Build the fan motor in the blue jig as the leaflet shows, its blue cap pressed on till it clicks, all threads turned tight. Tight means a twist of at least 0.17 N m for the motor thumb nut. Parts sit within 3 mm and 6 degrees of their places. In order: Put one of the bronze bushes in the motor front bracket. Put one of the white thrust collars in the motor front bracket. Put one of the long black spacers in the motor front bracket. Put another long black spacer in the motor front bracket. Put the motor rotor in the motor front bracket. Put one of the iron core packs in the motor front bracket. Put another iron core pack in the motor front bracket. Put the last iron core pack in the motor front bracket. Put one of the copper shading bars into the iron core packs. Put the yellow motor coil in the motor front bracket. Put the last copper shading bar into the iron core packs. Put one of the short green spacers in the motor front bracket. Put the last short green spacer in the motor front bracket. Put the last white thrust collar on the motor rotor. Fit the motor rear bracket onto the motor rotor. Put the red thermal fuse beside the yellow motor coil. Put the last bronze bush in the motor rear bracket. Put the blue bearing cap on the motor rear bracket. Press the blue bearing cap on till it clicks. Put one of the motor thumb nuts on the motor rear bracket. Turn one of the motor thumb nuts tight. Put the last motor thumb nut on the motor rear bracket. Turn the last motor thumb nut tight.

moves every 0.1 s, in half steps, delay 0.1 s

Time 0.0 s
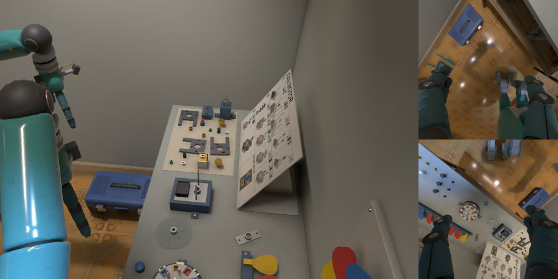C544 R437636348500600500441500581126t500425646i512574647m488574647e450612283 L392663450500600500558500419126t500575645i512426647m488426647e321627450

hold
B501501499
B502503497
B504506494
B506510490
B507513486
B509516484
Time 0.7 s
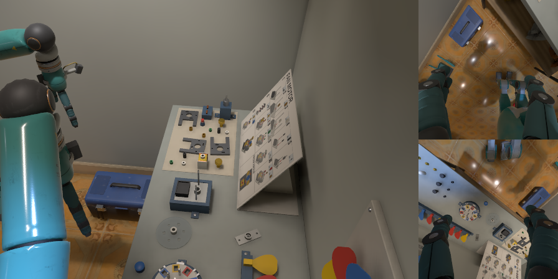C544 R437636348500600500442500582126t500425646i512574647m488574647e449612284 L394662451500600500557500418126t500575645i512426647m488426647e323627454

B511519481
B513522478
B515525475
B517527473
B518529470
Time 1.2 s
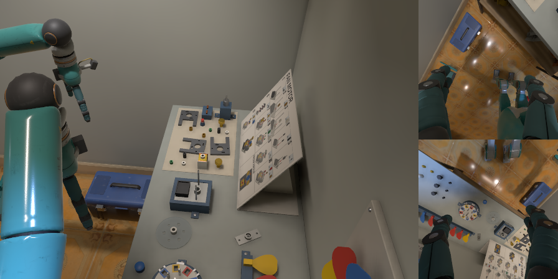C544 R438636353500600500449500586126t500425646i512574647m488574647e445612287 L404662459500600500551500414126t500575645i512426647m488426647e333627466

B519530468
B520533466
B521534465
B522536464
B523537463
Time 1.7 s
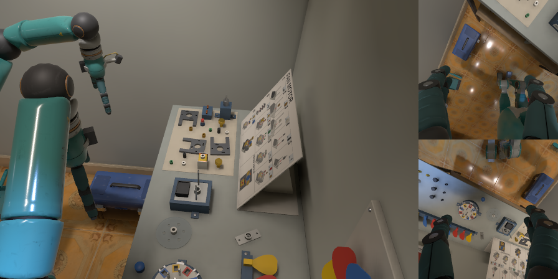C544 R441636360500600500460500592126t500425646i512574647m488574647e440612294 L420662469500600500540500408126t500575645i512426647m488426647e351627485

B524538461
B524538461
B524538460
B524538460
B524538461
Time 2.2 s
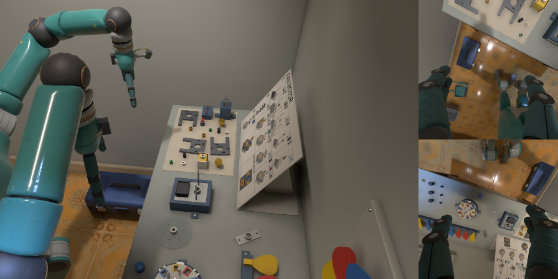C544 R446636368500600500474500597126t500425646i512574647m488574647e435612302 L441663479500600500526500403126t500575645i512426647m488426647e374627505

B523538462
B523537462
B522536463
B522534465
B521533466
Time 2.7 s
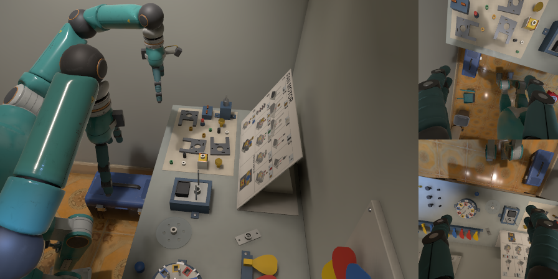C544 R451636374500600500488500599126t500425646i512574647m488574647e431612311 L463663485500600500511500401126t500575645i512426647m488426647e401627520

B519531468
B518530469
B517527472
B515525474
B513522478
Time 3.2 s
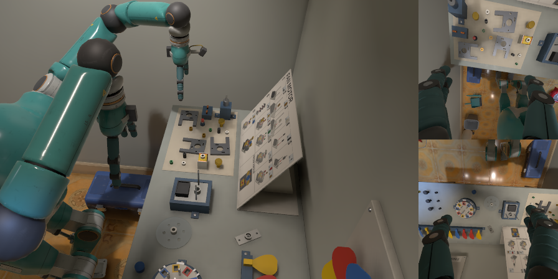C544 R456636379500600500499500600126t500425646i512574647m488574647e429612319 L480663488500600500500500400126t500575645i512426647m488426647e424627530

B512520480
B510517483
B508514486
B506510489
B504507492
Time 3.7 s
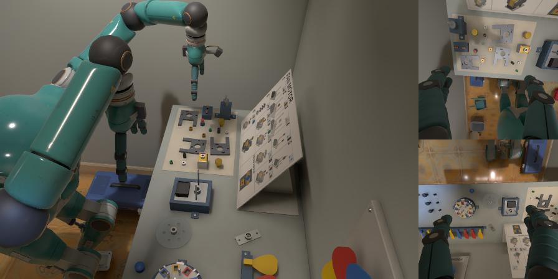C544 R460636382500600500507500600126t500425646i512574647m488574647e428612324 L492663489500600500493500400126t500575645i512426647m488426647e438627535

B503504496
hold
hold
hold
hold
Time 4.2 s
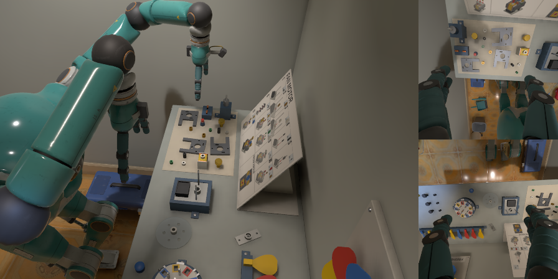C544 R461636382500600500509500600126t500425646i512574647m488574647e428612325 L495663489500600500491500400126t500575645i512426647m488426647e441627536

hold
hold
hold
R502500499502504499500
R504502498501508497500
R507506497503510497500
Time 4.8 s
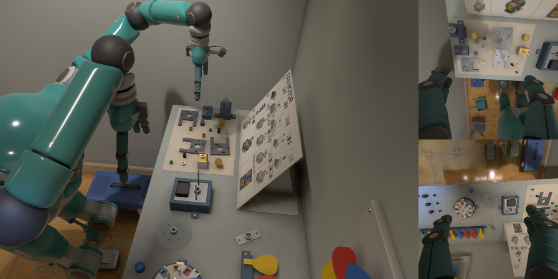C544 R461636382500600501510499599126t500425646i512574647m488574647e428613325 L495663489500600500491500400126t500575645i512426647m488426647e441627536

R510506498503514497500
R514506496504520494500
R515508495505524491500
R515510495507528492500
R519510494509532491500
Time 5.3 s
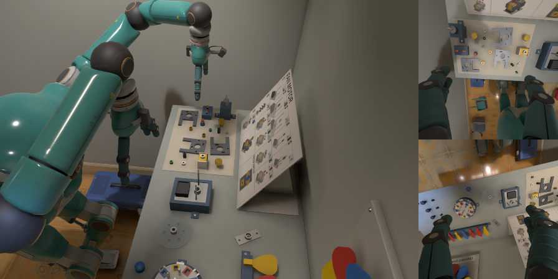C544 R465638381506600504528494596126t500425646i512574647m488574647e427614322 L495663489500600500491500400126t500575645i512426647m488426647e441627536

R523510492510534489500
R525512491512538488500
R526514490515540489500
R530514489515544489500
R529512487517546488500
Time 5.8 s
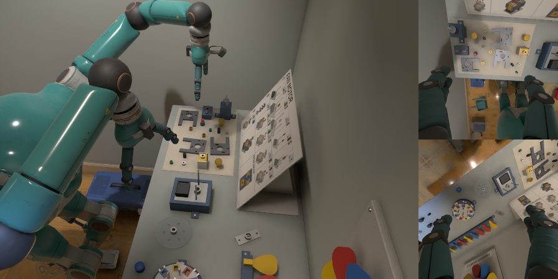C544 R472641379518598511558480579126t500425646i512574647m488574647e424616317 L495663489500600500491500400126t500575645i512426647m488426647e441627536

R531512486520548487500
R532512483523550488500e476512471
R534512483527552486500e474512472
R533510481529552487500e474516470
R533510481532552488500e474520470
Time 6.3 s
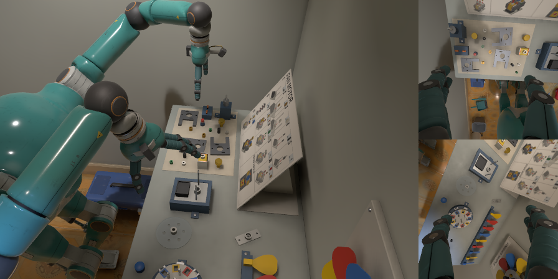C544 R480644376535592517581461544126t500425646i512574647m488574647e419620310 L495662489500600500491500400126t500575645i512426647m488426647e441627536

R530508480534552487500
R530508480538552487500
R529506481541552488500
R526504480543550489500
R524504480548548490500e464522472
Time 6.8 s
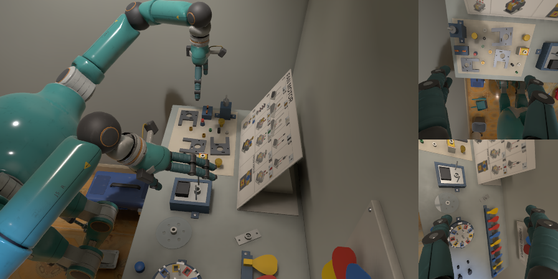C544 R490646370557579525582447480126t500425646i512574647m488574647e413626302 L495663489500600500491500400126t500575645i512426647m488426647e441627536

R524500480552546488500e462522473
R522492486555542486500e464526474
R521486488559538485500e465528476
R523478492560530482500e466528478
R522460499563522474500
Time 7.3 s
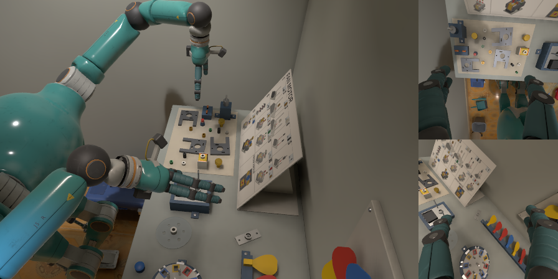C544 R496644366575558532561460431126t500425646i512574647m488574647e403633295 L495663489500600500491500400126t500575645i512426647m488426647e441627536

R518436512559510465500
R511416524548494456500
R502402539534480450500
R486398552519470444500
R468402565504462439500
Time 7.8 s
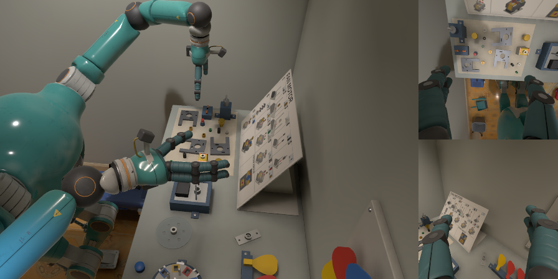C544 R499621373586506551551478417126t500425646i512574647m488574647e398638292 L495663489500600500491500400126t500575645i512426647m488426647e441627536

R452416574492458438500
R437434581482454440500
R427460581472452442500
R420484575467452445500e520488511
R419514569461452452500e526498508
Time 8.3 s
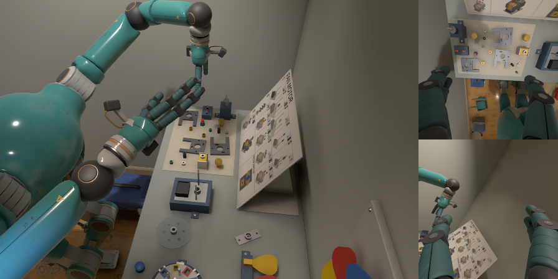C544 R482603394551477583558437448126t500425646i512574647m488574647e401636294 L495663489500600500491500400126t500575645i512426647m488426647e441627536

R425542558457452458500e526496510
R428560545453454459500e525494511
R436578533450458466500e525496511
R448590517448462471500e525496511
R459598501444466472500e525498511
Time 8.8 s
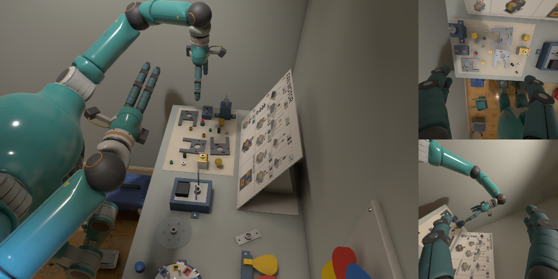C544 R464617407511502599542409498126t500425646i512574647m488574647e408635296 L495663489500600500491500400126t500575645i512426647m488426647e441627536

R471600484442470478500
R483602472441474480500
R495596460442478482500e522498510
R504590450443482486500e522500510
R511582442446488487500e519502509
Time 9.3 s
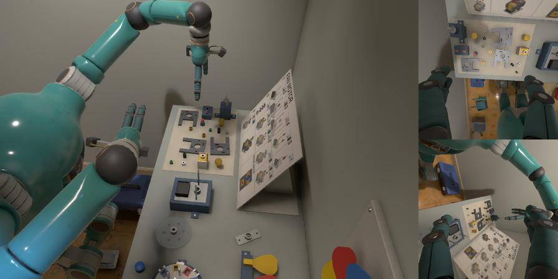C544 R456645401490553584517417554126t500425646i512574647m488574647e413634299 L495662489500600500491500400126t500575645i512426647m488426647e441627536

R516572438447492489500e520500511
R519560435448494491500e517498510
R522550436452496491500e517500510
R523540435455500492500e514502507
R524532437458502495500e514500507
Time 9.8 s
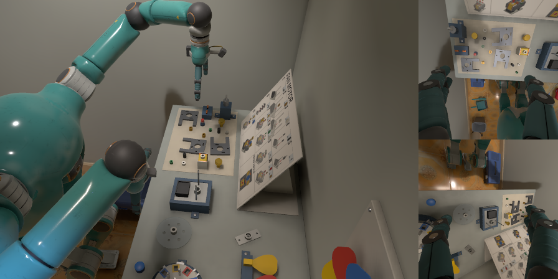C544 R461664383491587549505451587126t500425646i512574647m488574647e418635301 L495663489500600500491500400126t500575645i512426647m488426647e441627536

R521524440462502493500e515500509
R519518445464504494500e511502506
R517514451470506496500e509502505
R516510458474504496500e509500505
R513506461477504497500e509500505
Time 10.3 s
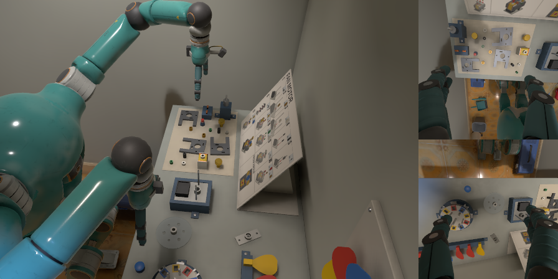C544 R467671365497599515506485599126t500425646i512574647m488574647e421635302 L495663489500600500491500400126t500575645i512426647m488426647e441627536

R510502469481504497500e506500504
R509502476486504498500e503502501
R507500482488502499500e503498503
R503500488493502499500e503500501
hold
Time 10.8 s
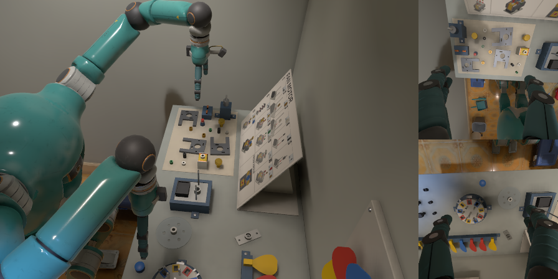C544 R470671358499600501509499600126t500425646i512574647m488574647e423635303 L495662489500600500491500400126t500575645i512426647m488426647e441627536

hold
hold
R500492500 L500498500t500492500i500509500m500509500
R500486500 L500494500t500488500i500512500m500512500
R500500500 L500490500t500489500i500511500m500511500
R498518501 L500488500t500491500i500511500m500511500
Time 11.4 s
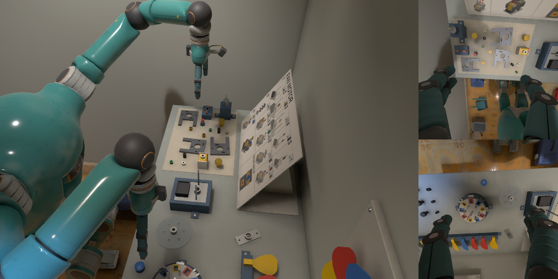C544 R470670357500600500509500600126t500425646i512574647m488574647e423635303 L495662489500600500491500400112t500566646i512436647m488436647e441626535

R500526500 L500492500t500493500i500511500m500511500
R500526500 L498496501t500494500i500511500m500511500
R500516500 L496502502500494500500t500494500i500511500m500511500
R500504500499500498500 L496506502500488500500t500494500i500511500m500511500
R500500500 L498510501500484500500t500493500i500511500m500511500
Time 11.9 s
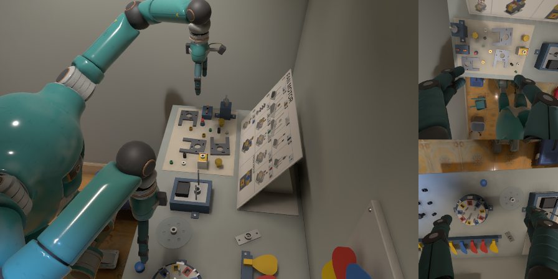C544 R469675357500600500509500600126t500425646i512574647m488574647e422637302 L495661489500600500494500400086t500555646i512452647m488452647e441626535

L499514503500482500500t500492500i500511500m500511500
L497518503500480500500t500491500i500512500m500512500
L495522502500480500500t500491500i500512500m500512500
L495526502500478500500t500491500i500512500m500512500
L495530504500476500500t500490500i500513500m500513500e499518512
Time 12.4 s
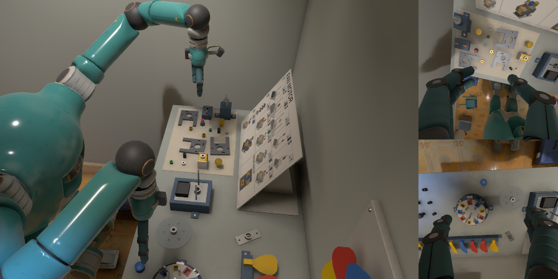C544 R469675357501600500509500600126t500425646i512574647m488574647e422637302 L494665489500600500511500401056t500543646i512469647m488469647e440627537

L495532504500474500500t500489499i500512499m500512499
L494534505500472500500t500488499i500506499m500506499
L494534505500470500500t500487500i500504500m500504500
L494536505500470500500t500488500
L494536505500470500500t500498500i500503500m500503500
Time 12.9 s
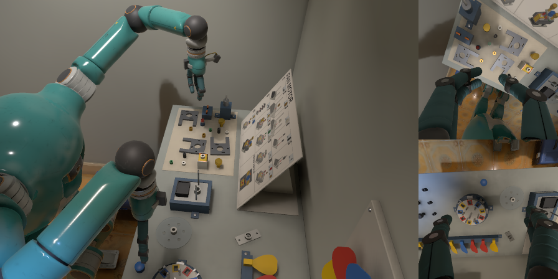C544 R469675357501600500509500600126t500425646i512574647m488574647e422637302 L492674491500600500537500407026t500525646i512482647m488482647e439631540

L494536505500470500500t500493497i500508497m500508497
L493536503500470500500t500497499i500502499m500502499
L493536503500470500500t500489497i500506498m500506498
L495534504500470500500t500485495i500509497m500509497
L494534505500470500500t500501502i500496502m500496502
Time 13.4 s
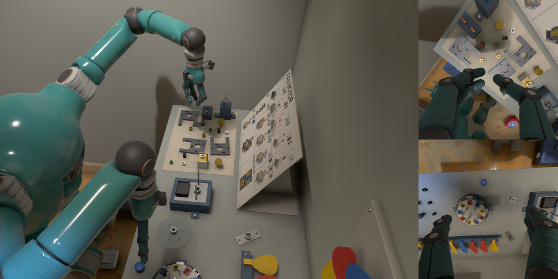C544 R469675357501600500509500600126t500425646i512574647m488574647e422637302 L491684492500600500562500421010t500515643i512488645m488488645e437634543

L494536505500470500500
L494536505500470500500
L494536505500470500500
L494534505500470500500i500499500m500499500
L494534505500470500500
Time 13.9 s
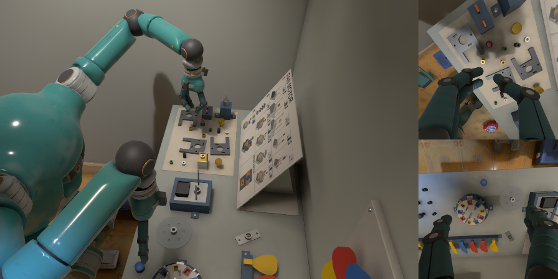C544 R469675357501600500509500600126t500425646i512574647m488574647e422637302 L489693493500600500580500440017t500518646i512484647m488484647e436637546

L494536505500470500500
L495536504500470500500e495502504
L495534502500470500500
L493532503500472500500
L494532505500474500500
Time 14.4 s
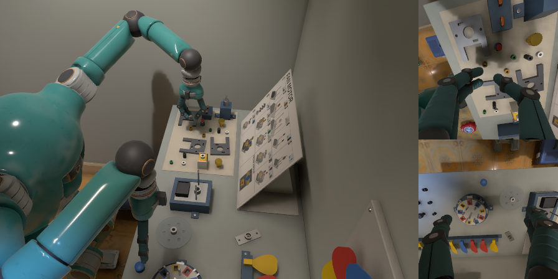C544 R469675357501600500509500600126t500425646i512574647m488574647e422637302 L487703494500600500595500467017t500518646i512483647m488483647e435639547

L495528504499476498500
L495524504500478500500
L496520502500482500500
L498518501500488500500
L498516501500492500500
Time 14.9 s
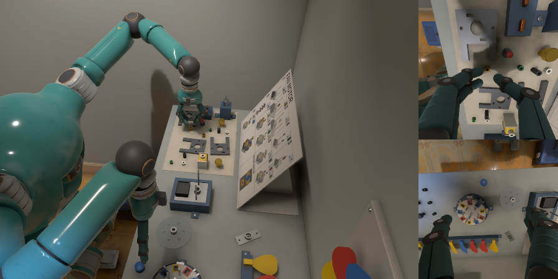C544 R469675357501600500509500600126t500425646i512574647m488574647e422637302 L486710495500600500599500487017t500518646i512483647m488483647e435641548

L498514501
L500510500500500500500
L500508500
hold
hold
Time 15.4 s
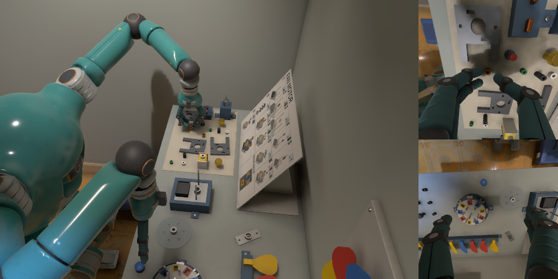C544 R469675357501600500509500600126t500425646i512574647m488574647e422637302 L486713495500600500599500489017t500518646i512483647m488483647e435642548

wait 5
L503510501
L503520501
L501526502
L500522500
L500514500
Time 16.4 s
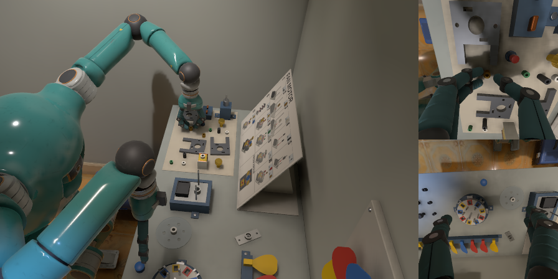C544 R469675357501600500509500600126t500425646i512574647m488574647e422637302 L486716495500600500599500489017t500518646i512483647m488483647e436643548

hold
hold
hold
Lt500494500i500505500m500505500
hold
Lt500494500i500505500m500505500
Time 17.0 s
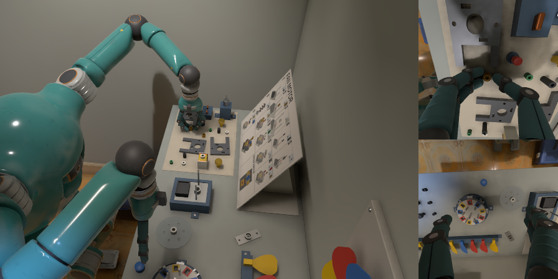C544 R469675357501600500509500600126t500425646i512574647m488574647e422637302 L486719495500600500599500489013t500515646i512485647m488485647e436643548

Lt500494500i500506500m500506500
Lt500494500i500506500m500506500
Lt500499500i500503500m500501500
Lt500496497i500503498m500503498
Lt500494496i500504497m500504497
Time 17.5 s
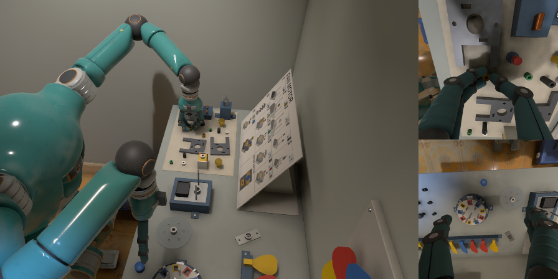C544 R469675357501600500509500600126t500425646i512574647m488574647e422637302 L486718495500600500599500489004t500511647i512490648m488489648e436643548

Lt500494497i500503498m500504498
Lt500496499m500502499
hold
hold
L501486497
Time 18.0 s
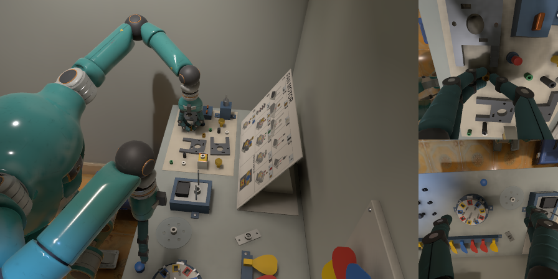C544 R469675357501600500509500600126t500425646i512574647m488574647e422637302 L486719495500600500599500489003t500510646i512490647m488490646e436643548

L502468495
L504452479499498498500e504480489
L505444456499496498500
L506446425501494497500
L509454402502490495500
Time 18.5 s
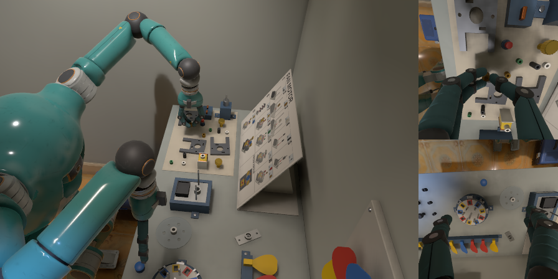C544 R469675357500600500509500600126t500425646i512574647m488574647e422637302 L487708489501600500600499491003t500510646i512490647m488490646e437639546

L511456388501488493500
L512456385499488494500e557462422
L512458385499490494500e551458414
L511458383501490493500
L511458383501488493500
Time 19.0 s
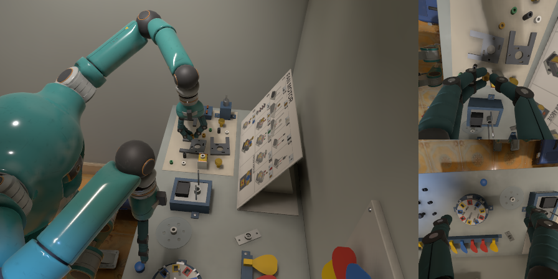C544 R469675357501600500509500600126t500425646i512574647m488574647e422637302 L490696458507600502600493501003t500510646i512490647m488490646e452630527

L511456383499488494500
L510456386499490494500
L511458388499490494500
L509460393501490493500e519490400
L508470405499490494500
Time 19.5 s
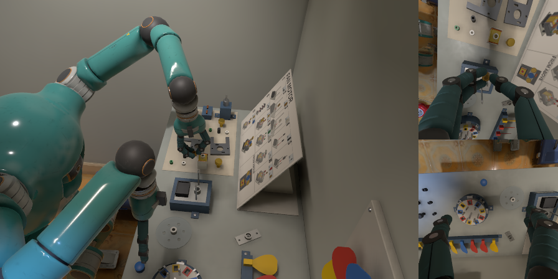C544 R469675357500600500509500600126t500425646i512574647m488574647e422637302 L492684427512599503599488512003t500510646i512490647m488490646e461623499

L508496429500492496500
L507520451
L504544474499498498500
L500560491
L499566498
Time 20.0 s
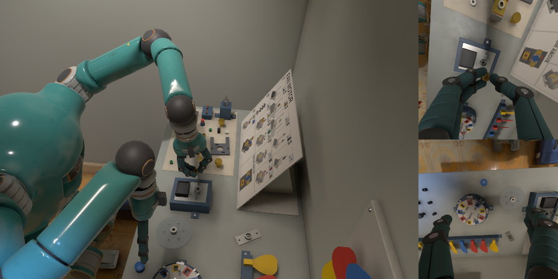C544 R469675357501600500509500600126t500425646i512574647m488574647e422637302 L494688412515599504597485517003t500510646i512490647m488490646e464625482

L500564500
L500554500
L501540502
L500520500
hold
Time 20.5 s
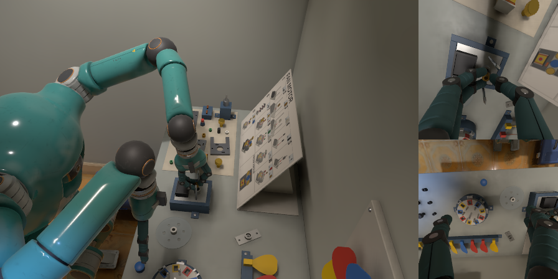C544 R469675357501600500509500600126t500425646i512574647m488574647e422637302 L494702412515599504597485517003t500510646i512490647m488490646e467631481

hold
hold
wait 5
L501504502
L503510503501500497500
L503512503
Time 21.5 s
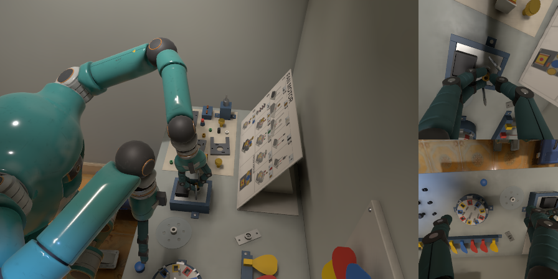C544 R469675357501600500509500600126t500425646i512574647m488574647e422637302 L494702412515599504597485517003t500510646i512490647m488490646e467632481

L503510501
L502508499
L502508499
hold
hold
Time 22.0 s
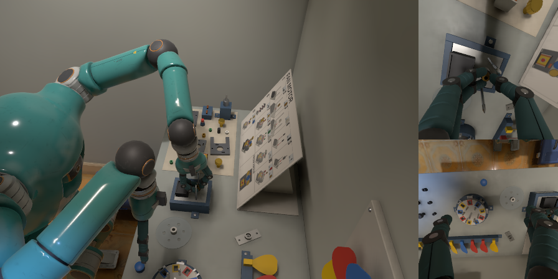C544 R469675357501600500509500600126t500425646i512574647m488574647e422637302 L495705413516599504597484517003t500510646i512490647m488490646e468633481

L498500501
hold
L498502501
hold
L500502500500500504500
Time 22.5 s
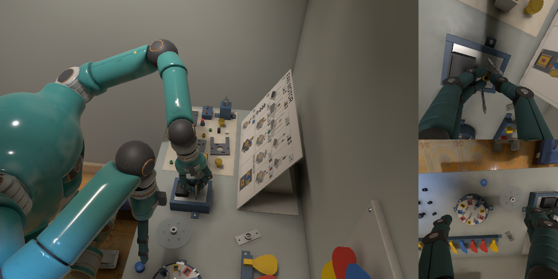C544 R469675357501600500509500600126t500425646i512574647m488574647e422637302 L494705413516599504597483517003t500510646i512490647m488490646e468633481

L500502500500500509500
L503502501499500512500
L504502500497500512500t500495498m500501500
L504504500495500513500i500504499
L503504501497500512500i500503499
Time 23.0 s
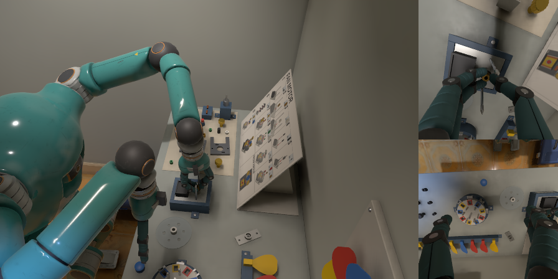C544 R469675357501600500509500600126t500425646i512574647m488574647e422637302 L495705413507600503598493517003t500510646i512490646m488490646e469635481

L503504501499500512500i500504499
L503504501498500510500m500502500
hold
Lt500494497
hold
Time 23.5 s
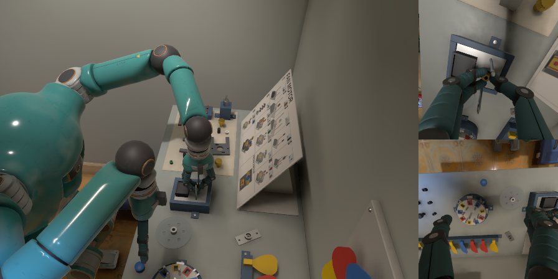C544 R469675357501600500509500600126t500425646i512574647m488574647e422637302 L495705413499600500599501517003t500510646i512490647m488490647e470638482

hold
hold
hold
hold
Lt500498499i500502499m500501500
Lt500500501i500501500m500501500
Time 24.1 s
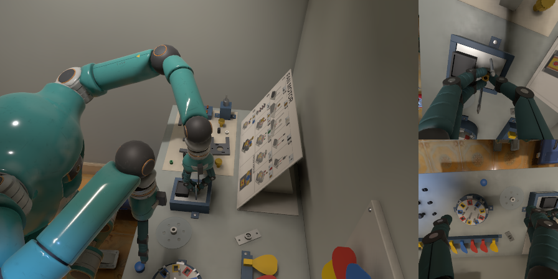C544 R469675357501600500509500600126t500425646i512574647m488574647e422637302 L495705413499600500599501517002t500509645i512490647m488490647e470638482

Lt500501500i500498500m500498500
Lt500502499i500497500m500497500
Lt500503499i500495500m500495500
Lt500503499m500495500
Li500495501m500495501
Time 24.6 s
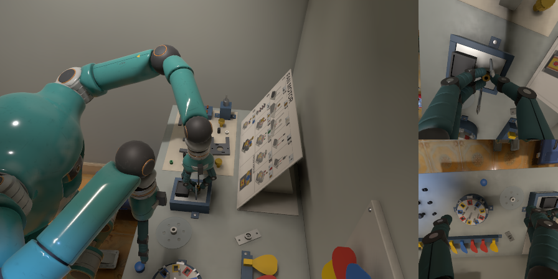C544 R469675357501600500509500600126t500425646i512574647m488574647e422637302 L495705413499600501599501517008t500513645i512488646m488488646e470638482

Li500495501m500495501
Lt500501500i500495501
Li500497501m500495502
Li500501500
Lm500495502
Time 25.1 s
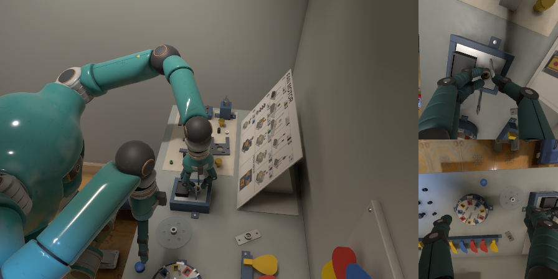C544 R469675357501600500509500600126t500425646i512574647m488574647e422637302 L495706413499600501599501517013t500515645i512483647m488486646e470638482

Lm500499500
L500492500t500503501i500499500
L500480500
L502458499
L502436499
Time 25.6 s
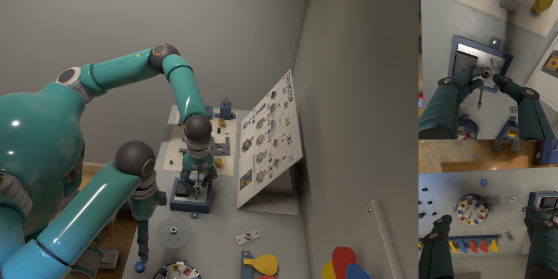C544 R469675357501600500509500600126t500425646i512574647m488574647e422637302 L495704413499600501599501517016t500517645i512484647m488483647e469637482

L500418500t500501500e484460494
L499408498e481456491
L499416503
L496436511
L493468523501494502500
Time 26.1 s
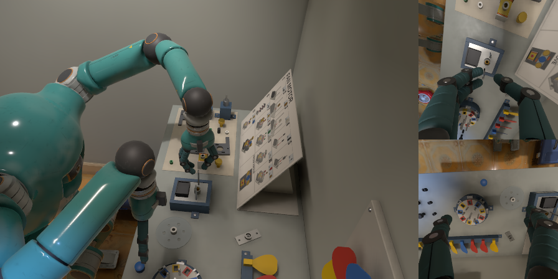C544 R469675357501600500509500600126t500425646i512574647m488574647e422637302 L495683413499600501599501517018t500518646i512483647m488483647e465628481

L487498534500484500500
L481528550500478500500
L477552565500474500500
L473566576500470500500
L469572582500468500500
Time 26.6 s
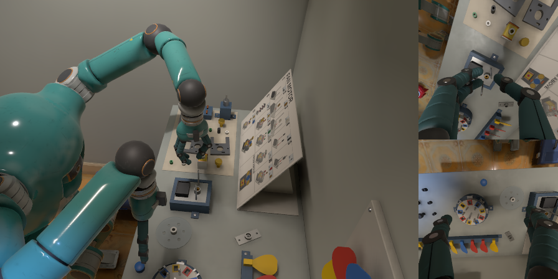C544 R469675357501600500509500600126t500425646i512574647m488574647e422637302 L490687426499600501594500534018t500518646i512483647m488483647e464626493

L468574585500468500500e483518584
L469572582500470500500e477514580
L473568571500472500500
L479562555500478500500
L487552534500486500500
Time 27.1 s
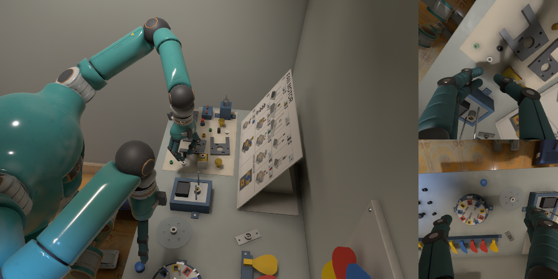C544 R469675357501600500509500600126t500425646i512574647m488574647e422637302 L482706447500600500581500559018t500518646i512483647m488483647e459631515

L494540516
L498526505
hold
hold
hold
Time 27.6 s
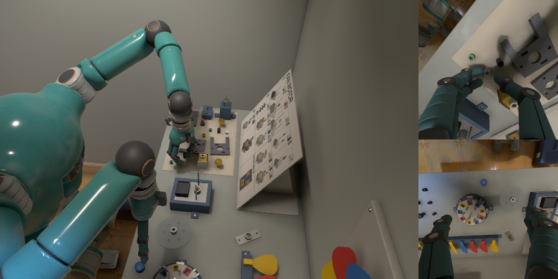C544 R469675357501600500509500600126t500425646i512574647m488574647e422637302 L481714451500600500578500562018t500518646i512483647m488483647e459635519

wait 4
L502510499
L502522499
L500526500
L500522500
L500514500
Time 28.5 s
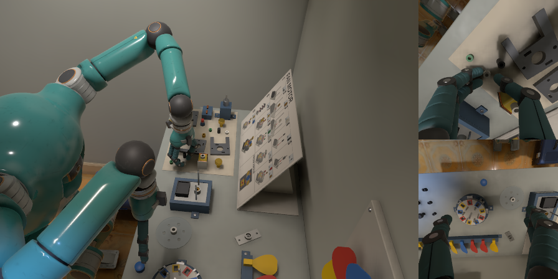C544 R469675357501600500509500600126t500425646i512574647m488574647e422637302 L482717451500600500578500562018t500518646i512483647m488483647e460637519

hold
L500500500
hold
Lt500495500i500505500m500505500
hold
Lt500495500i500506500m500506500
Lt500495500i500506500m500506500
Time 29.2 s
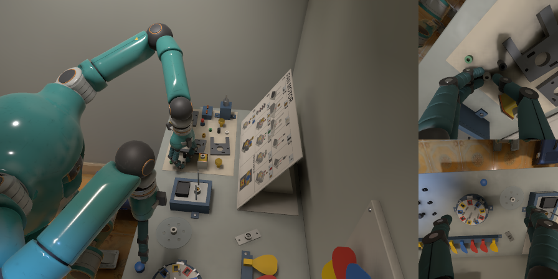C544 R469675357501600500509500600126t500425646i512574647m488574647e422637302 L481719451500600500578500562014t500516646i512485647m488485647e460637518

Lt500495500i500506500m500506500
Lt500499500i500506500m500506500
Lt500497499i500502499m500503499
hold
hold
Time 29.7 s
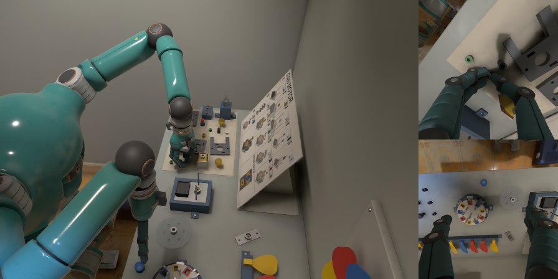C544 R469675357501600500509500600126t500425646i512574647m488574647e422637302 L481718450500600500578500562004t500512646i512492648m488490648e460637518

hold
L500488500
L500472496
L504450485499502498500
L509434472501508497500e497466477
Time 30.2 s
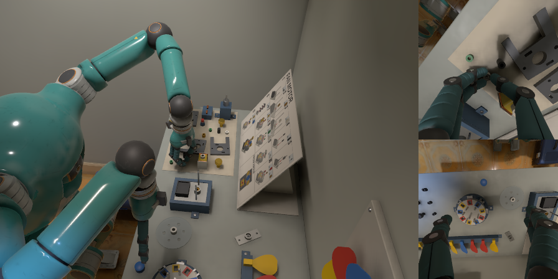C544 R469675357500600500509500600126t500425646i512574647m488574647e422637302 L482716450500600500578500562004t500512646i512491647m488490647e460636519

L517424449504518494500
L524422430506528489500
L528420420506534489500
L527422418506534489500
L527422418505532487500
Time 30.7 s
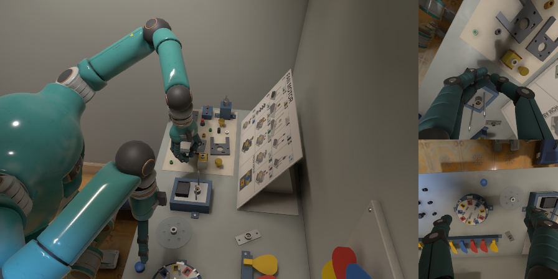C544 R469675357500600500509500600126t500425646i512574647m488574647e422637302 L486696436507600503588493546004t500512646i512491647m488490647e461627505

L526426421503530488500
L523438433504526489500e495474434
L518458446505522491500
L513486461502516495500
L510514474500510496500
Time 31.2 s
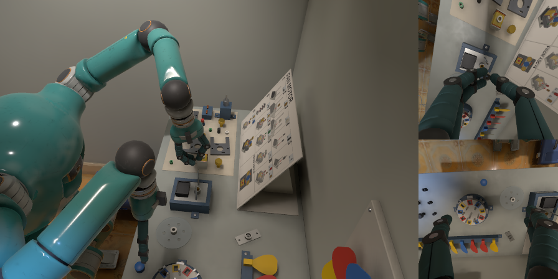C544 R469675357501600500509500600126t500425646i512574647m488574647e422637302 L492679418517598504596483523004t500512646i512491647m488490647e461621486

L507542486
L502558495
L500564500
L500564500
L498564501
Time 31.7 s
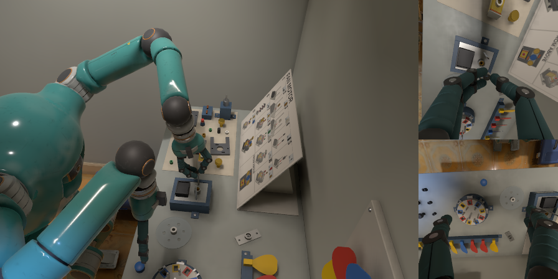C544 R469675357501600500509500600126t500425646i512574647m488574647e422637302 L494687413520598503597480517004t500512646i512491647m488490647e464626483

L498560501
L500550500
L500536500
L500518500
hold
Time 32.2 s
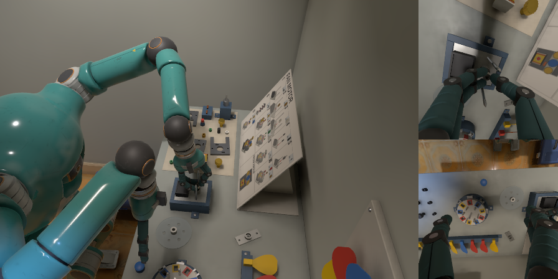C544 R469675357501600500509500600126t500425646i512574647m488574647e422637302 L494703413520598503597480517004t500512646i512491647m488490647e467632483

hold
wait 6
L500502500
L500504500
L500506500
L500506500e498496496
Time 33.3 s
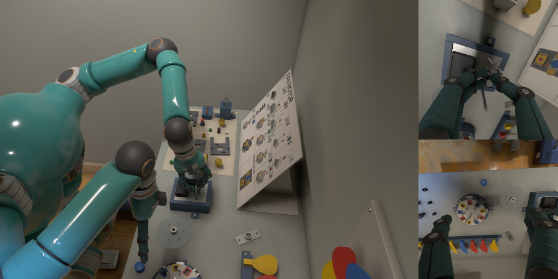C544 R469675357501600500509500600126t500425646i512574647m488574647e422637302 L494704413520598503597480517004t500512646i512491647m488490647e467632483

L500506500
hold
hold
L498502501
hold
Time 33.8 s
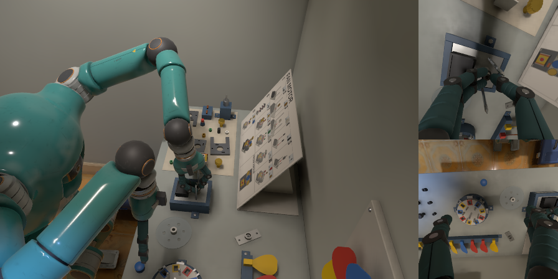C544 R469675357501600500509500600126t500425646i512574647m488574647e422637302 L494705413520598503597480517004t500512646i512491647m488491647e467632482

L500504500
hold
Li500502500
Lm500501500
hold
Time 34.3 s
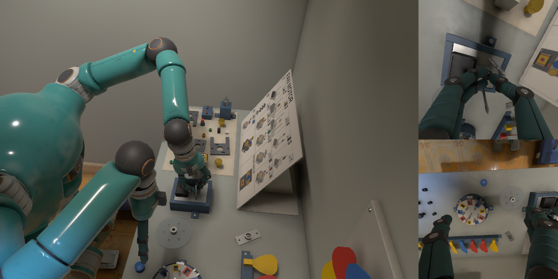C544 R469675357501600500509500600126t500425646i512574647m488574647e422637302 L494705413520598503597480517000t500510645i512493646m488492646e467632482

hold
hold
Lt500500501
Lt500502500i500498500m500498500
Lt500503500i500496500m500496500
Lt500504499i500495500m500495500
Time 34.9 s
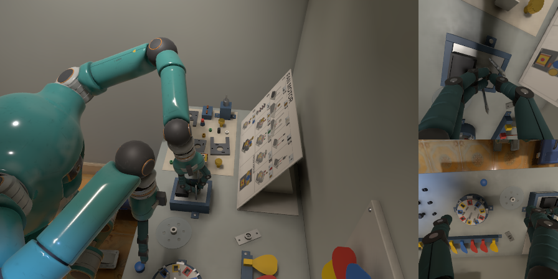C544 R469675357501600500509500600126t500425646i512574647m488574647e422637302 L494705413520598503597480517001t500511646i512493646m488493646e467632482

Lt500506500i500492501m500493501
Lt500504500i500491501m500492501
Li500491501m500492501
Li500492501m500492501
Li500493502m500493502
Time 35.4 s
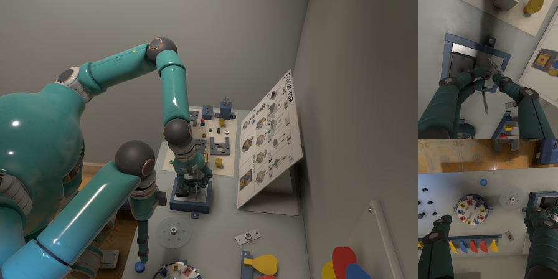C544 R469675357501600500509500600126t500425646i512574647m488574647e422637302 L494705413520598503597480517014t500516645i512485646m488486646e467632482

Li500498501m500499501
Lm500502500
Li500499501m500503500
hold
Li500499501
L500492500t500501500i500497501m500499500
L500478500m500499500
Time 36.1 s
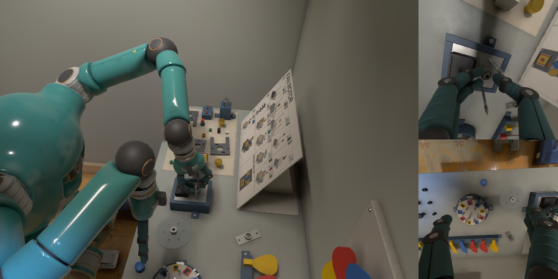C544 R469675357501600500509500600126t500425646i512574647m488574647e422637302 L494705413520598503597480517015t500516645i512485646m488484647e467632482

L500452500500500500500t500501500i500499500
L500426500
L501412502
L500412504i500501500
L496432515499500503500
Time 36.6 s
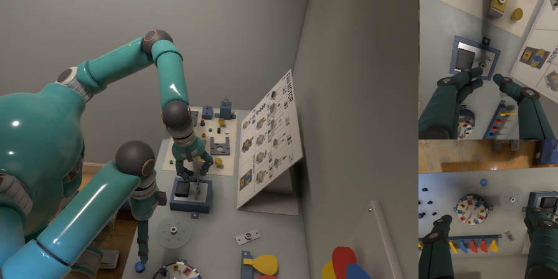C544 R469675357501600500509500600126t500425646i512574647m488574647e422637302 L494688413519598503597480517017t500517646i512483647m488483647e465626483

L492466532500500504500
L488502556499502507500
L481534576500502509500e495510577
L477554591499500512500e492518589
L474562599499500513500
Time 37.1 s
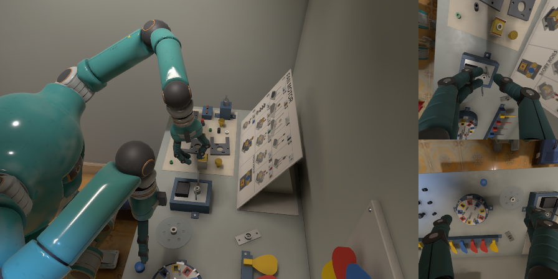C544 R469675357501600500509500600126t500425646i512574647m488574647e422637302 L490686427514599502598486516017t500517646i512483647m488483647e462624495

L473566606498502514500
L473564606498502514500
L475562597499500513500
L480560579500500511500
L488552551e483520540
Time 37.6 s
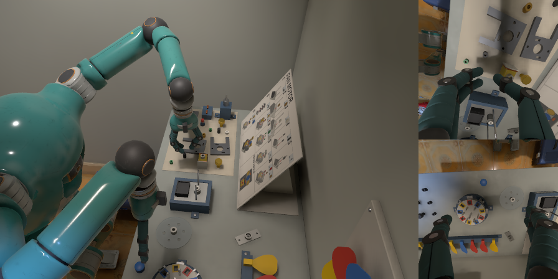C544 R469675357501600500509500600126t500425646i512574647m488574647e422637302 L484702452503600500599497515017t500517646i512483647m488483647e457633521

L494544527e493512518
L497528508501500502500
L498514501
hold
hold
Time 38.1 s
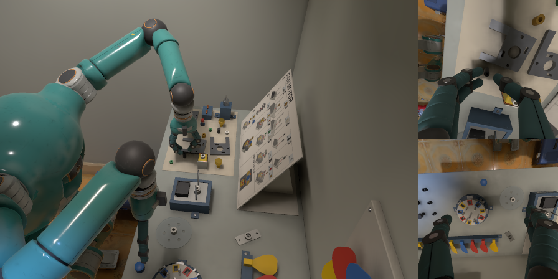C544 R469675357501600500509500600126t500425646i512574647m488574647e422637302 L482712459500600500599500515017t500517646i512483647m488483647e455637527

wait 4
L500510500
L500520500
L500524500
L500520500
L500512500
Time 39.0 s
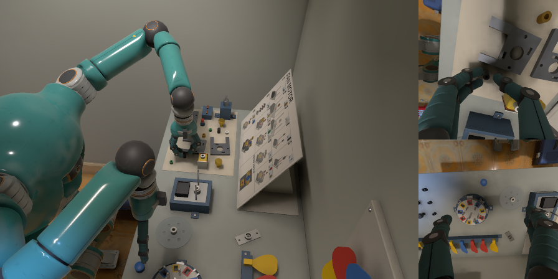C544 R469675357501600500509500600126t500425646i512574647m488574647e422637302 L482716459500600500599500515017t500517646i512483647m488483647e456639526

hold
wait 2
Lt500495500i500506500m500506500
hold
Lt500495500i500506500m500506500
Lt500498499i500503499m500503499
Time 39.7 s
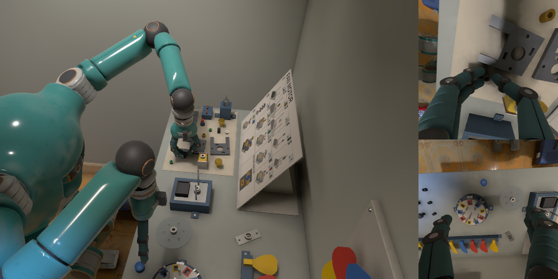C544 R469675357501600500509500600126t500425646i512574647m488574647e422637302 L482717459500600500599500515010t500514646i512487647m488487647e456639526

Lt500495498i500505498m500505498
Lt500499499i500502499m500502499
Lt500496499i500503499m500504499
Lt500496499i500504499
hold
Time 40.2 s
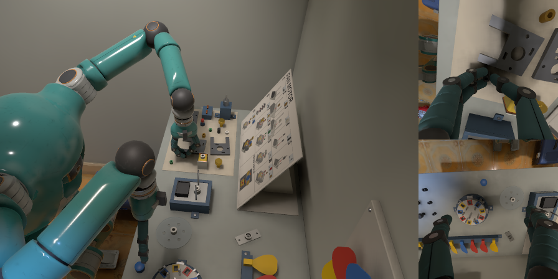C544 R469675357501600500509500600126t500425646i512574647m488574647e422637302 L482717459500600500599500515003t500511645i512491646m488491646e456639526

hold
Lt500496499m500503499
hold
hold
L500488500
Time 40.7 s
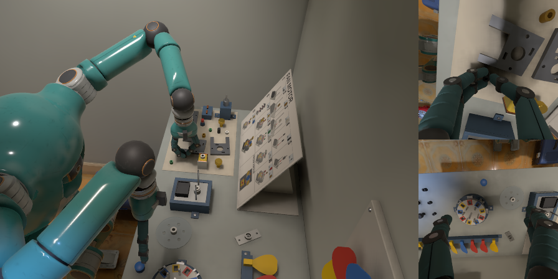C544 R469675357501600500509500600126t500425646i512574647m488574647e422637302 L482717459500600500599500515001t500510645i512492646m488492646e456639526

L501474497t500498499i500502499m500502499
L505454487500502500500
L511438471498504501500t500499500i500501500m500501500
L518434448499512503500e515470456
L525434429500522504500t500498499i500502499
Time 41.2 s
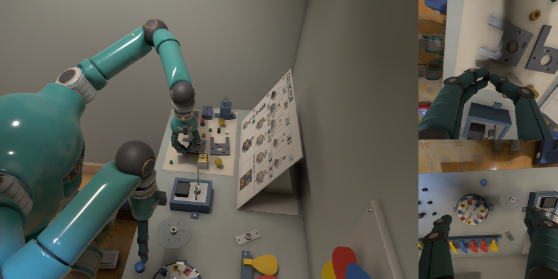C544 R469675357501600500509500600126t500425646i512574647m488574647e422637302 L483709457500600500599500514001t500510645i512492646m488492646e456636525

L531434418502524504500i500502499
L532432414500522504500
L530434414499522503500t500499500
L529440419499522503500i500501500
L525450429499520503500
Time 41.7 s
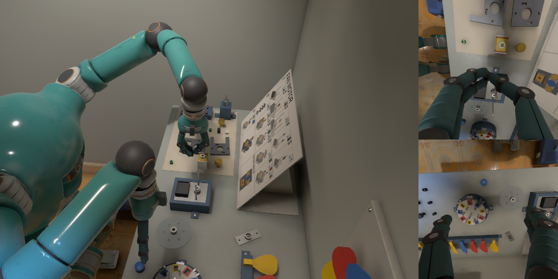C544 R469675357500600500509500600126t500425646i512574647m488574647e422637302 L491689435496600500600504493002t500510645i512491646m488492647e464630503

L520466443499518503500
L514494459501512502500
L511518471m500501500
L507530486t500499500
L502528495e502506499
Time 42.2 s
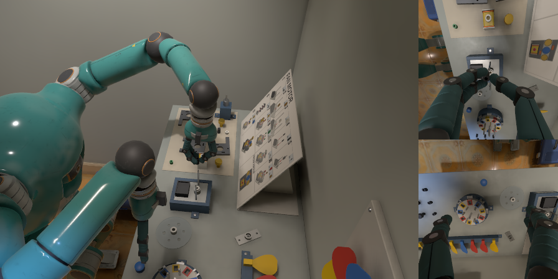C544 R469675357501600500509500600126t500425646i512574647m488574647e422637302 L496684420493600501598507480002t500510646i512491647m488492647e466630487

L500518500499500498500
hold
hold
hold
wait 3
L498504501499500494500
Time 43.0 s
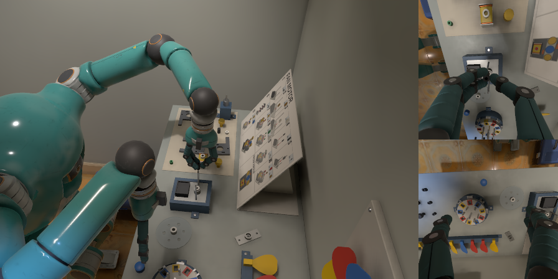C544 R469675357501600500509500600126t500425646i512574647m488574647e422637302 L496687420494600501598506480002t500511646i512491647m488492647e467631486

L497510499497500488500
L497514499
L498518501500500496500
L500528500
L500538500500500500500
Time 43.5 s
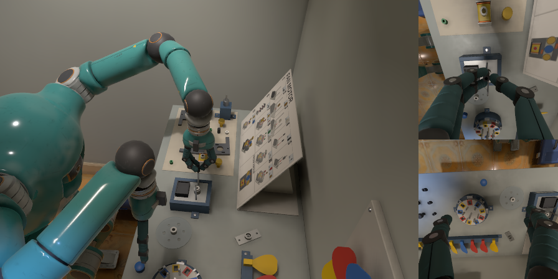C544 R469675357501600500509500600126t500425646i512574647m488574647e422637302 L495690420500600500598500480002t500511646i512491647m488492647e467631489

L500544500
L500548500
L500546500
L500540500
L498530501
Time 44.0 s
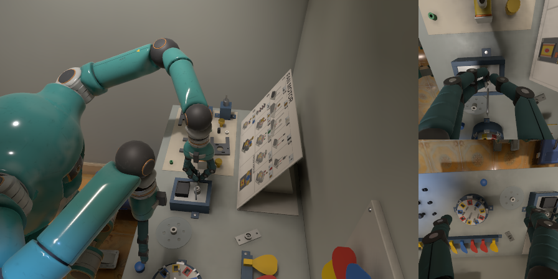C544 R469675357501600500509500600126t500425646i512574647m488574647e422637302 L496701420500600500598500480002t500511646i512491647m488492647e469636489

L500520500
L500510500
hold
hold
hold
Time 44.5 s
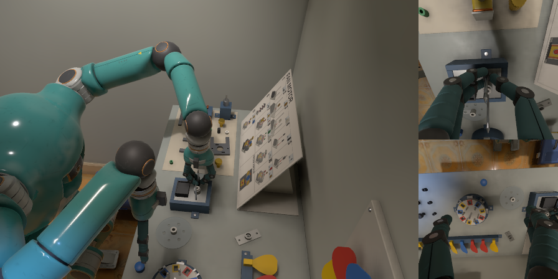C544 R469675357501600500509500600126t500425646i512574647m488574647e422637302 L495707420500600500598500480002t500511646i512491647m488492647e470639489

Lt500500499i500501500m500500499
Lt500502500i500498500m500498500
Lt500504500i500495500m500495500
Lt500504500i500495500m500494500
Li500495500m500495500
Li500498500
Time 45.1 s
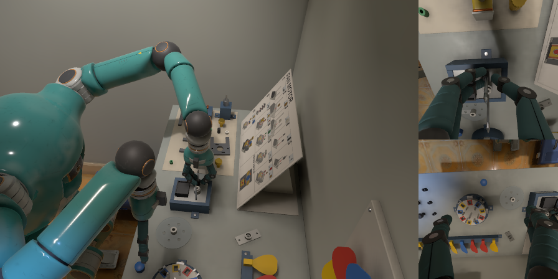C544 R469675357501600500509500600126t500425646i512574647m488574647e422637302 L495707420500600500598500480009t500514646i512488647m488488647e470639489

Lm500499500
hold
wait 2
L500486500t500502500i500498500m500498500
L500468500
L500442500t500502500e488468499
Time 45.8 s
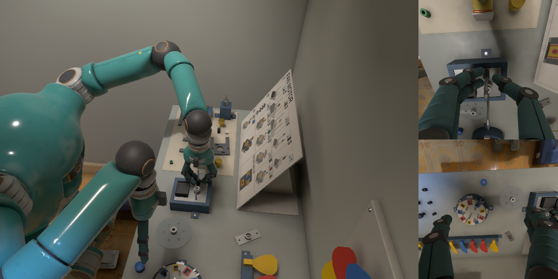C544 R470675357500600500509500600126t500425646i512574647m488574647e422637302 L495705420500600500598500480014t500516646i512485647m488484647e469638489

L501422502
L502416505
L503424512
L509450529500492500500
L512480552500482500500
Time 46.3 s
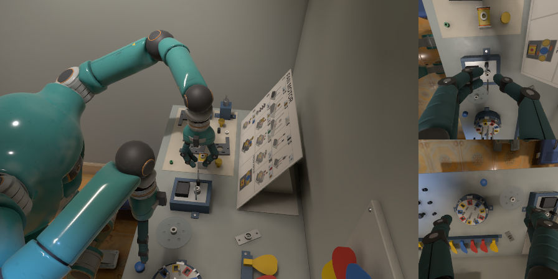C544 R469675357501600500509500600126t500425646i512574647m488574647e422637302 L496685422500600500598500481017t500518646i512484647m488483647e466630490

L519510577500476500500
L524526597500472500500
L527534610501468502500e481512581
L526536613501466502500
L527536615500466500500
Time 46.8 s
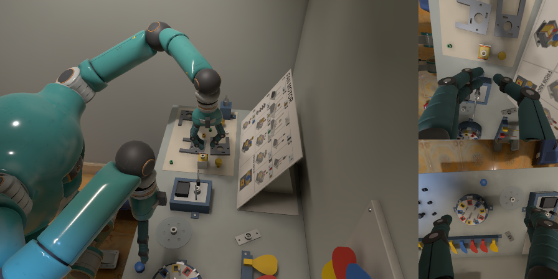C544 R469675357501600500509500600126t500425646i512574647m488574647e422637302 L501689442500600500600500503017t500518646i512484647m488483647e463631507

L527536615502466499500
L528534612502466499500
L529536614500466500500
L527534610500468500500e472514550
L524534603502470499500
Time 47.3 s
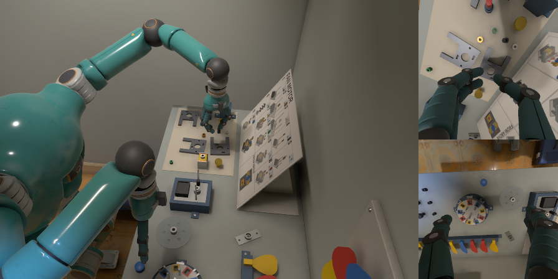C544 R469675357501600500509500600126t500425646i512574647m488574647e422637302 L510699476500600499593500538017t500518646i512484647m488483647e456637526

L517538578502476499500
L513546553500484500500
L508542527
L502534510
L500520500
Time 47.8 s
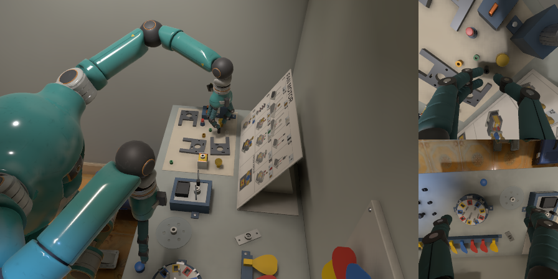C544 R469675357501600500509500600126t500425646i512574647m488574647e422637302 L514710492500600499586500552017t500518646i512484647m488483647e452642533

hold
hold
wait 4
L500510500
L499520498
L497524499
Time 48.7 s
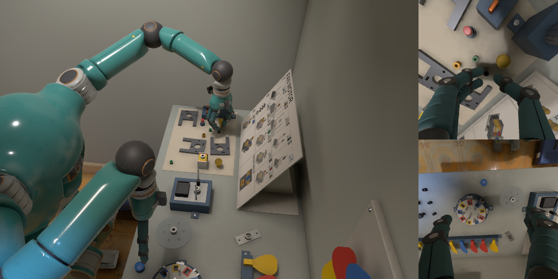C544 R469675357501600500509500600126t500425646i512574647m488574647e422637302 L514712492500600500586500551017t500518646i512484647m488483647e452643533

L498522501
L500512500
L500504500
hold
hold
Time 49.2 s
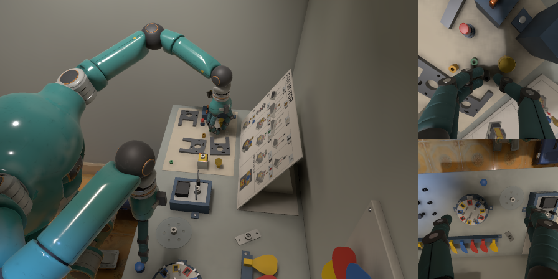C544 R469675357501600500509500600126t500425646i512574647m488574647e422637302 L514717492500600500586500551017t500518646i512484647m488483647e453644533

Lt500495500i500505500m500505500
hold
Lt500495500i500505500m500505500
Lt500498499i500502499m500501499
Lt500495498i500504499m500504499
Lt500498500i500501500m500501500
Lt500496499i500503499m500503499
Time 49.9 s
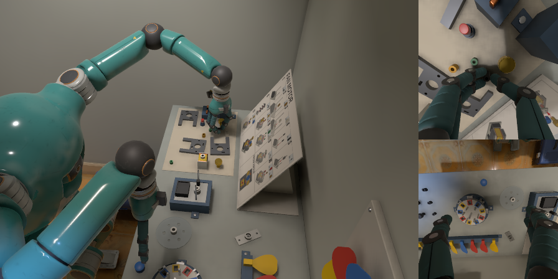C544 R469675357501600500509500600126t500425646i512574647m488574647e422637302 L514717492500600500586500551006t500512645i512489646m488488646e453644533

Li500504499m500503499
Lt500496498
hold
hold
L499486498t500497499i500504498
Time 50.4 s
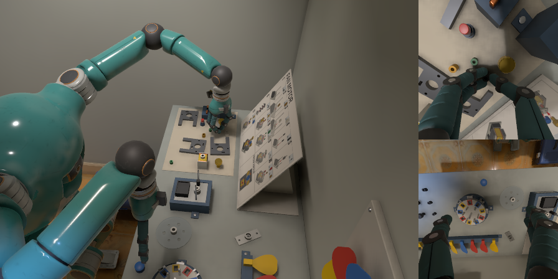C544 R469675357501600500509500600126t500425646i512574647m488574647e422637302 L514717492500600500586500551002t500509644i512491646m488491646e453644533

L499470494
L497452477500502500500
L491442456501506502500
L484446426501516502500t500498499i500502499m500500501e516472467
L480452402501522502500e523470453
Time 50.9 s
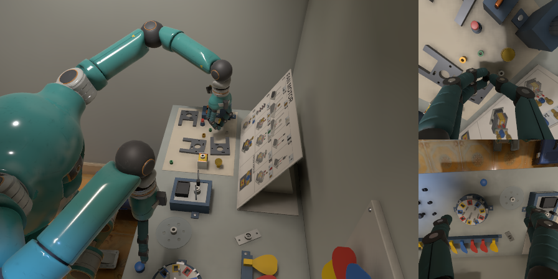C544 R469675357501600500509500600126t500425646i512574647m488574647e422637302 L513709489500600500586500550001t500509644i512491646m488491646e453641531

L477456390499522503500e528474444
L475456384500524504500m500501499e531478436
L475454386499524503500e530476430
L478456387499522503500e526476425
L477454385499522503500
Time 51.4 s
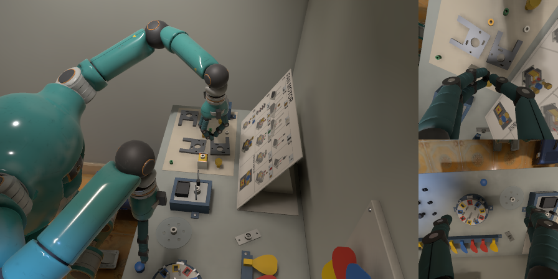C544 R469675357501600500509500600126t500425646i512574647m488574647e422637302 L506695458497600500595502530002t500509644i512490646m488491646e460634516

L475456384499524503500
L475456386499524503500
L476456388499524503500
L477456390499522503500
L477460394499520503500
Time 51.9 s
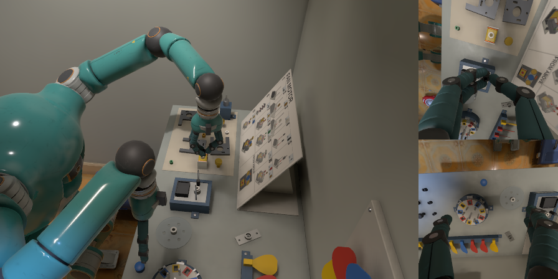C544 R469675357500600500509500600126t500425646i512574647m488574647e422637302 L499683427495600501600505508002t500509644i512491646m488491646e465629492

L481474412499520503500
L486494434498516501500e496496436
L493524459498508501500
L495546478
L499552492
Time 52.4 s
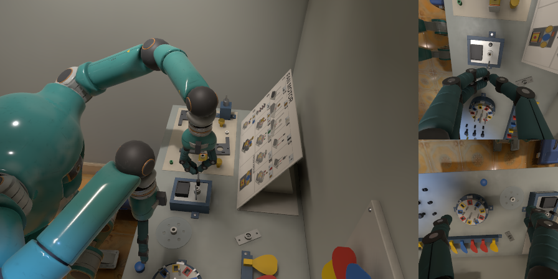C544 R469675357501600500509500600126t500425646i512574647m488574647e422637302 L494679406493600501599507493002t500509644i512491646m488491646e465628472

L499540498
L500520500
hold
hold
hold
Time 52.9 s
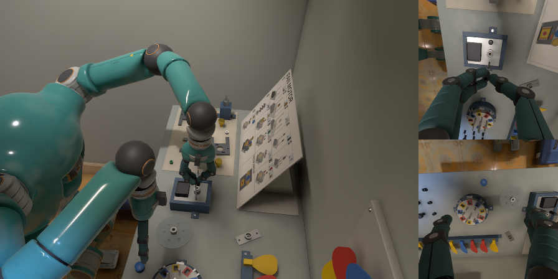C544 R469675357501600500509500600126t500425646i512574647m488574647e422637302 L494687405493600501600507493002t500509644i512491646m488491646e466632472

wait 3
L503508501499500503500
L503514501498500505500
L503518501500500504500
L500518500
L500528500
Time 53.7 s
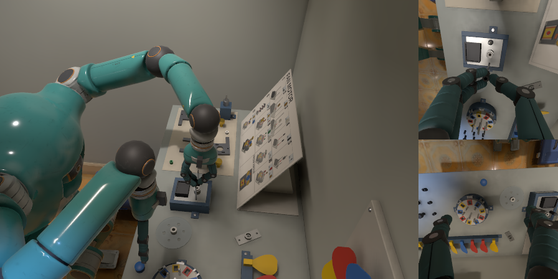C544 R469675357501600500509500600126t500425646i512574647m488574647e422637302 L494690405490600501599510493002t500509644i512491646m488491646e467634472

L500538500
L500546500
L500548500
L500546500
L500542500
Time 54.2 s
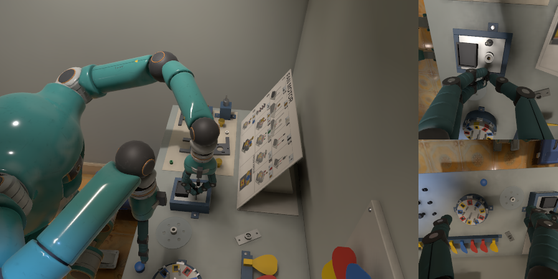C544 R469675357501600500509500600126t500425646i512574647m488574647e422637302 L494700405490600501599510493002t500509644i512491646m488491646e469638473

L498530501
L500518500
L500508500
L500504500
hold
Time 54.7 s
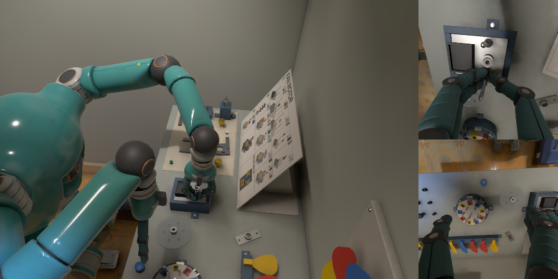C544 R469675357501600500509500600126t500425646i512574647m488574647e422637302 L494707405490600501599510493002t500509644i512490646m488491646e470642473

hold
hold
Lt500499500i500502500
Lt500499500i500501500
Lt500502500i500498500m500498500
Lt500503500i500497500m500497500
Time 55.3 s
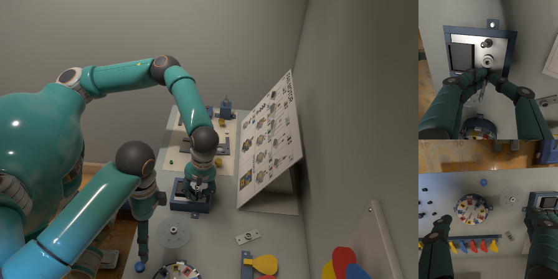C544 R469675357501600500509500600126t500425646i512574647m488574647e422637302 L494707405490600501599510493002t500510645i512490646m488491646e470642473

Lm500497500
Li500498500
hold
Lm500499500
Lt500501500
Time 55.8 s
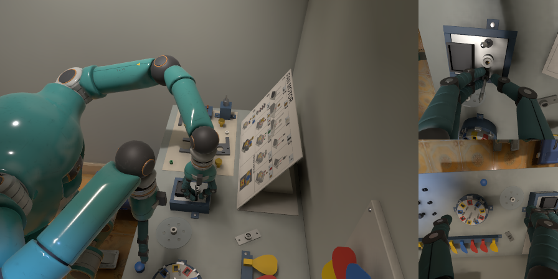C544 R469675357501600500509500600126t500425646i512574647m488574647e422637302 L494707405490600501599510493008t500513645i512487646m488488646e470642473

Lt500502500i500499500m500499500
Lm500498500
Lt500502501i500499500m500498501
Lm500499501
L500492500t500510500i500491500m500491500
L500478500t500509500m500492500
L500456500m500493500
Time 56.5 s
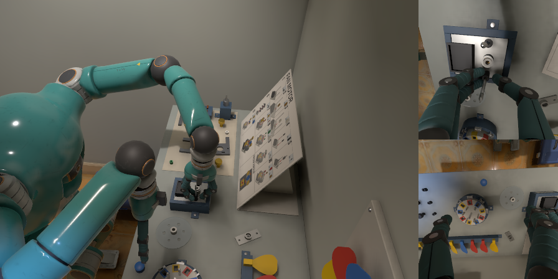C544 R469675357501600500509500600126t500425646i512574647m488574647e422637302 L494707405490600501599510493016t500517646i512484646m488484647e470641473

L500434500
L502420504
L503420512
L508436532
L513460558
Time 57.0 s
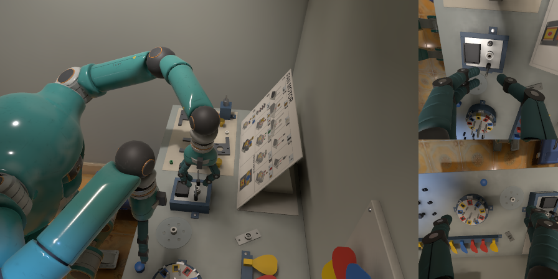C544 R469675357501600500509500600126t500425646i512574647m488574647e422637302 L495691406491600501599510493030t500524645i512477646m488477647e468634473

L520482583499502498500e495484572
L525494605e493490588
L525498616501500497500e489496597
L526502618501500497500e485502594
L527502619501502497500
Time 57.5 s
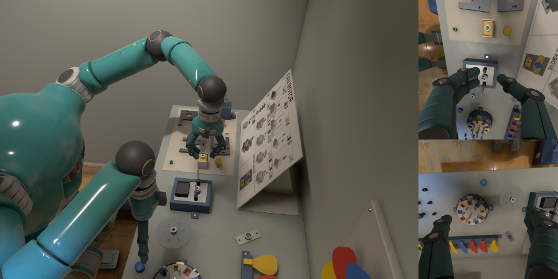C544 R469675357501600500509500600126t500425646i512574647m488574647e422637302 L500684430492600500599508492030t500524645i512477646m488477647e466630493

L526502618501502497500
L527502619501502497500
L527500619
L526500618501500497500
L526502618501500497500e470508560
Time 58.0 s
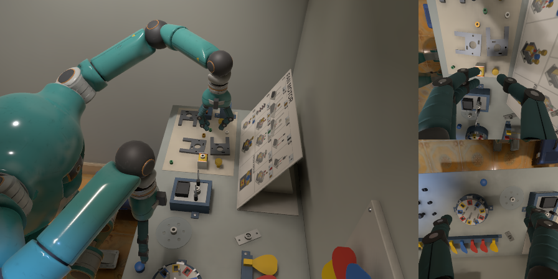C544 R469675357501600500509500600126t500425646i512574647m488574647e422637302 L508684462495600500599505491030t500524645i512477646m488477647e460633516

L525500616501502497500e468504551
L528500617500502496500
L526500618
L526500618501502497500
L525506609501502497500
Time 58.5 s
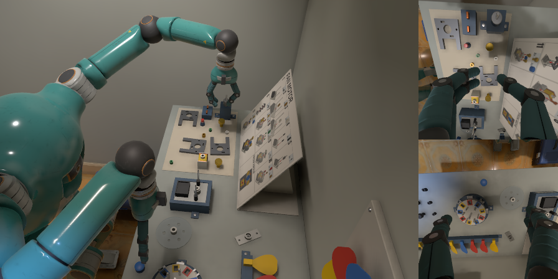C544 R469675357501600500509500600126t500425646i512574647m488574647e422637302 L516684494498600500599502490030t500524645i512477646m488477647e452636530

L519512592501500497500
L515528568501500497500
L510544542
L505550520
L501544506
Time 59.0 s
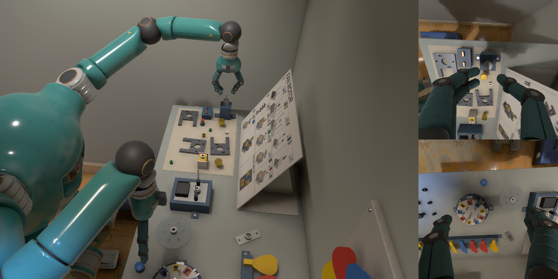C544 R469675357501600500509500600126t500425646i512574647m488574647e422637302 L520689515500600500599500489030t500524645i512477646m488477647e449641536

L500528500
hold
hold
hold
L500500500
hold
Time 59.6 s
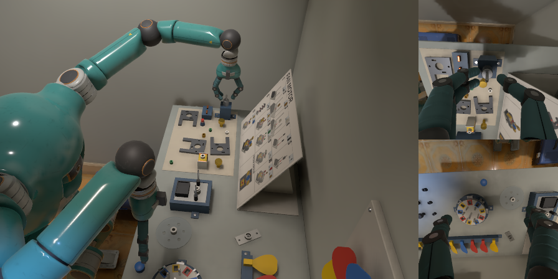C544 R469675357501600500509500600126t500425646i512574647m488574647e422637302 L521696516500600500599500489030t500524645i512477646m488477647e449643537

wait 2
L499510498
L499520498e500498500
L500524500
L502520499
L500514500
hold
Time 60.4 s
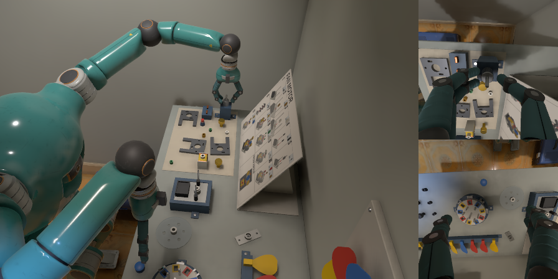C544 R469675357501600500509500600126t500425646i512574647m488574647e422637302 L521701516500600500599500489030t500524645i512477646m488477647e449643537

hold
hold
Lt500495500i500505500m500505500
hold
Lt500495500m500505500
Lt500495500i500505500m500505500
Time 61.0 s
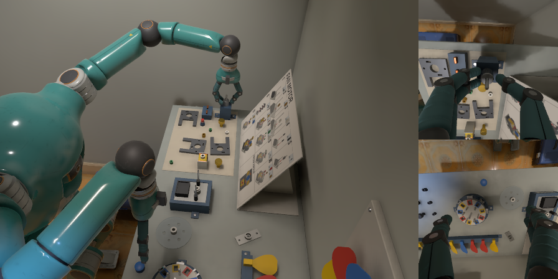C544 R469675357501600500509500600126t500425646i512574647m488574647e422637302 L521701516500600500599500489023t500521645i512481646m488480647e449643537

Lt500495500i500505500m500505500
Lt500498500i500505500m500505500
Lt500498499i500501499m500501499
Lt500494497i500504498m500504498
Lt500489495i500506497m500506497
Lt500489495i500508497m500508497
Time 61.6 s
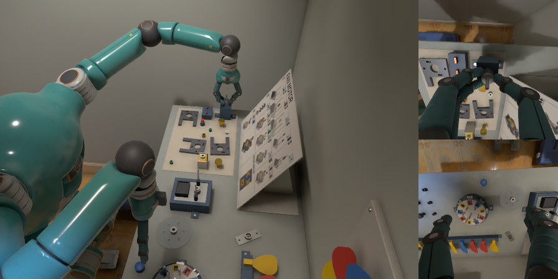C544 R469675357501600500509500600126t500425646i512574647m488574647e422637302 L521701516500600500599500489016t500518646i512484647m488484647e449643537

Lt500490496
hold
hold
L502484499
L502466499
L502440499
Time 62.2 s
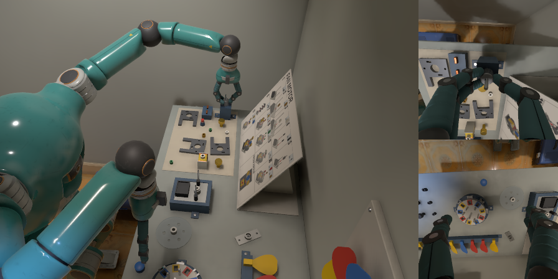C544 R469675357501600500509500600126t500425646i512574647m488574647e422637302 L521700516500600500599500489014t500516645i512484646m488485646e449643537

L498422496
L494420481
L491432460
L484454430
L479472404
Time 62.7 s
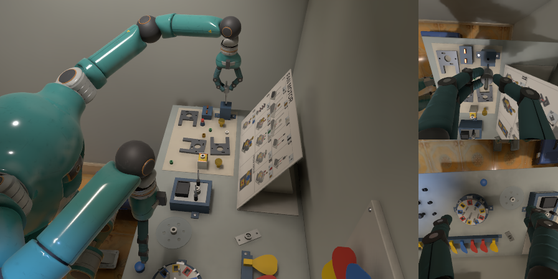C544 R469675357501600500509500600126t500425646i512574647m488574647e422637302 L520682512500600500599500489014t500516645i512484646m488485646e450638534

L474480389e512478473
L471482381e515474465
L470482380
L470484380
L470484380
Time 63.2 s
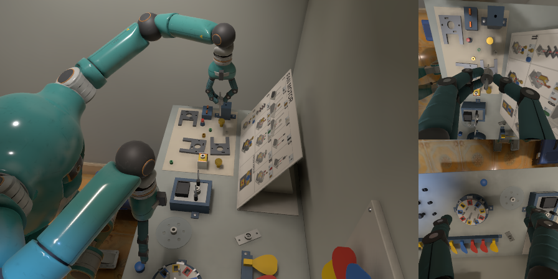C544 R469675357500600500509500600126t500425646i512574647m488574647e422637302 L512676483500600501599500489014t500516645i512484646m488485646e453632526

L470482378
L471482377e525474428
L470482380
L471482381
L471482381
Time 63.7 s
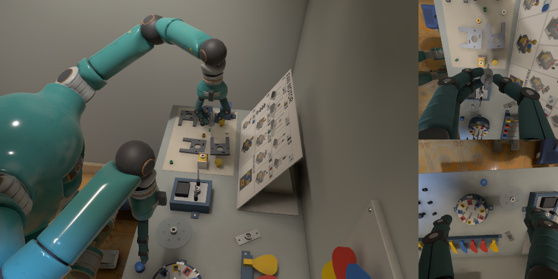C544 R469675357501600500509500600126t500425646i512574647m488574647e422637302 L504672450500600501599500489014t500516645i512484646m488485646e460626508

L471482381499500503500
L473484385
L476496401e501490419
L482510425
L490532452
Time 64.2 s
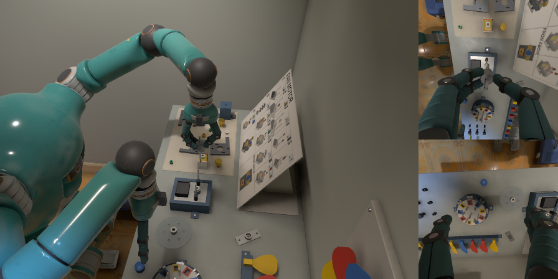C544 R469675357500600500509500600126t500425646i512574647m488574647e422637302 L496668419498600501599502489014t500516645i512484646m488485646e463623484

L493554475
L499564492
L499564498
L501552502
L501538502
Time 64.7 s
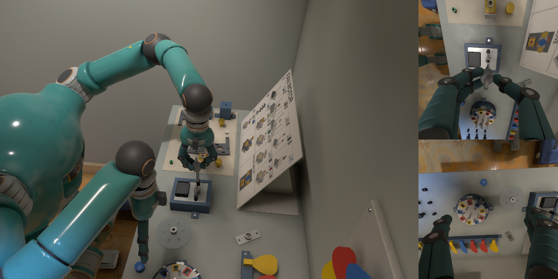C544 R470675357501600500509500600126t500425646i512574647m488574647e422637302 L494682412498600500599502489014t500516645i512484646m488485646e465628480

L500520500
hold
hold
hold
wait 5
L501506502501500502500t500491497i500508497
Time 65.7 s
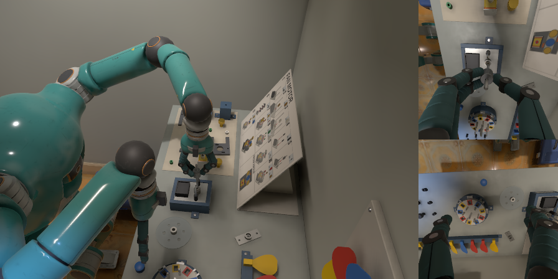C544 R469675357501600500509500600126t500425646i512574647m488574647e422637302 L494687412498600500599502489014t500516645i512484646m488485646e466630481

L501512502502500504500
L500514500
L500514500
L500514500
L500512500
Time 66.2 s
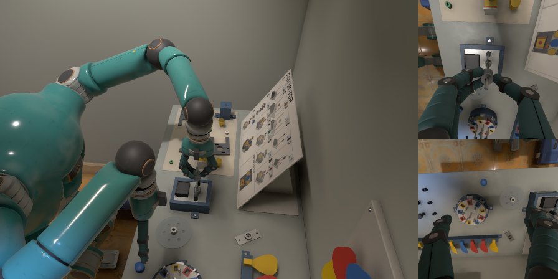C544 R469675357501600500509500600126t500425646i512574647m488574647e422637302 L494690412497600501599503489014t500516645i512485646m488485646e467632481

L500508500
hold
hold
hold
L500506500
L500514500
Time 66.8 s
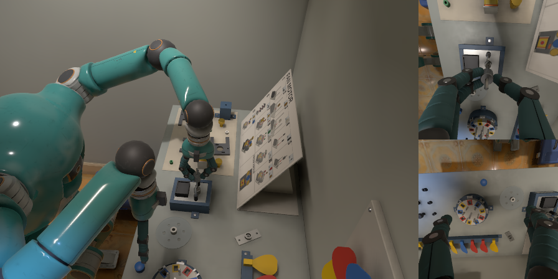C544 R469675357501600500509500600126t500425646i512574647m488574647e422637302 L494692412497600501599503489014t500516645i512485646m488485646e468633481

L500522500
L500524500
L500528500
L500532500
L500528500
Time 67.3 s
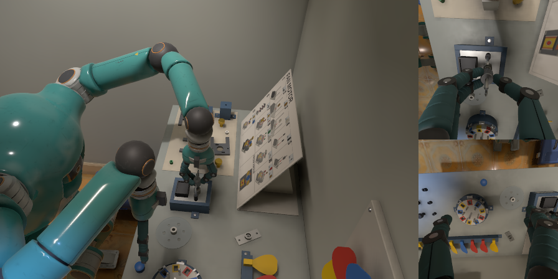C544 R469675357501600500509500600126t500425646i512574647m488574647e422637302 L495698412497600501599503489014t500516645i512485646m488485646e469635481

L500518500
L498508501
hold
L500500500
hold
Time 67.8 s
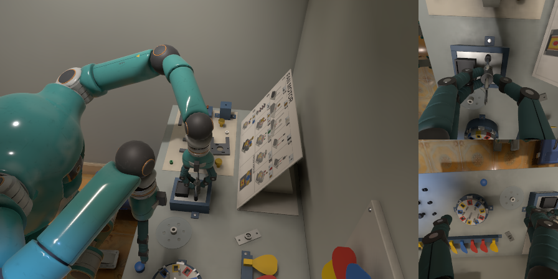C544 R469675357501600500509500600126t500425646i512574647m488574647e422637302 L494702412497600501599503489014t500516645i512485646m488485646e469637481

hold
Lt500493498i500506498m500506498
Lt500498499i500502499m500502499
Lt500501500i500499500m500499500
Lt500502500i500498500m500498500
Lt500503500i500497500m500497500
Lt500503500i500496500m500496500
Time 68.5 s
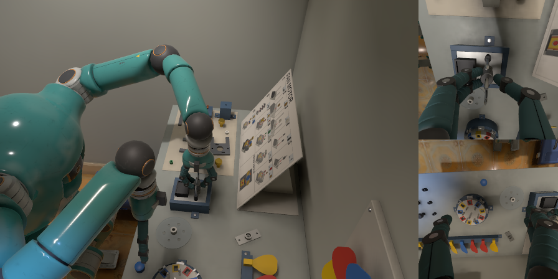C544 R469675357501600500509500600126t500425646i512574647m488574647e422637302 L494702412497600501599503489018t500518645i512483646m488483646e469637481

Li500497500
Lt500502500
Lt500502500m500498500
hold
Li500499500
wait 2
Lt500503501i500497501m500497501
Lt500516505i500485504m500485504
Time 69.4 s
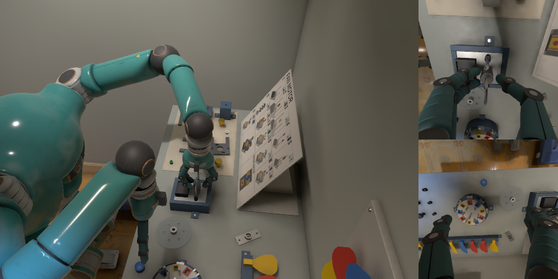C544 R469675357501600500509500600126t500425646i512574647m488574647e422637302 L494702412497600501599503489027t500522645i512478646m488479646e469637481

Lt500532505i500467504m500467504
Lt500544500i500456500m500456500
Lt500534497i500466497m500466497
Lt500522495i500478495m500478495
Lt500511496
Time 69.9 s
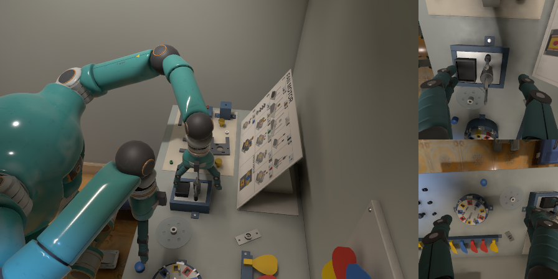C544 R469675357501600500509500600126t500425646i512574647m488574647e422637302 L494702412497600501599503489118t500568648i512433649m488433649e469637481

hold
Lt500502499
L500496500t500491500i500508500m500508500e497492499
L500488500t500487500i500512500m500512500e496488500
L500476504t500488500i500512500m500512500
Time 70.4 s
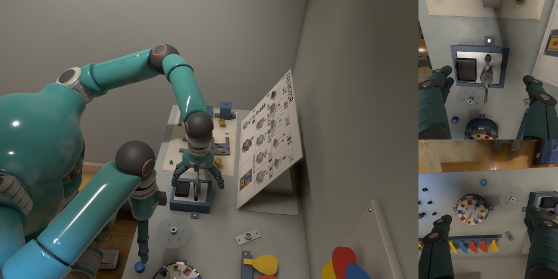C544 R470675357501600500509500600126t500425646i512574647m488574647e422637302 L494701413497600501599503489121t500570646i512432647m488432647e469637481

L499470513t500491500i500511500m500511500
L496472526500494500500t500494500i500511500m500511500
L494484540500482500500t500495500i500512500m500511500
L494496555500470500500t500495500i500511500m500511500
L492506569500466500500t500493500i500512495m500511495
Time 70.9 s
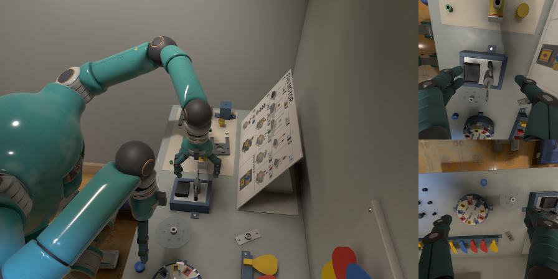C544 R469675357501600500509500600126t500425646i512574647m488574647e422637302 L494695419497600501600503498089t500557646i512450647m488450647e468633487

L491510583500464500500t500492500i500512490m500512491
L490512590500460500500t500491499i500506493m500506493
L489512593500458500500t500491495i500504493m500504493e471490581
L489512593502460499500t500491492i500503494m500504494e467494578
L490510590502460499500t500492491m500503495e466502576
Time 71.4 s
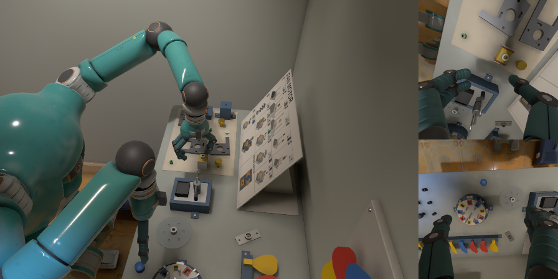C544 R469675357500600500509500600126t500425646i512574647m488574647e422637302 L491698442498600499594502534062t500544643i512464637m488464637e462631508

L489512593501460502500t500495493e462506576
L489512593501460502500t500497495
L491512592502460499500t500498496
L491512592502460499500t500498502i500503499m500503499
L489512593500460500500t500501502i500499500m500500499
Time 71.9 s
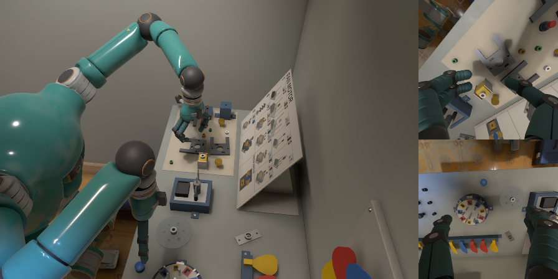C544 R469675357501600500509500600126t500425646i512574647m488574647e422637302 L489701467498600499575502567052t500536633i512466633m488466633e452633529

L489512593502460499500t500499500i500501500m500501500
L489512593502460499500t500499497i500499501m500499501
L489512593502460499500t500499497i500499500
L488512591500460500500m500499500e442516546
L490512590500460500500
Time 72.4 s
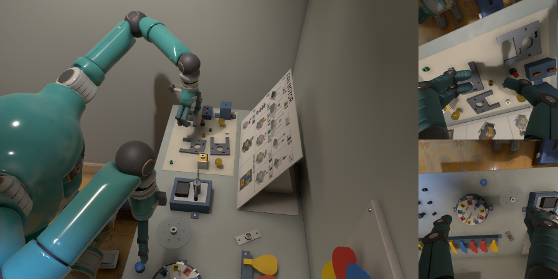C544 R469675357501600500509500600126t500425646i512574647m488574647e422637302 L486705493499600499545501590051t500535632i512466633m488466633e437639546

L491512587502462499500
L490514577503464501500
L493514562502466499500
L495520544502476499500
L496532530
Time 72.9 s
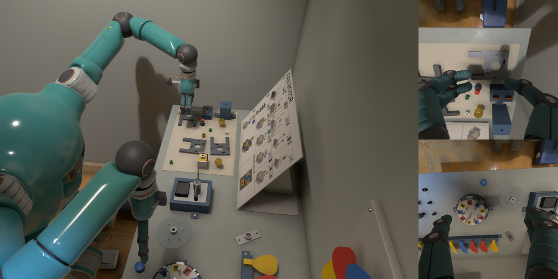C544 R469675357501600500509500600126t500425646i512574647m488574647e422637302 L484708512500600499514501599051t500534632i512466633m488466633e423644555

L497536519500498500500
L500528509
L499518503
hold
hold
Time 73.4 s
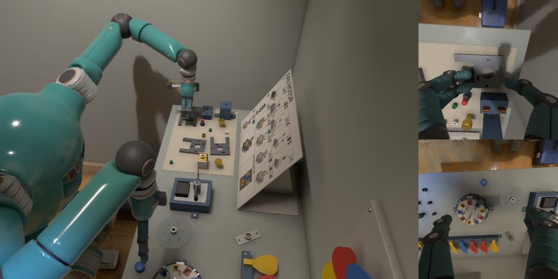C544 R469675357501600500509500600126t500425646i512574647m488574647e422637302 L483716516500600500510500600051t500534632i512466633m488466633e421645556

hold
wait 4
L499512498
L499524498
L500530500
L502526499
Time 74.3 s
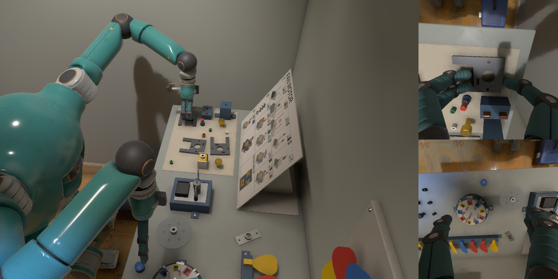C544 R469675357501600500509500600126t500425646i512574647m488574647e422637302 L483719516500600500510500600051t500534632i512466633m488466633e421646556

L500516500
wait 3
Li500505498m500505498
hold
Li500505498m500505498
Lt500495499i500501500m500501500
Lm500500501
Lt500494496i500502499m500501499
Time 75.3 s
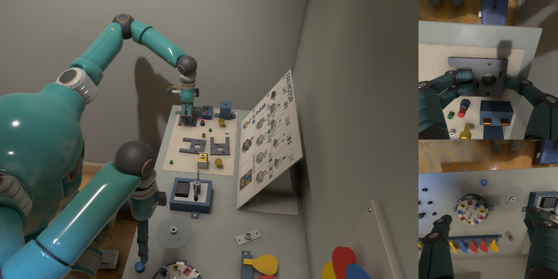C544 R469675357501600500509500600126t500425646i512574647m488574647e422637302 L483721516500600500510500600048t500535632i512469631m488469631e422646556

Lt500496497m500502498
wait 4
L500500500
hold
L500498500
hold
Lt500495498i500504499m500503500
hold
L502498499t500494498i500505499m500504499
hold
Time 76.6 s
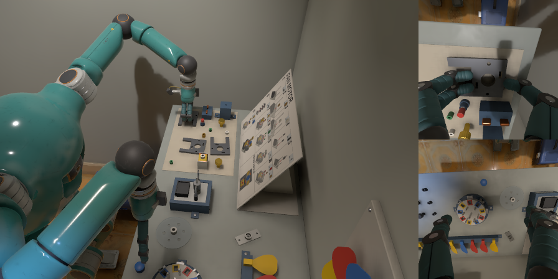C544 R469675357501600500509500600126t500425646i512574647m488574647e422637302 L483721516500600500510500600047t500533630i512469631m488469631e422646556

L500498500t500492497i500506498m500505498
hold
L500496500
Lt500491497i500507498m500507498
hold
Lt500490496i500508497
hold
Lt500489496i500509497m500509498
L500496500
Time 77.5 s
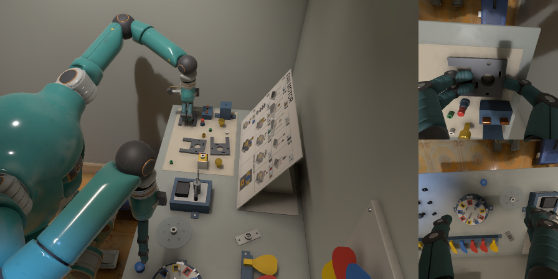C544 R469675357501600500509500600126t500425646i512574647m488574647e422637302 L483721516500600500510500600047t500533630i512469631m488469631e422646556

Lt500488495i500510497m500510497
hold
Lt500487495i500511496
hold
Lt500486494i500512496m500511496
hold
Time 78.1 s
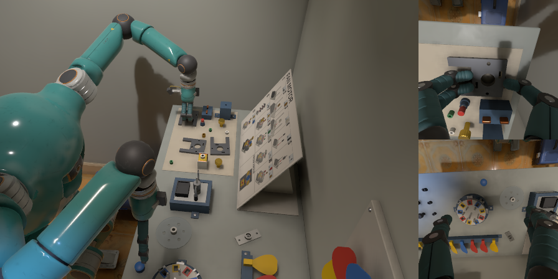C544 R469675357501600500509500600126t500425646i512574647m488574647e422637302 L483721516500600500510500600047t500533630i512469631m488469631e422646556

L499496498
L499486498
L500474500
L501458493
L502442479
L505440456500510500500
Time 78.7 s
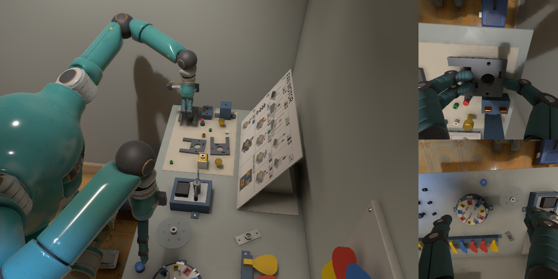C544 R469675357501600500509500600126t500425646i512574647m488574647e422637302 L483714515500600500510500600047t500533630i512469631m488469631e421645556

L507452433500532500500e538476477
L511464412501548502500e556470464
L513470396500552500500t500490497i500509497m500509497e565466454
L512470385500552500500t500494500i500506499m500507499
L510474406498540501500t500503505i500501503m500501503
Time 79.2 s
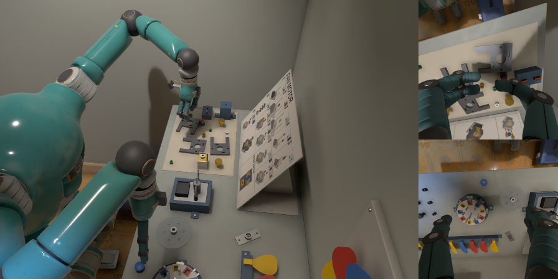C544 R470675357500600500509500600126t500425646i512574647m488574647e422637302 L486703493500600500544500590019t500517624i512482627m488481627e433639548

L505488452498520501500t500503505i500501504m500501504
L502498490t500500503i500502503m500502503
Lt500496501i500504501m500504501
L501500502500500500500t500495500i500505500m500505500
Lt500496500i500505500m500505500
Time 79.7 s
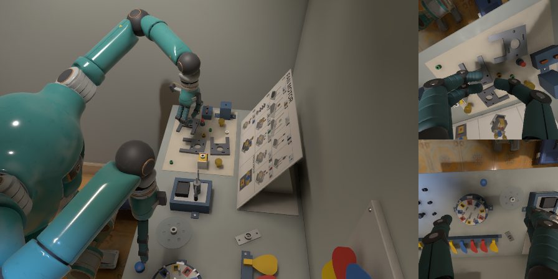C544 R469675357501600500509500600126t500425646i512574647m488574647e422637302 L487700484500600500556500583016t500517629i512484630m488484631e440636542

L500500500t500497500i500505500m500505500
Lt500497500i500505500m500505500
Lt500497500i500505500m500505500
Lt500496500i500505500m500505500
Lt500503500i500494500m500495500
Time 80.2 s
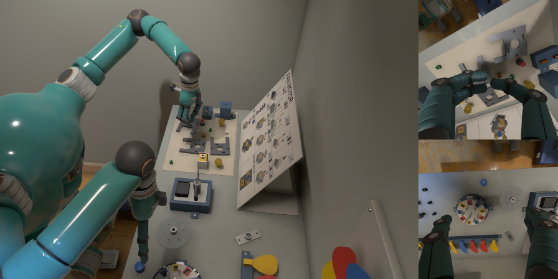C544 R469675357501600500509500600126t500425646i512574647m488574647e422637302 L487700484500600500556500583003t500512629i512492631m488491631e440636542

L500494500t500513500i500485500m500485500
L500486500t500521501i500479500m500480500
L500482504t500520503i500479503m500479503
L498482510t500513502m500485502
L497492517500494500500t500506501
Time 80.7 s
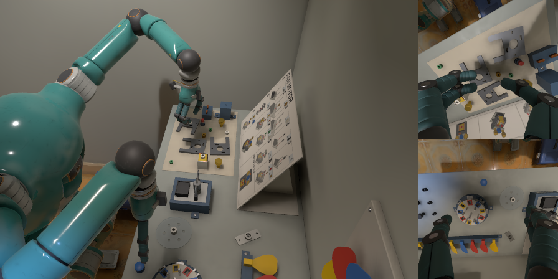C544 R469675357501600500509500600126t500425646i512574647m488574647e422637302 L487697484500600500556500583038t500529631i512474631m488475632e440635542

L497504523500486500500
L497518532500484500500
L496530539500482500500
L493538547500480500500
L491542554500476500500
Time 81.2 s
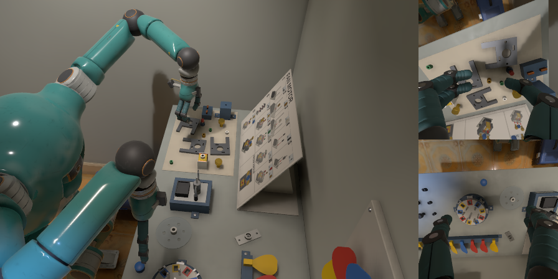C544 R469675357501600500509500600126t500425646i512574647m488574647e422637302 L486701492500600500544500590052t500535632i512467633m488466633e435638546

L493542553500476500500
L494540546500478500500
L496536535502484499500
L496534521
L498528510500498500500
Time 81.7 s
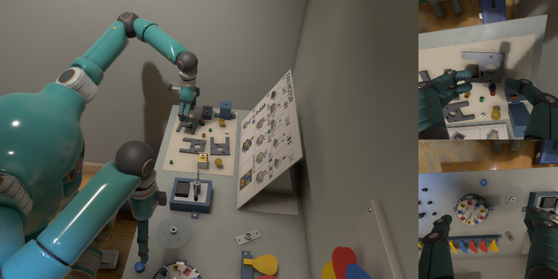C544 R469675357501600500509500600126t500425646i512574647m488574647e422637302 L484711504500600500527500596052t500535632i512467633m488466633e428643552

L500520504
L501510502
hold
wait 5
L500514500
L500526500
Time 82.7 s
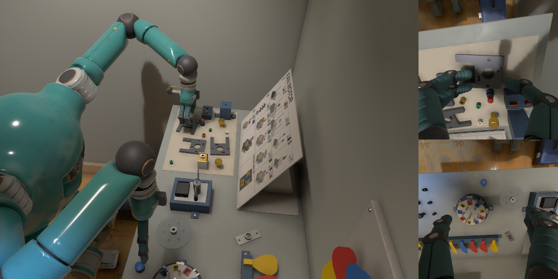C544 R469675357501600500509500600126t500425646i512574647m488574647e422637302 L484715505500600500526500596052t500535632i512467633m488466633e428644553

L500530500
L500526500
L500516500
L500506500
hold
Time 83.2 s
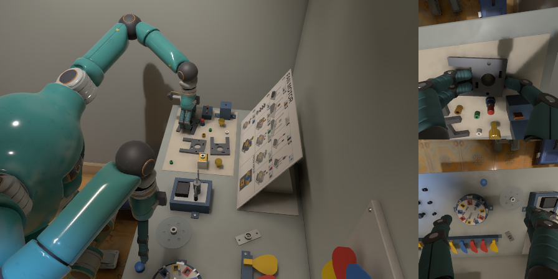C544 R469675357501600500509500600126t500425646i512574647m488574647e422637302 L484721505500600500526500596052t500535632i512467633m488466633e429645552

hold
Lt500494498i500504497m500505498
hold
Lt500500499i500499500m500505498
Lt500498499i500501500m500501500
Lt500497499
Lt500496499i500503499m500501500
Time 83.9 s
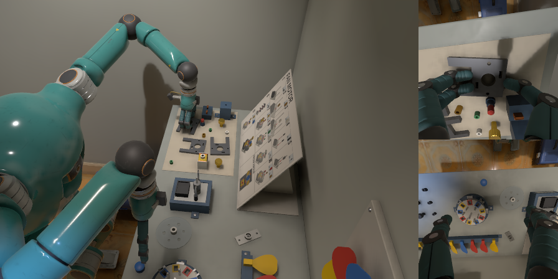C544 R469675357501600500509500600126t500425646i512574647m488574647e422637302 L484721505500600500526500596048t500533631i512468632m488469631e429645552

Lt500496498m500501499
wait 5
L500500500
hold
hold
L500498500
hold
hold
hold
L500498500t500495498i500503499m500503499
Li500504499
Lt500494498m500504499
Lt500493498i500505499m500505499
L500498500
Lt500492497i500506498
L500496500
Lt500491497i500507498m500507498
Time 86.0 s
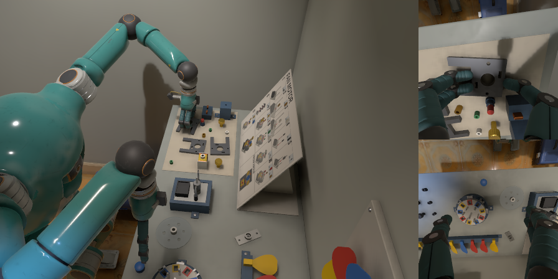C544 R469675357501600500509500600126t500425646i512574647m488574647e422637302 L484721505500600500526500596047t500532630i512468631m488468631e429645552

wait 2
Lt500490496i500509497m500508497
hold
Lt500489495m500509497
hold
Lt500488495i500510497m500510497
hold
L500496500t500487494i500511496m500511496
L500494500
L500486500
L500474500
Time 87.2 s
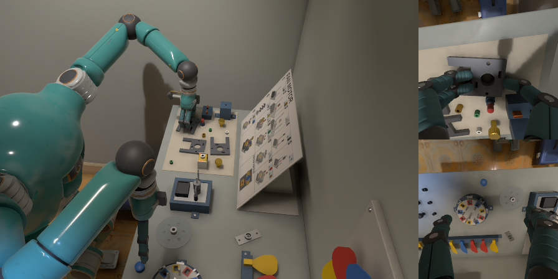C544 R469675357501600500509500600126t500425646i512574647m488574647e422637302 L484720505500600500526500596047t500532630i512468632m488468631e429645552

L500454496
L502432486e499480494
L504430465500508500500
L508442439500526500500
L509458413501544502500
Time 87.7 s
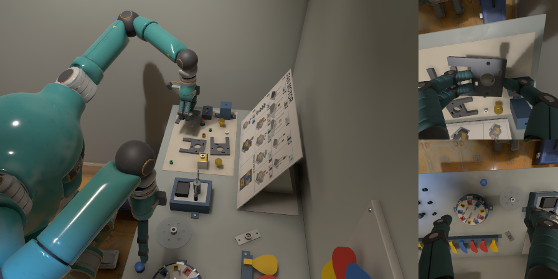C544 R469675357501600500509500600126t500425646i512574647m488574647e422637302 L485706500500600500531500595047t500532630i512468632m488468631e429641551

L513462391501552502500
L514464380500554500500
L515464377500552500500e567464424
L513464378500552500500e565466414
L515464377498554501500e560470408
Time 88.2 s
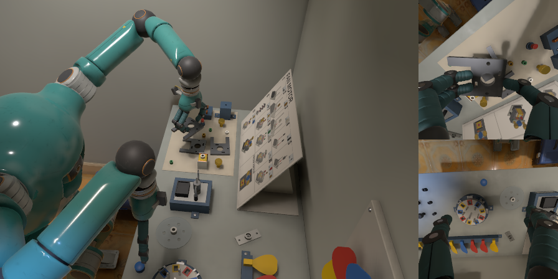C544 R470675357500600500509500600126t500425646i512574647m488574647e422637302 L488697473500600501568500573047t500532630i512468632m488468631e446633535

L515466377498554501500
L514466380500552500500
L512466381500552500500
L513464378497554499500
L514466384497554499500e525492395
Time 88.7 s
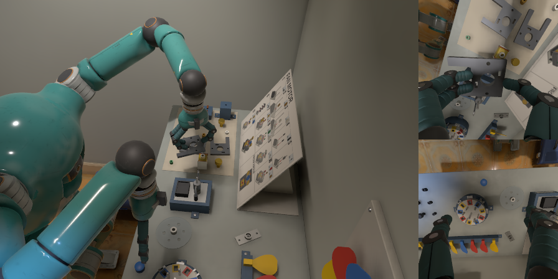C544 R470675357500600500509500600126t500425646i512574647m488574647e422637302 L491688440499600501595501531047t500532630i512468632m488468631e461628508

L512472398500552500500e517496400
L508486415500542500500e512504418
L507510438499526498500e509510441
L506528464499512498500
L502534484
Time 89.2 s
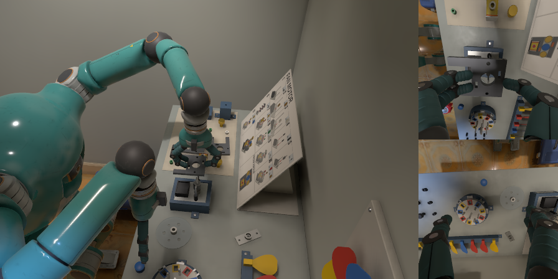C544 R469675357500600500509500600126t500425646i512574647m488574647e422637302 L494685414500600501599501489047t500532630i512468632m488468631e465628483

L500526496
L500512500
hold
hold
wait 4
L500506500
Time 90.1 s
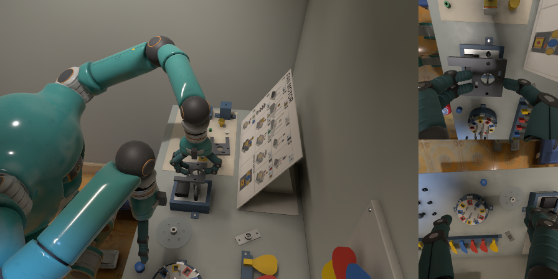C544 R469675357501600500509500600126t500425646i512574647m488574647e422637302 L494689413500600500599500489047t500532630i512468632m488468631e467631482

L502516499499498503500
L502522499
L500522500
L498520501
L498516501
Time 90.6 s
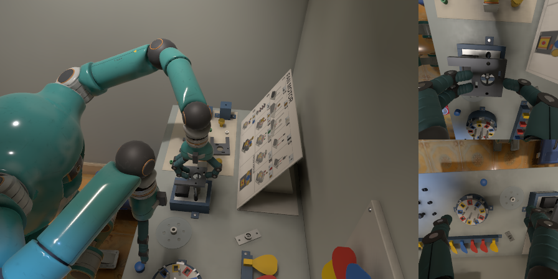C544 R470675357500600500509500600126t500425646i512574647m488574647e422637302 L494694412499600500599501490047t500532630i512468632m488468631e468633482

L500512500
L500510500
L500506500
hold
hold
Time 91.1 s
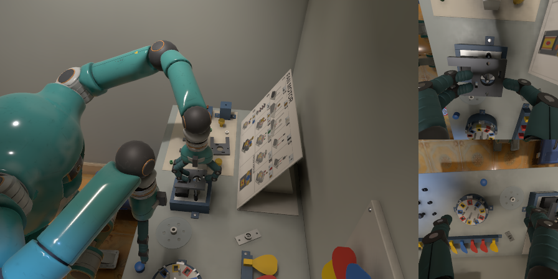C544 R470675357501600500509500600126t500425646i512574647m488574647e422637302 L494697412499600500599501490047t500532630i512468632m488468631e468634482

L500506500
L500514500
L500516500
L500514500
L500518500
L498522501
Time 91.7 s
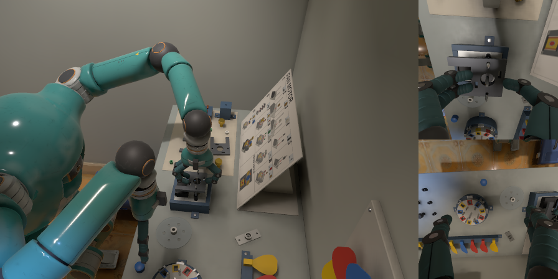C544 R470675357500600500509500600126t500425646i512574647m488574647e422637302 L494700412499600500599501490047t500532630i512468632m488468631e469636482

L498522501
L500518500
L500510500
hold
L500498500
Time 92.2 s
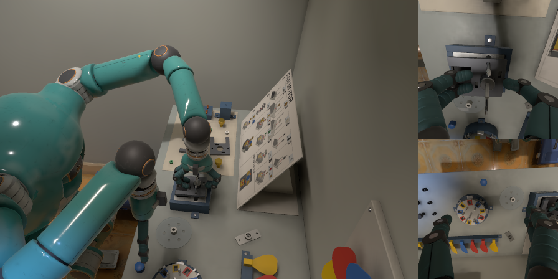C544 R470675357500600500509500600126t500425646i512574647m488574647e422637302 L494706413499600500599501490047t500532630i512468632m488468631e470638482

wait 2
L500500500t500493498i500506498m500506498
Lt500501500i500501500m500501500
Lt500501502i500498502m500498502
Lt500503504i500497504m500497504
hold
L500500500t500501502
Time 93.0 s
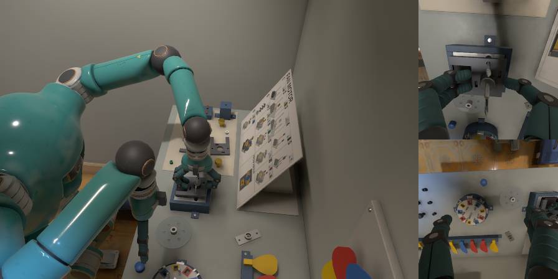C544 R469675357501600500509500600126t500425646i512574647m488574647e422637302 L494706412499600500599501490052t500535634i512465635m488465634e470638482

Lt500501500m500499501
Lt500501500i500499500
hold
Lt500501500
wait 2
L500486500t500499499i500501500m500501500
L501470502t500494498i500504499m500504499
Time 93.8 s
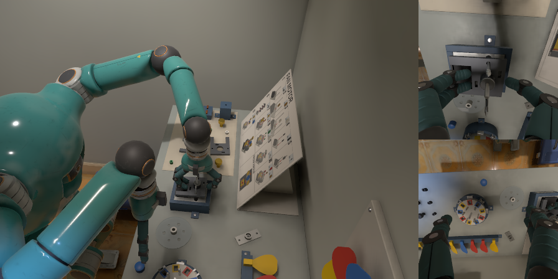C544 R469675357501600500509500600126t500425646i512574647m488574647e422637302 L494706413498600500599502490055t500536634i512464635m488465635e470638482

L505458515t500498500i500502500m500502500
L510456528500506500500t500494499i500505499m500505499
L515474544500530500500t500491497i500508498m500507498
L520494559500558500500t500490497i500508498m500508498
L526510578500572500500t500495498i500505498m500505498e496512565
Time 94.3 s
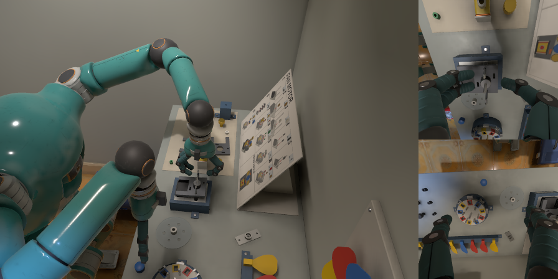C544 R469675357501600500509500600126t500425646i512574647m488574647e422637302 L496697418499600500598501480042t500529632i512470634m488470634e468635487

L531518594500578500500t500510502i500493500m500493500e492516576
L535522603500580500500t500511502i500492500m500492500e489522579
L537522606500582500500
L536520605500580500500
L532520602500580500500
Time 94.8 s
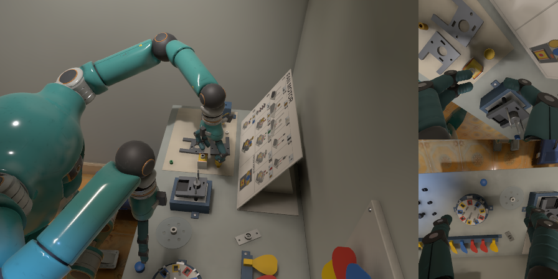C544 R469675357501600500509500600126t500425646i512574647m488574647e422637302 L506702446499600500555500416050t500534632i512467633m488467633e466640507

L528518588500578500500
L525520570502572499500
L519532553502548499500
L513546538500522500500
L508546523e495512513
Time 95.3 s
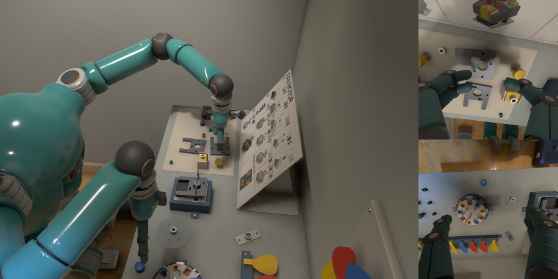C544 R469675357501600500509500600126t500425646i512574647m488574647e422637302 L512707465500600500502500400051t500535632i512466633m488466633e463647520

L502536510
L500518500
hold
L500500500
hold
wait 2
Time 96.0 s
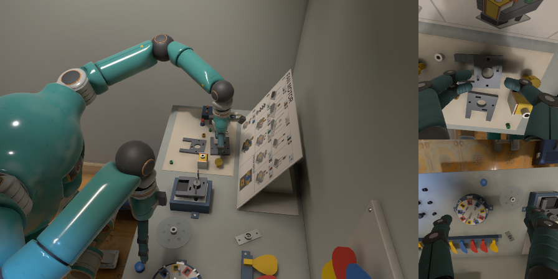C544 R469675357501600500509500600126t500425646i512574647m488574647e422637302 L513715468500600500499500400051t500535632i512466633m488466633e462649522

hold
L500514500
L501526502
L501532502
L500526500
L498518501
L500506500
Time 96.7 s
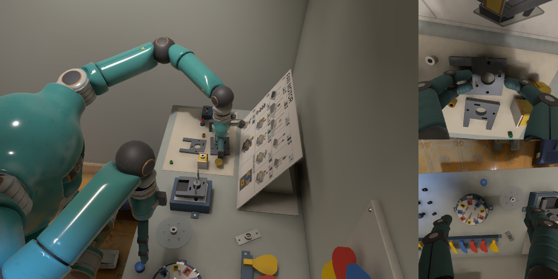C544 R469675357501600500509500600126t500425646i512574647m488574647e422637302 L514721468500600500499500400051t500535632i512466633m488466633e463652522

hold
Lt500500499
Lt500499499m500504498
Lm500505498
Li500501500m500501500
Lt500496499i500504499m500501501
hold
Lm500502500
hold
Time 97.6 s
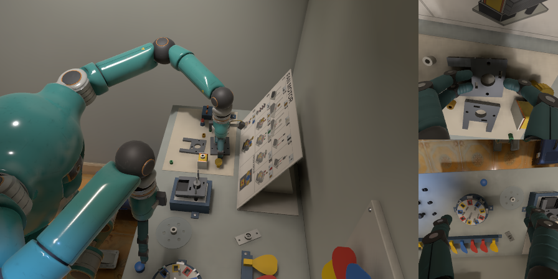C544 R469675357501600500509500600126t500425646i512574647m488574647e422637302 L514721468500600500499500400048t500533631i512467632m488468633e463652522

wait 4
L500500500
hold
hold
Lm500502499
L500500500
hold
hold
L500500500
hold
hold
L500498500
hold
Lt500497499
Li500502499m500502499
L500498500t500496498i500503499
Lt500495498m500503499
Li500504499m500504499
L500496500t500494498
Li500505499m500505499
Lt500493497i500505498
Li500506498m500506498
hold
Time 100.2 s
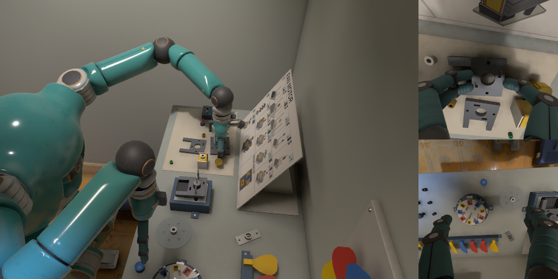C544 R469675357501600500509500600126t500425646i512574647m488574647e422637302 L514721468500600500499500400047t500532631i512468632m488468632e463652522

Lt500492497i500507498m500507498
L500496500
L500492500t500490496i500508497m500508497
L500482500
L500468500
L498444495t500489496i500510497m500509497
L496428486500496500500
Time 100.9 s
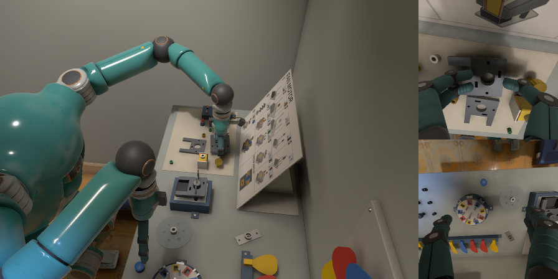C544 R470675357500600500509500600126t500425646i512574647m488574647e422637302 L514717468500600500499500400047t500532631i512468632m488468632e462650522

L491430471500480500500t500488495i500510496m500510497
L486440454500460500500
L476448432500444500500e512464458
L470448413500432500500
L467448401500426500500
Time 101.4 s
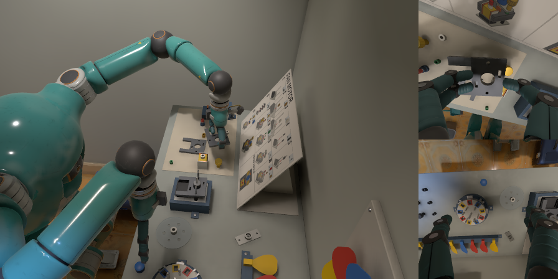C544 R470675357500600500509500600126t500425646i512574647m488574647e422637302 L511702460500600499520500402047t500532631i512468632m488469632e463642516

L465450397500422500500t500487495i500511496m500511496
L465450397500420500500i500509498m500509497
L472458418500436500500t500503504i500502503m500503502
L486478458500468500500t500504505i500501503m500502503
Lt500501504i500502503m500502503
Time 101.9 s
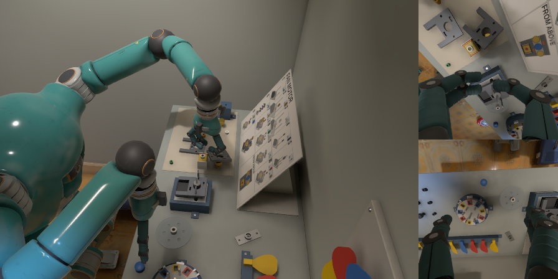C544 R469675357500600500509500600126t500425646i512574647m488574647e422637302 L501687432500600500580500440016t500516626i512483628m488483628e466633498

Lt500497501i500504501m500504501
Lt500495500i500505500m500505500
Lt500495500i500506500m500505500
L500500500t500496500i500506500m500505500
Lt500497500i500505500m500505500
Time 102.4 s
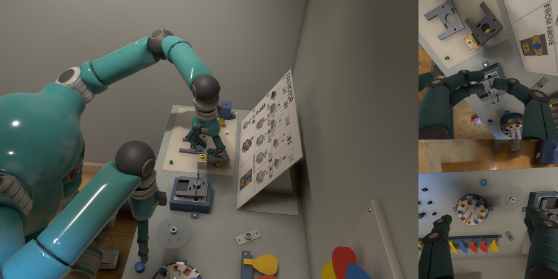C544 R469675357501600500509500600126t500425646i512574647m488574647e422637302 L500686431500600500582500443010t500515630i512487631m488488631e466633497

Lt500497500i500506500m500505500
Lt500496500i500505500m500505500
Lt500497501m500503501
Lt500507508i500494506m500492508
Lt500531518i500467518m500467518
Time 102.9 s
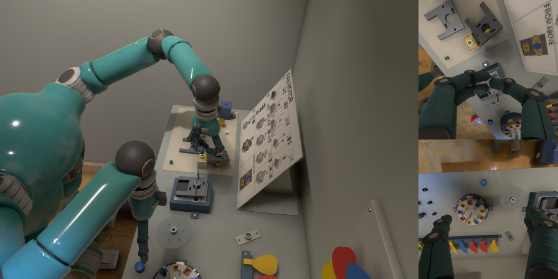C544 R469675357501600500509500600126t500425646i512574647m488574647e422637302 L500686431500600500582500443000t500510630i512495631m488494631e466633497

Lt500551516i500449518m500450517
Lt500551507i500447508m500448507
Li500464499m500465499
Lm500482497
Lt500506498i500489497m500489497
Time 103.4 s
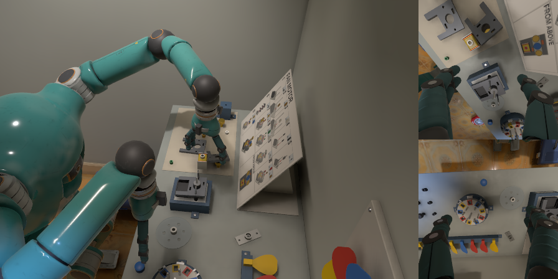C544 R469675357501600500509500600126t500425646i512574647m488574647e422637302 L500686431500600500582500443104t500563649i512442650m488441650e466633497

Lt500505499
hold
Lt500503499
Lt500494500i500506500m500506500
L502502504499502498500t500488500i500512500m500512500
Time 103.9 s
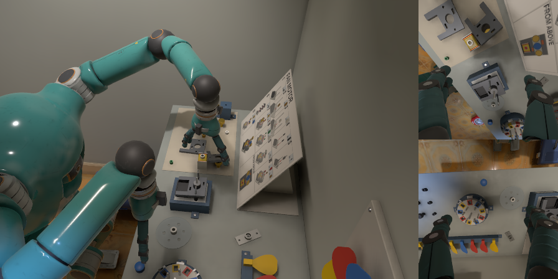C544 R469675357501600500509500600126t500425646i512574647m488574647e422637302 L500686431500600500582500443126t500575646i512427647m488426647e466633497

L503504507497506499500t500489500i500512500m500512500
L503508512495512498500t500491499i500511499m500511499
L505510515494516496500t500494499i500511499m500511499
L507514521491520495500t500494500i500511500m500511500
L509518525489524494500t500494500i500513500m500513500
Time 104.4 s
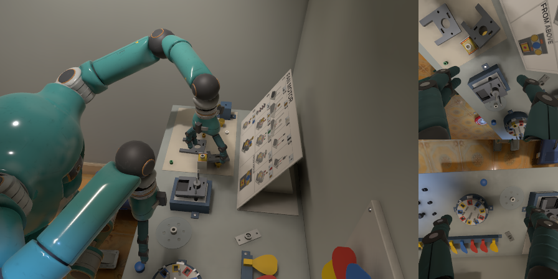C544 R469675357501600500509500600126t500425646i512574647m488574647e422637302 L501688433502600497577496437099t500560646i512444646m488444646e466634502

L511520530488528492500t500493500i500513500m500513500
L514522531485532491500t500492500i500505500m500505500
L515524533485534491500t500491500i500505500m500505500
L514524536485534491500t500491500
L514524536483534492500t500495500i500501500m500501500
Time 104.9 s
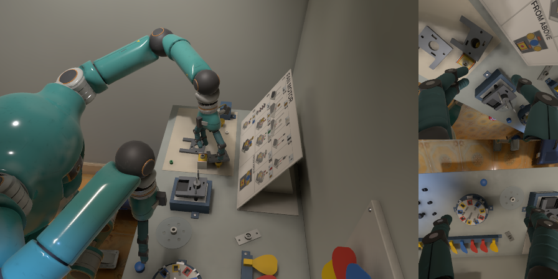C544 R469675357501600500509500600126t500425646i512574647m488574647e422637302 L505693441506598483557483420075t500549646i512458646m488458646e463640515

L514524537483534490500t500497500i500506500m500506500
L514524536484534489500i500501500m500501500
L513524534485534491500t500495500i500504500m500504500
L513522529485532491500t500499500i500498500m500499500
L511520524488530492500t500498500
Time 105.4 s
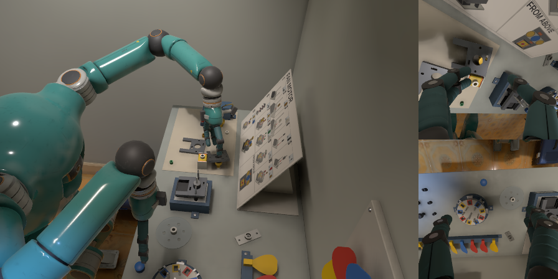C544 R469675357501600500509500600126t500425646i512574647m488574647e422637302 L509700450506594467527466410064t500543646i512462646m488462646e458648528

L508520518491522495500i500498500m500498500
L507522515494512496500
L504524509e496504506
L502522505
L501516502
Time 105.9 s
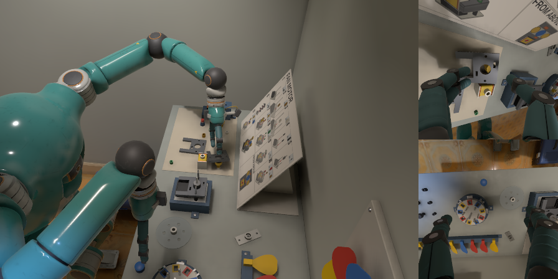C544 R469675357501600500509500600126t500425646i512574647m488574647e422637302 L511705454505591459510458410063t500541646i512461646m488461646e456653532

L499512503
L500506500
hold
hold
hold
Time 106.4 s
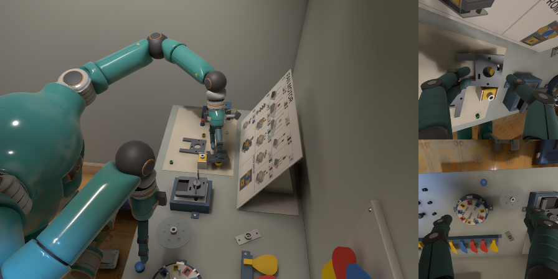C544 R469675357501600500509500600126t500425646i512574647m488574647e422637302 L511708455505591459510458410063t500541646i512461646m488461646e456653533

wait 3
L502510495
L502520490498502501500
L501526488
L501524488
L501514493
hold
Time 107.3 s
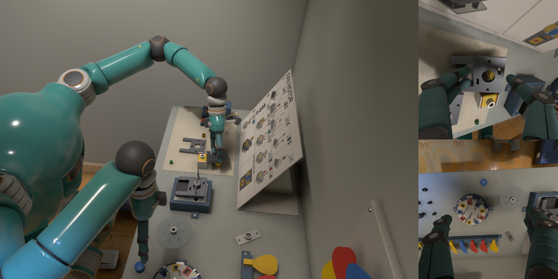C544 R469675357501600500509500600126t500425646i512574647m488574647e422637302 L511713453504591458510458410063t500541646i512461646m488461646e458656531

hold
Lt500496500i500504500m500504500
Lt500495500i500505500m500505500
Lt500495500i500505500m500505500
Lt500495500i500505500m500505500
Lt500495500i500505500m500505500
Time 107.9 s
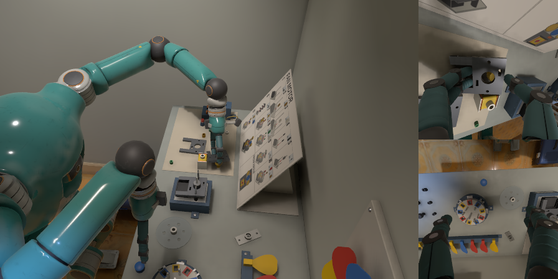C544 R469675357501600500509500600126t500425646i512574647m488574647e422637302 L511713452504591458510458410055t500537646i512465647m488465646e458656531

Lt500500499i500501500m500505500
Lt500495499i500503500m500503500
Lt500485496i500509498m500509498
Lt500477494i500515497m500514497
Lt500476493i500517496m500516496
Li500518496m500517496
Lt500477494
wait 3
L501494502
L501482502
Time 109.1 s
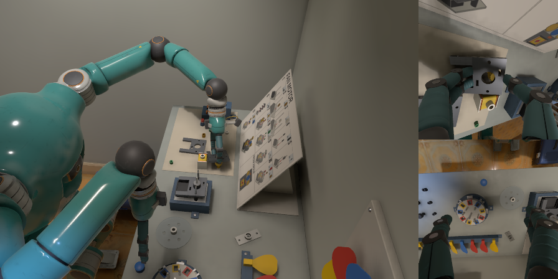C544 R469675357501600500509500600126t500425646i512574647m488574647e422637302 L511713452504591458510458410049t500534645i512467646m488468647e458656531

L500468500
L498446495
L495428489502496499500
L490428478504482505500
L484440463509464509500e508460474
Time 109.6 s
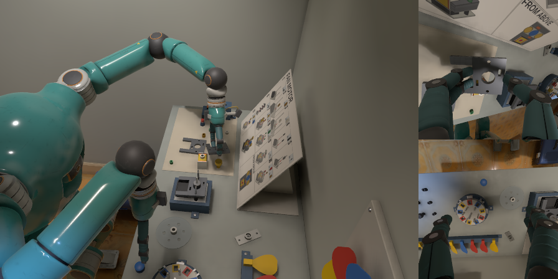C544 R470675357500600500509500600126t500425646i512574647m488574647e422637302 L511701451505591459513459410049t500534645i512467647m488467647e457652530

L478450446513446514500e517452455
L472452433516436517500e522446437
L468452424518430516500
L468450422518426516500
L469452422517426519500
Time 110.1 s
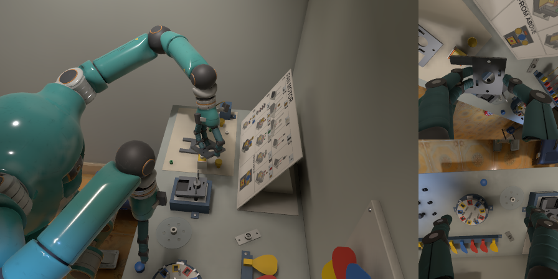C544 R469675357500600500509500600126t500425646i512574647m488574647e422637302 L504689437510596474558473423049t500534645i512467647m488467647e462639517

L470452424517426519500
L471456430516428517500
L474464437515434515500e498464402
L480484450512448512500e496478423
L486504464508464507500e499492448
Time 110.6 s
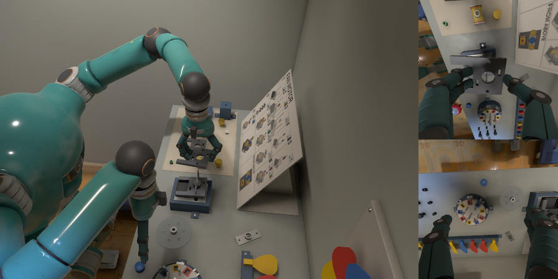C544 R469675357500600500509500600126t500425646i512574647m488574647e422637302 L496677417503600497598496478049t500534645i512467647m488468647e465627489

L492530482502482505500e505508478
L495548489
L498548496
L499534498
L500518500
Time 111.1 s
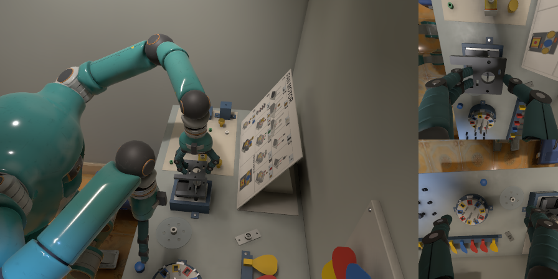C544 R470675357501600500509500600126t500425646i512574647m488574647e422637302 L494686413500600499600500490049t500534645i512467647m488468647e466629482

hold
hold
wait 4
L500506500501500502500
L500516500
L500522500501500502500
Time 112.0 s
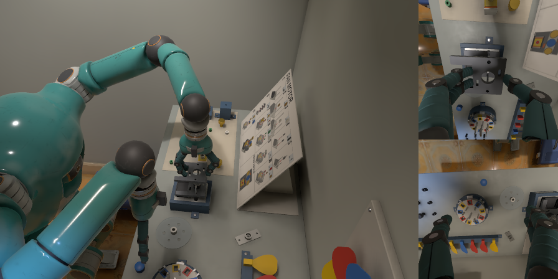C544 R469675357501600500509500600126t500425646i512574647m488574647e422637302 L494688413499600499599500490049t500534645i512467647m488468647e467631482

L500522500
L500520500
L500516500
L499512498
L499510498
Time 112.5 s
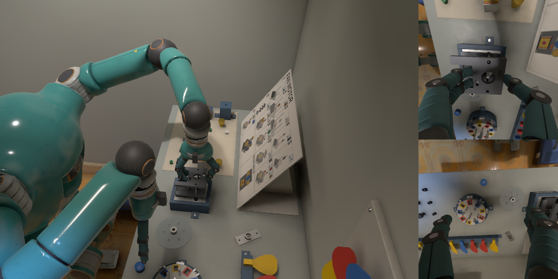C544 R469675357501600500509500600126t500425646i512574647m488574647e422637302 L494694413499600500599501490049t500534645i512467647m488468647e468633482

hold
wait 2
L500498500
L500492500
hold
hold
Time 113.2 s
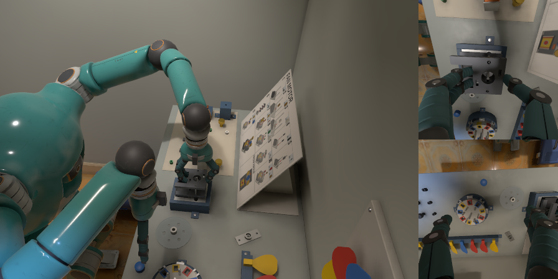C544 R470675357500600500509500600126t500425646i512574647m488574647e422637302 L494695412499600500599501490049t500534645i512467647m488468647e468634482

hold
hold
hold
hold
hold
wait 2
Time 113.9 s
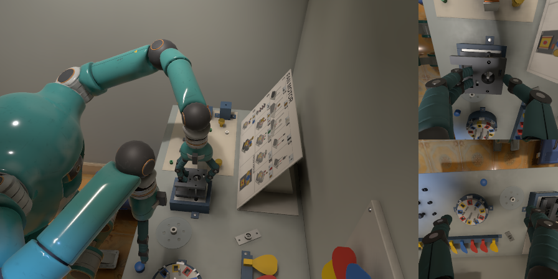C544 R469675357501600500509500600126t500425646i512574647m488574647e422637302 L494694412499600500599501490049t500534645i512467647m488468647e468634482

L499500503
hold
L501504502
L500506500t500478494m500518495
hold
hold
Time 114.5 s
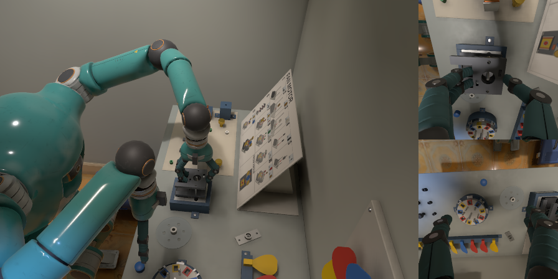C544 R469675357501600500509500600126t500425646i512574647m488574647e422637302 L494695413499600500599501490049t500534645i512467647m488468646e468634483

hold
hold
L500508500
L499516498
L499518498
L500516500
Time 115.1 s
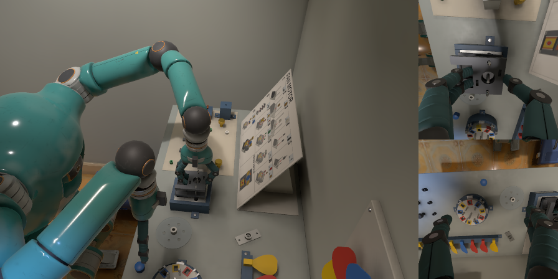C544 R470675357501600500509500600126t500425646i512574647m488574647e422637302 L494698412499600500599501490049t500534645i512467647m488468646e469635483

L500518500
L500520500
L500512500
L500504500
hold
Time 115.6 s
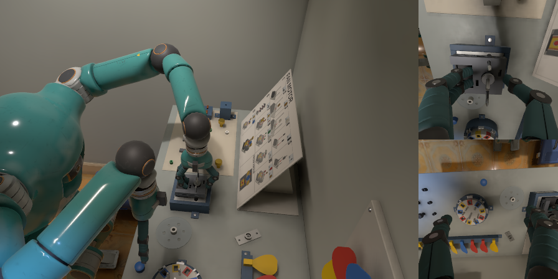C544 R470675357500600500509500600126t500425646i512574647m488574647e422637302 L494702412499600500599501490049t500534645i512467647m488468646e469637483

hold
hold
Lt500489498i500509498m500509498
Lt500501500i500501500m500501500
Lt500501500i500499500m500499500
Lt500502500i500497500m500497500
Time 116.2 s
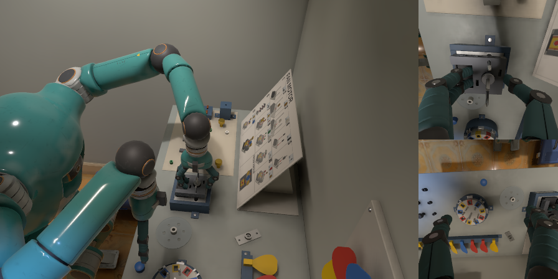C544 R469675357501600500509500600126t500425646i512574647m488574647e422637302 L494703412499600500599501490050t500534645i512467647m488467646e469637483

Lt500502500i500496500m500496500
hold
hold
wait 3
L500492500t500501500
L500484500
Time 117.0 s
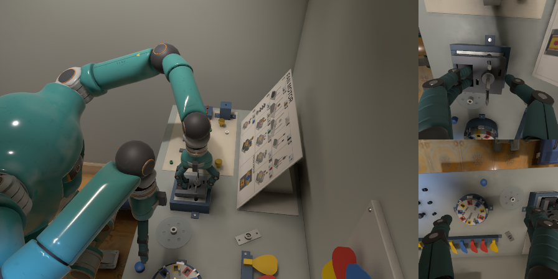C544 R469675357501600500509500600126t500425646i512574647m488574647e422637302 L494702412499600500599501490058t500538645i512463647m488463647e469637483

L500480500
L500482500
L500488500
hold
hold
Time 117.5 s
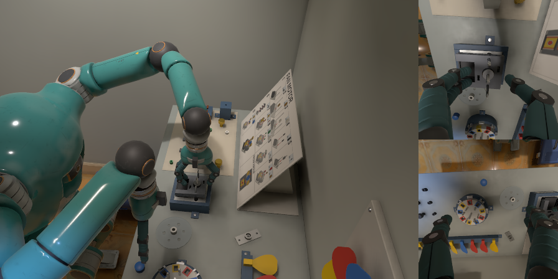C544 R469675357501600500509500600126t500425646i512574647m488574647e422637302 L494698412499600500599501490059t500539645i512463647m488463647e469635483

hold
Lt500502501i500498501m500498501
Lt500511503i500489502m500489502
Lt500523503i500479502m500479502
Lt500527501i500469500m500469500
Lt500523498i500478499m500478499
Lt500514497i500484497m500484497
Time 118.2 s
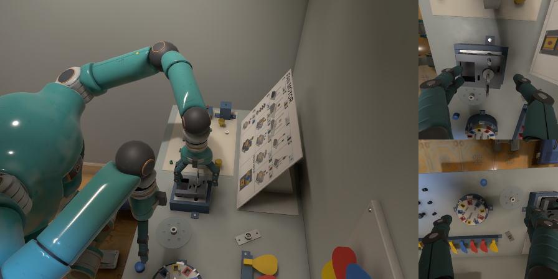C544 R469675357501600500509500600126t500425646i512574647m488574647e422637302 L494698412499600500599501490101t500560649i512442649m488442649e469635483

Lt500508498i500493498
hold
hold
L500496500t500491500i500508500m500508500
L500490500t500488500i500512500m500512500
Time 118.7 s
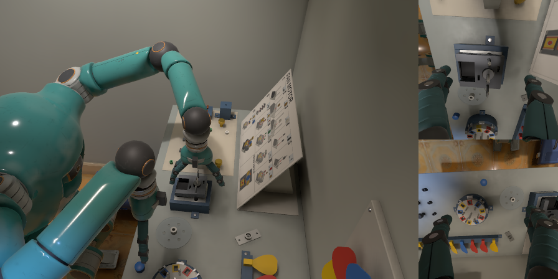C544 R469675357501600500509500600126t500425646i512574647m488574647e422637302 L494698412499600500599501490126t500575646i512426647m488426647e469635483

L501482502t500490499i500511499m500511500
L500476504t500492499i500510499m500511499
L500474509t500493500i500511500m500511500
L500478515t500494500i500512500m500511500
L501486526t500494499i500512500m500512499
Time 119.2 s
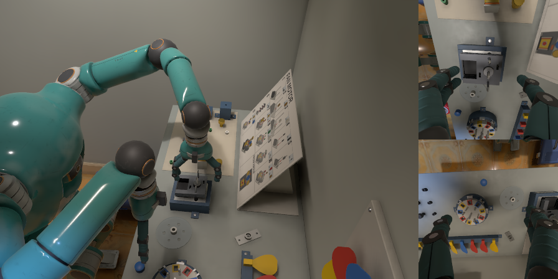C544 R469675357501600500509500600126t500425646i512574647m488574647e422637302 L494693413499600499599501490099t500560646i512444647m488444647e468633483

L499494533500502500500t500493499i500512495m500512495e493488529
L498504540t500492500i500512490m500512490
L498510545500502500500t500491500i500506493m500506493
L499516553t500491496i500504493m500504493
L500520559502502499500t500491492i500503494m500504494
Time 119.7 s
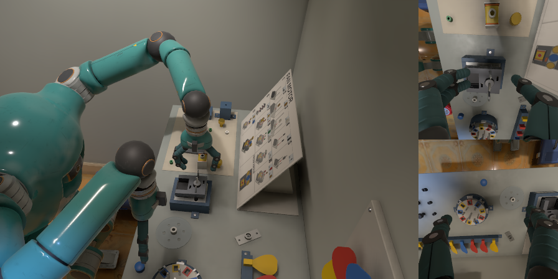C544 R469675357501600500509500600126t500425646i512574647m488574647e422637302 L494692423499600499599501489069t500549646i512463639m488463639e467632492

L499520562t500491490
L496520561500502500500t500495493m500501498
L497520563500502500500t500497495
L499520562500502500500t500498497
L499520562t500498502i500504499m500503499
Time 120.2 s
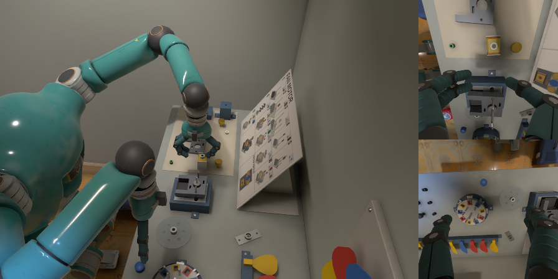C544 R469675357501600500509500600126t500425646i512574647m488574647e422637302 L493698439500600500599500487053t500536634i512466633m488466633e464634508

L498520564500502500500t500501502i500501500m500500501
L497520563t500499500i500501500m500501500
L497520563503502501500t500499497i500498501m500499501e477506546
L498520560503504501500t500499497m500499500e475502542
L499518557i500499500
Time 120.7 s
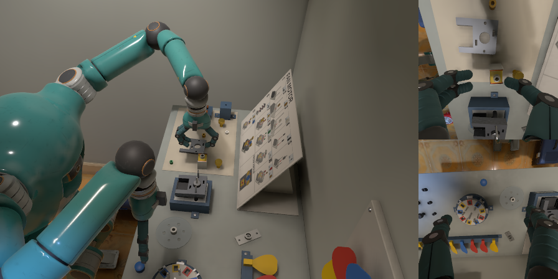C544 R469675357501600500509500600126t500425646i512574647m488574647e422637302 L493703456500600500599500485051t500535634i512467633m488467633e458637522

L499518553500502500500
L499520547
L499524533
L499528522
L499528513
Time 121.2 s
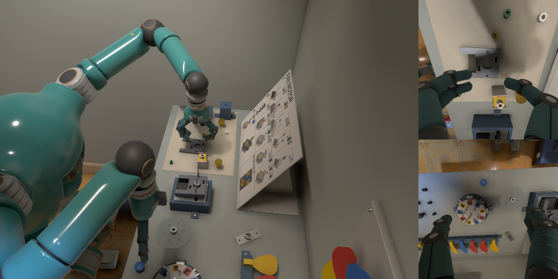C544 R469675357501600500509500600126t500425646i512574647m488574647e422637302 L493709469500600500599500484051t500534632i512466633m488466633e453640531

L500526509
L500520504
L500512500
L500506500
L500502500
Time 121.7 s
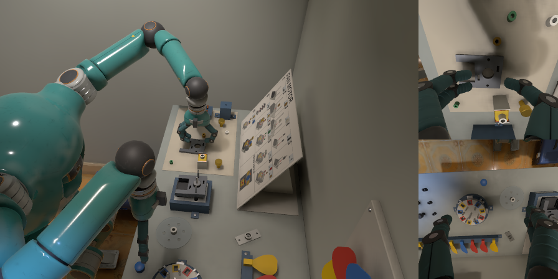C544 R469675357501600500509500600126t500425646i512574647m488574647e422637302 L493714472500600500599500484051t500534632i512466633m488466633e453642533

hold
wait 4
L500514500
L500526500
L500532500
L500528500
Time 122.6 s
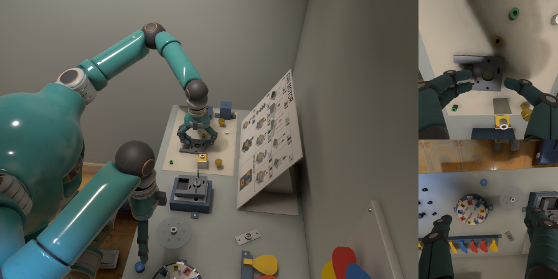C544 R469675357501600500509500600126t500425646i512574647m488574647e422637302 L493718471500600500599500484051t500534632i512466633m488466633e453644532

L500518500
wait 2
Lt500496498m500504497
Lt500495498m500505497
Lt500500501i500501500m500500501
Lt500498500i500504499m500501501
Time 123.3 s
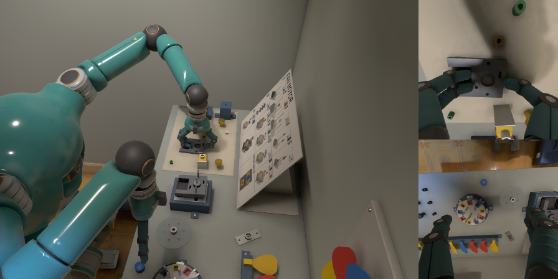C544 R469675357501600500509500600126t500425646i512574647m488574647e422637302 L493721471500600500599500484048t500532631i512466633m488468631e454645532

hold
Lm500502500
Li500502499
Lm500502499
hold
Lt500497499
L500502500
hold
L500500500
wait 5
L498498501
hold
L500498500m500502500
Lt500497499i500502500
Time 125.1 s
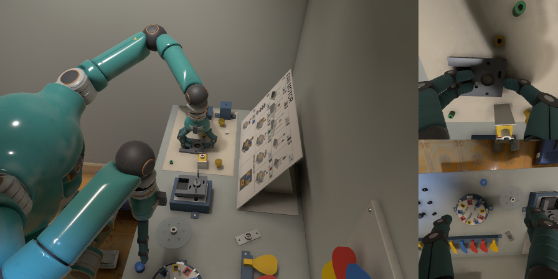C544 R469675357501600500509500600126t500425646i512574647m488574647e422637302 L493721471500600500599500484047t500532631i512468632m488468632e454645532

Lt500496498i500503499m500503499
Lm500504499
L500498500t500495498i500504499
Lm500505499
Lt500494498i500505499
L500496500t500493497i500506498
Lm500506498
Lt500492497m500507498
hold
Lt500491497i500508498m500508498
hold
Lt500490496i500508497m500509497
L500494500
L500488500t500489496i500509497
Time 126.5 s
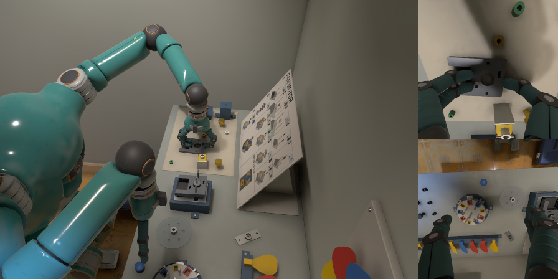C544 R469675357501600500509500600126t500425646i512574647m488574647e422637302 L493721471500600500599500484047t500532631i512468632m488468632e454645532

L500486500
L500488500t500488495i500510496m500510496
L500490500
hold
hold
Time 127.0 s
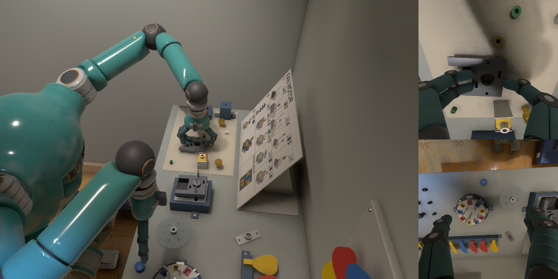C544 R469675357501600500509500600126t500425646i512574647m488574647e422637302 L493718471500600500599500484047t500532631i512468632m488468632e453644533

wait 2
L500496500
L500492500
L500480500
L501466497e495480498
L501442488
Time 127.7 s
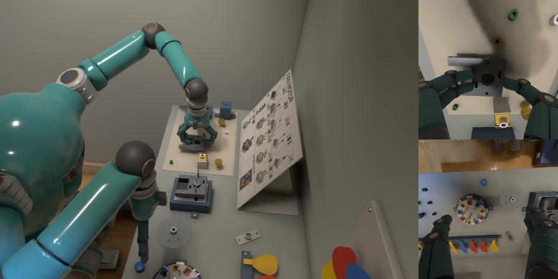C544 R470675357500600500509500600126t500425646i512574647m488574647e422637302 L493715471500600500599500484047t500532631i512468632m488468632e453643533

L501424473
L502426445500498500500
L503434413500496500500
L504440395e539468417
L502442387500496500500e536468409
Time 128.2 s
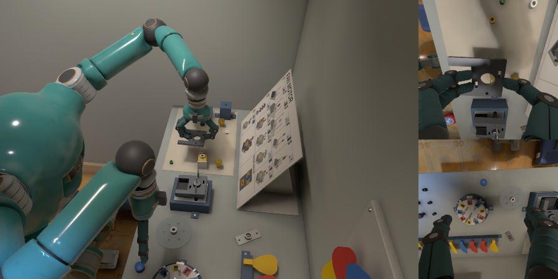C544 R469675357500600500509500600126t500425646i512574647m488574647e422637302 L493699460500600500599500485047t500532631i512468632m488468632e456636525

L502442387e531470403
L503442385500498500500e526472396
L504444386500496500500e518472393
L503448394e511478397
L501464410498498501500e505486412
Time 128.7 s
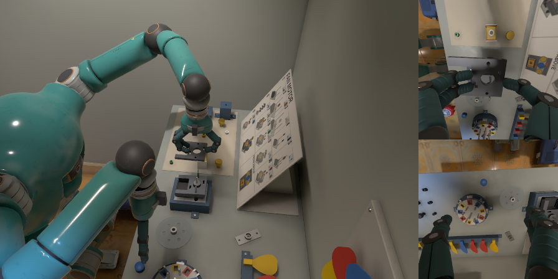C544 R470675357501600500509500600126t500425646i512574647m488574647e422637302 L494682426499600501599501488047t500532631i512468632m488468632e464628497

L502484431498498501500
L503516457
L501542478
L500550491
L499536498
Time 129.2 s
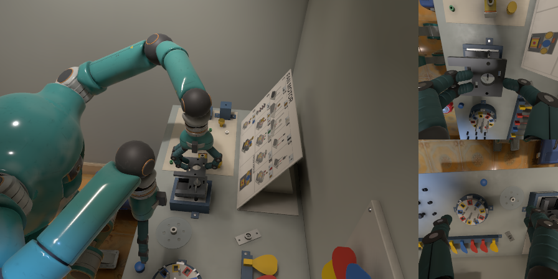C544 R469675357501600500509500600126t500425646i512574647m488574647e422637302 L494684413499600500599501489047t500532631i512468632m488468632e466629482

L500520500
hold
hold
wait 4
L500506500
L500516500
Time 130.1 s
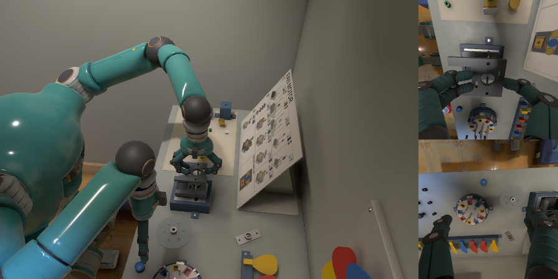C544 R469675357501600500509500600126t500425646i512574647m488574647e422637302 L494689413499600500599501489047t500532631i512468632m488468632e467631482

L498522501
L498522501
L500520500
L500516500
L500514500
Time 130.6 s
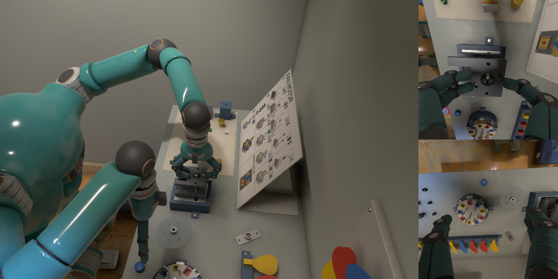C544 R469675357501600500509500600126t500425646i512574647m488574647e422637302 L494694413499600500599501489047t500532631i512468632m488468632e468633482

L500510500
L500506500
hold
hold
hold
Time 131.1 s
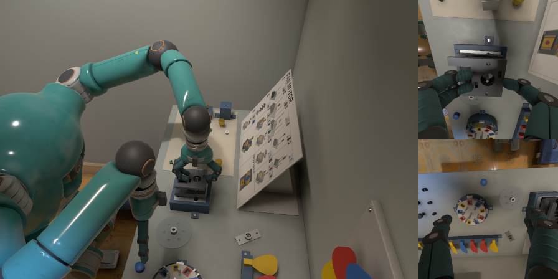C544 R469675357501600500509500600126t500425646i512574647m488574647e422637302 L494697413499600500599501489047t500532631i512468632m488468632e468634482

L500504500
L500512500
L500514500
L500512500
L498512501
L498512501
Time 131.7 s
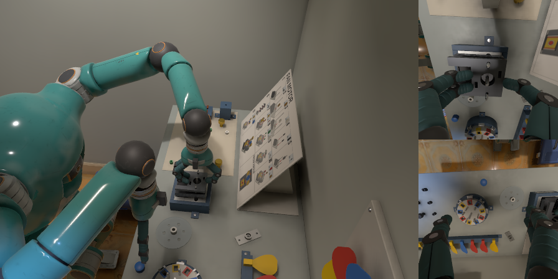C544 R470675357501600500509500600126t500425646i512574647m488574647e422637302 L494700413499600500599501489047t500532631i512468632m488468632e469636482

L500506500
hold
hold
L500500500t500490496i500508497m500508497
Lt500497499i500503499m500503499
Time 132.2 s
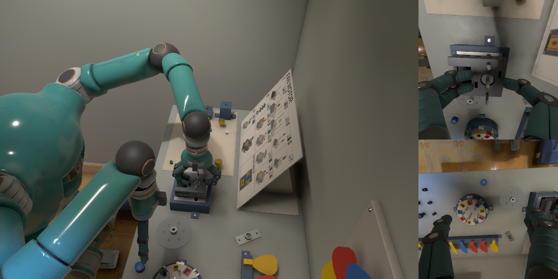C544 R469675357501600500509500600126t500425646i512574647m488574647e422637302 L494702413499600500599501489047t500532631i512468632m488468632e469637483

Lt500501501i500499501m500499501
Lt500502503i500498503m500498503
hold
hold
hold
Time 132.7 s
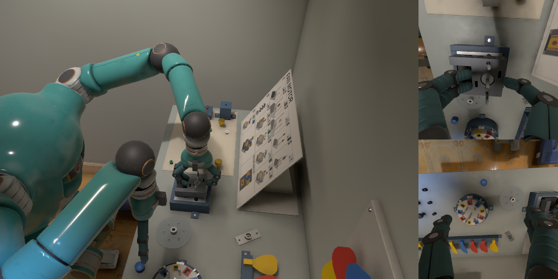C544 R469675357501600500509500600126t500425646i512574647m488574647e422637302 L494702413499600500599501489051t500534634i512466635m488466635e469637483

hold
L500490500
L500478500
L500472500t500501501i500499501m500499501
L500474500t500502501
Li500499500m500499500
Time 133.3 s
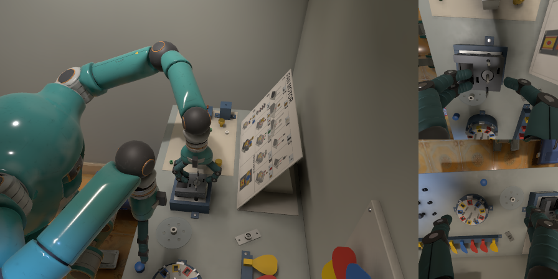C544 R469675357501600500509500600126t500425646i512574647m488574647e422637302 L494698413499600500599501489051t500534634i512466635m488466635e469635483

L500496500t500502500i500499500m500499500
L500500500
hold
Lm500499500
Lt500505504i500495504m500495504
Lt500517510i500483510m500483510
Lt500528511i500471511m500471511
Lt500530506i500474507m500474507
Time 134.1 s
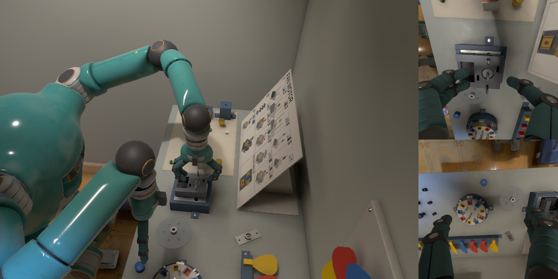C544 R469675357501600500509500600126t500425646i512574647m488574647e422637302 L494696413499600500599501489062t500540637i512461638m488461638e468634482

Li500479501m500479501
Lt500511499
hold
hold
L500494500t500495500i500505500m500505500
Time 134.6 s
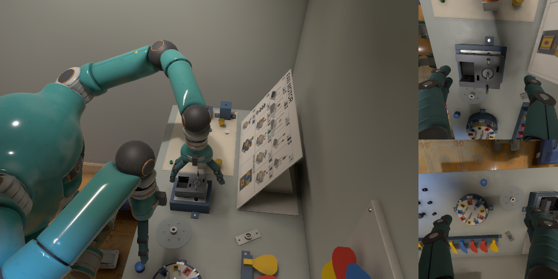C544 R469675357501600500509500600126t500425646i512574647m488574647e422637302 L494696413499600500599501489126t500575646i512426646m488426647e468634482

L500488500t500488500i500512500m500512500
L500480500t500488500i500512500m500512500
L500474500t500490500i500511500m500511500
L500466500t500493500i500511500m500511500
L500462504t500495500i500511500m500511500
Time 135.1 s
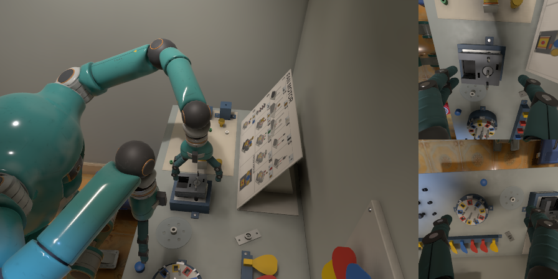C544 R469675357501600500509500600126t500425646i512574647m488574647e422637302 L494692413499600500599501489106t500562646i512439647m488439647e468633482

L500464511t500495500i500511500m500511500e490478507
L501470517t500494500i500511500m500511500
L502480525t500492499i500512500m500511500
L503488536t500492499i500512500m500512500
L503496545t500491500i500512500m500512500
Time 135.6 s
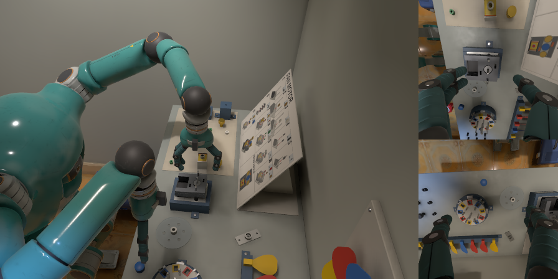C544 R469675357501600500509500600126t500425646i512574647m488574647e422637302 L494684416499600500599501489079t500553646i512457647m488456647e466628485

L501504552502500499500t500491500i500512500m500512500
L503510560t500491500i500512500m500512500
L505510566t500491500i500512500m500512500
L505510566t500488500i500513500m500513500
L503510566t500488500i500506500m500506500
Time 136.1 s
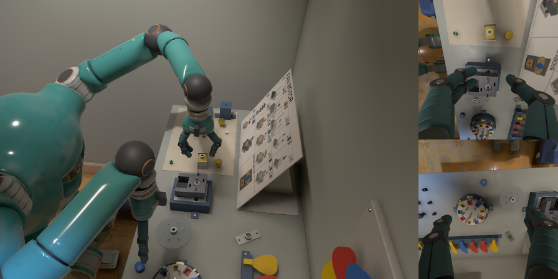C544 R469675357501600500509500600126t500425646i512574647m488574647e422637302 L495684429500600500599500489051t500540646i512473647m488472647e464629499

L503510566t500488500i500506500m500506500
L503510566t500488500m500504500
L503510566500500500500t500496499i500502499m500502499e479502551
L503510566t500494498i500507498m500507498
L503508566t500496500i500501500m500501500
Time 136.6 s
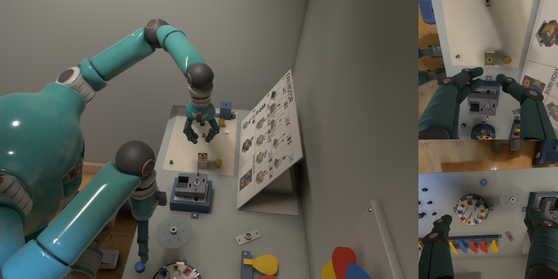C544 R469675357501600500509500600126t500425646i512574647m488574647e422637302 L496687449500600500599500489022t500522646i512483647m488483647e460631514

L505510566
L505510566t500497501
L503510566t500495499i500504499m500504499
L503510566t500498500i500499500m500499500
L503508566i500499500m500499500
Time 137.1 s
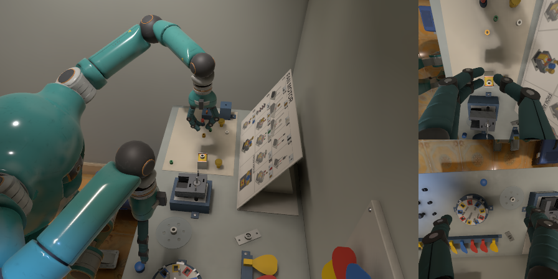C544 R469675357501600500509500600126t500425646i512574647m488574647e422637302 L498690465500600500599500489016t500518645i512485647m488485647e453634527

L503508566
L503510566
L503510566e471506533
L505510566e468504532
L505508566
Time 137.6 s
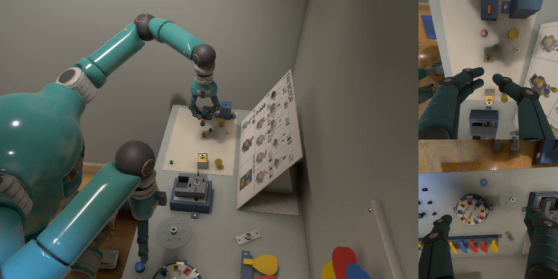C544 R469675357501600500509500600126t500425646i512574647m488574647e422637302 L499692483500600500599500489014t500516645i512485646m488485646e446637538

L503510566
L503510566
L503510565
L505510559
L504512553
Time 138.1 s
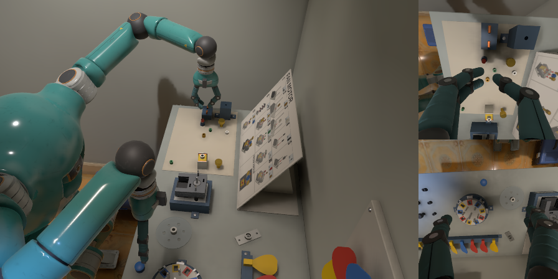C544 R469675357501600500509500600126t500425646i512574647m488574647e422637302 L500695503500600500599500489014t500516645i512485646m488485647e438640545

L502518543
L501524532
L501530522
L501532513
L501530506
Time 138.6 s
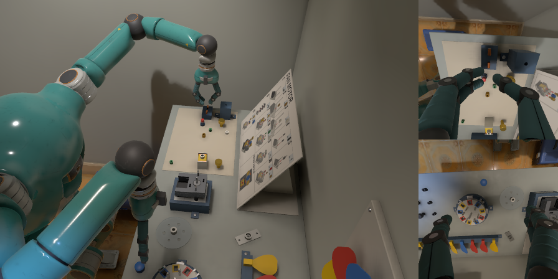C544 R469675357501600500509500600126t500425646i512574647m488574647e422637302 L501701514500600500599500489014t500516645i512485646m488485647e435643548

L500528504
L501522502
L500514500
hold
L500502500
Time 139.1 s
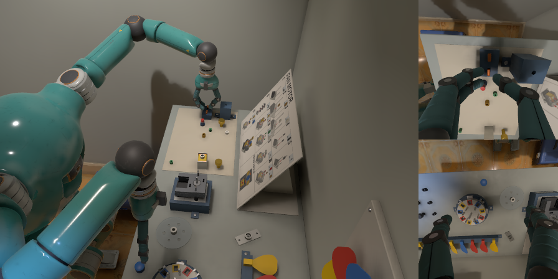C544 R469675357501600500509500600126t500425646i512574647m488574647e422637302 L501707515500600500599500489015t500516645i512485646m488485647e435644549

hold
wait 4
L501510497
L501520497
L502526499
L500524500e500500500
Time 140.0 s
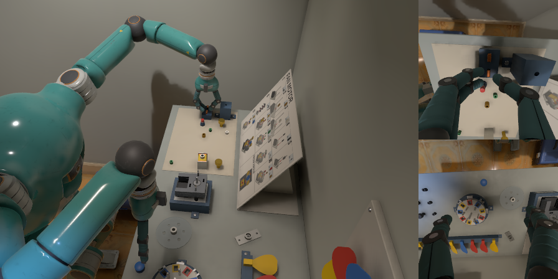C544 R469675357501600500509500600126t500425646i512574647m488574647e422637302 L501710514500600500599500489015t500516645i512485646m488485647e435645549

L500514500e501494497
Le499494498
Lt500501500
hold
Lt500496500i500504500m500504500
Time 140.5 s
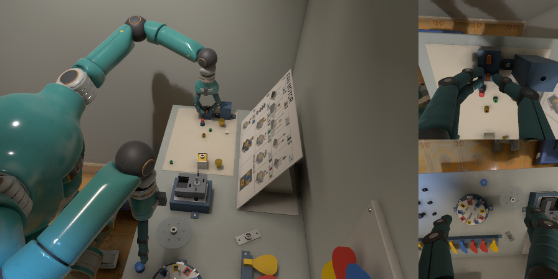C544 R469675357500600500509500600126t500425646i512574647m488574647e422637302 L501713514500600500599500489015t500516645i512485646m488485646e436644548

Li500505500m500505500
Lt500495500i500505500
Lt500498500i500501500m500501500
Lt500496499i500503499m500503499
Li500503499m500503499
Lt500496499
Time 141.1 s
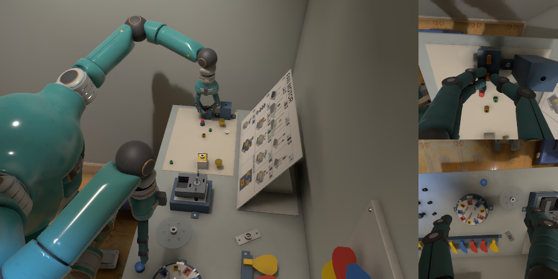C544 R469675357501600500509500600126t500425646i512574647m488574647e422637302 L501713514500600500599500489005t500511645i512489646m488489646e436644548

Li500503499m500503499
hold
hold
L500486500m500503499
L499470498i500503499
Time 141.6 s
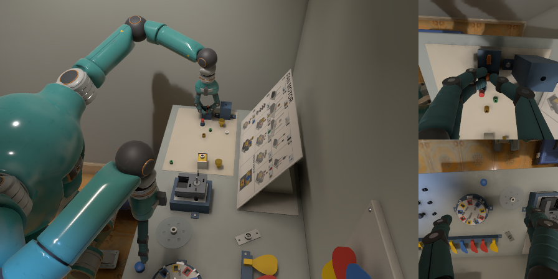C544 R469675357501600500509500600126t500425646i512574647m488574647e422637302 L501713514500600500599500489003t500510645i512490646m488490646e436644548

L498450490
L497440479
L496446451
L494460422500498500500
L490470399
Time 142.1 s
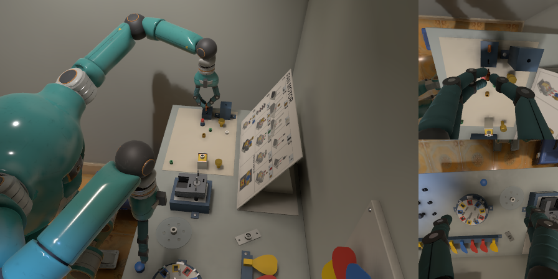C544 R469675357501600500509500600126t500425646i512574647m488574647e422637302 L501700509500600500599500489003t500510645i512491646m488490646e436642547

L489476387500498500500
L486480381500498500500e548478450
L486480379e547474444
L486480381498498501500e548476437
L488478380e549476428
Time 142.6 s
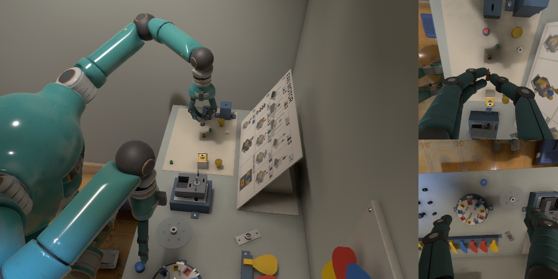C544 R469675357501600500509500600126t500425646i512574647m488574647e422637302 L497694479500600501600500491003t500510645i512491646m488490646e448636535

L488478380500498500500e544476426
L486480381500498500500e542478418
L486480381e538480413
L488478380497498499500e533480407
L489478382e527482403
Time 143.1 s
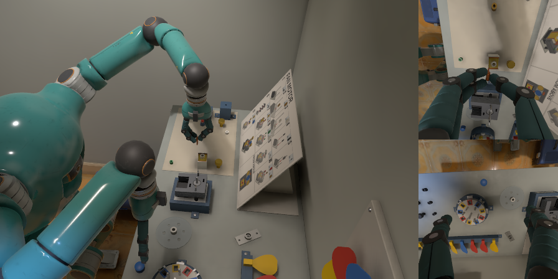C544 R469675357500600500509500600126t500425646i512574647m488574647e422637302 L493688447500600501600500493003t500510645i512491646m488490646e460630513

L487480383500498500500e521484399
L487484392500496500500
L488490405
L492510429
L496530451
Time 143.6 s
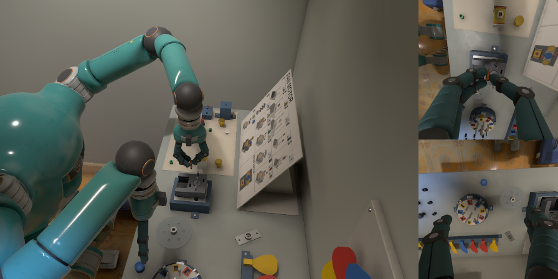C544 R469675357501600500509500600126t500425646i512574647m488574647e422637302 L489683417500600501600500495003t500510645i512491646m488490646e465627487

L498538477
L499532492
L500518500
hold
L500500500
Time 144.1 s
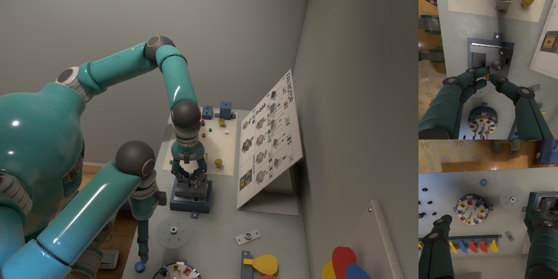C544 R469675357501600500509500600126t500425646i512574647m488574647e422637302 L488691410500600500600500495003t500510645i512491646m488490646e466630481

hold
L500500500
Lt500496498
hold
hold
hold
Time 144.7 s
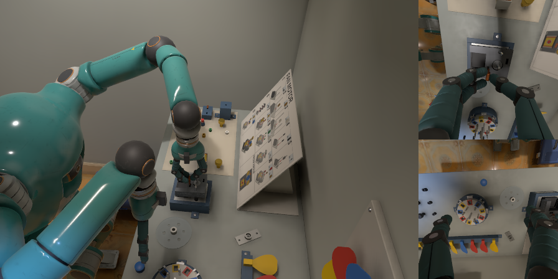C544 R469675357501600500509500600126t500425646i512574647m488574647e422637302 L489691410500600500600500495002t500510645i512491646m488490646e467630481

L500504500500496500500
L501510502500494500500t500498499i500502500m500502500
L501512502
L500510500
L500508500
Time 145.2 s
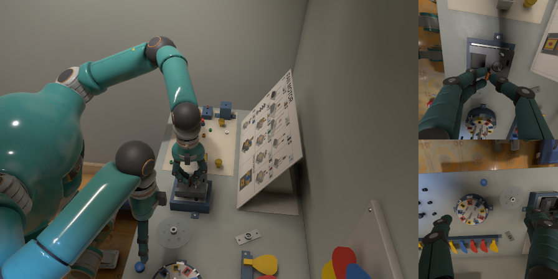C544 R469675357501600500509500600126t500425646i512574647m488574647e422637302 L489693410500600500600500498002t500509645i512491647m488491646e467631481

L498508501i500502499
L500506500
hold
L500502500
hold
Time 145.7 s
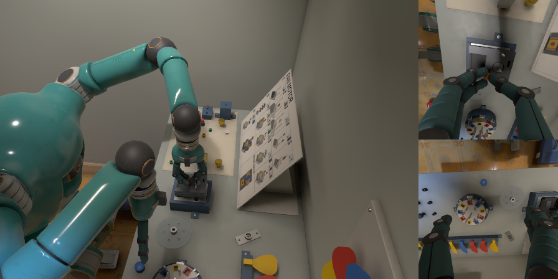C544 R469675357501600500509500600126t500425646i512574647m488574647e422637302 L489694410500600500600500498000t500509644i512491646m488492646e467631481

hold
L500498500500496500500
L500494500501492502500
L502494499503488503500m500501499
L501496497503484503500i500503499
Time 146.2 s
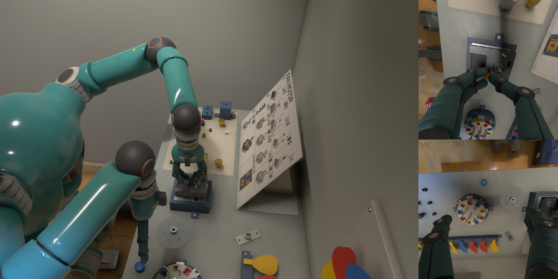C544 R469675357501600500509500600126t500425646i512574647m488574647e422637302 L489694410500600500600500501000t500509644i512491646m488492646e467631481

L499498498502480504500t500498500
L499498498502480504500
L499500498503480503500
L499500498503480503500m500501500
L502500499502480504500
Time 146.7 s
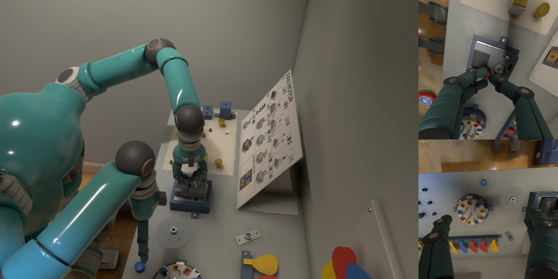C544 R469675357501600500509500600126t500425646i512574647m488574647e422637302 L488693410496600503598503518000t500509645i512491646m488493645e467631479

L502498499502482504500i500502499
L500500500502482504500t500499499m500500501
L499500498503484503500i500501500
L499500498503490501500t500500501m500499500
Lt500500501
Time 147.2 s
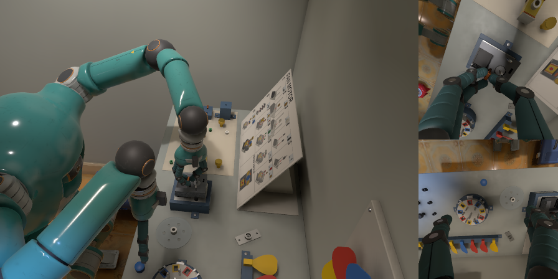C544 R469675357501600500509500600126t500425646i512574647m488574647e422637302 L488693410493600504594506533000t500509645i512491646m488493646e467631477

hold
hold
hold
hold
Lt500500499
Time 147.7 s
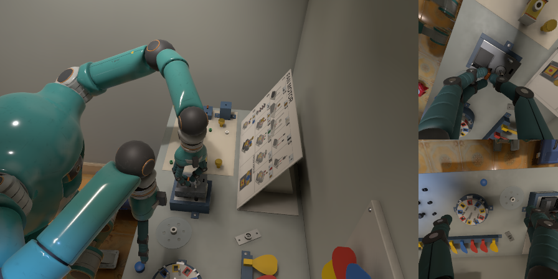C544 R469675357501600500509500600126t500425646i512574647m488574647e422637302 L488693409492600504593506536002t500510646i512491647m488492646e467631477

hold
hold
hold
L500500500498500496500t500498499m500501500e495490504
L500498500498500490500t500497499i500502499
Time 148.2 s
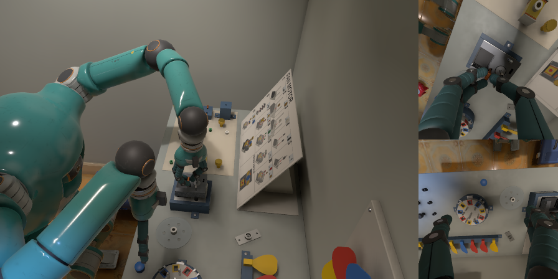C544 R469675357501600500509500600126t500425646i512574647m488574647e422637302 L488693409492600504593506536002t500510645i512491647m488492646e467631477

L498496501497500488500m500502500
L498498501497500488500i500503499
L500498500497500488500i500502499m500501500
L500498500498502490500t500499500
L500500500499500494500m500499500
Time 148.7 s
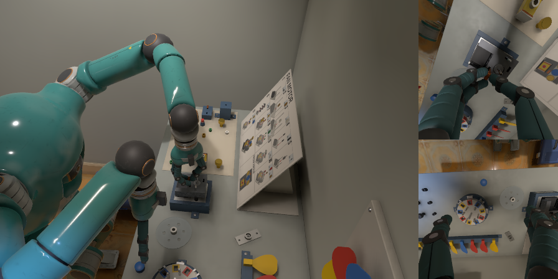C544 R469675357501600500509500600126t500425646i512574647m488574647e422637302 L488692409503600502593496536000t500509645i512491646m488493646e465627479

L500500500i500501500
Lt500499500
hold
hold
hold
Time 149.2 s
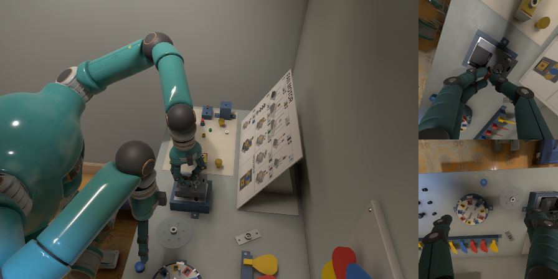C544 R469675357501600500509500600126t500425646i512574647m488574647e422637302 L488692409505600502593495536001t500510645i512491647m488492646e465627480

Lt500500499
hold
hold
hold
L500502500500498500500t500498500i500502499m500501500
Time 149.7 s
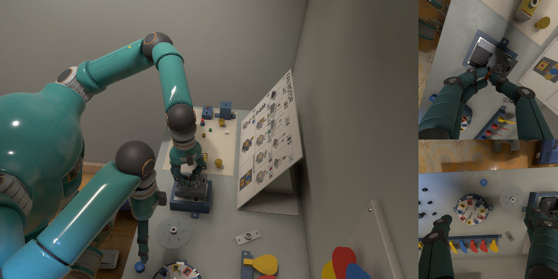C544 R469675357501600500509500600126t500425646i512574647m488574647e422637302 L488692409505600501593495536002t500510645i512491647m488492646e465627480

L498504501500494500500t500497499i500503498
L498504501m500502499
L500504500i500502499m500501499
L501506502t500499500
L500508500
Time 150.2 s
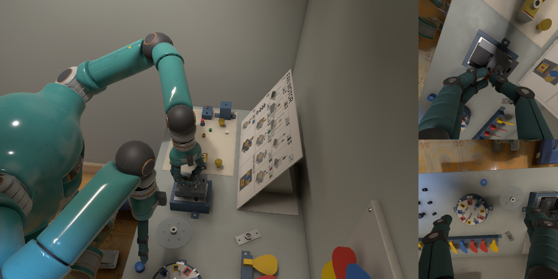C544 R469675357501600500509500600126t500425646i512574647m488574647e422637302 L488693409505600502592495539000t500509645i512491646m488493646e465627480

L500504500t500497499i500503499
Lt500497499
Lt500498499i500502499
Lt500499500m500500501
Li500502500m500499501
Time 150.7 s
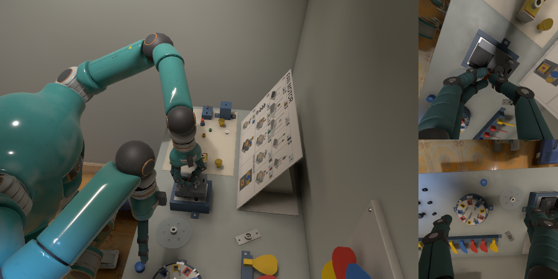C544 R469675357501600500509500600126t500425646i512574647m488574647e422637302 L488694410505600502592495539000t500509645i512491646m488493646e465627480

hold
Lt500499500i500501500
hold
Lt500500499
L500504500
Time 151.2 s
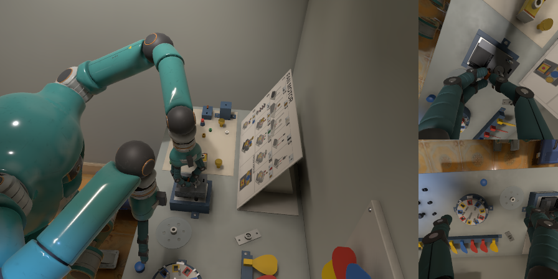C544 R469675357501600500509500600126t500425646i512574647m488574647e422637302 L488694410505600502592495539001t500510645i512491647m488492646e465627480

L500508500
L500512500
L500510500t500499501
L500506500t500498500i500502499
hold
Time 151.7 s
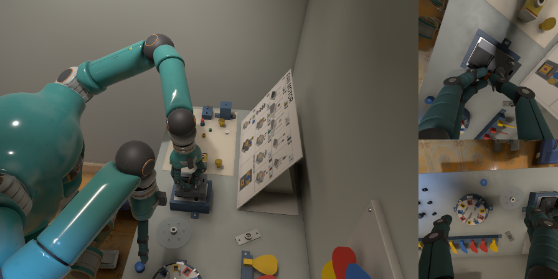C544 R469675357501600500509500600126t500425646i512574647m488574647e422637302 L488696410505600502592495539001t500510645i512491647m488492646e465628480

Lm500501499
hold
Lt500499500
Lm500500501
hold
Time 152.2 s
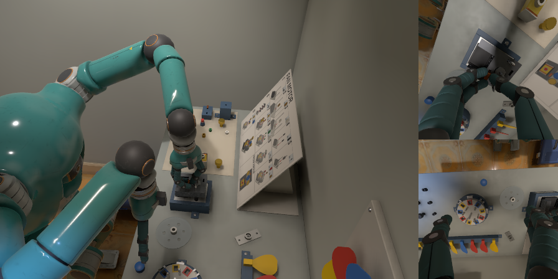C544 R469675357501600500509500600126t500425646i512574647m488574647e422637302 L488696410505600502592495539000t500510645i512491647m488493646e465628480

hold
L500502500i500501500
L501504502
L501506502
L501506502
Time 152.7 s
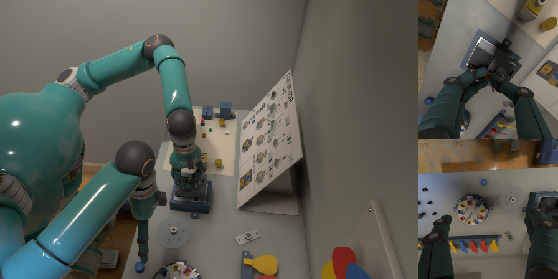C544 R469675357501600500509500600126t500425646i512574647m488574647e422637302 L488697410505600502592495539001t500509645i512491647m488492647e466628480

Lm500500499
L500504500501500502500
hold
hold
Li500498500m500498500
hold
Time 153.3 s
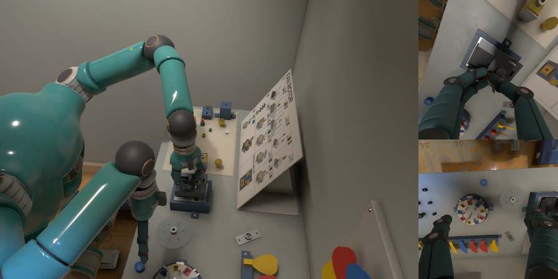C544 R469675357501600500509500600126t500425646i512574647m488574647e422637302 L488697410505600502592495539000t500509645i512491647m488492646e466629480

hold
Li500498500m500498500
Lm500498500
Lm500498500
Lm500498500
Lm500497500
hold
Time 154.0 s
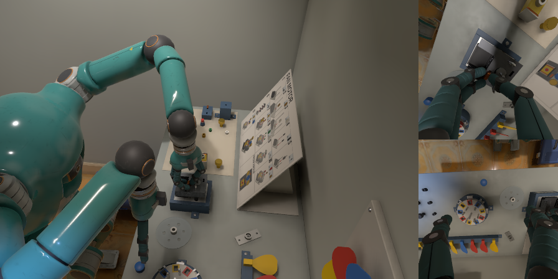C544 R469675357501600500509500600126t500425646i512574647m488574647e422637302 L488697410505600502592495539003t500508645i512488647m488489646e466629480

Lm500497501
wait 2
L500494500
L500486500
L500482500500508500500
L501486502499518503500
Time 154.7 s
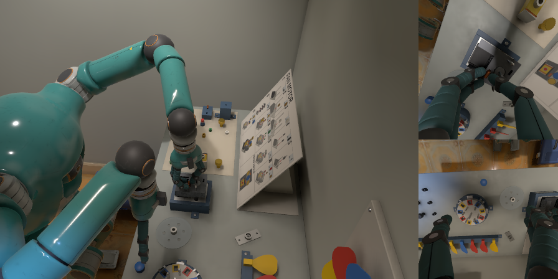C544 R469675357500600500509500600126t500425646i512574647m488574647e422637302 L488695410505600502592495538005t500509645i512487647m488485647e465628480

L501490502499528503500i500499500
L501496502500536504500
L500496500500540504500i500498500
L500496500500540504500
L501498502499538503500
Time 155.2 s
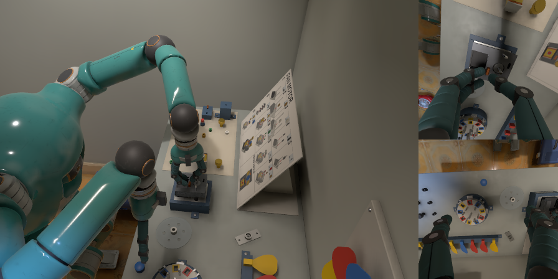C544 R469675357501600500509500600126t500425646i512574647m488574647e422637302 L488693410502600500599498512006t500509645i512486647m488485647e466629481

L501498502499532503500
L500498500501520502500
hold
hold
hold
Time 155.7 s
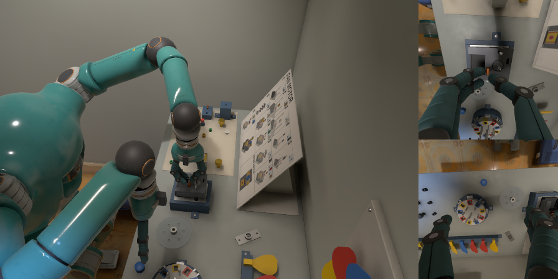C544 R469675357501600500509500600126t500425646i512574647m488574647e422637302 L488693410500600500599500489006t500509645i512485647m488485647e467631482

hold
L500486500t500512500i500495499m500495499
L500468500t500520500i500487499m500487499
L500446500t500524500i500482500m500482500
L499432503i500485500e484468498
L503440512500502500500e485470505
L505458522500510500500
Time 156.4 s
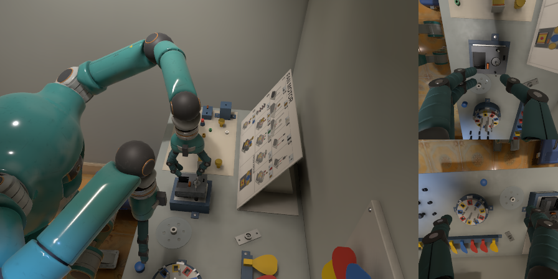C544 R469675357501600500509500600126t500425646i512574647m488574647e422637302 L488682410500600500599500489045t500532646i512470647m488470647e465627481

L508486533500534500500
L510510542500560500500m500499500
L512530556501574502500
L514542566501578502500
L516546570500578500500
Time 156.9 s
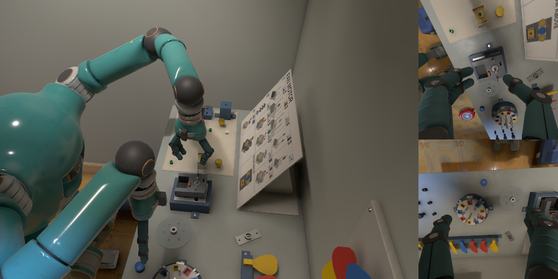C544 R469675357501600500509500600126t500425646i512574647m488574647e422637302 L490679418500600500591499458052t500535645i512466646m488467647e465628490

L516546570500580500500
L516546570500582500500e496530561
L515546568500580500500
L514542562502578499500
L512540556502574499500
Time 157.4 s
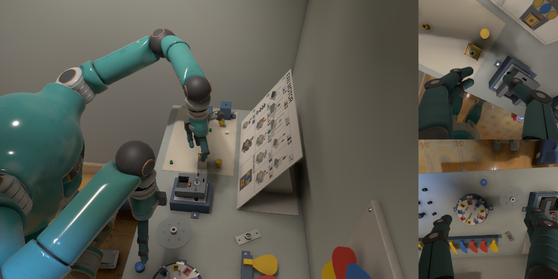C544 R469675357501600500509500600126t500425646i512574647m488574647e422637302 L495692439500600499532499405052t500535645i512466646m488466647e465637508

L508542542501552502500
L508548532501530502500
L506544517500514500500
L501536508
L499520503
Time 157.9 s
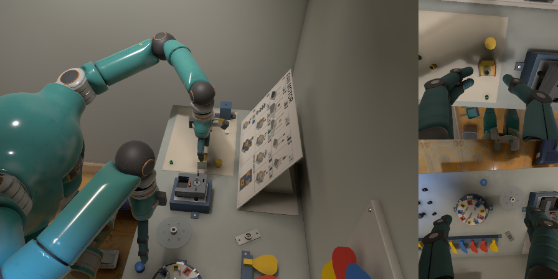C544 R469675357501600500509500600126t500425646i512574647m488574647e422637302 L498704449500600500491500400052t500535645i512466646m488466647e464645516

hold
hold
hold
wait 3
L499508498500494500500
L500518500500490500500
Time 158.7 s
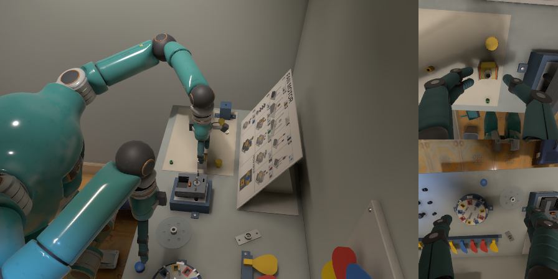C544 R469675357501600500509500600126t500425646i512574647m488574647e422637302 L498707450500600500491500400052t500535645i512466646m488466647e464646517

L498524501500492500500
L498522501
L500512500
hold
L500500500
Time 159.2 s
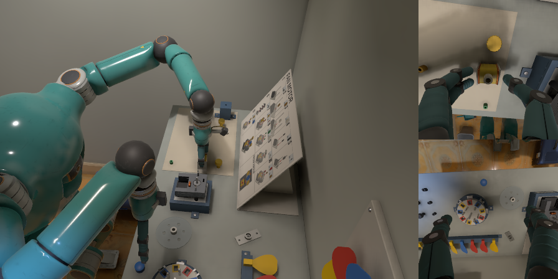C544 R469675357501600500509500600126t500425646i512574647m488574647e422637302 L498711450500600500496500400052t500535645i512466646m488466647e465648517

hold
Lt500496500i500504500m500504500
Lt500495500i500505500m500505500
Lt500495500i500505500m500505500
Lt500495500i500505500m500505500
Lt500495500i500505500m500505500
Lt500498500i500505500m500502500
Lt500497499i500502499m500502499
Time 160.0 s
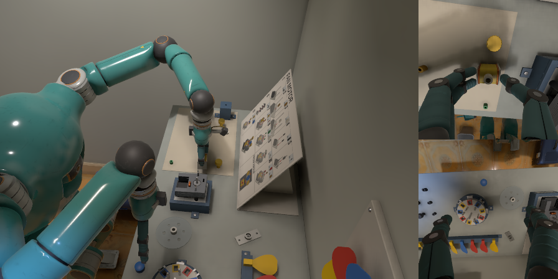C544 R469675357501600500509500600126t500425646i512574647m488574647e422637302 L498711450500600500496500400040t500529646i512472647m488472647e465648517

Lt500493498i500505499m500505499
Lt500488497i500508498m500509498
hold
Lt500488497i500509498m500509498
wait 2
L500486500
L498468496e498480495
L495444485e497468488
L489428470499502498500
L477416449500502496500
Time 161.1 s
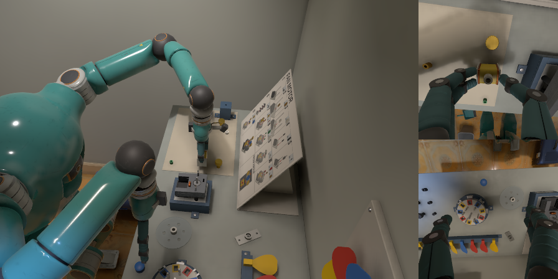C544 R470675357501600500509500600126t500425646i512574647m488574647e422637302 L497707449500600500496500400038t500528645i512473647m488473647e464644516

L469414431500504496500
L465414421500504496500
L465414421500504496500
L466416423500504496500e496448432
L467420425499504494500
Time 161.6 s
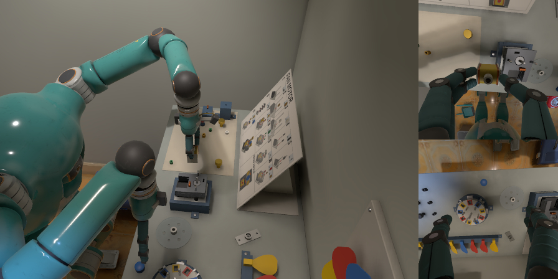C544 R469675357500600500509500600126t500425646i512574647m488574647e422637302 L489682431504600500492500400038t500528645i512473647m488473647e465634502

L471434436499504494500
L477454449498504496500
L486488463
L489520476
L495546489500500500500
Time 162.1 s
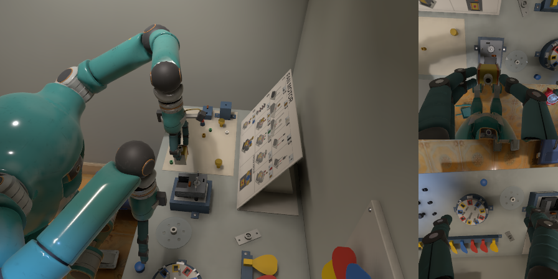C544 R469675357501600500509500600126t500425646i512574647m488574647e422637302 L482668415508600499489500401038t500528645i512473647m488473647e464625488

L498560496
L500564500
L500562500
L500550500e506516508
L500536500
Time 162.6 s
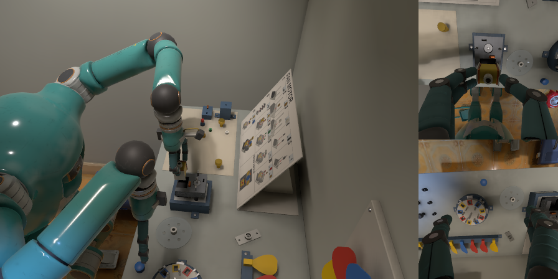C544 R469675357501600500509500600126t500425646i512574647m488574647e422637302 L481683414508600499489500401038t500528645i512473647m488473647e467632488

L500518500
hold
hold
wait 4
L501508502
L502516504502500499500
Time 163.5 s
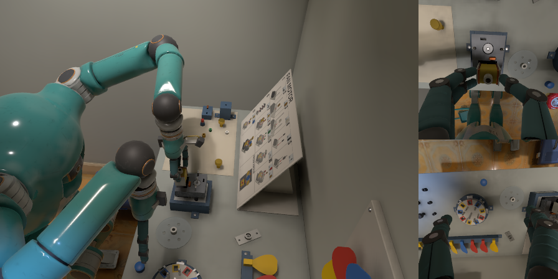C544 R469675357501600500509500600126t500425646i512574647m488574647e422637302 L481688414508600499489500401038t500528645i512473647m488473647e467633488

L500522504
L498522501
L500524500
L500524500
L500520500
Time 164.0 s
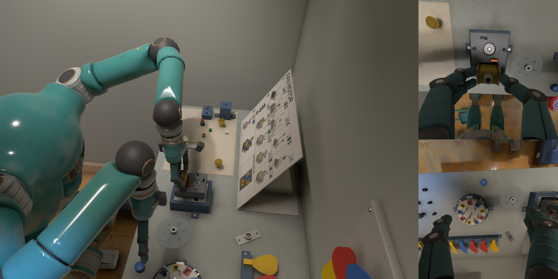C544 R469675357501600500509500600126t500425646i512574647m488574647e422637302 L482694414509600500489501401038t500528645i512473646m488473646e468635488

hold
L500510504
hold
hold
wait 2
L501506506491500500500
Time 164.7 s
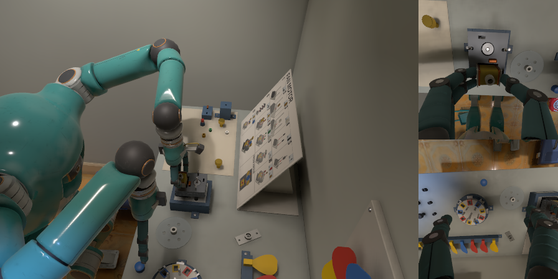C544 R469675357501600500509500600126t500425646i512574647m488574647e422637302 L481695414509600500489501401038t500529646i512474646m488474646e469636488

L500504509481500497500
L500502509477500497500
L499502507477500497500
L500504504484500498500
L501504502494500501500
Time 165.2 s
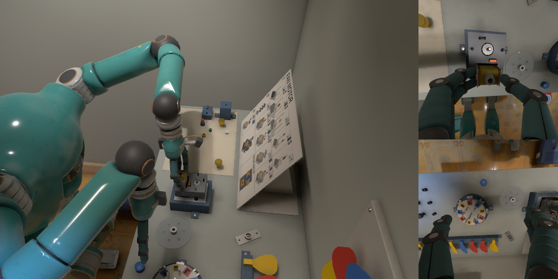C544 R469675357501600500509500600126t500425646i512574647m488574647e422637302 L481694415512598483489485402038t500529646i512474646m488473646e468638498

L500506500
hold
hold
L500508500
L500512500
L500514500
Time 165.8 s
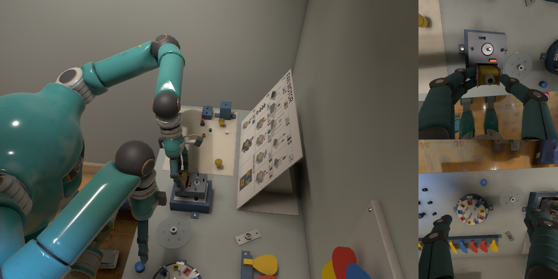C544 R469675357501600500509500600126t500425646i512574647m488574647e422637302 L481694415512598483489484402038t500529646i512474646m488473646e468639499

L500516500i500506499m500508499
L501518502
L501518502
L501520502
L499520503
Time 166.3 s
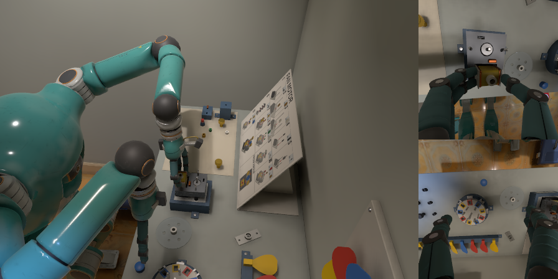C544 R469675357501600500509500600126t500425646i512574647m488574647e422637302 L481696414512598482489484402040t500530646i512474646m488473646e468639499

L500520504
L500522504
hold
hold
L499516503
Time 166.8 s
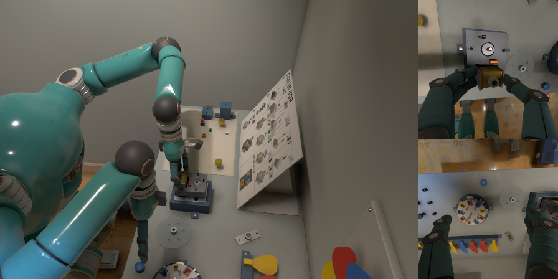C544 R469675357501600500509500600126t500425646i512574647m488574647e422637302 L481697415512598482489484402040t500531646i512474646m488474646e468640499

hold
L499516503499500503500
hold
L499518503t500484496m500506500
L498520501
hold
L499522503t500485496i500507499m500508499
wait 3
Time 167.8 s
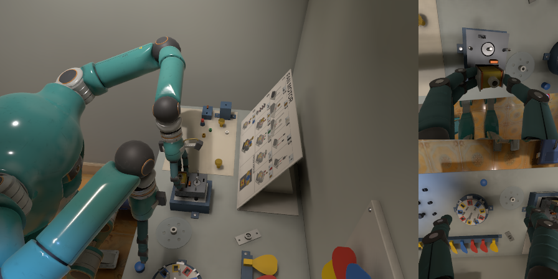C544 R469675357501600500509500600126t500425646i512574647m488574647e422637302 L481698415512598482489484402040t500531646i512474646m488474645e469640499

hold
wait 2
L498514501
L498510501
L498506501
L498502501
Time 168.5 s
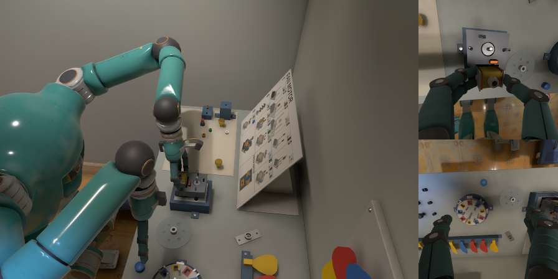C544 R469675357501600500509500600126t500425646i512574647m488574647e422637302 L481698415511598483489484402040t500531646i512474646m488474645e469640499

L498502501
Li500509498m500510498
hold
hold
Lt500494499i500505499m500505499
Lt500499500i500500501m500500501
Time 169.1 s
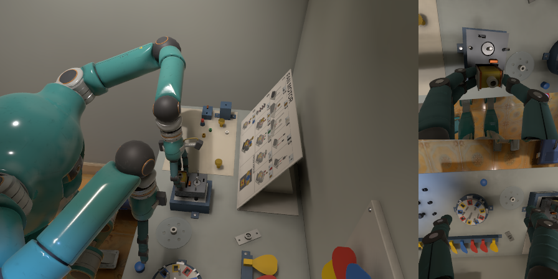C544 R469675357501600500509500600126t500425646i512574647m488574647e422637302 L481697415511598482489483402040t500530645i512473646m488473646e468640499

Lt500501500i500498500m500498500
Lt500502500i500497500m500497500
Lt500503500i500496500m500496500
Lt500504500i500494500m500493501
Lt500504500m500492501
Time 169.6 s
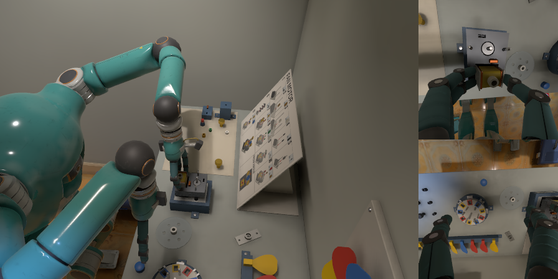C544 R469675357501600500509500600126t500425646i512574647m488574647e422637302 L481697415511598482489483402045t500533646i512471647m488472646e468640500

Li500496500m500491501
L501504502t500501500i500497500m500491501
Lt500499500i500497500m500491501
L501504502504500500500m500491501
L502500499512500501500i500499500
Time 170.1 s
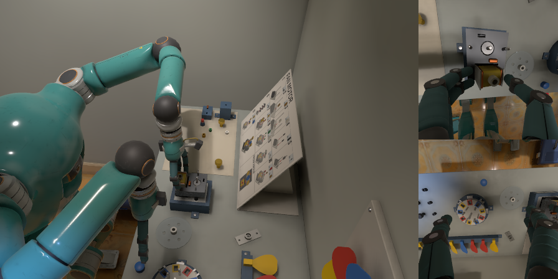C544 R469675357501600500509500600126t500425646i512574647m488574647e422637302 L481697414511598482489483402053t500537646i512465647m488467646e468640500

L501498497516500502500m500492501e501482467
L502496495518500501500i500501500
L500492496519498503500m500502500
L499492494519498503500m500505500
L502492495521500502500m500506500
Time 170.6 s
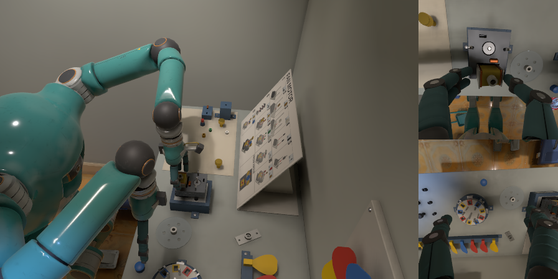C544 R469675357501600500509500600126t500425646i512574647m488574647e422637302 L481696414509600496490497401057t500536646i512465647m488459647e469637491

L502494495521500502500
L500494496518500501500
L500494496518500501500
L501496497513500501500
hold
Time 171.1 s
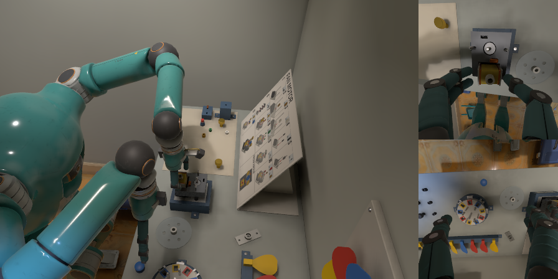C544 R469675357501600500509500600126t500425646i512574647m488574647e422637302 L481694413508599515490516402054t500536646i512465647m488465647e468634479

L500500500
hold
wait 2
Lt500495500i500505500m500505500
hold
Lt500494500i500505500m500506500
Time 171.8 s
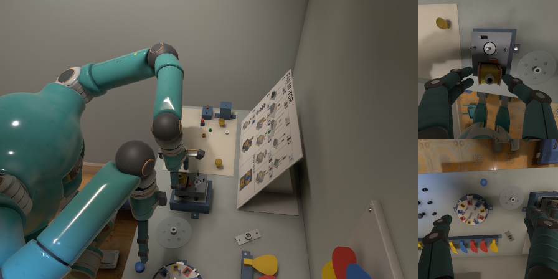C544 R469675357501600500509500600126t500425646i512574647m488574647e422637302 L481694413508598516490517402050t500534646i512467647m488467647e468634478

Lt500494500i500505500m500506500
Lt500499500i500505500m500506500
Li500505500m500506500
Li500505500m500501500
Li500506500
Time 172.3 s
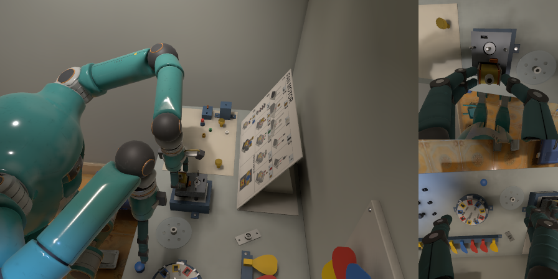C544 R469675357501600500509500600126t500425646i512574647m488574647e422637302 L481694413508598516490517402041t500531646i512474647m488474647e468634478

Lt500494498i500502499m500504498
Lt500489497i500505498m500508498
Lt500486496i500507497m500510497
Li500508498m500509498
Lt500488497
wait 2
L501498502496500500500
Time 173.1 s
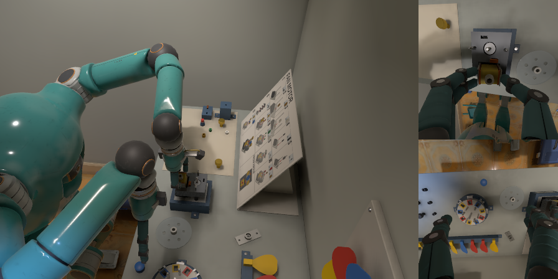C544 R469675357501600500509500600126t500425646i512574647m488574647e422637302 L481694413508598516490517402038t500529645i512475646m488475647e468634478

L500496504489500500500
L501496506487500499500
L501496506486500498500
L500494504486502498500
L500494504484502498500
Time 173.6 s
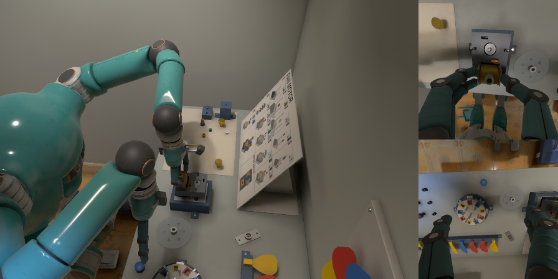C544 R469675357501600500509500600126t500425646i512574647m488574647e422637302 L482694414509599506489507401038t500529645i512474647m488475647e468635484

L501496506487500499500
L501496506488500499500
L499496503493500499500
hold
hold
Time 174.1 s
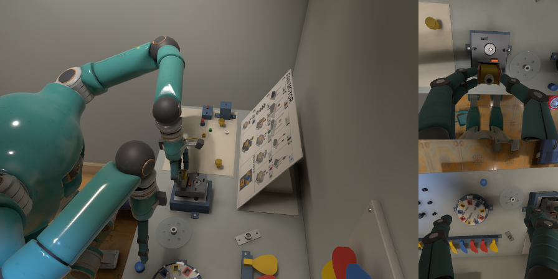C544 R469675357501600500509500600126t500425646i512574647m488574647e422637302 L482693415510599496489497401038t500529645i512474647m488475647e468636491

L500500500
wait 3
L500504500
L500508500
L500512500
L500512500
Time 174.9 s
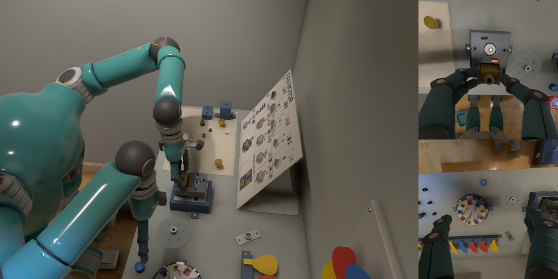C544 R469675357501600500509500600126t500425646i512574647m488574647e422637302 L482694415510599496489498401038t500529645i512474647m488475647e468636491

L500512500
L500508500
L500504500
hold
hold
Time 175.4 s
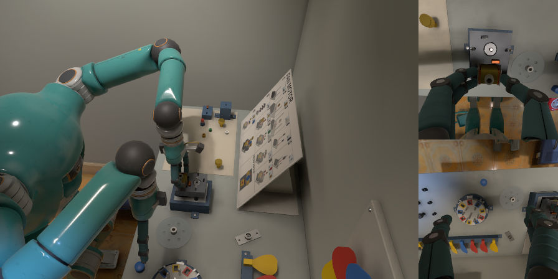C544 R469675357501600500509500600126t500425646i512574647m488574647e422637302 L482697415510599496489498401038t500529645i512474647m488475647e469637491

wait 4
L500502500
L500504500498498501500
L500504500
hold
L497500499
hold
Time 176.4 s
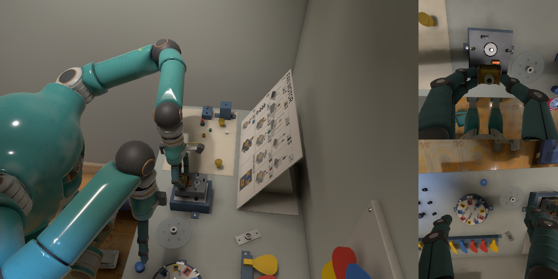C544 R469675357501600500509500600126t500425646i512574647m488574647e422637302 L482697415509599496490497401038t500529645i512474647m488475647e469638492

Lt500489498i500509498
L500500500
L500502500
hold
L500502500
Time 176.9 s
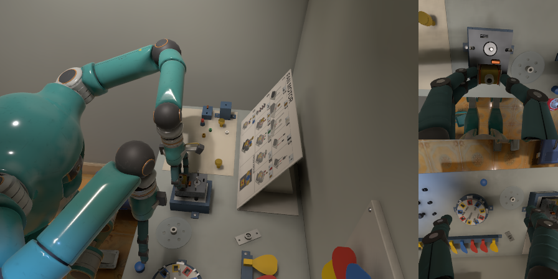C544 R469675357501600500509500600126t500425646i512574647m488574647e422637302 L482698415509599496490497401038t500529646i512474647m488475647e469638492

L500502500
hold
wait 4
L500502500t500494499i500505499m500505499
Lt500499500i500500501m500500501
Lt500501500i500498500m500498500
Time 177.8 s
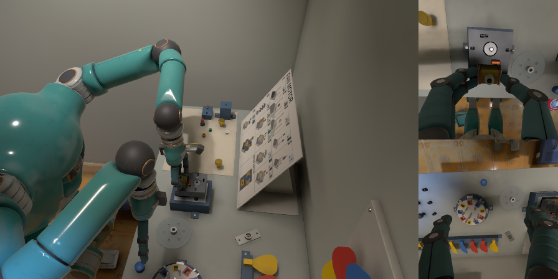C544 R469675357501600500509500600126t500425646i512574647m488574647e422637302 L482698415509599496490497401038t500530646i512474647m488475647e469638492

Lt500502500i500497500m500497500
Lt500503500i500496500m500496500
Li500497500m500496500
Lt500501500
Lm500496501
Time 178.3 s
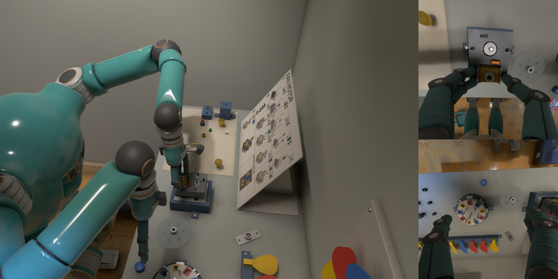C544 R469675357501600500509500600126t500425646i512574647m488574647e422637302 L481698415509599496490497401045t500533646i512471647m488473646e469638491

Lm500496501
hold
L500498500m500496501
L500492500m500495501
L500486500
L500482500i500499500m500499500
L500486500m500501500
Lm500501499
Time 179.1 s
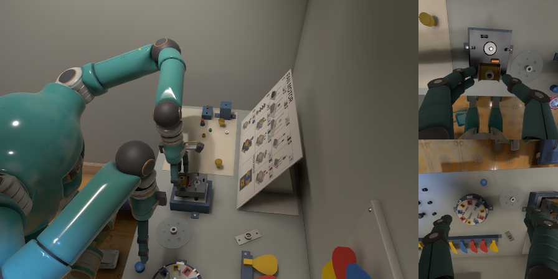C544 R469675357501600500509500600126t500425646i512574647m488574647e422637302 L481696415509599496490497401048t500533646i512470647m488467647e469637492

hold
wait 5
L501484502t500491499i500509499m500508500e496488500
L502470504t500487499i500513499m500512500e492480501
L503460516t500487500i500512500m500512500
L507458534500498500500t500495500i500501500m500504500
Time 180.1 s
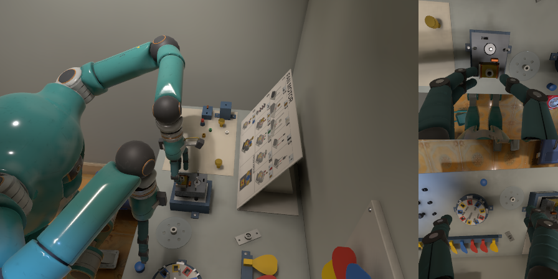C544 R469675357500600500509500600126t500425646i512574647m488574647e422637302 L482692415509599496490497401034t500526645i512476646m488474646e468635492

L510474557499480503500t500494498i500504499m500504499
L515496577499460503500t500497500i500504500m500503500
L518510599500450504500t500497500m500504500
L521514616500448504500t500501501i500500501m500501501e469506593
L523518619499450503500t500492497i500506498m500506498e463510593
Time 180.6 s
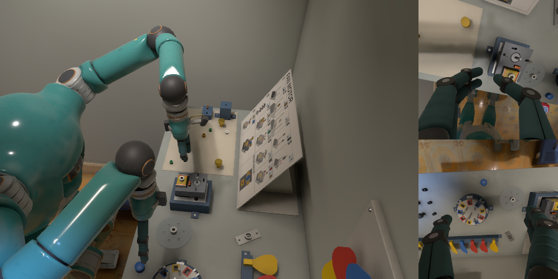C544 R469675357501600500509500600126t500425646i512574647m488574647e422637302 L484687429509600497510496401019t500518645i512483646m488481646e464634507

L523518619499450503500t500499500i500501500m500502500e457512589
L522518622500450504500t500494498i500505498m500505498e453514582
L522516622500450504500t500503502i500499501m500499501e451516577
L523518619500450504500e450514569
L523518619499450503500i500498501
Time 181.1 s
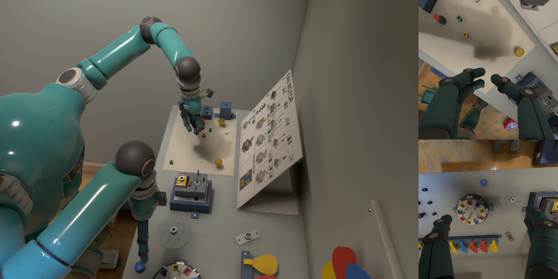C544 R469675357501600500509500600126t500425646i512574647m488574647e422637302 L491691462506600499555496416010t500513644i512487645m488486645e452637531

L523516621501450502500
L523516619502450504500i500499500
L523518619500450504500
L521518620499450503500
L519516612501452502500
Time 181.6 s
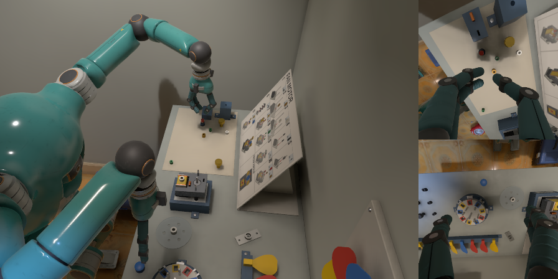C544 R469675357501600500509500600126t500425646i512574647m488574647e422637302 L498696498502600500589498455015t500516646i512485647m488485646e439642545

L517516597501456502500
L514528575501468502500
L510538552500480500500
L505538526500492500500
L502534510
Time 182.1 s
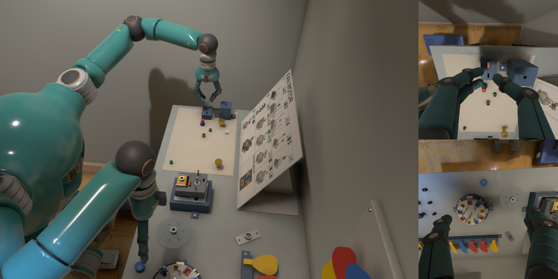C544 R469675357501600500509500600126t500425646i512574647m488574647e422637302 L502703521500600500599500488015t500516646i512485647m488485646e433645550

L501520502
hold
hold
L500500500
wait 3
L500510500500498500500
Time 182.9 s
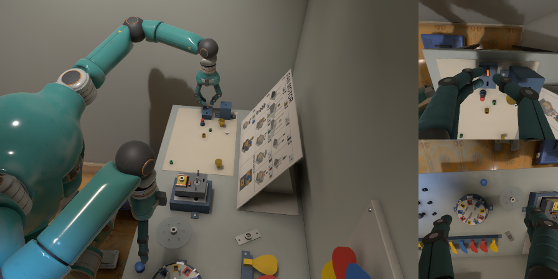C544 R469675357501600500509500600126t500425646i512574647m488574647e422637302 L502708522500600500599500489015t500516646i512485647m488485646e433646551

L500520500e501494497
L500524500e504500498
L501520497e502502499
L500514500
L500504500
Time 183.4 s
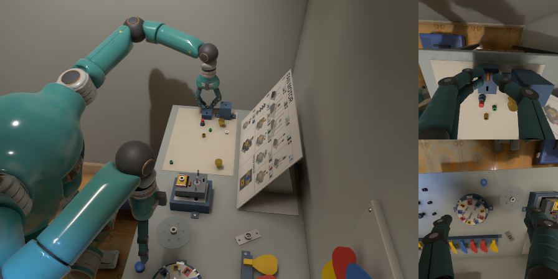C544 R469675357501600500509500600126t500425646i512574647m488574647e422637302 L502712522500600500599500490015t500516646i512485647m488485646e433646550

hold
Lt500501500
Lt500496500i500504500m500504500
Lt500495500i500505500m500505500
Lt500495500i500505500m500505500
Lt500498499i500502499m500501499
Lt500495498i500503499m500503499
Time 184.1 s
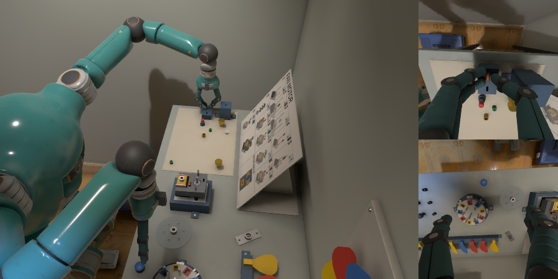C544 R469675357501600500509500600126t500425646i512574647m488574647e422637302 L502713522500600500599500489007t500512646i512489647m488489647e433646550

Li500503499m500503499
hold
Li500503499
hold
hold
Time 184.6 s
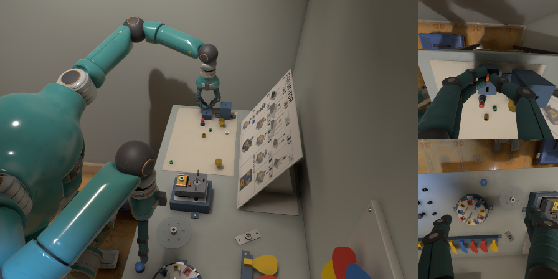C544 R469675357501600500509500600126t500425646i512574647m488574647e422637302 L502713522500600500599500489003t500510645i512490646m488490646e433646550

L502484499
L501466497
L500448489
L498438477500504500500
L500448461500528500500
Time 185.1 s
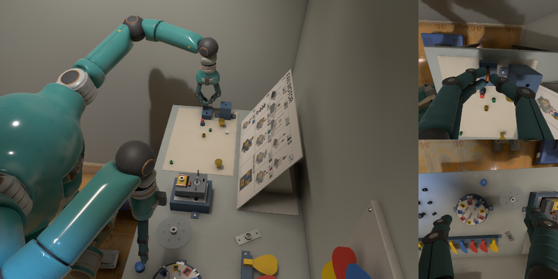C544 R469675357501600500509500600126t500425646i512574647m488574647e422637302 L502706521500600500599500489003t500510645i512490646m488490646e433645550

L500468445501556502500
L500480426501574502500
L499484410498580501500
L499486404498580501500e536486468
L498486402500580500500
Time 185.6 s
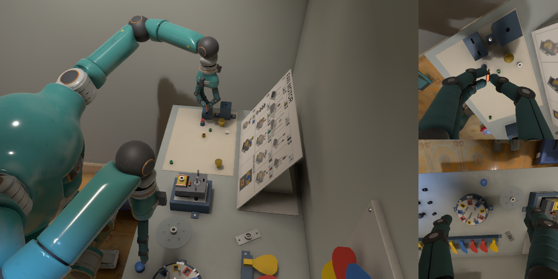C544 R469675357500600500509500600126t500425646i512574647m488574647e422637302 L502697502500600500577500436003t500510645i512490646m488490646e439643545

L497484401500582500500
L497484401498582501500
L498484402498582501500
L498486402498582501500e546490442
L498486402498582501500e543488439
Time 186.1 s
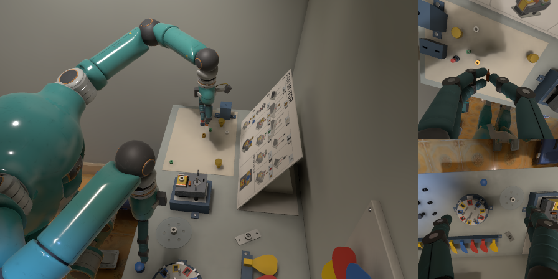C544 R469675357500600500509500600126t500425646i512574647m488574647e422637302 L501693478500600500518500402003t500510645i512490646m488490646e451641533

L498484402500582500500
L498484402500582500500
L500484402498582501500
L500484402498582501500
L498486402500584500500e529494419
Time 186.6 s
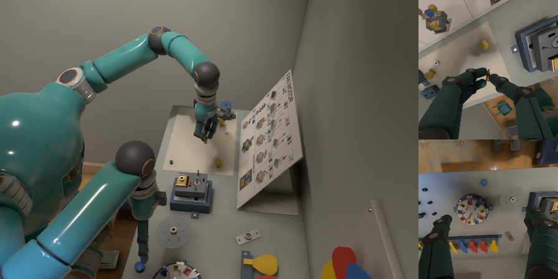C544 R469675357501600500509500600126t500425646i512574647m488574647e422637302 L500688449499600500438499422003t500510645i512490646m488490646e463639515

L498484402500584500500
L498484402500582500500
L498486411500580500500
L498492422498574501500
L499508439498554501500
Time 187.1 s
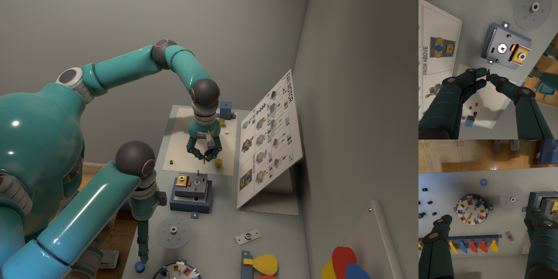C544 R469675357500600500509500600126t500425646i512574647m488574647e422637302 L499684423499600501401499486003t500510645i512490646m488490646e469639492

L498524457499534498500
L500534476499516498500
L500532491
L499520498
hold
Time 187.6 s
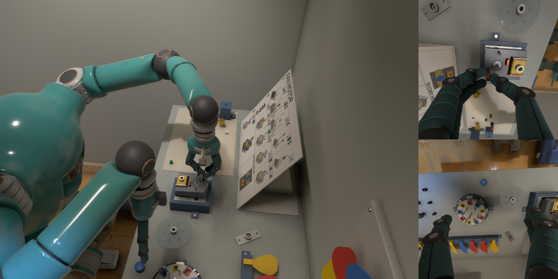C544 R469675357501600500509500600126t500425646i512574647m488574647e422637302 L499691415499600501400499508003t500510645i512490646m488490646e471642483

L500500500
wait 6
L500504500498498495500
L498506501495498489500
L498504501496500491500
hold
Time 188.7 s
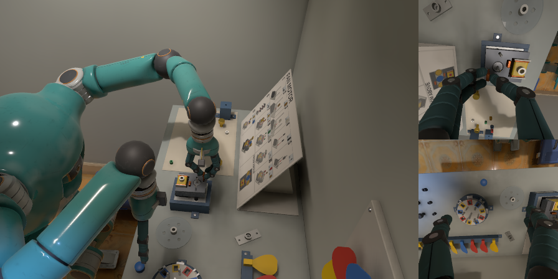C544 R469675357501600500509500600126t500425646i512574647m488574647e422637302 L499692415502600499400502507003t500510645i512490646m488490646e471643485

hold
hold
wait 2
Lt500498500m500503499
hold
hold
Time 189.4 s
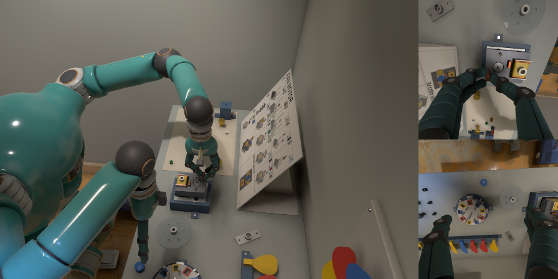C544 R469675357501600500509500600126t500425646i512574647m488574647e422637302 L499692415505600498400505507003t500510645i512490646m488490646e471643486

hold
L500502500
L500506500
L500508500
L500506500
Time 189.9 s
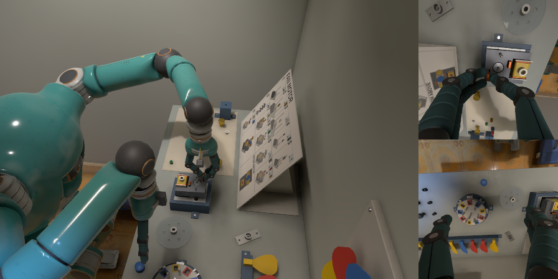C544 R469675357501600500509500600126t500425646i512574647m488574647e422637302 L499693415505600498400505507003t500511646i512490646m488490646e471643486

Le498494501
L500504500t500496498m500503499
hold
hold
hold
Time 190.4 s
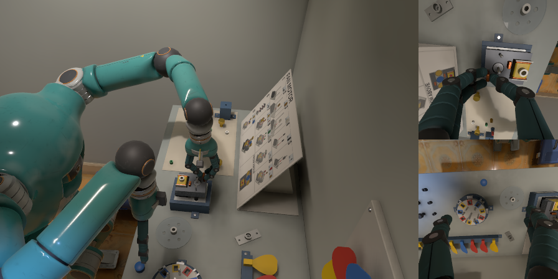C544 R469675357501600500509500600126t500425646i512574647m488574647e422637302 L499693415505600498400505507003t500510645i512491646m488491646e471643486

L500496500
L498492501
hold
L500496500
hold
hold
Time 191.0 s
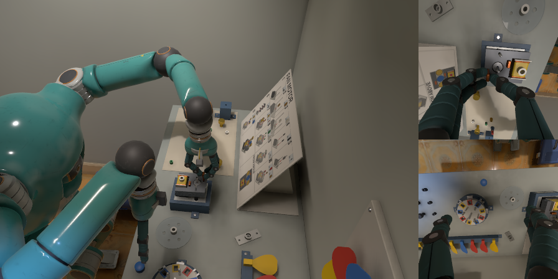C544 R469675357501600500509500600126t500425646i512574647m488574647e422637302 L499692415505600498400505507003t500510645i512490646m488491646e471642486

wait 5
L498500501
hold
L500500500
hold
hold
L500502500
L500506500
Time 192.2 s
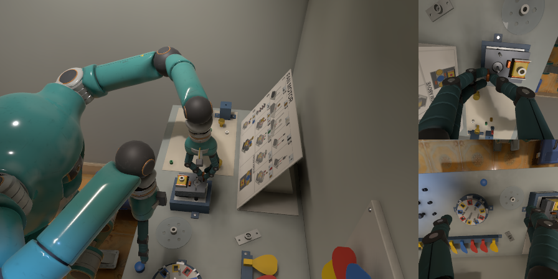C544 R469675357501600500509500600126t500425646i512574647m488574647e422637302 L499692415505600498400505507003t500510645i512490646m488491646e471642486

L499506498
L499506498
hold
hold
hold
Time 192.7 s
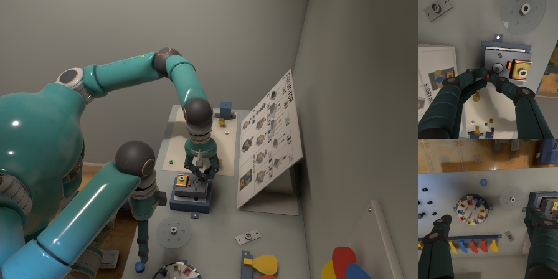C544 R469675357501600500509500600126t500425646i512574647m488574647e422637302 L498693415505600498400505507003t500510645i512490646m488491646e471643486

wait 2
L500508500
L500516500
L501520502
L500516500
L500510500
hold
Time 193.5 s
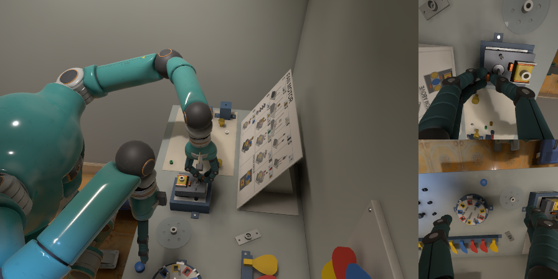C544 R469675357501600500509500600126t500425646i512574647m488574647e422637302 L498697415505600498400505507003t500510645i512490646m488491646e471644487

Lt500498499m500502499
Li500502500
hold
hold
Lt500499500i500501500m500501500
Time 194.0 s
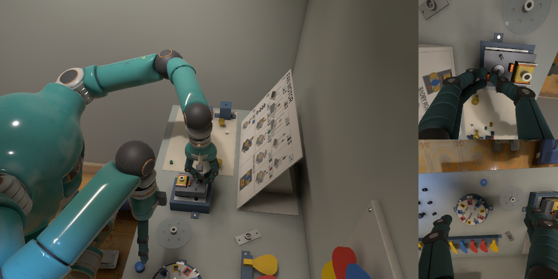C544 R469675357501600500509500600126t500425646i512574647m488574647e422637302 L498697415505600498400505507003t500511645i512490646m488491646e471645487

Lt500499500i500500499m500500501
Lt500501500i500498500m500498500
Lt500502500
Li500498500
hold
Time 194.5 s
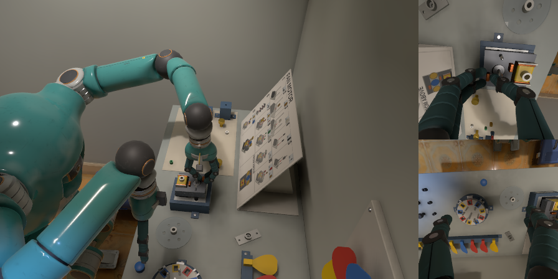C544 R469675357501600500509500600126t500425646i512574647m488574647e422637302 L498697415505600498400505507005t500512645i512489646m488489646e471645487

hold
hold
L500484500t500503500i500497500m500497500
L500466500
L500440500t500503500
L500422500
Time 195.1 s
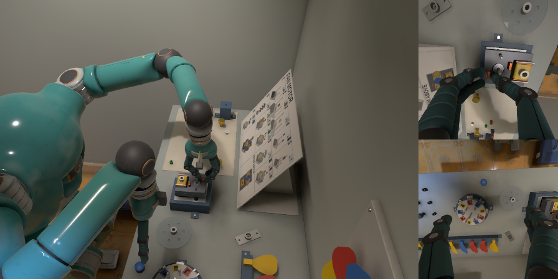C544 R469675357501600500509500600126t500425646i512574647m488574647e422637302 L499694415505600498400505507012t500515645i512486646m488487646e471643486

L497420503i500499500m500498500
L491436510t500501500i500499500
L480472524501498502500i500499500m500498501
L469508538501496502500t500501500
L455540555501494502500e494508570
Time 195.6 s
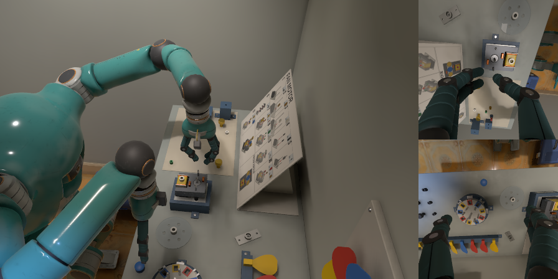C544 R469675357501600500509500600126t500425646i512574647m488574647e422637302 L497677417505600498400505507015t500517646i512484646m488485646e469636487

L445562568502494504500
L438572576502494504500
L436576577500494504500
L436576577500496504500
L435574575502496505500
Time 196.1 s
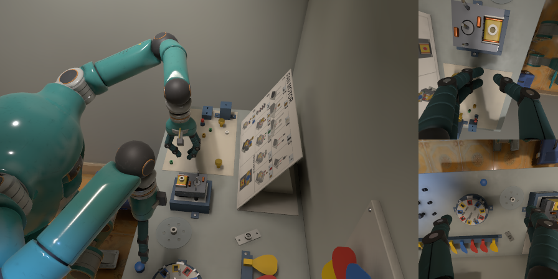C544 R469675357501600500509500600126t500425646i512574647m488574647e422637302 L482693436503600499400503501017t500517646i512484646m488483647e466641509

L443570565502496505500e474524564
L457564550502496504500e477520552
L477552528e489520529
L492538512e498516510
L499520503e501508502
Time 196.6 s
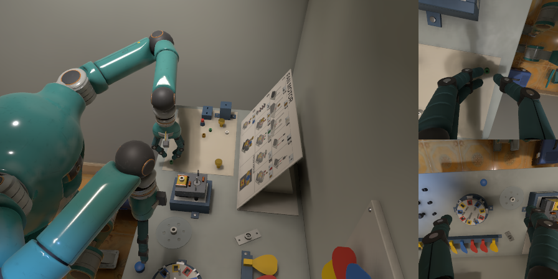C544 R469675357501600500509500600126t500425646i512574647m488574647e422637302 L469710451500600500400500498017t500517646i512484646m488483647e460648525

L500506500
L500500500
hold
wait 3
L500510500
L503520501
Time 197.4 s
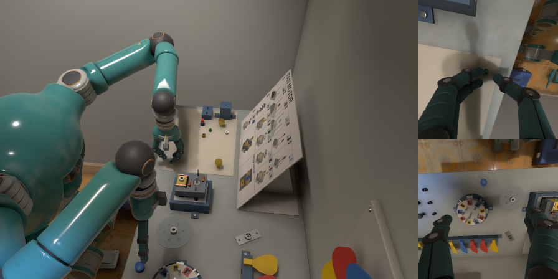C544 R469675357501600500509500600126t500425646i512574647m488574647e422637302 L469714451500600500400500498017t500517646i512484646m488483647e460649525

L503524501
L501522502
L500514500
hold
hold
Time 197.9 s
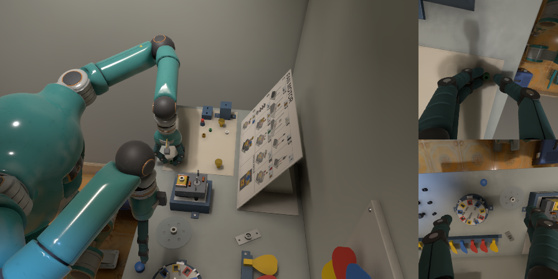C544 R469675357501600500509500600126t500425646i512574647m488574647e422637302 L469719452500600500400500498017t500517646i512484646m488483647e461652525

hold
Lt500495500i500504500m500506500
hold
Lt500495500i500505500m500506500
Lt500495500i500505500m500506500
Lt500495500i500505500m500506500
Lt500495500i500505500m500506500
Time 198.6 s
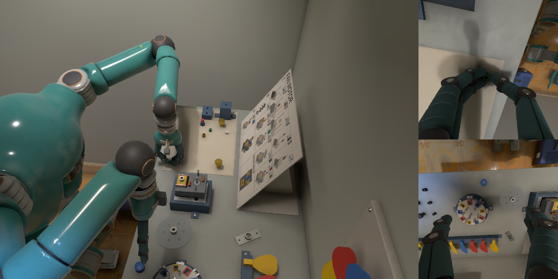C544 R469675357501600500509500600126t500425646i512574647m488574647e422637302 L469719452500600500400500498005t500512646i512489647m488490647e461652525

Lt500500499i500505500m500505499
Lt500497498i500502499m500503498
Lm500503498
hold
hold
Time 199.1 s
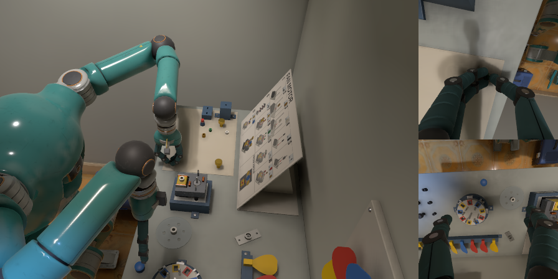C544 R469675357501600500509500600126t500425646i512574647m488574647e422637302 L469719452500600500400500498001t500511646i512491647m488494647e461652525

hold
L500486500
L500470500
L501446497
L505430491e495462494
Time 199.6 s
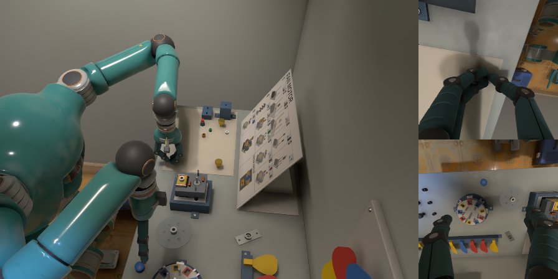C544 R469675357501600500509500600126t500425646i512574647m488574647e422637302 L469716452500600500400500498001t500510645i512491647m488494647e460651525

L516426473
L526430451500498500500
L536440429
L544448412500498500500
L548452406500496500500
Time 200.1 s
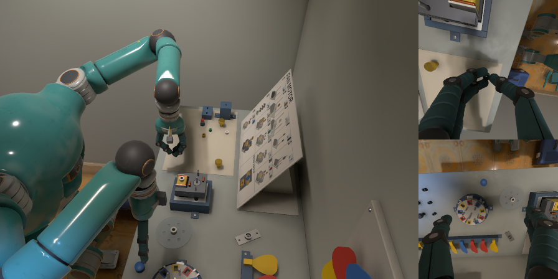C544 R469675357501600500509500600126t500425646i512574647m488574647e422637302 L474697442500600500400500497001t500510645i512491647m488494647e464642516

L550450405e522476398
L550450405499498498500e513470396
L548454411499498498500e507478398
L542464422499498498500
L533480437499498498500
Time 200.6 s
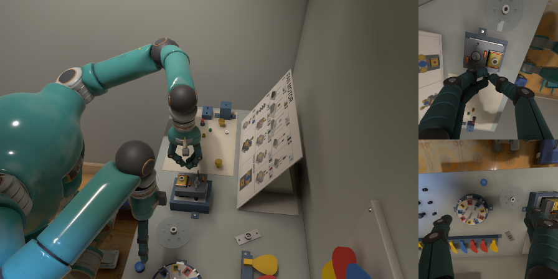C544 R469675357501600500509500600126t500425646i512574647m488574647e422637302 L487684416499600500400499495001t500510645i512491647m488494647e469637488

L522508457
L516532473
L508538488
L503532497
L500520500
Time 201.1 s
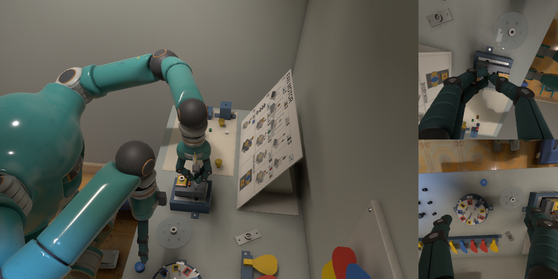C544 R469675357501600500509500600126t500425646i512574647m488574647e422637302 L493686406500600500400500494001t500510645i512491647m488494647e470639476

hold
hold
hold
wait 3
L499506503498500495500
L497514503493500490500
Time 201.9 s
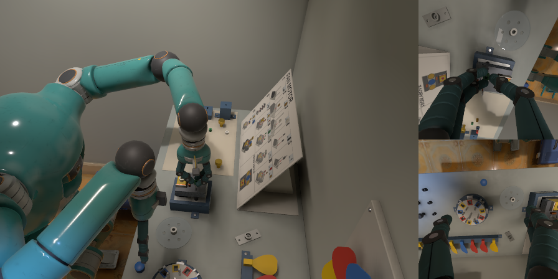C544 R469675357501600500509500600126t500425646i512574647m488574647e422637302 L493689405500600500400500494001t500510645i512491647m488494647e470640476

L496518502
L498518501
L500520500
L500522500
L500522500
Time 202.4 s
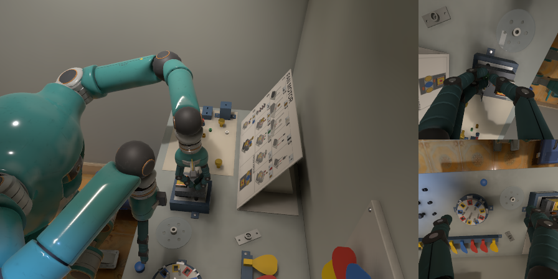C544 R469675357501600500509500600126t500425646i512574647m488574647e422637302 L492694406504600497400504494001t500510645i512491647m488494647e471642480

L500518500
L500512500
hold
hold
hold
Lm500501499
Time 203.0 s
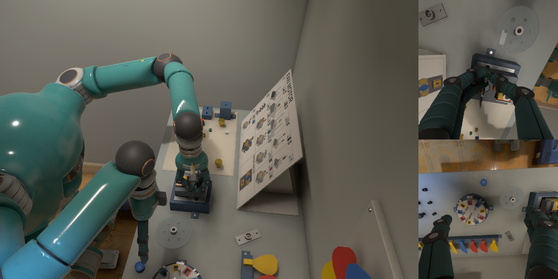C544 R469675357501600500509500600126t500425646i512574647m488574647e422637302 L492698406504600497400504494001t500510645i512491647m488494647e471644480

Lt500501500i500499500m500497500
Lt500504500i500496500m500493500
Lt500505500i500495500m500493500
Lm500494500
hold
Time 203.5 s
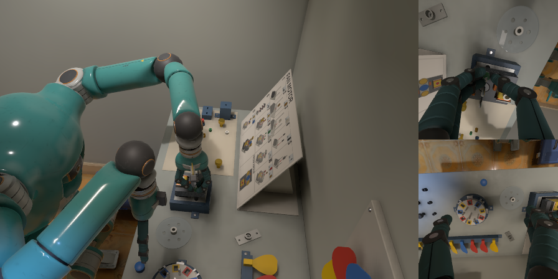C544 R469675357501600500509500600126t500425646i512574647m488574647e422637302 L492698406504600497400504494008t500513645i512488647m488488647e471644480

Lt500501500m500499500
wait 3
L500484500t500502500i500498500m500498500
L500466500
L500442500
L501428502
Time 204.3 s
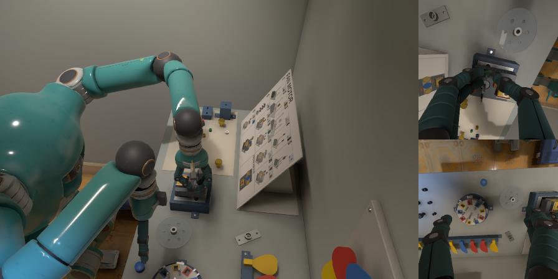C544 R469675357501600500509500600126t500425646i512574647m488574647e422637302 L492694406504600497400504494015t500517645i512484647m488484647e471642480

L501430513e486460504
L503448527500494500500
L508478547500470500500
L509504564499444503500
L512526585499428503500
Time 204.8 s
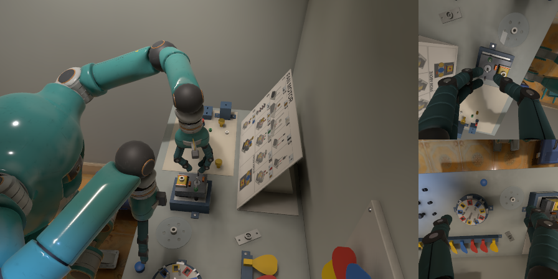C544 R469675357501600500509500600126t500425646i512574647m488574647e422637302 L493679412505600497401504484017t500517645i512484647m488483647e468635484

L514536601499422503500
L516540609499420503500
L516540613499418503500e478510593
L516540615499418503500e471510592
L516540613499420503500e468512585
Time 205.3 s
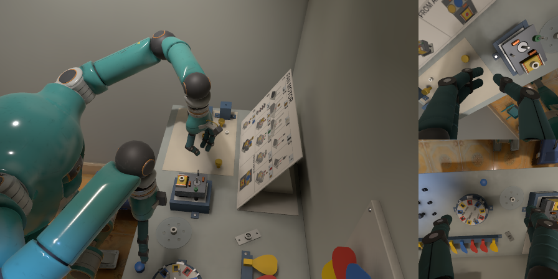C544 R469675357501600500509500600126t500425646i512574647m488574647e422637302 L497688438504600499436502423017t500517645i512484647m488483647e465637507

L515540612499420503500e465516579
L516540613501418502500e460516577
L516542613501418502500e460516568
L515540612499420503500e458514563
L515538607499424503500
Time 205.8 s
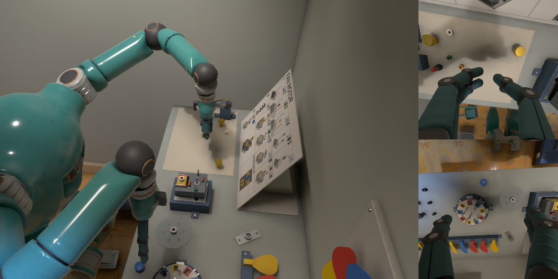C544 R469675357501600500509500600126t500425646i512574647m488574647e422637302 L502699469502600500507500400017t500517645i512484647m488483647e456642529

L515534596501430502500
L510534577501444502500
L508534551500460500500
L503534527500480500500
L500532511
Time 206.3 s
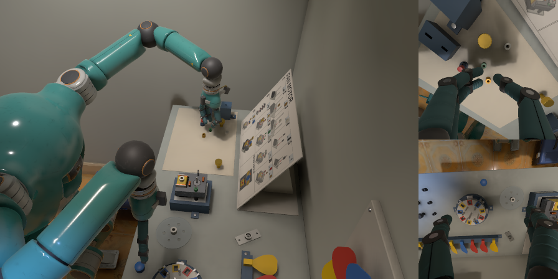C544 R469675357501600500509500600126t500425646i512574647m488574647e422637302 L505709492500600500561500421017t500517645i512484647m488483647e448646539

L502520504
hold
hold
hold
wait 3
L499510498
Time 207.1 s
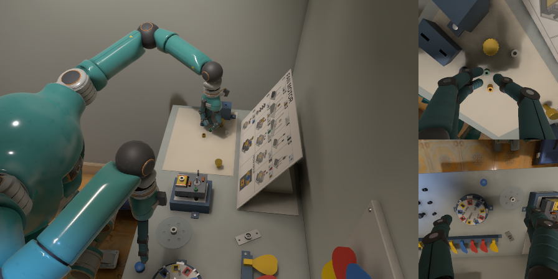C544 R469675357501600500509500600126t500425646i512574647m488574647e422637302 L505714493500600500562500422017t500517645i512484647m488483647e448647540

L499520498
L500524500
L500520500
L498514501
hold
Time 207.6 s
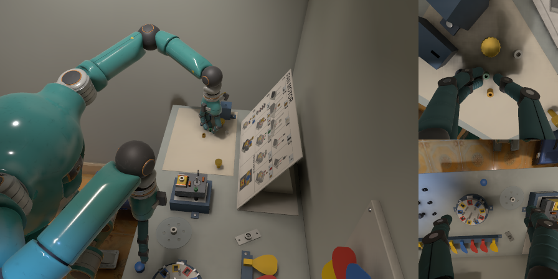C544 R469675357501600500509500600126t500425646i512574647m488574647e422637302 L505718493500600500562500422017t500517645i512484647m488483647e448648540

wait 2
Lt500495500i500506500m500505500
hold
Lt500495500i500506500m500505500
Lt500495500i500506500m500505500
Lt500495500i500506500m500505500
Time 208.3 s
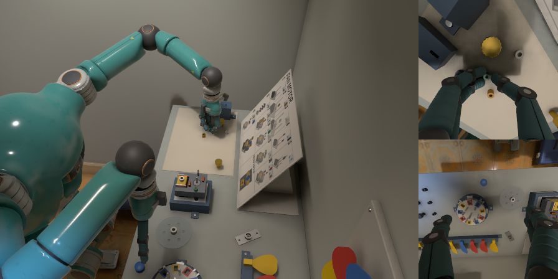C544 R469675357501600500509500600126t500425646i512574647m488574647e422637302 L505719493500600500562500422009t500513645i512488647m488487647e448649540

Lt500495500i500506500m500505500
Lt500498499i500503498m500502499
Li500503498
Lt500498498
hold
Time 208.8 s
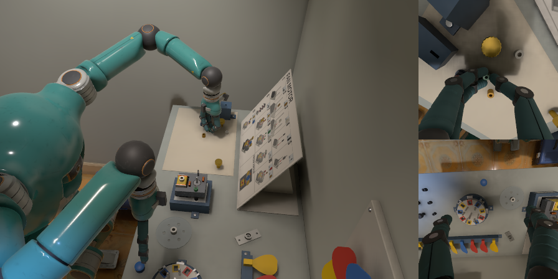C544 R469675357501600500509500600126t500425646i512574647m488574647e422637302 L505718493500600500562500422002t500510646i512492647m488491647e448649540

hold
hold
L502486499
L500472496
L499454483e501482493
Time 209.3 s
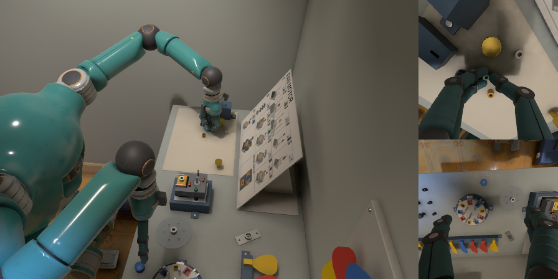C544 R469675357501600500509500600126t500425646i512574647m488574647e422637302 L505718493500600500562500422002t500510645i512492647m488491646e448648540

L495446465500496500500e505476487
L493448440500478500500e517478475
L490456419500460500500e526478464
L489460402500456500500e534474450
L488458394499458498500
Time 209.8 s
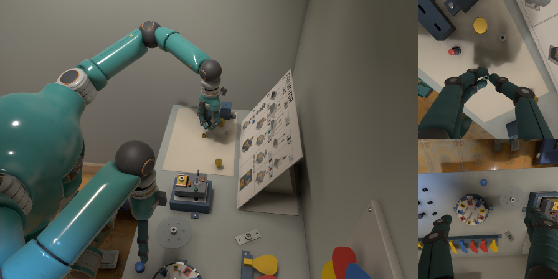C544 R469675357501600500509500600126t500425646i512574647m488574647e422637302 L504705481500600500574500432002t500510645i512492647m488491646e451643535

L487460392500460500500
L487458392500458500500
L489458391499458498500
L487458392499458498500
L488460394500460500500e522470416
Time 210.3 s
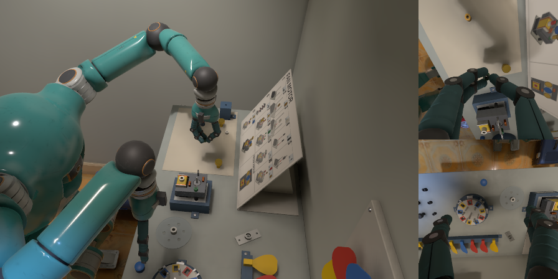C544 R469675357500600500509500600126t500425646i512574647m488574647e422637302 L500694452501600500594499465002t500510645i512492647m488491646e461636516

L488460394497460499500e516466409
L488466405497460499500
L491474421499462498500
L494496442500476500500
L495516460500490500500
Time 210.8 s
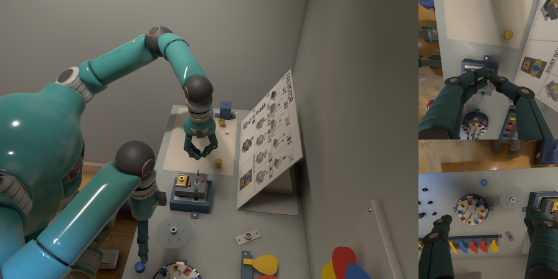C544 R469675357501600500509500600126t500425646i512574647m488574647e422637302 L496684426501600500600499502001t500510645i512492647m488491646e465629494

L497528479
L499528492
L499518498
hold
hold
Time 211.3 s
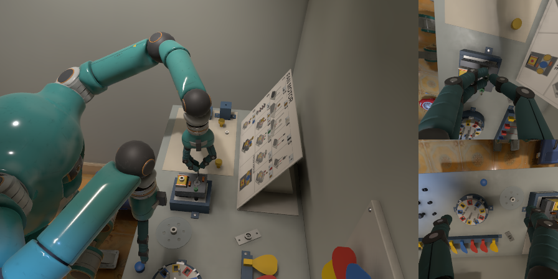C544 R469675357501600500509500600126t500425646i512574647m488574647e422637302 L496689420501600500600499506001t500510645i512492647m488491646e467631489

hold
hold
L500500500500498500500
hold
hold
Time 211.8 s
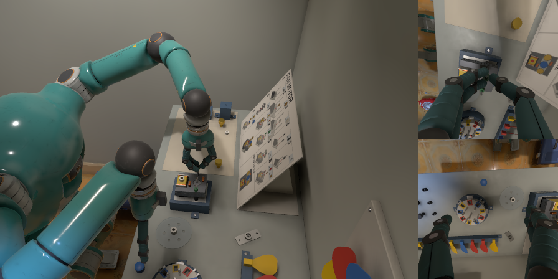C544 R469675357501600500509500600126t500425646i512574647m488574647e422637302 L496689420501600500600499507001t500510645i512493647m488491647e467631489

L502504499504500509500
L504508500508500518500
L504512500508500518500
L502514499507500510500
L498514501
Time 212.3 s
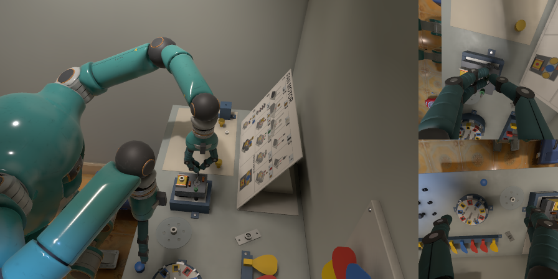C544 R469675357501600500509500600126t500425646i512574647m488574647e422637302 L496691420493600504600507507001t500510645i512493646m488490647e468634484

L500516500
L500518500
L500520500
L500518500
L500516500
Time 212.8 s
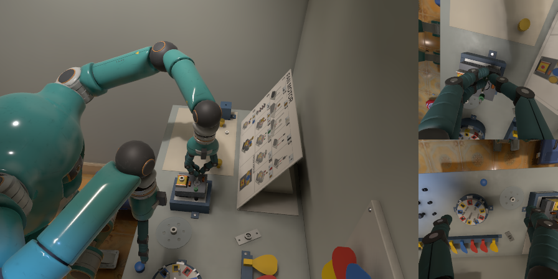C544 R469675357501600500509500600126t500425646i512574647m488574647e422637302 L496695420490599506599509507001t500510645i512493646m488490647e469636484

L500510500
hold
hold
Lt500499500m500501500
Lt500501500m500501500
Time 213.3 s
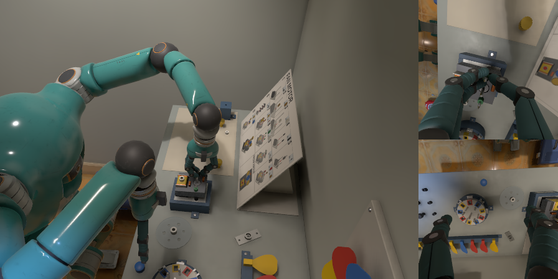C544 R469675357501600500509500600126t500425646i512574647m488574647e422637302 L496697420490599506599509507001t500509645i512493646m488490647e469637484

Lt500502500i500498500m500499500
Lt500503500i500497500m500497500
Lt500504500i500495500m500496499
Lt500504500
Lt500504501i500497500m500497500
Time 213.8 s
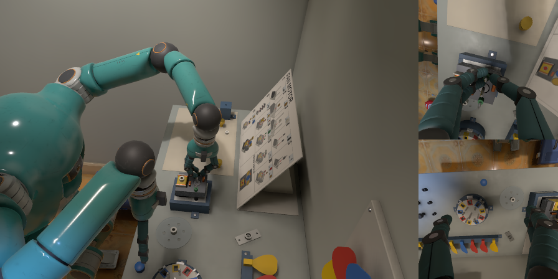C544 R469675357501600500509500600126t500425646i512574647m488574647e422637302 L496698420490599506599509507005t500511644i512491646m488487647e469637484

Lt500504501m500499500
Lt500504501
hold
hold
L500486500t500506501i500495500m500497500
L501470502t500507501
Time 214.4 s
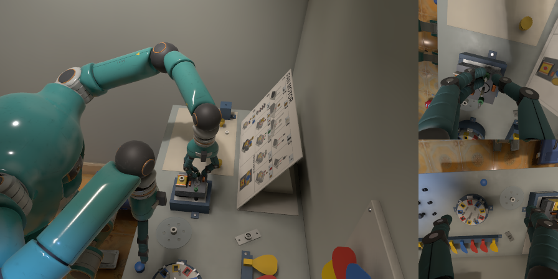C544 R469675357501600500509500600126t500425646i512574647m488574647e422637302 L496697420490599506599509507011t500515644i512488646m488485646e469637484

L501448502t500503500m500498500
L503434507t500499500
L508446523
L515472544499498498500e491482533
L524504568497496497500
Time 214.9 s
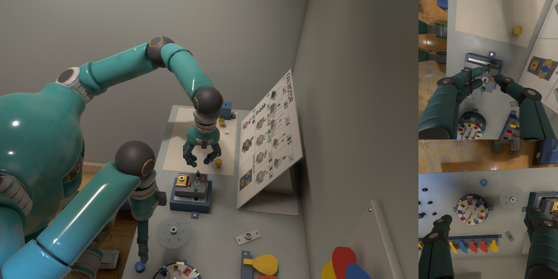C544 R469675357501600500509500600126t500425646i512574647m488574647e422637302 L497685422490599506599509507019t500519645i512483646m488483646e467632485

L530526587497496497500
L537538602498498496500
L538542610498498496500
L539544612498496496500
L538542610498496495500
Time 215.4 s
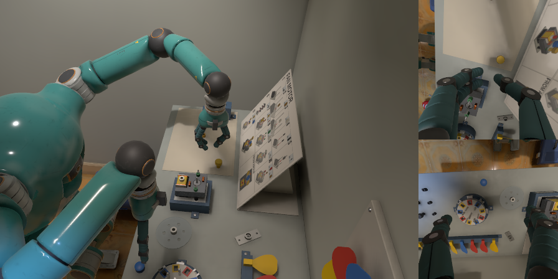C544 R469675357501600500509500600126t500425646i512574647m488574647e422637302 L505691446493600503599506510018t500518645i512483646m488483646e465635504

L538542610499496494500e477518567
L538542610498496496500
L537540608498496496500
L537542606498496495500
L531542589
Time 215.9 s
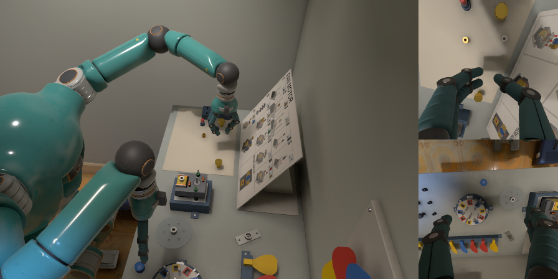C544 R469675357501600500509500600126t500425646i512574647m488574647e422637302 L516702476497600501599503514018t500518645i512483646m488483646e460641522

L522540565500498496500
L513538538
L505532515
L502520504500500500500
hold
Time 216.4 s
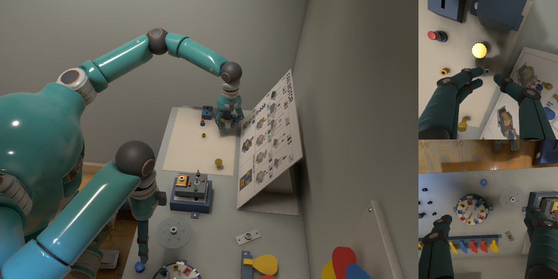C544 R469675357501600500509500600126t500425646i512574647m488574647e422637302 L522713491500600500599500515018t500518645i512483646m488483646e457647529

L499500498
hold
hold
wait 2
L500510500
L499520498
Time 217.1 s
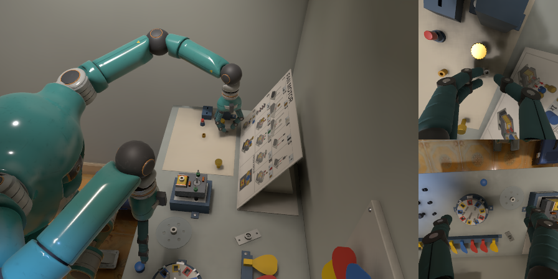C544 R469675357501600500509500600126t500425646i512574647m488574647e422637302 L522714491500600500599500515018t500518645i512483646m488483646e458647529

L499524498
L500522500
L500514500
hold
hold
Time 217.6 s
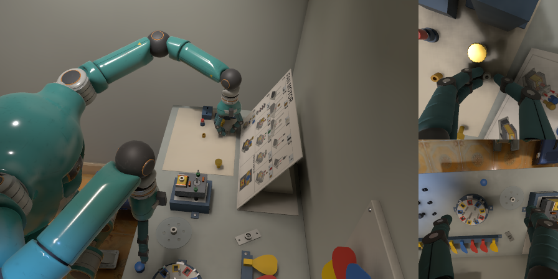C544 R469675357501600500509500600126t500425646i512574647m488574647e422637302 L522719491500600500599500515018t500518645i512483646m488483646e458649529

Lt500496500i500503500m500504500
Li500504500
Lt500496500i500504500m500504500
Lt500496500i500504500m500505500
Lt500496500i500504500m500505500
Lt500496500i500504500m500505500
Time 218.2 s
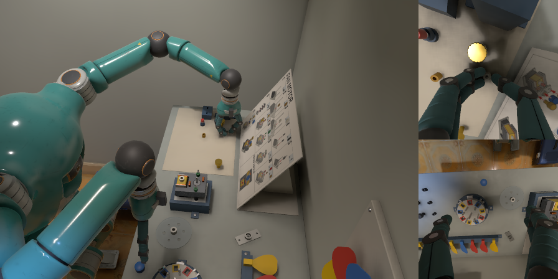C544 R469675357501600500509500600126t500425646i512574647m488574647e422637302 L522719491500600500599500515010t500514645i512487646m488487646e458649529

Lt500495500i500499500m500505500
Lt500499500i500501500m500501500
Lt500499499i500502499m500501499
hold
hold
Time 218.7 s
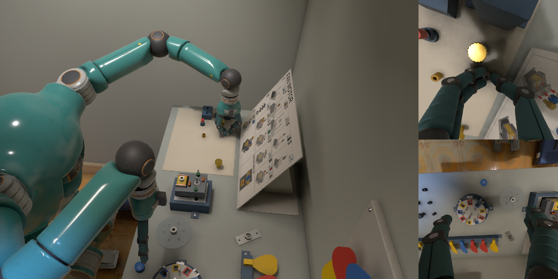C544 R469675357501600500509500600126t500425646i512574647m488574647e422637302 L522719491500600500599500515005t500511646i512489647m488490647e458649529

hold
L499486498e500486496
L498468495
L492452477500504500500
L485444456500508500500
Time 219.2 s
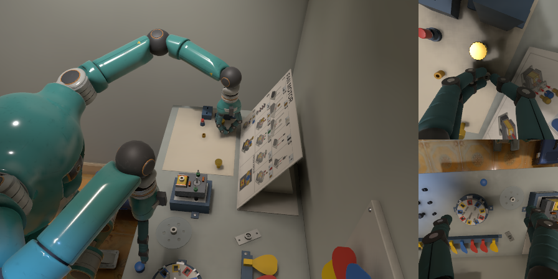C544 R470675357500600500509500600126t500425646i512574647m488574647e422637302 L522717490500600500599500515005t500512645i512489646m488490647e458647528

L477446425500512500500
L469452402500518500500
L464456391500520500500
L463454387500520500500
L463454387500518500500e520470441
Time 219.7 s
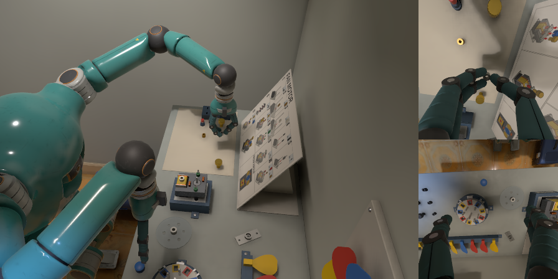C544 R469675357500600500509500600126t500425646i512574647m488574647e422637302 L514702469501600500600499502005t500512645i512489646m488490647e460641521

L463456387498518501500e519470435
L463456387498520501500e518472428
L464456389500520500500
L464454389500518500500
L464458391498518501500
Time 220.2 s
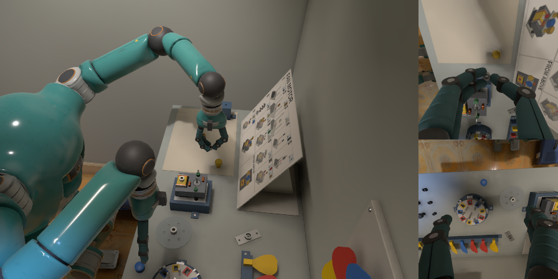C544 R469675357500600500509500600126t500425646i512574647m488574647e422637302 L505691442501600500599499486005t500512645i512489646m488490647e465633503

L467464401500520500500
L471476416499518498500
L480504441497512499500
L489530461
L495540480500500500500
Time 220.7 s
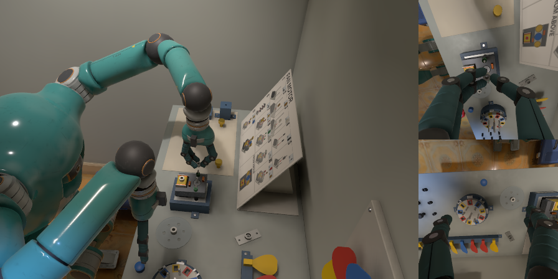C544 R469675357501600500509500600126t500425646i512574647m488574647e422637302 L496682416501600500595499469005t500512645i512489646m488490647e467630484

L498536495
L498520501
hold
hold
hold
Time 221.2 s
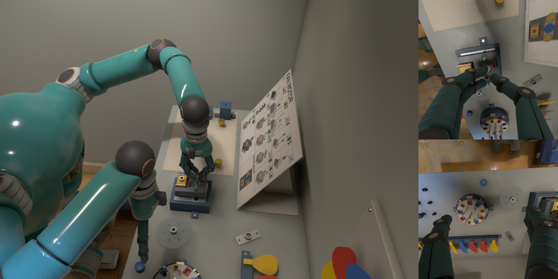C544 R469675357501600500509500600126t500425646i512574647m488574647e422637302 L495689412501600499595499469005t500512645i512489646m488490647e468633483

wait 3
L501508502501500497500e498496501
L499514503502500495500e496494506
L499518503
L501520502
L501522502
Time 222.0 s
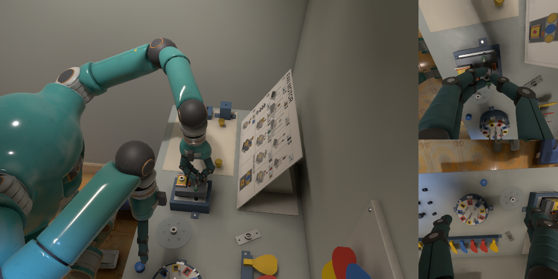C544 R469675357501600500509500600126t500425646i512574647m488574647e422637302 L495693413504600500595497469005t500512645i512489646m488490647e468633483

L500518500
L500512500
hold
hold
Li500501500
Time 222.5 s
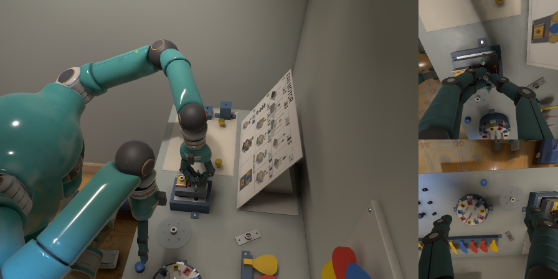C544 R469675357501600500509500600126t500425646i512574647m488574647e422637302 L495695413504600500595496469005t500511645i512489646m488490647e468634484

Lt500500501i500501500m500501500
Lt500502500i500498500m500498500
Lt500503500i500497500m500497500
Lt500504500i500496500m500496500
Li500498500
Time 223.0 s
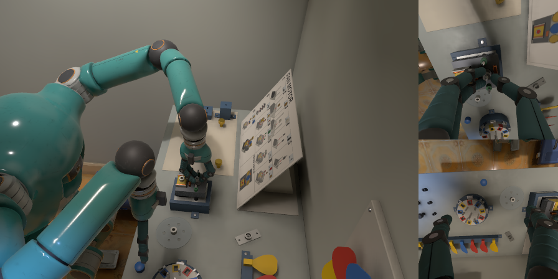C544 R469675357501600500509500600126t500425646i512574647m488574647e422637302 L495696413504600500595496469008t500513645i512487647m488488647e468634484

hold
Lt500503501
L500502500
Lt500503501
hold
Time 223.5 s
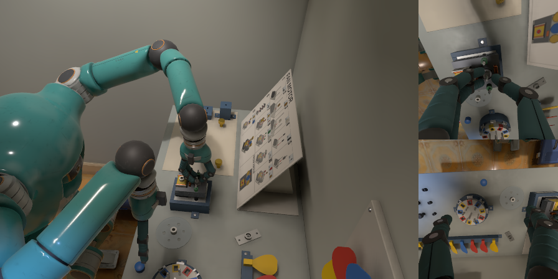C544 R469675357501600500509500600126t500425646i512574647m488574647e422637302 L495696413504600500595497469012t500514645i512486647m488486647e468635484

Lt500503501
hold
hold
hold
hold
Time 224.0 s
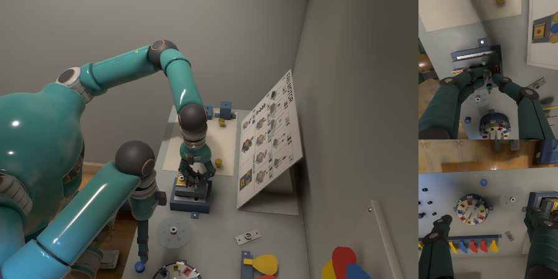C544 R469675357501600500509500600126t500425646i512574647m488574647e422637302 L495696413504600500595497469013t500516645i512486647m488486647e468634484

hold
hold
Lt500503501
hold
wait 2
Lt500501500
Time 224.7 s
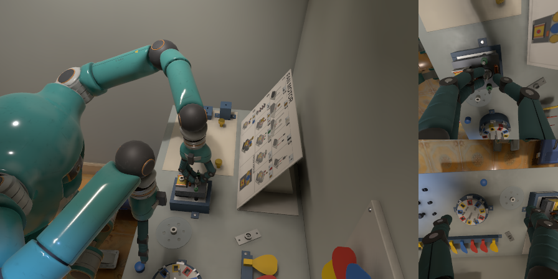C544 R469675357501600500509500600126t500425646i512574647m488574647e422637302 L495696413504600500595497469014t500517645i512486647m488486647e468634484

R500498500t500508500i500492500m500492500 L500494500t500503500i500498500m500499500
R500492500t500512500i500488500m500488500 L500480500
R503484501t500511500i500489500m500489500 L501460506t500502500m500498500
R505476502t500508499i500490499m500490499 L502444519t500499500
R509476505t500507500i500489500m500489500 L501450541500498500500
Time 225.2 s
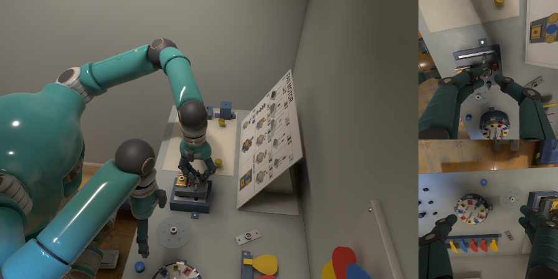C544 R470673357500600500509500600109t500436646i512562647m488562647e423636303 L495691413504600500595497469018t500519645i512484647m488485647e468633484

R517484508t500506500i500489500m500489500 L501472572500494500500
R526496510500496500500t500506500i500488500m500488500 L505490599499492503500
R534508513500490500500t500507499i500489496m500489496 L505500618499492503500e478500602
R540518515500488500500t500508500i500489492m500489492 L504506627501492502500e469502606
R546524519500488500500t500508500i500487485m500487485 L502506628501492502500
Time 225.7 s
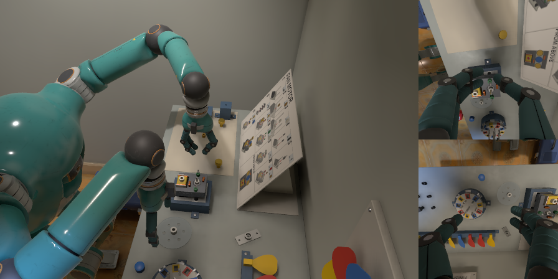C544 R475670359500600500506500600082t500446646i512545646m488545646e427635306 L496684435503600500596497474017t500518645i512484647m488484647e463630503

R555528521499488498500t500509497i500488488m500488488 L502506628501492502500
R561530523499486498500t500509493i500490492m500490492 L504506627501492502500
R561530523500486500500t500509489i500497497m500497497 L504506627500492504500
R561532523500486500500t500512487i500497499m500497499 L504506627500492504500e445516577
R561532523499486498500t500510491 L503504625501492502500e444512567
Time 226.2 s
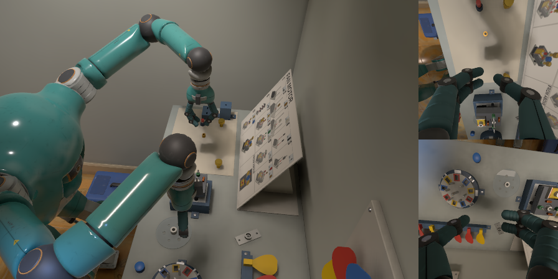C544 R488677364500600500494500600052t500459641i512529631m488529631e438639314 L497686466502600500598498480017t500518645i512484647m488484647e452634530

R561530523499486498500t500506498 L503504624503492501500e444514560
R561530523499488498500t500500504i500495499m500495499 L502508608501492502500
R563532524499488498500t500497501i500499500m500499500 L503514586501494502500
R563532524500486500500t500500497i500501500m500501500 L503522556500496500500
R561532523500486500500t500502496 L501530528502498499500
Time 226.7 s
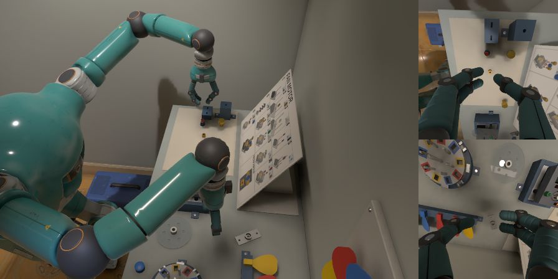C544 R507687372500600500481500598039t500469633i512525630m488525630e449643326 L498688500500600499599500488017t500518645i512484647m488484647e439639544

R561530523499486498500 L500526509
R561530523499486498500t500502499
R558530522499486498500t500502500 L500502500
R555532519499486498500
R545532517499488498500
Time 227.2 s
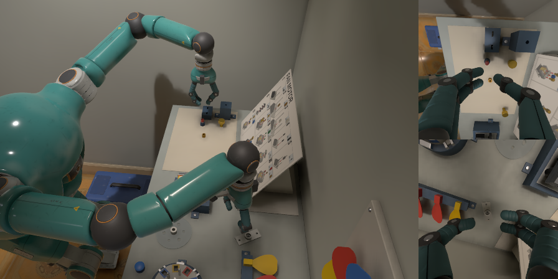C544 R521694377499600500469499595039t500471629i512527630m488527630e458648343 L498693503500600500599500489017t500518645i512484647m488484647e437640546

R534532513499492498500
R524534509
R516536506
R510536502
R504538500
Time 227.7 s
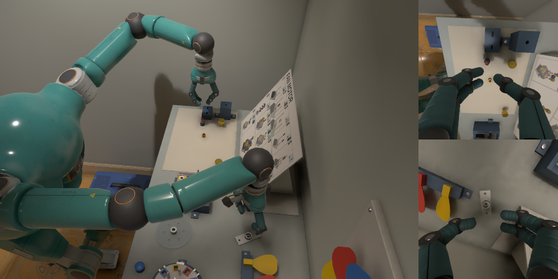C544 R531703381500600500462500592038t500472629i512527630m488527630e462653356 L498693503500600500599500489017t500518645i512484647m488484647e437640546

R503540501
R500538500
R500538500
R502534499
R500528500
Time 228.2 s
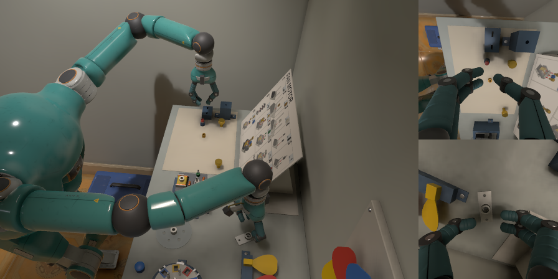C544 R532715381500600500462500592038t500472630i512527630m488527630e462659354 L498693503500600500599500489017t500518645i512484647m488484647e437640546

R500520500
R500512500
hold
hold
hold
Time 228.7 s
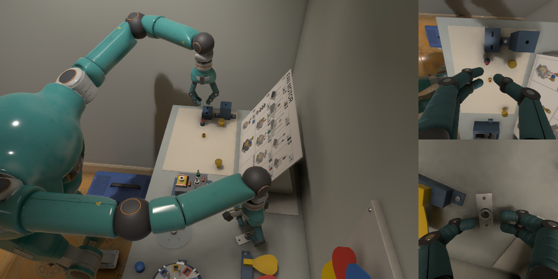C544 R532720381500600500462500592038t500472630i512527630m488527630e462661354 L498693503500600500599500489017t500518645i512484647m488484647e437640546

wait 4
R498510496500496500500
R497520493500494500500
R499528492
R500526496
R500516500
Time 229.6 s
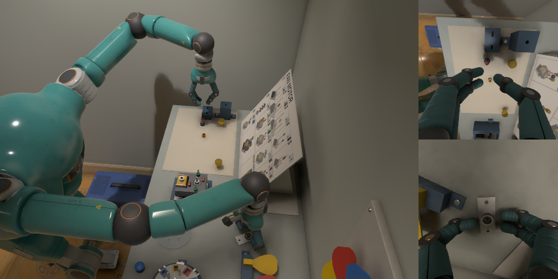C544 R532724380500600500460500591038t500472630i512527630m488527630e462663352 L498693503500600500599500489017t500518645i512484647m488484647e437640546

hold
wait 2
Rt500505500i500495500m500495500
hold
Ri500495500m500495500
Rt500503500i500495500m500495500
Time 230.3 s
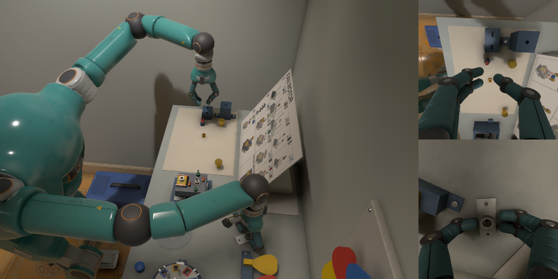C544 R532725380500600500460500591031t500475630i512524630m488524630e462664352 L498693503500600500599500489017t500518645i512484647m488484647e437640546

Ri500495500m500495500
Rt500502500i500495500m500495500
Rt500503500i500495500m500495500
Rt500499499i500499500m500500501
Rt500502498i500499499m500499499
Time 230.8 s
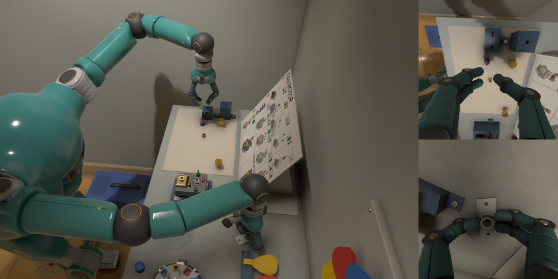C544 R532725380500600500460500591022t500478630i512518631m488517631e462664352 L498693503500600500599500489017t500518645i512484647m488484647e437640546

Ri500499499
Rt500504499i500497499m500497499
hold
Rt500504499
Rt500505498m500496499
Rt500506498i500496499m500495498
R500494500
R498480501t500507497i500495498
R493460508500496500500i500494497m500494497
R481442517500490500500
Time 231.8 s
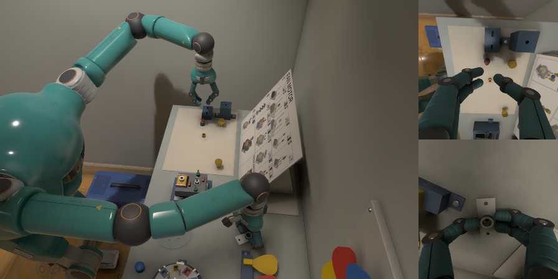C544 R532724380500600500460500591022t500479630i512517631m488517631e462663352 L498693503500600500599500489017t500518645i512484647m488484647e437640546

R468434532500476500500 L500500500
R450434544500458500500
R437434559500446500500
R430430564500442500500e490456483
R427428568500442500500e489454494
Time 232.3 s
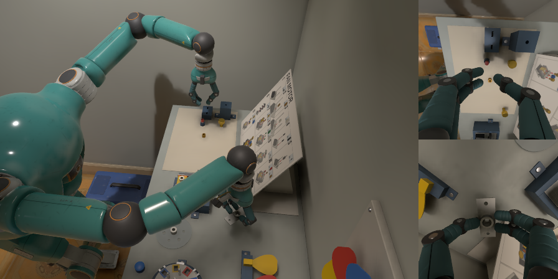C544 R523709388500600500439500579021t500478630i512517631m488517631e460654347 L498693503500600500599500489017t500518645i512484647m488484647e437640546

R425428568500440500500
R426432566501442502500
R431434561501446502500
R440448553500452500500
R453468543500458500500
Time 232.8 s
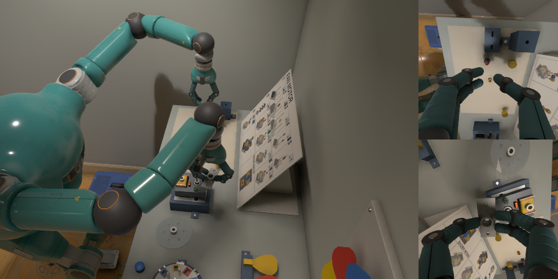C544 R502688407501600501405500532021t500478630i512517631m488517631e458643348 L498693503500600500599500489017t500518645i512484647m488484647e437640546

R469498529501470502500
R482528519
R491544510
R497544503
R500528500
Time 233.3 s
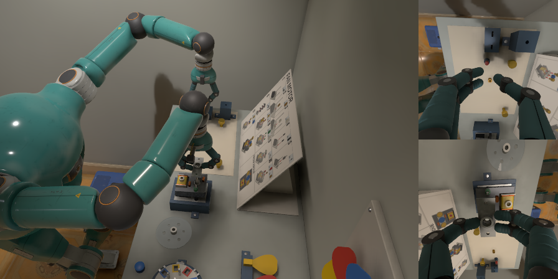C544 R494688415500600501400500510021t500478630i512517631m488517631e459643350 L498693503500600500599500489017t500518645i512484647m488484647e437640546

R499512498
hold
hold
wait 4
R501506497
R499510494499500498500
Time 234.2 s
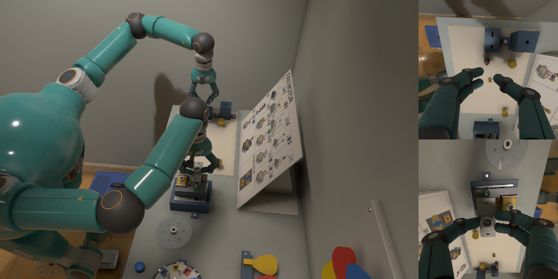C544 R494693415500600502400500510021t500478630i512517631m488517631e459645349 L498693503500600500599500489017t500518645i512484647m488484647e437640546

R499512492497500499500
R499512492
hold
hold
R500500500
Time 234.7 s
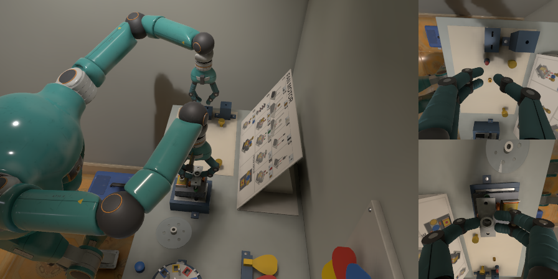C544 R494695413500600500401500510021t500478630i512517631m488517631e459647347 L498693503500600500599500489017t500518645i512484647m488484647e437640546

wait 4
R500504500
R499508498
R499510498
R500510500
R498512501
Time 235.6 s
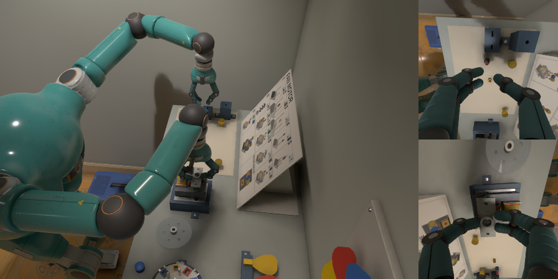C544 R494697413501600500401500510021t500478630i512517631m488517631e459647347 L498693503500600500599500489017t500518645i512484647m488484647e437640546

R498512501
hold
R500502500
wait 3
R500502500
R500506500
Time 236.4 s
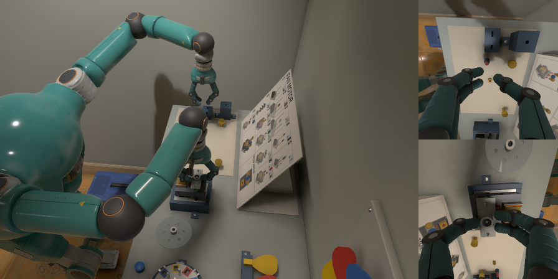C544 R493699413501600500401501510021t500478630i512517631m488517631e459648347 L498693503500600500599500489017t500518645i512484647m488484647e437640546

hold
hold
R502500499
hold
R503500501
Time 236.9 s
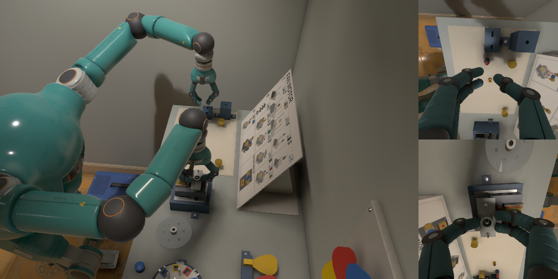C544 R494700413501600500400500510021t500478630i512517631m488517631e459649347 L498693503500600500599500489017t500518645i512484647m488484647e437640546

R501500502
hold
hold
R498500501
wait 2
R499500498
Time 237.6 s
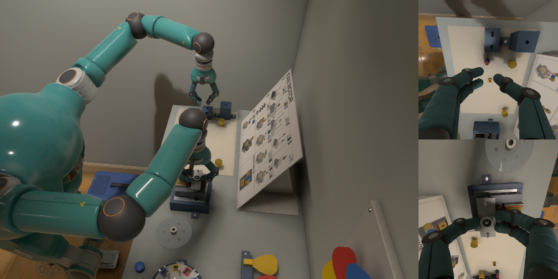C544 R493700413501600500400501510021t500478630i512517631m488517631e459649347 L498693503500600500599500489017t500518645i512484647m488484647e437640546

hold
R502500499
R502502499
R500502500
R500502500
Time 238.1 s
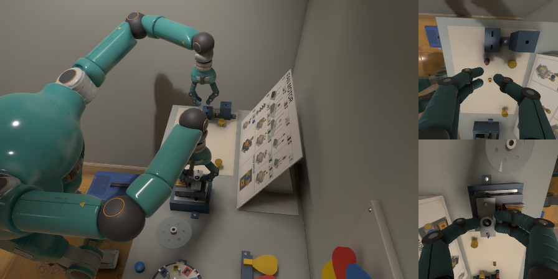C544 R494700413501600500401501510021t500478630i512517631m488517631e459649347 L498693503500600500599500489017t500518645i512484647m488484647e437640546

hold
hold
Rt500504498i500497499m500497499
Rt500500501i500499500m500499500
Rt500498500i500502500m500502500
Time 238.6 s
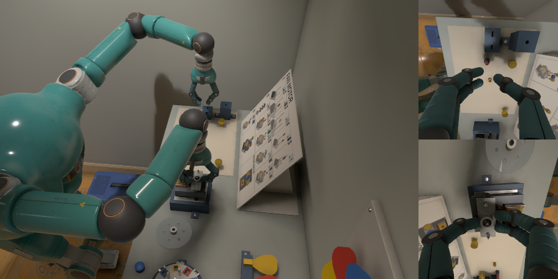C544 R494701413501600500401500510022t500478630i512517631m488517631e459649347 L498693503500600500599500489017t500518645i512484647m488484647e437640546

Rt500497500i500503500m500503500
Rt500495500i500505500m500505500
Ri500506500m500506500
Rt500498499
Rt500500499
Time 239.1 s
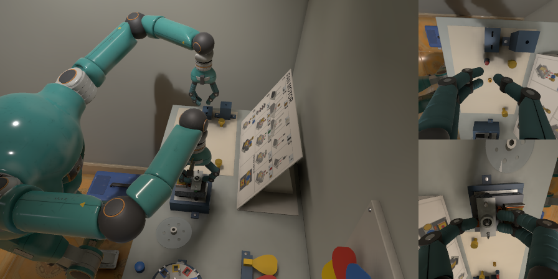C544 R494700413501600500401501510030t500474630i512522631m488522631e459649347 L498693503500600500599500489017t500518645i512484647m488484647e437640546

hold
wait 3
R500488500 L500510500
R497472499 L500522500
R492456493 L500538500
R487450480500498500500 L500550500
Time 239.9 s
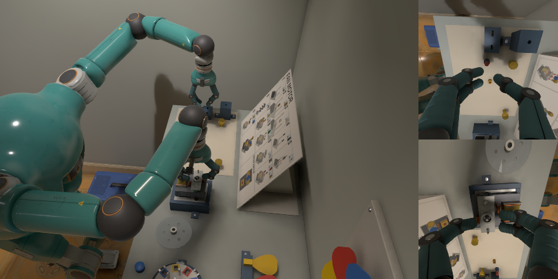C544 R493696413501600500400500510033t500474629i512524631m488524631e459648347 L498696503500600500599500489017t500518645i512484647m488484647e437641546

R475462459500492500500 L497556499
R459482437498486501500 L497554499
R446496419498482501500 L500542500
R439504407500480500500e451500401 L500528500
R435506400500482500500e440498400 L500512500
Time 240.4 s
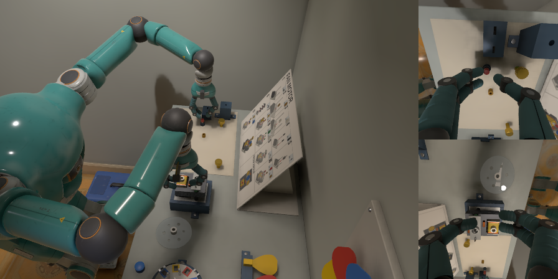C544 R483690397501600500400501499033t500474629i512524631m488524631e453645333 L498709503500600500599500489017t500518645i512484647m488484647e438644547

R435506400499482503500
R434506402499480503500 L500500500
R437506403499480503500
R439504407498482501500
R444506413498484501500
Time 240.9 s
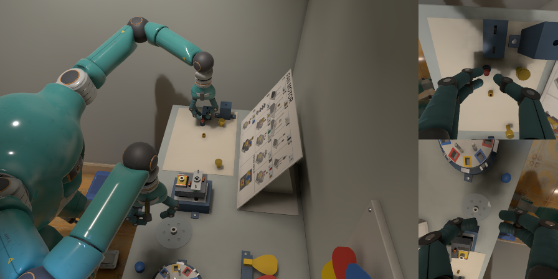C544 R465691370501600500402501481033t500474629i512524631m488524631e433645307 L498710503500600500599500489017t500518645i512484647m488484647e438645547

R456514432501488502500
R470522452501490502500
R483528472
R493528490498498501500
R499518498
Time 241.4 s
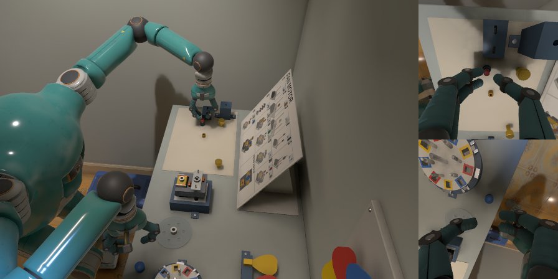C544 R456696357500600501404500472033t500474629i512524631m488524631e415647295 L498710503500600500599500489017t500518645i512484647m488484647e438645547

hold
hold
R500500500
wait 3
L500510500
L500520500
L500524500e502500499
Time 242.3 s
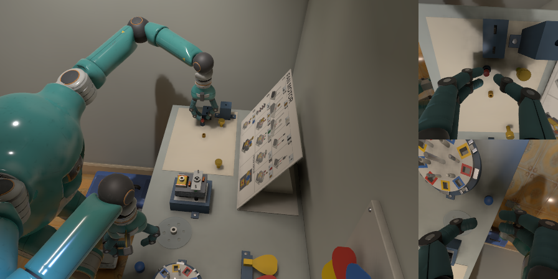C544 R456698357500600500404500472033t500474629i512524631m488524631e415647295 L498711503500600500599500489017t500518645i512484647m488484647e438645547

L500520500e502500499
L500512500e500500500
Le500500500
hold
hold
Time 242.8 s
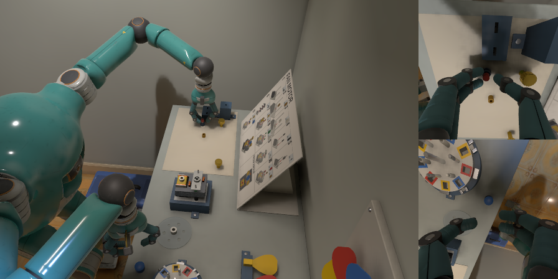C544 R456698357500600500404500472033t500474629i512524631m488524631e415647295 L498715503500600500599500489017t500518645i512484647m488484647e438645547

Lt500496500i500504500m500505500
Lt500495500i500505500
Lt500495500i500505500m500505500
Li500502500m500501500
Lt500497499i500503499m500503499
Lt500498500i500502500m500502500
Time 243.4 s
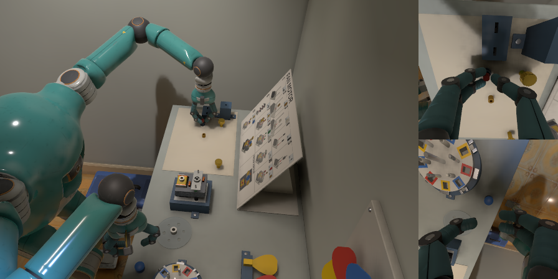C544 R456698357500600500404500472033t500474629i512524631m488524631e415647295 L498715503500600500599500489007t500513645i512489647m488489647e438645547

Lt500498499i500502499m500503499
Lt500496498i500504498m500504498
hold
Lt500496499i500503499
hold
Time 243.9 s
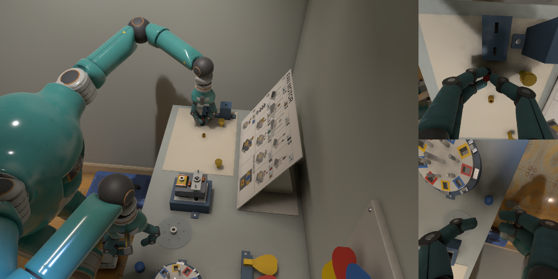C544 R456698357500600500404500472033t500474629i512524631m488524631e415647295 L498715503500600500599500489002t500510644i512491645m488491646e438645547

L500498500
L500486500
L500472496
L499454483
L495446469500504500500
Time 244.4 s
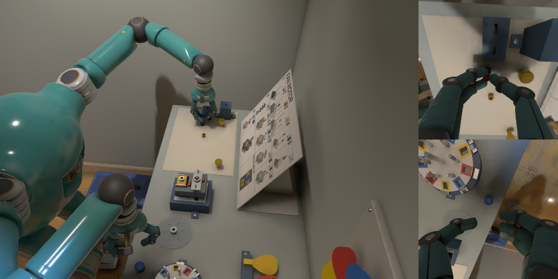C544 R456698357500600500404500472033t500474629i512524631m488524631e415647295 L498712503500600500599500489002t500510645i512491646m488491646e438645547

L492456458501526502500
L492472447501552502500
L490478428503568501500e532484468
L486476410503572501500e539480459
L482474396503574501500e544482452
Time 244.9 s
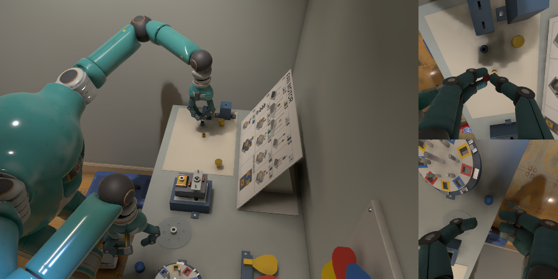C544 R456698357500600500404500472033t500474629i512524631m488524631e415647295 L496702493500600501593500464002t500510645i512491646m488491646e443641542

L481474393503576501500e547482444
L481474393503576501500
L483472394501576502500
L482472392501578502500
L481474394503576501500
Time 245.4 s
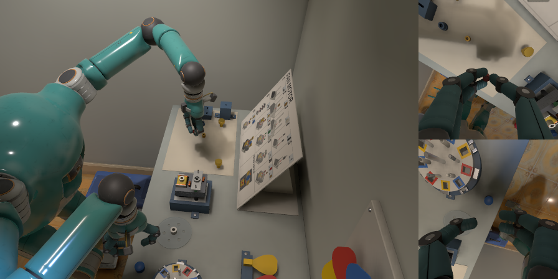C544 R456698357500600500404500472033t500474629i512524631m488524631e415647295 L491694462501600504540503408002t500510645i512491646m488491646e456637526

L481474393503578501500e536482414
L483472394503578501500e529480413
L483472394502578499500
L483476398500574500500
L485480413501570502500
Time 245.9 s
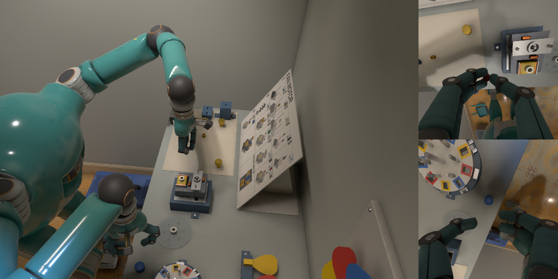C544 R456698357500600500404500472033t500474629i512524631m488524631e415647295 L486688436503600505475506403002t500510645i512491646m488491646e465633502

L488486429503564501500
L489500446502544499500
L491516460500522500500
L497528477498508501500
L500530491
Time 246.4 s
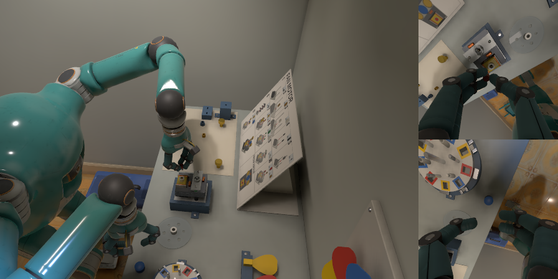C544 R456698357500600500404500472033t500474629i512524631m488524631e415647295 L482685415505600505429507430002t500510645i512491646m488491646e468634486

L499520498
hold
hold
hold
hold
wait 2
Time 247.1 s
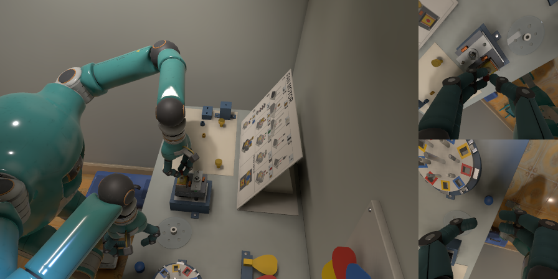C544 R456698357500600500404500472033t500474629i512524631m488524631e415647295 L482690414505600504428506431002t500510645i512491646m488491646e469636485

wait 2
L500504500e498496501
L500508500e498496501
L500510500
L500508500500502500500
hold
L501502497
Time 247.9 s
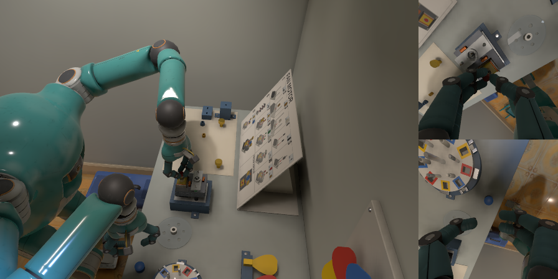C544 R456698357500600500404500472033t500474629i512524631m488524631e415647295 L482691414505600504428506431002t500510645i512491646m488491646e469636485

hold
hold
L501500502
L501500502501500497500
L501500502502500499500
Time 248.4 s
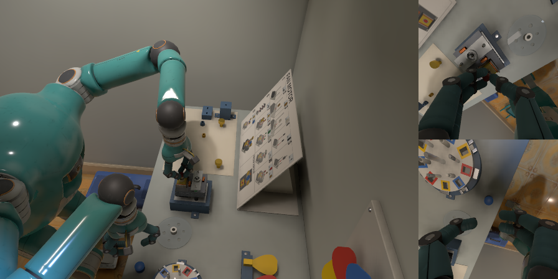C544 R456698357500600500404500472033t500474629i512524631m488524631e415647295 L482692413505600504428507431002t500510645i512491646m488491646e469636485

L498500501
hold
hold
L499500498498500501500
hold
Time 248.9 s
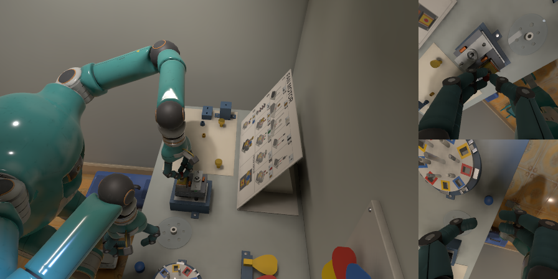C544 R456698357500600500404500472033t500474629i512524631m488524631e415647295 L482692414505600505428507431002t500510645i512491646m488491646e469636485

L499502498
hold
hold
L501500502
hold
hold
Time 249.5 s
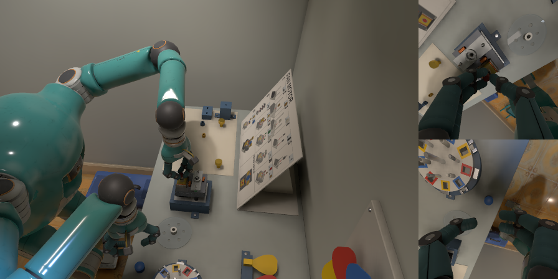C544 R456698357500600500404500472033t500474629i512524631m488524631e415647295 L482692413505600504428506431002t500510645i512491646m488491646e469636485

hold
L500504500t500493497i500505498m500505498
L500508500t500490495i500508497m500508497
Lt500490495i500508497
Lm500508497
hold
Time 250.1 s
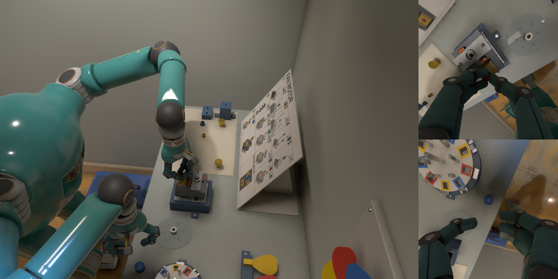C544 R456698357500600500404500472033t500474629i512524631m488524631e415647295 L482692413505600504427506431000t500508644i512492645m488493645e469636485

hold
L503502501t500493497i500506498m500505498
L503500501t500499499i500500499m500500499
L500500500t500505501i500495501m500494501
L500500500t500507502i500493502m500493502
Lt500507502i500493501m500493502
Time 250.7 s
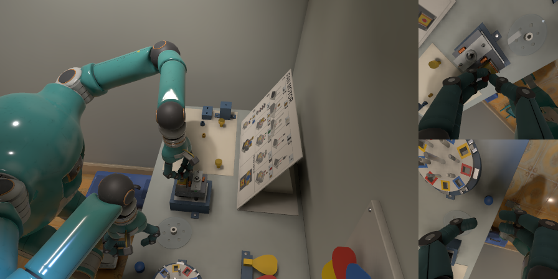C544 R456698357500600500404500472033t500474629i512524631m488524631e415647295 L482692413505600504428506431001t500509644i512491645m488492645e469636485

Lt500504501m500494501
Lm500497500
Li500500501m500499500
Li500501500m500501500
hold
L500498500
L500486500
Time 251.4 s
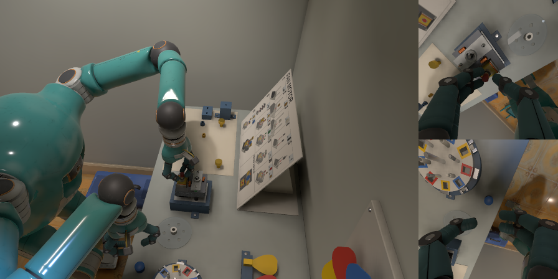C544 R456698357500600500404500472033t500474629i512524631m488524631e415647295 L482692413505600504428506431014t500516645i512485647m488485647e469636485

L501476502
L509476509
L515482515
L516494517
L512506512
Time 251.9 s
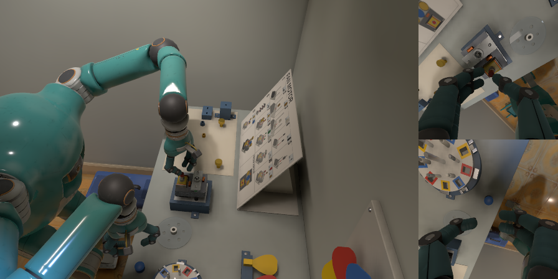C544 R456698357500600500404500472033t500474629i512524631m488524631e415647295 L484687416505600504427506431013t500516645i512485646m488485647e468635486

L507512506
L500512500
L499514498
L500518500
L503522501
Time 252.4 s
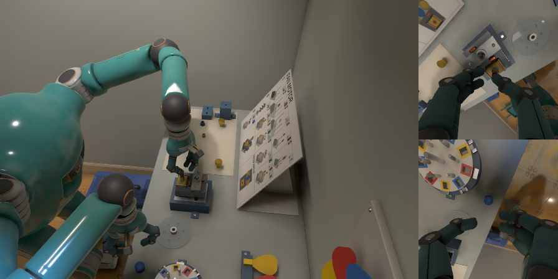C544 R456698357500600500404500472033t500474629i512524631m488524631e415647295 L485689416505600504427506431012t500515645i512485646m488485647e469636488

L503524501
L503526501t500502502
L503528503t500503502
L503526503
Lt500505503
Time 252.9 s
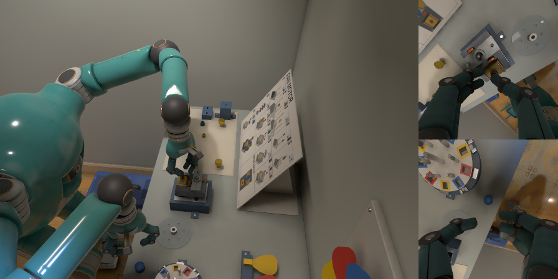C544 R456698357500600500404500472033t500474629i512524631m488524631e415647295 L484691416505600503427505431010t500512643i512485646m488485647e469637488

hold
Lt500507504
hold
Lt500508505
Lt500508505
Lt500509505
Lt500510504
L504518505t500510504
L503508503t500511504
L498496496
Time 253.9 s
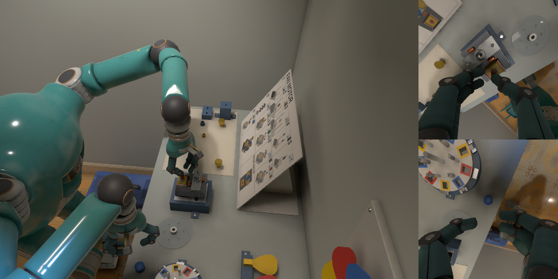C544 R456698357500600500404500472033t500474629i512524631m488524631e415647295 L485691416505600503427505431012t500514645i512485646m488485647e469637488

L489488490
L484486483t500502500
L485490485t500495498
L491496491t500493497
hold
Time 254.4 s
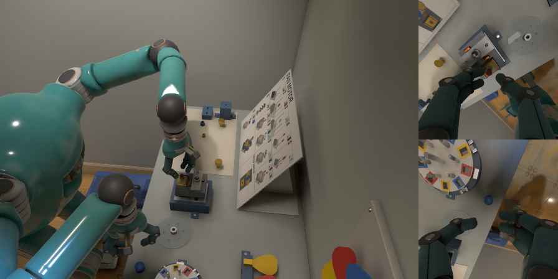C544 R456698357500600500404500472033t500474629i512524631m488524631e415647295 L482688414505600504427506431019t500521648i512485646m488485647e469635485

hold
hold
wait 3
L501486502t500502500i500498500m500498500
L500472504500498500500
L503466516500496500500i500498500m500498500e490478513
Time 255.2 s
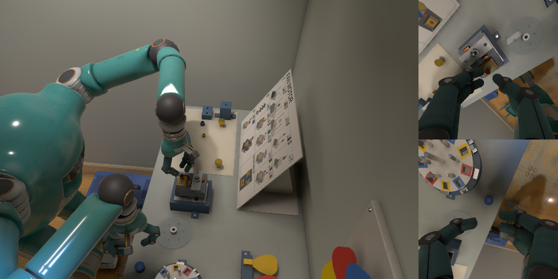C544 R456698357500600500404500472033t500474629i512524631m488524631e415647295 L482686414505600504428506431015t500517646i512485646m488485647e468635485

L508474532500488500500
L511490545499464498500
L513510553497438499500
L517524567497426499500
L519532581497422499500
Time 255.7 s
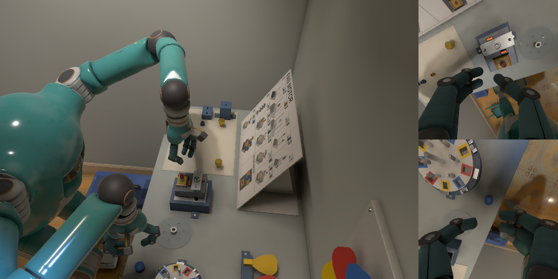C544 R456698357500600500404500472033t500474629i512524631m488524631e415647295 L484683424504600504454506411018t500518646i512483647m488483647e466632493

L520536590497420499500e482508578
L521534591497418499500e477506576
L520534590497418499500e475510572
L522536589497420499500e474512569
L520536590497420499500
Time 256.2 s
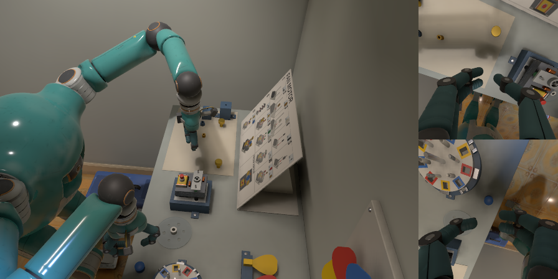C544 R456698357500600500404500472033t500474629i512524631m488524631e415647295 L490692446502600504521503402018t500518646i512483647m488483647e462634513

L520534590497420499500
L521536591497418499500
L522536589497420499500
L521534587497422499500
L519532581497428499500e468510541
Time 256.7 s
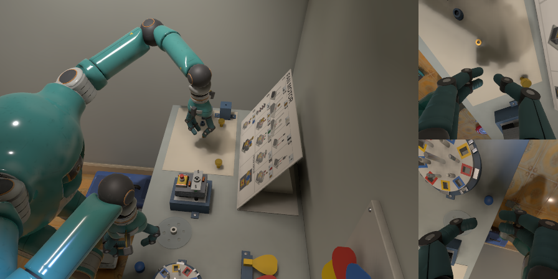C544 R456698357500600500404500472033t500474629i512524631m488524631e415647295 L496702473500600502586501450018t500518646i512483647m488483647e453639531

L513532564497440499500
L509532544499456498500
L504534524500476500500
L503532512
L502520504
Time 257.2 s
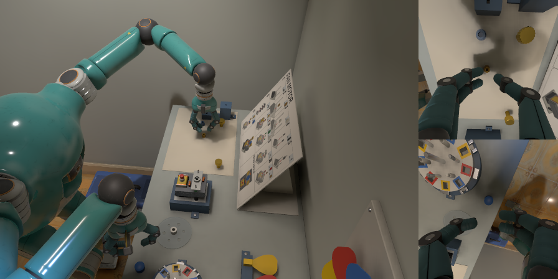C544 R456698357500600500404500472033t500474629i512524631m488524631e415647295 L499711486500600500599500489018t500518646i512483647m488483647e447642539

hold
hold
hold
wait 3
L500512500
L498522501
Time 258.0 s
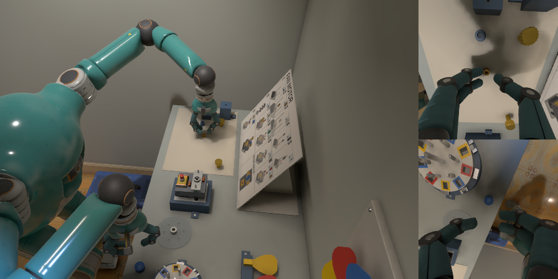C544 R456698357500600500404500472033t500474629i512524631m488524631e415647295 L499713486500600500599500489018t500518646i512483647m488483647e448643539

L498526501
L500522500
L500514500
hold
hold
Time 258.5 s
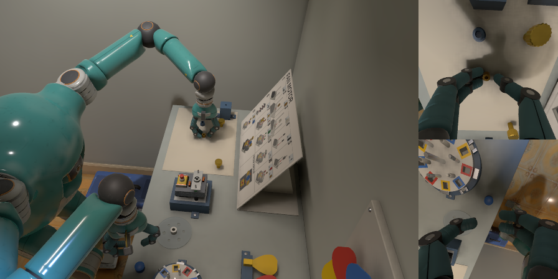C544 R456698357500600500404500472033t500474629i512524631m488524631e415647295 L499718486500600500599500489018t500518646i512483647m488483647e448645539

L500500500
Lt500496500i500504500m500504500
Lt500495500i500505500m500505500
Lt500495500i500505500m500505500
Lt500495500i500505500m500505500
Lt500495500i500505500m500505500
Lt500495500i500505500m500505500
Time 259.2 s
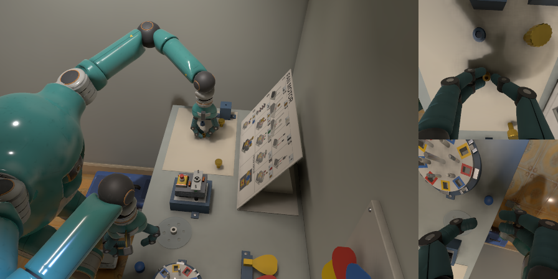C544 R456698357500600500404500472033t500474629i512524631m488524631e415647295 L499718486500600500599500489007t500512646i512489647m488488647e448645539

Lt500498499i500501499m500501499
Lt500495497i500503498m500503498
Lm500504498
Lt500494498i500505499
Lt500495498m500505498
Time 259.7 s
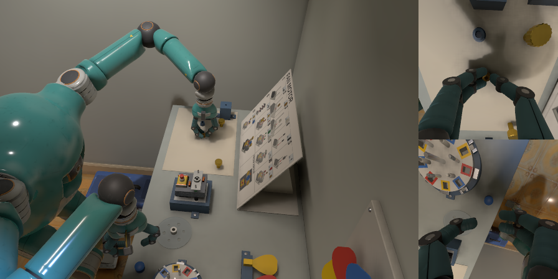C544 R456698357500600500404500472033t500474629i512524631m488524631e415647295 L499718486500600500599500489003t500510645i512490646m488490647e448645539

hold
hold
L499486498
L499470494
L500454480500498500500
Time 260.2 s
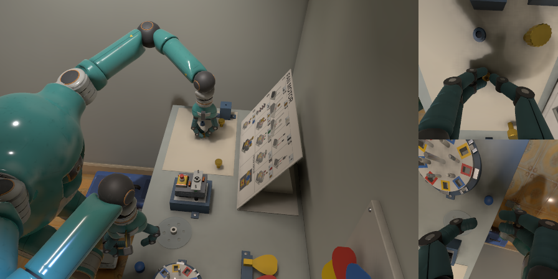C544 R456698357500600500404500472033t500474629i512524631m488524631e415647295 L499717486500600500599500489003t500510645i512490647m488490646e448645539

L500444461500496500500
L498444431501494497500e523470463
L493448407501490497500e533464446
L494450393500488496500
L494452389500486496500
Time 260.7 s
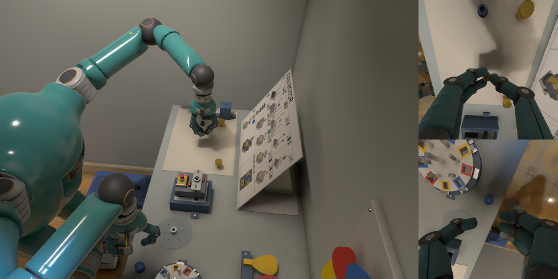C544 R456698357500600500404500472033t500474629i512524631m488524631e415647295 L499705475502600500600498492003t500510645i512490647m488490646e453639531

L495452391500486496500
L495452391498488496500
L495452391498488496500e527468409
L494450389500488496500e520466403
L494452393500488496500e514470404
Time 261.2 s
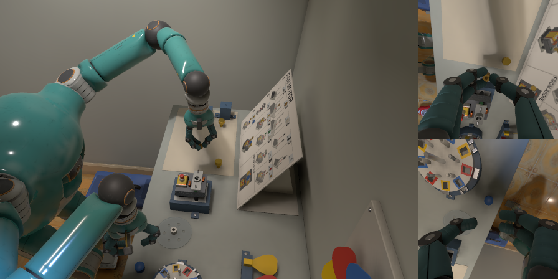C544 R456698357500600500404500472033t500474629i512524631m488524631e415647295 L497690442505600501600495506003t500510645i512490647m488490646e462631509

L494456398498490496500e509474406
L496468412498490496500
L496486432501490497500i500505497m500504499
L497514453
L499538472
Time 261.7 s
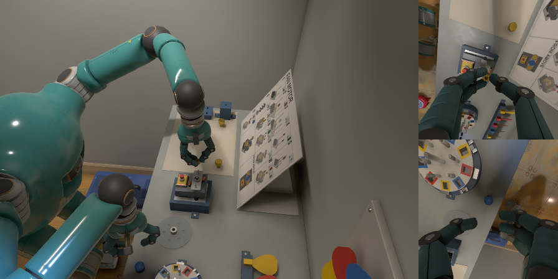C544 R456698357500600500404500472033t500474629i512524631m488524631e415647295 L495681417508600502598492516003t500510645i512491647m488490646e464625486

L500544489
L501534497497500499500
L500520500
hold
hold
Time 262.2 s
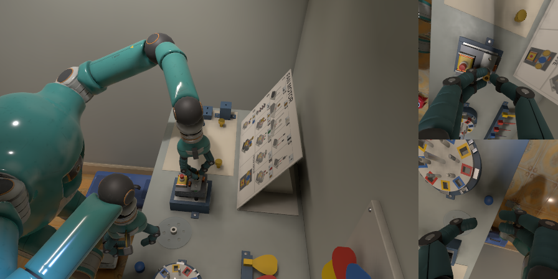C544 R456698357500600500404500472033t500474629i512524631m488524631e415647295 L495689413509600501598491517003t500510645i512491646m488490647e466629483

hold
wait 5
L500508500
L500514500
L500514500
L500508500
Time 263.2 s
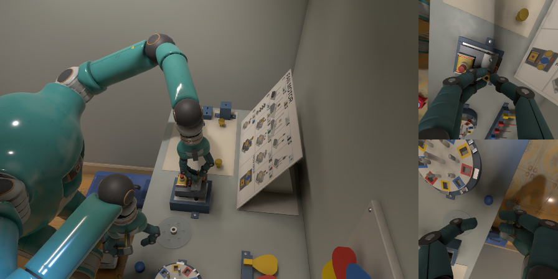C544 R456698357500600500404500472033t500474629i512524631m488524631e415647295 L494691413508600501598491517003t500510645i512491646m488490647e466629483

hold
hold
L500500500
L497500499501500502500
hold
L500502500
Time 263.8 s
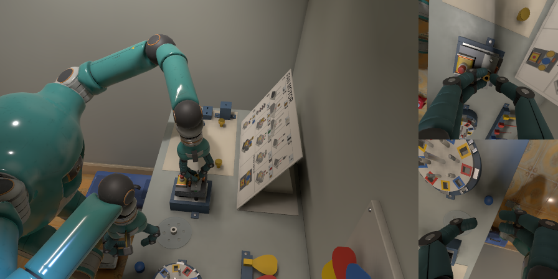C544 R456698357500600500404500472033t500474629i512524631m488524631e415647295 L494692413508600502598492517003t500510645i512491646m488490647e466630483

L500502500498500501500
L501502502497500503500
L503502501495500504500
L503502501495500504500
L501502502497500503500
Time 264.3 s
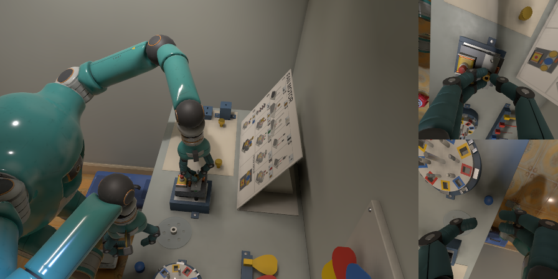C544 R456698357500600500404500472033t500474629i512524631m488524631e415647295 L494692413506600500598494517003t500510645i512491646m488491647e467631484

L500502500497500503500
L502502499497500503500
L502502499497500503500
hold
L500502500i500504499
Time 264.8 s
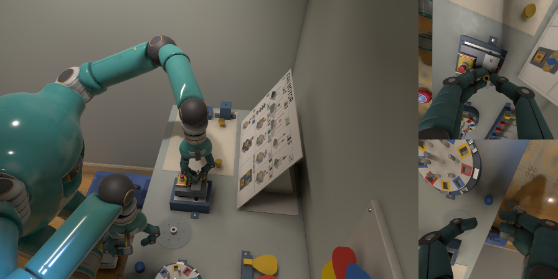C544 R456698357500600500404500472033t500474629i512524631m488524631e415647295 L494692413502600497599498517003t500510645i512491646m488491647e467632485

hold
hold
hold
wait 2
Lt500498499i500502499m500502499
Lt500499500i500501500m500501500
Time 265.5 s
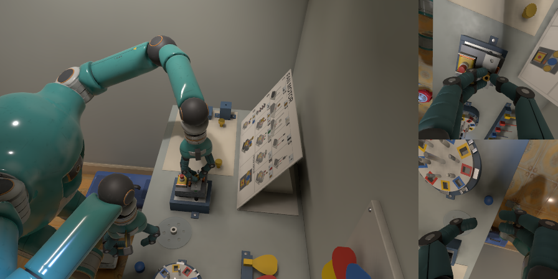C544 R456698357500600500404500472033t500474629i512524631m488524631e415647295 L494692413502600496599498517003t500510645i512491646m488491647e467632485

Lt500501500i500498500m500498500
Lt500502500i500497500m500497500
Lt500504499i500495500m500495500
hold
Li500496501m500496501
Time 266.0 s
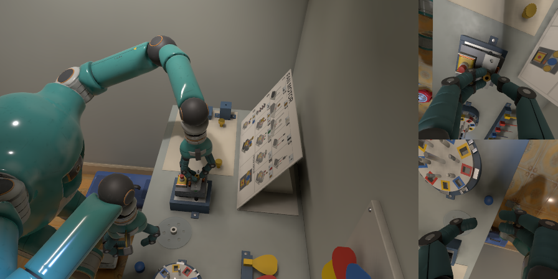C544 R456698357500600500404500472033t500474629i512524631m488524631e415647295 L495692413502600497599498517007t500513646i512489646m488489646e467632485

Lt500501500i500497500m500496500
hold
Lm500498500
Lm500500501
Lm500501500
Li500501500m500501500
Rt500498502i500502502m500502502
Rt500489511i500512510m500512510
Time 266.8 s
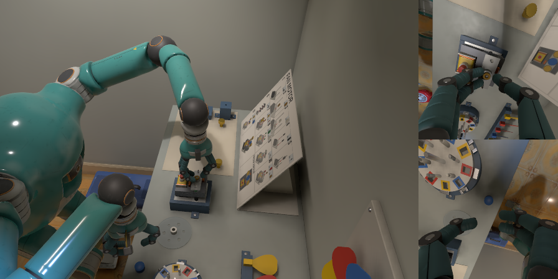C544 R456698357500600500404500472033t500474629i512524631m488524631e415647295 L494693413502600497599498517014t500516645i512485646m488485647e467632485

Rt500471517i500530516m500530516
Rt500461514i500538514m500537514
Rt500465505i500532506m500532506
Rt500478499
Ri500510498m500511498
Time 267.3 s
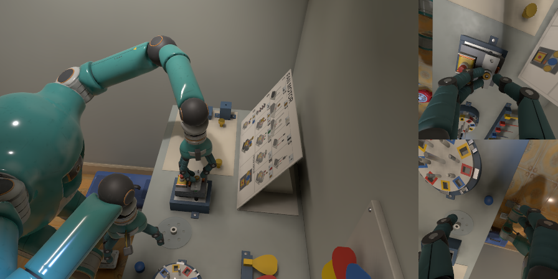C544 R456698357500600500404500472118t500431647i512567648m488566648e415647295 L494693413502600497599498517014t500516645i512485646m488485647e467632485

Rm500506499
Ri500504499
Rt500509500i500492500m500491500 L500492500
R500502500t500512500i500488500m500488500 L499480503
Rt500511500i500489500m500489500 L497464512
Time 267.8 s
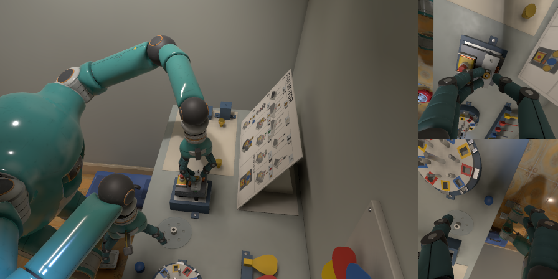C544 R456698357500600500404500472126t500427646i512571647m488571647e415647295 L494692413502600497599498517014t500516645i512485646m488485647e467632485

R500504500t500509499i500489499m500490499 L495452528501502502500
R500504500t500507500i500489500m500489500 L490452555501504502500
R500504500t500506500i500488500m500489500 L482462582501504502500
R500506500t500506500i500488500m500489500 L478470604501506502500e472484594
R500506500t500507500i500488500m500489500 L476472614503506501500
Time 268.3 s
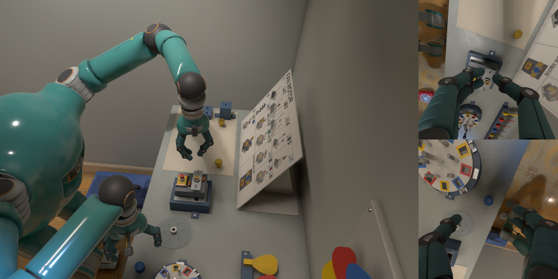C544 R456699357500600500404500472090t500443646i512550647m488551647e415647295 L492680427501600497599499514014t500516645i512485646m488485647e464627496

R500508500t500508500i500488500m500489500 L474472614503506503500
R500508500t500508500i500488500m500488500 L474472614503506503500
R500508500t500509500i500488500m500488500 L476472609503506503500
R500510500t500509500i500488500m500488500 L478474602503506501500
R500512500t500509500i500495500m500493500 L482482587503504501500e454506564
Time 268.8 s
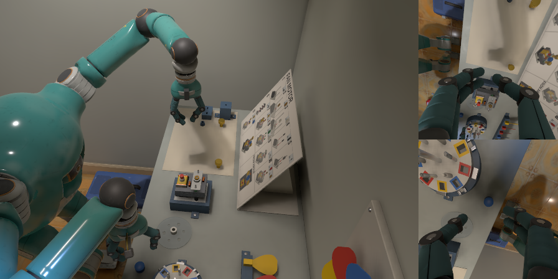C544 R456701357500600500404500472063t500454646i512534647m488535647e415648294 L486674455500600499600500509014t500516645i512485646m488485647e453627522

R500512500t500511500i500495500m500494500 L486494567503504501500e465506544
R500512500t500512500m500496500e498496501 L491510543e478508529
R502514499t500502500i500498500m500498500 L496522520
R502514499t500506499i500494499m500493499 L499522507501500502500
R500516500i500499500m500499500
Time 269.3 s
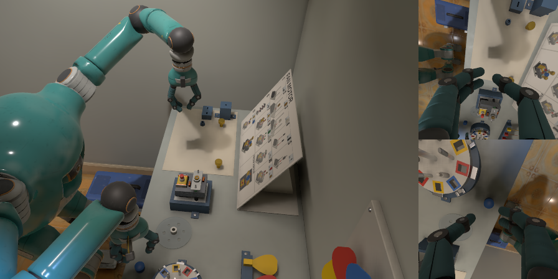C544 R456705356500600500404500472041t500468646i512526647m488526647e414648294 L482674471500600500600500506014t500516645i512485646m488485647e444629534

R500514500t500508498i500496499m500495499
R500514500t500515496i500491497m500491497
R500516500t500501500i500502500m500502500
R500516500t500497502
R500514500
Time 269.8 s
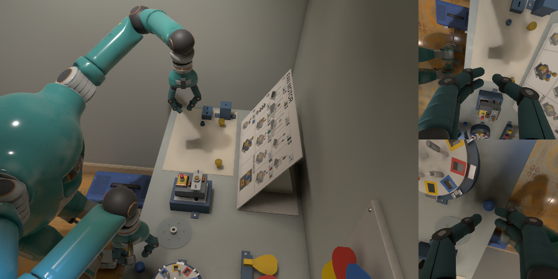C544 R456709357500600500404500472025t500478644i512521645m488521646e415649294 L482675472499600500600501506014t500516645i512485646m488485647e445630535

R500512500
R500512500t500499500
R500510500
R500510500
R500510500
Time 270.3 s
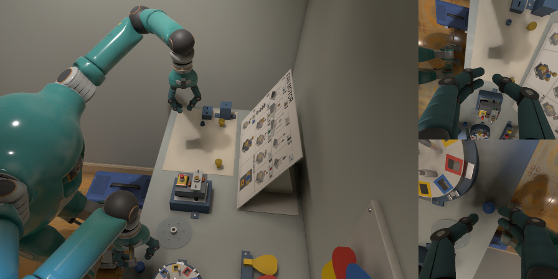C544 R456712357500600500404500472034t500474645i512525646m488525646e415651294 L482675472500600500600500506014t500516645i512485646m488485647e445630534

R500508500
R500506500
R500506500
R500506500
R500506500
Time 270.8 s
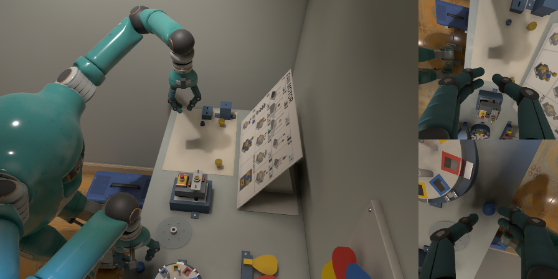C544 R456714357500600500404500472034t500474645i512525646m488525646e415651294 L482675472500600500600500506014t500516645i512485646m488485647e445630534

R500504500
R500504500
hold
R500502500
hold
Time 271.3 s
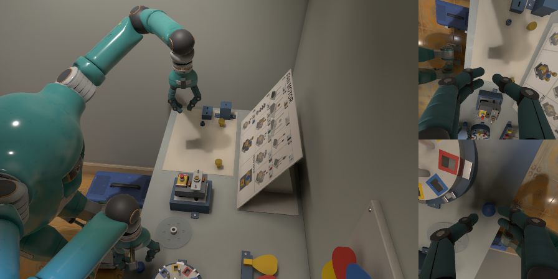C544 R456715357500600500404500472034t500474645i512525646m488525646e415652294 L482675472500600500600500506014t500516645i512485646m488485647e445630534

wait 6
R503508497
R503516492
R502522495
R501522497
R500514500
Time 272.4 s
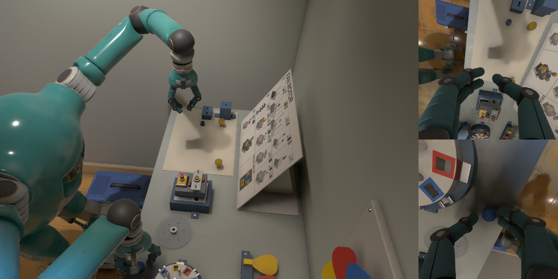C544 R457719356500600500404500472034t500474645i512525646m488525646e415653294 L482675472500600500600500506014t500516645i512485646m488485647e445630534

hold
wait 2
Rt500505500i500496500m500495500
hold
Rt500505500i500496500m500495500
Rt500505500i500496500m500495500
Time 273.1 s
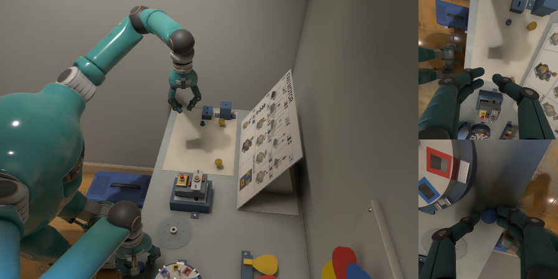C544 R457720356500600500404500472030t500476645i512523646m488523647e415653294 L482675472500600500600500506014t500516645i512485646m488485647e445630534

Rt500505500i500496500m500495500
Rt500505500i500496500m500495500
Rt500501500i500500501m500499500
Rt500504498i500498499m500497499
Rt500507497i500495498m500495498
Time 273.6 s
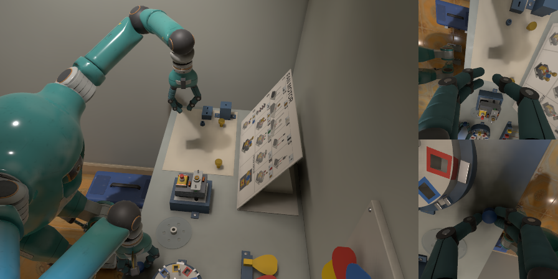C544 R457720356500600500404500472020t500481646i512519647m488518647e415653294 L482675472500600500600500506014t500516645i512485646m488485647e445630534

hold
Rt500507498i500495499m500494498
hold
hold
R501488502
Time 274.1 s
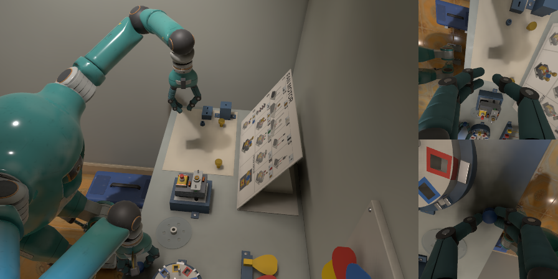C544 R457720356500600500404500472019t500482645i512519647m488517647e415653294 L482675472500600500600500506014t500516645i512485646m488485647e445630534

R502472504
R508454514500502500500
R519444529500506500500
R534444553502516499500
R547448571502526499500e577488549
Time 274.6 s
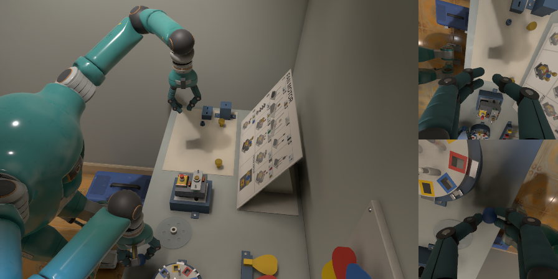C544 R459711359500600500403500474019t500482645i512519647m488517647e418652296 L482675472500600500600500506014t500516645i512485646m488485647e445630534

R555450585502530499500e588486566
R557450588502530499500e585486574
R555452589502530499500e577480579 L500502500
R557452588501530497500e568476584
R557450588501528497500
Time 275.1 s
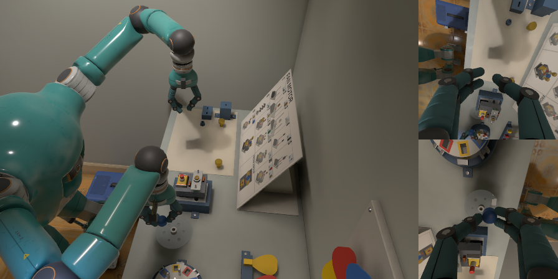C544 R473697380501600501400501500019t500482645i512519647m488517647e440648313 L482675472499600500600500506014t500516645i512485646m488485647e445629534

R556450587502528499500
R556452587502528499500
R554456581501528497500
R544468568501526497500
R535484554501522497500
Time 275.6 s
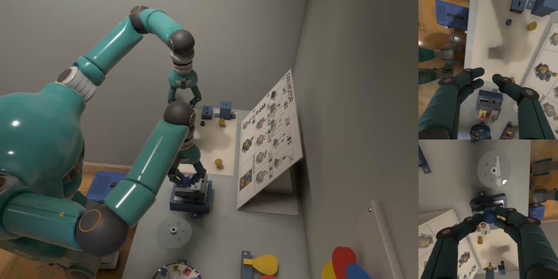C544 R487686402502600501403502524019t500482645i512519647m488517647e454641338 L482675472499600500600501506014t500516645i512485646m488485647e445630534

R524512535501512497500
R514536522
R507540510
R503532503
R500518500
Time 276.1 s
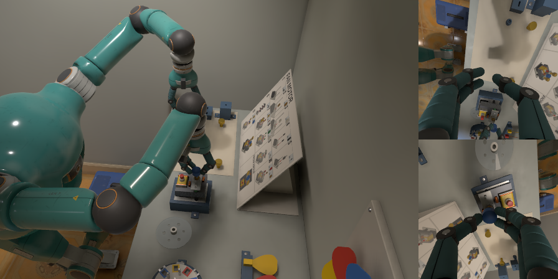C544 R494688413503600501407503536019t500482645i512519647m488517647e458643347 L482675472499600500600501506014t500516645i512485646m488485647e445630534

hold
hold
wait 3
Rt500506498i500494498
hold
hold
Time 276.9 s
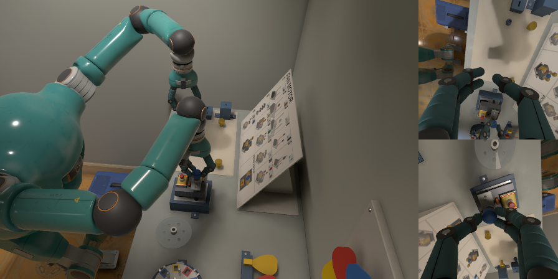C544 R494690413504600501407503536019t500482645i512519647m488517647e458644347 L482675472499600500600500506014t500516645i512485646m488485647e445630534

R500508500498500501500
R500514500496500500500
R500516500496500500500
R500514500
R500514500
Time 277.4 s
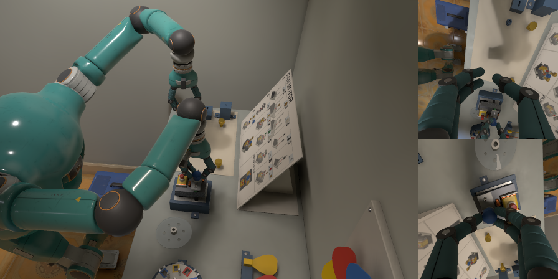C544 R494693413504600499407504536019t500482645i512519646m488517647e458645348 L482675472499600500600501506014t500516645i512485646m488485647e445630534

R500512500
R500508500
hold
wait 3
Rt500503499i500497499m500497499
Rt500499500i500499500m500499500
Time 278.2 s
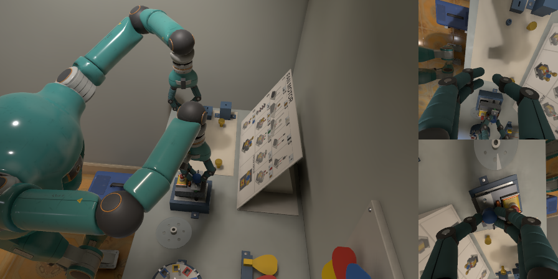C544 R494695413504600499407504536019t500482645i512519646m488517647e459646347 L482675472500600500600500506014t500516645i512485646m488485647e445630534

Rt500499500i500502500m500502500
Rt500498500i500503500m500503500
Rt500497500i500504500m500504500
Rt500494500i500506500m500506500
Ri500503500
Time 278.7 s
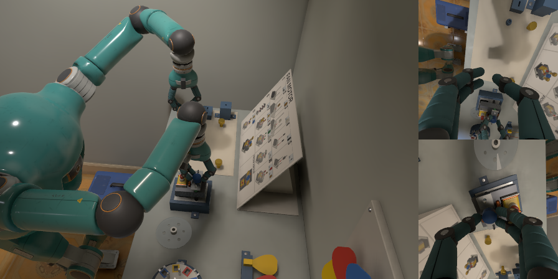C544 R494695413504600499407504536024t500479646i512521647m488520647e459646347 L482675472499600500600501506014t500516645i512485646m488485647e445630534

Rm500503500
hold
hold
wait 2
R500492500
R500480500
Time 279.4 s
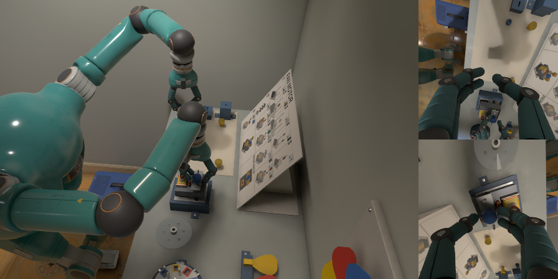C544 R494695413504600499407504536033t500474646i512525647m488525647e459646347 L482675472500600500600500506014t500516645i512485646m488485647e445630534

R493476503
R481480506
R472488510
R468496512
R474506510
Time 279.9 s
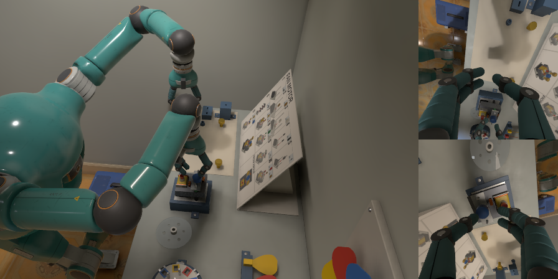C544 R491690414504600499407504536033t500474646i512525647m488525647e458643348 L482675472500600500600500506014t500516645i512485646m488485647e445630534

R486512504
R496516500
R500518500
R500522500
R500528500
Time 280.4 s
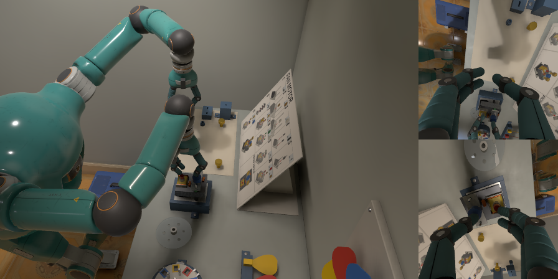C544 R488692415505600499407505536033t500475645i512525647m488525647e458644347 L482675472500600500600500506014t500516645i512485646m488485647e445630534

R499530498
hold
hold
Rt500499502
hold
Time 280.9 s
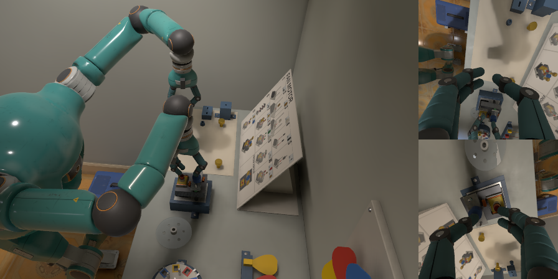C544 R487692415507600499407507536032t500475644i512524646m488525647e458644347 L482675472500600500600500506014t500516645i512485646m488485647e445630535

hold
R500518500t500498503
R502506499
R507496497
R516488493
R529488487
R536494486t500500499
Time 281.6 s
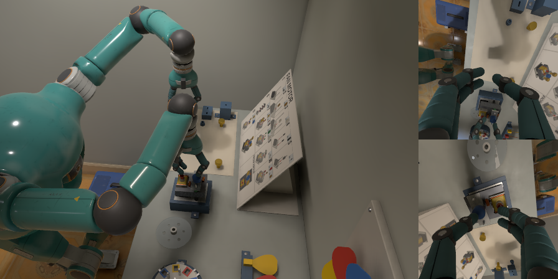C544 R490690414504600499407504536034t500473647i512524646m488525647e458643347 L482675472499600500600501506014t500516645i512485646m488485647e445630534

R526510490t500501498
R512522497 L500500500
R504524500
R500522500e498500496
Re499498498
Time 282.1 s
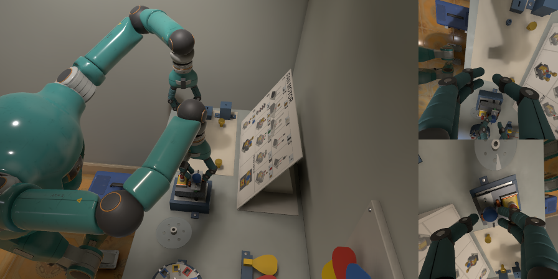C544 R494693413503600499407504536033t500474645i512524646m488525647e459645347 L482675472500600500600500506014t500516645i512485646m488485647e445630534

R500502500
R500500500
hold
hold
hold
Rt500504500i500495500m500495500
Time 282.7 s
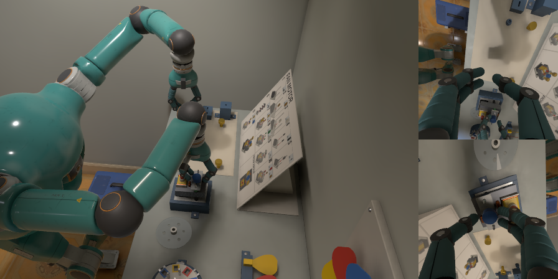C544 R494695413504600499407504536033t500474645i512524646m488525647e458645347 L482675472499600500600501506014t500516645i512485646m488485647e445630534

hold
Rt500504500i500495500m500495500
Rt500504500i500495500m500495500
Rt500504500i500495500m500495500
Rt500504500i500495500m500494500
Rt500501499i500499499m500498499
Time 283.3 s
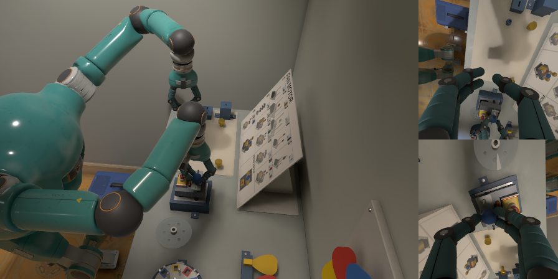C544 R494695413504600499407504536022t500479645i512518647m488518647e458645347 L482675472500600500600500506014t500516645i512485646m488485647e445630534

Rt500505498i500497498m500496498
Rt500509497i500494498m500494497
Rt500510497i500493498m500493498
Rm500493498
hold
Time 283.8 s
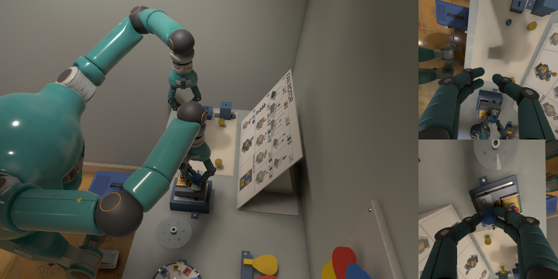C544 R494695413504600499407504536019t500481645i512517646m488517646e458645347 L482675472500600500600500506014t500516645i512485646m488485647e445630534

Rm500492497
hold
hold
hold
R500498500
R500494500
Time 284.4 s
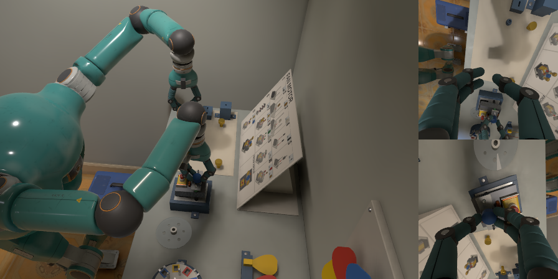C544 R494695413504600499407504536018t500481645i512517646m488517646e458645347 L482675472500600500600500506014t500516645i512485646m488485647e445630534

R500492500
hold
hold
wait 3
R500492500
R500484500
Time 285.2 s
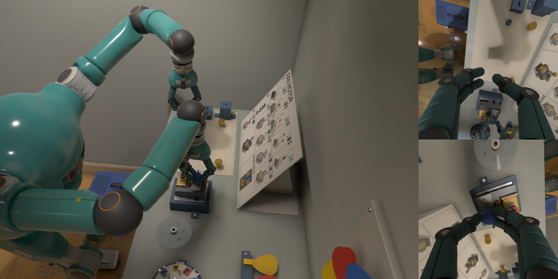C544 R494694413504600499407504536018t500481645i512517646m488517646e458645347 L482675472500600500600500506014t500516645i512485646m488485647e445630534

hold
R500496500
hold
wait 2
R500504500
R500508500
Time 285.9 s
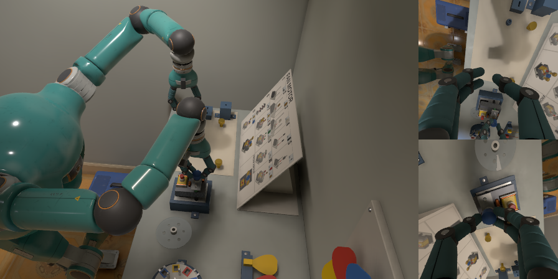C544 R494692413504600499407504536018t500481645i512517646m488517646e458644347 L482675472500600500600500506014t500516645i512485646m488485647e445630534

R500512500
R499512498
R499510498
R499508498
R500508500
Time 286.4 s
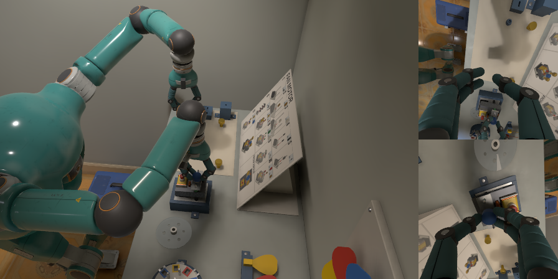C544 R494694412504600499407504536018t500481645i512516646m488517646e458645347 L482675472500600500600500506014t500516645i512485646m488485647e445630534

hold
hold
hold
Rt500507498i500496499m500495499
Rt500502500i500498500m500498500
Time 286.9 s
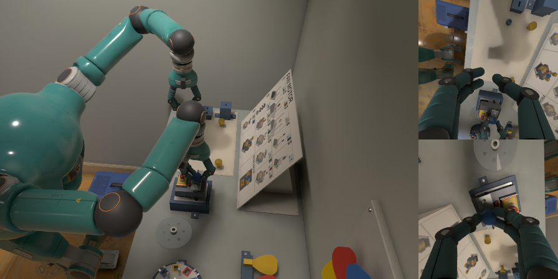C544 R494694413504600499407504536018t500481645i512516646m488516646e458645347 L482675472500600500600500506014t500516645i512485646m488485647e445630534

Rt500499500i500501500m500501500
Rt500498500i500502500m500502500
Rt500497499i500504500m500504500
Rt500497499i500505500m500504500
Rt500496499i500506500m500505500
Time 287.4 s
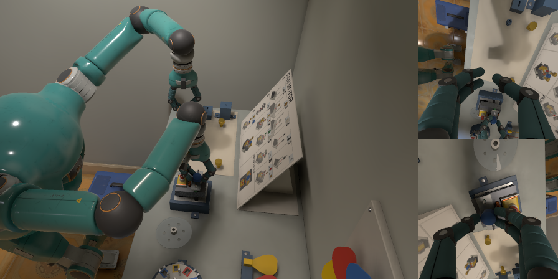C544 R494695412503600499407504536025t500477645i512519646m488519646e458645347 L482675472499600500600501506014t500516645i512485646m488485647e445630534

Rt500498500m500504500
hold
hold
R500498500
R500488500
R498476501
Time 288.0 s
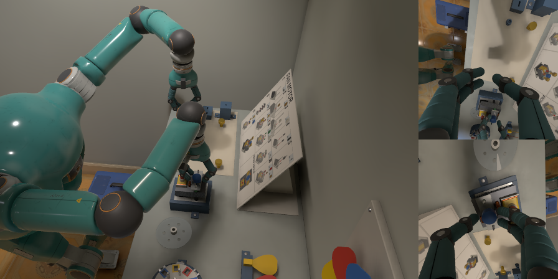C544 R494695413504600499407504536032t500475645i512524646m488524646e458645347 L482675472500600500600500506014t500516645i512485646m488485647e445630534

R487476506
R476484511
R470494511
R472502510
R482510508
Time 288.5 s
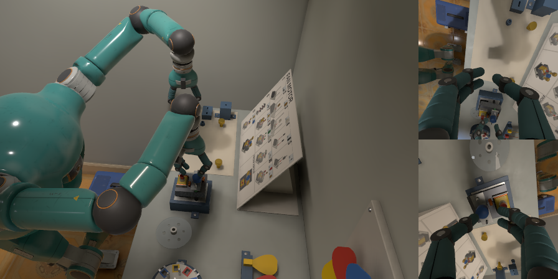C544 R490690414504600499407504536032t500475645i512524646m488524646e458643347 L482675472500600500600500506014t500516645i512485646m488485647e445630534

R495516502
R500518500
R500520500
R500526500499500503500t500499501
R499530498i500501501
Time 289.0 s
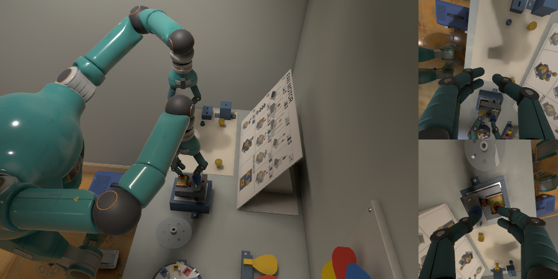C544 R488692415505600499407505536031t500475644i512524646m488524646e458643347 L482675471500600500600500506014t500516645i512485646m488485647e445630534

R499530498t500498502
hold
hold
hold
Rt500497502
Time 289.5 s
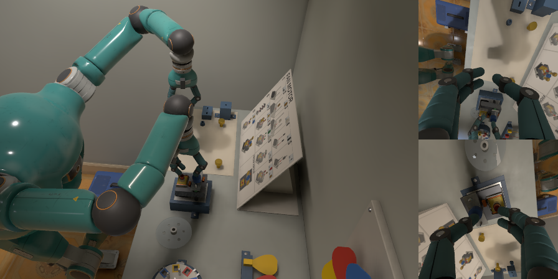C544 R488692415506600498407507536032t500475644i512525647m488524646e458643347 L482675472500600500600500506014t500516645i512485646m488485647e445630534

Rt500497503
hold
Rt500497503
R501530497
R501528497
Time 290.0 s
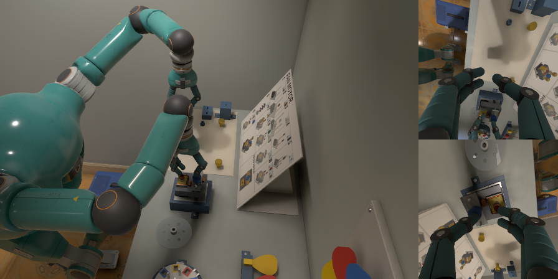C544 R488692415507600498407507536033t500474645i512525647m488524646e458643347 L482675472500600500600500506014t500516645i512485646m488485647e445630534

R501518497
R501508497
R506496495
R516486493
R528486490
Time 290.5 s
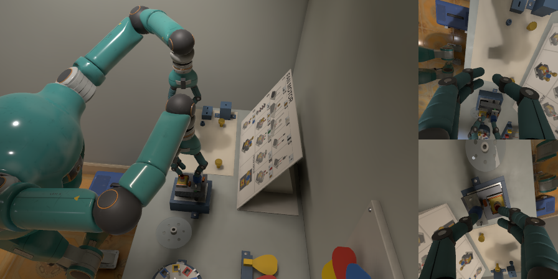C544 R488692415505600498407505536034t500473647i512525647m488524646e458643347 L482675472500600500600500506014t500516645i512485646m488485647e445630534

R536494486t500501499
R526510490t500502498
R514522496
R504524498
R500522500
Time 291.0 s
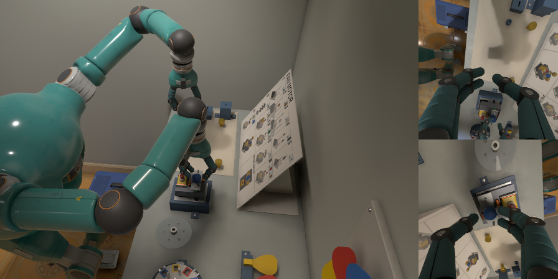C544 R494692413503600499407503536033t500474646i512525647m488524646e458644348 L482675472500600500600500506014t500516645i512485646m488485647e445630534

R500514500
hold
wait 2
Rt500505500i500494500m500496501
hold
Rt500505500i500494500m500495500
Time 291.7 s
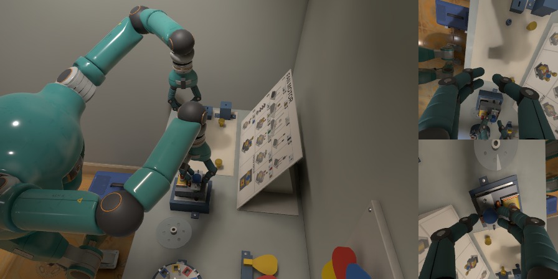C544 R494695413503600498407504536031t500475645i512524647m488523646e459646347 L482675472500600500600500506014t500516645i512485646m488485647e445630534

Rt500505500i500494500m500494500
Rt500505500i500494500m500494500
Rt500501500i500499500m500494500
Rt500503498i500497498m500497498
Rt500507497i500494497m500495497
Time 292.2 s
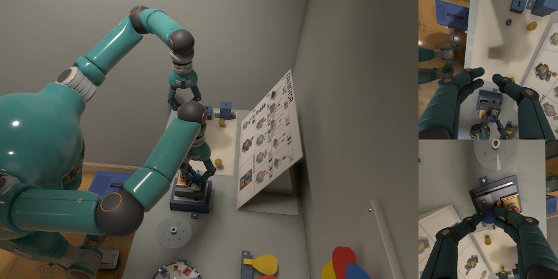C544 R494695413503600498407504536020t500481646i512518648m488518648e459646347 L482675472500600500600500506014t500516645i512485646m488485647e445630534

Rt500508497
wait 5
Ri500494498
Rt500508497m500494498
R500496500
R500492500
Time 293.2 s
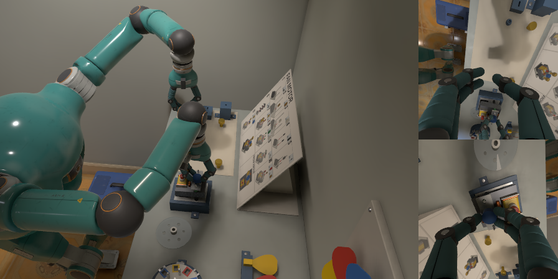C544 R494695413503600498407504536019t500481645i512517646m488517646e459646347 L482675472500600500600500506014t500516645i512485646m488485647e445630534

R500492500i500493498
hold
Rt500508497
hold
Rt500509497m500493498
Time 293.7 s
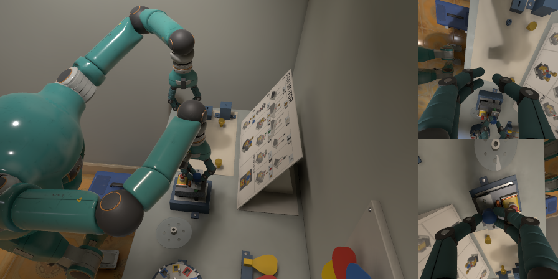C544 R494694413503600498407504536019t500481645i512517646m488517646e459645348 L482675472500600500600500506014t500516645i512485646m488485647e445630534

hold
hold
R500504500i500492498
R500508500
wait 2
Rt500507498i500495498m500495498
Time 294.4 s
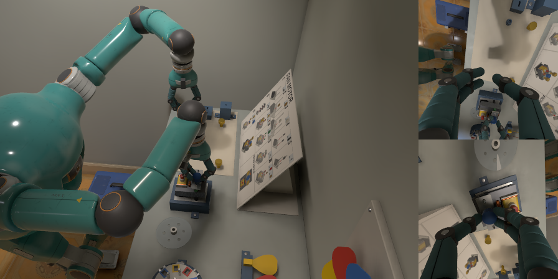C544 R494694413503600499407504536018t500482645i512517647m488517646e459646347 L482675472500600500600500506014t500516645i512485646m488485647e445630534

Rt500502499i500498499m500498499
Rt500499500i500501500m500501500
Rt500498500i500502500m500502500
Rt500497500i500503500m500504500
Rt500496500i500504500m500505500
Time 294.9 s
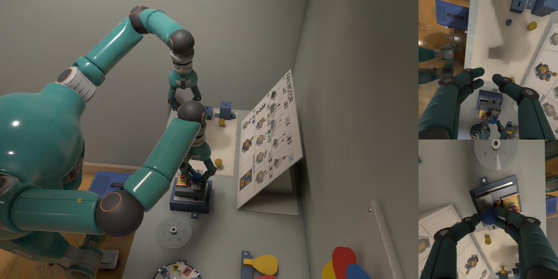C544 R494695413503600499407504536022t500479645i512519646m488519646e459646347 L482675472499600500600500506014t500516645i512485646m488485647e445630534

Rt500496500i500507500m500506500
Rm500506501
Ri500503500m500503500
Rt500499500m500501500
Ri500499500m500499500
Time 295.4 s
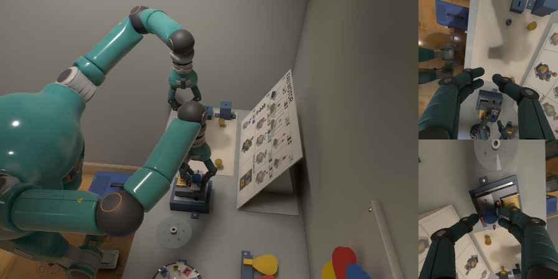C544 R494695413503600498407504536033t500475645i512525647m488525646e459646347 L482675472500600500600500506014t500516645i512485646m488485647e445630534

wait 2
R500486500 L502486499t500509501i500491501m500491500
R498468496 L503476497
R493450484 L509478491500494500500t500508500
R484442465 L518492486500484500500
R471450436 L528516479500464500500
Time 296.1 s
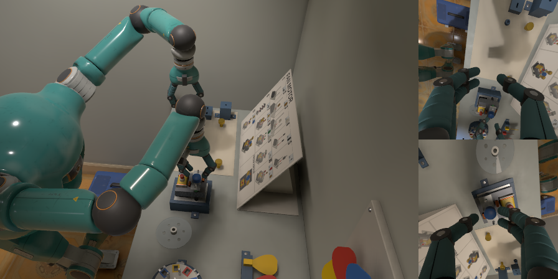C544 R493687410503600498407504536033t500475645i512524646m488524646e458643347 L484671470499600500600501509031t500525646i512477647m488477647e445628533

R460462411501500502500 L537538470500446500500
R455470395502500504500e450484402 L550558460500434500500
R454470391e442486403 L558570454502426499500
R450470389 L562578453502422499500
R451472390500500504500 L561576451499424498500e542514442
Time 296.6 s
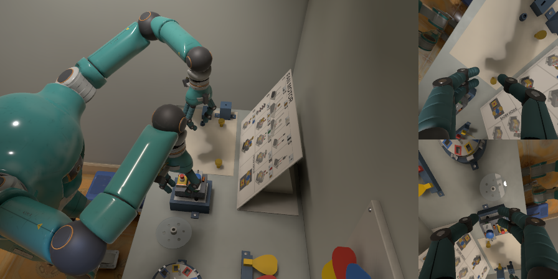C544 R482677385503600500407503536033t500475645i512524646m488524646e446638325 L496685460499600500579501561032t500525645i512477647m488476647e454630523

R455472395 L560576453499424498500e539516441
R459474404 L556568458501430497500
R466486423501500502500 L543562468501446497500
R475500443 L527554477499462498500
R486514469 L515542489499480498500
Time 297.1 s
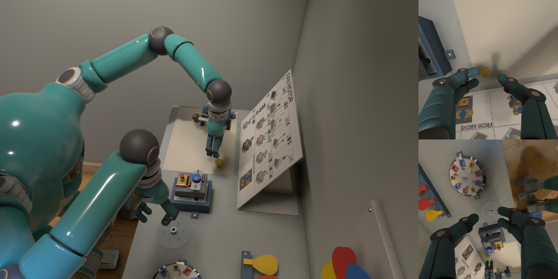C544 R471671360501600501407500536033t500475645i512524646m488524646e428638306 L510703449499600500530500595032t500525645i512477647m488476647e464635508

R494524487 L507532497
R498520496 L502518499
hold
L500500500
hold
hold
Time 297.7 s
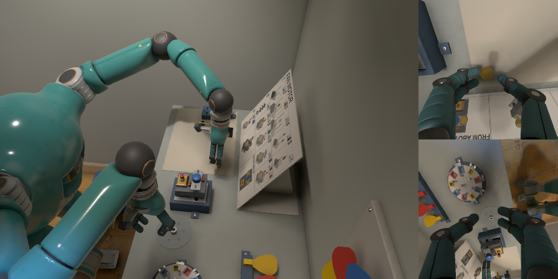C544 R469675357500600500407500536033t500475645i512524646m488524646e424640302 L512709448500600500524500597032t500525645i512477647m488476647e466638506

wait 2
L499510498
L500520496
L501524497500498500500
L502522499
L500514500
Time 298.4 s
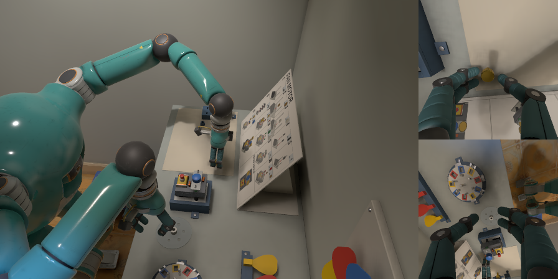C544 R469675357500600500407500536033t500475645i512524646m488524646e424640302 L512712447500600500524500597032t500525645i512477647m488476647e467640505

hold
hold
Lt500496500i500505500m500504500
L500500500t500495500i500506500m500505500
Lt500495500i500506500m500505500
Lt500495500i500506500m500505500
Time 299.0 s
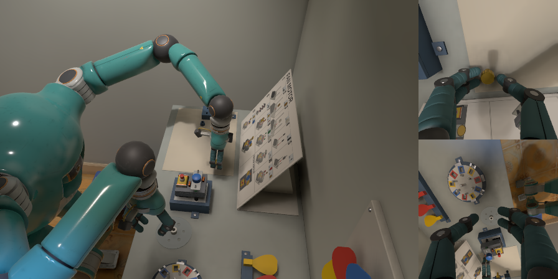C544 R469675357500600500407500536033t500475645i512524646m488524646e424640302 L512714447500600500524500597026t500523645i512480647m488479647e467641505

Lt500495500i500506500m500505500
Lt500495500i500506499m500505500
Lt500501500i500501499m500505500
Lt500499500i500503499m500501500
Lt500495498i500505498m500502499
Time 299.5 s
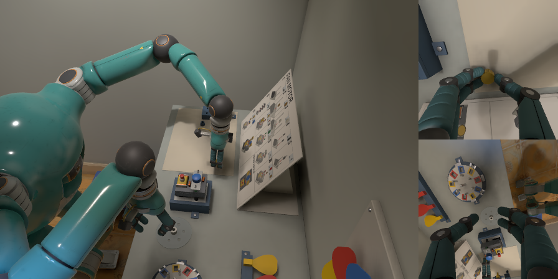C544 R469675357500600500407500536033t500475645i512524646m488524646e424640302 L512714447500600500524500597017t500518646i512485647m488484647e467641505

Lt500491497i500507498m500504498
Li500506498
hold
hold
L499486498
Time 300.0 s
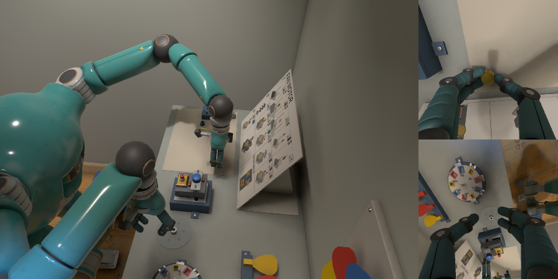C544 R469675357500600500407500536033t500475645i512524646m488524646e424640302 L512714447500600500524500597015t500518645i512485647m488485647e467641505

L498468496
L492444486500496500500
L482426471500492500500
L470414448499486498500i500507498m500505498
L459412433501482497500t500491497e488446457
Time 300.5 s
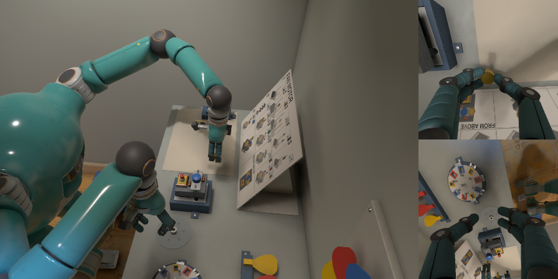C544 R469675357500600500407500536033t500475645i512524646m488524646e424640302 L509701443500600500520500598015t500518645i512485647m488485647e466636504

L453414425502480499500i500508498m500506498
L455420428502478499500i500508497
L461432437501480497500
L468450448501482497500
L478482461500488500500
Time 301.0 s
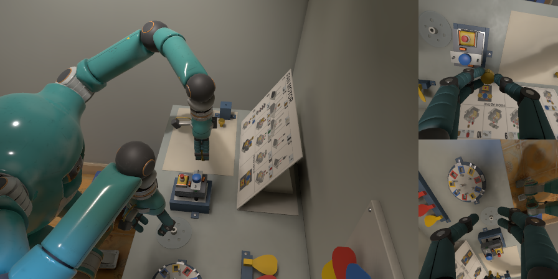C544 R469675357500600500407500536033t500475645i512524646m488524646e424640302 L497680425502600502501498600015t500517645i512486647m488485646e462623491

L486512473
L492530488
L497532497
L500520500
L500506500
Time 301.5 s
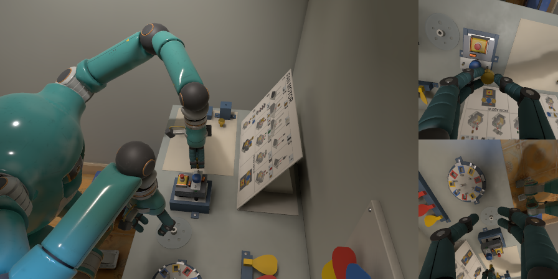C544 R469675357500600500407500536033t500475645i512524646m488524646e424640302 L494684420502600502497498600015t500517645i512486647m488485646e463623487

hold
hold
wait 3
L501506502496500502500
L501512502495500504500
L501514502
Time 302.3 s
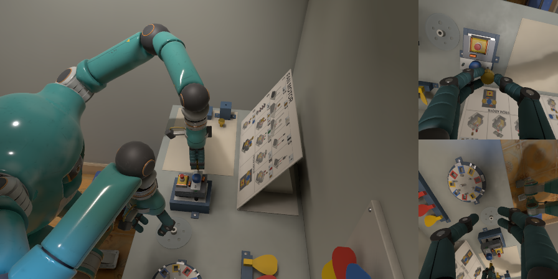C544 R469675357500600500407500536033t500475645i512524646m488524646e424640302 L494685420501600500497500600015t500517645i512486647m488485646e463624488

L500514500
L500514500
L500512500
L500508500
hold
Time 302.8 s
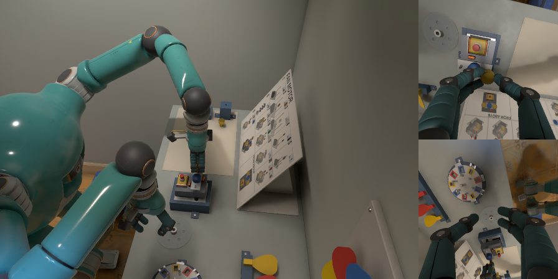C544 R469675357500600500407500536033t500475645i512524646m488524646e424640302 L495689420500600500497500600015t500517645i512486647m488485646e464626489

hold
L500500500500546500500t500489496i500509497m500507497
L500500500500592500500t500486494i500511496m500510496
L502500499500610500500e508516503
L502500499500612500500t500490496i500509497m500506498
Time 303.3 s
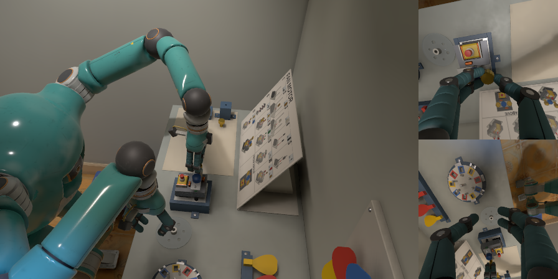C544 R470675357500600500407500536033t500475645i512524646m488524646e424640302 L495689420500600499540501592014t500517645i512486647m488486646e465628489

L501500497500612500500
L501500497500610500500
L501500497500612500500
L501500497500612500500t500489496m500507498
L501500497500612500500t500488495i500511496m500508497e505512498
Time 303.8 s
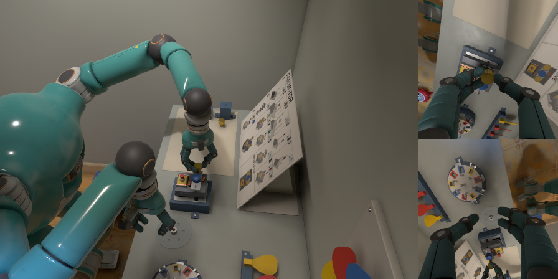C544 R469675357500600500407500536033t500475645i512524646m488524646e424640302 L495689420499600499599501512014t500517645i512486647m488485646e467633490

L501500497500610500500t500487495i500512496m500510497
L500500496500610500500t500486494i500512495m500510496
L500500496500612500500
L498500496500612500500
L498500496500612500500
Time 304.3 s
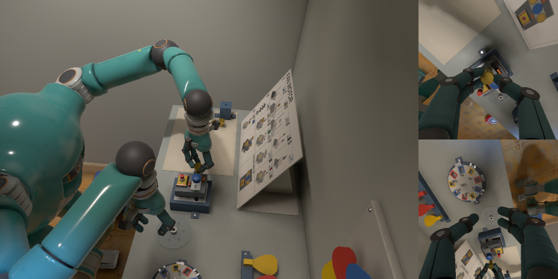C544 R469675357500600500407500536033t500475645i512524646m488524646e424640302 L495689420499600500569501428014t500516645i512485647m488485646e469637489

L497500497500612500500e504510498
L497500497500610500500
L497500497500612500500
L497500499500612500500
L497500499498612501500
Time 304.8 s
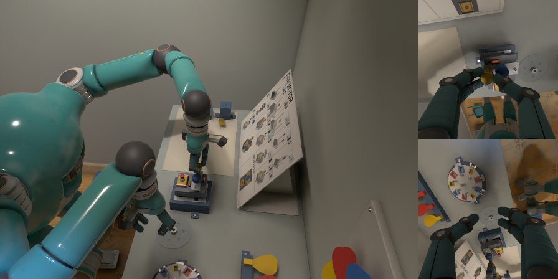C544 R469675357500600500407500536033t500475645i512524646m488524646e424640302 L495689420500600501463501407014t500516645i512485647m488485646e470641489

L497500499500612500500e502508504
L497502499500612500500t500488496i500512496
L497500499501612502500t500487495i500513495
L497500499501610502500m500511496
L497502499500612500500
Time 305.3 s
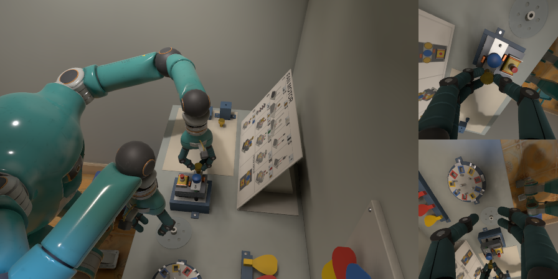C544 R469675357500600500407500536033t500475645i512524646m488524646e424640302 L494689420500600500403501475014t500516645i512485647m488485646e471644489

L497502499500612500500
L497500499501612502500e501508502
L497502499501612502500
L497502499501604502500
L497502499501568502500
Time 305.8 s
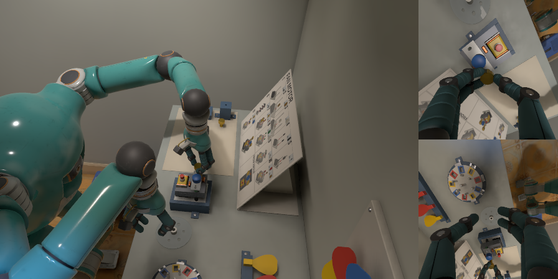C544 R470675357500600500407500536033t500475645i512524646m488524646e424640302 L495689420501600500436501577014t500516645i512486647m488485646e472647490

hold
L497502499500504500500
hold
Lt500490496i500509497m500508497
L497502499500496500500t500497499i500503499m500503499
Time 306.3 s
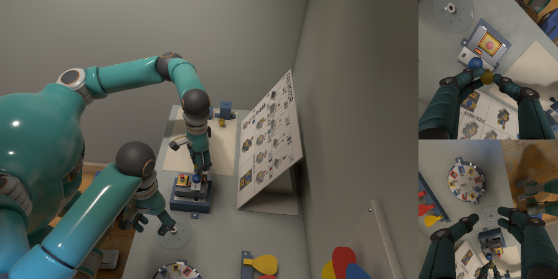C544 R469675357500600500407500536033t500475645i512524646m488524646e424640302 L495689420501600500453501588014t500516645i512486647m488485646e472649490

Lt500501500i500499500m500499500
L497500499501494502500t500502500i500498500m500498500
L497500499501486502500t500503500i500497500m500497500
L497500499500450500500t500504500i500496500m500496500
L499500498500412500500t500505500i500494500m500494500e496486502
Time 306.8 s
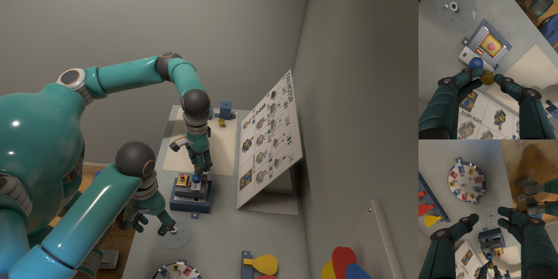C544 R469675357500600500407500536033t500475645i512524646m488524646e424640302 L494689420500600500445500583020t500520645i512483647m488482647e472648489

L500500500500392500500t500503500
L500500500500390500500m500498500
L499500498500390500500
L501500497499388498500
L501500497499388498500e496482500
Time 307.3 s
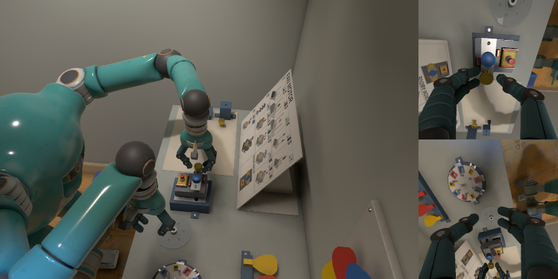C544 R469675357500600500407500536033t500475645i512524646m488524646e424640302 L494689420500600500400500510029t500523645i512478647m488477647e472646489

L502500499500388500500
L502498499500388500500
L502500499500390500500
L500500500500390500500
L500500500500388500500
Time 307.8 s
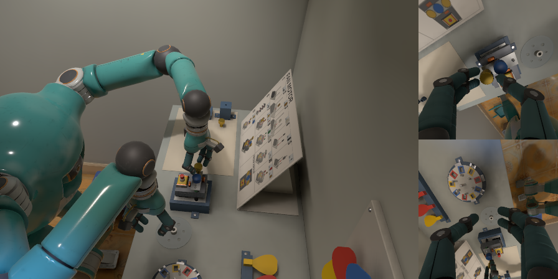C544 R469675357500600500407500536033t500475645i512524646m488524646e424640302 L495689419500600500450500413029t500523645i512478647m488477647e471642489

L502500499500388500500e495482498
L503500501500388500500
L503500501499390498500
L503500501499390498500
L501500502500388500500
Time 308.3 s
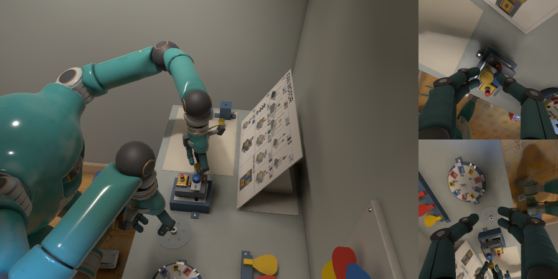C544 R469675357500600500407500536033t500475645i512524646m488524646e424640302 L495689419500600500549500413029t500523645i512478647m488477647e470639489

L501498502500388500500e494482501
L501500502500390500500
L501500502500390500500
L501500502500388500500
L499500503500388500500e491478500
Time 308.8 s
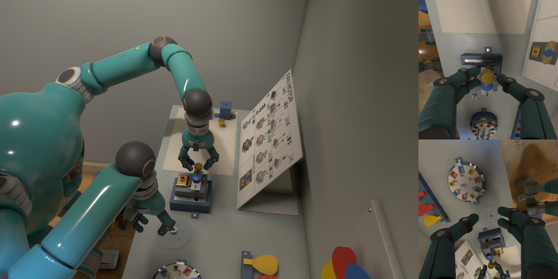C544 R469675357500600500407500536033t500475645i512524646m488524646e424640302 L495689420499600500599500487029t500523645i512478647m488477647e468635489

L499500503500388500500
L498498501500388500500
L498500501500390500500
L498500501500390500500
L498500501500390500500e488476497
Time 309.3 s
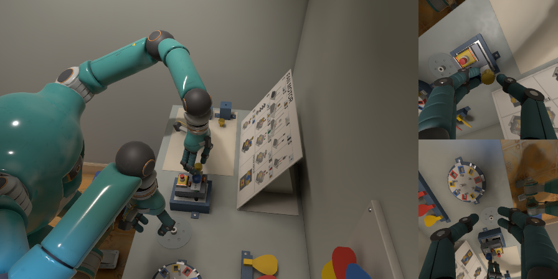C544 R469675357500600500407500536033t500475645i512524646m488524646e424640302 L495689420499600500553501585029t500523645i512478647m488477647e466630489

L498500501499396498500
L500500500500436500500
L500498500500476500500
L500500500
hold
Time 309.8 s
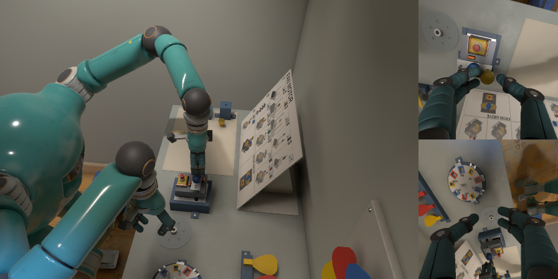C544 R469675357500600500407500536033t500475645i512524646m488524646e424640302 L494689420500600500496500600029t500523645i512478647m488477647e464626488

Lt500496500i500505500m500504500
L500500500500502500500t500495500i500506500m500505500
L500500500500504500500t500495500i500506500m500505500
L500502500500506500500t500495500i500506500m500505500
Lt500495500i500506500m500505500
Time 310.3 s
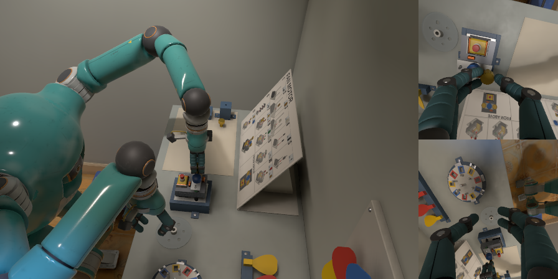C544 R469675357500600500407500536033t500475645i512524646m488524646e424640302 L494689420500600500498500600019t500519645i512483647m488482647e464626488

L500500500500504500500t500501500i500506500m500501500
L500500500500512500500t500495498i500504498m500504498
L502502499500552500500t500489496i500507496m500508497
L503502501500596500500t500487495i500508496m500509497
L502502499500616500500
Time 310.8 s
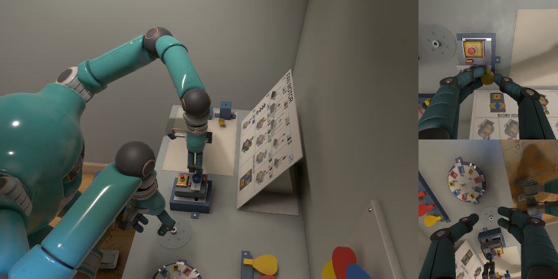C544 R469675357500600500407500536033t500475645i512524646m488524646e424640302 L494689420500600500526500597015t500517645i512486647m488484646e465627489

L502502499500618500500t500487495i500509497m500509497
L501502497501620502500i500510496e508518499
L501502497501620502500t500487494m500510496
L500502496500620500500
L500502496500618500500
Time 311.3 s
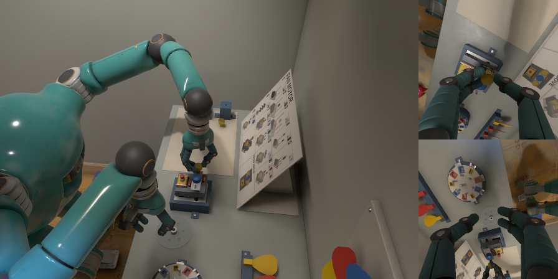C544 R469675357500600500407500536033t500475645i512524646m488524646e424640302 L495689420499600500595501531014t500516645i512486646m488484646e467633490

L498500496500620500500
L498500496500620500500e505512498
L498502496500620500500
R500500500 L496502495500620500500
L496500495500618500500
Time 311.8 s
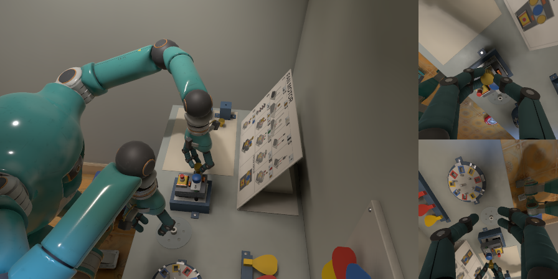C544 R469675357500600500407500536033t500475645i512524646m488524646e424640302 L495690420500600500561500421014t500516645i512486646m488485646e469637489

L497502497500620500500
L495502498500620500500
L495502498501620502500e503512501
L495502498501620502500
L496500500500620500500
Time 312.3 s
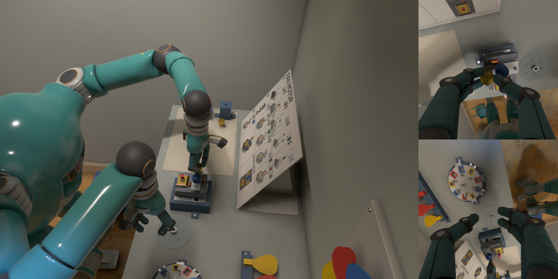C544 R470675357500600500407500536033t500475645i512524646m488524646e424640302 L495690419500600500457500410014t500516645i512486646m488484646e471642489

L496502500500618500500
L496502500500620500500
L496502502501620502500e502510504
L496502502501620502500
L498502501500620500500
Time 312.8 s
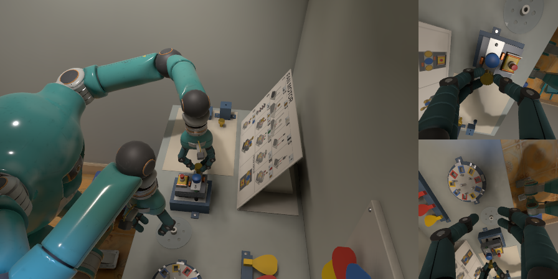C544 R470675357500600500407500536033t500475645i512524646m488524646e424640302 L494690420501600500401501487014t500516645i512486646m488484646e471645489

L498502501500620500500
L498502501501620502500
L500502500501612502500e502508499
L500502500500570500500
L500502500500526500500
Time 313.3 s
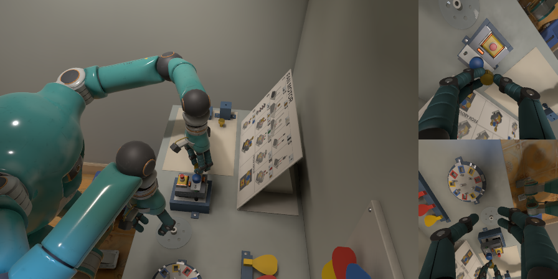C544 R470675357500600500407500536033t500475645i512524646m488524646e424640302 L494690420500600500448500586014t500516645i512487646m488484646e472648490

hold
hold
L499500498500498500500t500490497i500507498m500508498
L499500498500496500500t500497499i500502499m500503499
L499500498500494500500t500501500i500499500m500499500
L500500500500486500500t500502500i500498500m500498500
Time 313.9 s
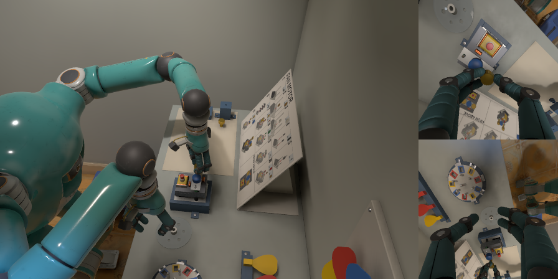C544 R470675357500600500407500536033t500475645i512524646m488524646e424640302 L494690420500600500452501588014t500517645i512486646m488484646e472648490

L500500500500452500500t500503500i500497500m500497500
L499500498500412500500t500504500i500495500m500496500
L499500498500392500500t500503500m500496500e495486504
L500500500500390500500i500495500m500498500
L500498500500390500500t500501500m500499500
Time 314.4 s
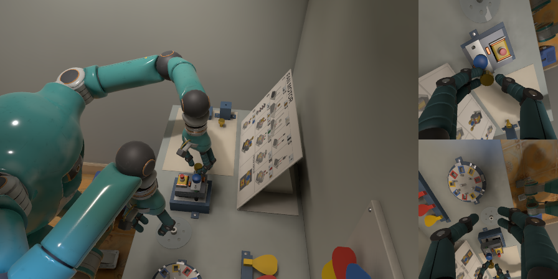C544 R470675357500600500407500536033t500475645i512524646m488524646e424640302 L494690420500600500413500548024t500522645i512482646m488479646e472647490

L501498497499390498500t500501500i500497500
L501500497500390500500t500501500m500499500
L502500499500388500500e498486495
L502500499500388500500t500501500
L500500500500388500500
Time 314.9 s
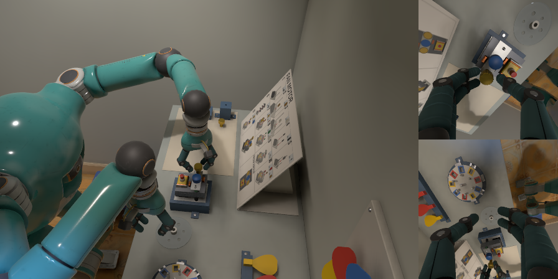C544 R470675357500600500407500536033t500475645i512524646m488524646e424640302 L494690419500600500413500450028t500523645i512478646m488478646e471644489

L500500500500390500500
L502500499500388500500e494480501
L502500499500388500500
L503500501500390500500
L503500501502390499500
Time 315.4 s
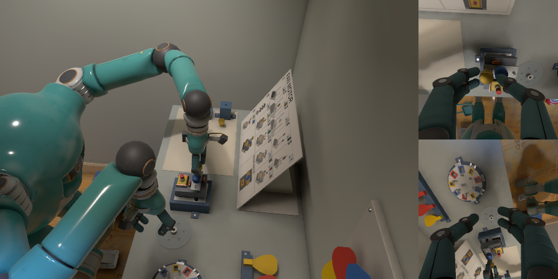C544 R470675357500600500407500536033t500475645i512524646m488524646e424640302 L495689419499600500489500401029t500524645i512478646m488477646e470640489

L503500501500388500500
L501500502499390498500
L501500502499390498500
L501500502500388500500e493480499
L501500502500388500500
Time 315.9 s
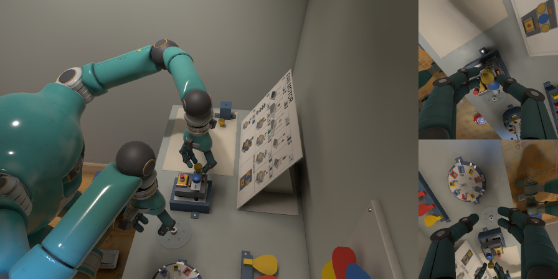C544 R470675357500600500407500536033t500475645i512524646m488524646e424640302 L495690420500600500585500448029t500524645i512478646m488477646e469637489

L501498502500390500500
L499500503500388500500
L499500503500388500500
L498500501500390500500e491480500
L498500501500390500500
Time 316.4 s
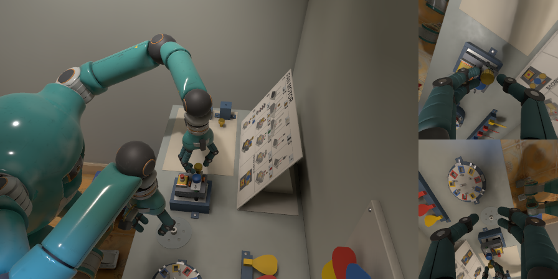C544 R470675357500600500407500536033t500475645i512524646m488524646e424640302 L495690420500600500588500548029t500524645i512478646m488477646e467632490

L498500501500390500500
L498500501500390500500e489476496
L498500501500398500500
L497498499500436500500
L500500500500476500500
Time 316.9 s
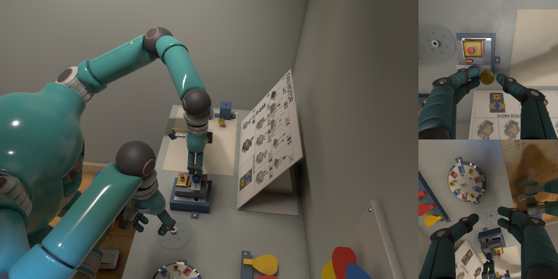C544 R470675357500600500407500536033t500475645i512524646m488524646e424640302 L495690420500600500516500599029t500524645i512478646m488477646e464626489

hold
hold
L500500500500502500500t500496500i500504500m500504500
L500500500500504500500i500505500
L500500500500506500500t500496500m500505500
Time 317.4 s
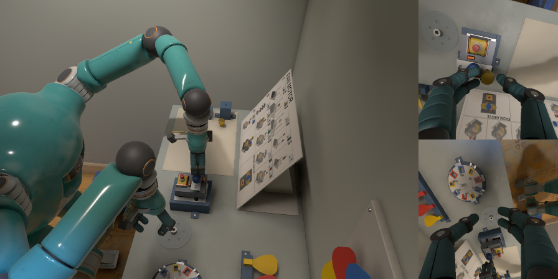C544 R470675357500600500407500536033t500475645i512524646m488524646e424640302 L494690420500600500496500600028t500523645i512478646m488478646e464626488

L500500500500506500500t500496500i500505500m500505500
L500502500500504500500t500496500i500505500m500505500
L500502500500512500500t500496500i500505500m500505500
L500502500500552500500t500499500i500501500m500501500
L502502499500596500500t500495498i500503498m500504498
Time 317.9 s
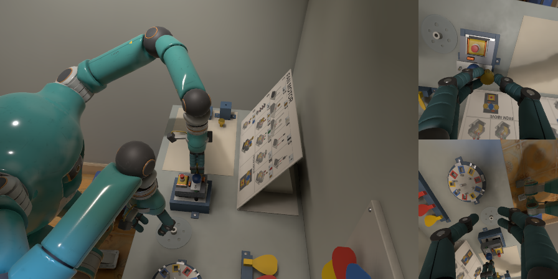C544 R469675357500600500407500536033t500475645i512524646m488524646e424640302 L494690420500600500503500600017t500518646i512485647m488484647e464626489

L502502499500616500500t500489496i500507497m500508497
L502502499500618500500t500486494i500510496m500510496
L502502499500620500500
L501502497501620502500t500486495m500511497e506516499
L500500496501620502500t500487495m500511496
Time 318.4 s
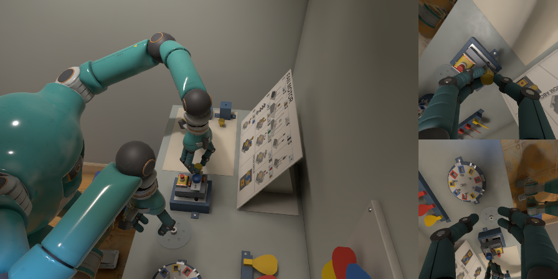C544 R470675357500600500407500536033t500475645i512524646m488524646e424640302 L495690420500600499586501551014t500516645i512486646m488485646e467632490

L498502496500620500500
L498502496500620500500
L498502496500620500500
L498502496500620500500
L497502497500620500500e504510498
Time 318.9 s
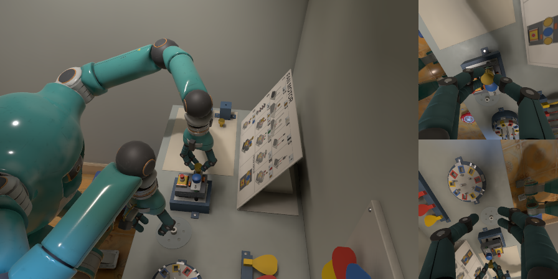C544 R470675357500600500407500536033t500475645i512524646m488524646e424640302 L495690420499600500589501455014t500517645i512486646m488485646e469637489

L497502497500620500500
L497502497500618500500
L497502497501620502500
L495502498501620502500
L495502498500620500500
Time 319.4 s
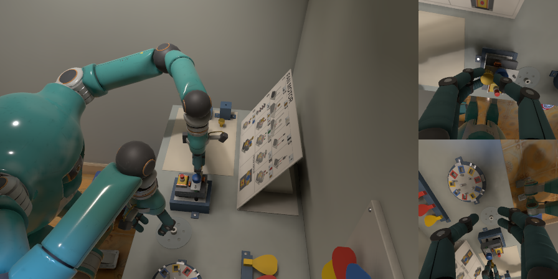C544 R470675357500600500407500536033t500475645i512524646m488524646e424640302 L495690420500600500488500401014t500516645i512486646m488485646e470641489

L496502500500620500500e502508504
L496502500500620500500
L496502500500620500500
L496502502501620502500
L498502501501620502500
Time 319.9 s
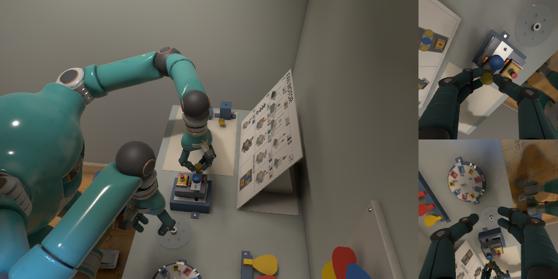C544 R470675357500600500407500536033t500475645i512524646m488524646e424640302 L494690420501600500406501467014t500516645i512486646m488484646e471644490

L498502501500620500500
L498502501500620500500
L498502501501620502500e500506504
L500502500501612502500
L500502500500570500500
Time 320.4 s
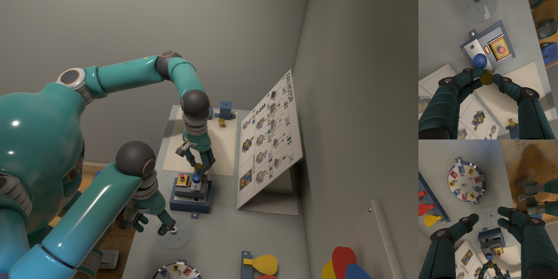C544 R470675357500600500407500536033t500475645i512524646m488524646e424640302 L494690420501600500421501561014t500516645i512486646m488484646e472648490

L499502498500526500500
hold
hold
L499502498500498500500t500490496i500507498m500508497
L499502498500496500500t500497499i500502499m500503499
L499502498500494500500t500501500i500499500m500499500
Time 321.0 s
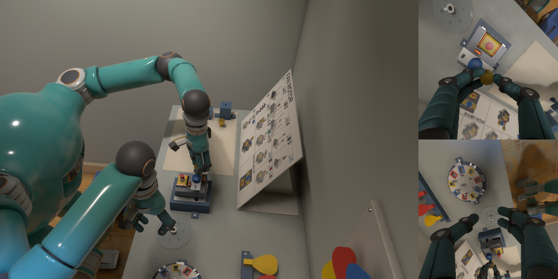C544 R470675357500600500407500536033t500475645i512524646m488524646e424640302 L494690420500600500453500588014t500516645i512486646m488484646e472648490

L499500498500486500500t500502500i500498500m500498500
L497500499500450500500t500503500i500497500m500497500
L499500498500410500500t500504500i500495500m500496500
L499500498500392500500t500504500i500494500m500495500
L499500498500388500500t500503500
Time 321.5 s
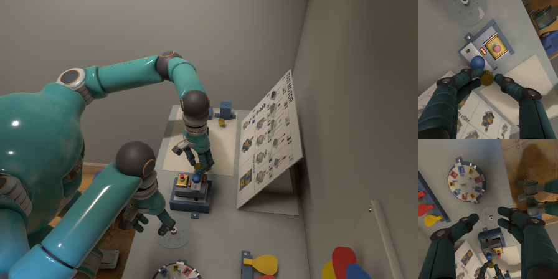C544 R470675357500600500407500536033t500475645i512524646m488524646e424640302 L494690420500600500432500573020t500519645i512483646m488481647e472648490

L500500500499388498500t500502500m500498500e496484502
L502500499499390498500
L501498497500390500500
L501500497500388500500
L502500499500388500500e496484500
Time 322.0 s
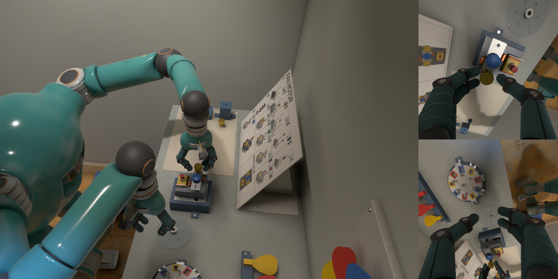C544 R469675357500600500407500536033t500475645i512524646m488524646e424640302 L494690420500600500405500469029t500523645i512478646m488477647e471645489

L500500500500388500500
L502498499499388498500
L502500499499390498500
L503500501500388500500
L503500501500388500500e495482498
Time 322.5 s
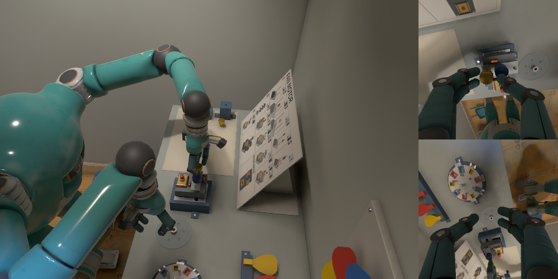C544 R470675357500600500407500536033t500475645i512524646m488524646e424640302 L495690419500600500478500402029t500523645i512478646m488477647e470641489

L503500501500388500500
L501500502500390500500
L501500502500388500500
L501500502500390500500
L501500502499390498500
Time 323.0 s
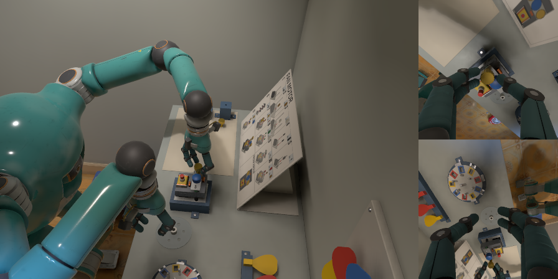C544 R470675357500600500407500536033t500475645i512524646m488524646e424640302 L495690420499600500573501432029t500523645i512478646m488477647e469638489

L501500502499388498500e492478501
L499500503500388500500
L498498501500390500500
L499500503500388500500
L501500502500388500500
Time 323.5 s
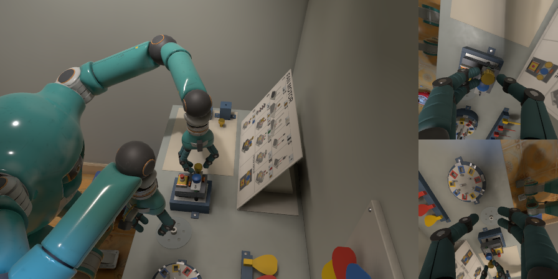C544 R470675357500600500407500536033t500475645i512524646m488524646e424640302 L495690420500600500596500527029t500523645i512478646m488477647e467633490

L498500501500388500500e490478498
L497500499500388500500
L498500501500390500500
L500500500500396500500
L500500500500436500500
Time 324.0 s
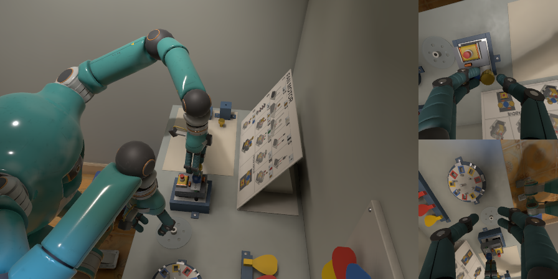C544 R469675357500600500407500536033t500475645i512524646m488524646e424640302 L495690420500600500535500594029t500523645i512478646m488477647e465628489

L500500500499476498500
hold
hold
L500500500500502500500t500496500i500503500m500504500
L500500500500504500500t500495500m500505500
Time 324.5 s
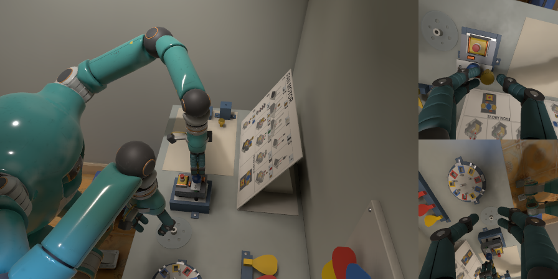C544 R470675357500600500407500536033t500475645i512524646m488524646e424640302 L494690420500600500496501600029t500523645i512478646m488477647e465627489

L500500500500504500500i500504500m500505500
L500500500500506500500t500495500i500504501m500505500
Lt500495500i500504501m500505500
L500502500500512500500t500501500i500504500m500505500
L500502500501548502500t500501500i500506500m500500499
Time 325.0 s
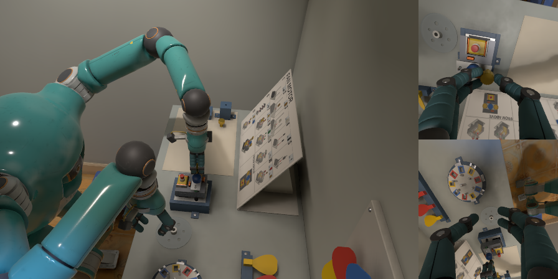C544 R470675357500600500407500536033t500475645i512524646m488524646e424640302 L494690420500600499500501600018t500518646i512483647m488483647e465627489

L502502499501588502500i500503500
L502502499500608500500t500493498i500503499m500504499e509518500
L502500499500610500500t500487496i500506497m500509498
L502500499500610500500t500486495i500509496m500510497
L501500497500610500500t500489496i500507497m500508497
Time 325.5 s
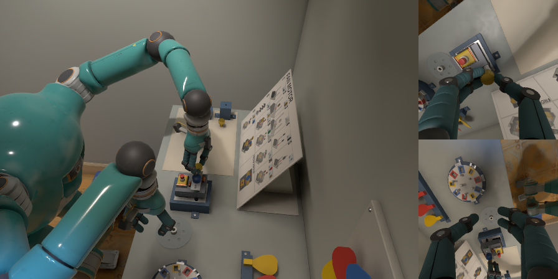C544 R470675357500600500407500536033t500475645i512524646m488524646e424640302 L495690420500600499561501579016t500518646i512485647m488484646e467631490

L501500497500612500500e506514499
L501500497500612500500
L498500496500612500500
L498500496500612500500i500508497m500509497
L498500496500612500500t500488495m500510497
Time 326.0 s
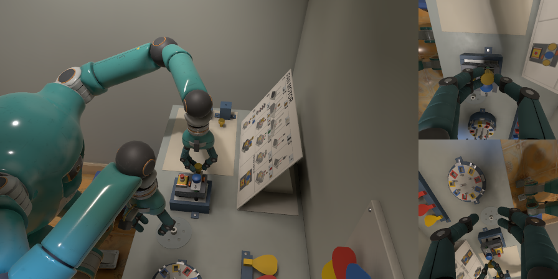C544 R470675357500600500407500536033t500475645i512524646m488524646e424640302 L495690420499600500598501479015t500517646i512485647m488485646e469636490

L498500496500610500500t500486494i500510496m500511496
L498500496500612500500e503508497
L497500497500610500500
L497500497500612500500
L497502497500612500500
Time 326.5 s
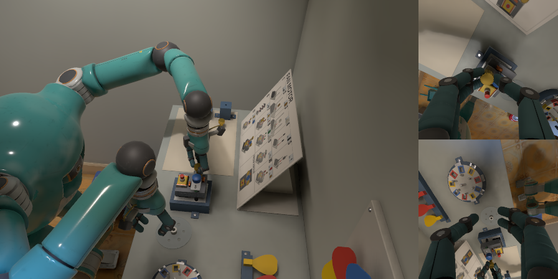C544 R470675357500600500407500536033t500475645i512524646m488524646e424640302 L495690420500600500531500405014t500516645i512485647m488485646e470640489

L495502498500612500500
L496502500500612500500
L496502500501610502500e502506499
L496502500503610501500
L497500499500612500500
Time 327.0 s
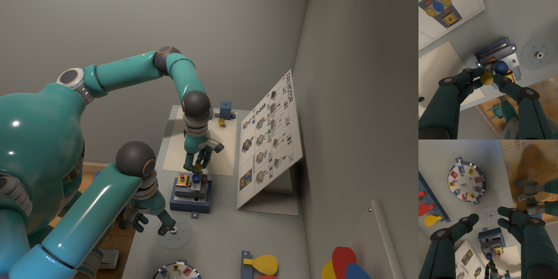C544 R470675357500600500407500536033t500475645i512524646m488524646e424640302 L495690419500600500443500418014t500516645i512485647m488484646e471643489

L498500501500612500500m500513495
L498502501500612500500
L498502501501610502500t500489496i500509497m500511496
L498500501501612502500t500491497i500508498m500510497
L498502501500612500500t500489496i500509497m500511496
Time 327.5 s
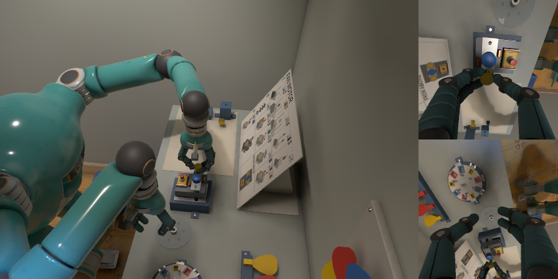C544 R470675357500600500407500536033t500475645i512524646m488524646e424640302 L494690420501600500402501518014t500516645i512485646m488484646e472647490

L498502501498612501500t500487495i500510496m500512495e502508504
L500502500501602502500
L500502500501566502500
hold
L497502499500504500500
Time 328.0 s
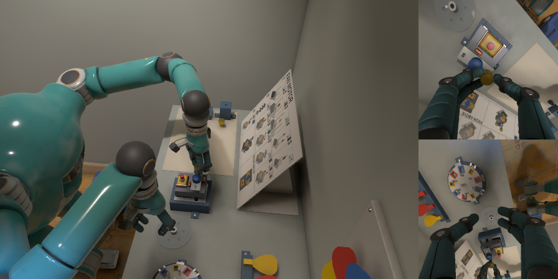C544 R470675357500600500407500536033t500475645i512524646m488524646e424640302 L494690420500600500452501588014t500516645i512486646m488485646e472649490

hold
hold
L499500498500498500500t500490496i500507498m500509497
L499500498500496500500t500497499i500502499m500503499
L497500499500494500500t500501500i500499500m500499500
L497500499500486500500t500502500i500498500m500498500
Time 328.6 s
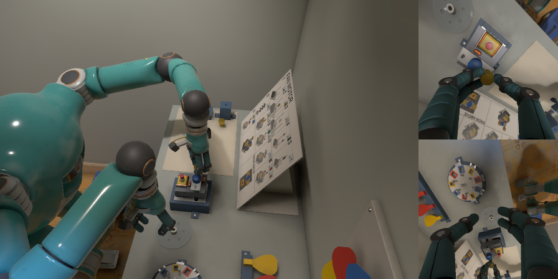C544 R470675357500600500407500536033t500475645i512524646m488524646e424640302 L494690420500600500453501588015t500517645i512485646m488485646e472649490

L499500498500450500500t500503500i500497500m500497500
L499500498500410500500t500504500i500496500m500496500
L500500500500392500500t500504500i500492501m500495500e497486499
L500500500500390500500t500503500i500491501
L502500499500388500500i500492501m500498500
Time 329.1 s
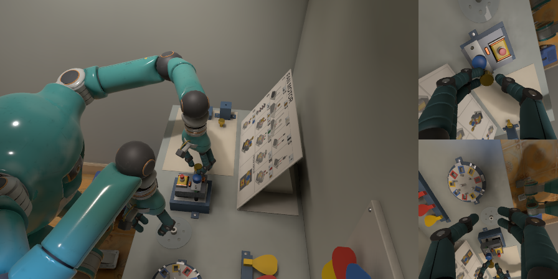C544 R469675357500600500407500536033t500475645i512524646m488524646e424640302 L494690420500600500413500550024t500522646i512482646m488479647e472647489

L501500497499388498500i500498500
L501500497499390498500i500501500
L502500499500390500500e496484500
L502500499500388500500
L502500499500388500500
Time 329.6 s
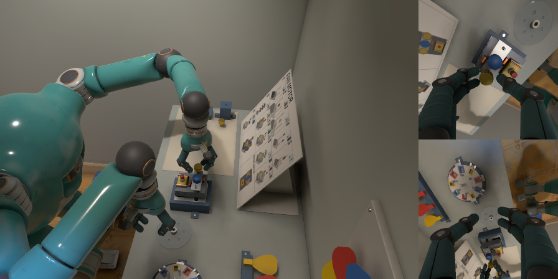C544 R470675357500600500407500536033t500475645i512524646m488524646e424640302 L494690419500600500413500451029t500523646i512477647m488477647e471644489

L500500500500390500500
L501500502500388500500
L506502499499388498500e496484500
L504502500499388498500
L501502502500390500500
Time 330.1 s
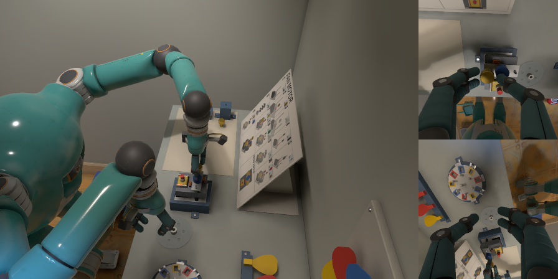C544 R469675357500600500407500536033t500475645i512524646m488524646e424640302 L494690419499600500488500401029t500523645i512477647m488477647e470641489

L501502502500388500500
L503502501500388500500t500501500
L501500502500388500500e493478499
L501498502500388500500
L501498502500390500500
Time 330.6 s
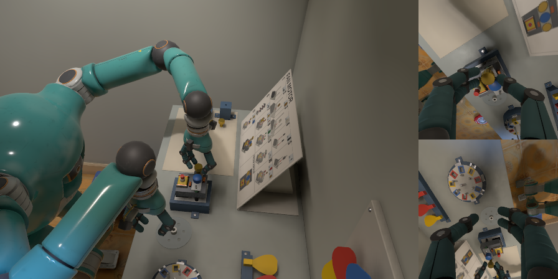C544 R470675357500600500407500536033t500475645i512524646m488524646e424640302 L495690420499600500585500448030t500524645i512477647m488477647e469637489

L501500502500388500500
L499500503500388500500
L498500501500388500500
L498500501500388500500e491478500
L498500501500390500500
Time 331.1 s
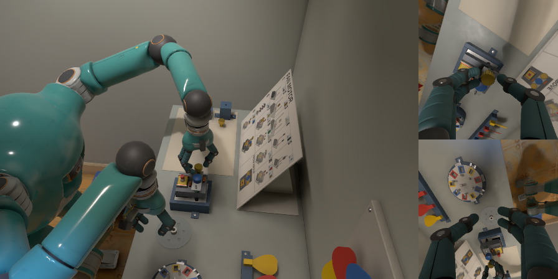C544 R470675357500600500407500536033t500475645i512524646m488524646e424640302 L495690420499600500593501537030t500524645i512477647m488477647e467633490

L502500499499388498500m500501500
L500502500500388500500
L498500501500396500500
L498500501500436500500
L500500500500476500500
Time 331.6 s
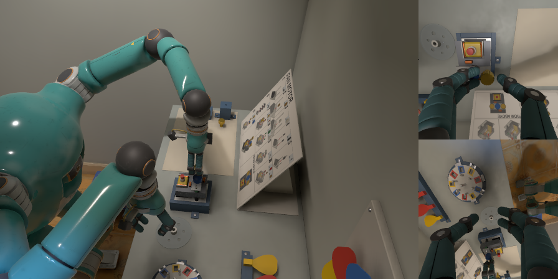C544 R469675357500600500407500536033t500475645i512524646m488524646e424640302 L494690420500600500507500600030t500524645i512477647m488477646e465628489

hold
hold
L500500500500502500500t500496500i500504500m500504500
L500500500500504500500t500495500i500505500
L500500500500506500500t500495500i500505500m500505500
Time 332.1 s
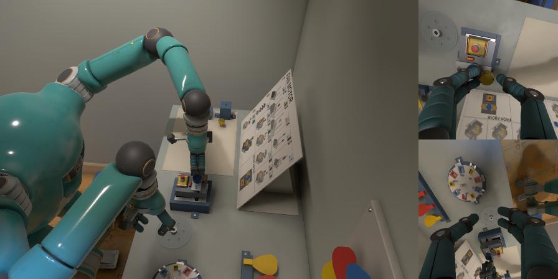C544 R470675357500600500407500536033t500475645i512524646m488524646e424640302 L494690420500600500497500600026t500522645i512479647m488479646e465627489

L500500500500506500500t500495500i500505500m500505500
L500500500500504500500t500495500i500505500m500505500
L500500500500510500500t500495500i500505500m500499500
L500502500500546500500t500499500i500501500m500501500e501504502
L500502500500584500500t500494497i500504498m500505498
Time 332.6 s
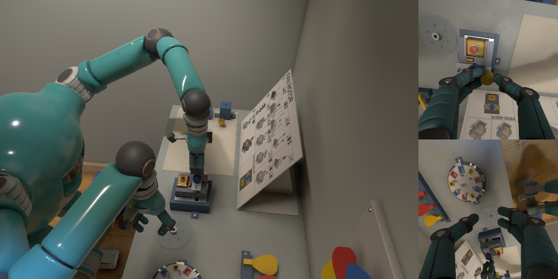C544 R470675357500600500407500536033t500475645i512524646m488524646e424640302 L494690420500600500503500600017t500517646i512484647m488482647e465628489

L502502499500602500500t500490496i500507497m500510497
L502500499500604500500
L501500497500604500500t500490496
L501500497501604502500t500488495i500506498m500509497
L501500497501606502500t500487495i500507498m500509497e505512498
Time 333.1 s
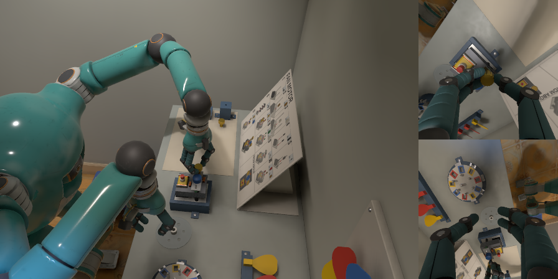C544 R470675357500600500407500536033t500475645i512524646m488524646e424640302 L495690420500600499585500553015t500517646i512487646m488484646e467632490

L500500496500606500500t500485494i500508497m500511496
L498500495500606500500
L498500495500604500500
L498500495500606500500
L496500495500604500500
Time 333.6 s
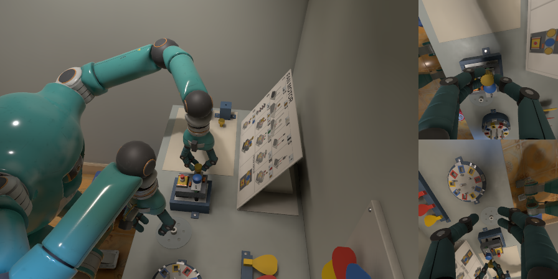C544 R470675357500600500407500536033t500475645i512524646m488524646e424640302 L495690420500600500592500460014t500516645i512487646m488484646e469637490

L496500495500606500500
L494502496501606502500e503508497
L494502496501606502500
L492500497500598500500
L493502499500562500500
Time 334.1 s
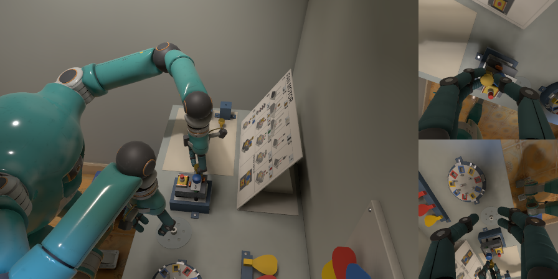C544 R470675357500600500407500536033t500475645i512524646m488524646e424640302 L495690419500600500519500402013t500516645i512487646m488483647e470640489

hold
hold
L494502501501502502500
hold
hold
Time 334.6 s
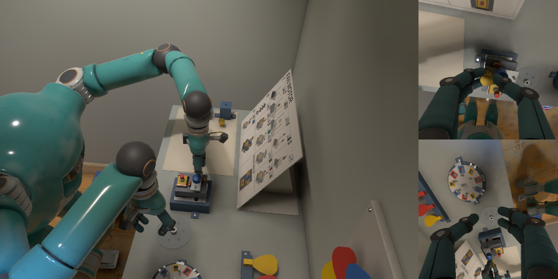C544 R470675357500600500407500536033t500475645i512524646m488524646e424640302 L495690419500600500500500400013t500515645i512487646m488483647e470641489

L494502501501502502500t500484493i500510496m500516494
L494502501501504502500t500474486i500518492m500524490
L494502501501504502500t500468481i500523489m500528486
L494502501503512501500t500468480m500528486
L494502501503550501500t500468480m500529486
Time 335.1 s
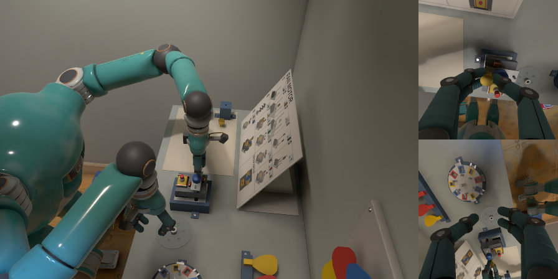C544 R470675357500600500407500536033t500475645i512524646m488524646e424640302 L495690419500600500498500400012t500515645i512488646m488484647e470641489

L494502501500590500500
L492502501500610500500
L493502503501612502500
L495502502503614501500e502506499
L495502504501614502500
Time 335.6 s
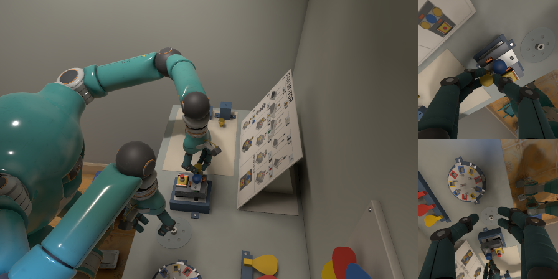C544 R470675357500600500407500536033t500475645i512524646m488524646e424640302 L495691419501600500423500437011t500514644i512489646m488483646e471644489

L495502504501614502500
L498502505501612502500
L498502505501614502500
L500502504501614502500
L502502504501612502500
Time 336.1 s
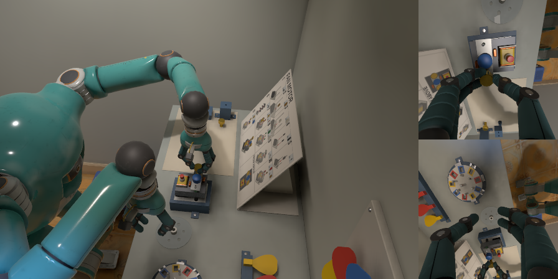C544 R469675357500600500407500536033t500475645i512524646m488524646e424640302 L494690420501600500407501536012t500514644i512488646m488483646e472647490

L501502502501606502500e500502500
L501502502500568500500
hold
L502502499501506502500
hold
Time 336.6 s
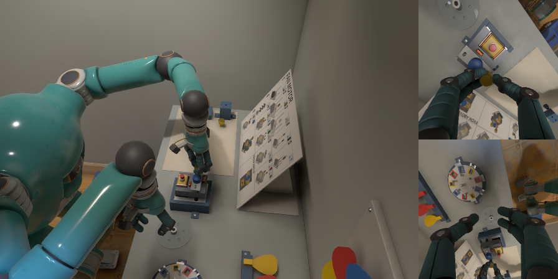C544 R469675357500600500407500536033t500475645i512524646m488524646e424641302 L494691420501600499443501582011t500514644i512488645m488483646e472648490

hold
L500502500500500500500t500475487i500517493m500523490
L500502500500498500500t500491497i500506498m500508498
L502502499500496500500t500501500i500499500m500499500
L500502500501496502500t500502500i500498500m500498500
L500502500501496502500t500502500i500497500m500497500
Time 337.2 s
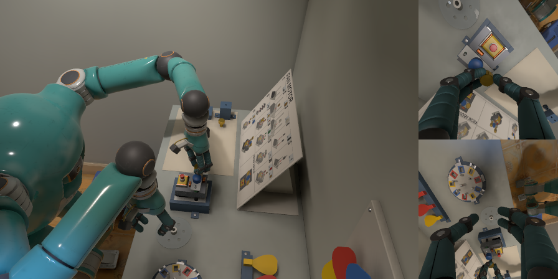C544 R469675357500600500407500536033t500475645i512524646m488524646e424641302 L494690420501600499442501582013t500516645i512488646m488483647e472648490

L501502502502496499500t500503500i500496500m500496500
Lt500506500i500491501m500496500
Li500489501
Li500489501m500499499
Li500489502
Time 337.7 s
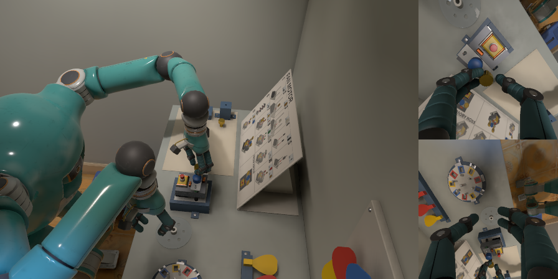C544 R469675357500600500407500536033t500475645i512524646m488524646e424641302 L494691420501600500440500580025t500522645i512483645m488477647e472648490

L501500497t500502500i500487502m500499500
L501488497i500489502
L500474500i500490502
L502454504i500500501
L503444512498496501500i500505500
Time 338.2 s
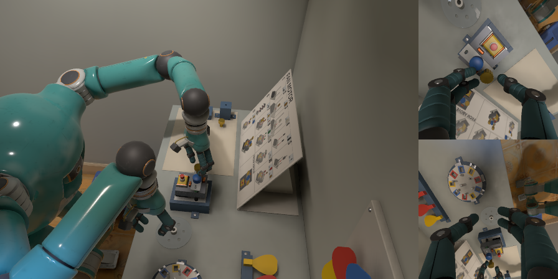C544 R470675357500600500407500536033t500475645i512524646m488524646e424641302 L494689420501600500440500580034t500525645i512471647m488477647e472647490

L505456522500480500500i500506499
L509478531500458500500i500505499e488466523
L512500541500440500500e487474539
L512510552500428500500e490492546
L515520557501424502500e490504551
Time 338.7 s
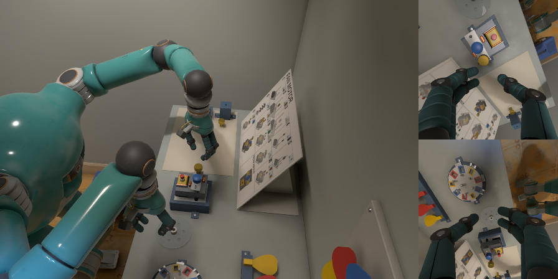C544 R470675357500600500407500536033t500475645i512524646m488524646e424640302 L496679427501600500420501560032t500525645i512475646m488476647e469639495

L516520561500422500500
L516520561500422500500
L516520561500422500500
L516520561500422500500
L515522563500422500500
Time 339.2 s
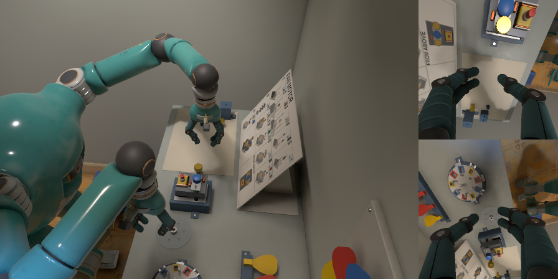C544 R470675357500600500407500536033t500475645i512524646m488524646e424640302 L500684441500600500400500499032t500525645i512476646m488476647e466641508

L515520563500422500500
L517520563500420500500e481502541
L516520561500422500500e480496538
L516520561500422500500
L517522563500422500500
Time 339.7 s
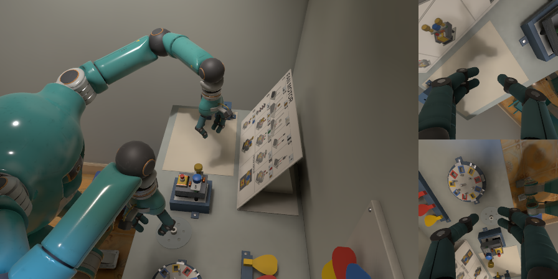C544 R470675357500600500407500536033t500475645i512524646m488524646e424640302 L505690460500600500432500427032t500525645i512476646m488476647e461642520

L515522563502422499500
L515520563502420499500
L516520561500422500500
L517520563500422500500
L516520561500422500500
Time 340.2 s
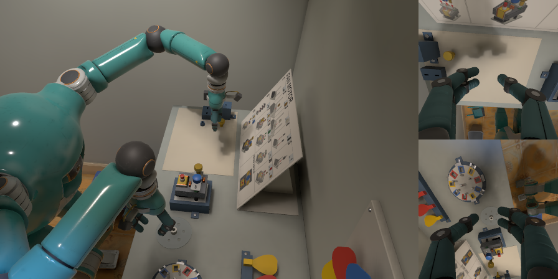C544 R469675357500600500407500536033t500475645i512524646m488524646e424640302 L509696477500600500499500400032t500525645i512476646m488476647e457644529

L516522561500422500500
L516520561502422499500
L515520559502422499500
L515520557500426500500
L510524548500440500500
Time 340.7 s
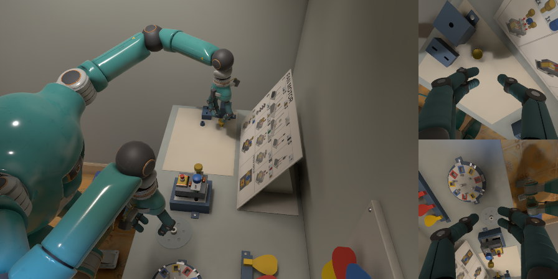C544 R470675357500600500407500536033t500475645i512524646m488524646e424640302 L514701493500600500566500425032t500525645i512476646m488476647e452647535

L507530534502456499500
L504532518502476499500
L503530507
L502518504
L500506500
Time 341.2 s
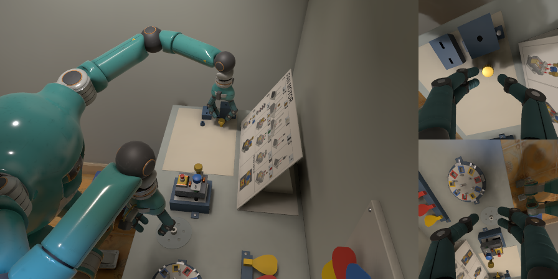C544 R470675357500600500407500536033t500475645i512524646m488524646e424640302 L516709501499600500588501452032t500525645i512476646m488476647e451650537

hold
hold
hold
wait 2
L501508502
L501516502e496498502
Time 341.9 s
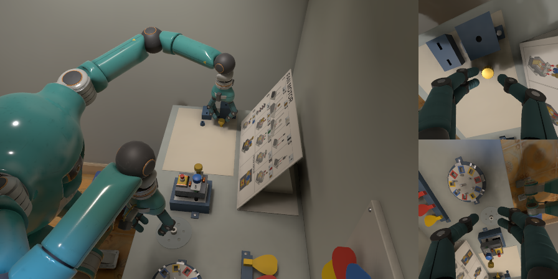C544 R470675357500600500407500536033t500475645i512524646m488524646e424640302 L516710501500600500588500452032t500525645i512476646m488476647e451650537

L501522502
L500518500
L500512500
hold
hold
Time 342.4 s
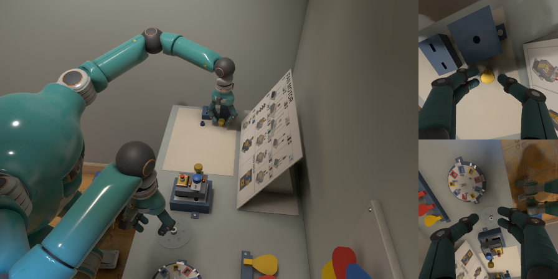C544 R470675357500600500407500536033t500475645i512524646m488524646e424640302 L516714501500600500588500452032t500525645i512476646m488476647e451651537

hold
Lt500496500i500505500m500505500
hold
Lt500496500m500505500
Lt500496500i500505500m500505500
Lt500496500m500505500
Lt500496500i500505500m500505500
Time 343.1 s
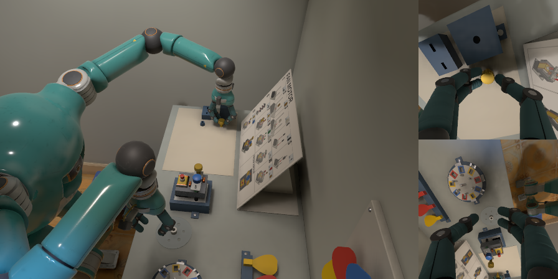C544 R470675357500600500407500536033t500475645i512524646m488524646e424640302 L516714501500600500588500452020t500520645i512482646m488483647e451651537

Lt500496500i500505500m500505500
Lt500500501i500501500m500501500
Lt500497499i500502499m500503499
Lt500493497i500504498m500505497
Lt500491496i500506498m500507497
hold
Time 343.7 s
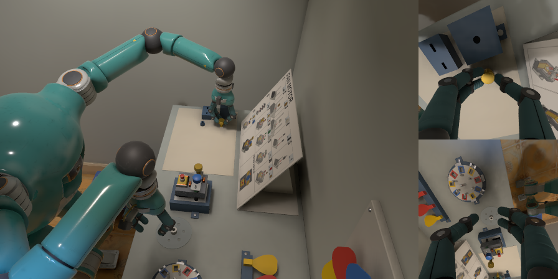C544 R470675357500600500407500536033t500475645i512524646m488524646e424640302 L516714501500600500588500452016t500518645i512485647m488485647e451651537

Lt500492497i500507498m500507498
hold
hold
L500486500i500506498
L500470496499498498500
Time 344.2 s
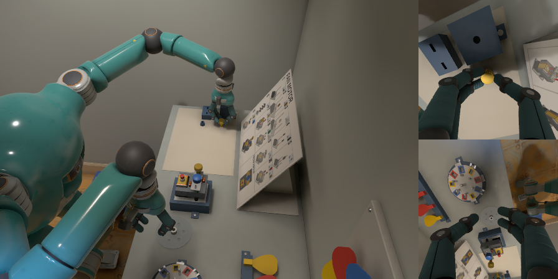C544 R470675357500600500407500536033t500475645i512524646m488524646e424640302 L516714501500600500588500452015t500517645i512485647m488486647e451651537

L498452481499494498500
L493444464500488500500
L487450442500468500500
L483460427500446500500
L480460410500436500500e523474463
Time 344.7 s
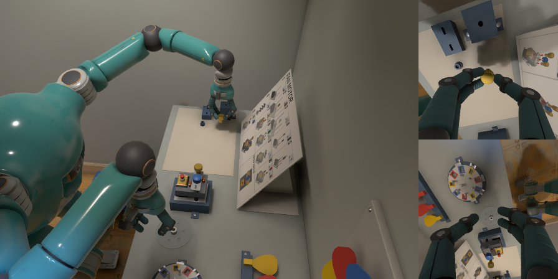C544 R470675357500600500407500536033t500475645i512524646m488524646e424640302 L515704496500600500591500459015t500517645i512485647m488486647e452647535

L477456394498432501500e524470456
L474454389498430501500
L474454387500428500500
L475452386500426500500
L475452386498426501500
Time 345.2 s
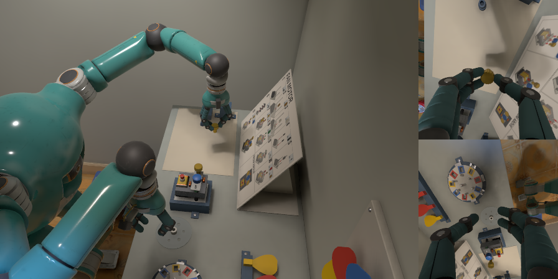C544 R470675357500600500407500536033t500475645i512524646m488524646e424640302 L508691466500600500597500525015t500517645i512485647m488486647e459640523

L474452387498428501500e520460421
L474454389500430500500
L474452389500428500500
L474454389498428501500
L475454391498430501500
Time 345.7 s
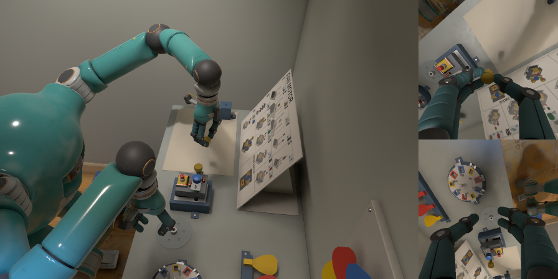C544 R470675357500600500407500536033t500475645i512524646m488524646e424640302 L500678436500600500561500580015t500517645i512485647m488486647e464630500

L478458396500432500500
L480466410499436498500
L485482432499444498500
L489510455500466500500
L492538468
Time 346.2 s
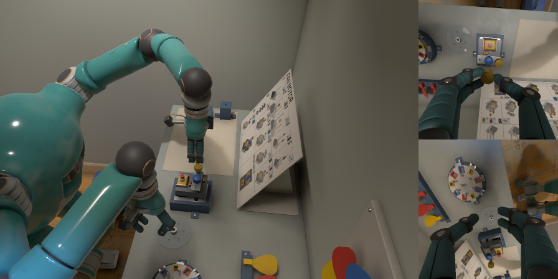C544 R469675357500600500407500536033t500475645i512524646m488524646e424640302 L494669411500600500505500600015t500517645i512485647m488486647e463623477

L497556484
L500562496497500499500
L500554500e509514511
L501538502
L500518500
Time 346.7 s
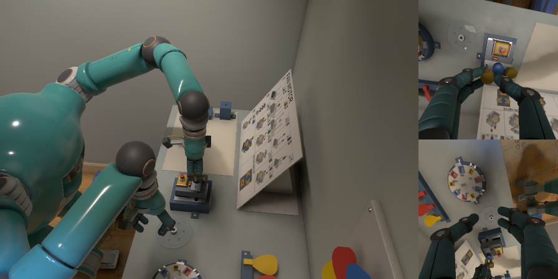C544 R470675357500600500407500536033t500475645i512524646m488524646e424640302 L493682406500600499499501600015t500517645i512485647m488486647e465628476

L500506500
hold
hold
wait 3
L500506500499500503500
L501512497497500503500
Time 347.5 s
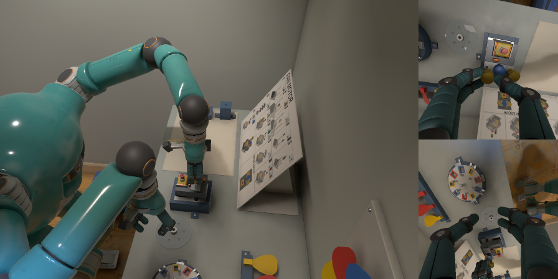C544 R470675357500600500407500536033t500475645i512524646m488524646e424640302 L493684406500600499499501600015t500517645i512485647m488486647e465628476

L501516497
L501514497
L499514498
L500514500
hold
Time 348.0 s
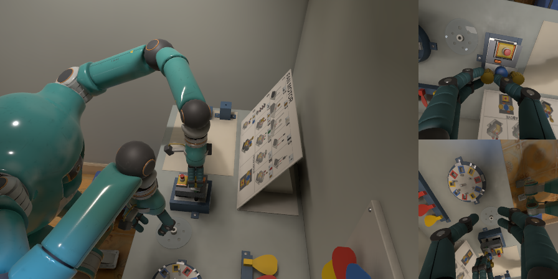C544 R470675357500600500407500536033t500475645i512524646m488524646e424640302 L493688406498600498499502600015t500517645i512485647m488486647e466630476

L500502500
hold
hold
L502502499500546500500t500488495i500510496m500510496
L502502499500592500500t500487495i500511496
L501502497500610500500m500510496
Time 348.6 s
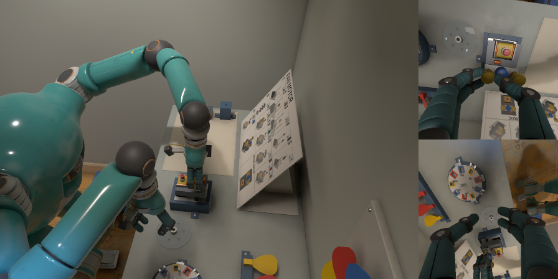C544 R469675357500600500407500536033t500475645i512524646m488524646e424640302 L493689406498600498513502599014t500517645i512485646m488486646e467631476

L501502497500612500500
L501500497501612502500
L501502497501612502500
L499502498500612500500
L498502496500610500500
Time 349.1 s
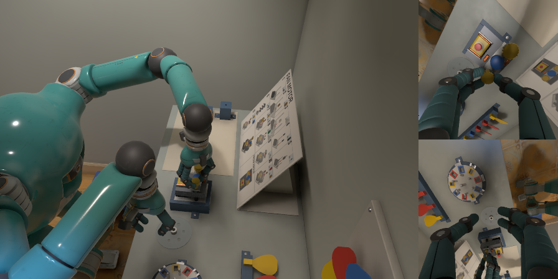C544 R469675357500600500407500536033t500475645i512524646m488524646e424640302 L494689405497600500592503539014t500517645i512486646m488486646e469637475

L498502496502612499500
L498502496500612500500
L497502499500614500500e502504499
L497502499500614500500
L497502499500612500500
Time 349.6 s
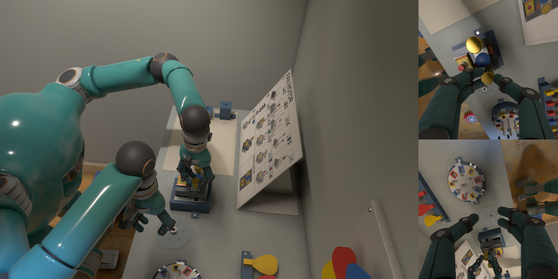C544 R470675357500600500407500536033t500475645i512524646m488524646e424640302 L493689405499600503581502441014t500517645i512486646m488486646e470640474

L497502499501612502500
L497502499501614502500
L497502499500612500500
L497502499500612500500
L498502501500612500500
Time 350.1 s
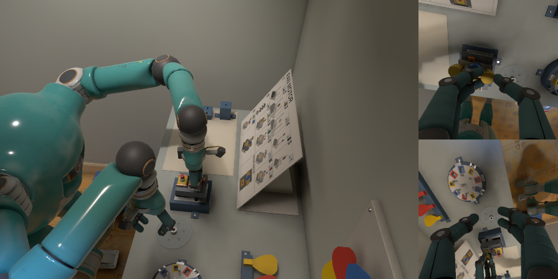C544 R470675357500600500407500536033t500475645i512524646m488524646e424640302 L493689405502600502490502401014t500517645i512485646m488486646e471643475

L498502501500612500500
L498502501500614500500
L498502501501612502500
L500502500501612502500
L500502500500612500500e502508505
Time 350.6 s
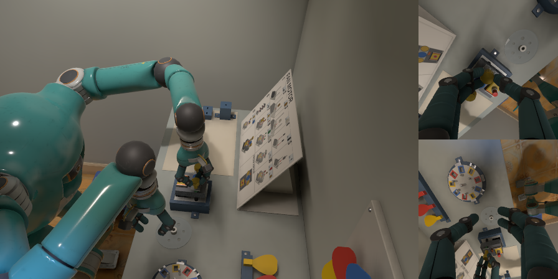C544 R470675357500600500407500536033t500475645i512524646m488524646e424640302 L493689406503600499409502458014t500517645i512485646m488486646e472646476

L500502500500612500500
L500502500500612500500
L500502500501612502500
L502502499501612502500
L502502499500606500500
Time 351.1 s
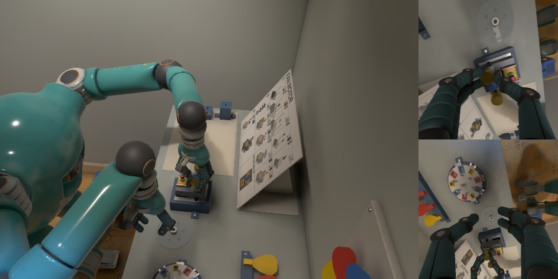C544 R470675357500600500407500536033t500475645i512524646m488524646e424640302 L493689406501600497418503557014t500517645i512485646m488486646e472649477

L500502500500566500500
hold
L499502498
hold
Lt500490497i500508497m500507498
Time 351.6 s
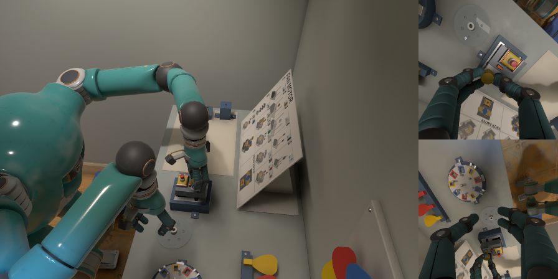C544 R470675357500600500407500536033t500475645i512524646m488524646e424640302 L493689406499600497457502590014t500517645i512486646m488486646e473650477

L499502498500498500500t500497499i500503499m500503499
L499502498500496500500t500501500i500499500m500499500
L500502500500494500500t500502500i500498500m500498500
L500502500500486500500t500503500i500496500m500496500
L500502500500450500500t500504500i500495500m500496500
L498500501500412500500t500505500i500494500m500493500e497486503
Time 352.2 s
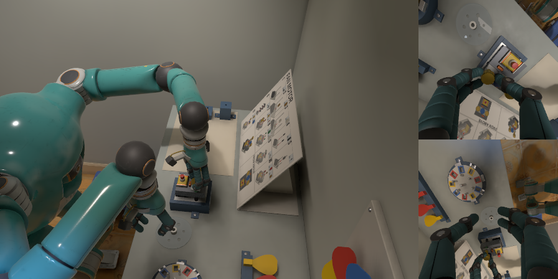C544 R470675357500600500407500536033t500475645i512524646m488524646e424640302 L493689406500600497452502588019t500520645i512483646m488484646e473650477

L498498501500392500500t500502500m500495500
L500498500499388498500t500501500
L499498498499388498500
L499500498500388500500
L499500498500388500500
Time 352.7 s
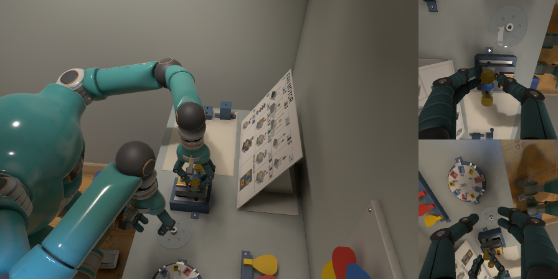C544 R470675357500600500407500536033t500475645i512524646m488524646e424641302 L493689406503600498400503503029t500524645i512478647m488478647e472647477

L499500498500388500500
L499500498499390498500
L499500498499388498500e496484495
L499500498500388500500
L502498499500388500500
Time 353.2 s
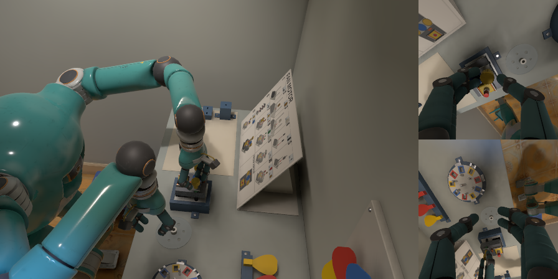C544 R470675357500600500407500536033t500475645i512524646m488524646e424640302 L493689405503600501447503415029t500524645i512477647m488478647e471644476

L502502499500388500500
L502500499499388498500
L500500500499388498500
L502498499499388498500
L502500499500388500500e493482499
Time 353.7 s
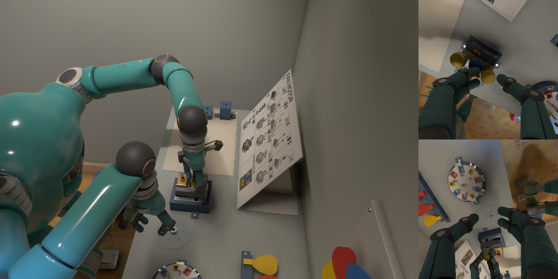C544 R470675357500600500407500536033t500475645i512524646m488524646e424640302 L493689405501600503537503407029t500524645i512477647m488478647e470642474

L502500499500388500500
L503500501500390500500
L501500502498390501500
L501500502499388498500
L501500502499388498500
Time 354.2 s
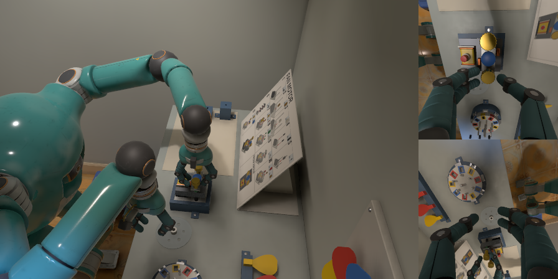C544 R470675357500600500407500536033t500475645i512524646m488524646e424640302 L493689405497600502600503495029t500524645i512477647m488478647e469638474

L501500502500388500500
L502500504500388500500
L501500502500388500500
L501500502500390500500
L498500501498388501500e492476506
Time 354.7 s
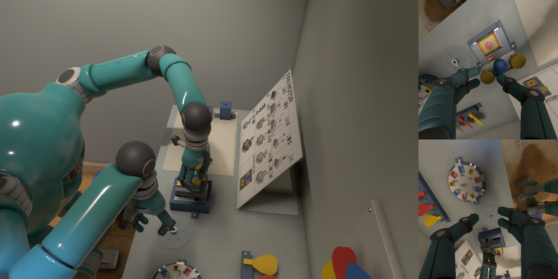C544 R470675357500600500407500536033t500475645i512524646m488524646e424640302 L494689406497600499555502583029t500524645i512477647m488478647e468635475

L499500503499396498500
L500498500499434498500
L500500500
hold
hold
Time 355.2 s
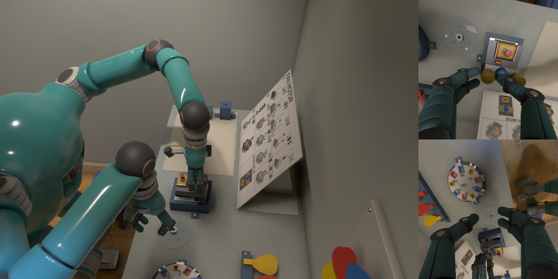C544 R470675357500600500407500536033t500475645i512524646m488524646e424640302 L494689406499600497498503600029t500524645i512477647m488478647e467631477

Lt500496500i500504500m500504500
L500500500500504500500t500495500i500505500m500505500
L500500500500506500500t500495500i500505500m500505500
Lt500495500i500505500m500505500
L500500500500504500500t500495500i500505500m500505500
L500502500500512500500t500501500i500502500m500505500
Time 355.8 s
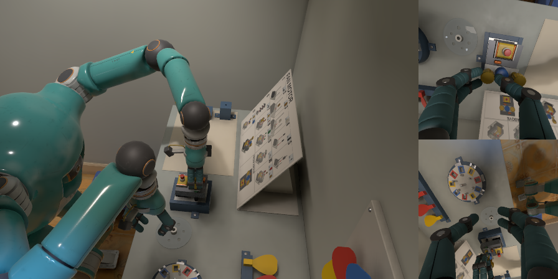C544 R470675357500600500407500536033t500475645i512524646m488524646e424640302 L493689406499600497501503600019t500518646i512483647m488483647e467631477

L499502498501550502500t500501500i500500499m500502500
L501502497501588502500t500493498i500505499m500503499
L501502497500608500500t500487495i500508497m500506497
L499500498500610500500t500484494i500511497m500508497
L499500498502610499500t500487495i500510497m500507497
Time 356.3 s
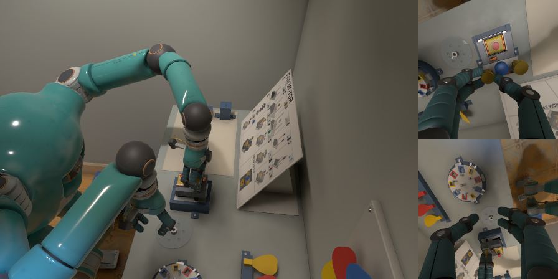C544 R470675357500600500407500536033t500475645i512524646m488524646e424640302 L494690405497600498545503589016t500518646i512484647m488486647e468634476

L499500498502612499500t500487495i500510496
L499500498500612500500t500486494i500511496m500508497
L497500499501610502500
L497500499500612500500
L497500499500612500500
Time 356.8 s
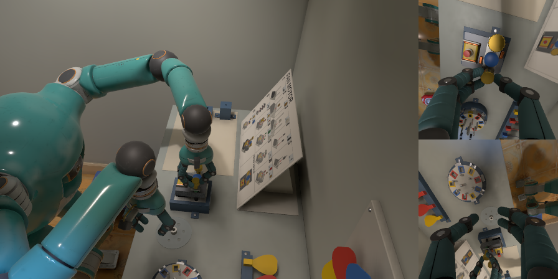C544 R470675357500600500407500536033t500475645i512524646m488524646e424640302 L494690405497600502600503497014t500517645i512485646m488487646e469639474

L497500499500610500500
L497500499502612499500
L497500499500610500500e501502502
L498500501501612502500
L498500501501612502500
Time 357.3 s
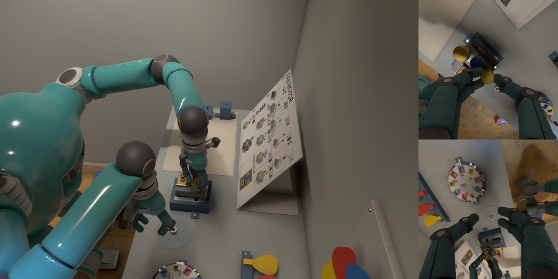C544 R470675357500600500407500536033t500475645i512524646m488524646e424640302 L493690405500600503548502412014t500516645i512484646m488487646e470641474

L498502501500612500500
L498500501500612500500
L498500501500610500500
L498502501500610500500
L501502502500612500500
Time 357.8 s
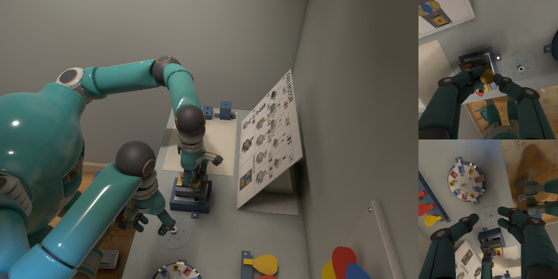C544 R470675357500600500407500536033t500475645i512524646m488524646e424640302 L493690405503600501449503414014t500516645i512484647m488486646e471644475

L501500502501612502500
L500502500501610502500
L500502500500610500500
L502502499500612500500
L502502499501612502500
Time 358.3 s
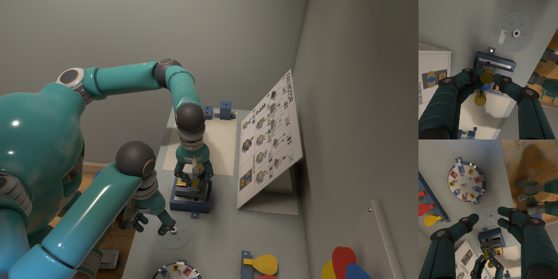C544 R470675357500600500407500536033t500475645i512524646m488524646e424640302 L493690406503600499401503489014t500516645i512484646m488486646e472647477

L502502499501612502500
L501502497500612500500e501504497
L501502497500604500500
L501502497500566500500
L499502498501524502500
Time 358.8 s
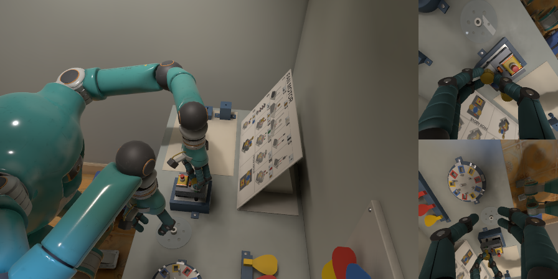C544 R470675357500600500407500536033t500475645i512524646m488524646e424640302 L493690406500600497447503585014t500516645i512484646m488486646e472649477

hold
L498502496500500500500
Lt500490497i500509497m500506498
L499500498500498500500t500496499i500503499m500502499
L499500498500494500500t500501500i500499500m500499500
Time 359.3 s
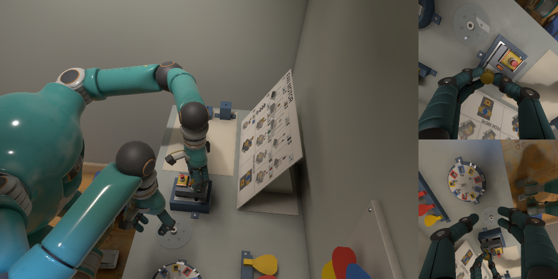C544 R470675357500600500407500536033t500475645i512524646m488524646e424640302 L493690406500600497457503590014t500516645i512484646m488486646e473650477

L499502498500494500500t500502499i500498500m500498500
L497500499500488500500t500503499i500496500m500496500
L497500499500450500500t500503500i500495500m500495500
L497500499500410500500t500505500i500495500m500493500
L500500500500392500500t500503500
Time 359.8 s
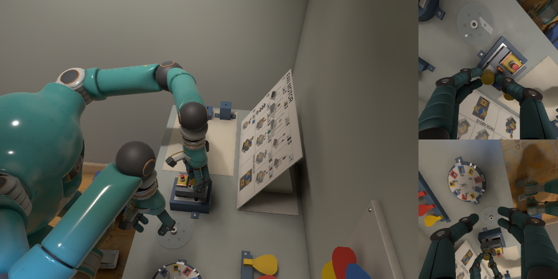C544 R470675357500600500407500536033t500475645i512524646m488524646e424640302 L493690406500600497442503581022t500521645i512481647m488482646e472649477

L500498500500390500500
L500498500500388500500e496482500
L499500498499388498500
L499500498499388498500
L499498498500390500500
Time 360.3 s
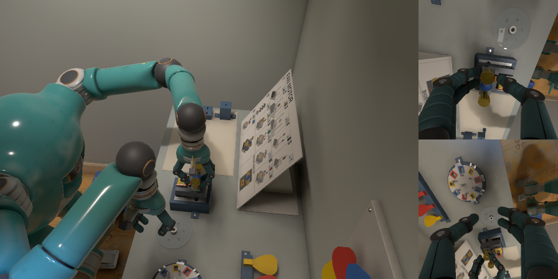C544 R470675357500600500407500536033t500475645i512524646m488524646e424641302 L493690406503600499400503492029t500523645i512477647m488477646e472646477

L500500500500388500500
L500500500499388498500
L499500498499388498500
L501500497500388500500
L502500499498388501500
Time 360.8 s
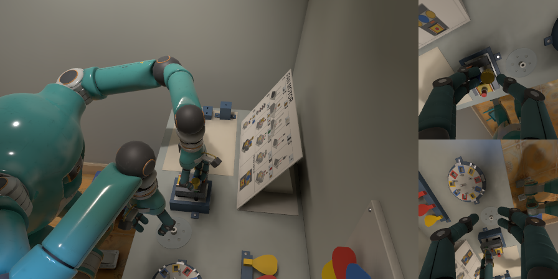C544 R470675357500600500407500536033t500475645i512524646m488524646e424641302 L493690405503600502456503410029t500523645i512477647m488477646e471644475

L502500499499388498500
L502500499500390500500e494482496
L501500497500390500500
L502500499499390498500
L501502502500390500500
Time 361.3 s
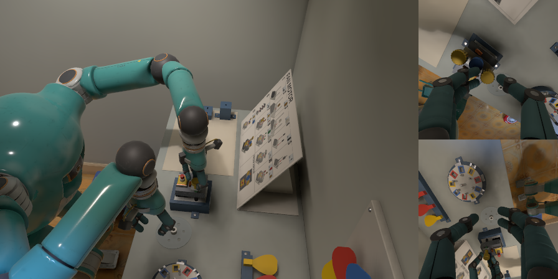C544 R470675357500600500407500536033t500475645i512524646m488524646e424640302 L493690405500600503546503411029t500523645i512477647m488477646e470640474

L501500502500388500500
L503500501499388498500
L503500501499388498500
L501500502500388500500
L501498502498388501500
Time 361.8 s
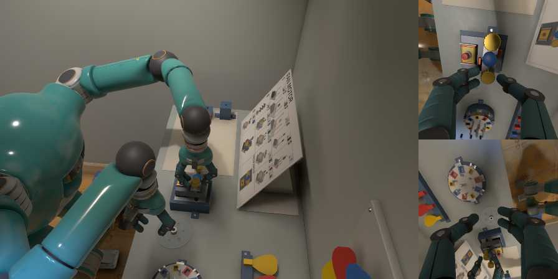C544 R470675357500600500407500536033t500475645i512524646m488524646e424640302 L493690405498600502600502495029t500523645i512477647m488477646e469638474

L501498502498388501500
L499500503500390500500e493482510
L498500501500388500500
L500500500500388500500
L501502502500398500500
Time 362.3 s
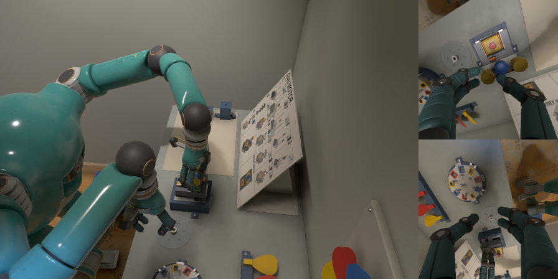C544 R470675357500600500407500536033t500475645i512524646m488524646e424640302 L493690405497600499555503584029t500523645i512477647m488477646e468634476

L499500503500434500500
hold
L500500500
hold
Lt500497500i500504500m500503500
L500500500500502500500t500496500i500505500m500504500
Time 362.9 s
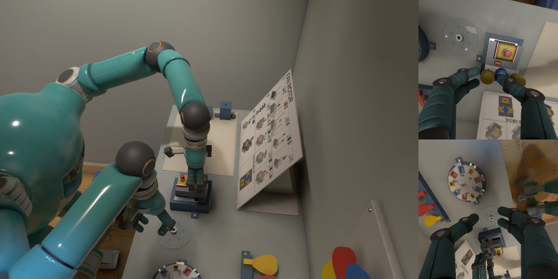C544 R470675357500600500407500536033t500475645i512524646m488524646e424640302 L493690406498600498498502600029t500523645i512477647m488477646e467632477

L500500500500504500500i500505500m500504500
L500500500500504500500t500496500i500505500m500504500
L500500500500504500500t500496500i500505500m500504500
L500502500500504500500t500496500i500505500m500504500
L502502499500512500500t500501500i500500499m500504500
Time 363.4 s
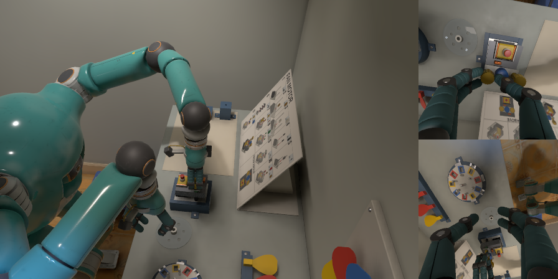C544 R470675357500600500407500536033t500475645i512524646m488524646e424640302 L493690406498600498500502600019t500519645i512483647m488482646e467632477

L502502499500550500500i500500499m500504500
L502502499500588500500t500496499i500504499m500501500
L499502498500608500500t500490497i500509498m500503499e506514493
L499500498500612500500t500488496i500511497m500505498
L499500498502612499500i500509497
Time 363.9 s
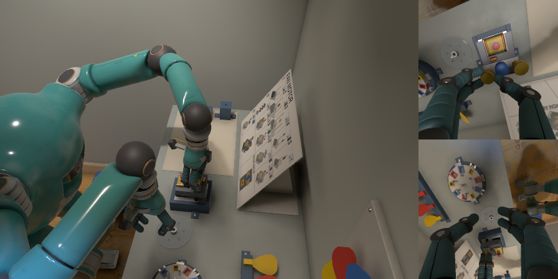C544 R470675357500600500407500536033t500475645i512524646m488524646e424640302 L494690405497600499554503584016t500518645i512484647m488486646e468635476

L499500498502610499500i500509497
L497500499500612500500m500504498
L497500499501612502500
L497500499501612502500
L497500499500612500500t500489496i500510497m500505498
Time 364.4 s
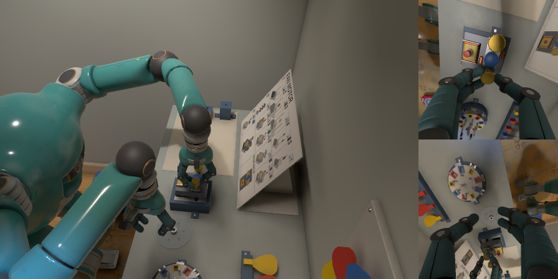C544 R470675357500600500407500536033t500475645i512524646m488524646e424640302 L494690405497600502600503497015t500517645i512484647m488486646e470639474

L497500499500612500500t500490497i500509497m500504499
L497500499500612500500t500489495i500510496m500505498e501504502
L497500499500612500500t500490497i500509497m500504499
L498500501500612500500
L498500501500612500500
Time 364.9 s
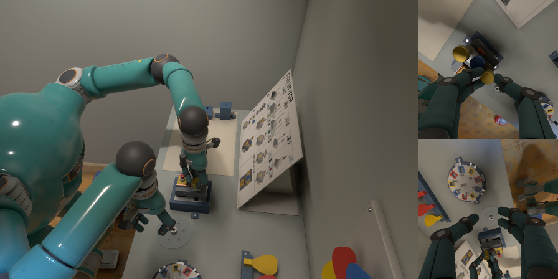C544 R470675357500600500407500536033t500475645i512524646m488524646e424640302 L493690405500600503557502418015t500517645i512484647m488486646e470641474

L498502501500610500500
L498502501500610500500
L498502501503612501500
L499502503503614501500t500490496i500511496m500506498
L501502502500610500500t500488495i500513496m500507497
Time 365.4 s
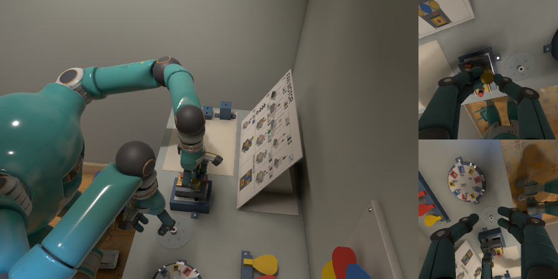C544 R470675357500600500407500536033t500475645i512524646m488524646e424640302 L493690405503600501458502409015t500517645i512484647m488486646e471645475

L501502502500610500500t500487494i500514495m500508496
L501502502501610502500
L500502500501612502500m500508497e502506504
L502502499500612500500t500492497i500510497m500505499
L502500499500612500500t500490496i500511496m500506498
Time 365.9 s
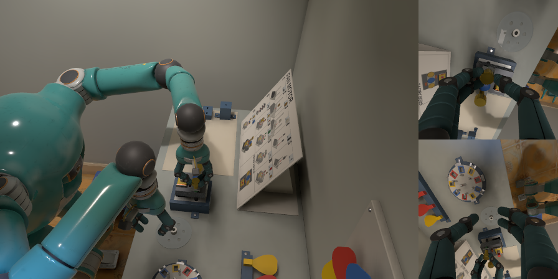C544 R470675357500600500407500536033t500475645i512524646m488524646e424640302 L493690406502600499400502501014t500516645i512484647m488486646e472647477

L502502499501610502500t500488496i500512496
L501502497501610502500t500487495i500513495m500508497
L501502497500604500500
L499502498500566500500
Lm500507497
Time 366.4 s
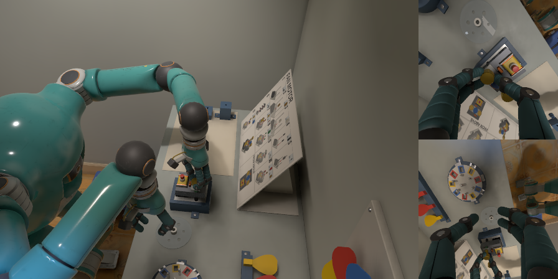C544 R470675357500600500407500536033t500475645i512524646m488524646e424641302 L493690406500600497448503585014t500517645i512485647m488486646e473650477

L499502498500504500500
hold
hold
L499502498500498500500t500490496i500509497m500505498
L499500498500496500500t500497499i500503499m500502499
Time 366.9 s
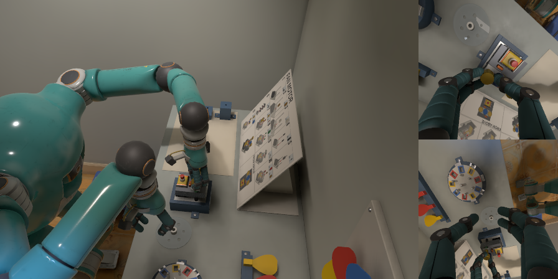C544 R470675357500600500407500536033t500475645i512524646m488524646e424641302 L493690406500600497457503590014t500517645i512485647m488486646e473650477

L499500498500494500500t500501500i500499500m500499500
L499500498500488500500t500502500i500498500m500498500
L497500499500452500500t500503500i500497500m500497500
L497500499500412500500t500504500i500496500m500496500
L498500501500392500500t500505500i500495500m500494500e497486503
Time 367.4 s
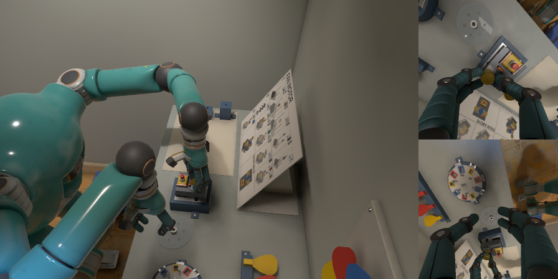C544 R470675357500600500407500536033t500475645i512524646m488524646e424641302 L493690406500600497443502582020t500520645i512482647m488484646e473650477

L500500500500388500500t500503500m500494500
L500498500499388498500m500496501
L499500498499388498500
L499500498500388500500
L499500498500388500500
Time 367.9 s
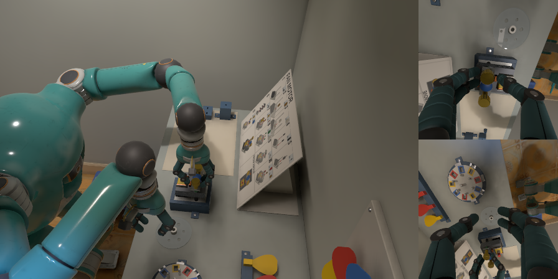C544 R470675357500600500407500536033t500475645i512524646m488524646e424641302 L493690406503600499400503494029t500524645i512478647m488477647e472647477

L499500498500390500500m500501500
L499500498499388498500e496484495
L502500499499388498500
L502500499500388500500
L502500499500388500500
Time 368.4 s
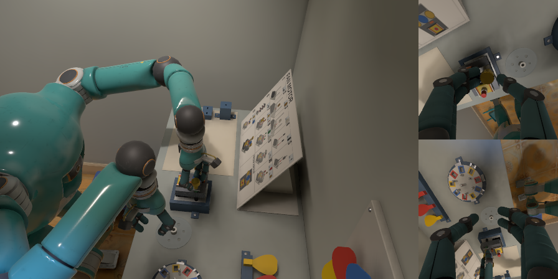C544 R470675357500600500407500536033t500475645i512524646m488524646e424640302 L493690405503600502455503411029t500524645i512478647m488478647e471644475

L502500499499388498500
L500500500499388498500
L500500500500388500500
L502500499498390501500e495482498
L502500499499388498500
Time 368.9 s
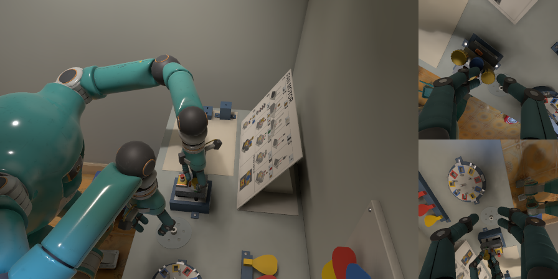C544 R470675357500600500407500536033t500475645i512524646m488524646e424640302 L493690405500600503555503416029t500524645i512478647m488478647e470642474

L503498501499388498500
L503500501500388500500
L501500502500388500500
L501500502500388500500
L501500502498390501500
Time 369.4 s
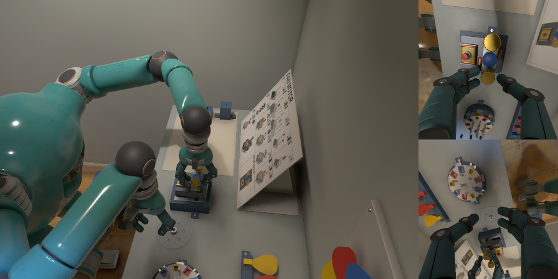C544 R470675357500600500407500536033t500475645i512524646m488524646e424640302 L493690405498600502600502505029t500524645i512478647m488478647e469638474

L501500502499388498500
L501500502499388498500
L499500503500388500500
L499500503500390500500
L498500501500396500500e491478504
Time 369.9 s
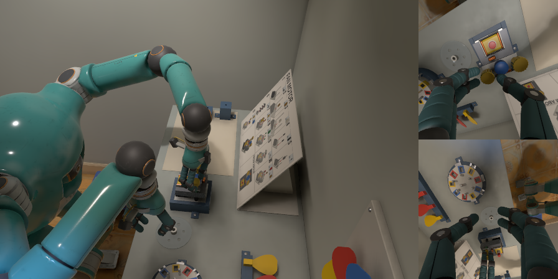C544 R470675357500600500407500536033t500475645i512524646m488524646e424640302 L494690406498600499547502588029t500524645i512478647m488478647e468635476

L500500500498432501500
hold
L501500502500496500500
L500500500
hold
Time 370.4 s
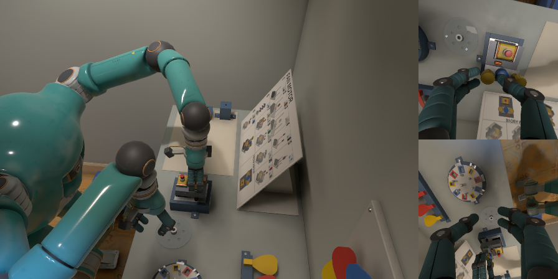C544 R470675357500600500407500536033t500475645i512524646m488524646e424640302 L493690406498600497498502600029t500524645i512478647m488478647e467632477

Lt500496500i500505500m500505500
L500500500500502500500t500495500i500506500m500506500
L500500500500504500500t500495500i500506500m500506500
L500500500500506500500t500495500i500506500m500506500
L500500500500506500500t500495500i500506500m500506500
L500502500500504500500t500501500i500501500m500503500
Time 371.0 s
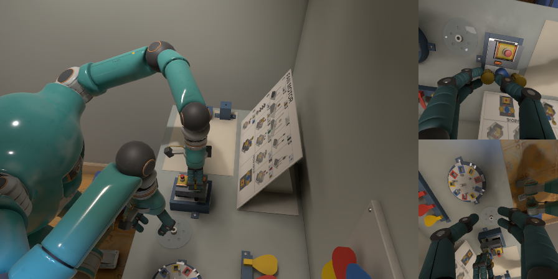C544 R470675357500600500407500536033t500475645i512524646m488524646e424640302 L493690406498600498500502600019t500519645i512483647m488483647e467632477

L500502500500512500500t500495498i500505498m500504498
L500502500500548500500t500489495i500509496m500508496
L502502499500588500500t500485494i500511495m500511495
L501502497500608500500m500510496
L501502497500612500500i500511496m500510496
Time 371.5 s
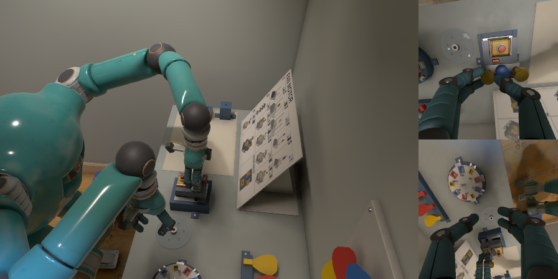C544 R470675357500600500407500536033t500475645i512524646m488524646e424640302 L493690406498600498535503593015t500517645i512485647m488486646e468634476

L501502497500612500500
L499502498502612499500
L499500498502612499500
L498500496501612502500
L499502498501612502500
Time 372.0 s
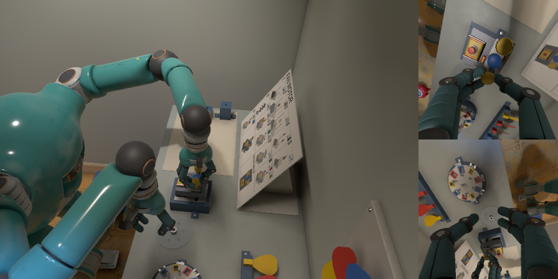C544 R470675357500600500407500536033t500475645i512524646m488524646e424640302 L493690405498600501599502517014t500517645i512486646m488486646e469639475

L497502499500612500500
L497502497500612500500e502504495
L497502497500612500500
L497502499500612500500
L497502499501612502500
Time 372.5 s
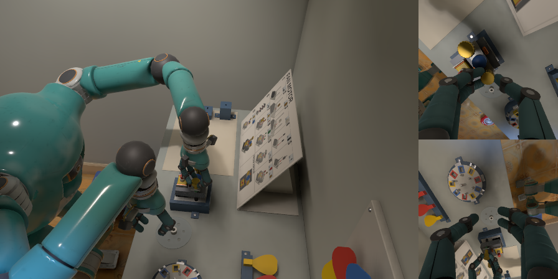C544 R470675357500600500407500536033t500475645i512524646m488524646e424640302 L493690405499600503572502431014t500517645i512485647m488486646e470641474

L497502499501612502500
L497502499500612500500
L496502500500614500500
L496502502500612500500
L498502501501610502500
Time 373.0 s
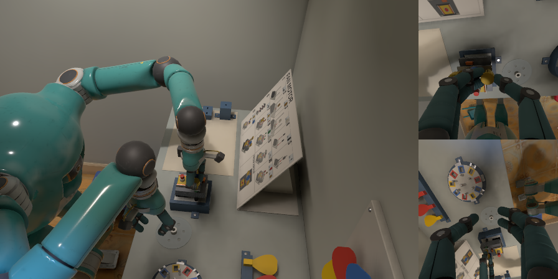C544 R470675357500600500407500536033t500475645i512524646m488524646e424640302 L493690405503600502467502406014t500517645i512485647m488486646e471644475

L498502501501612502500
L498502501500612500500
L498502501500612500500e501504508
L500502500500610500500
L500502500501612502500
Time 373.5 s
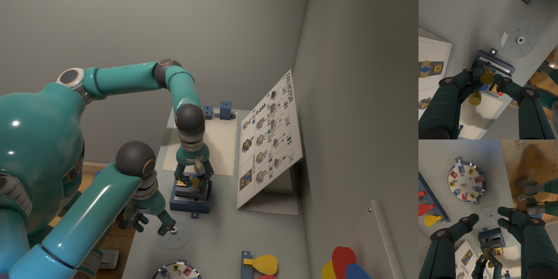C544 R470675357500600500407500536033t500475645i512524646m488524646e424640302 L493690406503600499402503480014t500517645i512485647m488486646e472647477

L500502500501612502500
L500502500500612500500
L500502500500610500500
L500502500500604500500
L500502500501566502500
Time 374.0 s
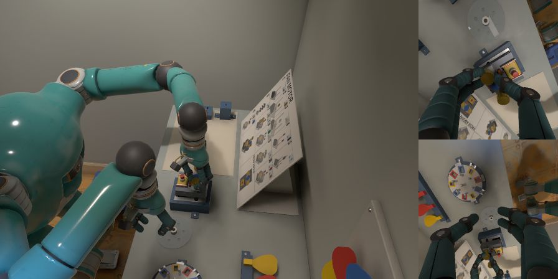C544 R470675357500600500407500536033t500475645i512524646m488524646e424640302 L493690406501600497433503574014t500517645i512485647m488486646e473650477

hold
L499502498500504500500
hold
Lt500490496i500509497m500508497
L499502498500496500500t500497499i500503499m500503499
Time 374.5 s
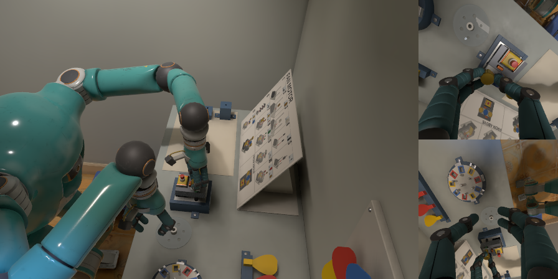C544 R470675357500600500407500536033t500475645i512524646m488524646e424640302 L493690406499600497458503591014t500517645i512485647m488486646e473650477

Lt500501500i500499500m500499500
L500502500500496500500t500502500i500498500m500498500
L500502500500486500500t500503500i500496500m500497500
L500502500500448500500t500504500i500495500m500496500
L498500501500410500500t500506500i500494500m500493500
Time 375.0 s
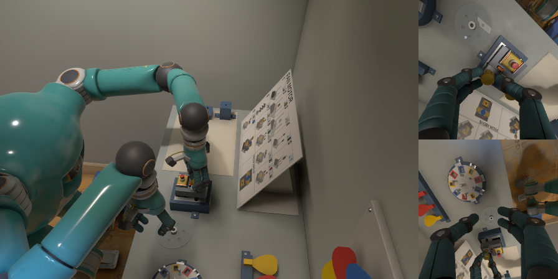C544 R469675357500600500407500536033t500475645i512524646m488524646e424640302 L493690406500600497449502586020t500520645i512482647m488483646e473650477

L498498501499392498500m500495500
L497498499499390498500t500501501e496482502
L499500498500390500500
L499500498500388500500
L499500498500388500500
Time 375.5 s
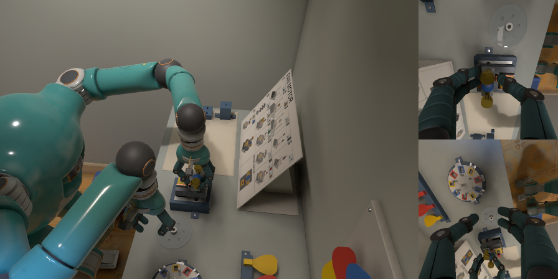C544 R470675357500600500407500536033t500475645i512524646m488524646e424641302 L493690406502600498400502504029t500524646i512477647m488478647e472647477

L499500498500388500500
L499498498499388498500
L500500500500390500500
L502502499500388500500
L502500499499388498500
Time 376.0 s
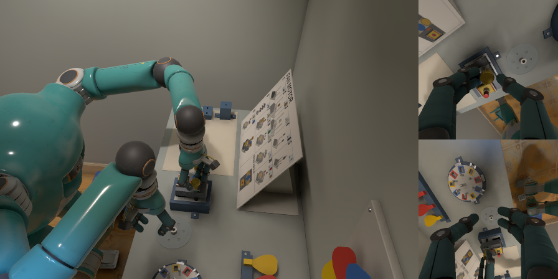C544 R470675357500600500407500536033t500475645i512524646m488524646e424640302 L493690405503600501438503422029t500523646i512477647m488477647e471645475

L499500498499390498500e496486495
L500500500500390500500
L502500499500388500500
L502500499499386498500
L502500499499388498500
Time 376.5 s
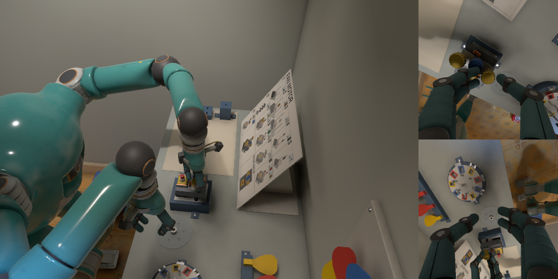C544 R470675357500600500407500536033t500475645i512524646m488524646e424640302 L493690405500600503545503411029t500523646i512477647m488477646e470642474

L503500501497388499500e496484502
L503500501498390501500
L501500502500388500500
L501500502500388500500
L501500502500388500500
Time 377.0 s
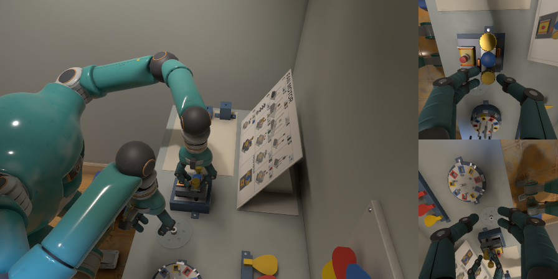C544 R470675357500600500407500536033t500475645i512524646m488524646e424640302 L493690405498600502599503484029t500523646i512477647m488477646e470639474

L501500502500390500500
L501500502500388500500
L501500502499388498500
L501500502499388498500
L499500503500390500500e492478506
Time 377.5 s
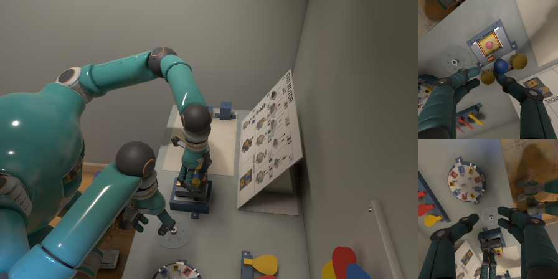C544 R470675357500600500407500536033t500475645i512524646m488524646e424640302 L494690405498600499555502583029t500523646i512477647m488477646e469636476

L496502502498396501500
L498502501498434501500t500501500
L500502500500476500500
hold
Lt500502500
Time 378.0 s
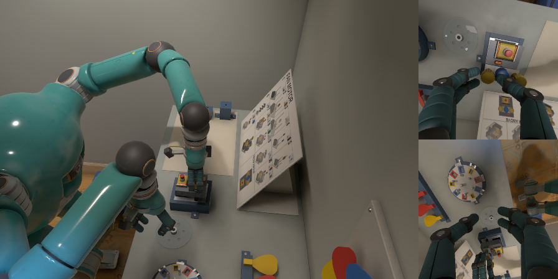C544 R470675357500600500407500536033t500475645i512524646m488524646e424640302 L493690406499600498498502600028t500523645i512477647m488477646e467632477

Lt500496500i500504500m500504500
Lt500495500i500505500m500505500
L500502500500504500500i500505500m500505500
L500502500498506501500t500495500i500505500m500505500
L500502500498506501500t500495500i500505500m500505500
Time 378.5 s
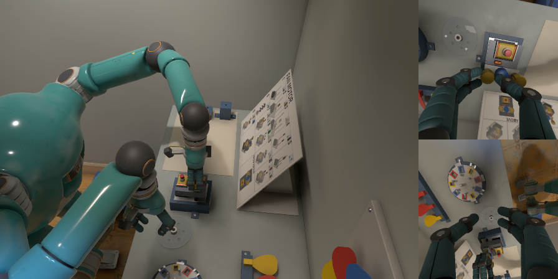C544 R469675357500600500407500536033t500475645i512524646m488524646e424640302 L493690406499600498499502600021t500520646i512482647m488481646e467632477

L500504500500504500500t500495500i500502500m500505500
L499504498500512500500t500499500m500501500
L501504497501552502500t500494498i500506498m500504499
L501506497501592502500t500489495i500510496m500508497
L501506497500612500500t500485493i500512495m500510495
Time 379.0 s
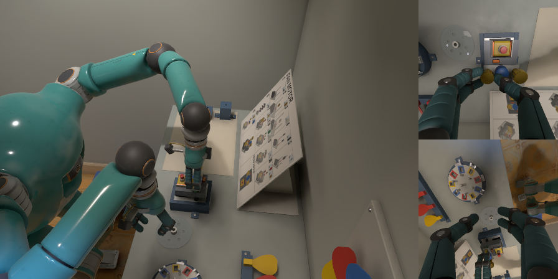C544 R469675357500600500407500536033t500475645i512524646m488524646e424640302 L493690406498600499527502596016t500517646i512484647m488485647e468633477

L501504497500618500500t500486494i500511496m500510496
L500504496501618502500
L498502496501618502500m500509497
L498502496500618500500
L498504496500618500500
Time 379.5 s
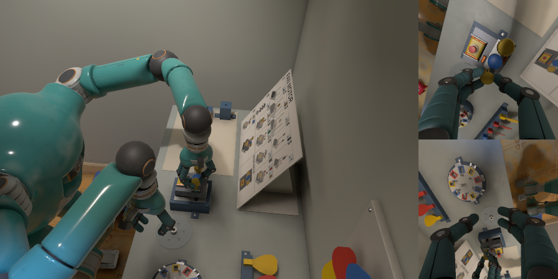C544 R470675357500600500407500536033t500475645i512524646m488524646e424640302 L494690405497600501597502523014t500516645i512485646m488486646e469638475

L497504497500618500500
L497502499501618502500e502506495
L497502499501618502500
L497504499500618500500
L496504500500618500500
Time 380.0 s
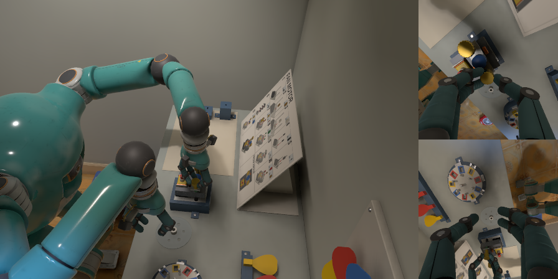C544 R469675357500600500407500536033t500475645i512524646m488524646e424640302 L493690405499600503566503425014t500516645i512485646m488486646e470641474

L496504500500610500500
L498504501500570500500
hold
hold
hold
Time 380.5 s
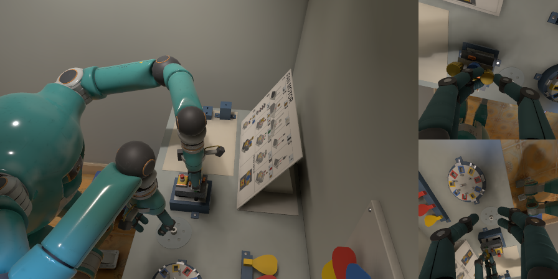C544 R470675357500600500407500536033t500475645i512524646m488524646e424640302 L493690405502600502509502400014t500516645i512485646m488486646e471643475

L500504500501504502500t500478490i500517493m500516494
Lt500468481i500526487m500524488
L500504500500504500500m500525488
L498504501500512500500t500468481i500527487
L498504501500550500500m500525488
L498504501502590499500
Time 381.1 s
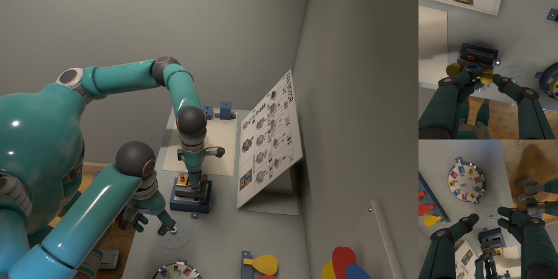C544 R469675357500600500407500536033t500475645i512524646m488524646e424640302 L493690405502600502503502400012t500515644i512485646m488487646e471644474

L499504503502610499500
L499504503501614502500
L499504503501614502500
L501504502500614500500
L501504502500614500500e502508510
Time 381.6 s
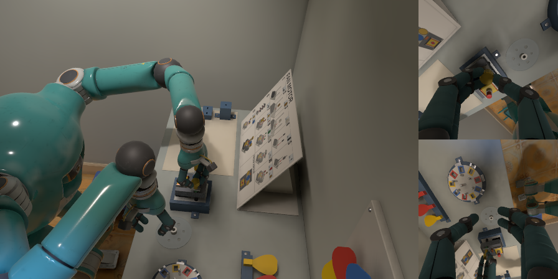C544 R469675357500600500407500536033t500475645i512524646m488524646e424640302 L493690405503600501428503431012t500515644i512485646m488487646e472646476

L503504501501614502500
L503504501501614502500
L503504501500616500500
L502504499500616500500
L502504499501608502500
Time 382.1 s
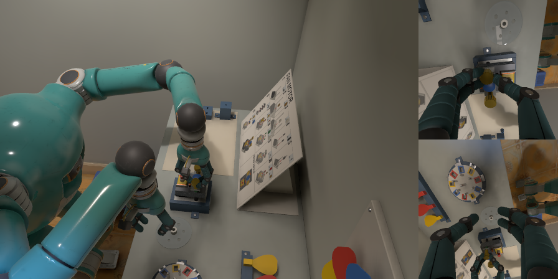C544 R469675357500600500407500536033t500475645i512524646m488524646e424640302 L493690406502600498404502527012t500515644i512485646m488487646e472649478

L501504497501568502500
L501504497500526500500
hold
hold
Lt500483493i500514495m500513495
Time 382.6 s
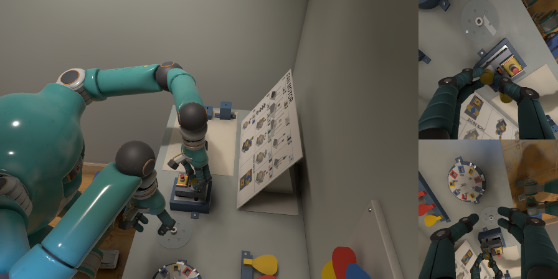C544 R469675357500600500407500536033t500475645i512524646m488524646e424640302 L493690406501600497437503577012t500515645i512485646m488487646e473650477

L501504497500498500500t500500501i500501500m500501500
Lt500501500i500499500m500499500
L499504498500496500500t500502499i500497500m500497500
Lt500502499i500496500m500496500
L499502498500496500500t500504500i500495500m500494500
Lt500505500i500496500m500493500
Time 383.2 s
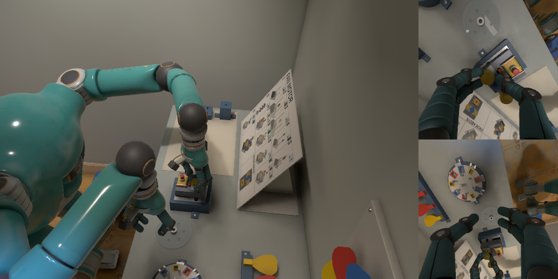C544 R470675357500600500407500536033t500475645i512524646m488524646e424641302 L493691406501600497435503576018t500519645i512483646m488484646e473650477

Li500497500m500495500
Lt500502500
hold
L500498500
L501486502
L499470503
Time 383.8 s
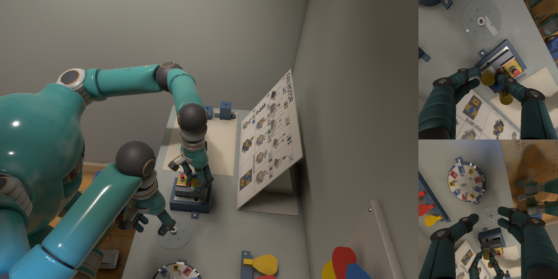C544 R470675357500600500407500536033t500475645i512524646m488524646e424640302 L493691406501600497434503575029t500524645i512478647m488477646e473650477

L494448511
L490432526500496500500e488446518
L479430551501488502500e483432545
L471436572503480501500e477432567
L468446580503478501500e477448572
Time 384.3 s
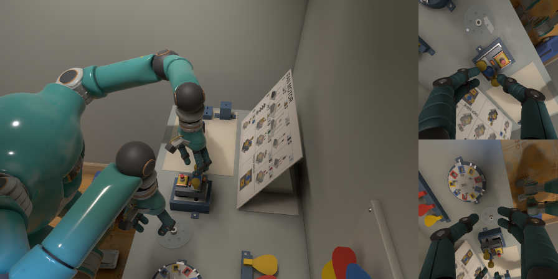C544 R470675357500600500407500536033t500475645i512524646m488524646e424640302 L491677412501600497431502572029t500524645i512478647m488477646e470639482

L468450576503480501500
L474468560503484503500
L482486543503490503500
L489508525501494502500
L494520511
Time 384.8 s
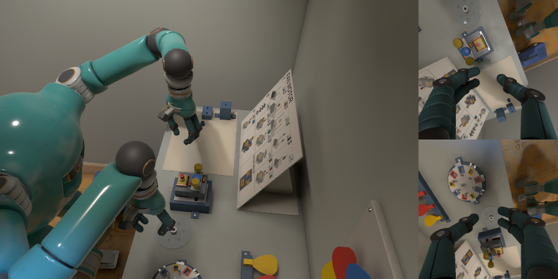C544 R469675357500600500407500536033t500475645i512524646m488524646e424640302 L483666430500600500420500560029t500524645i512478647m488477646e465631498

L500516504
hold
hold
hold
hold
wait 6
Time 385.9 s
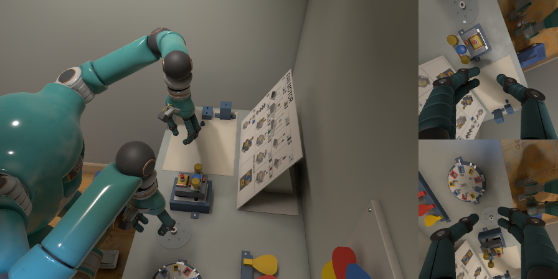C544 R470675357500600500407500536033t500475645i512524646m488524646e424640302 L483669431500600500419500559029t500524645i512478647m488477646e465633501

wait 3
L500502500
hold
L500500500
hold
hold
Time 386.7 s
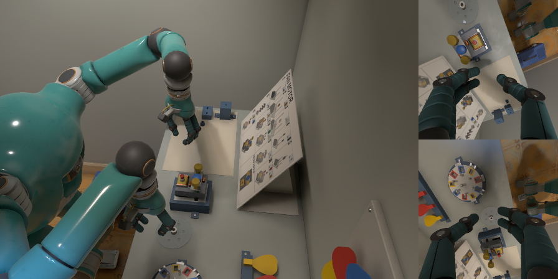C544 R470675357500600500407500536033t500475645i512524646m488524646e424640302 L483669431500600500419500559029t500524645i512478647m488477646e466633501

done
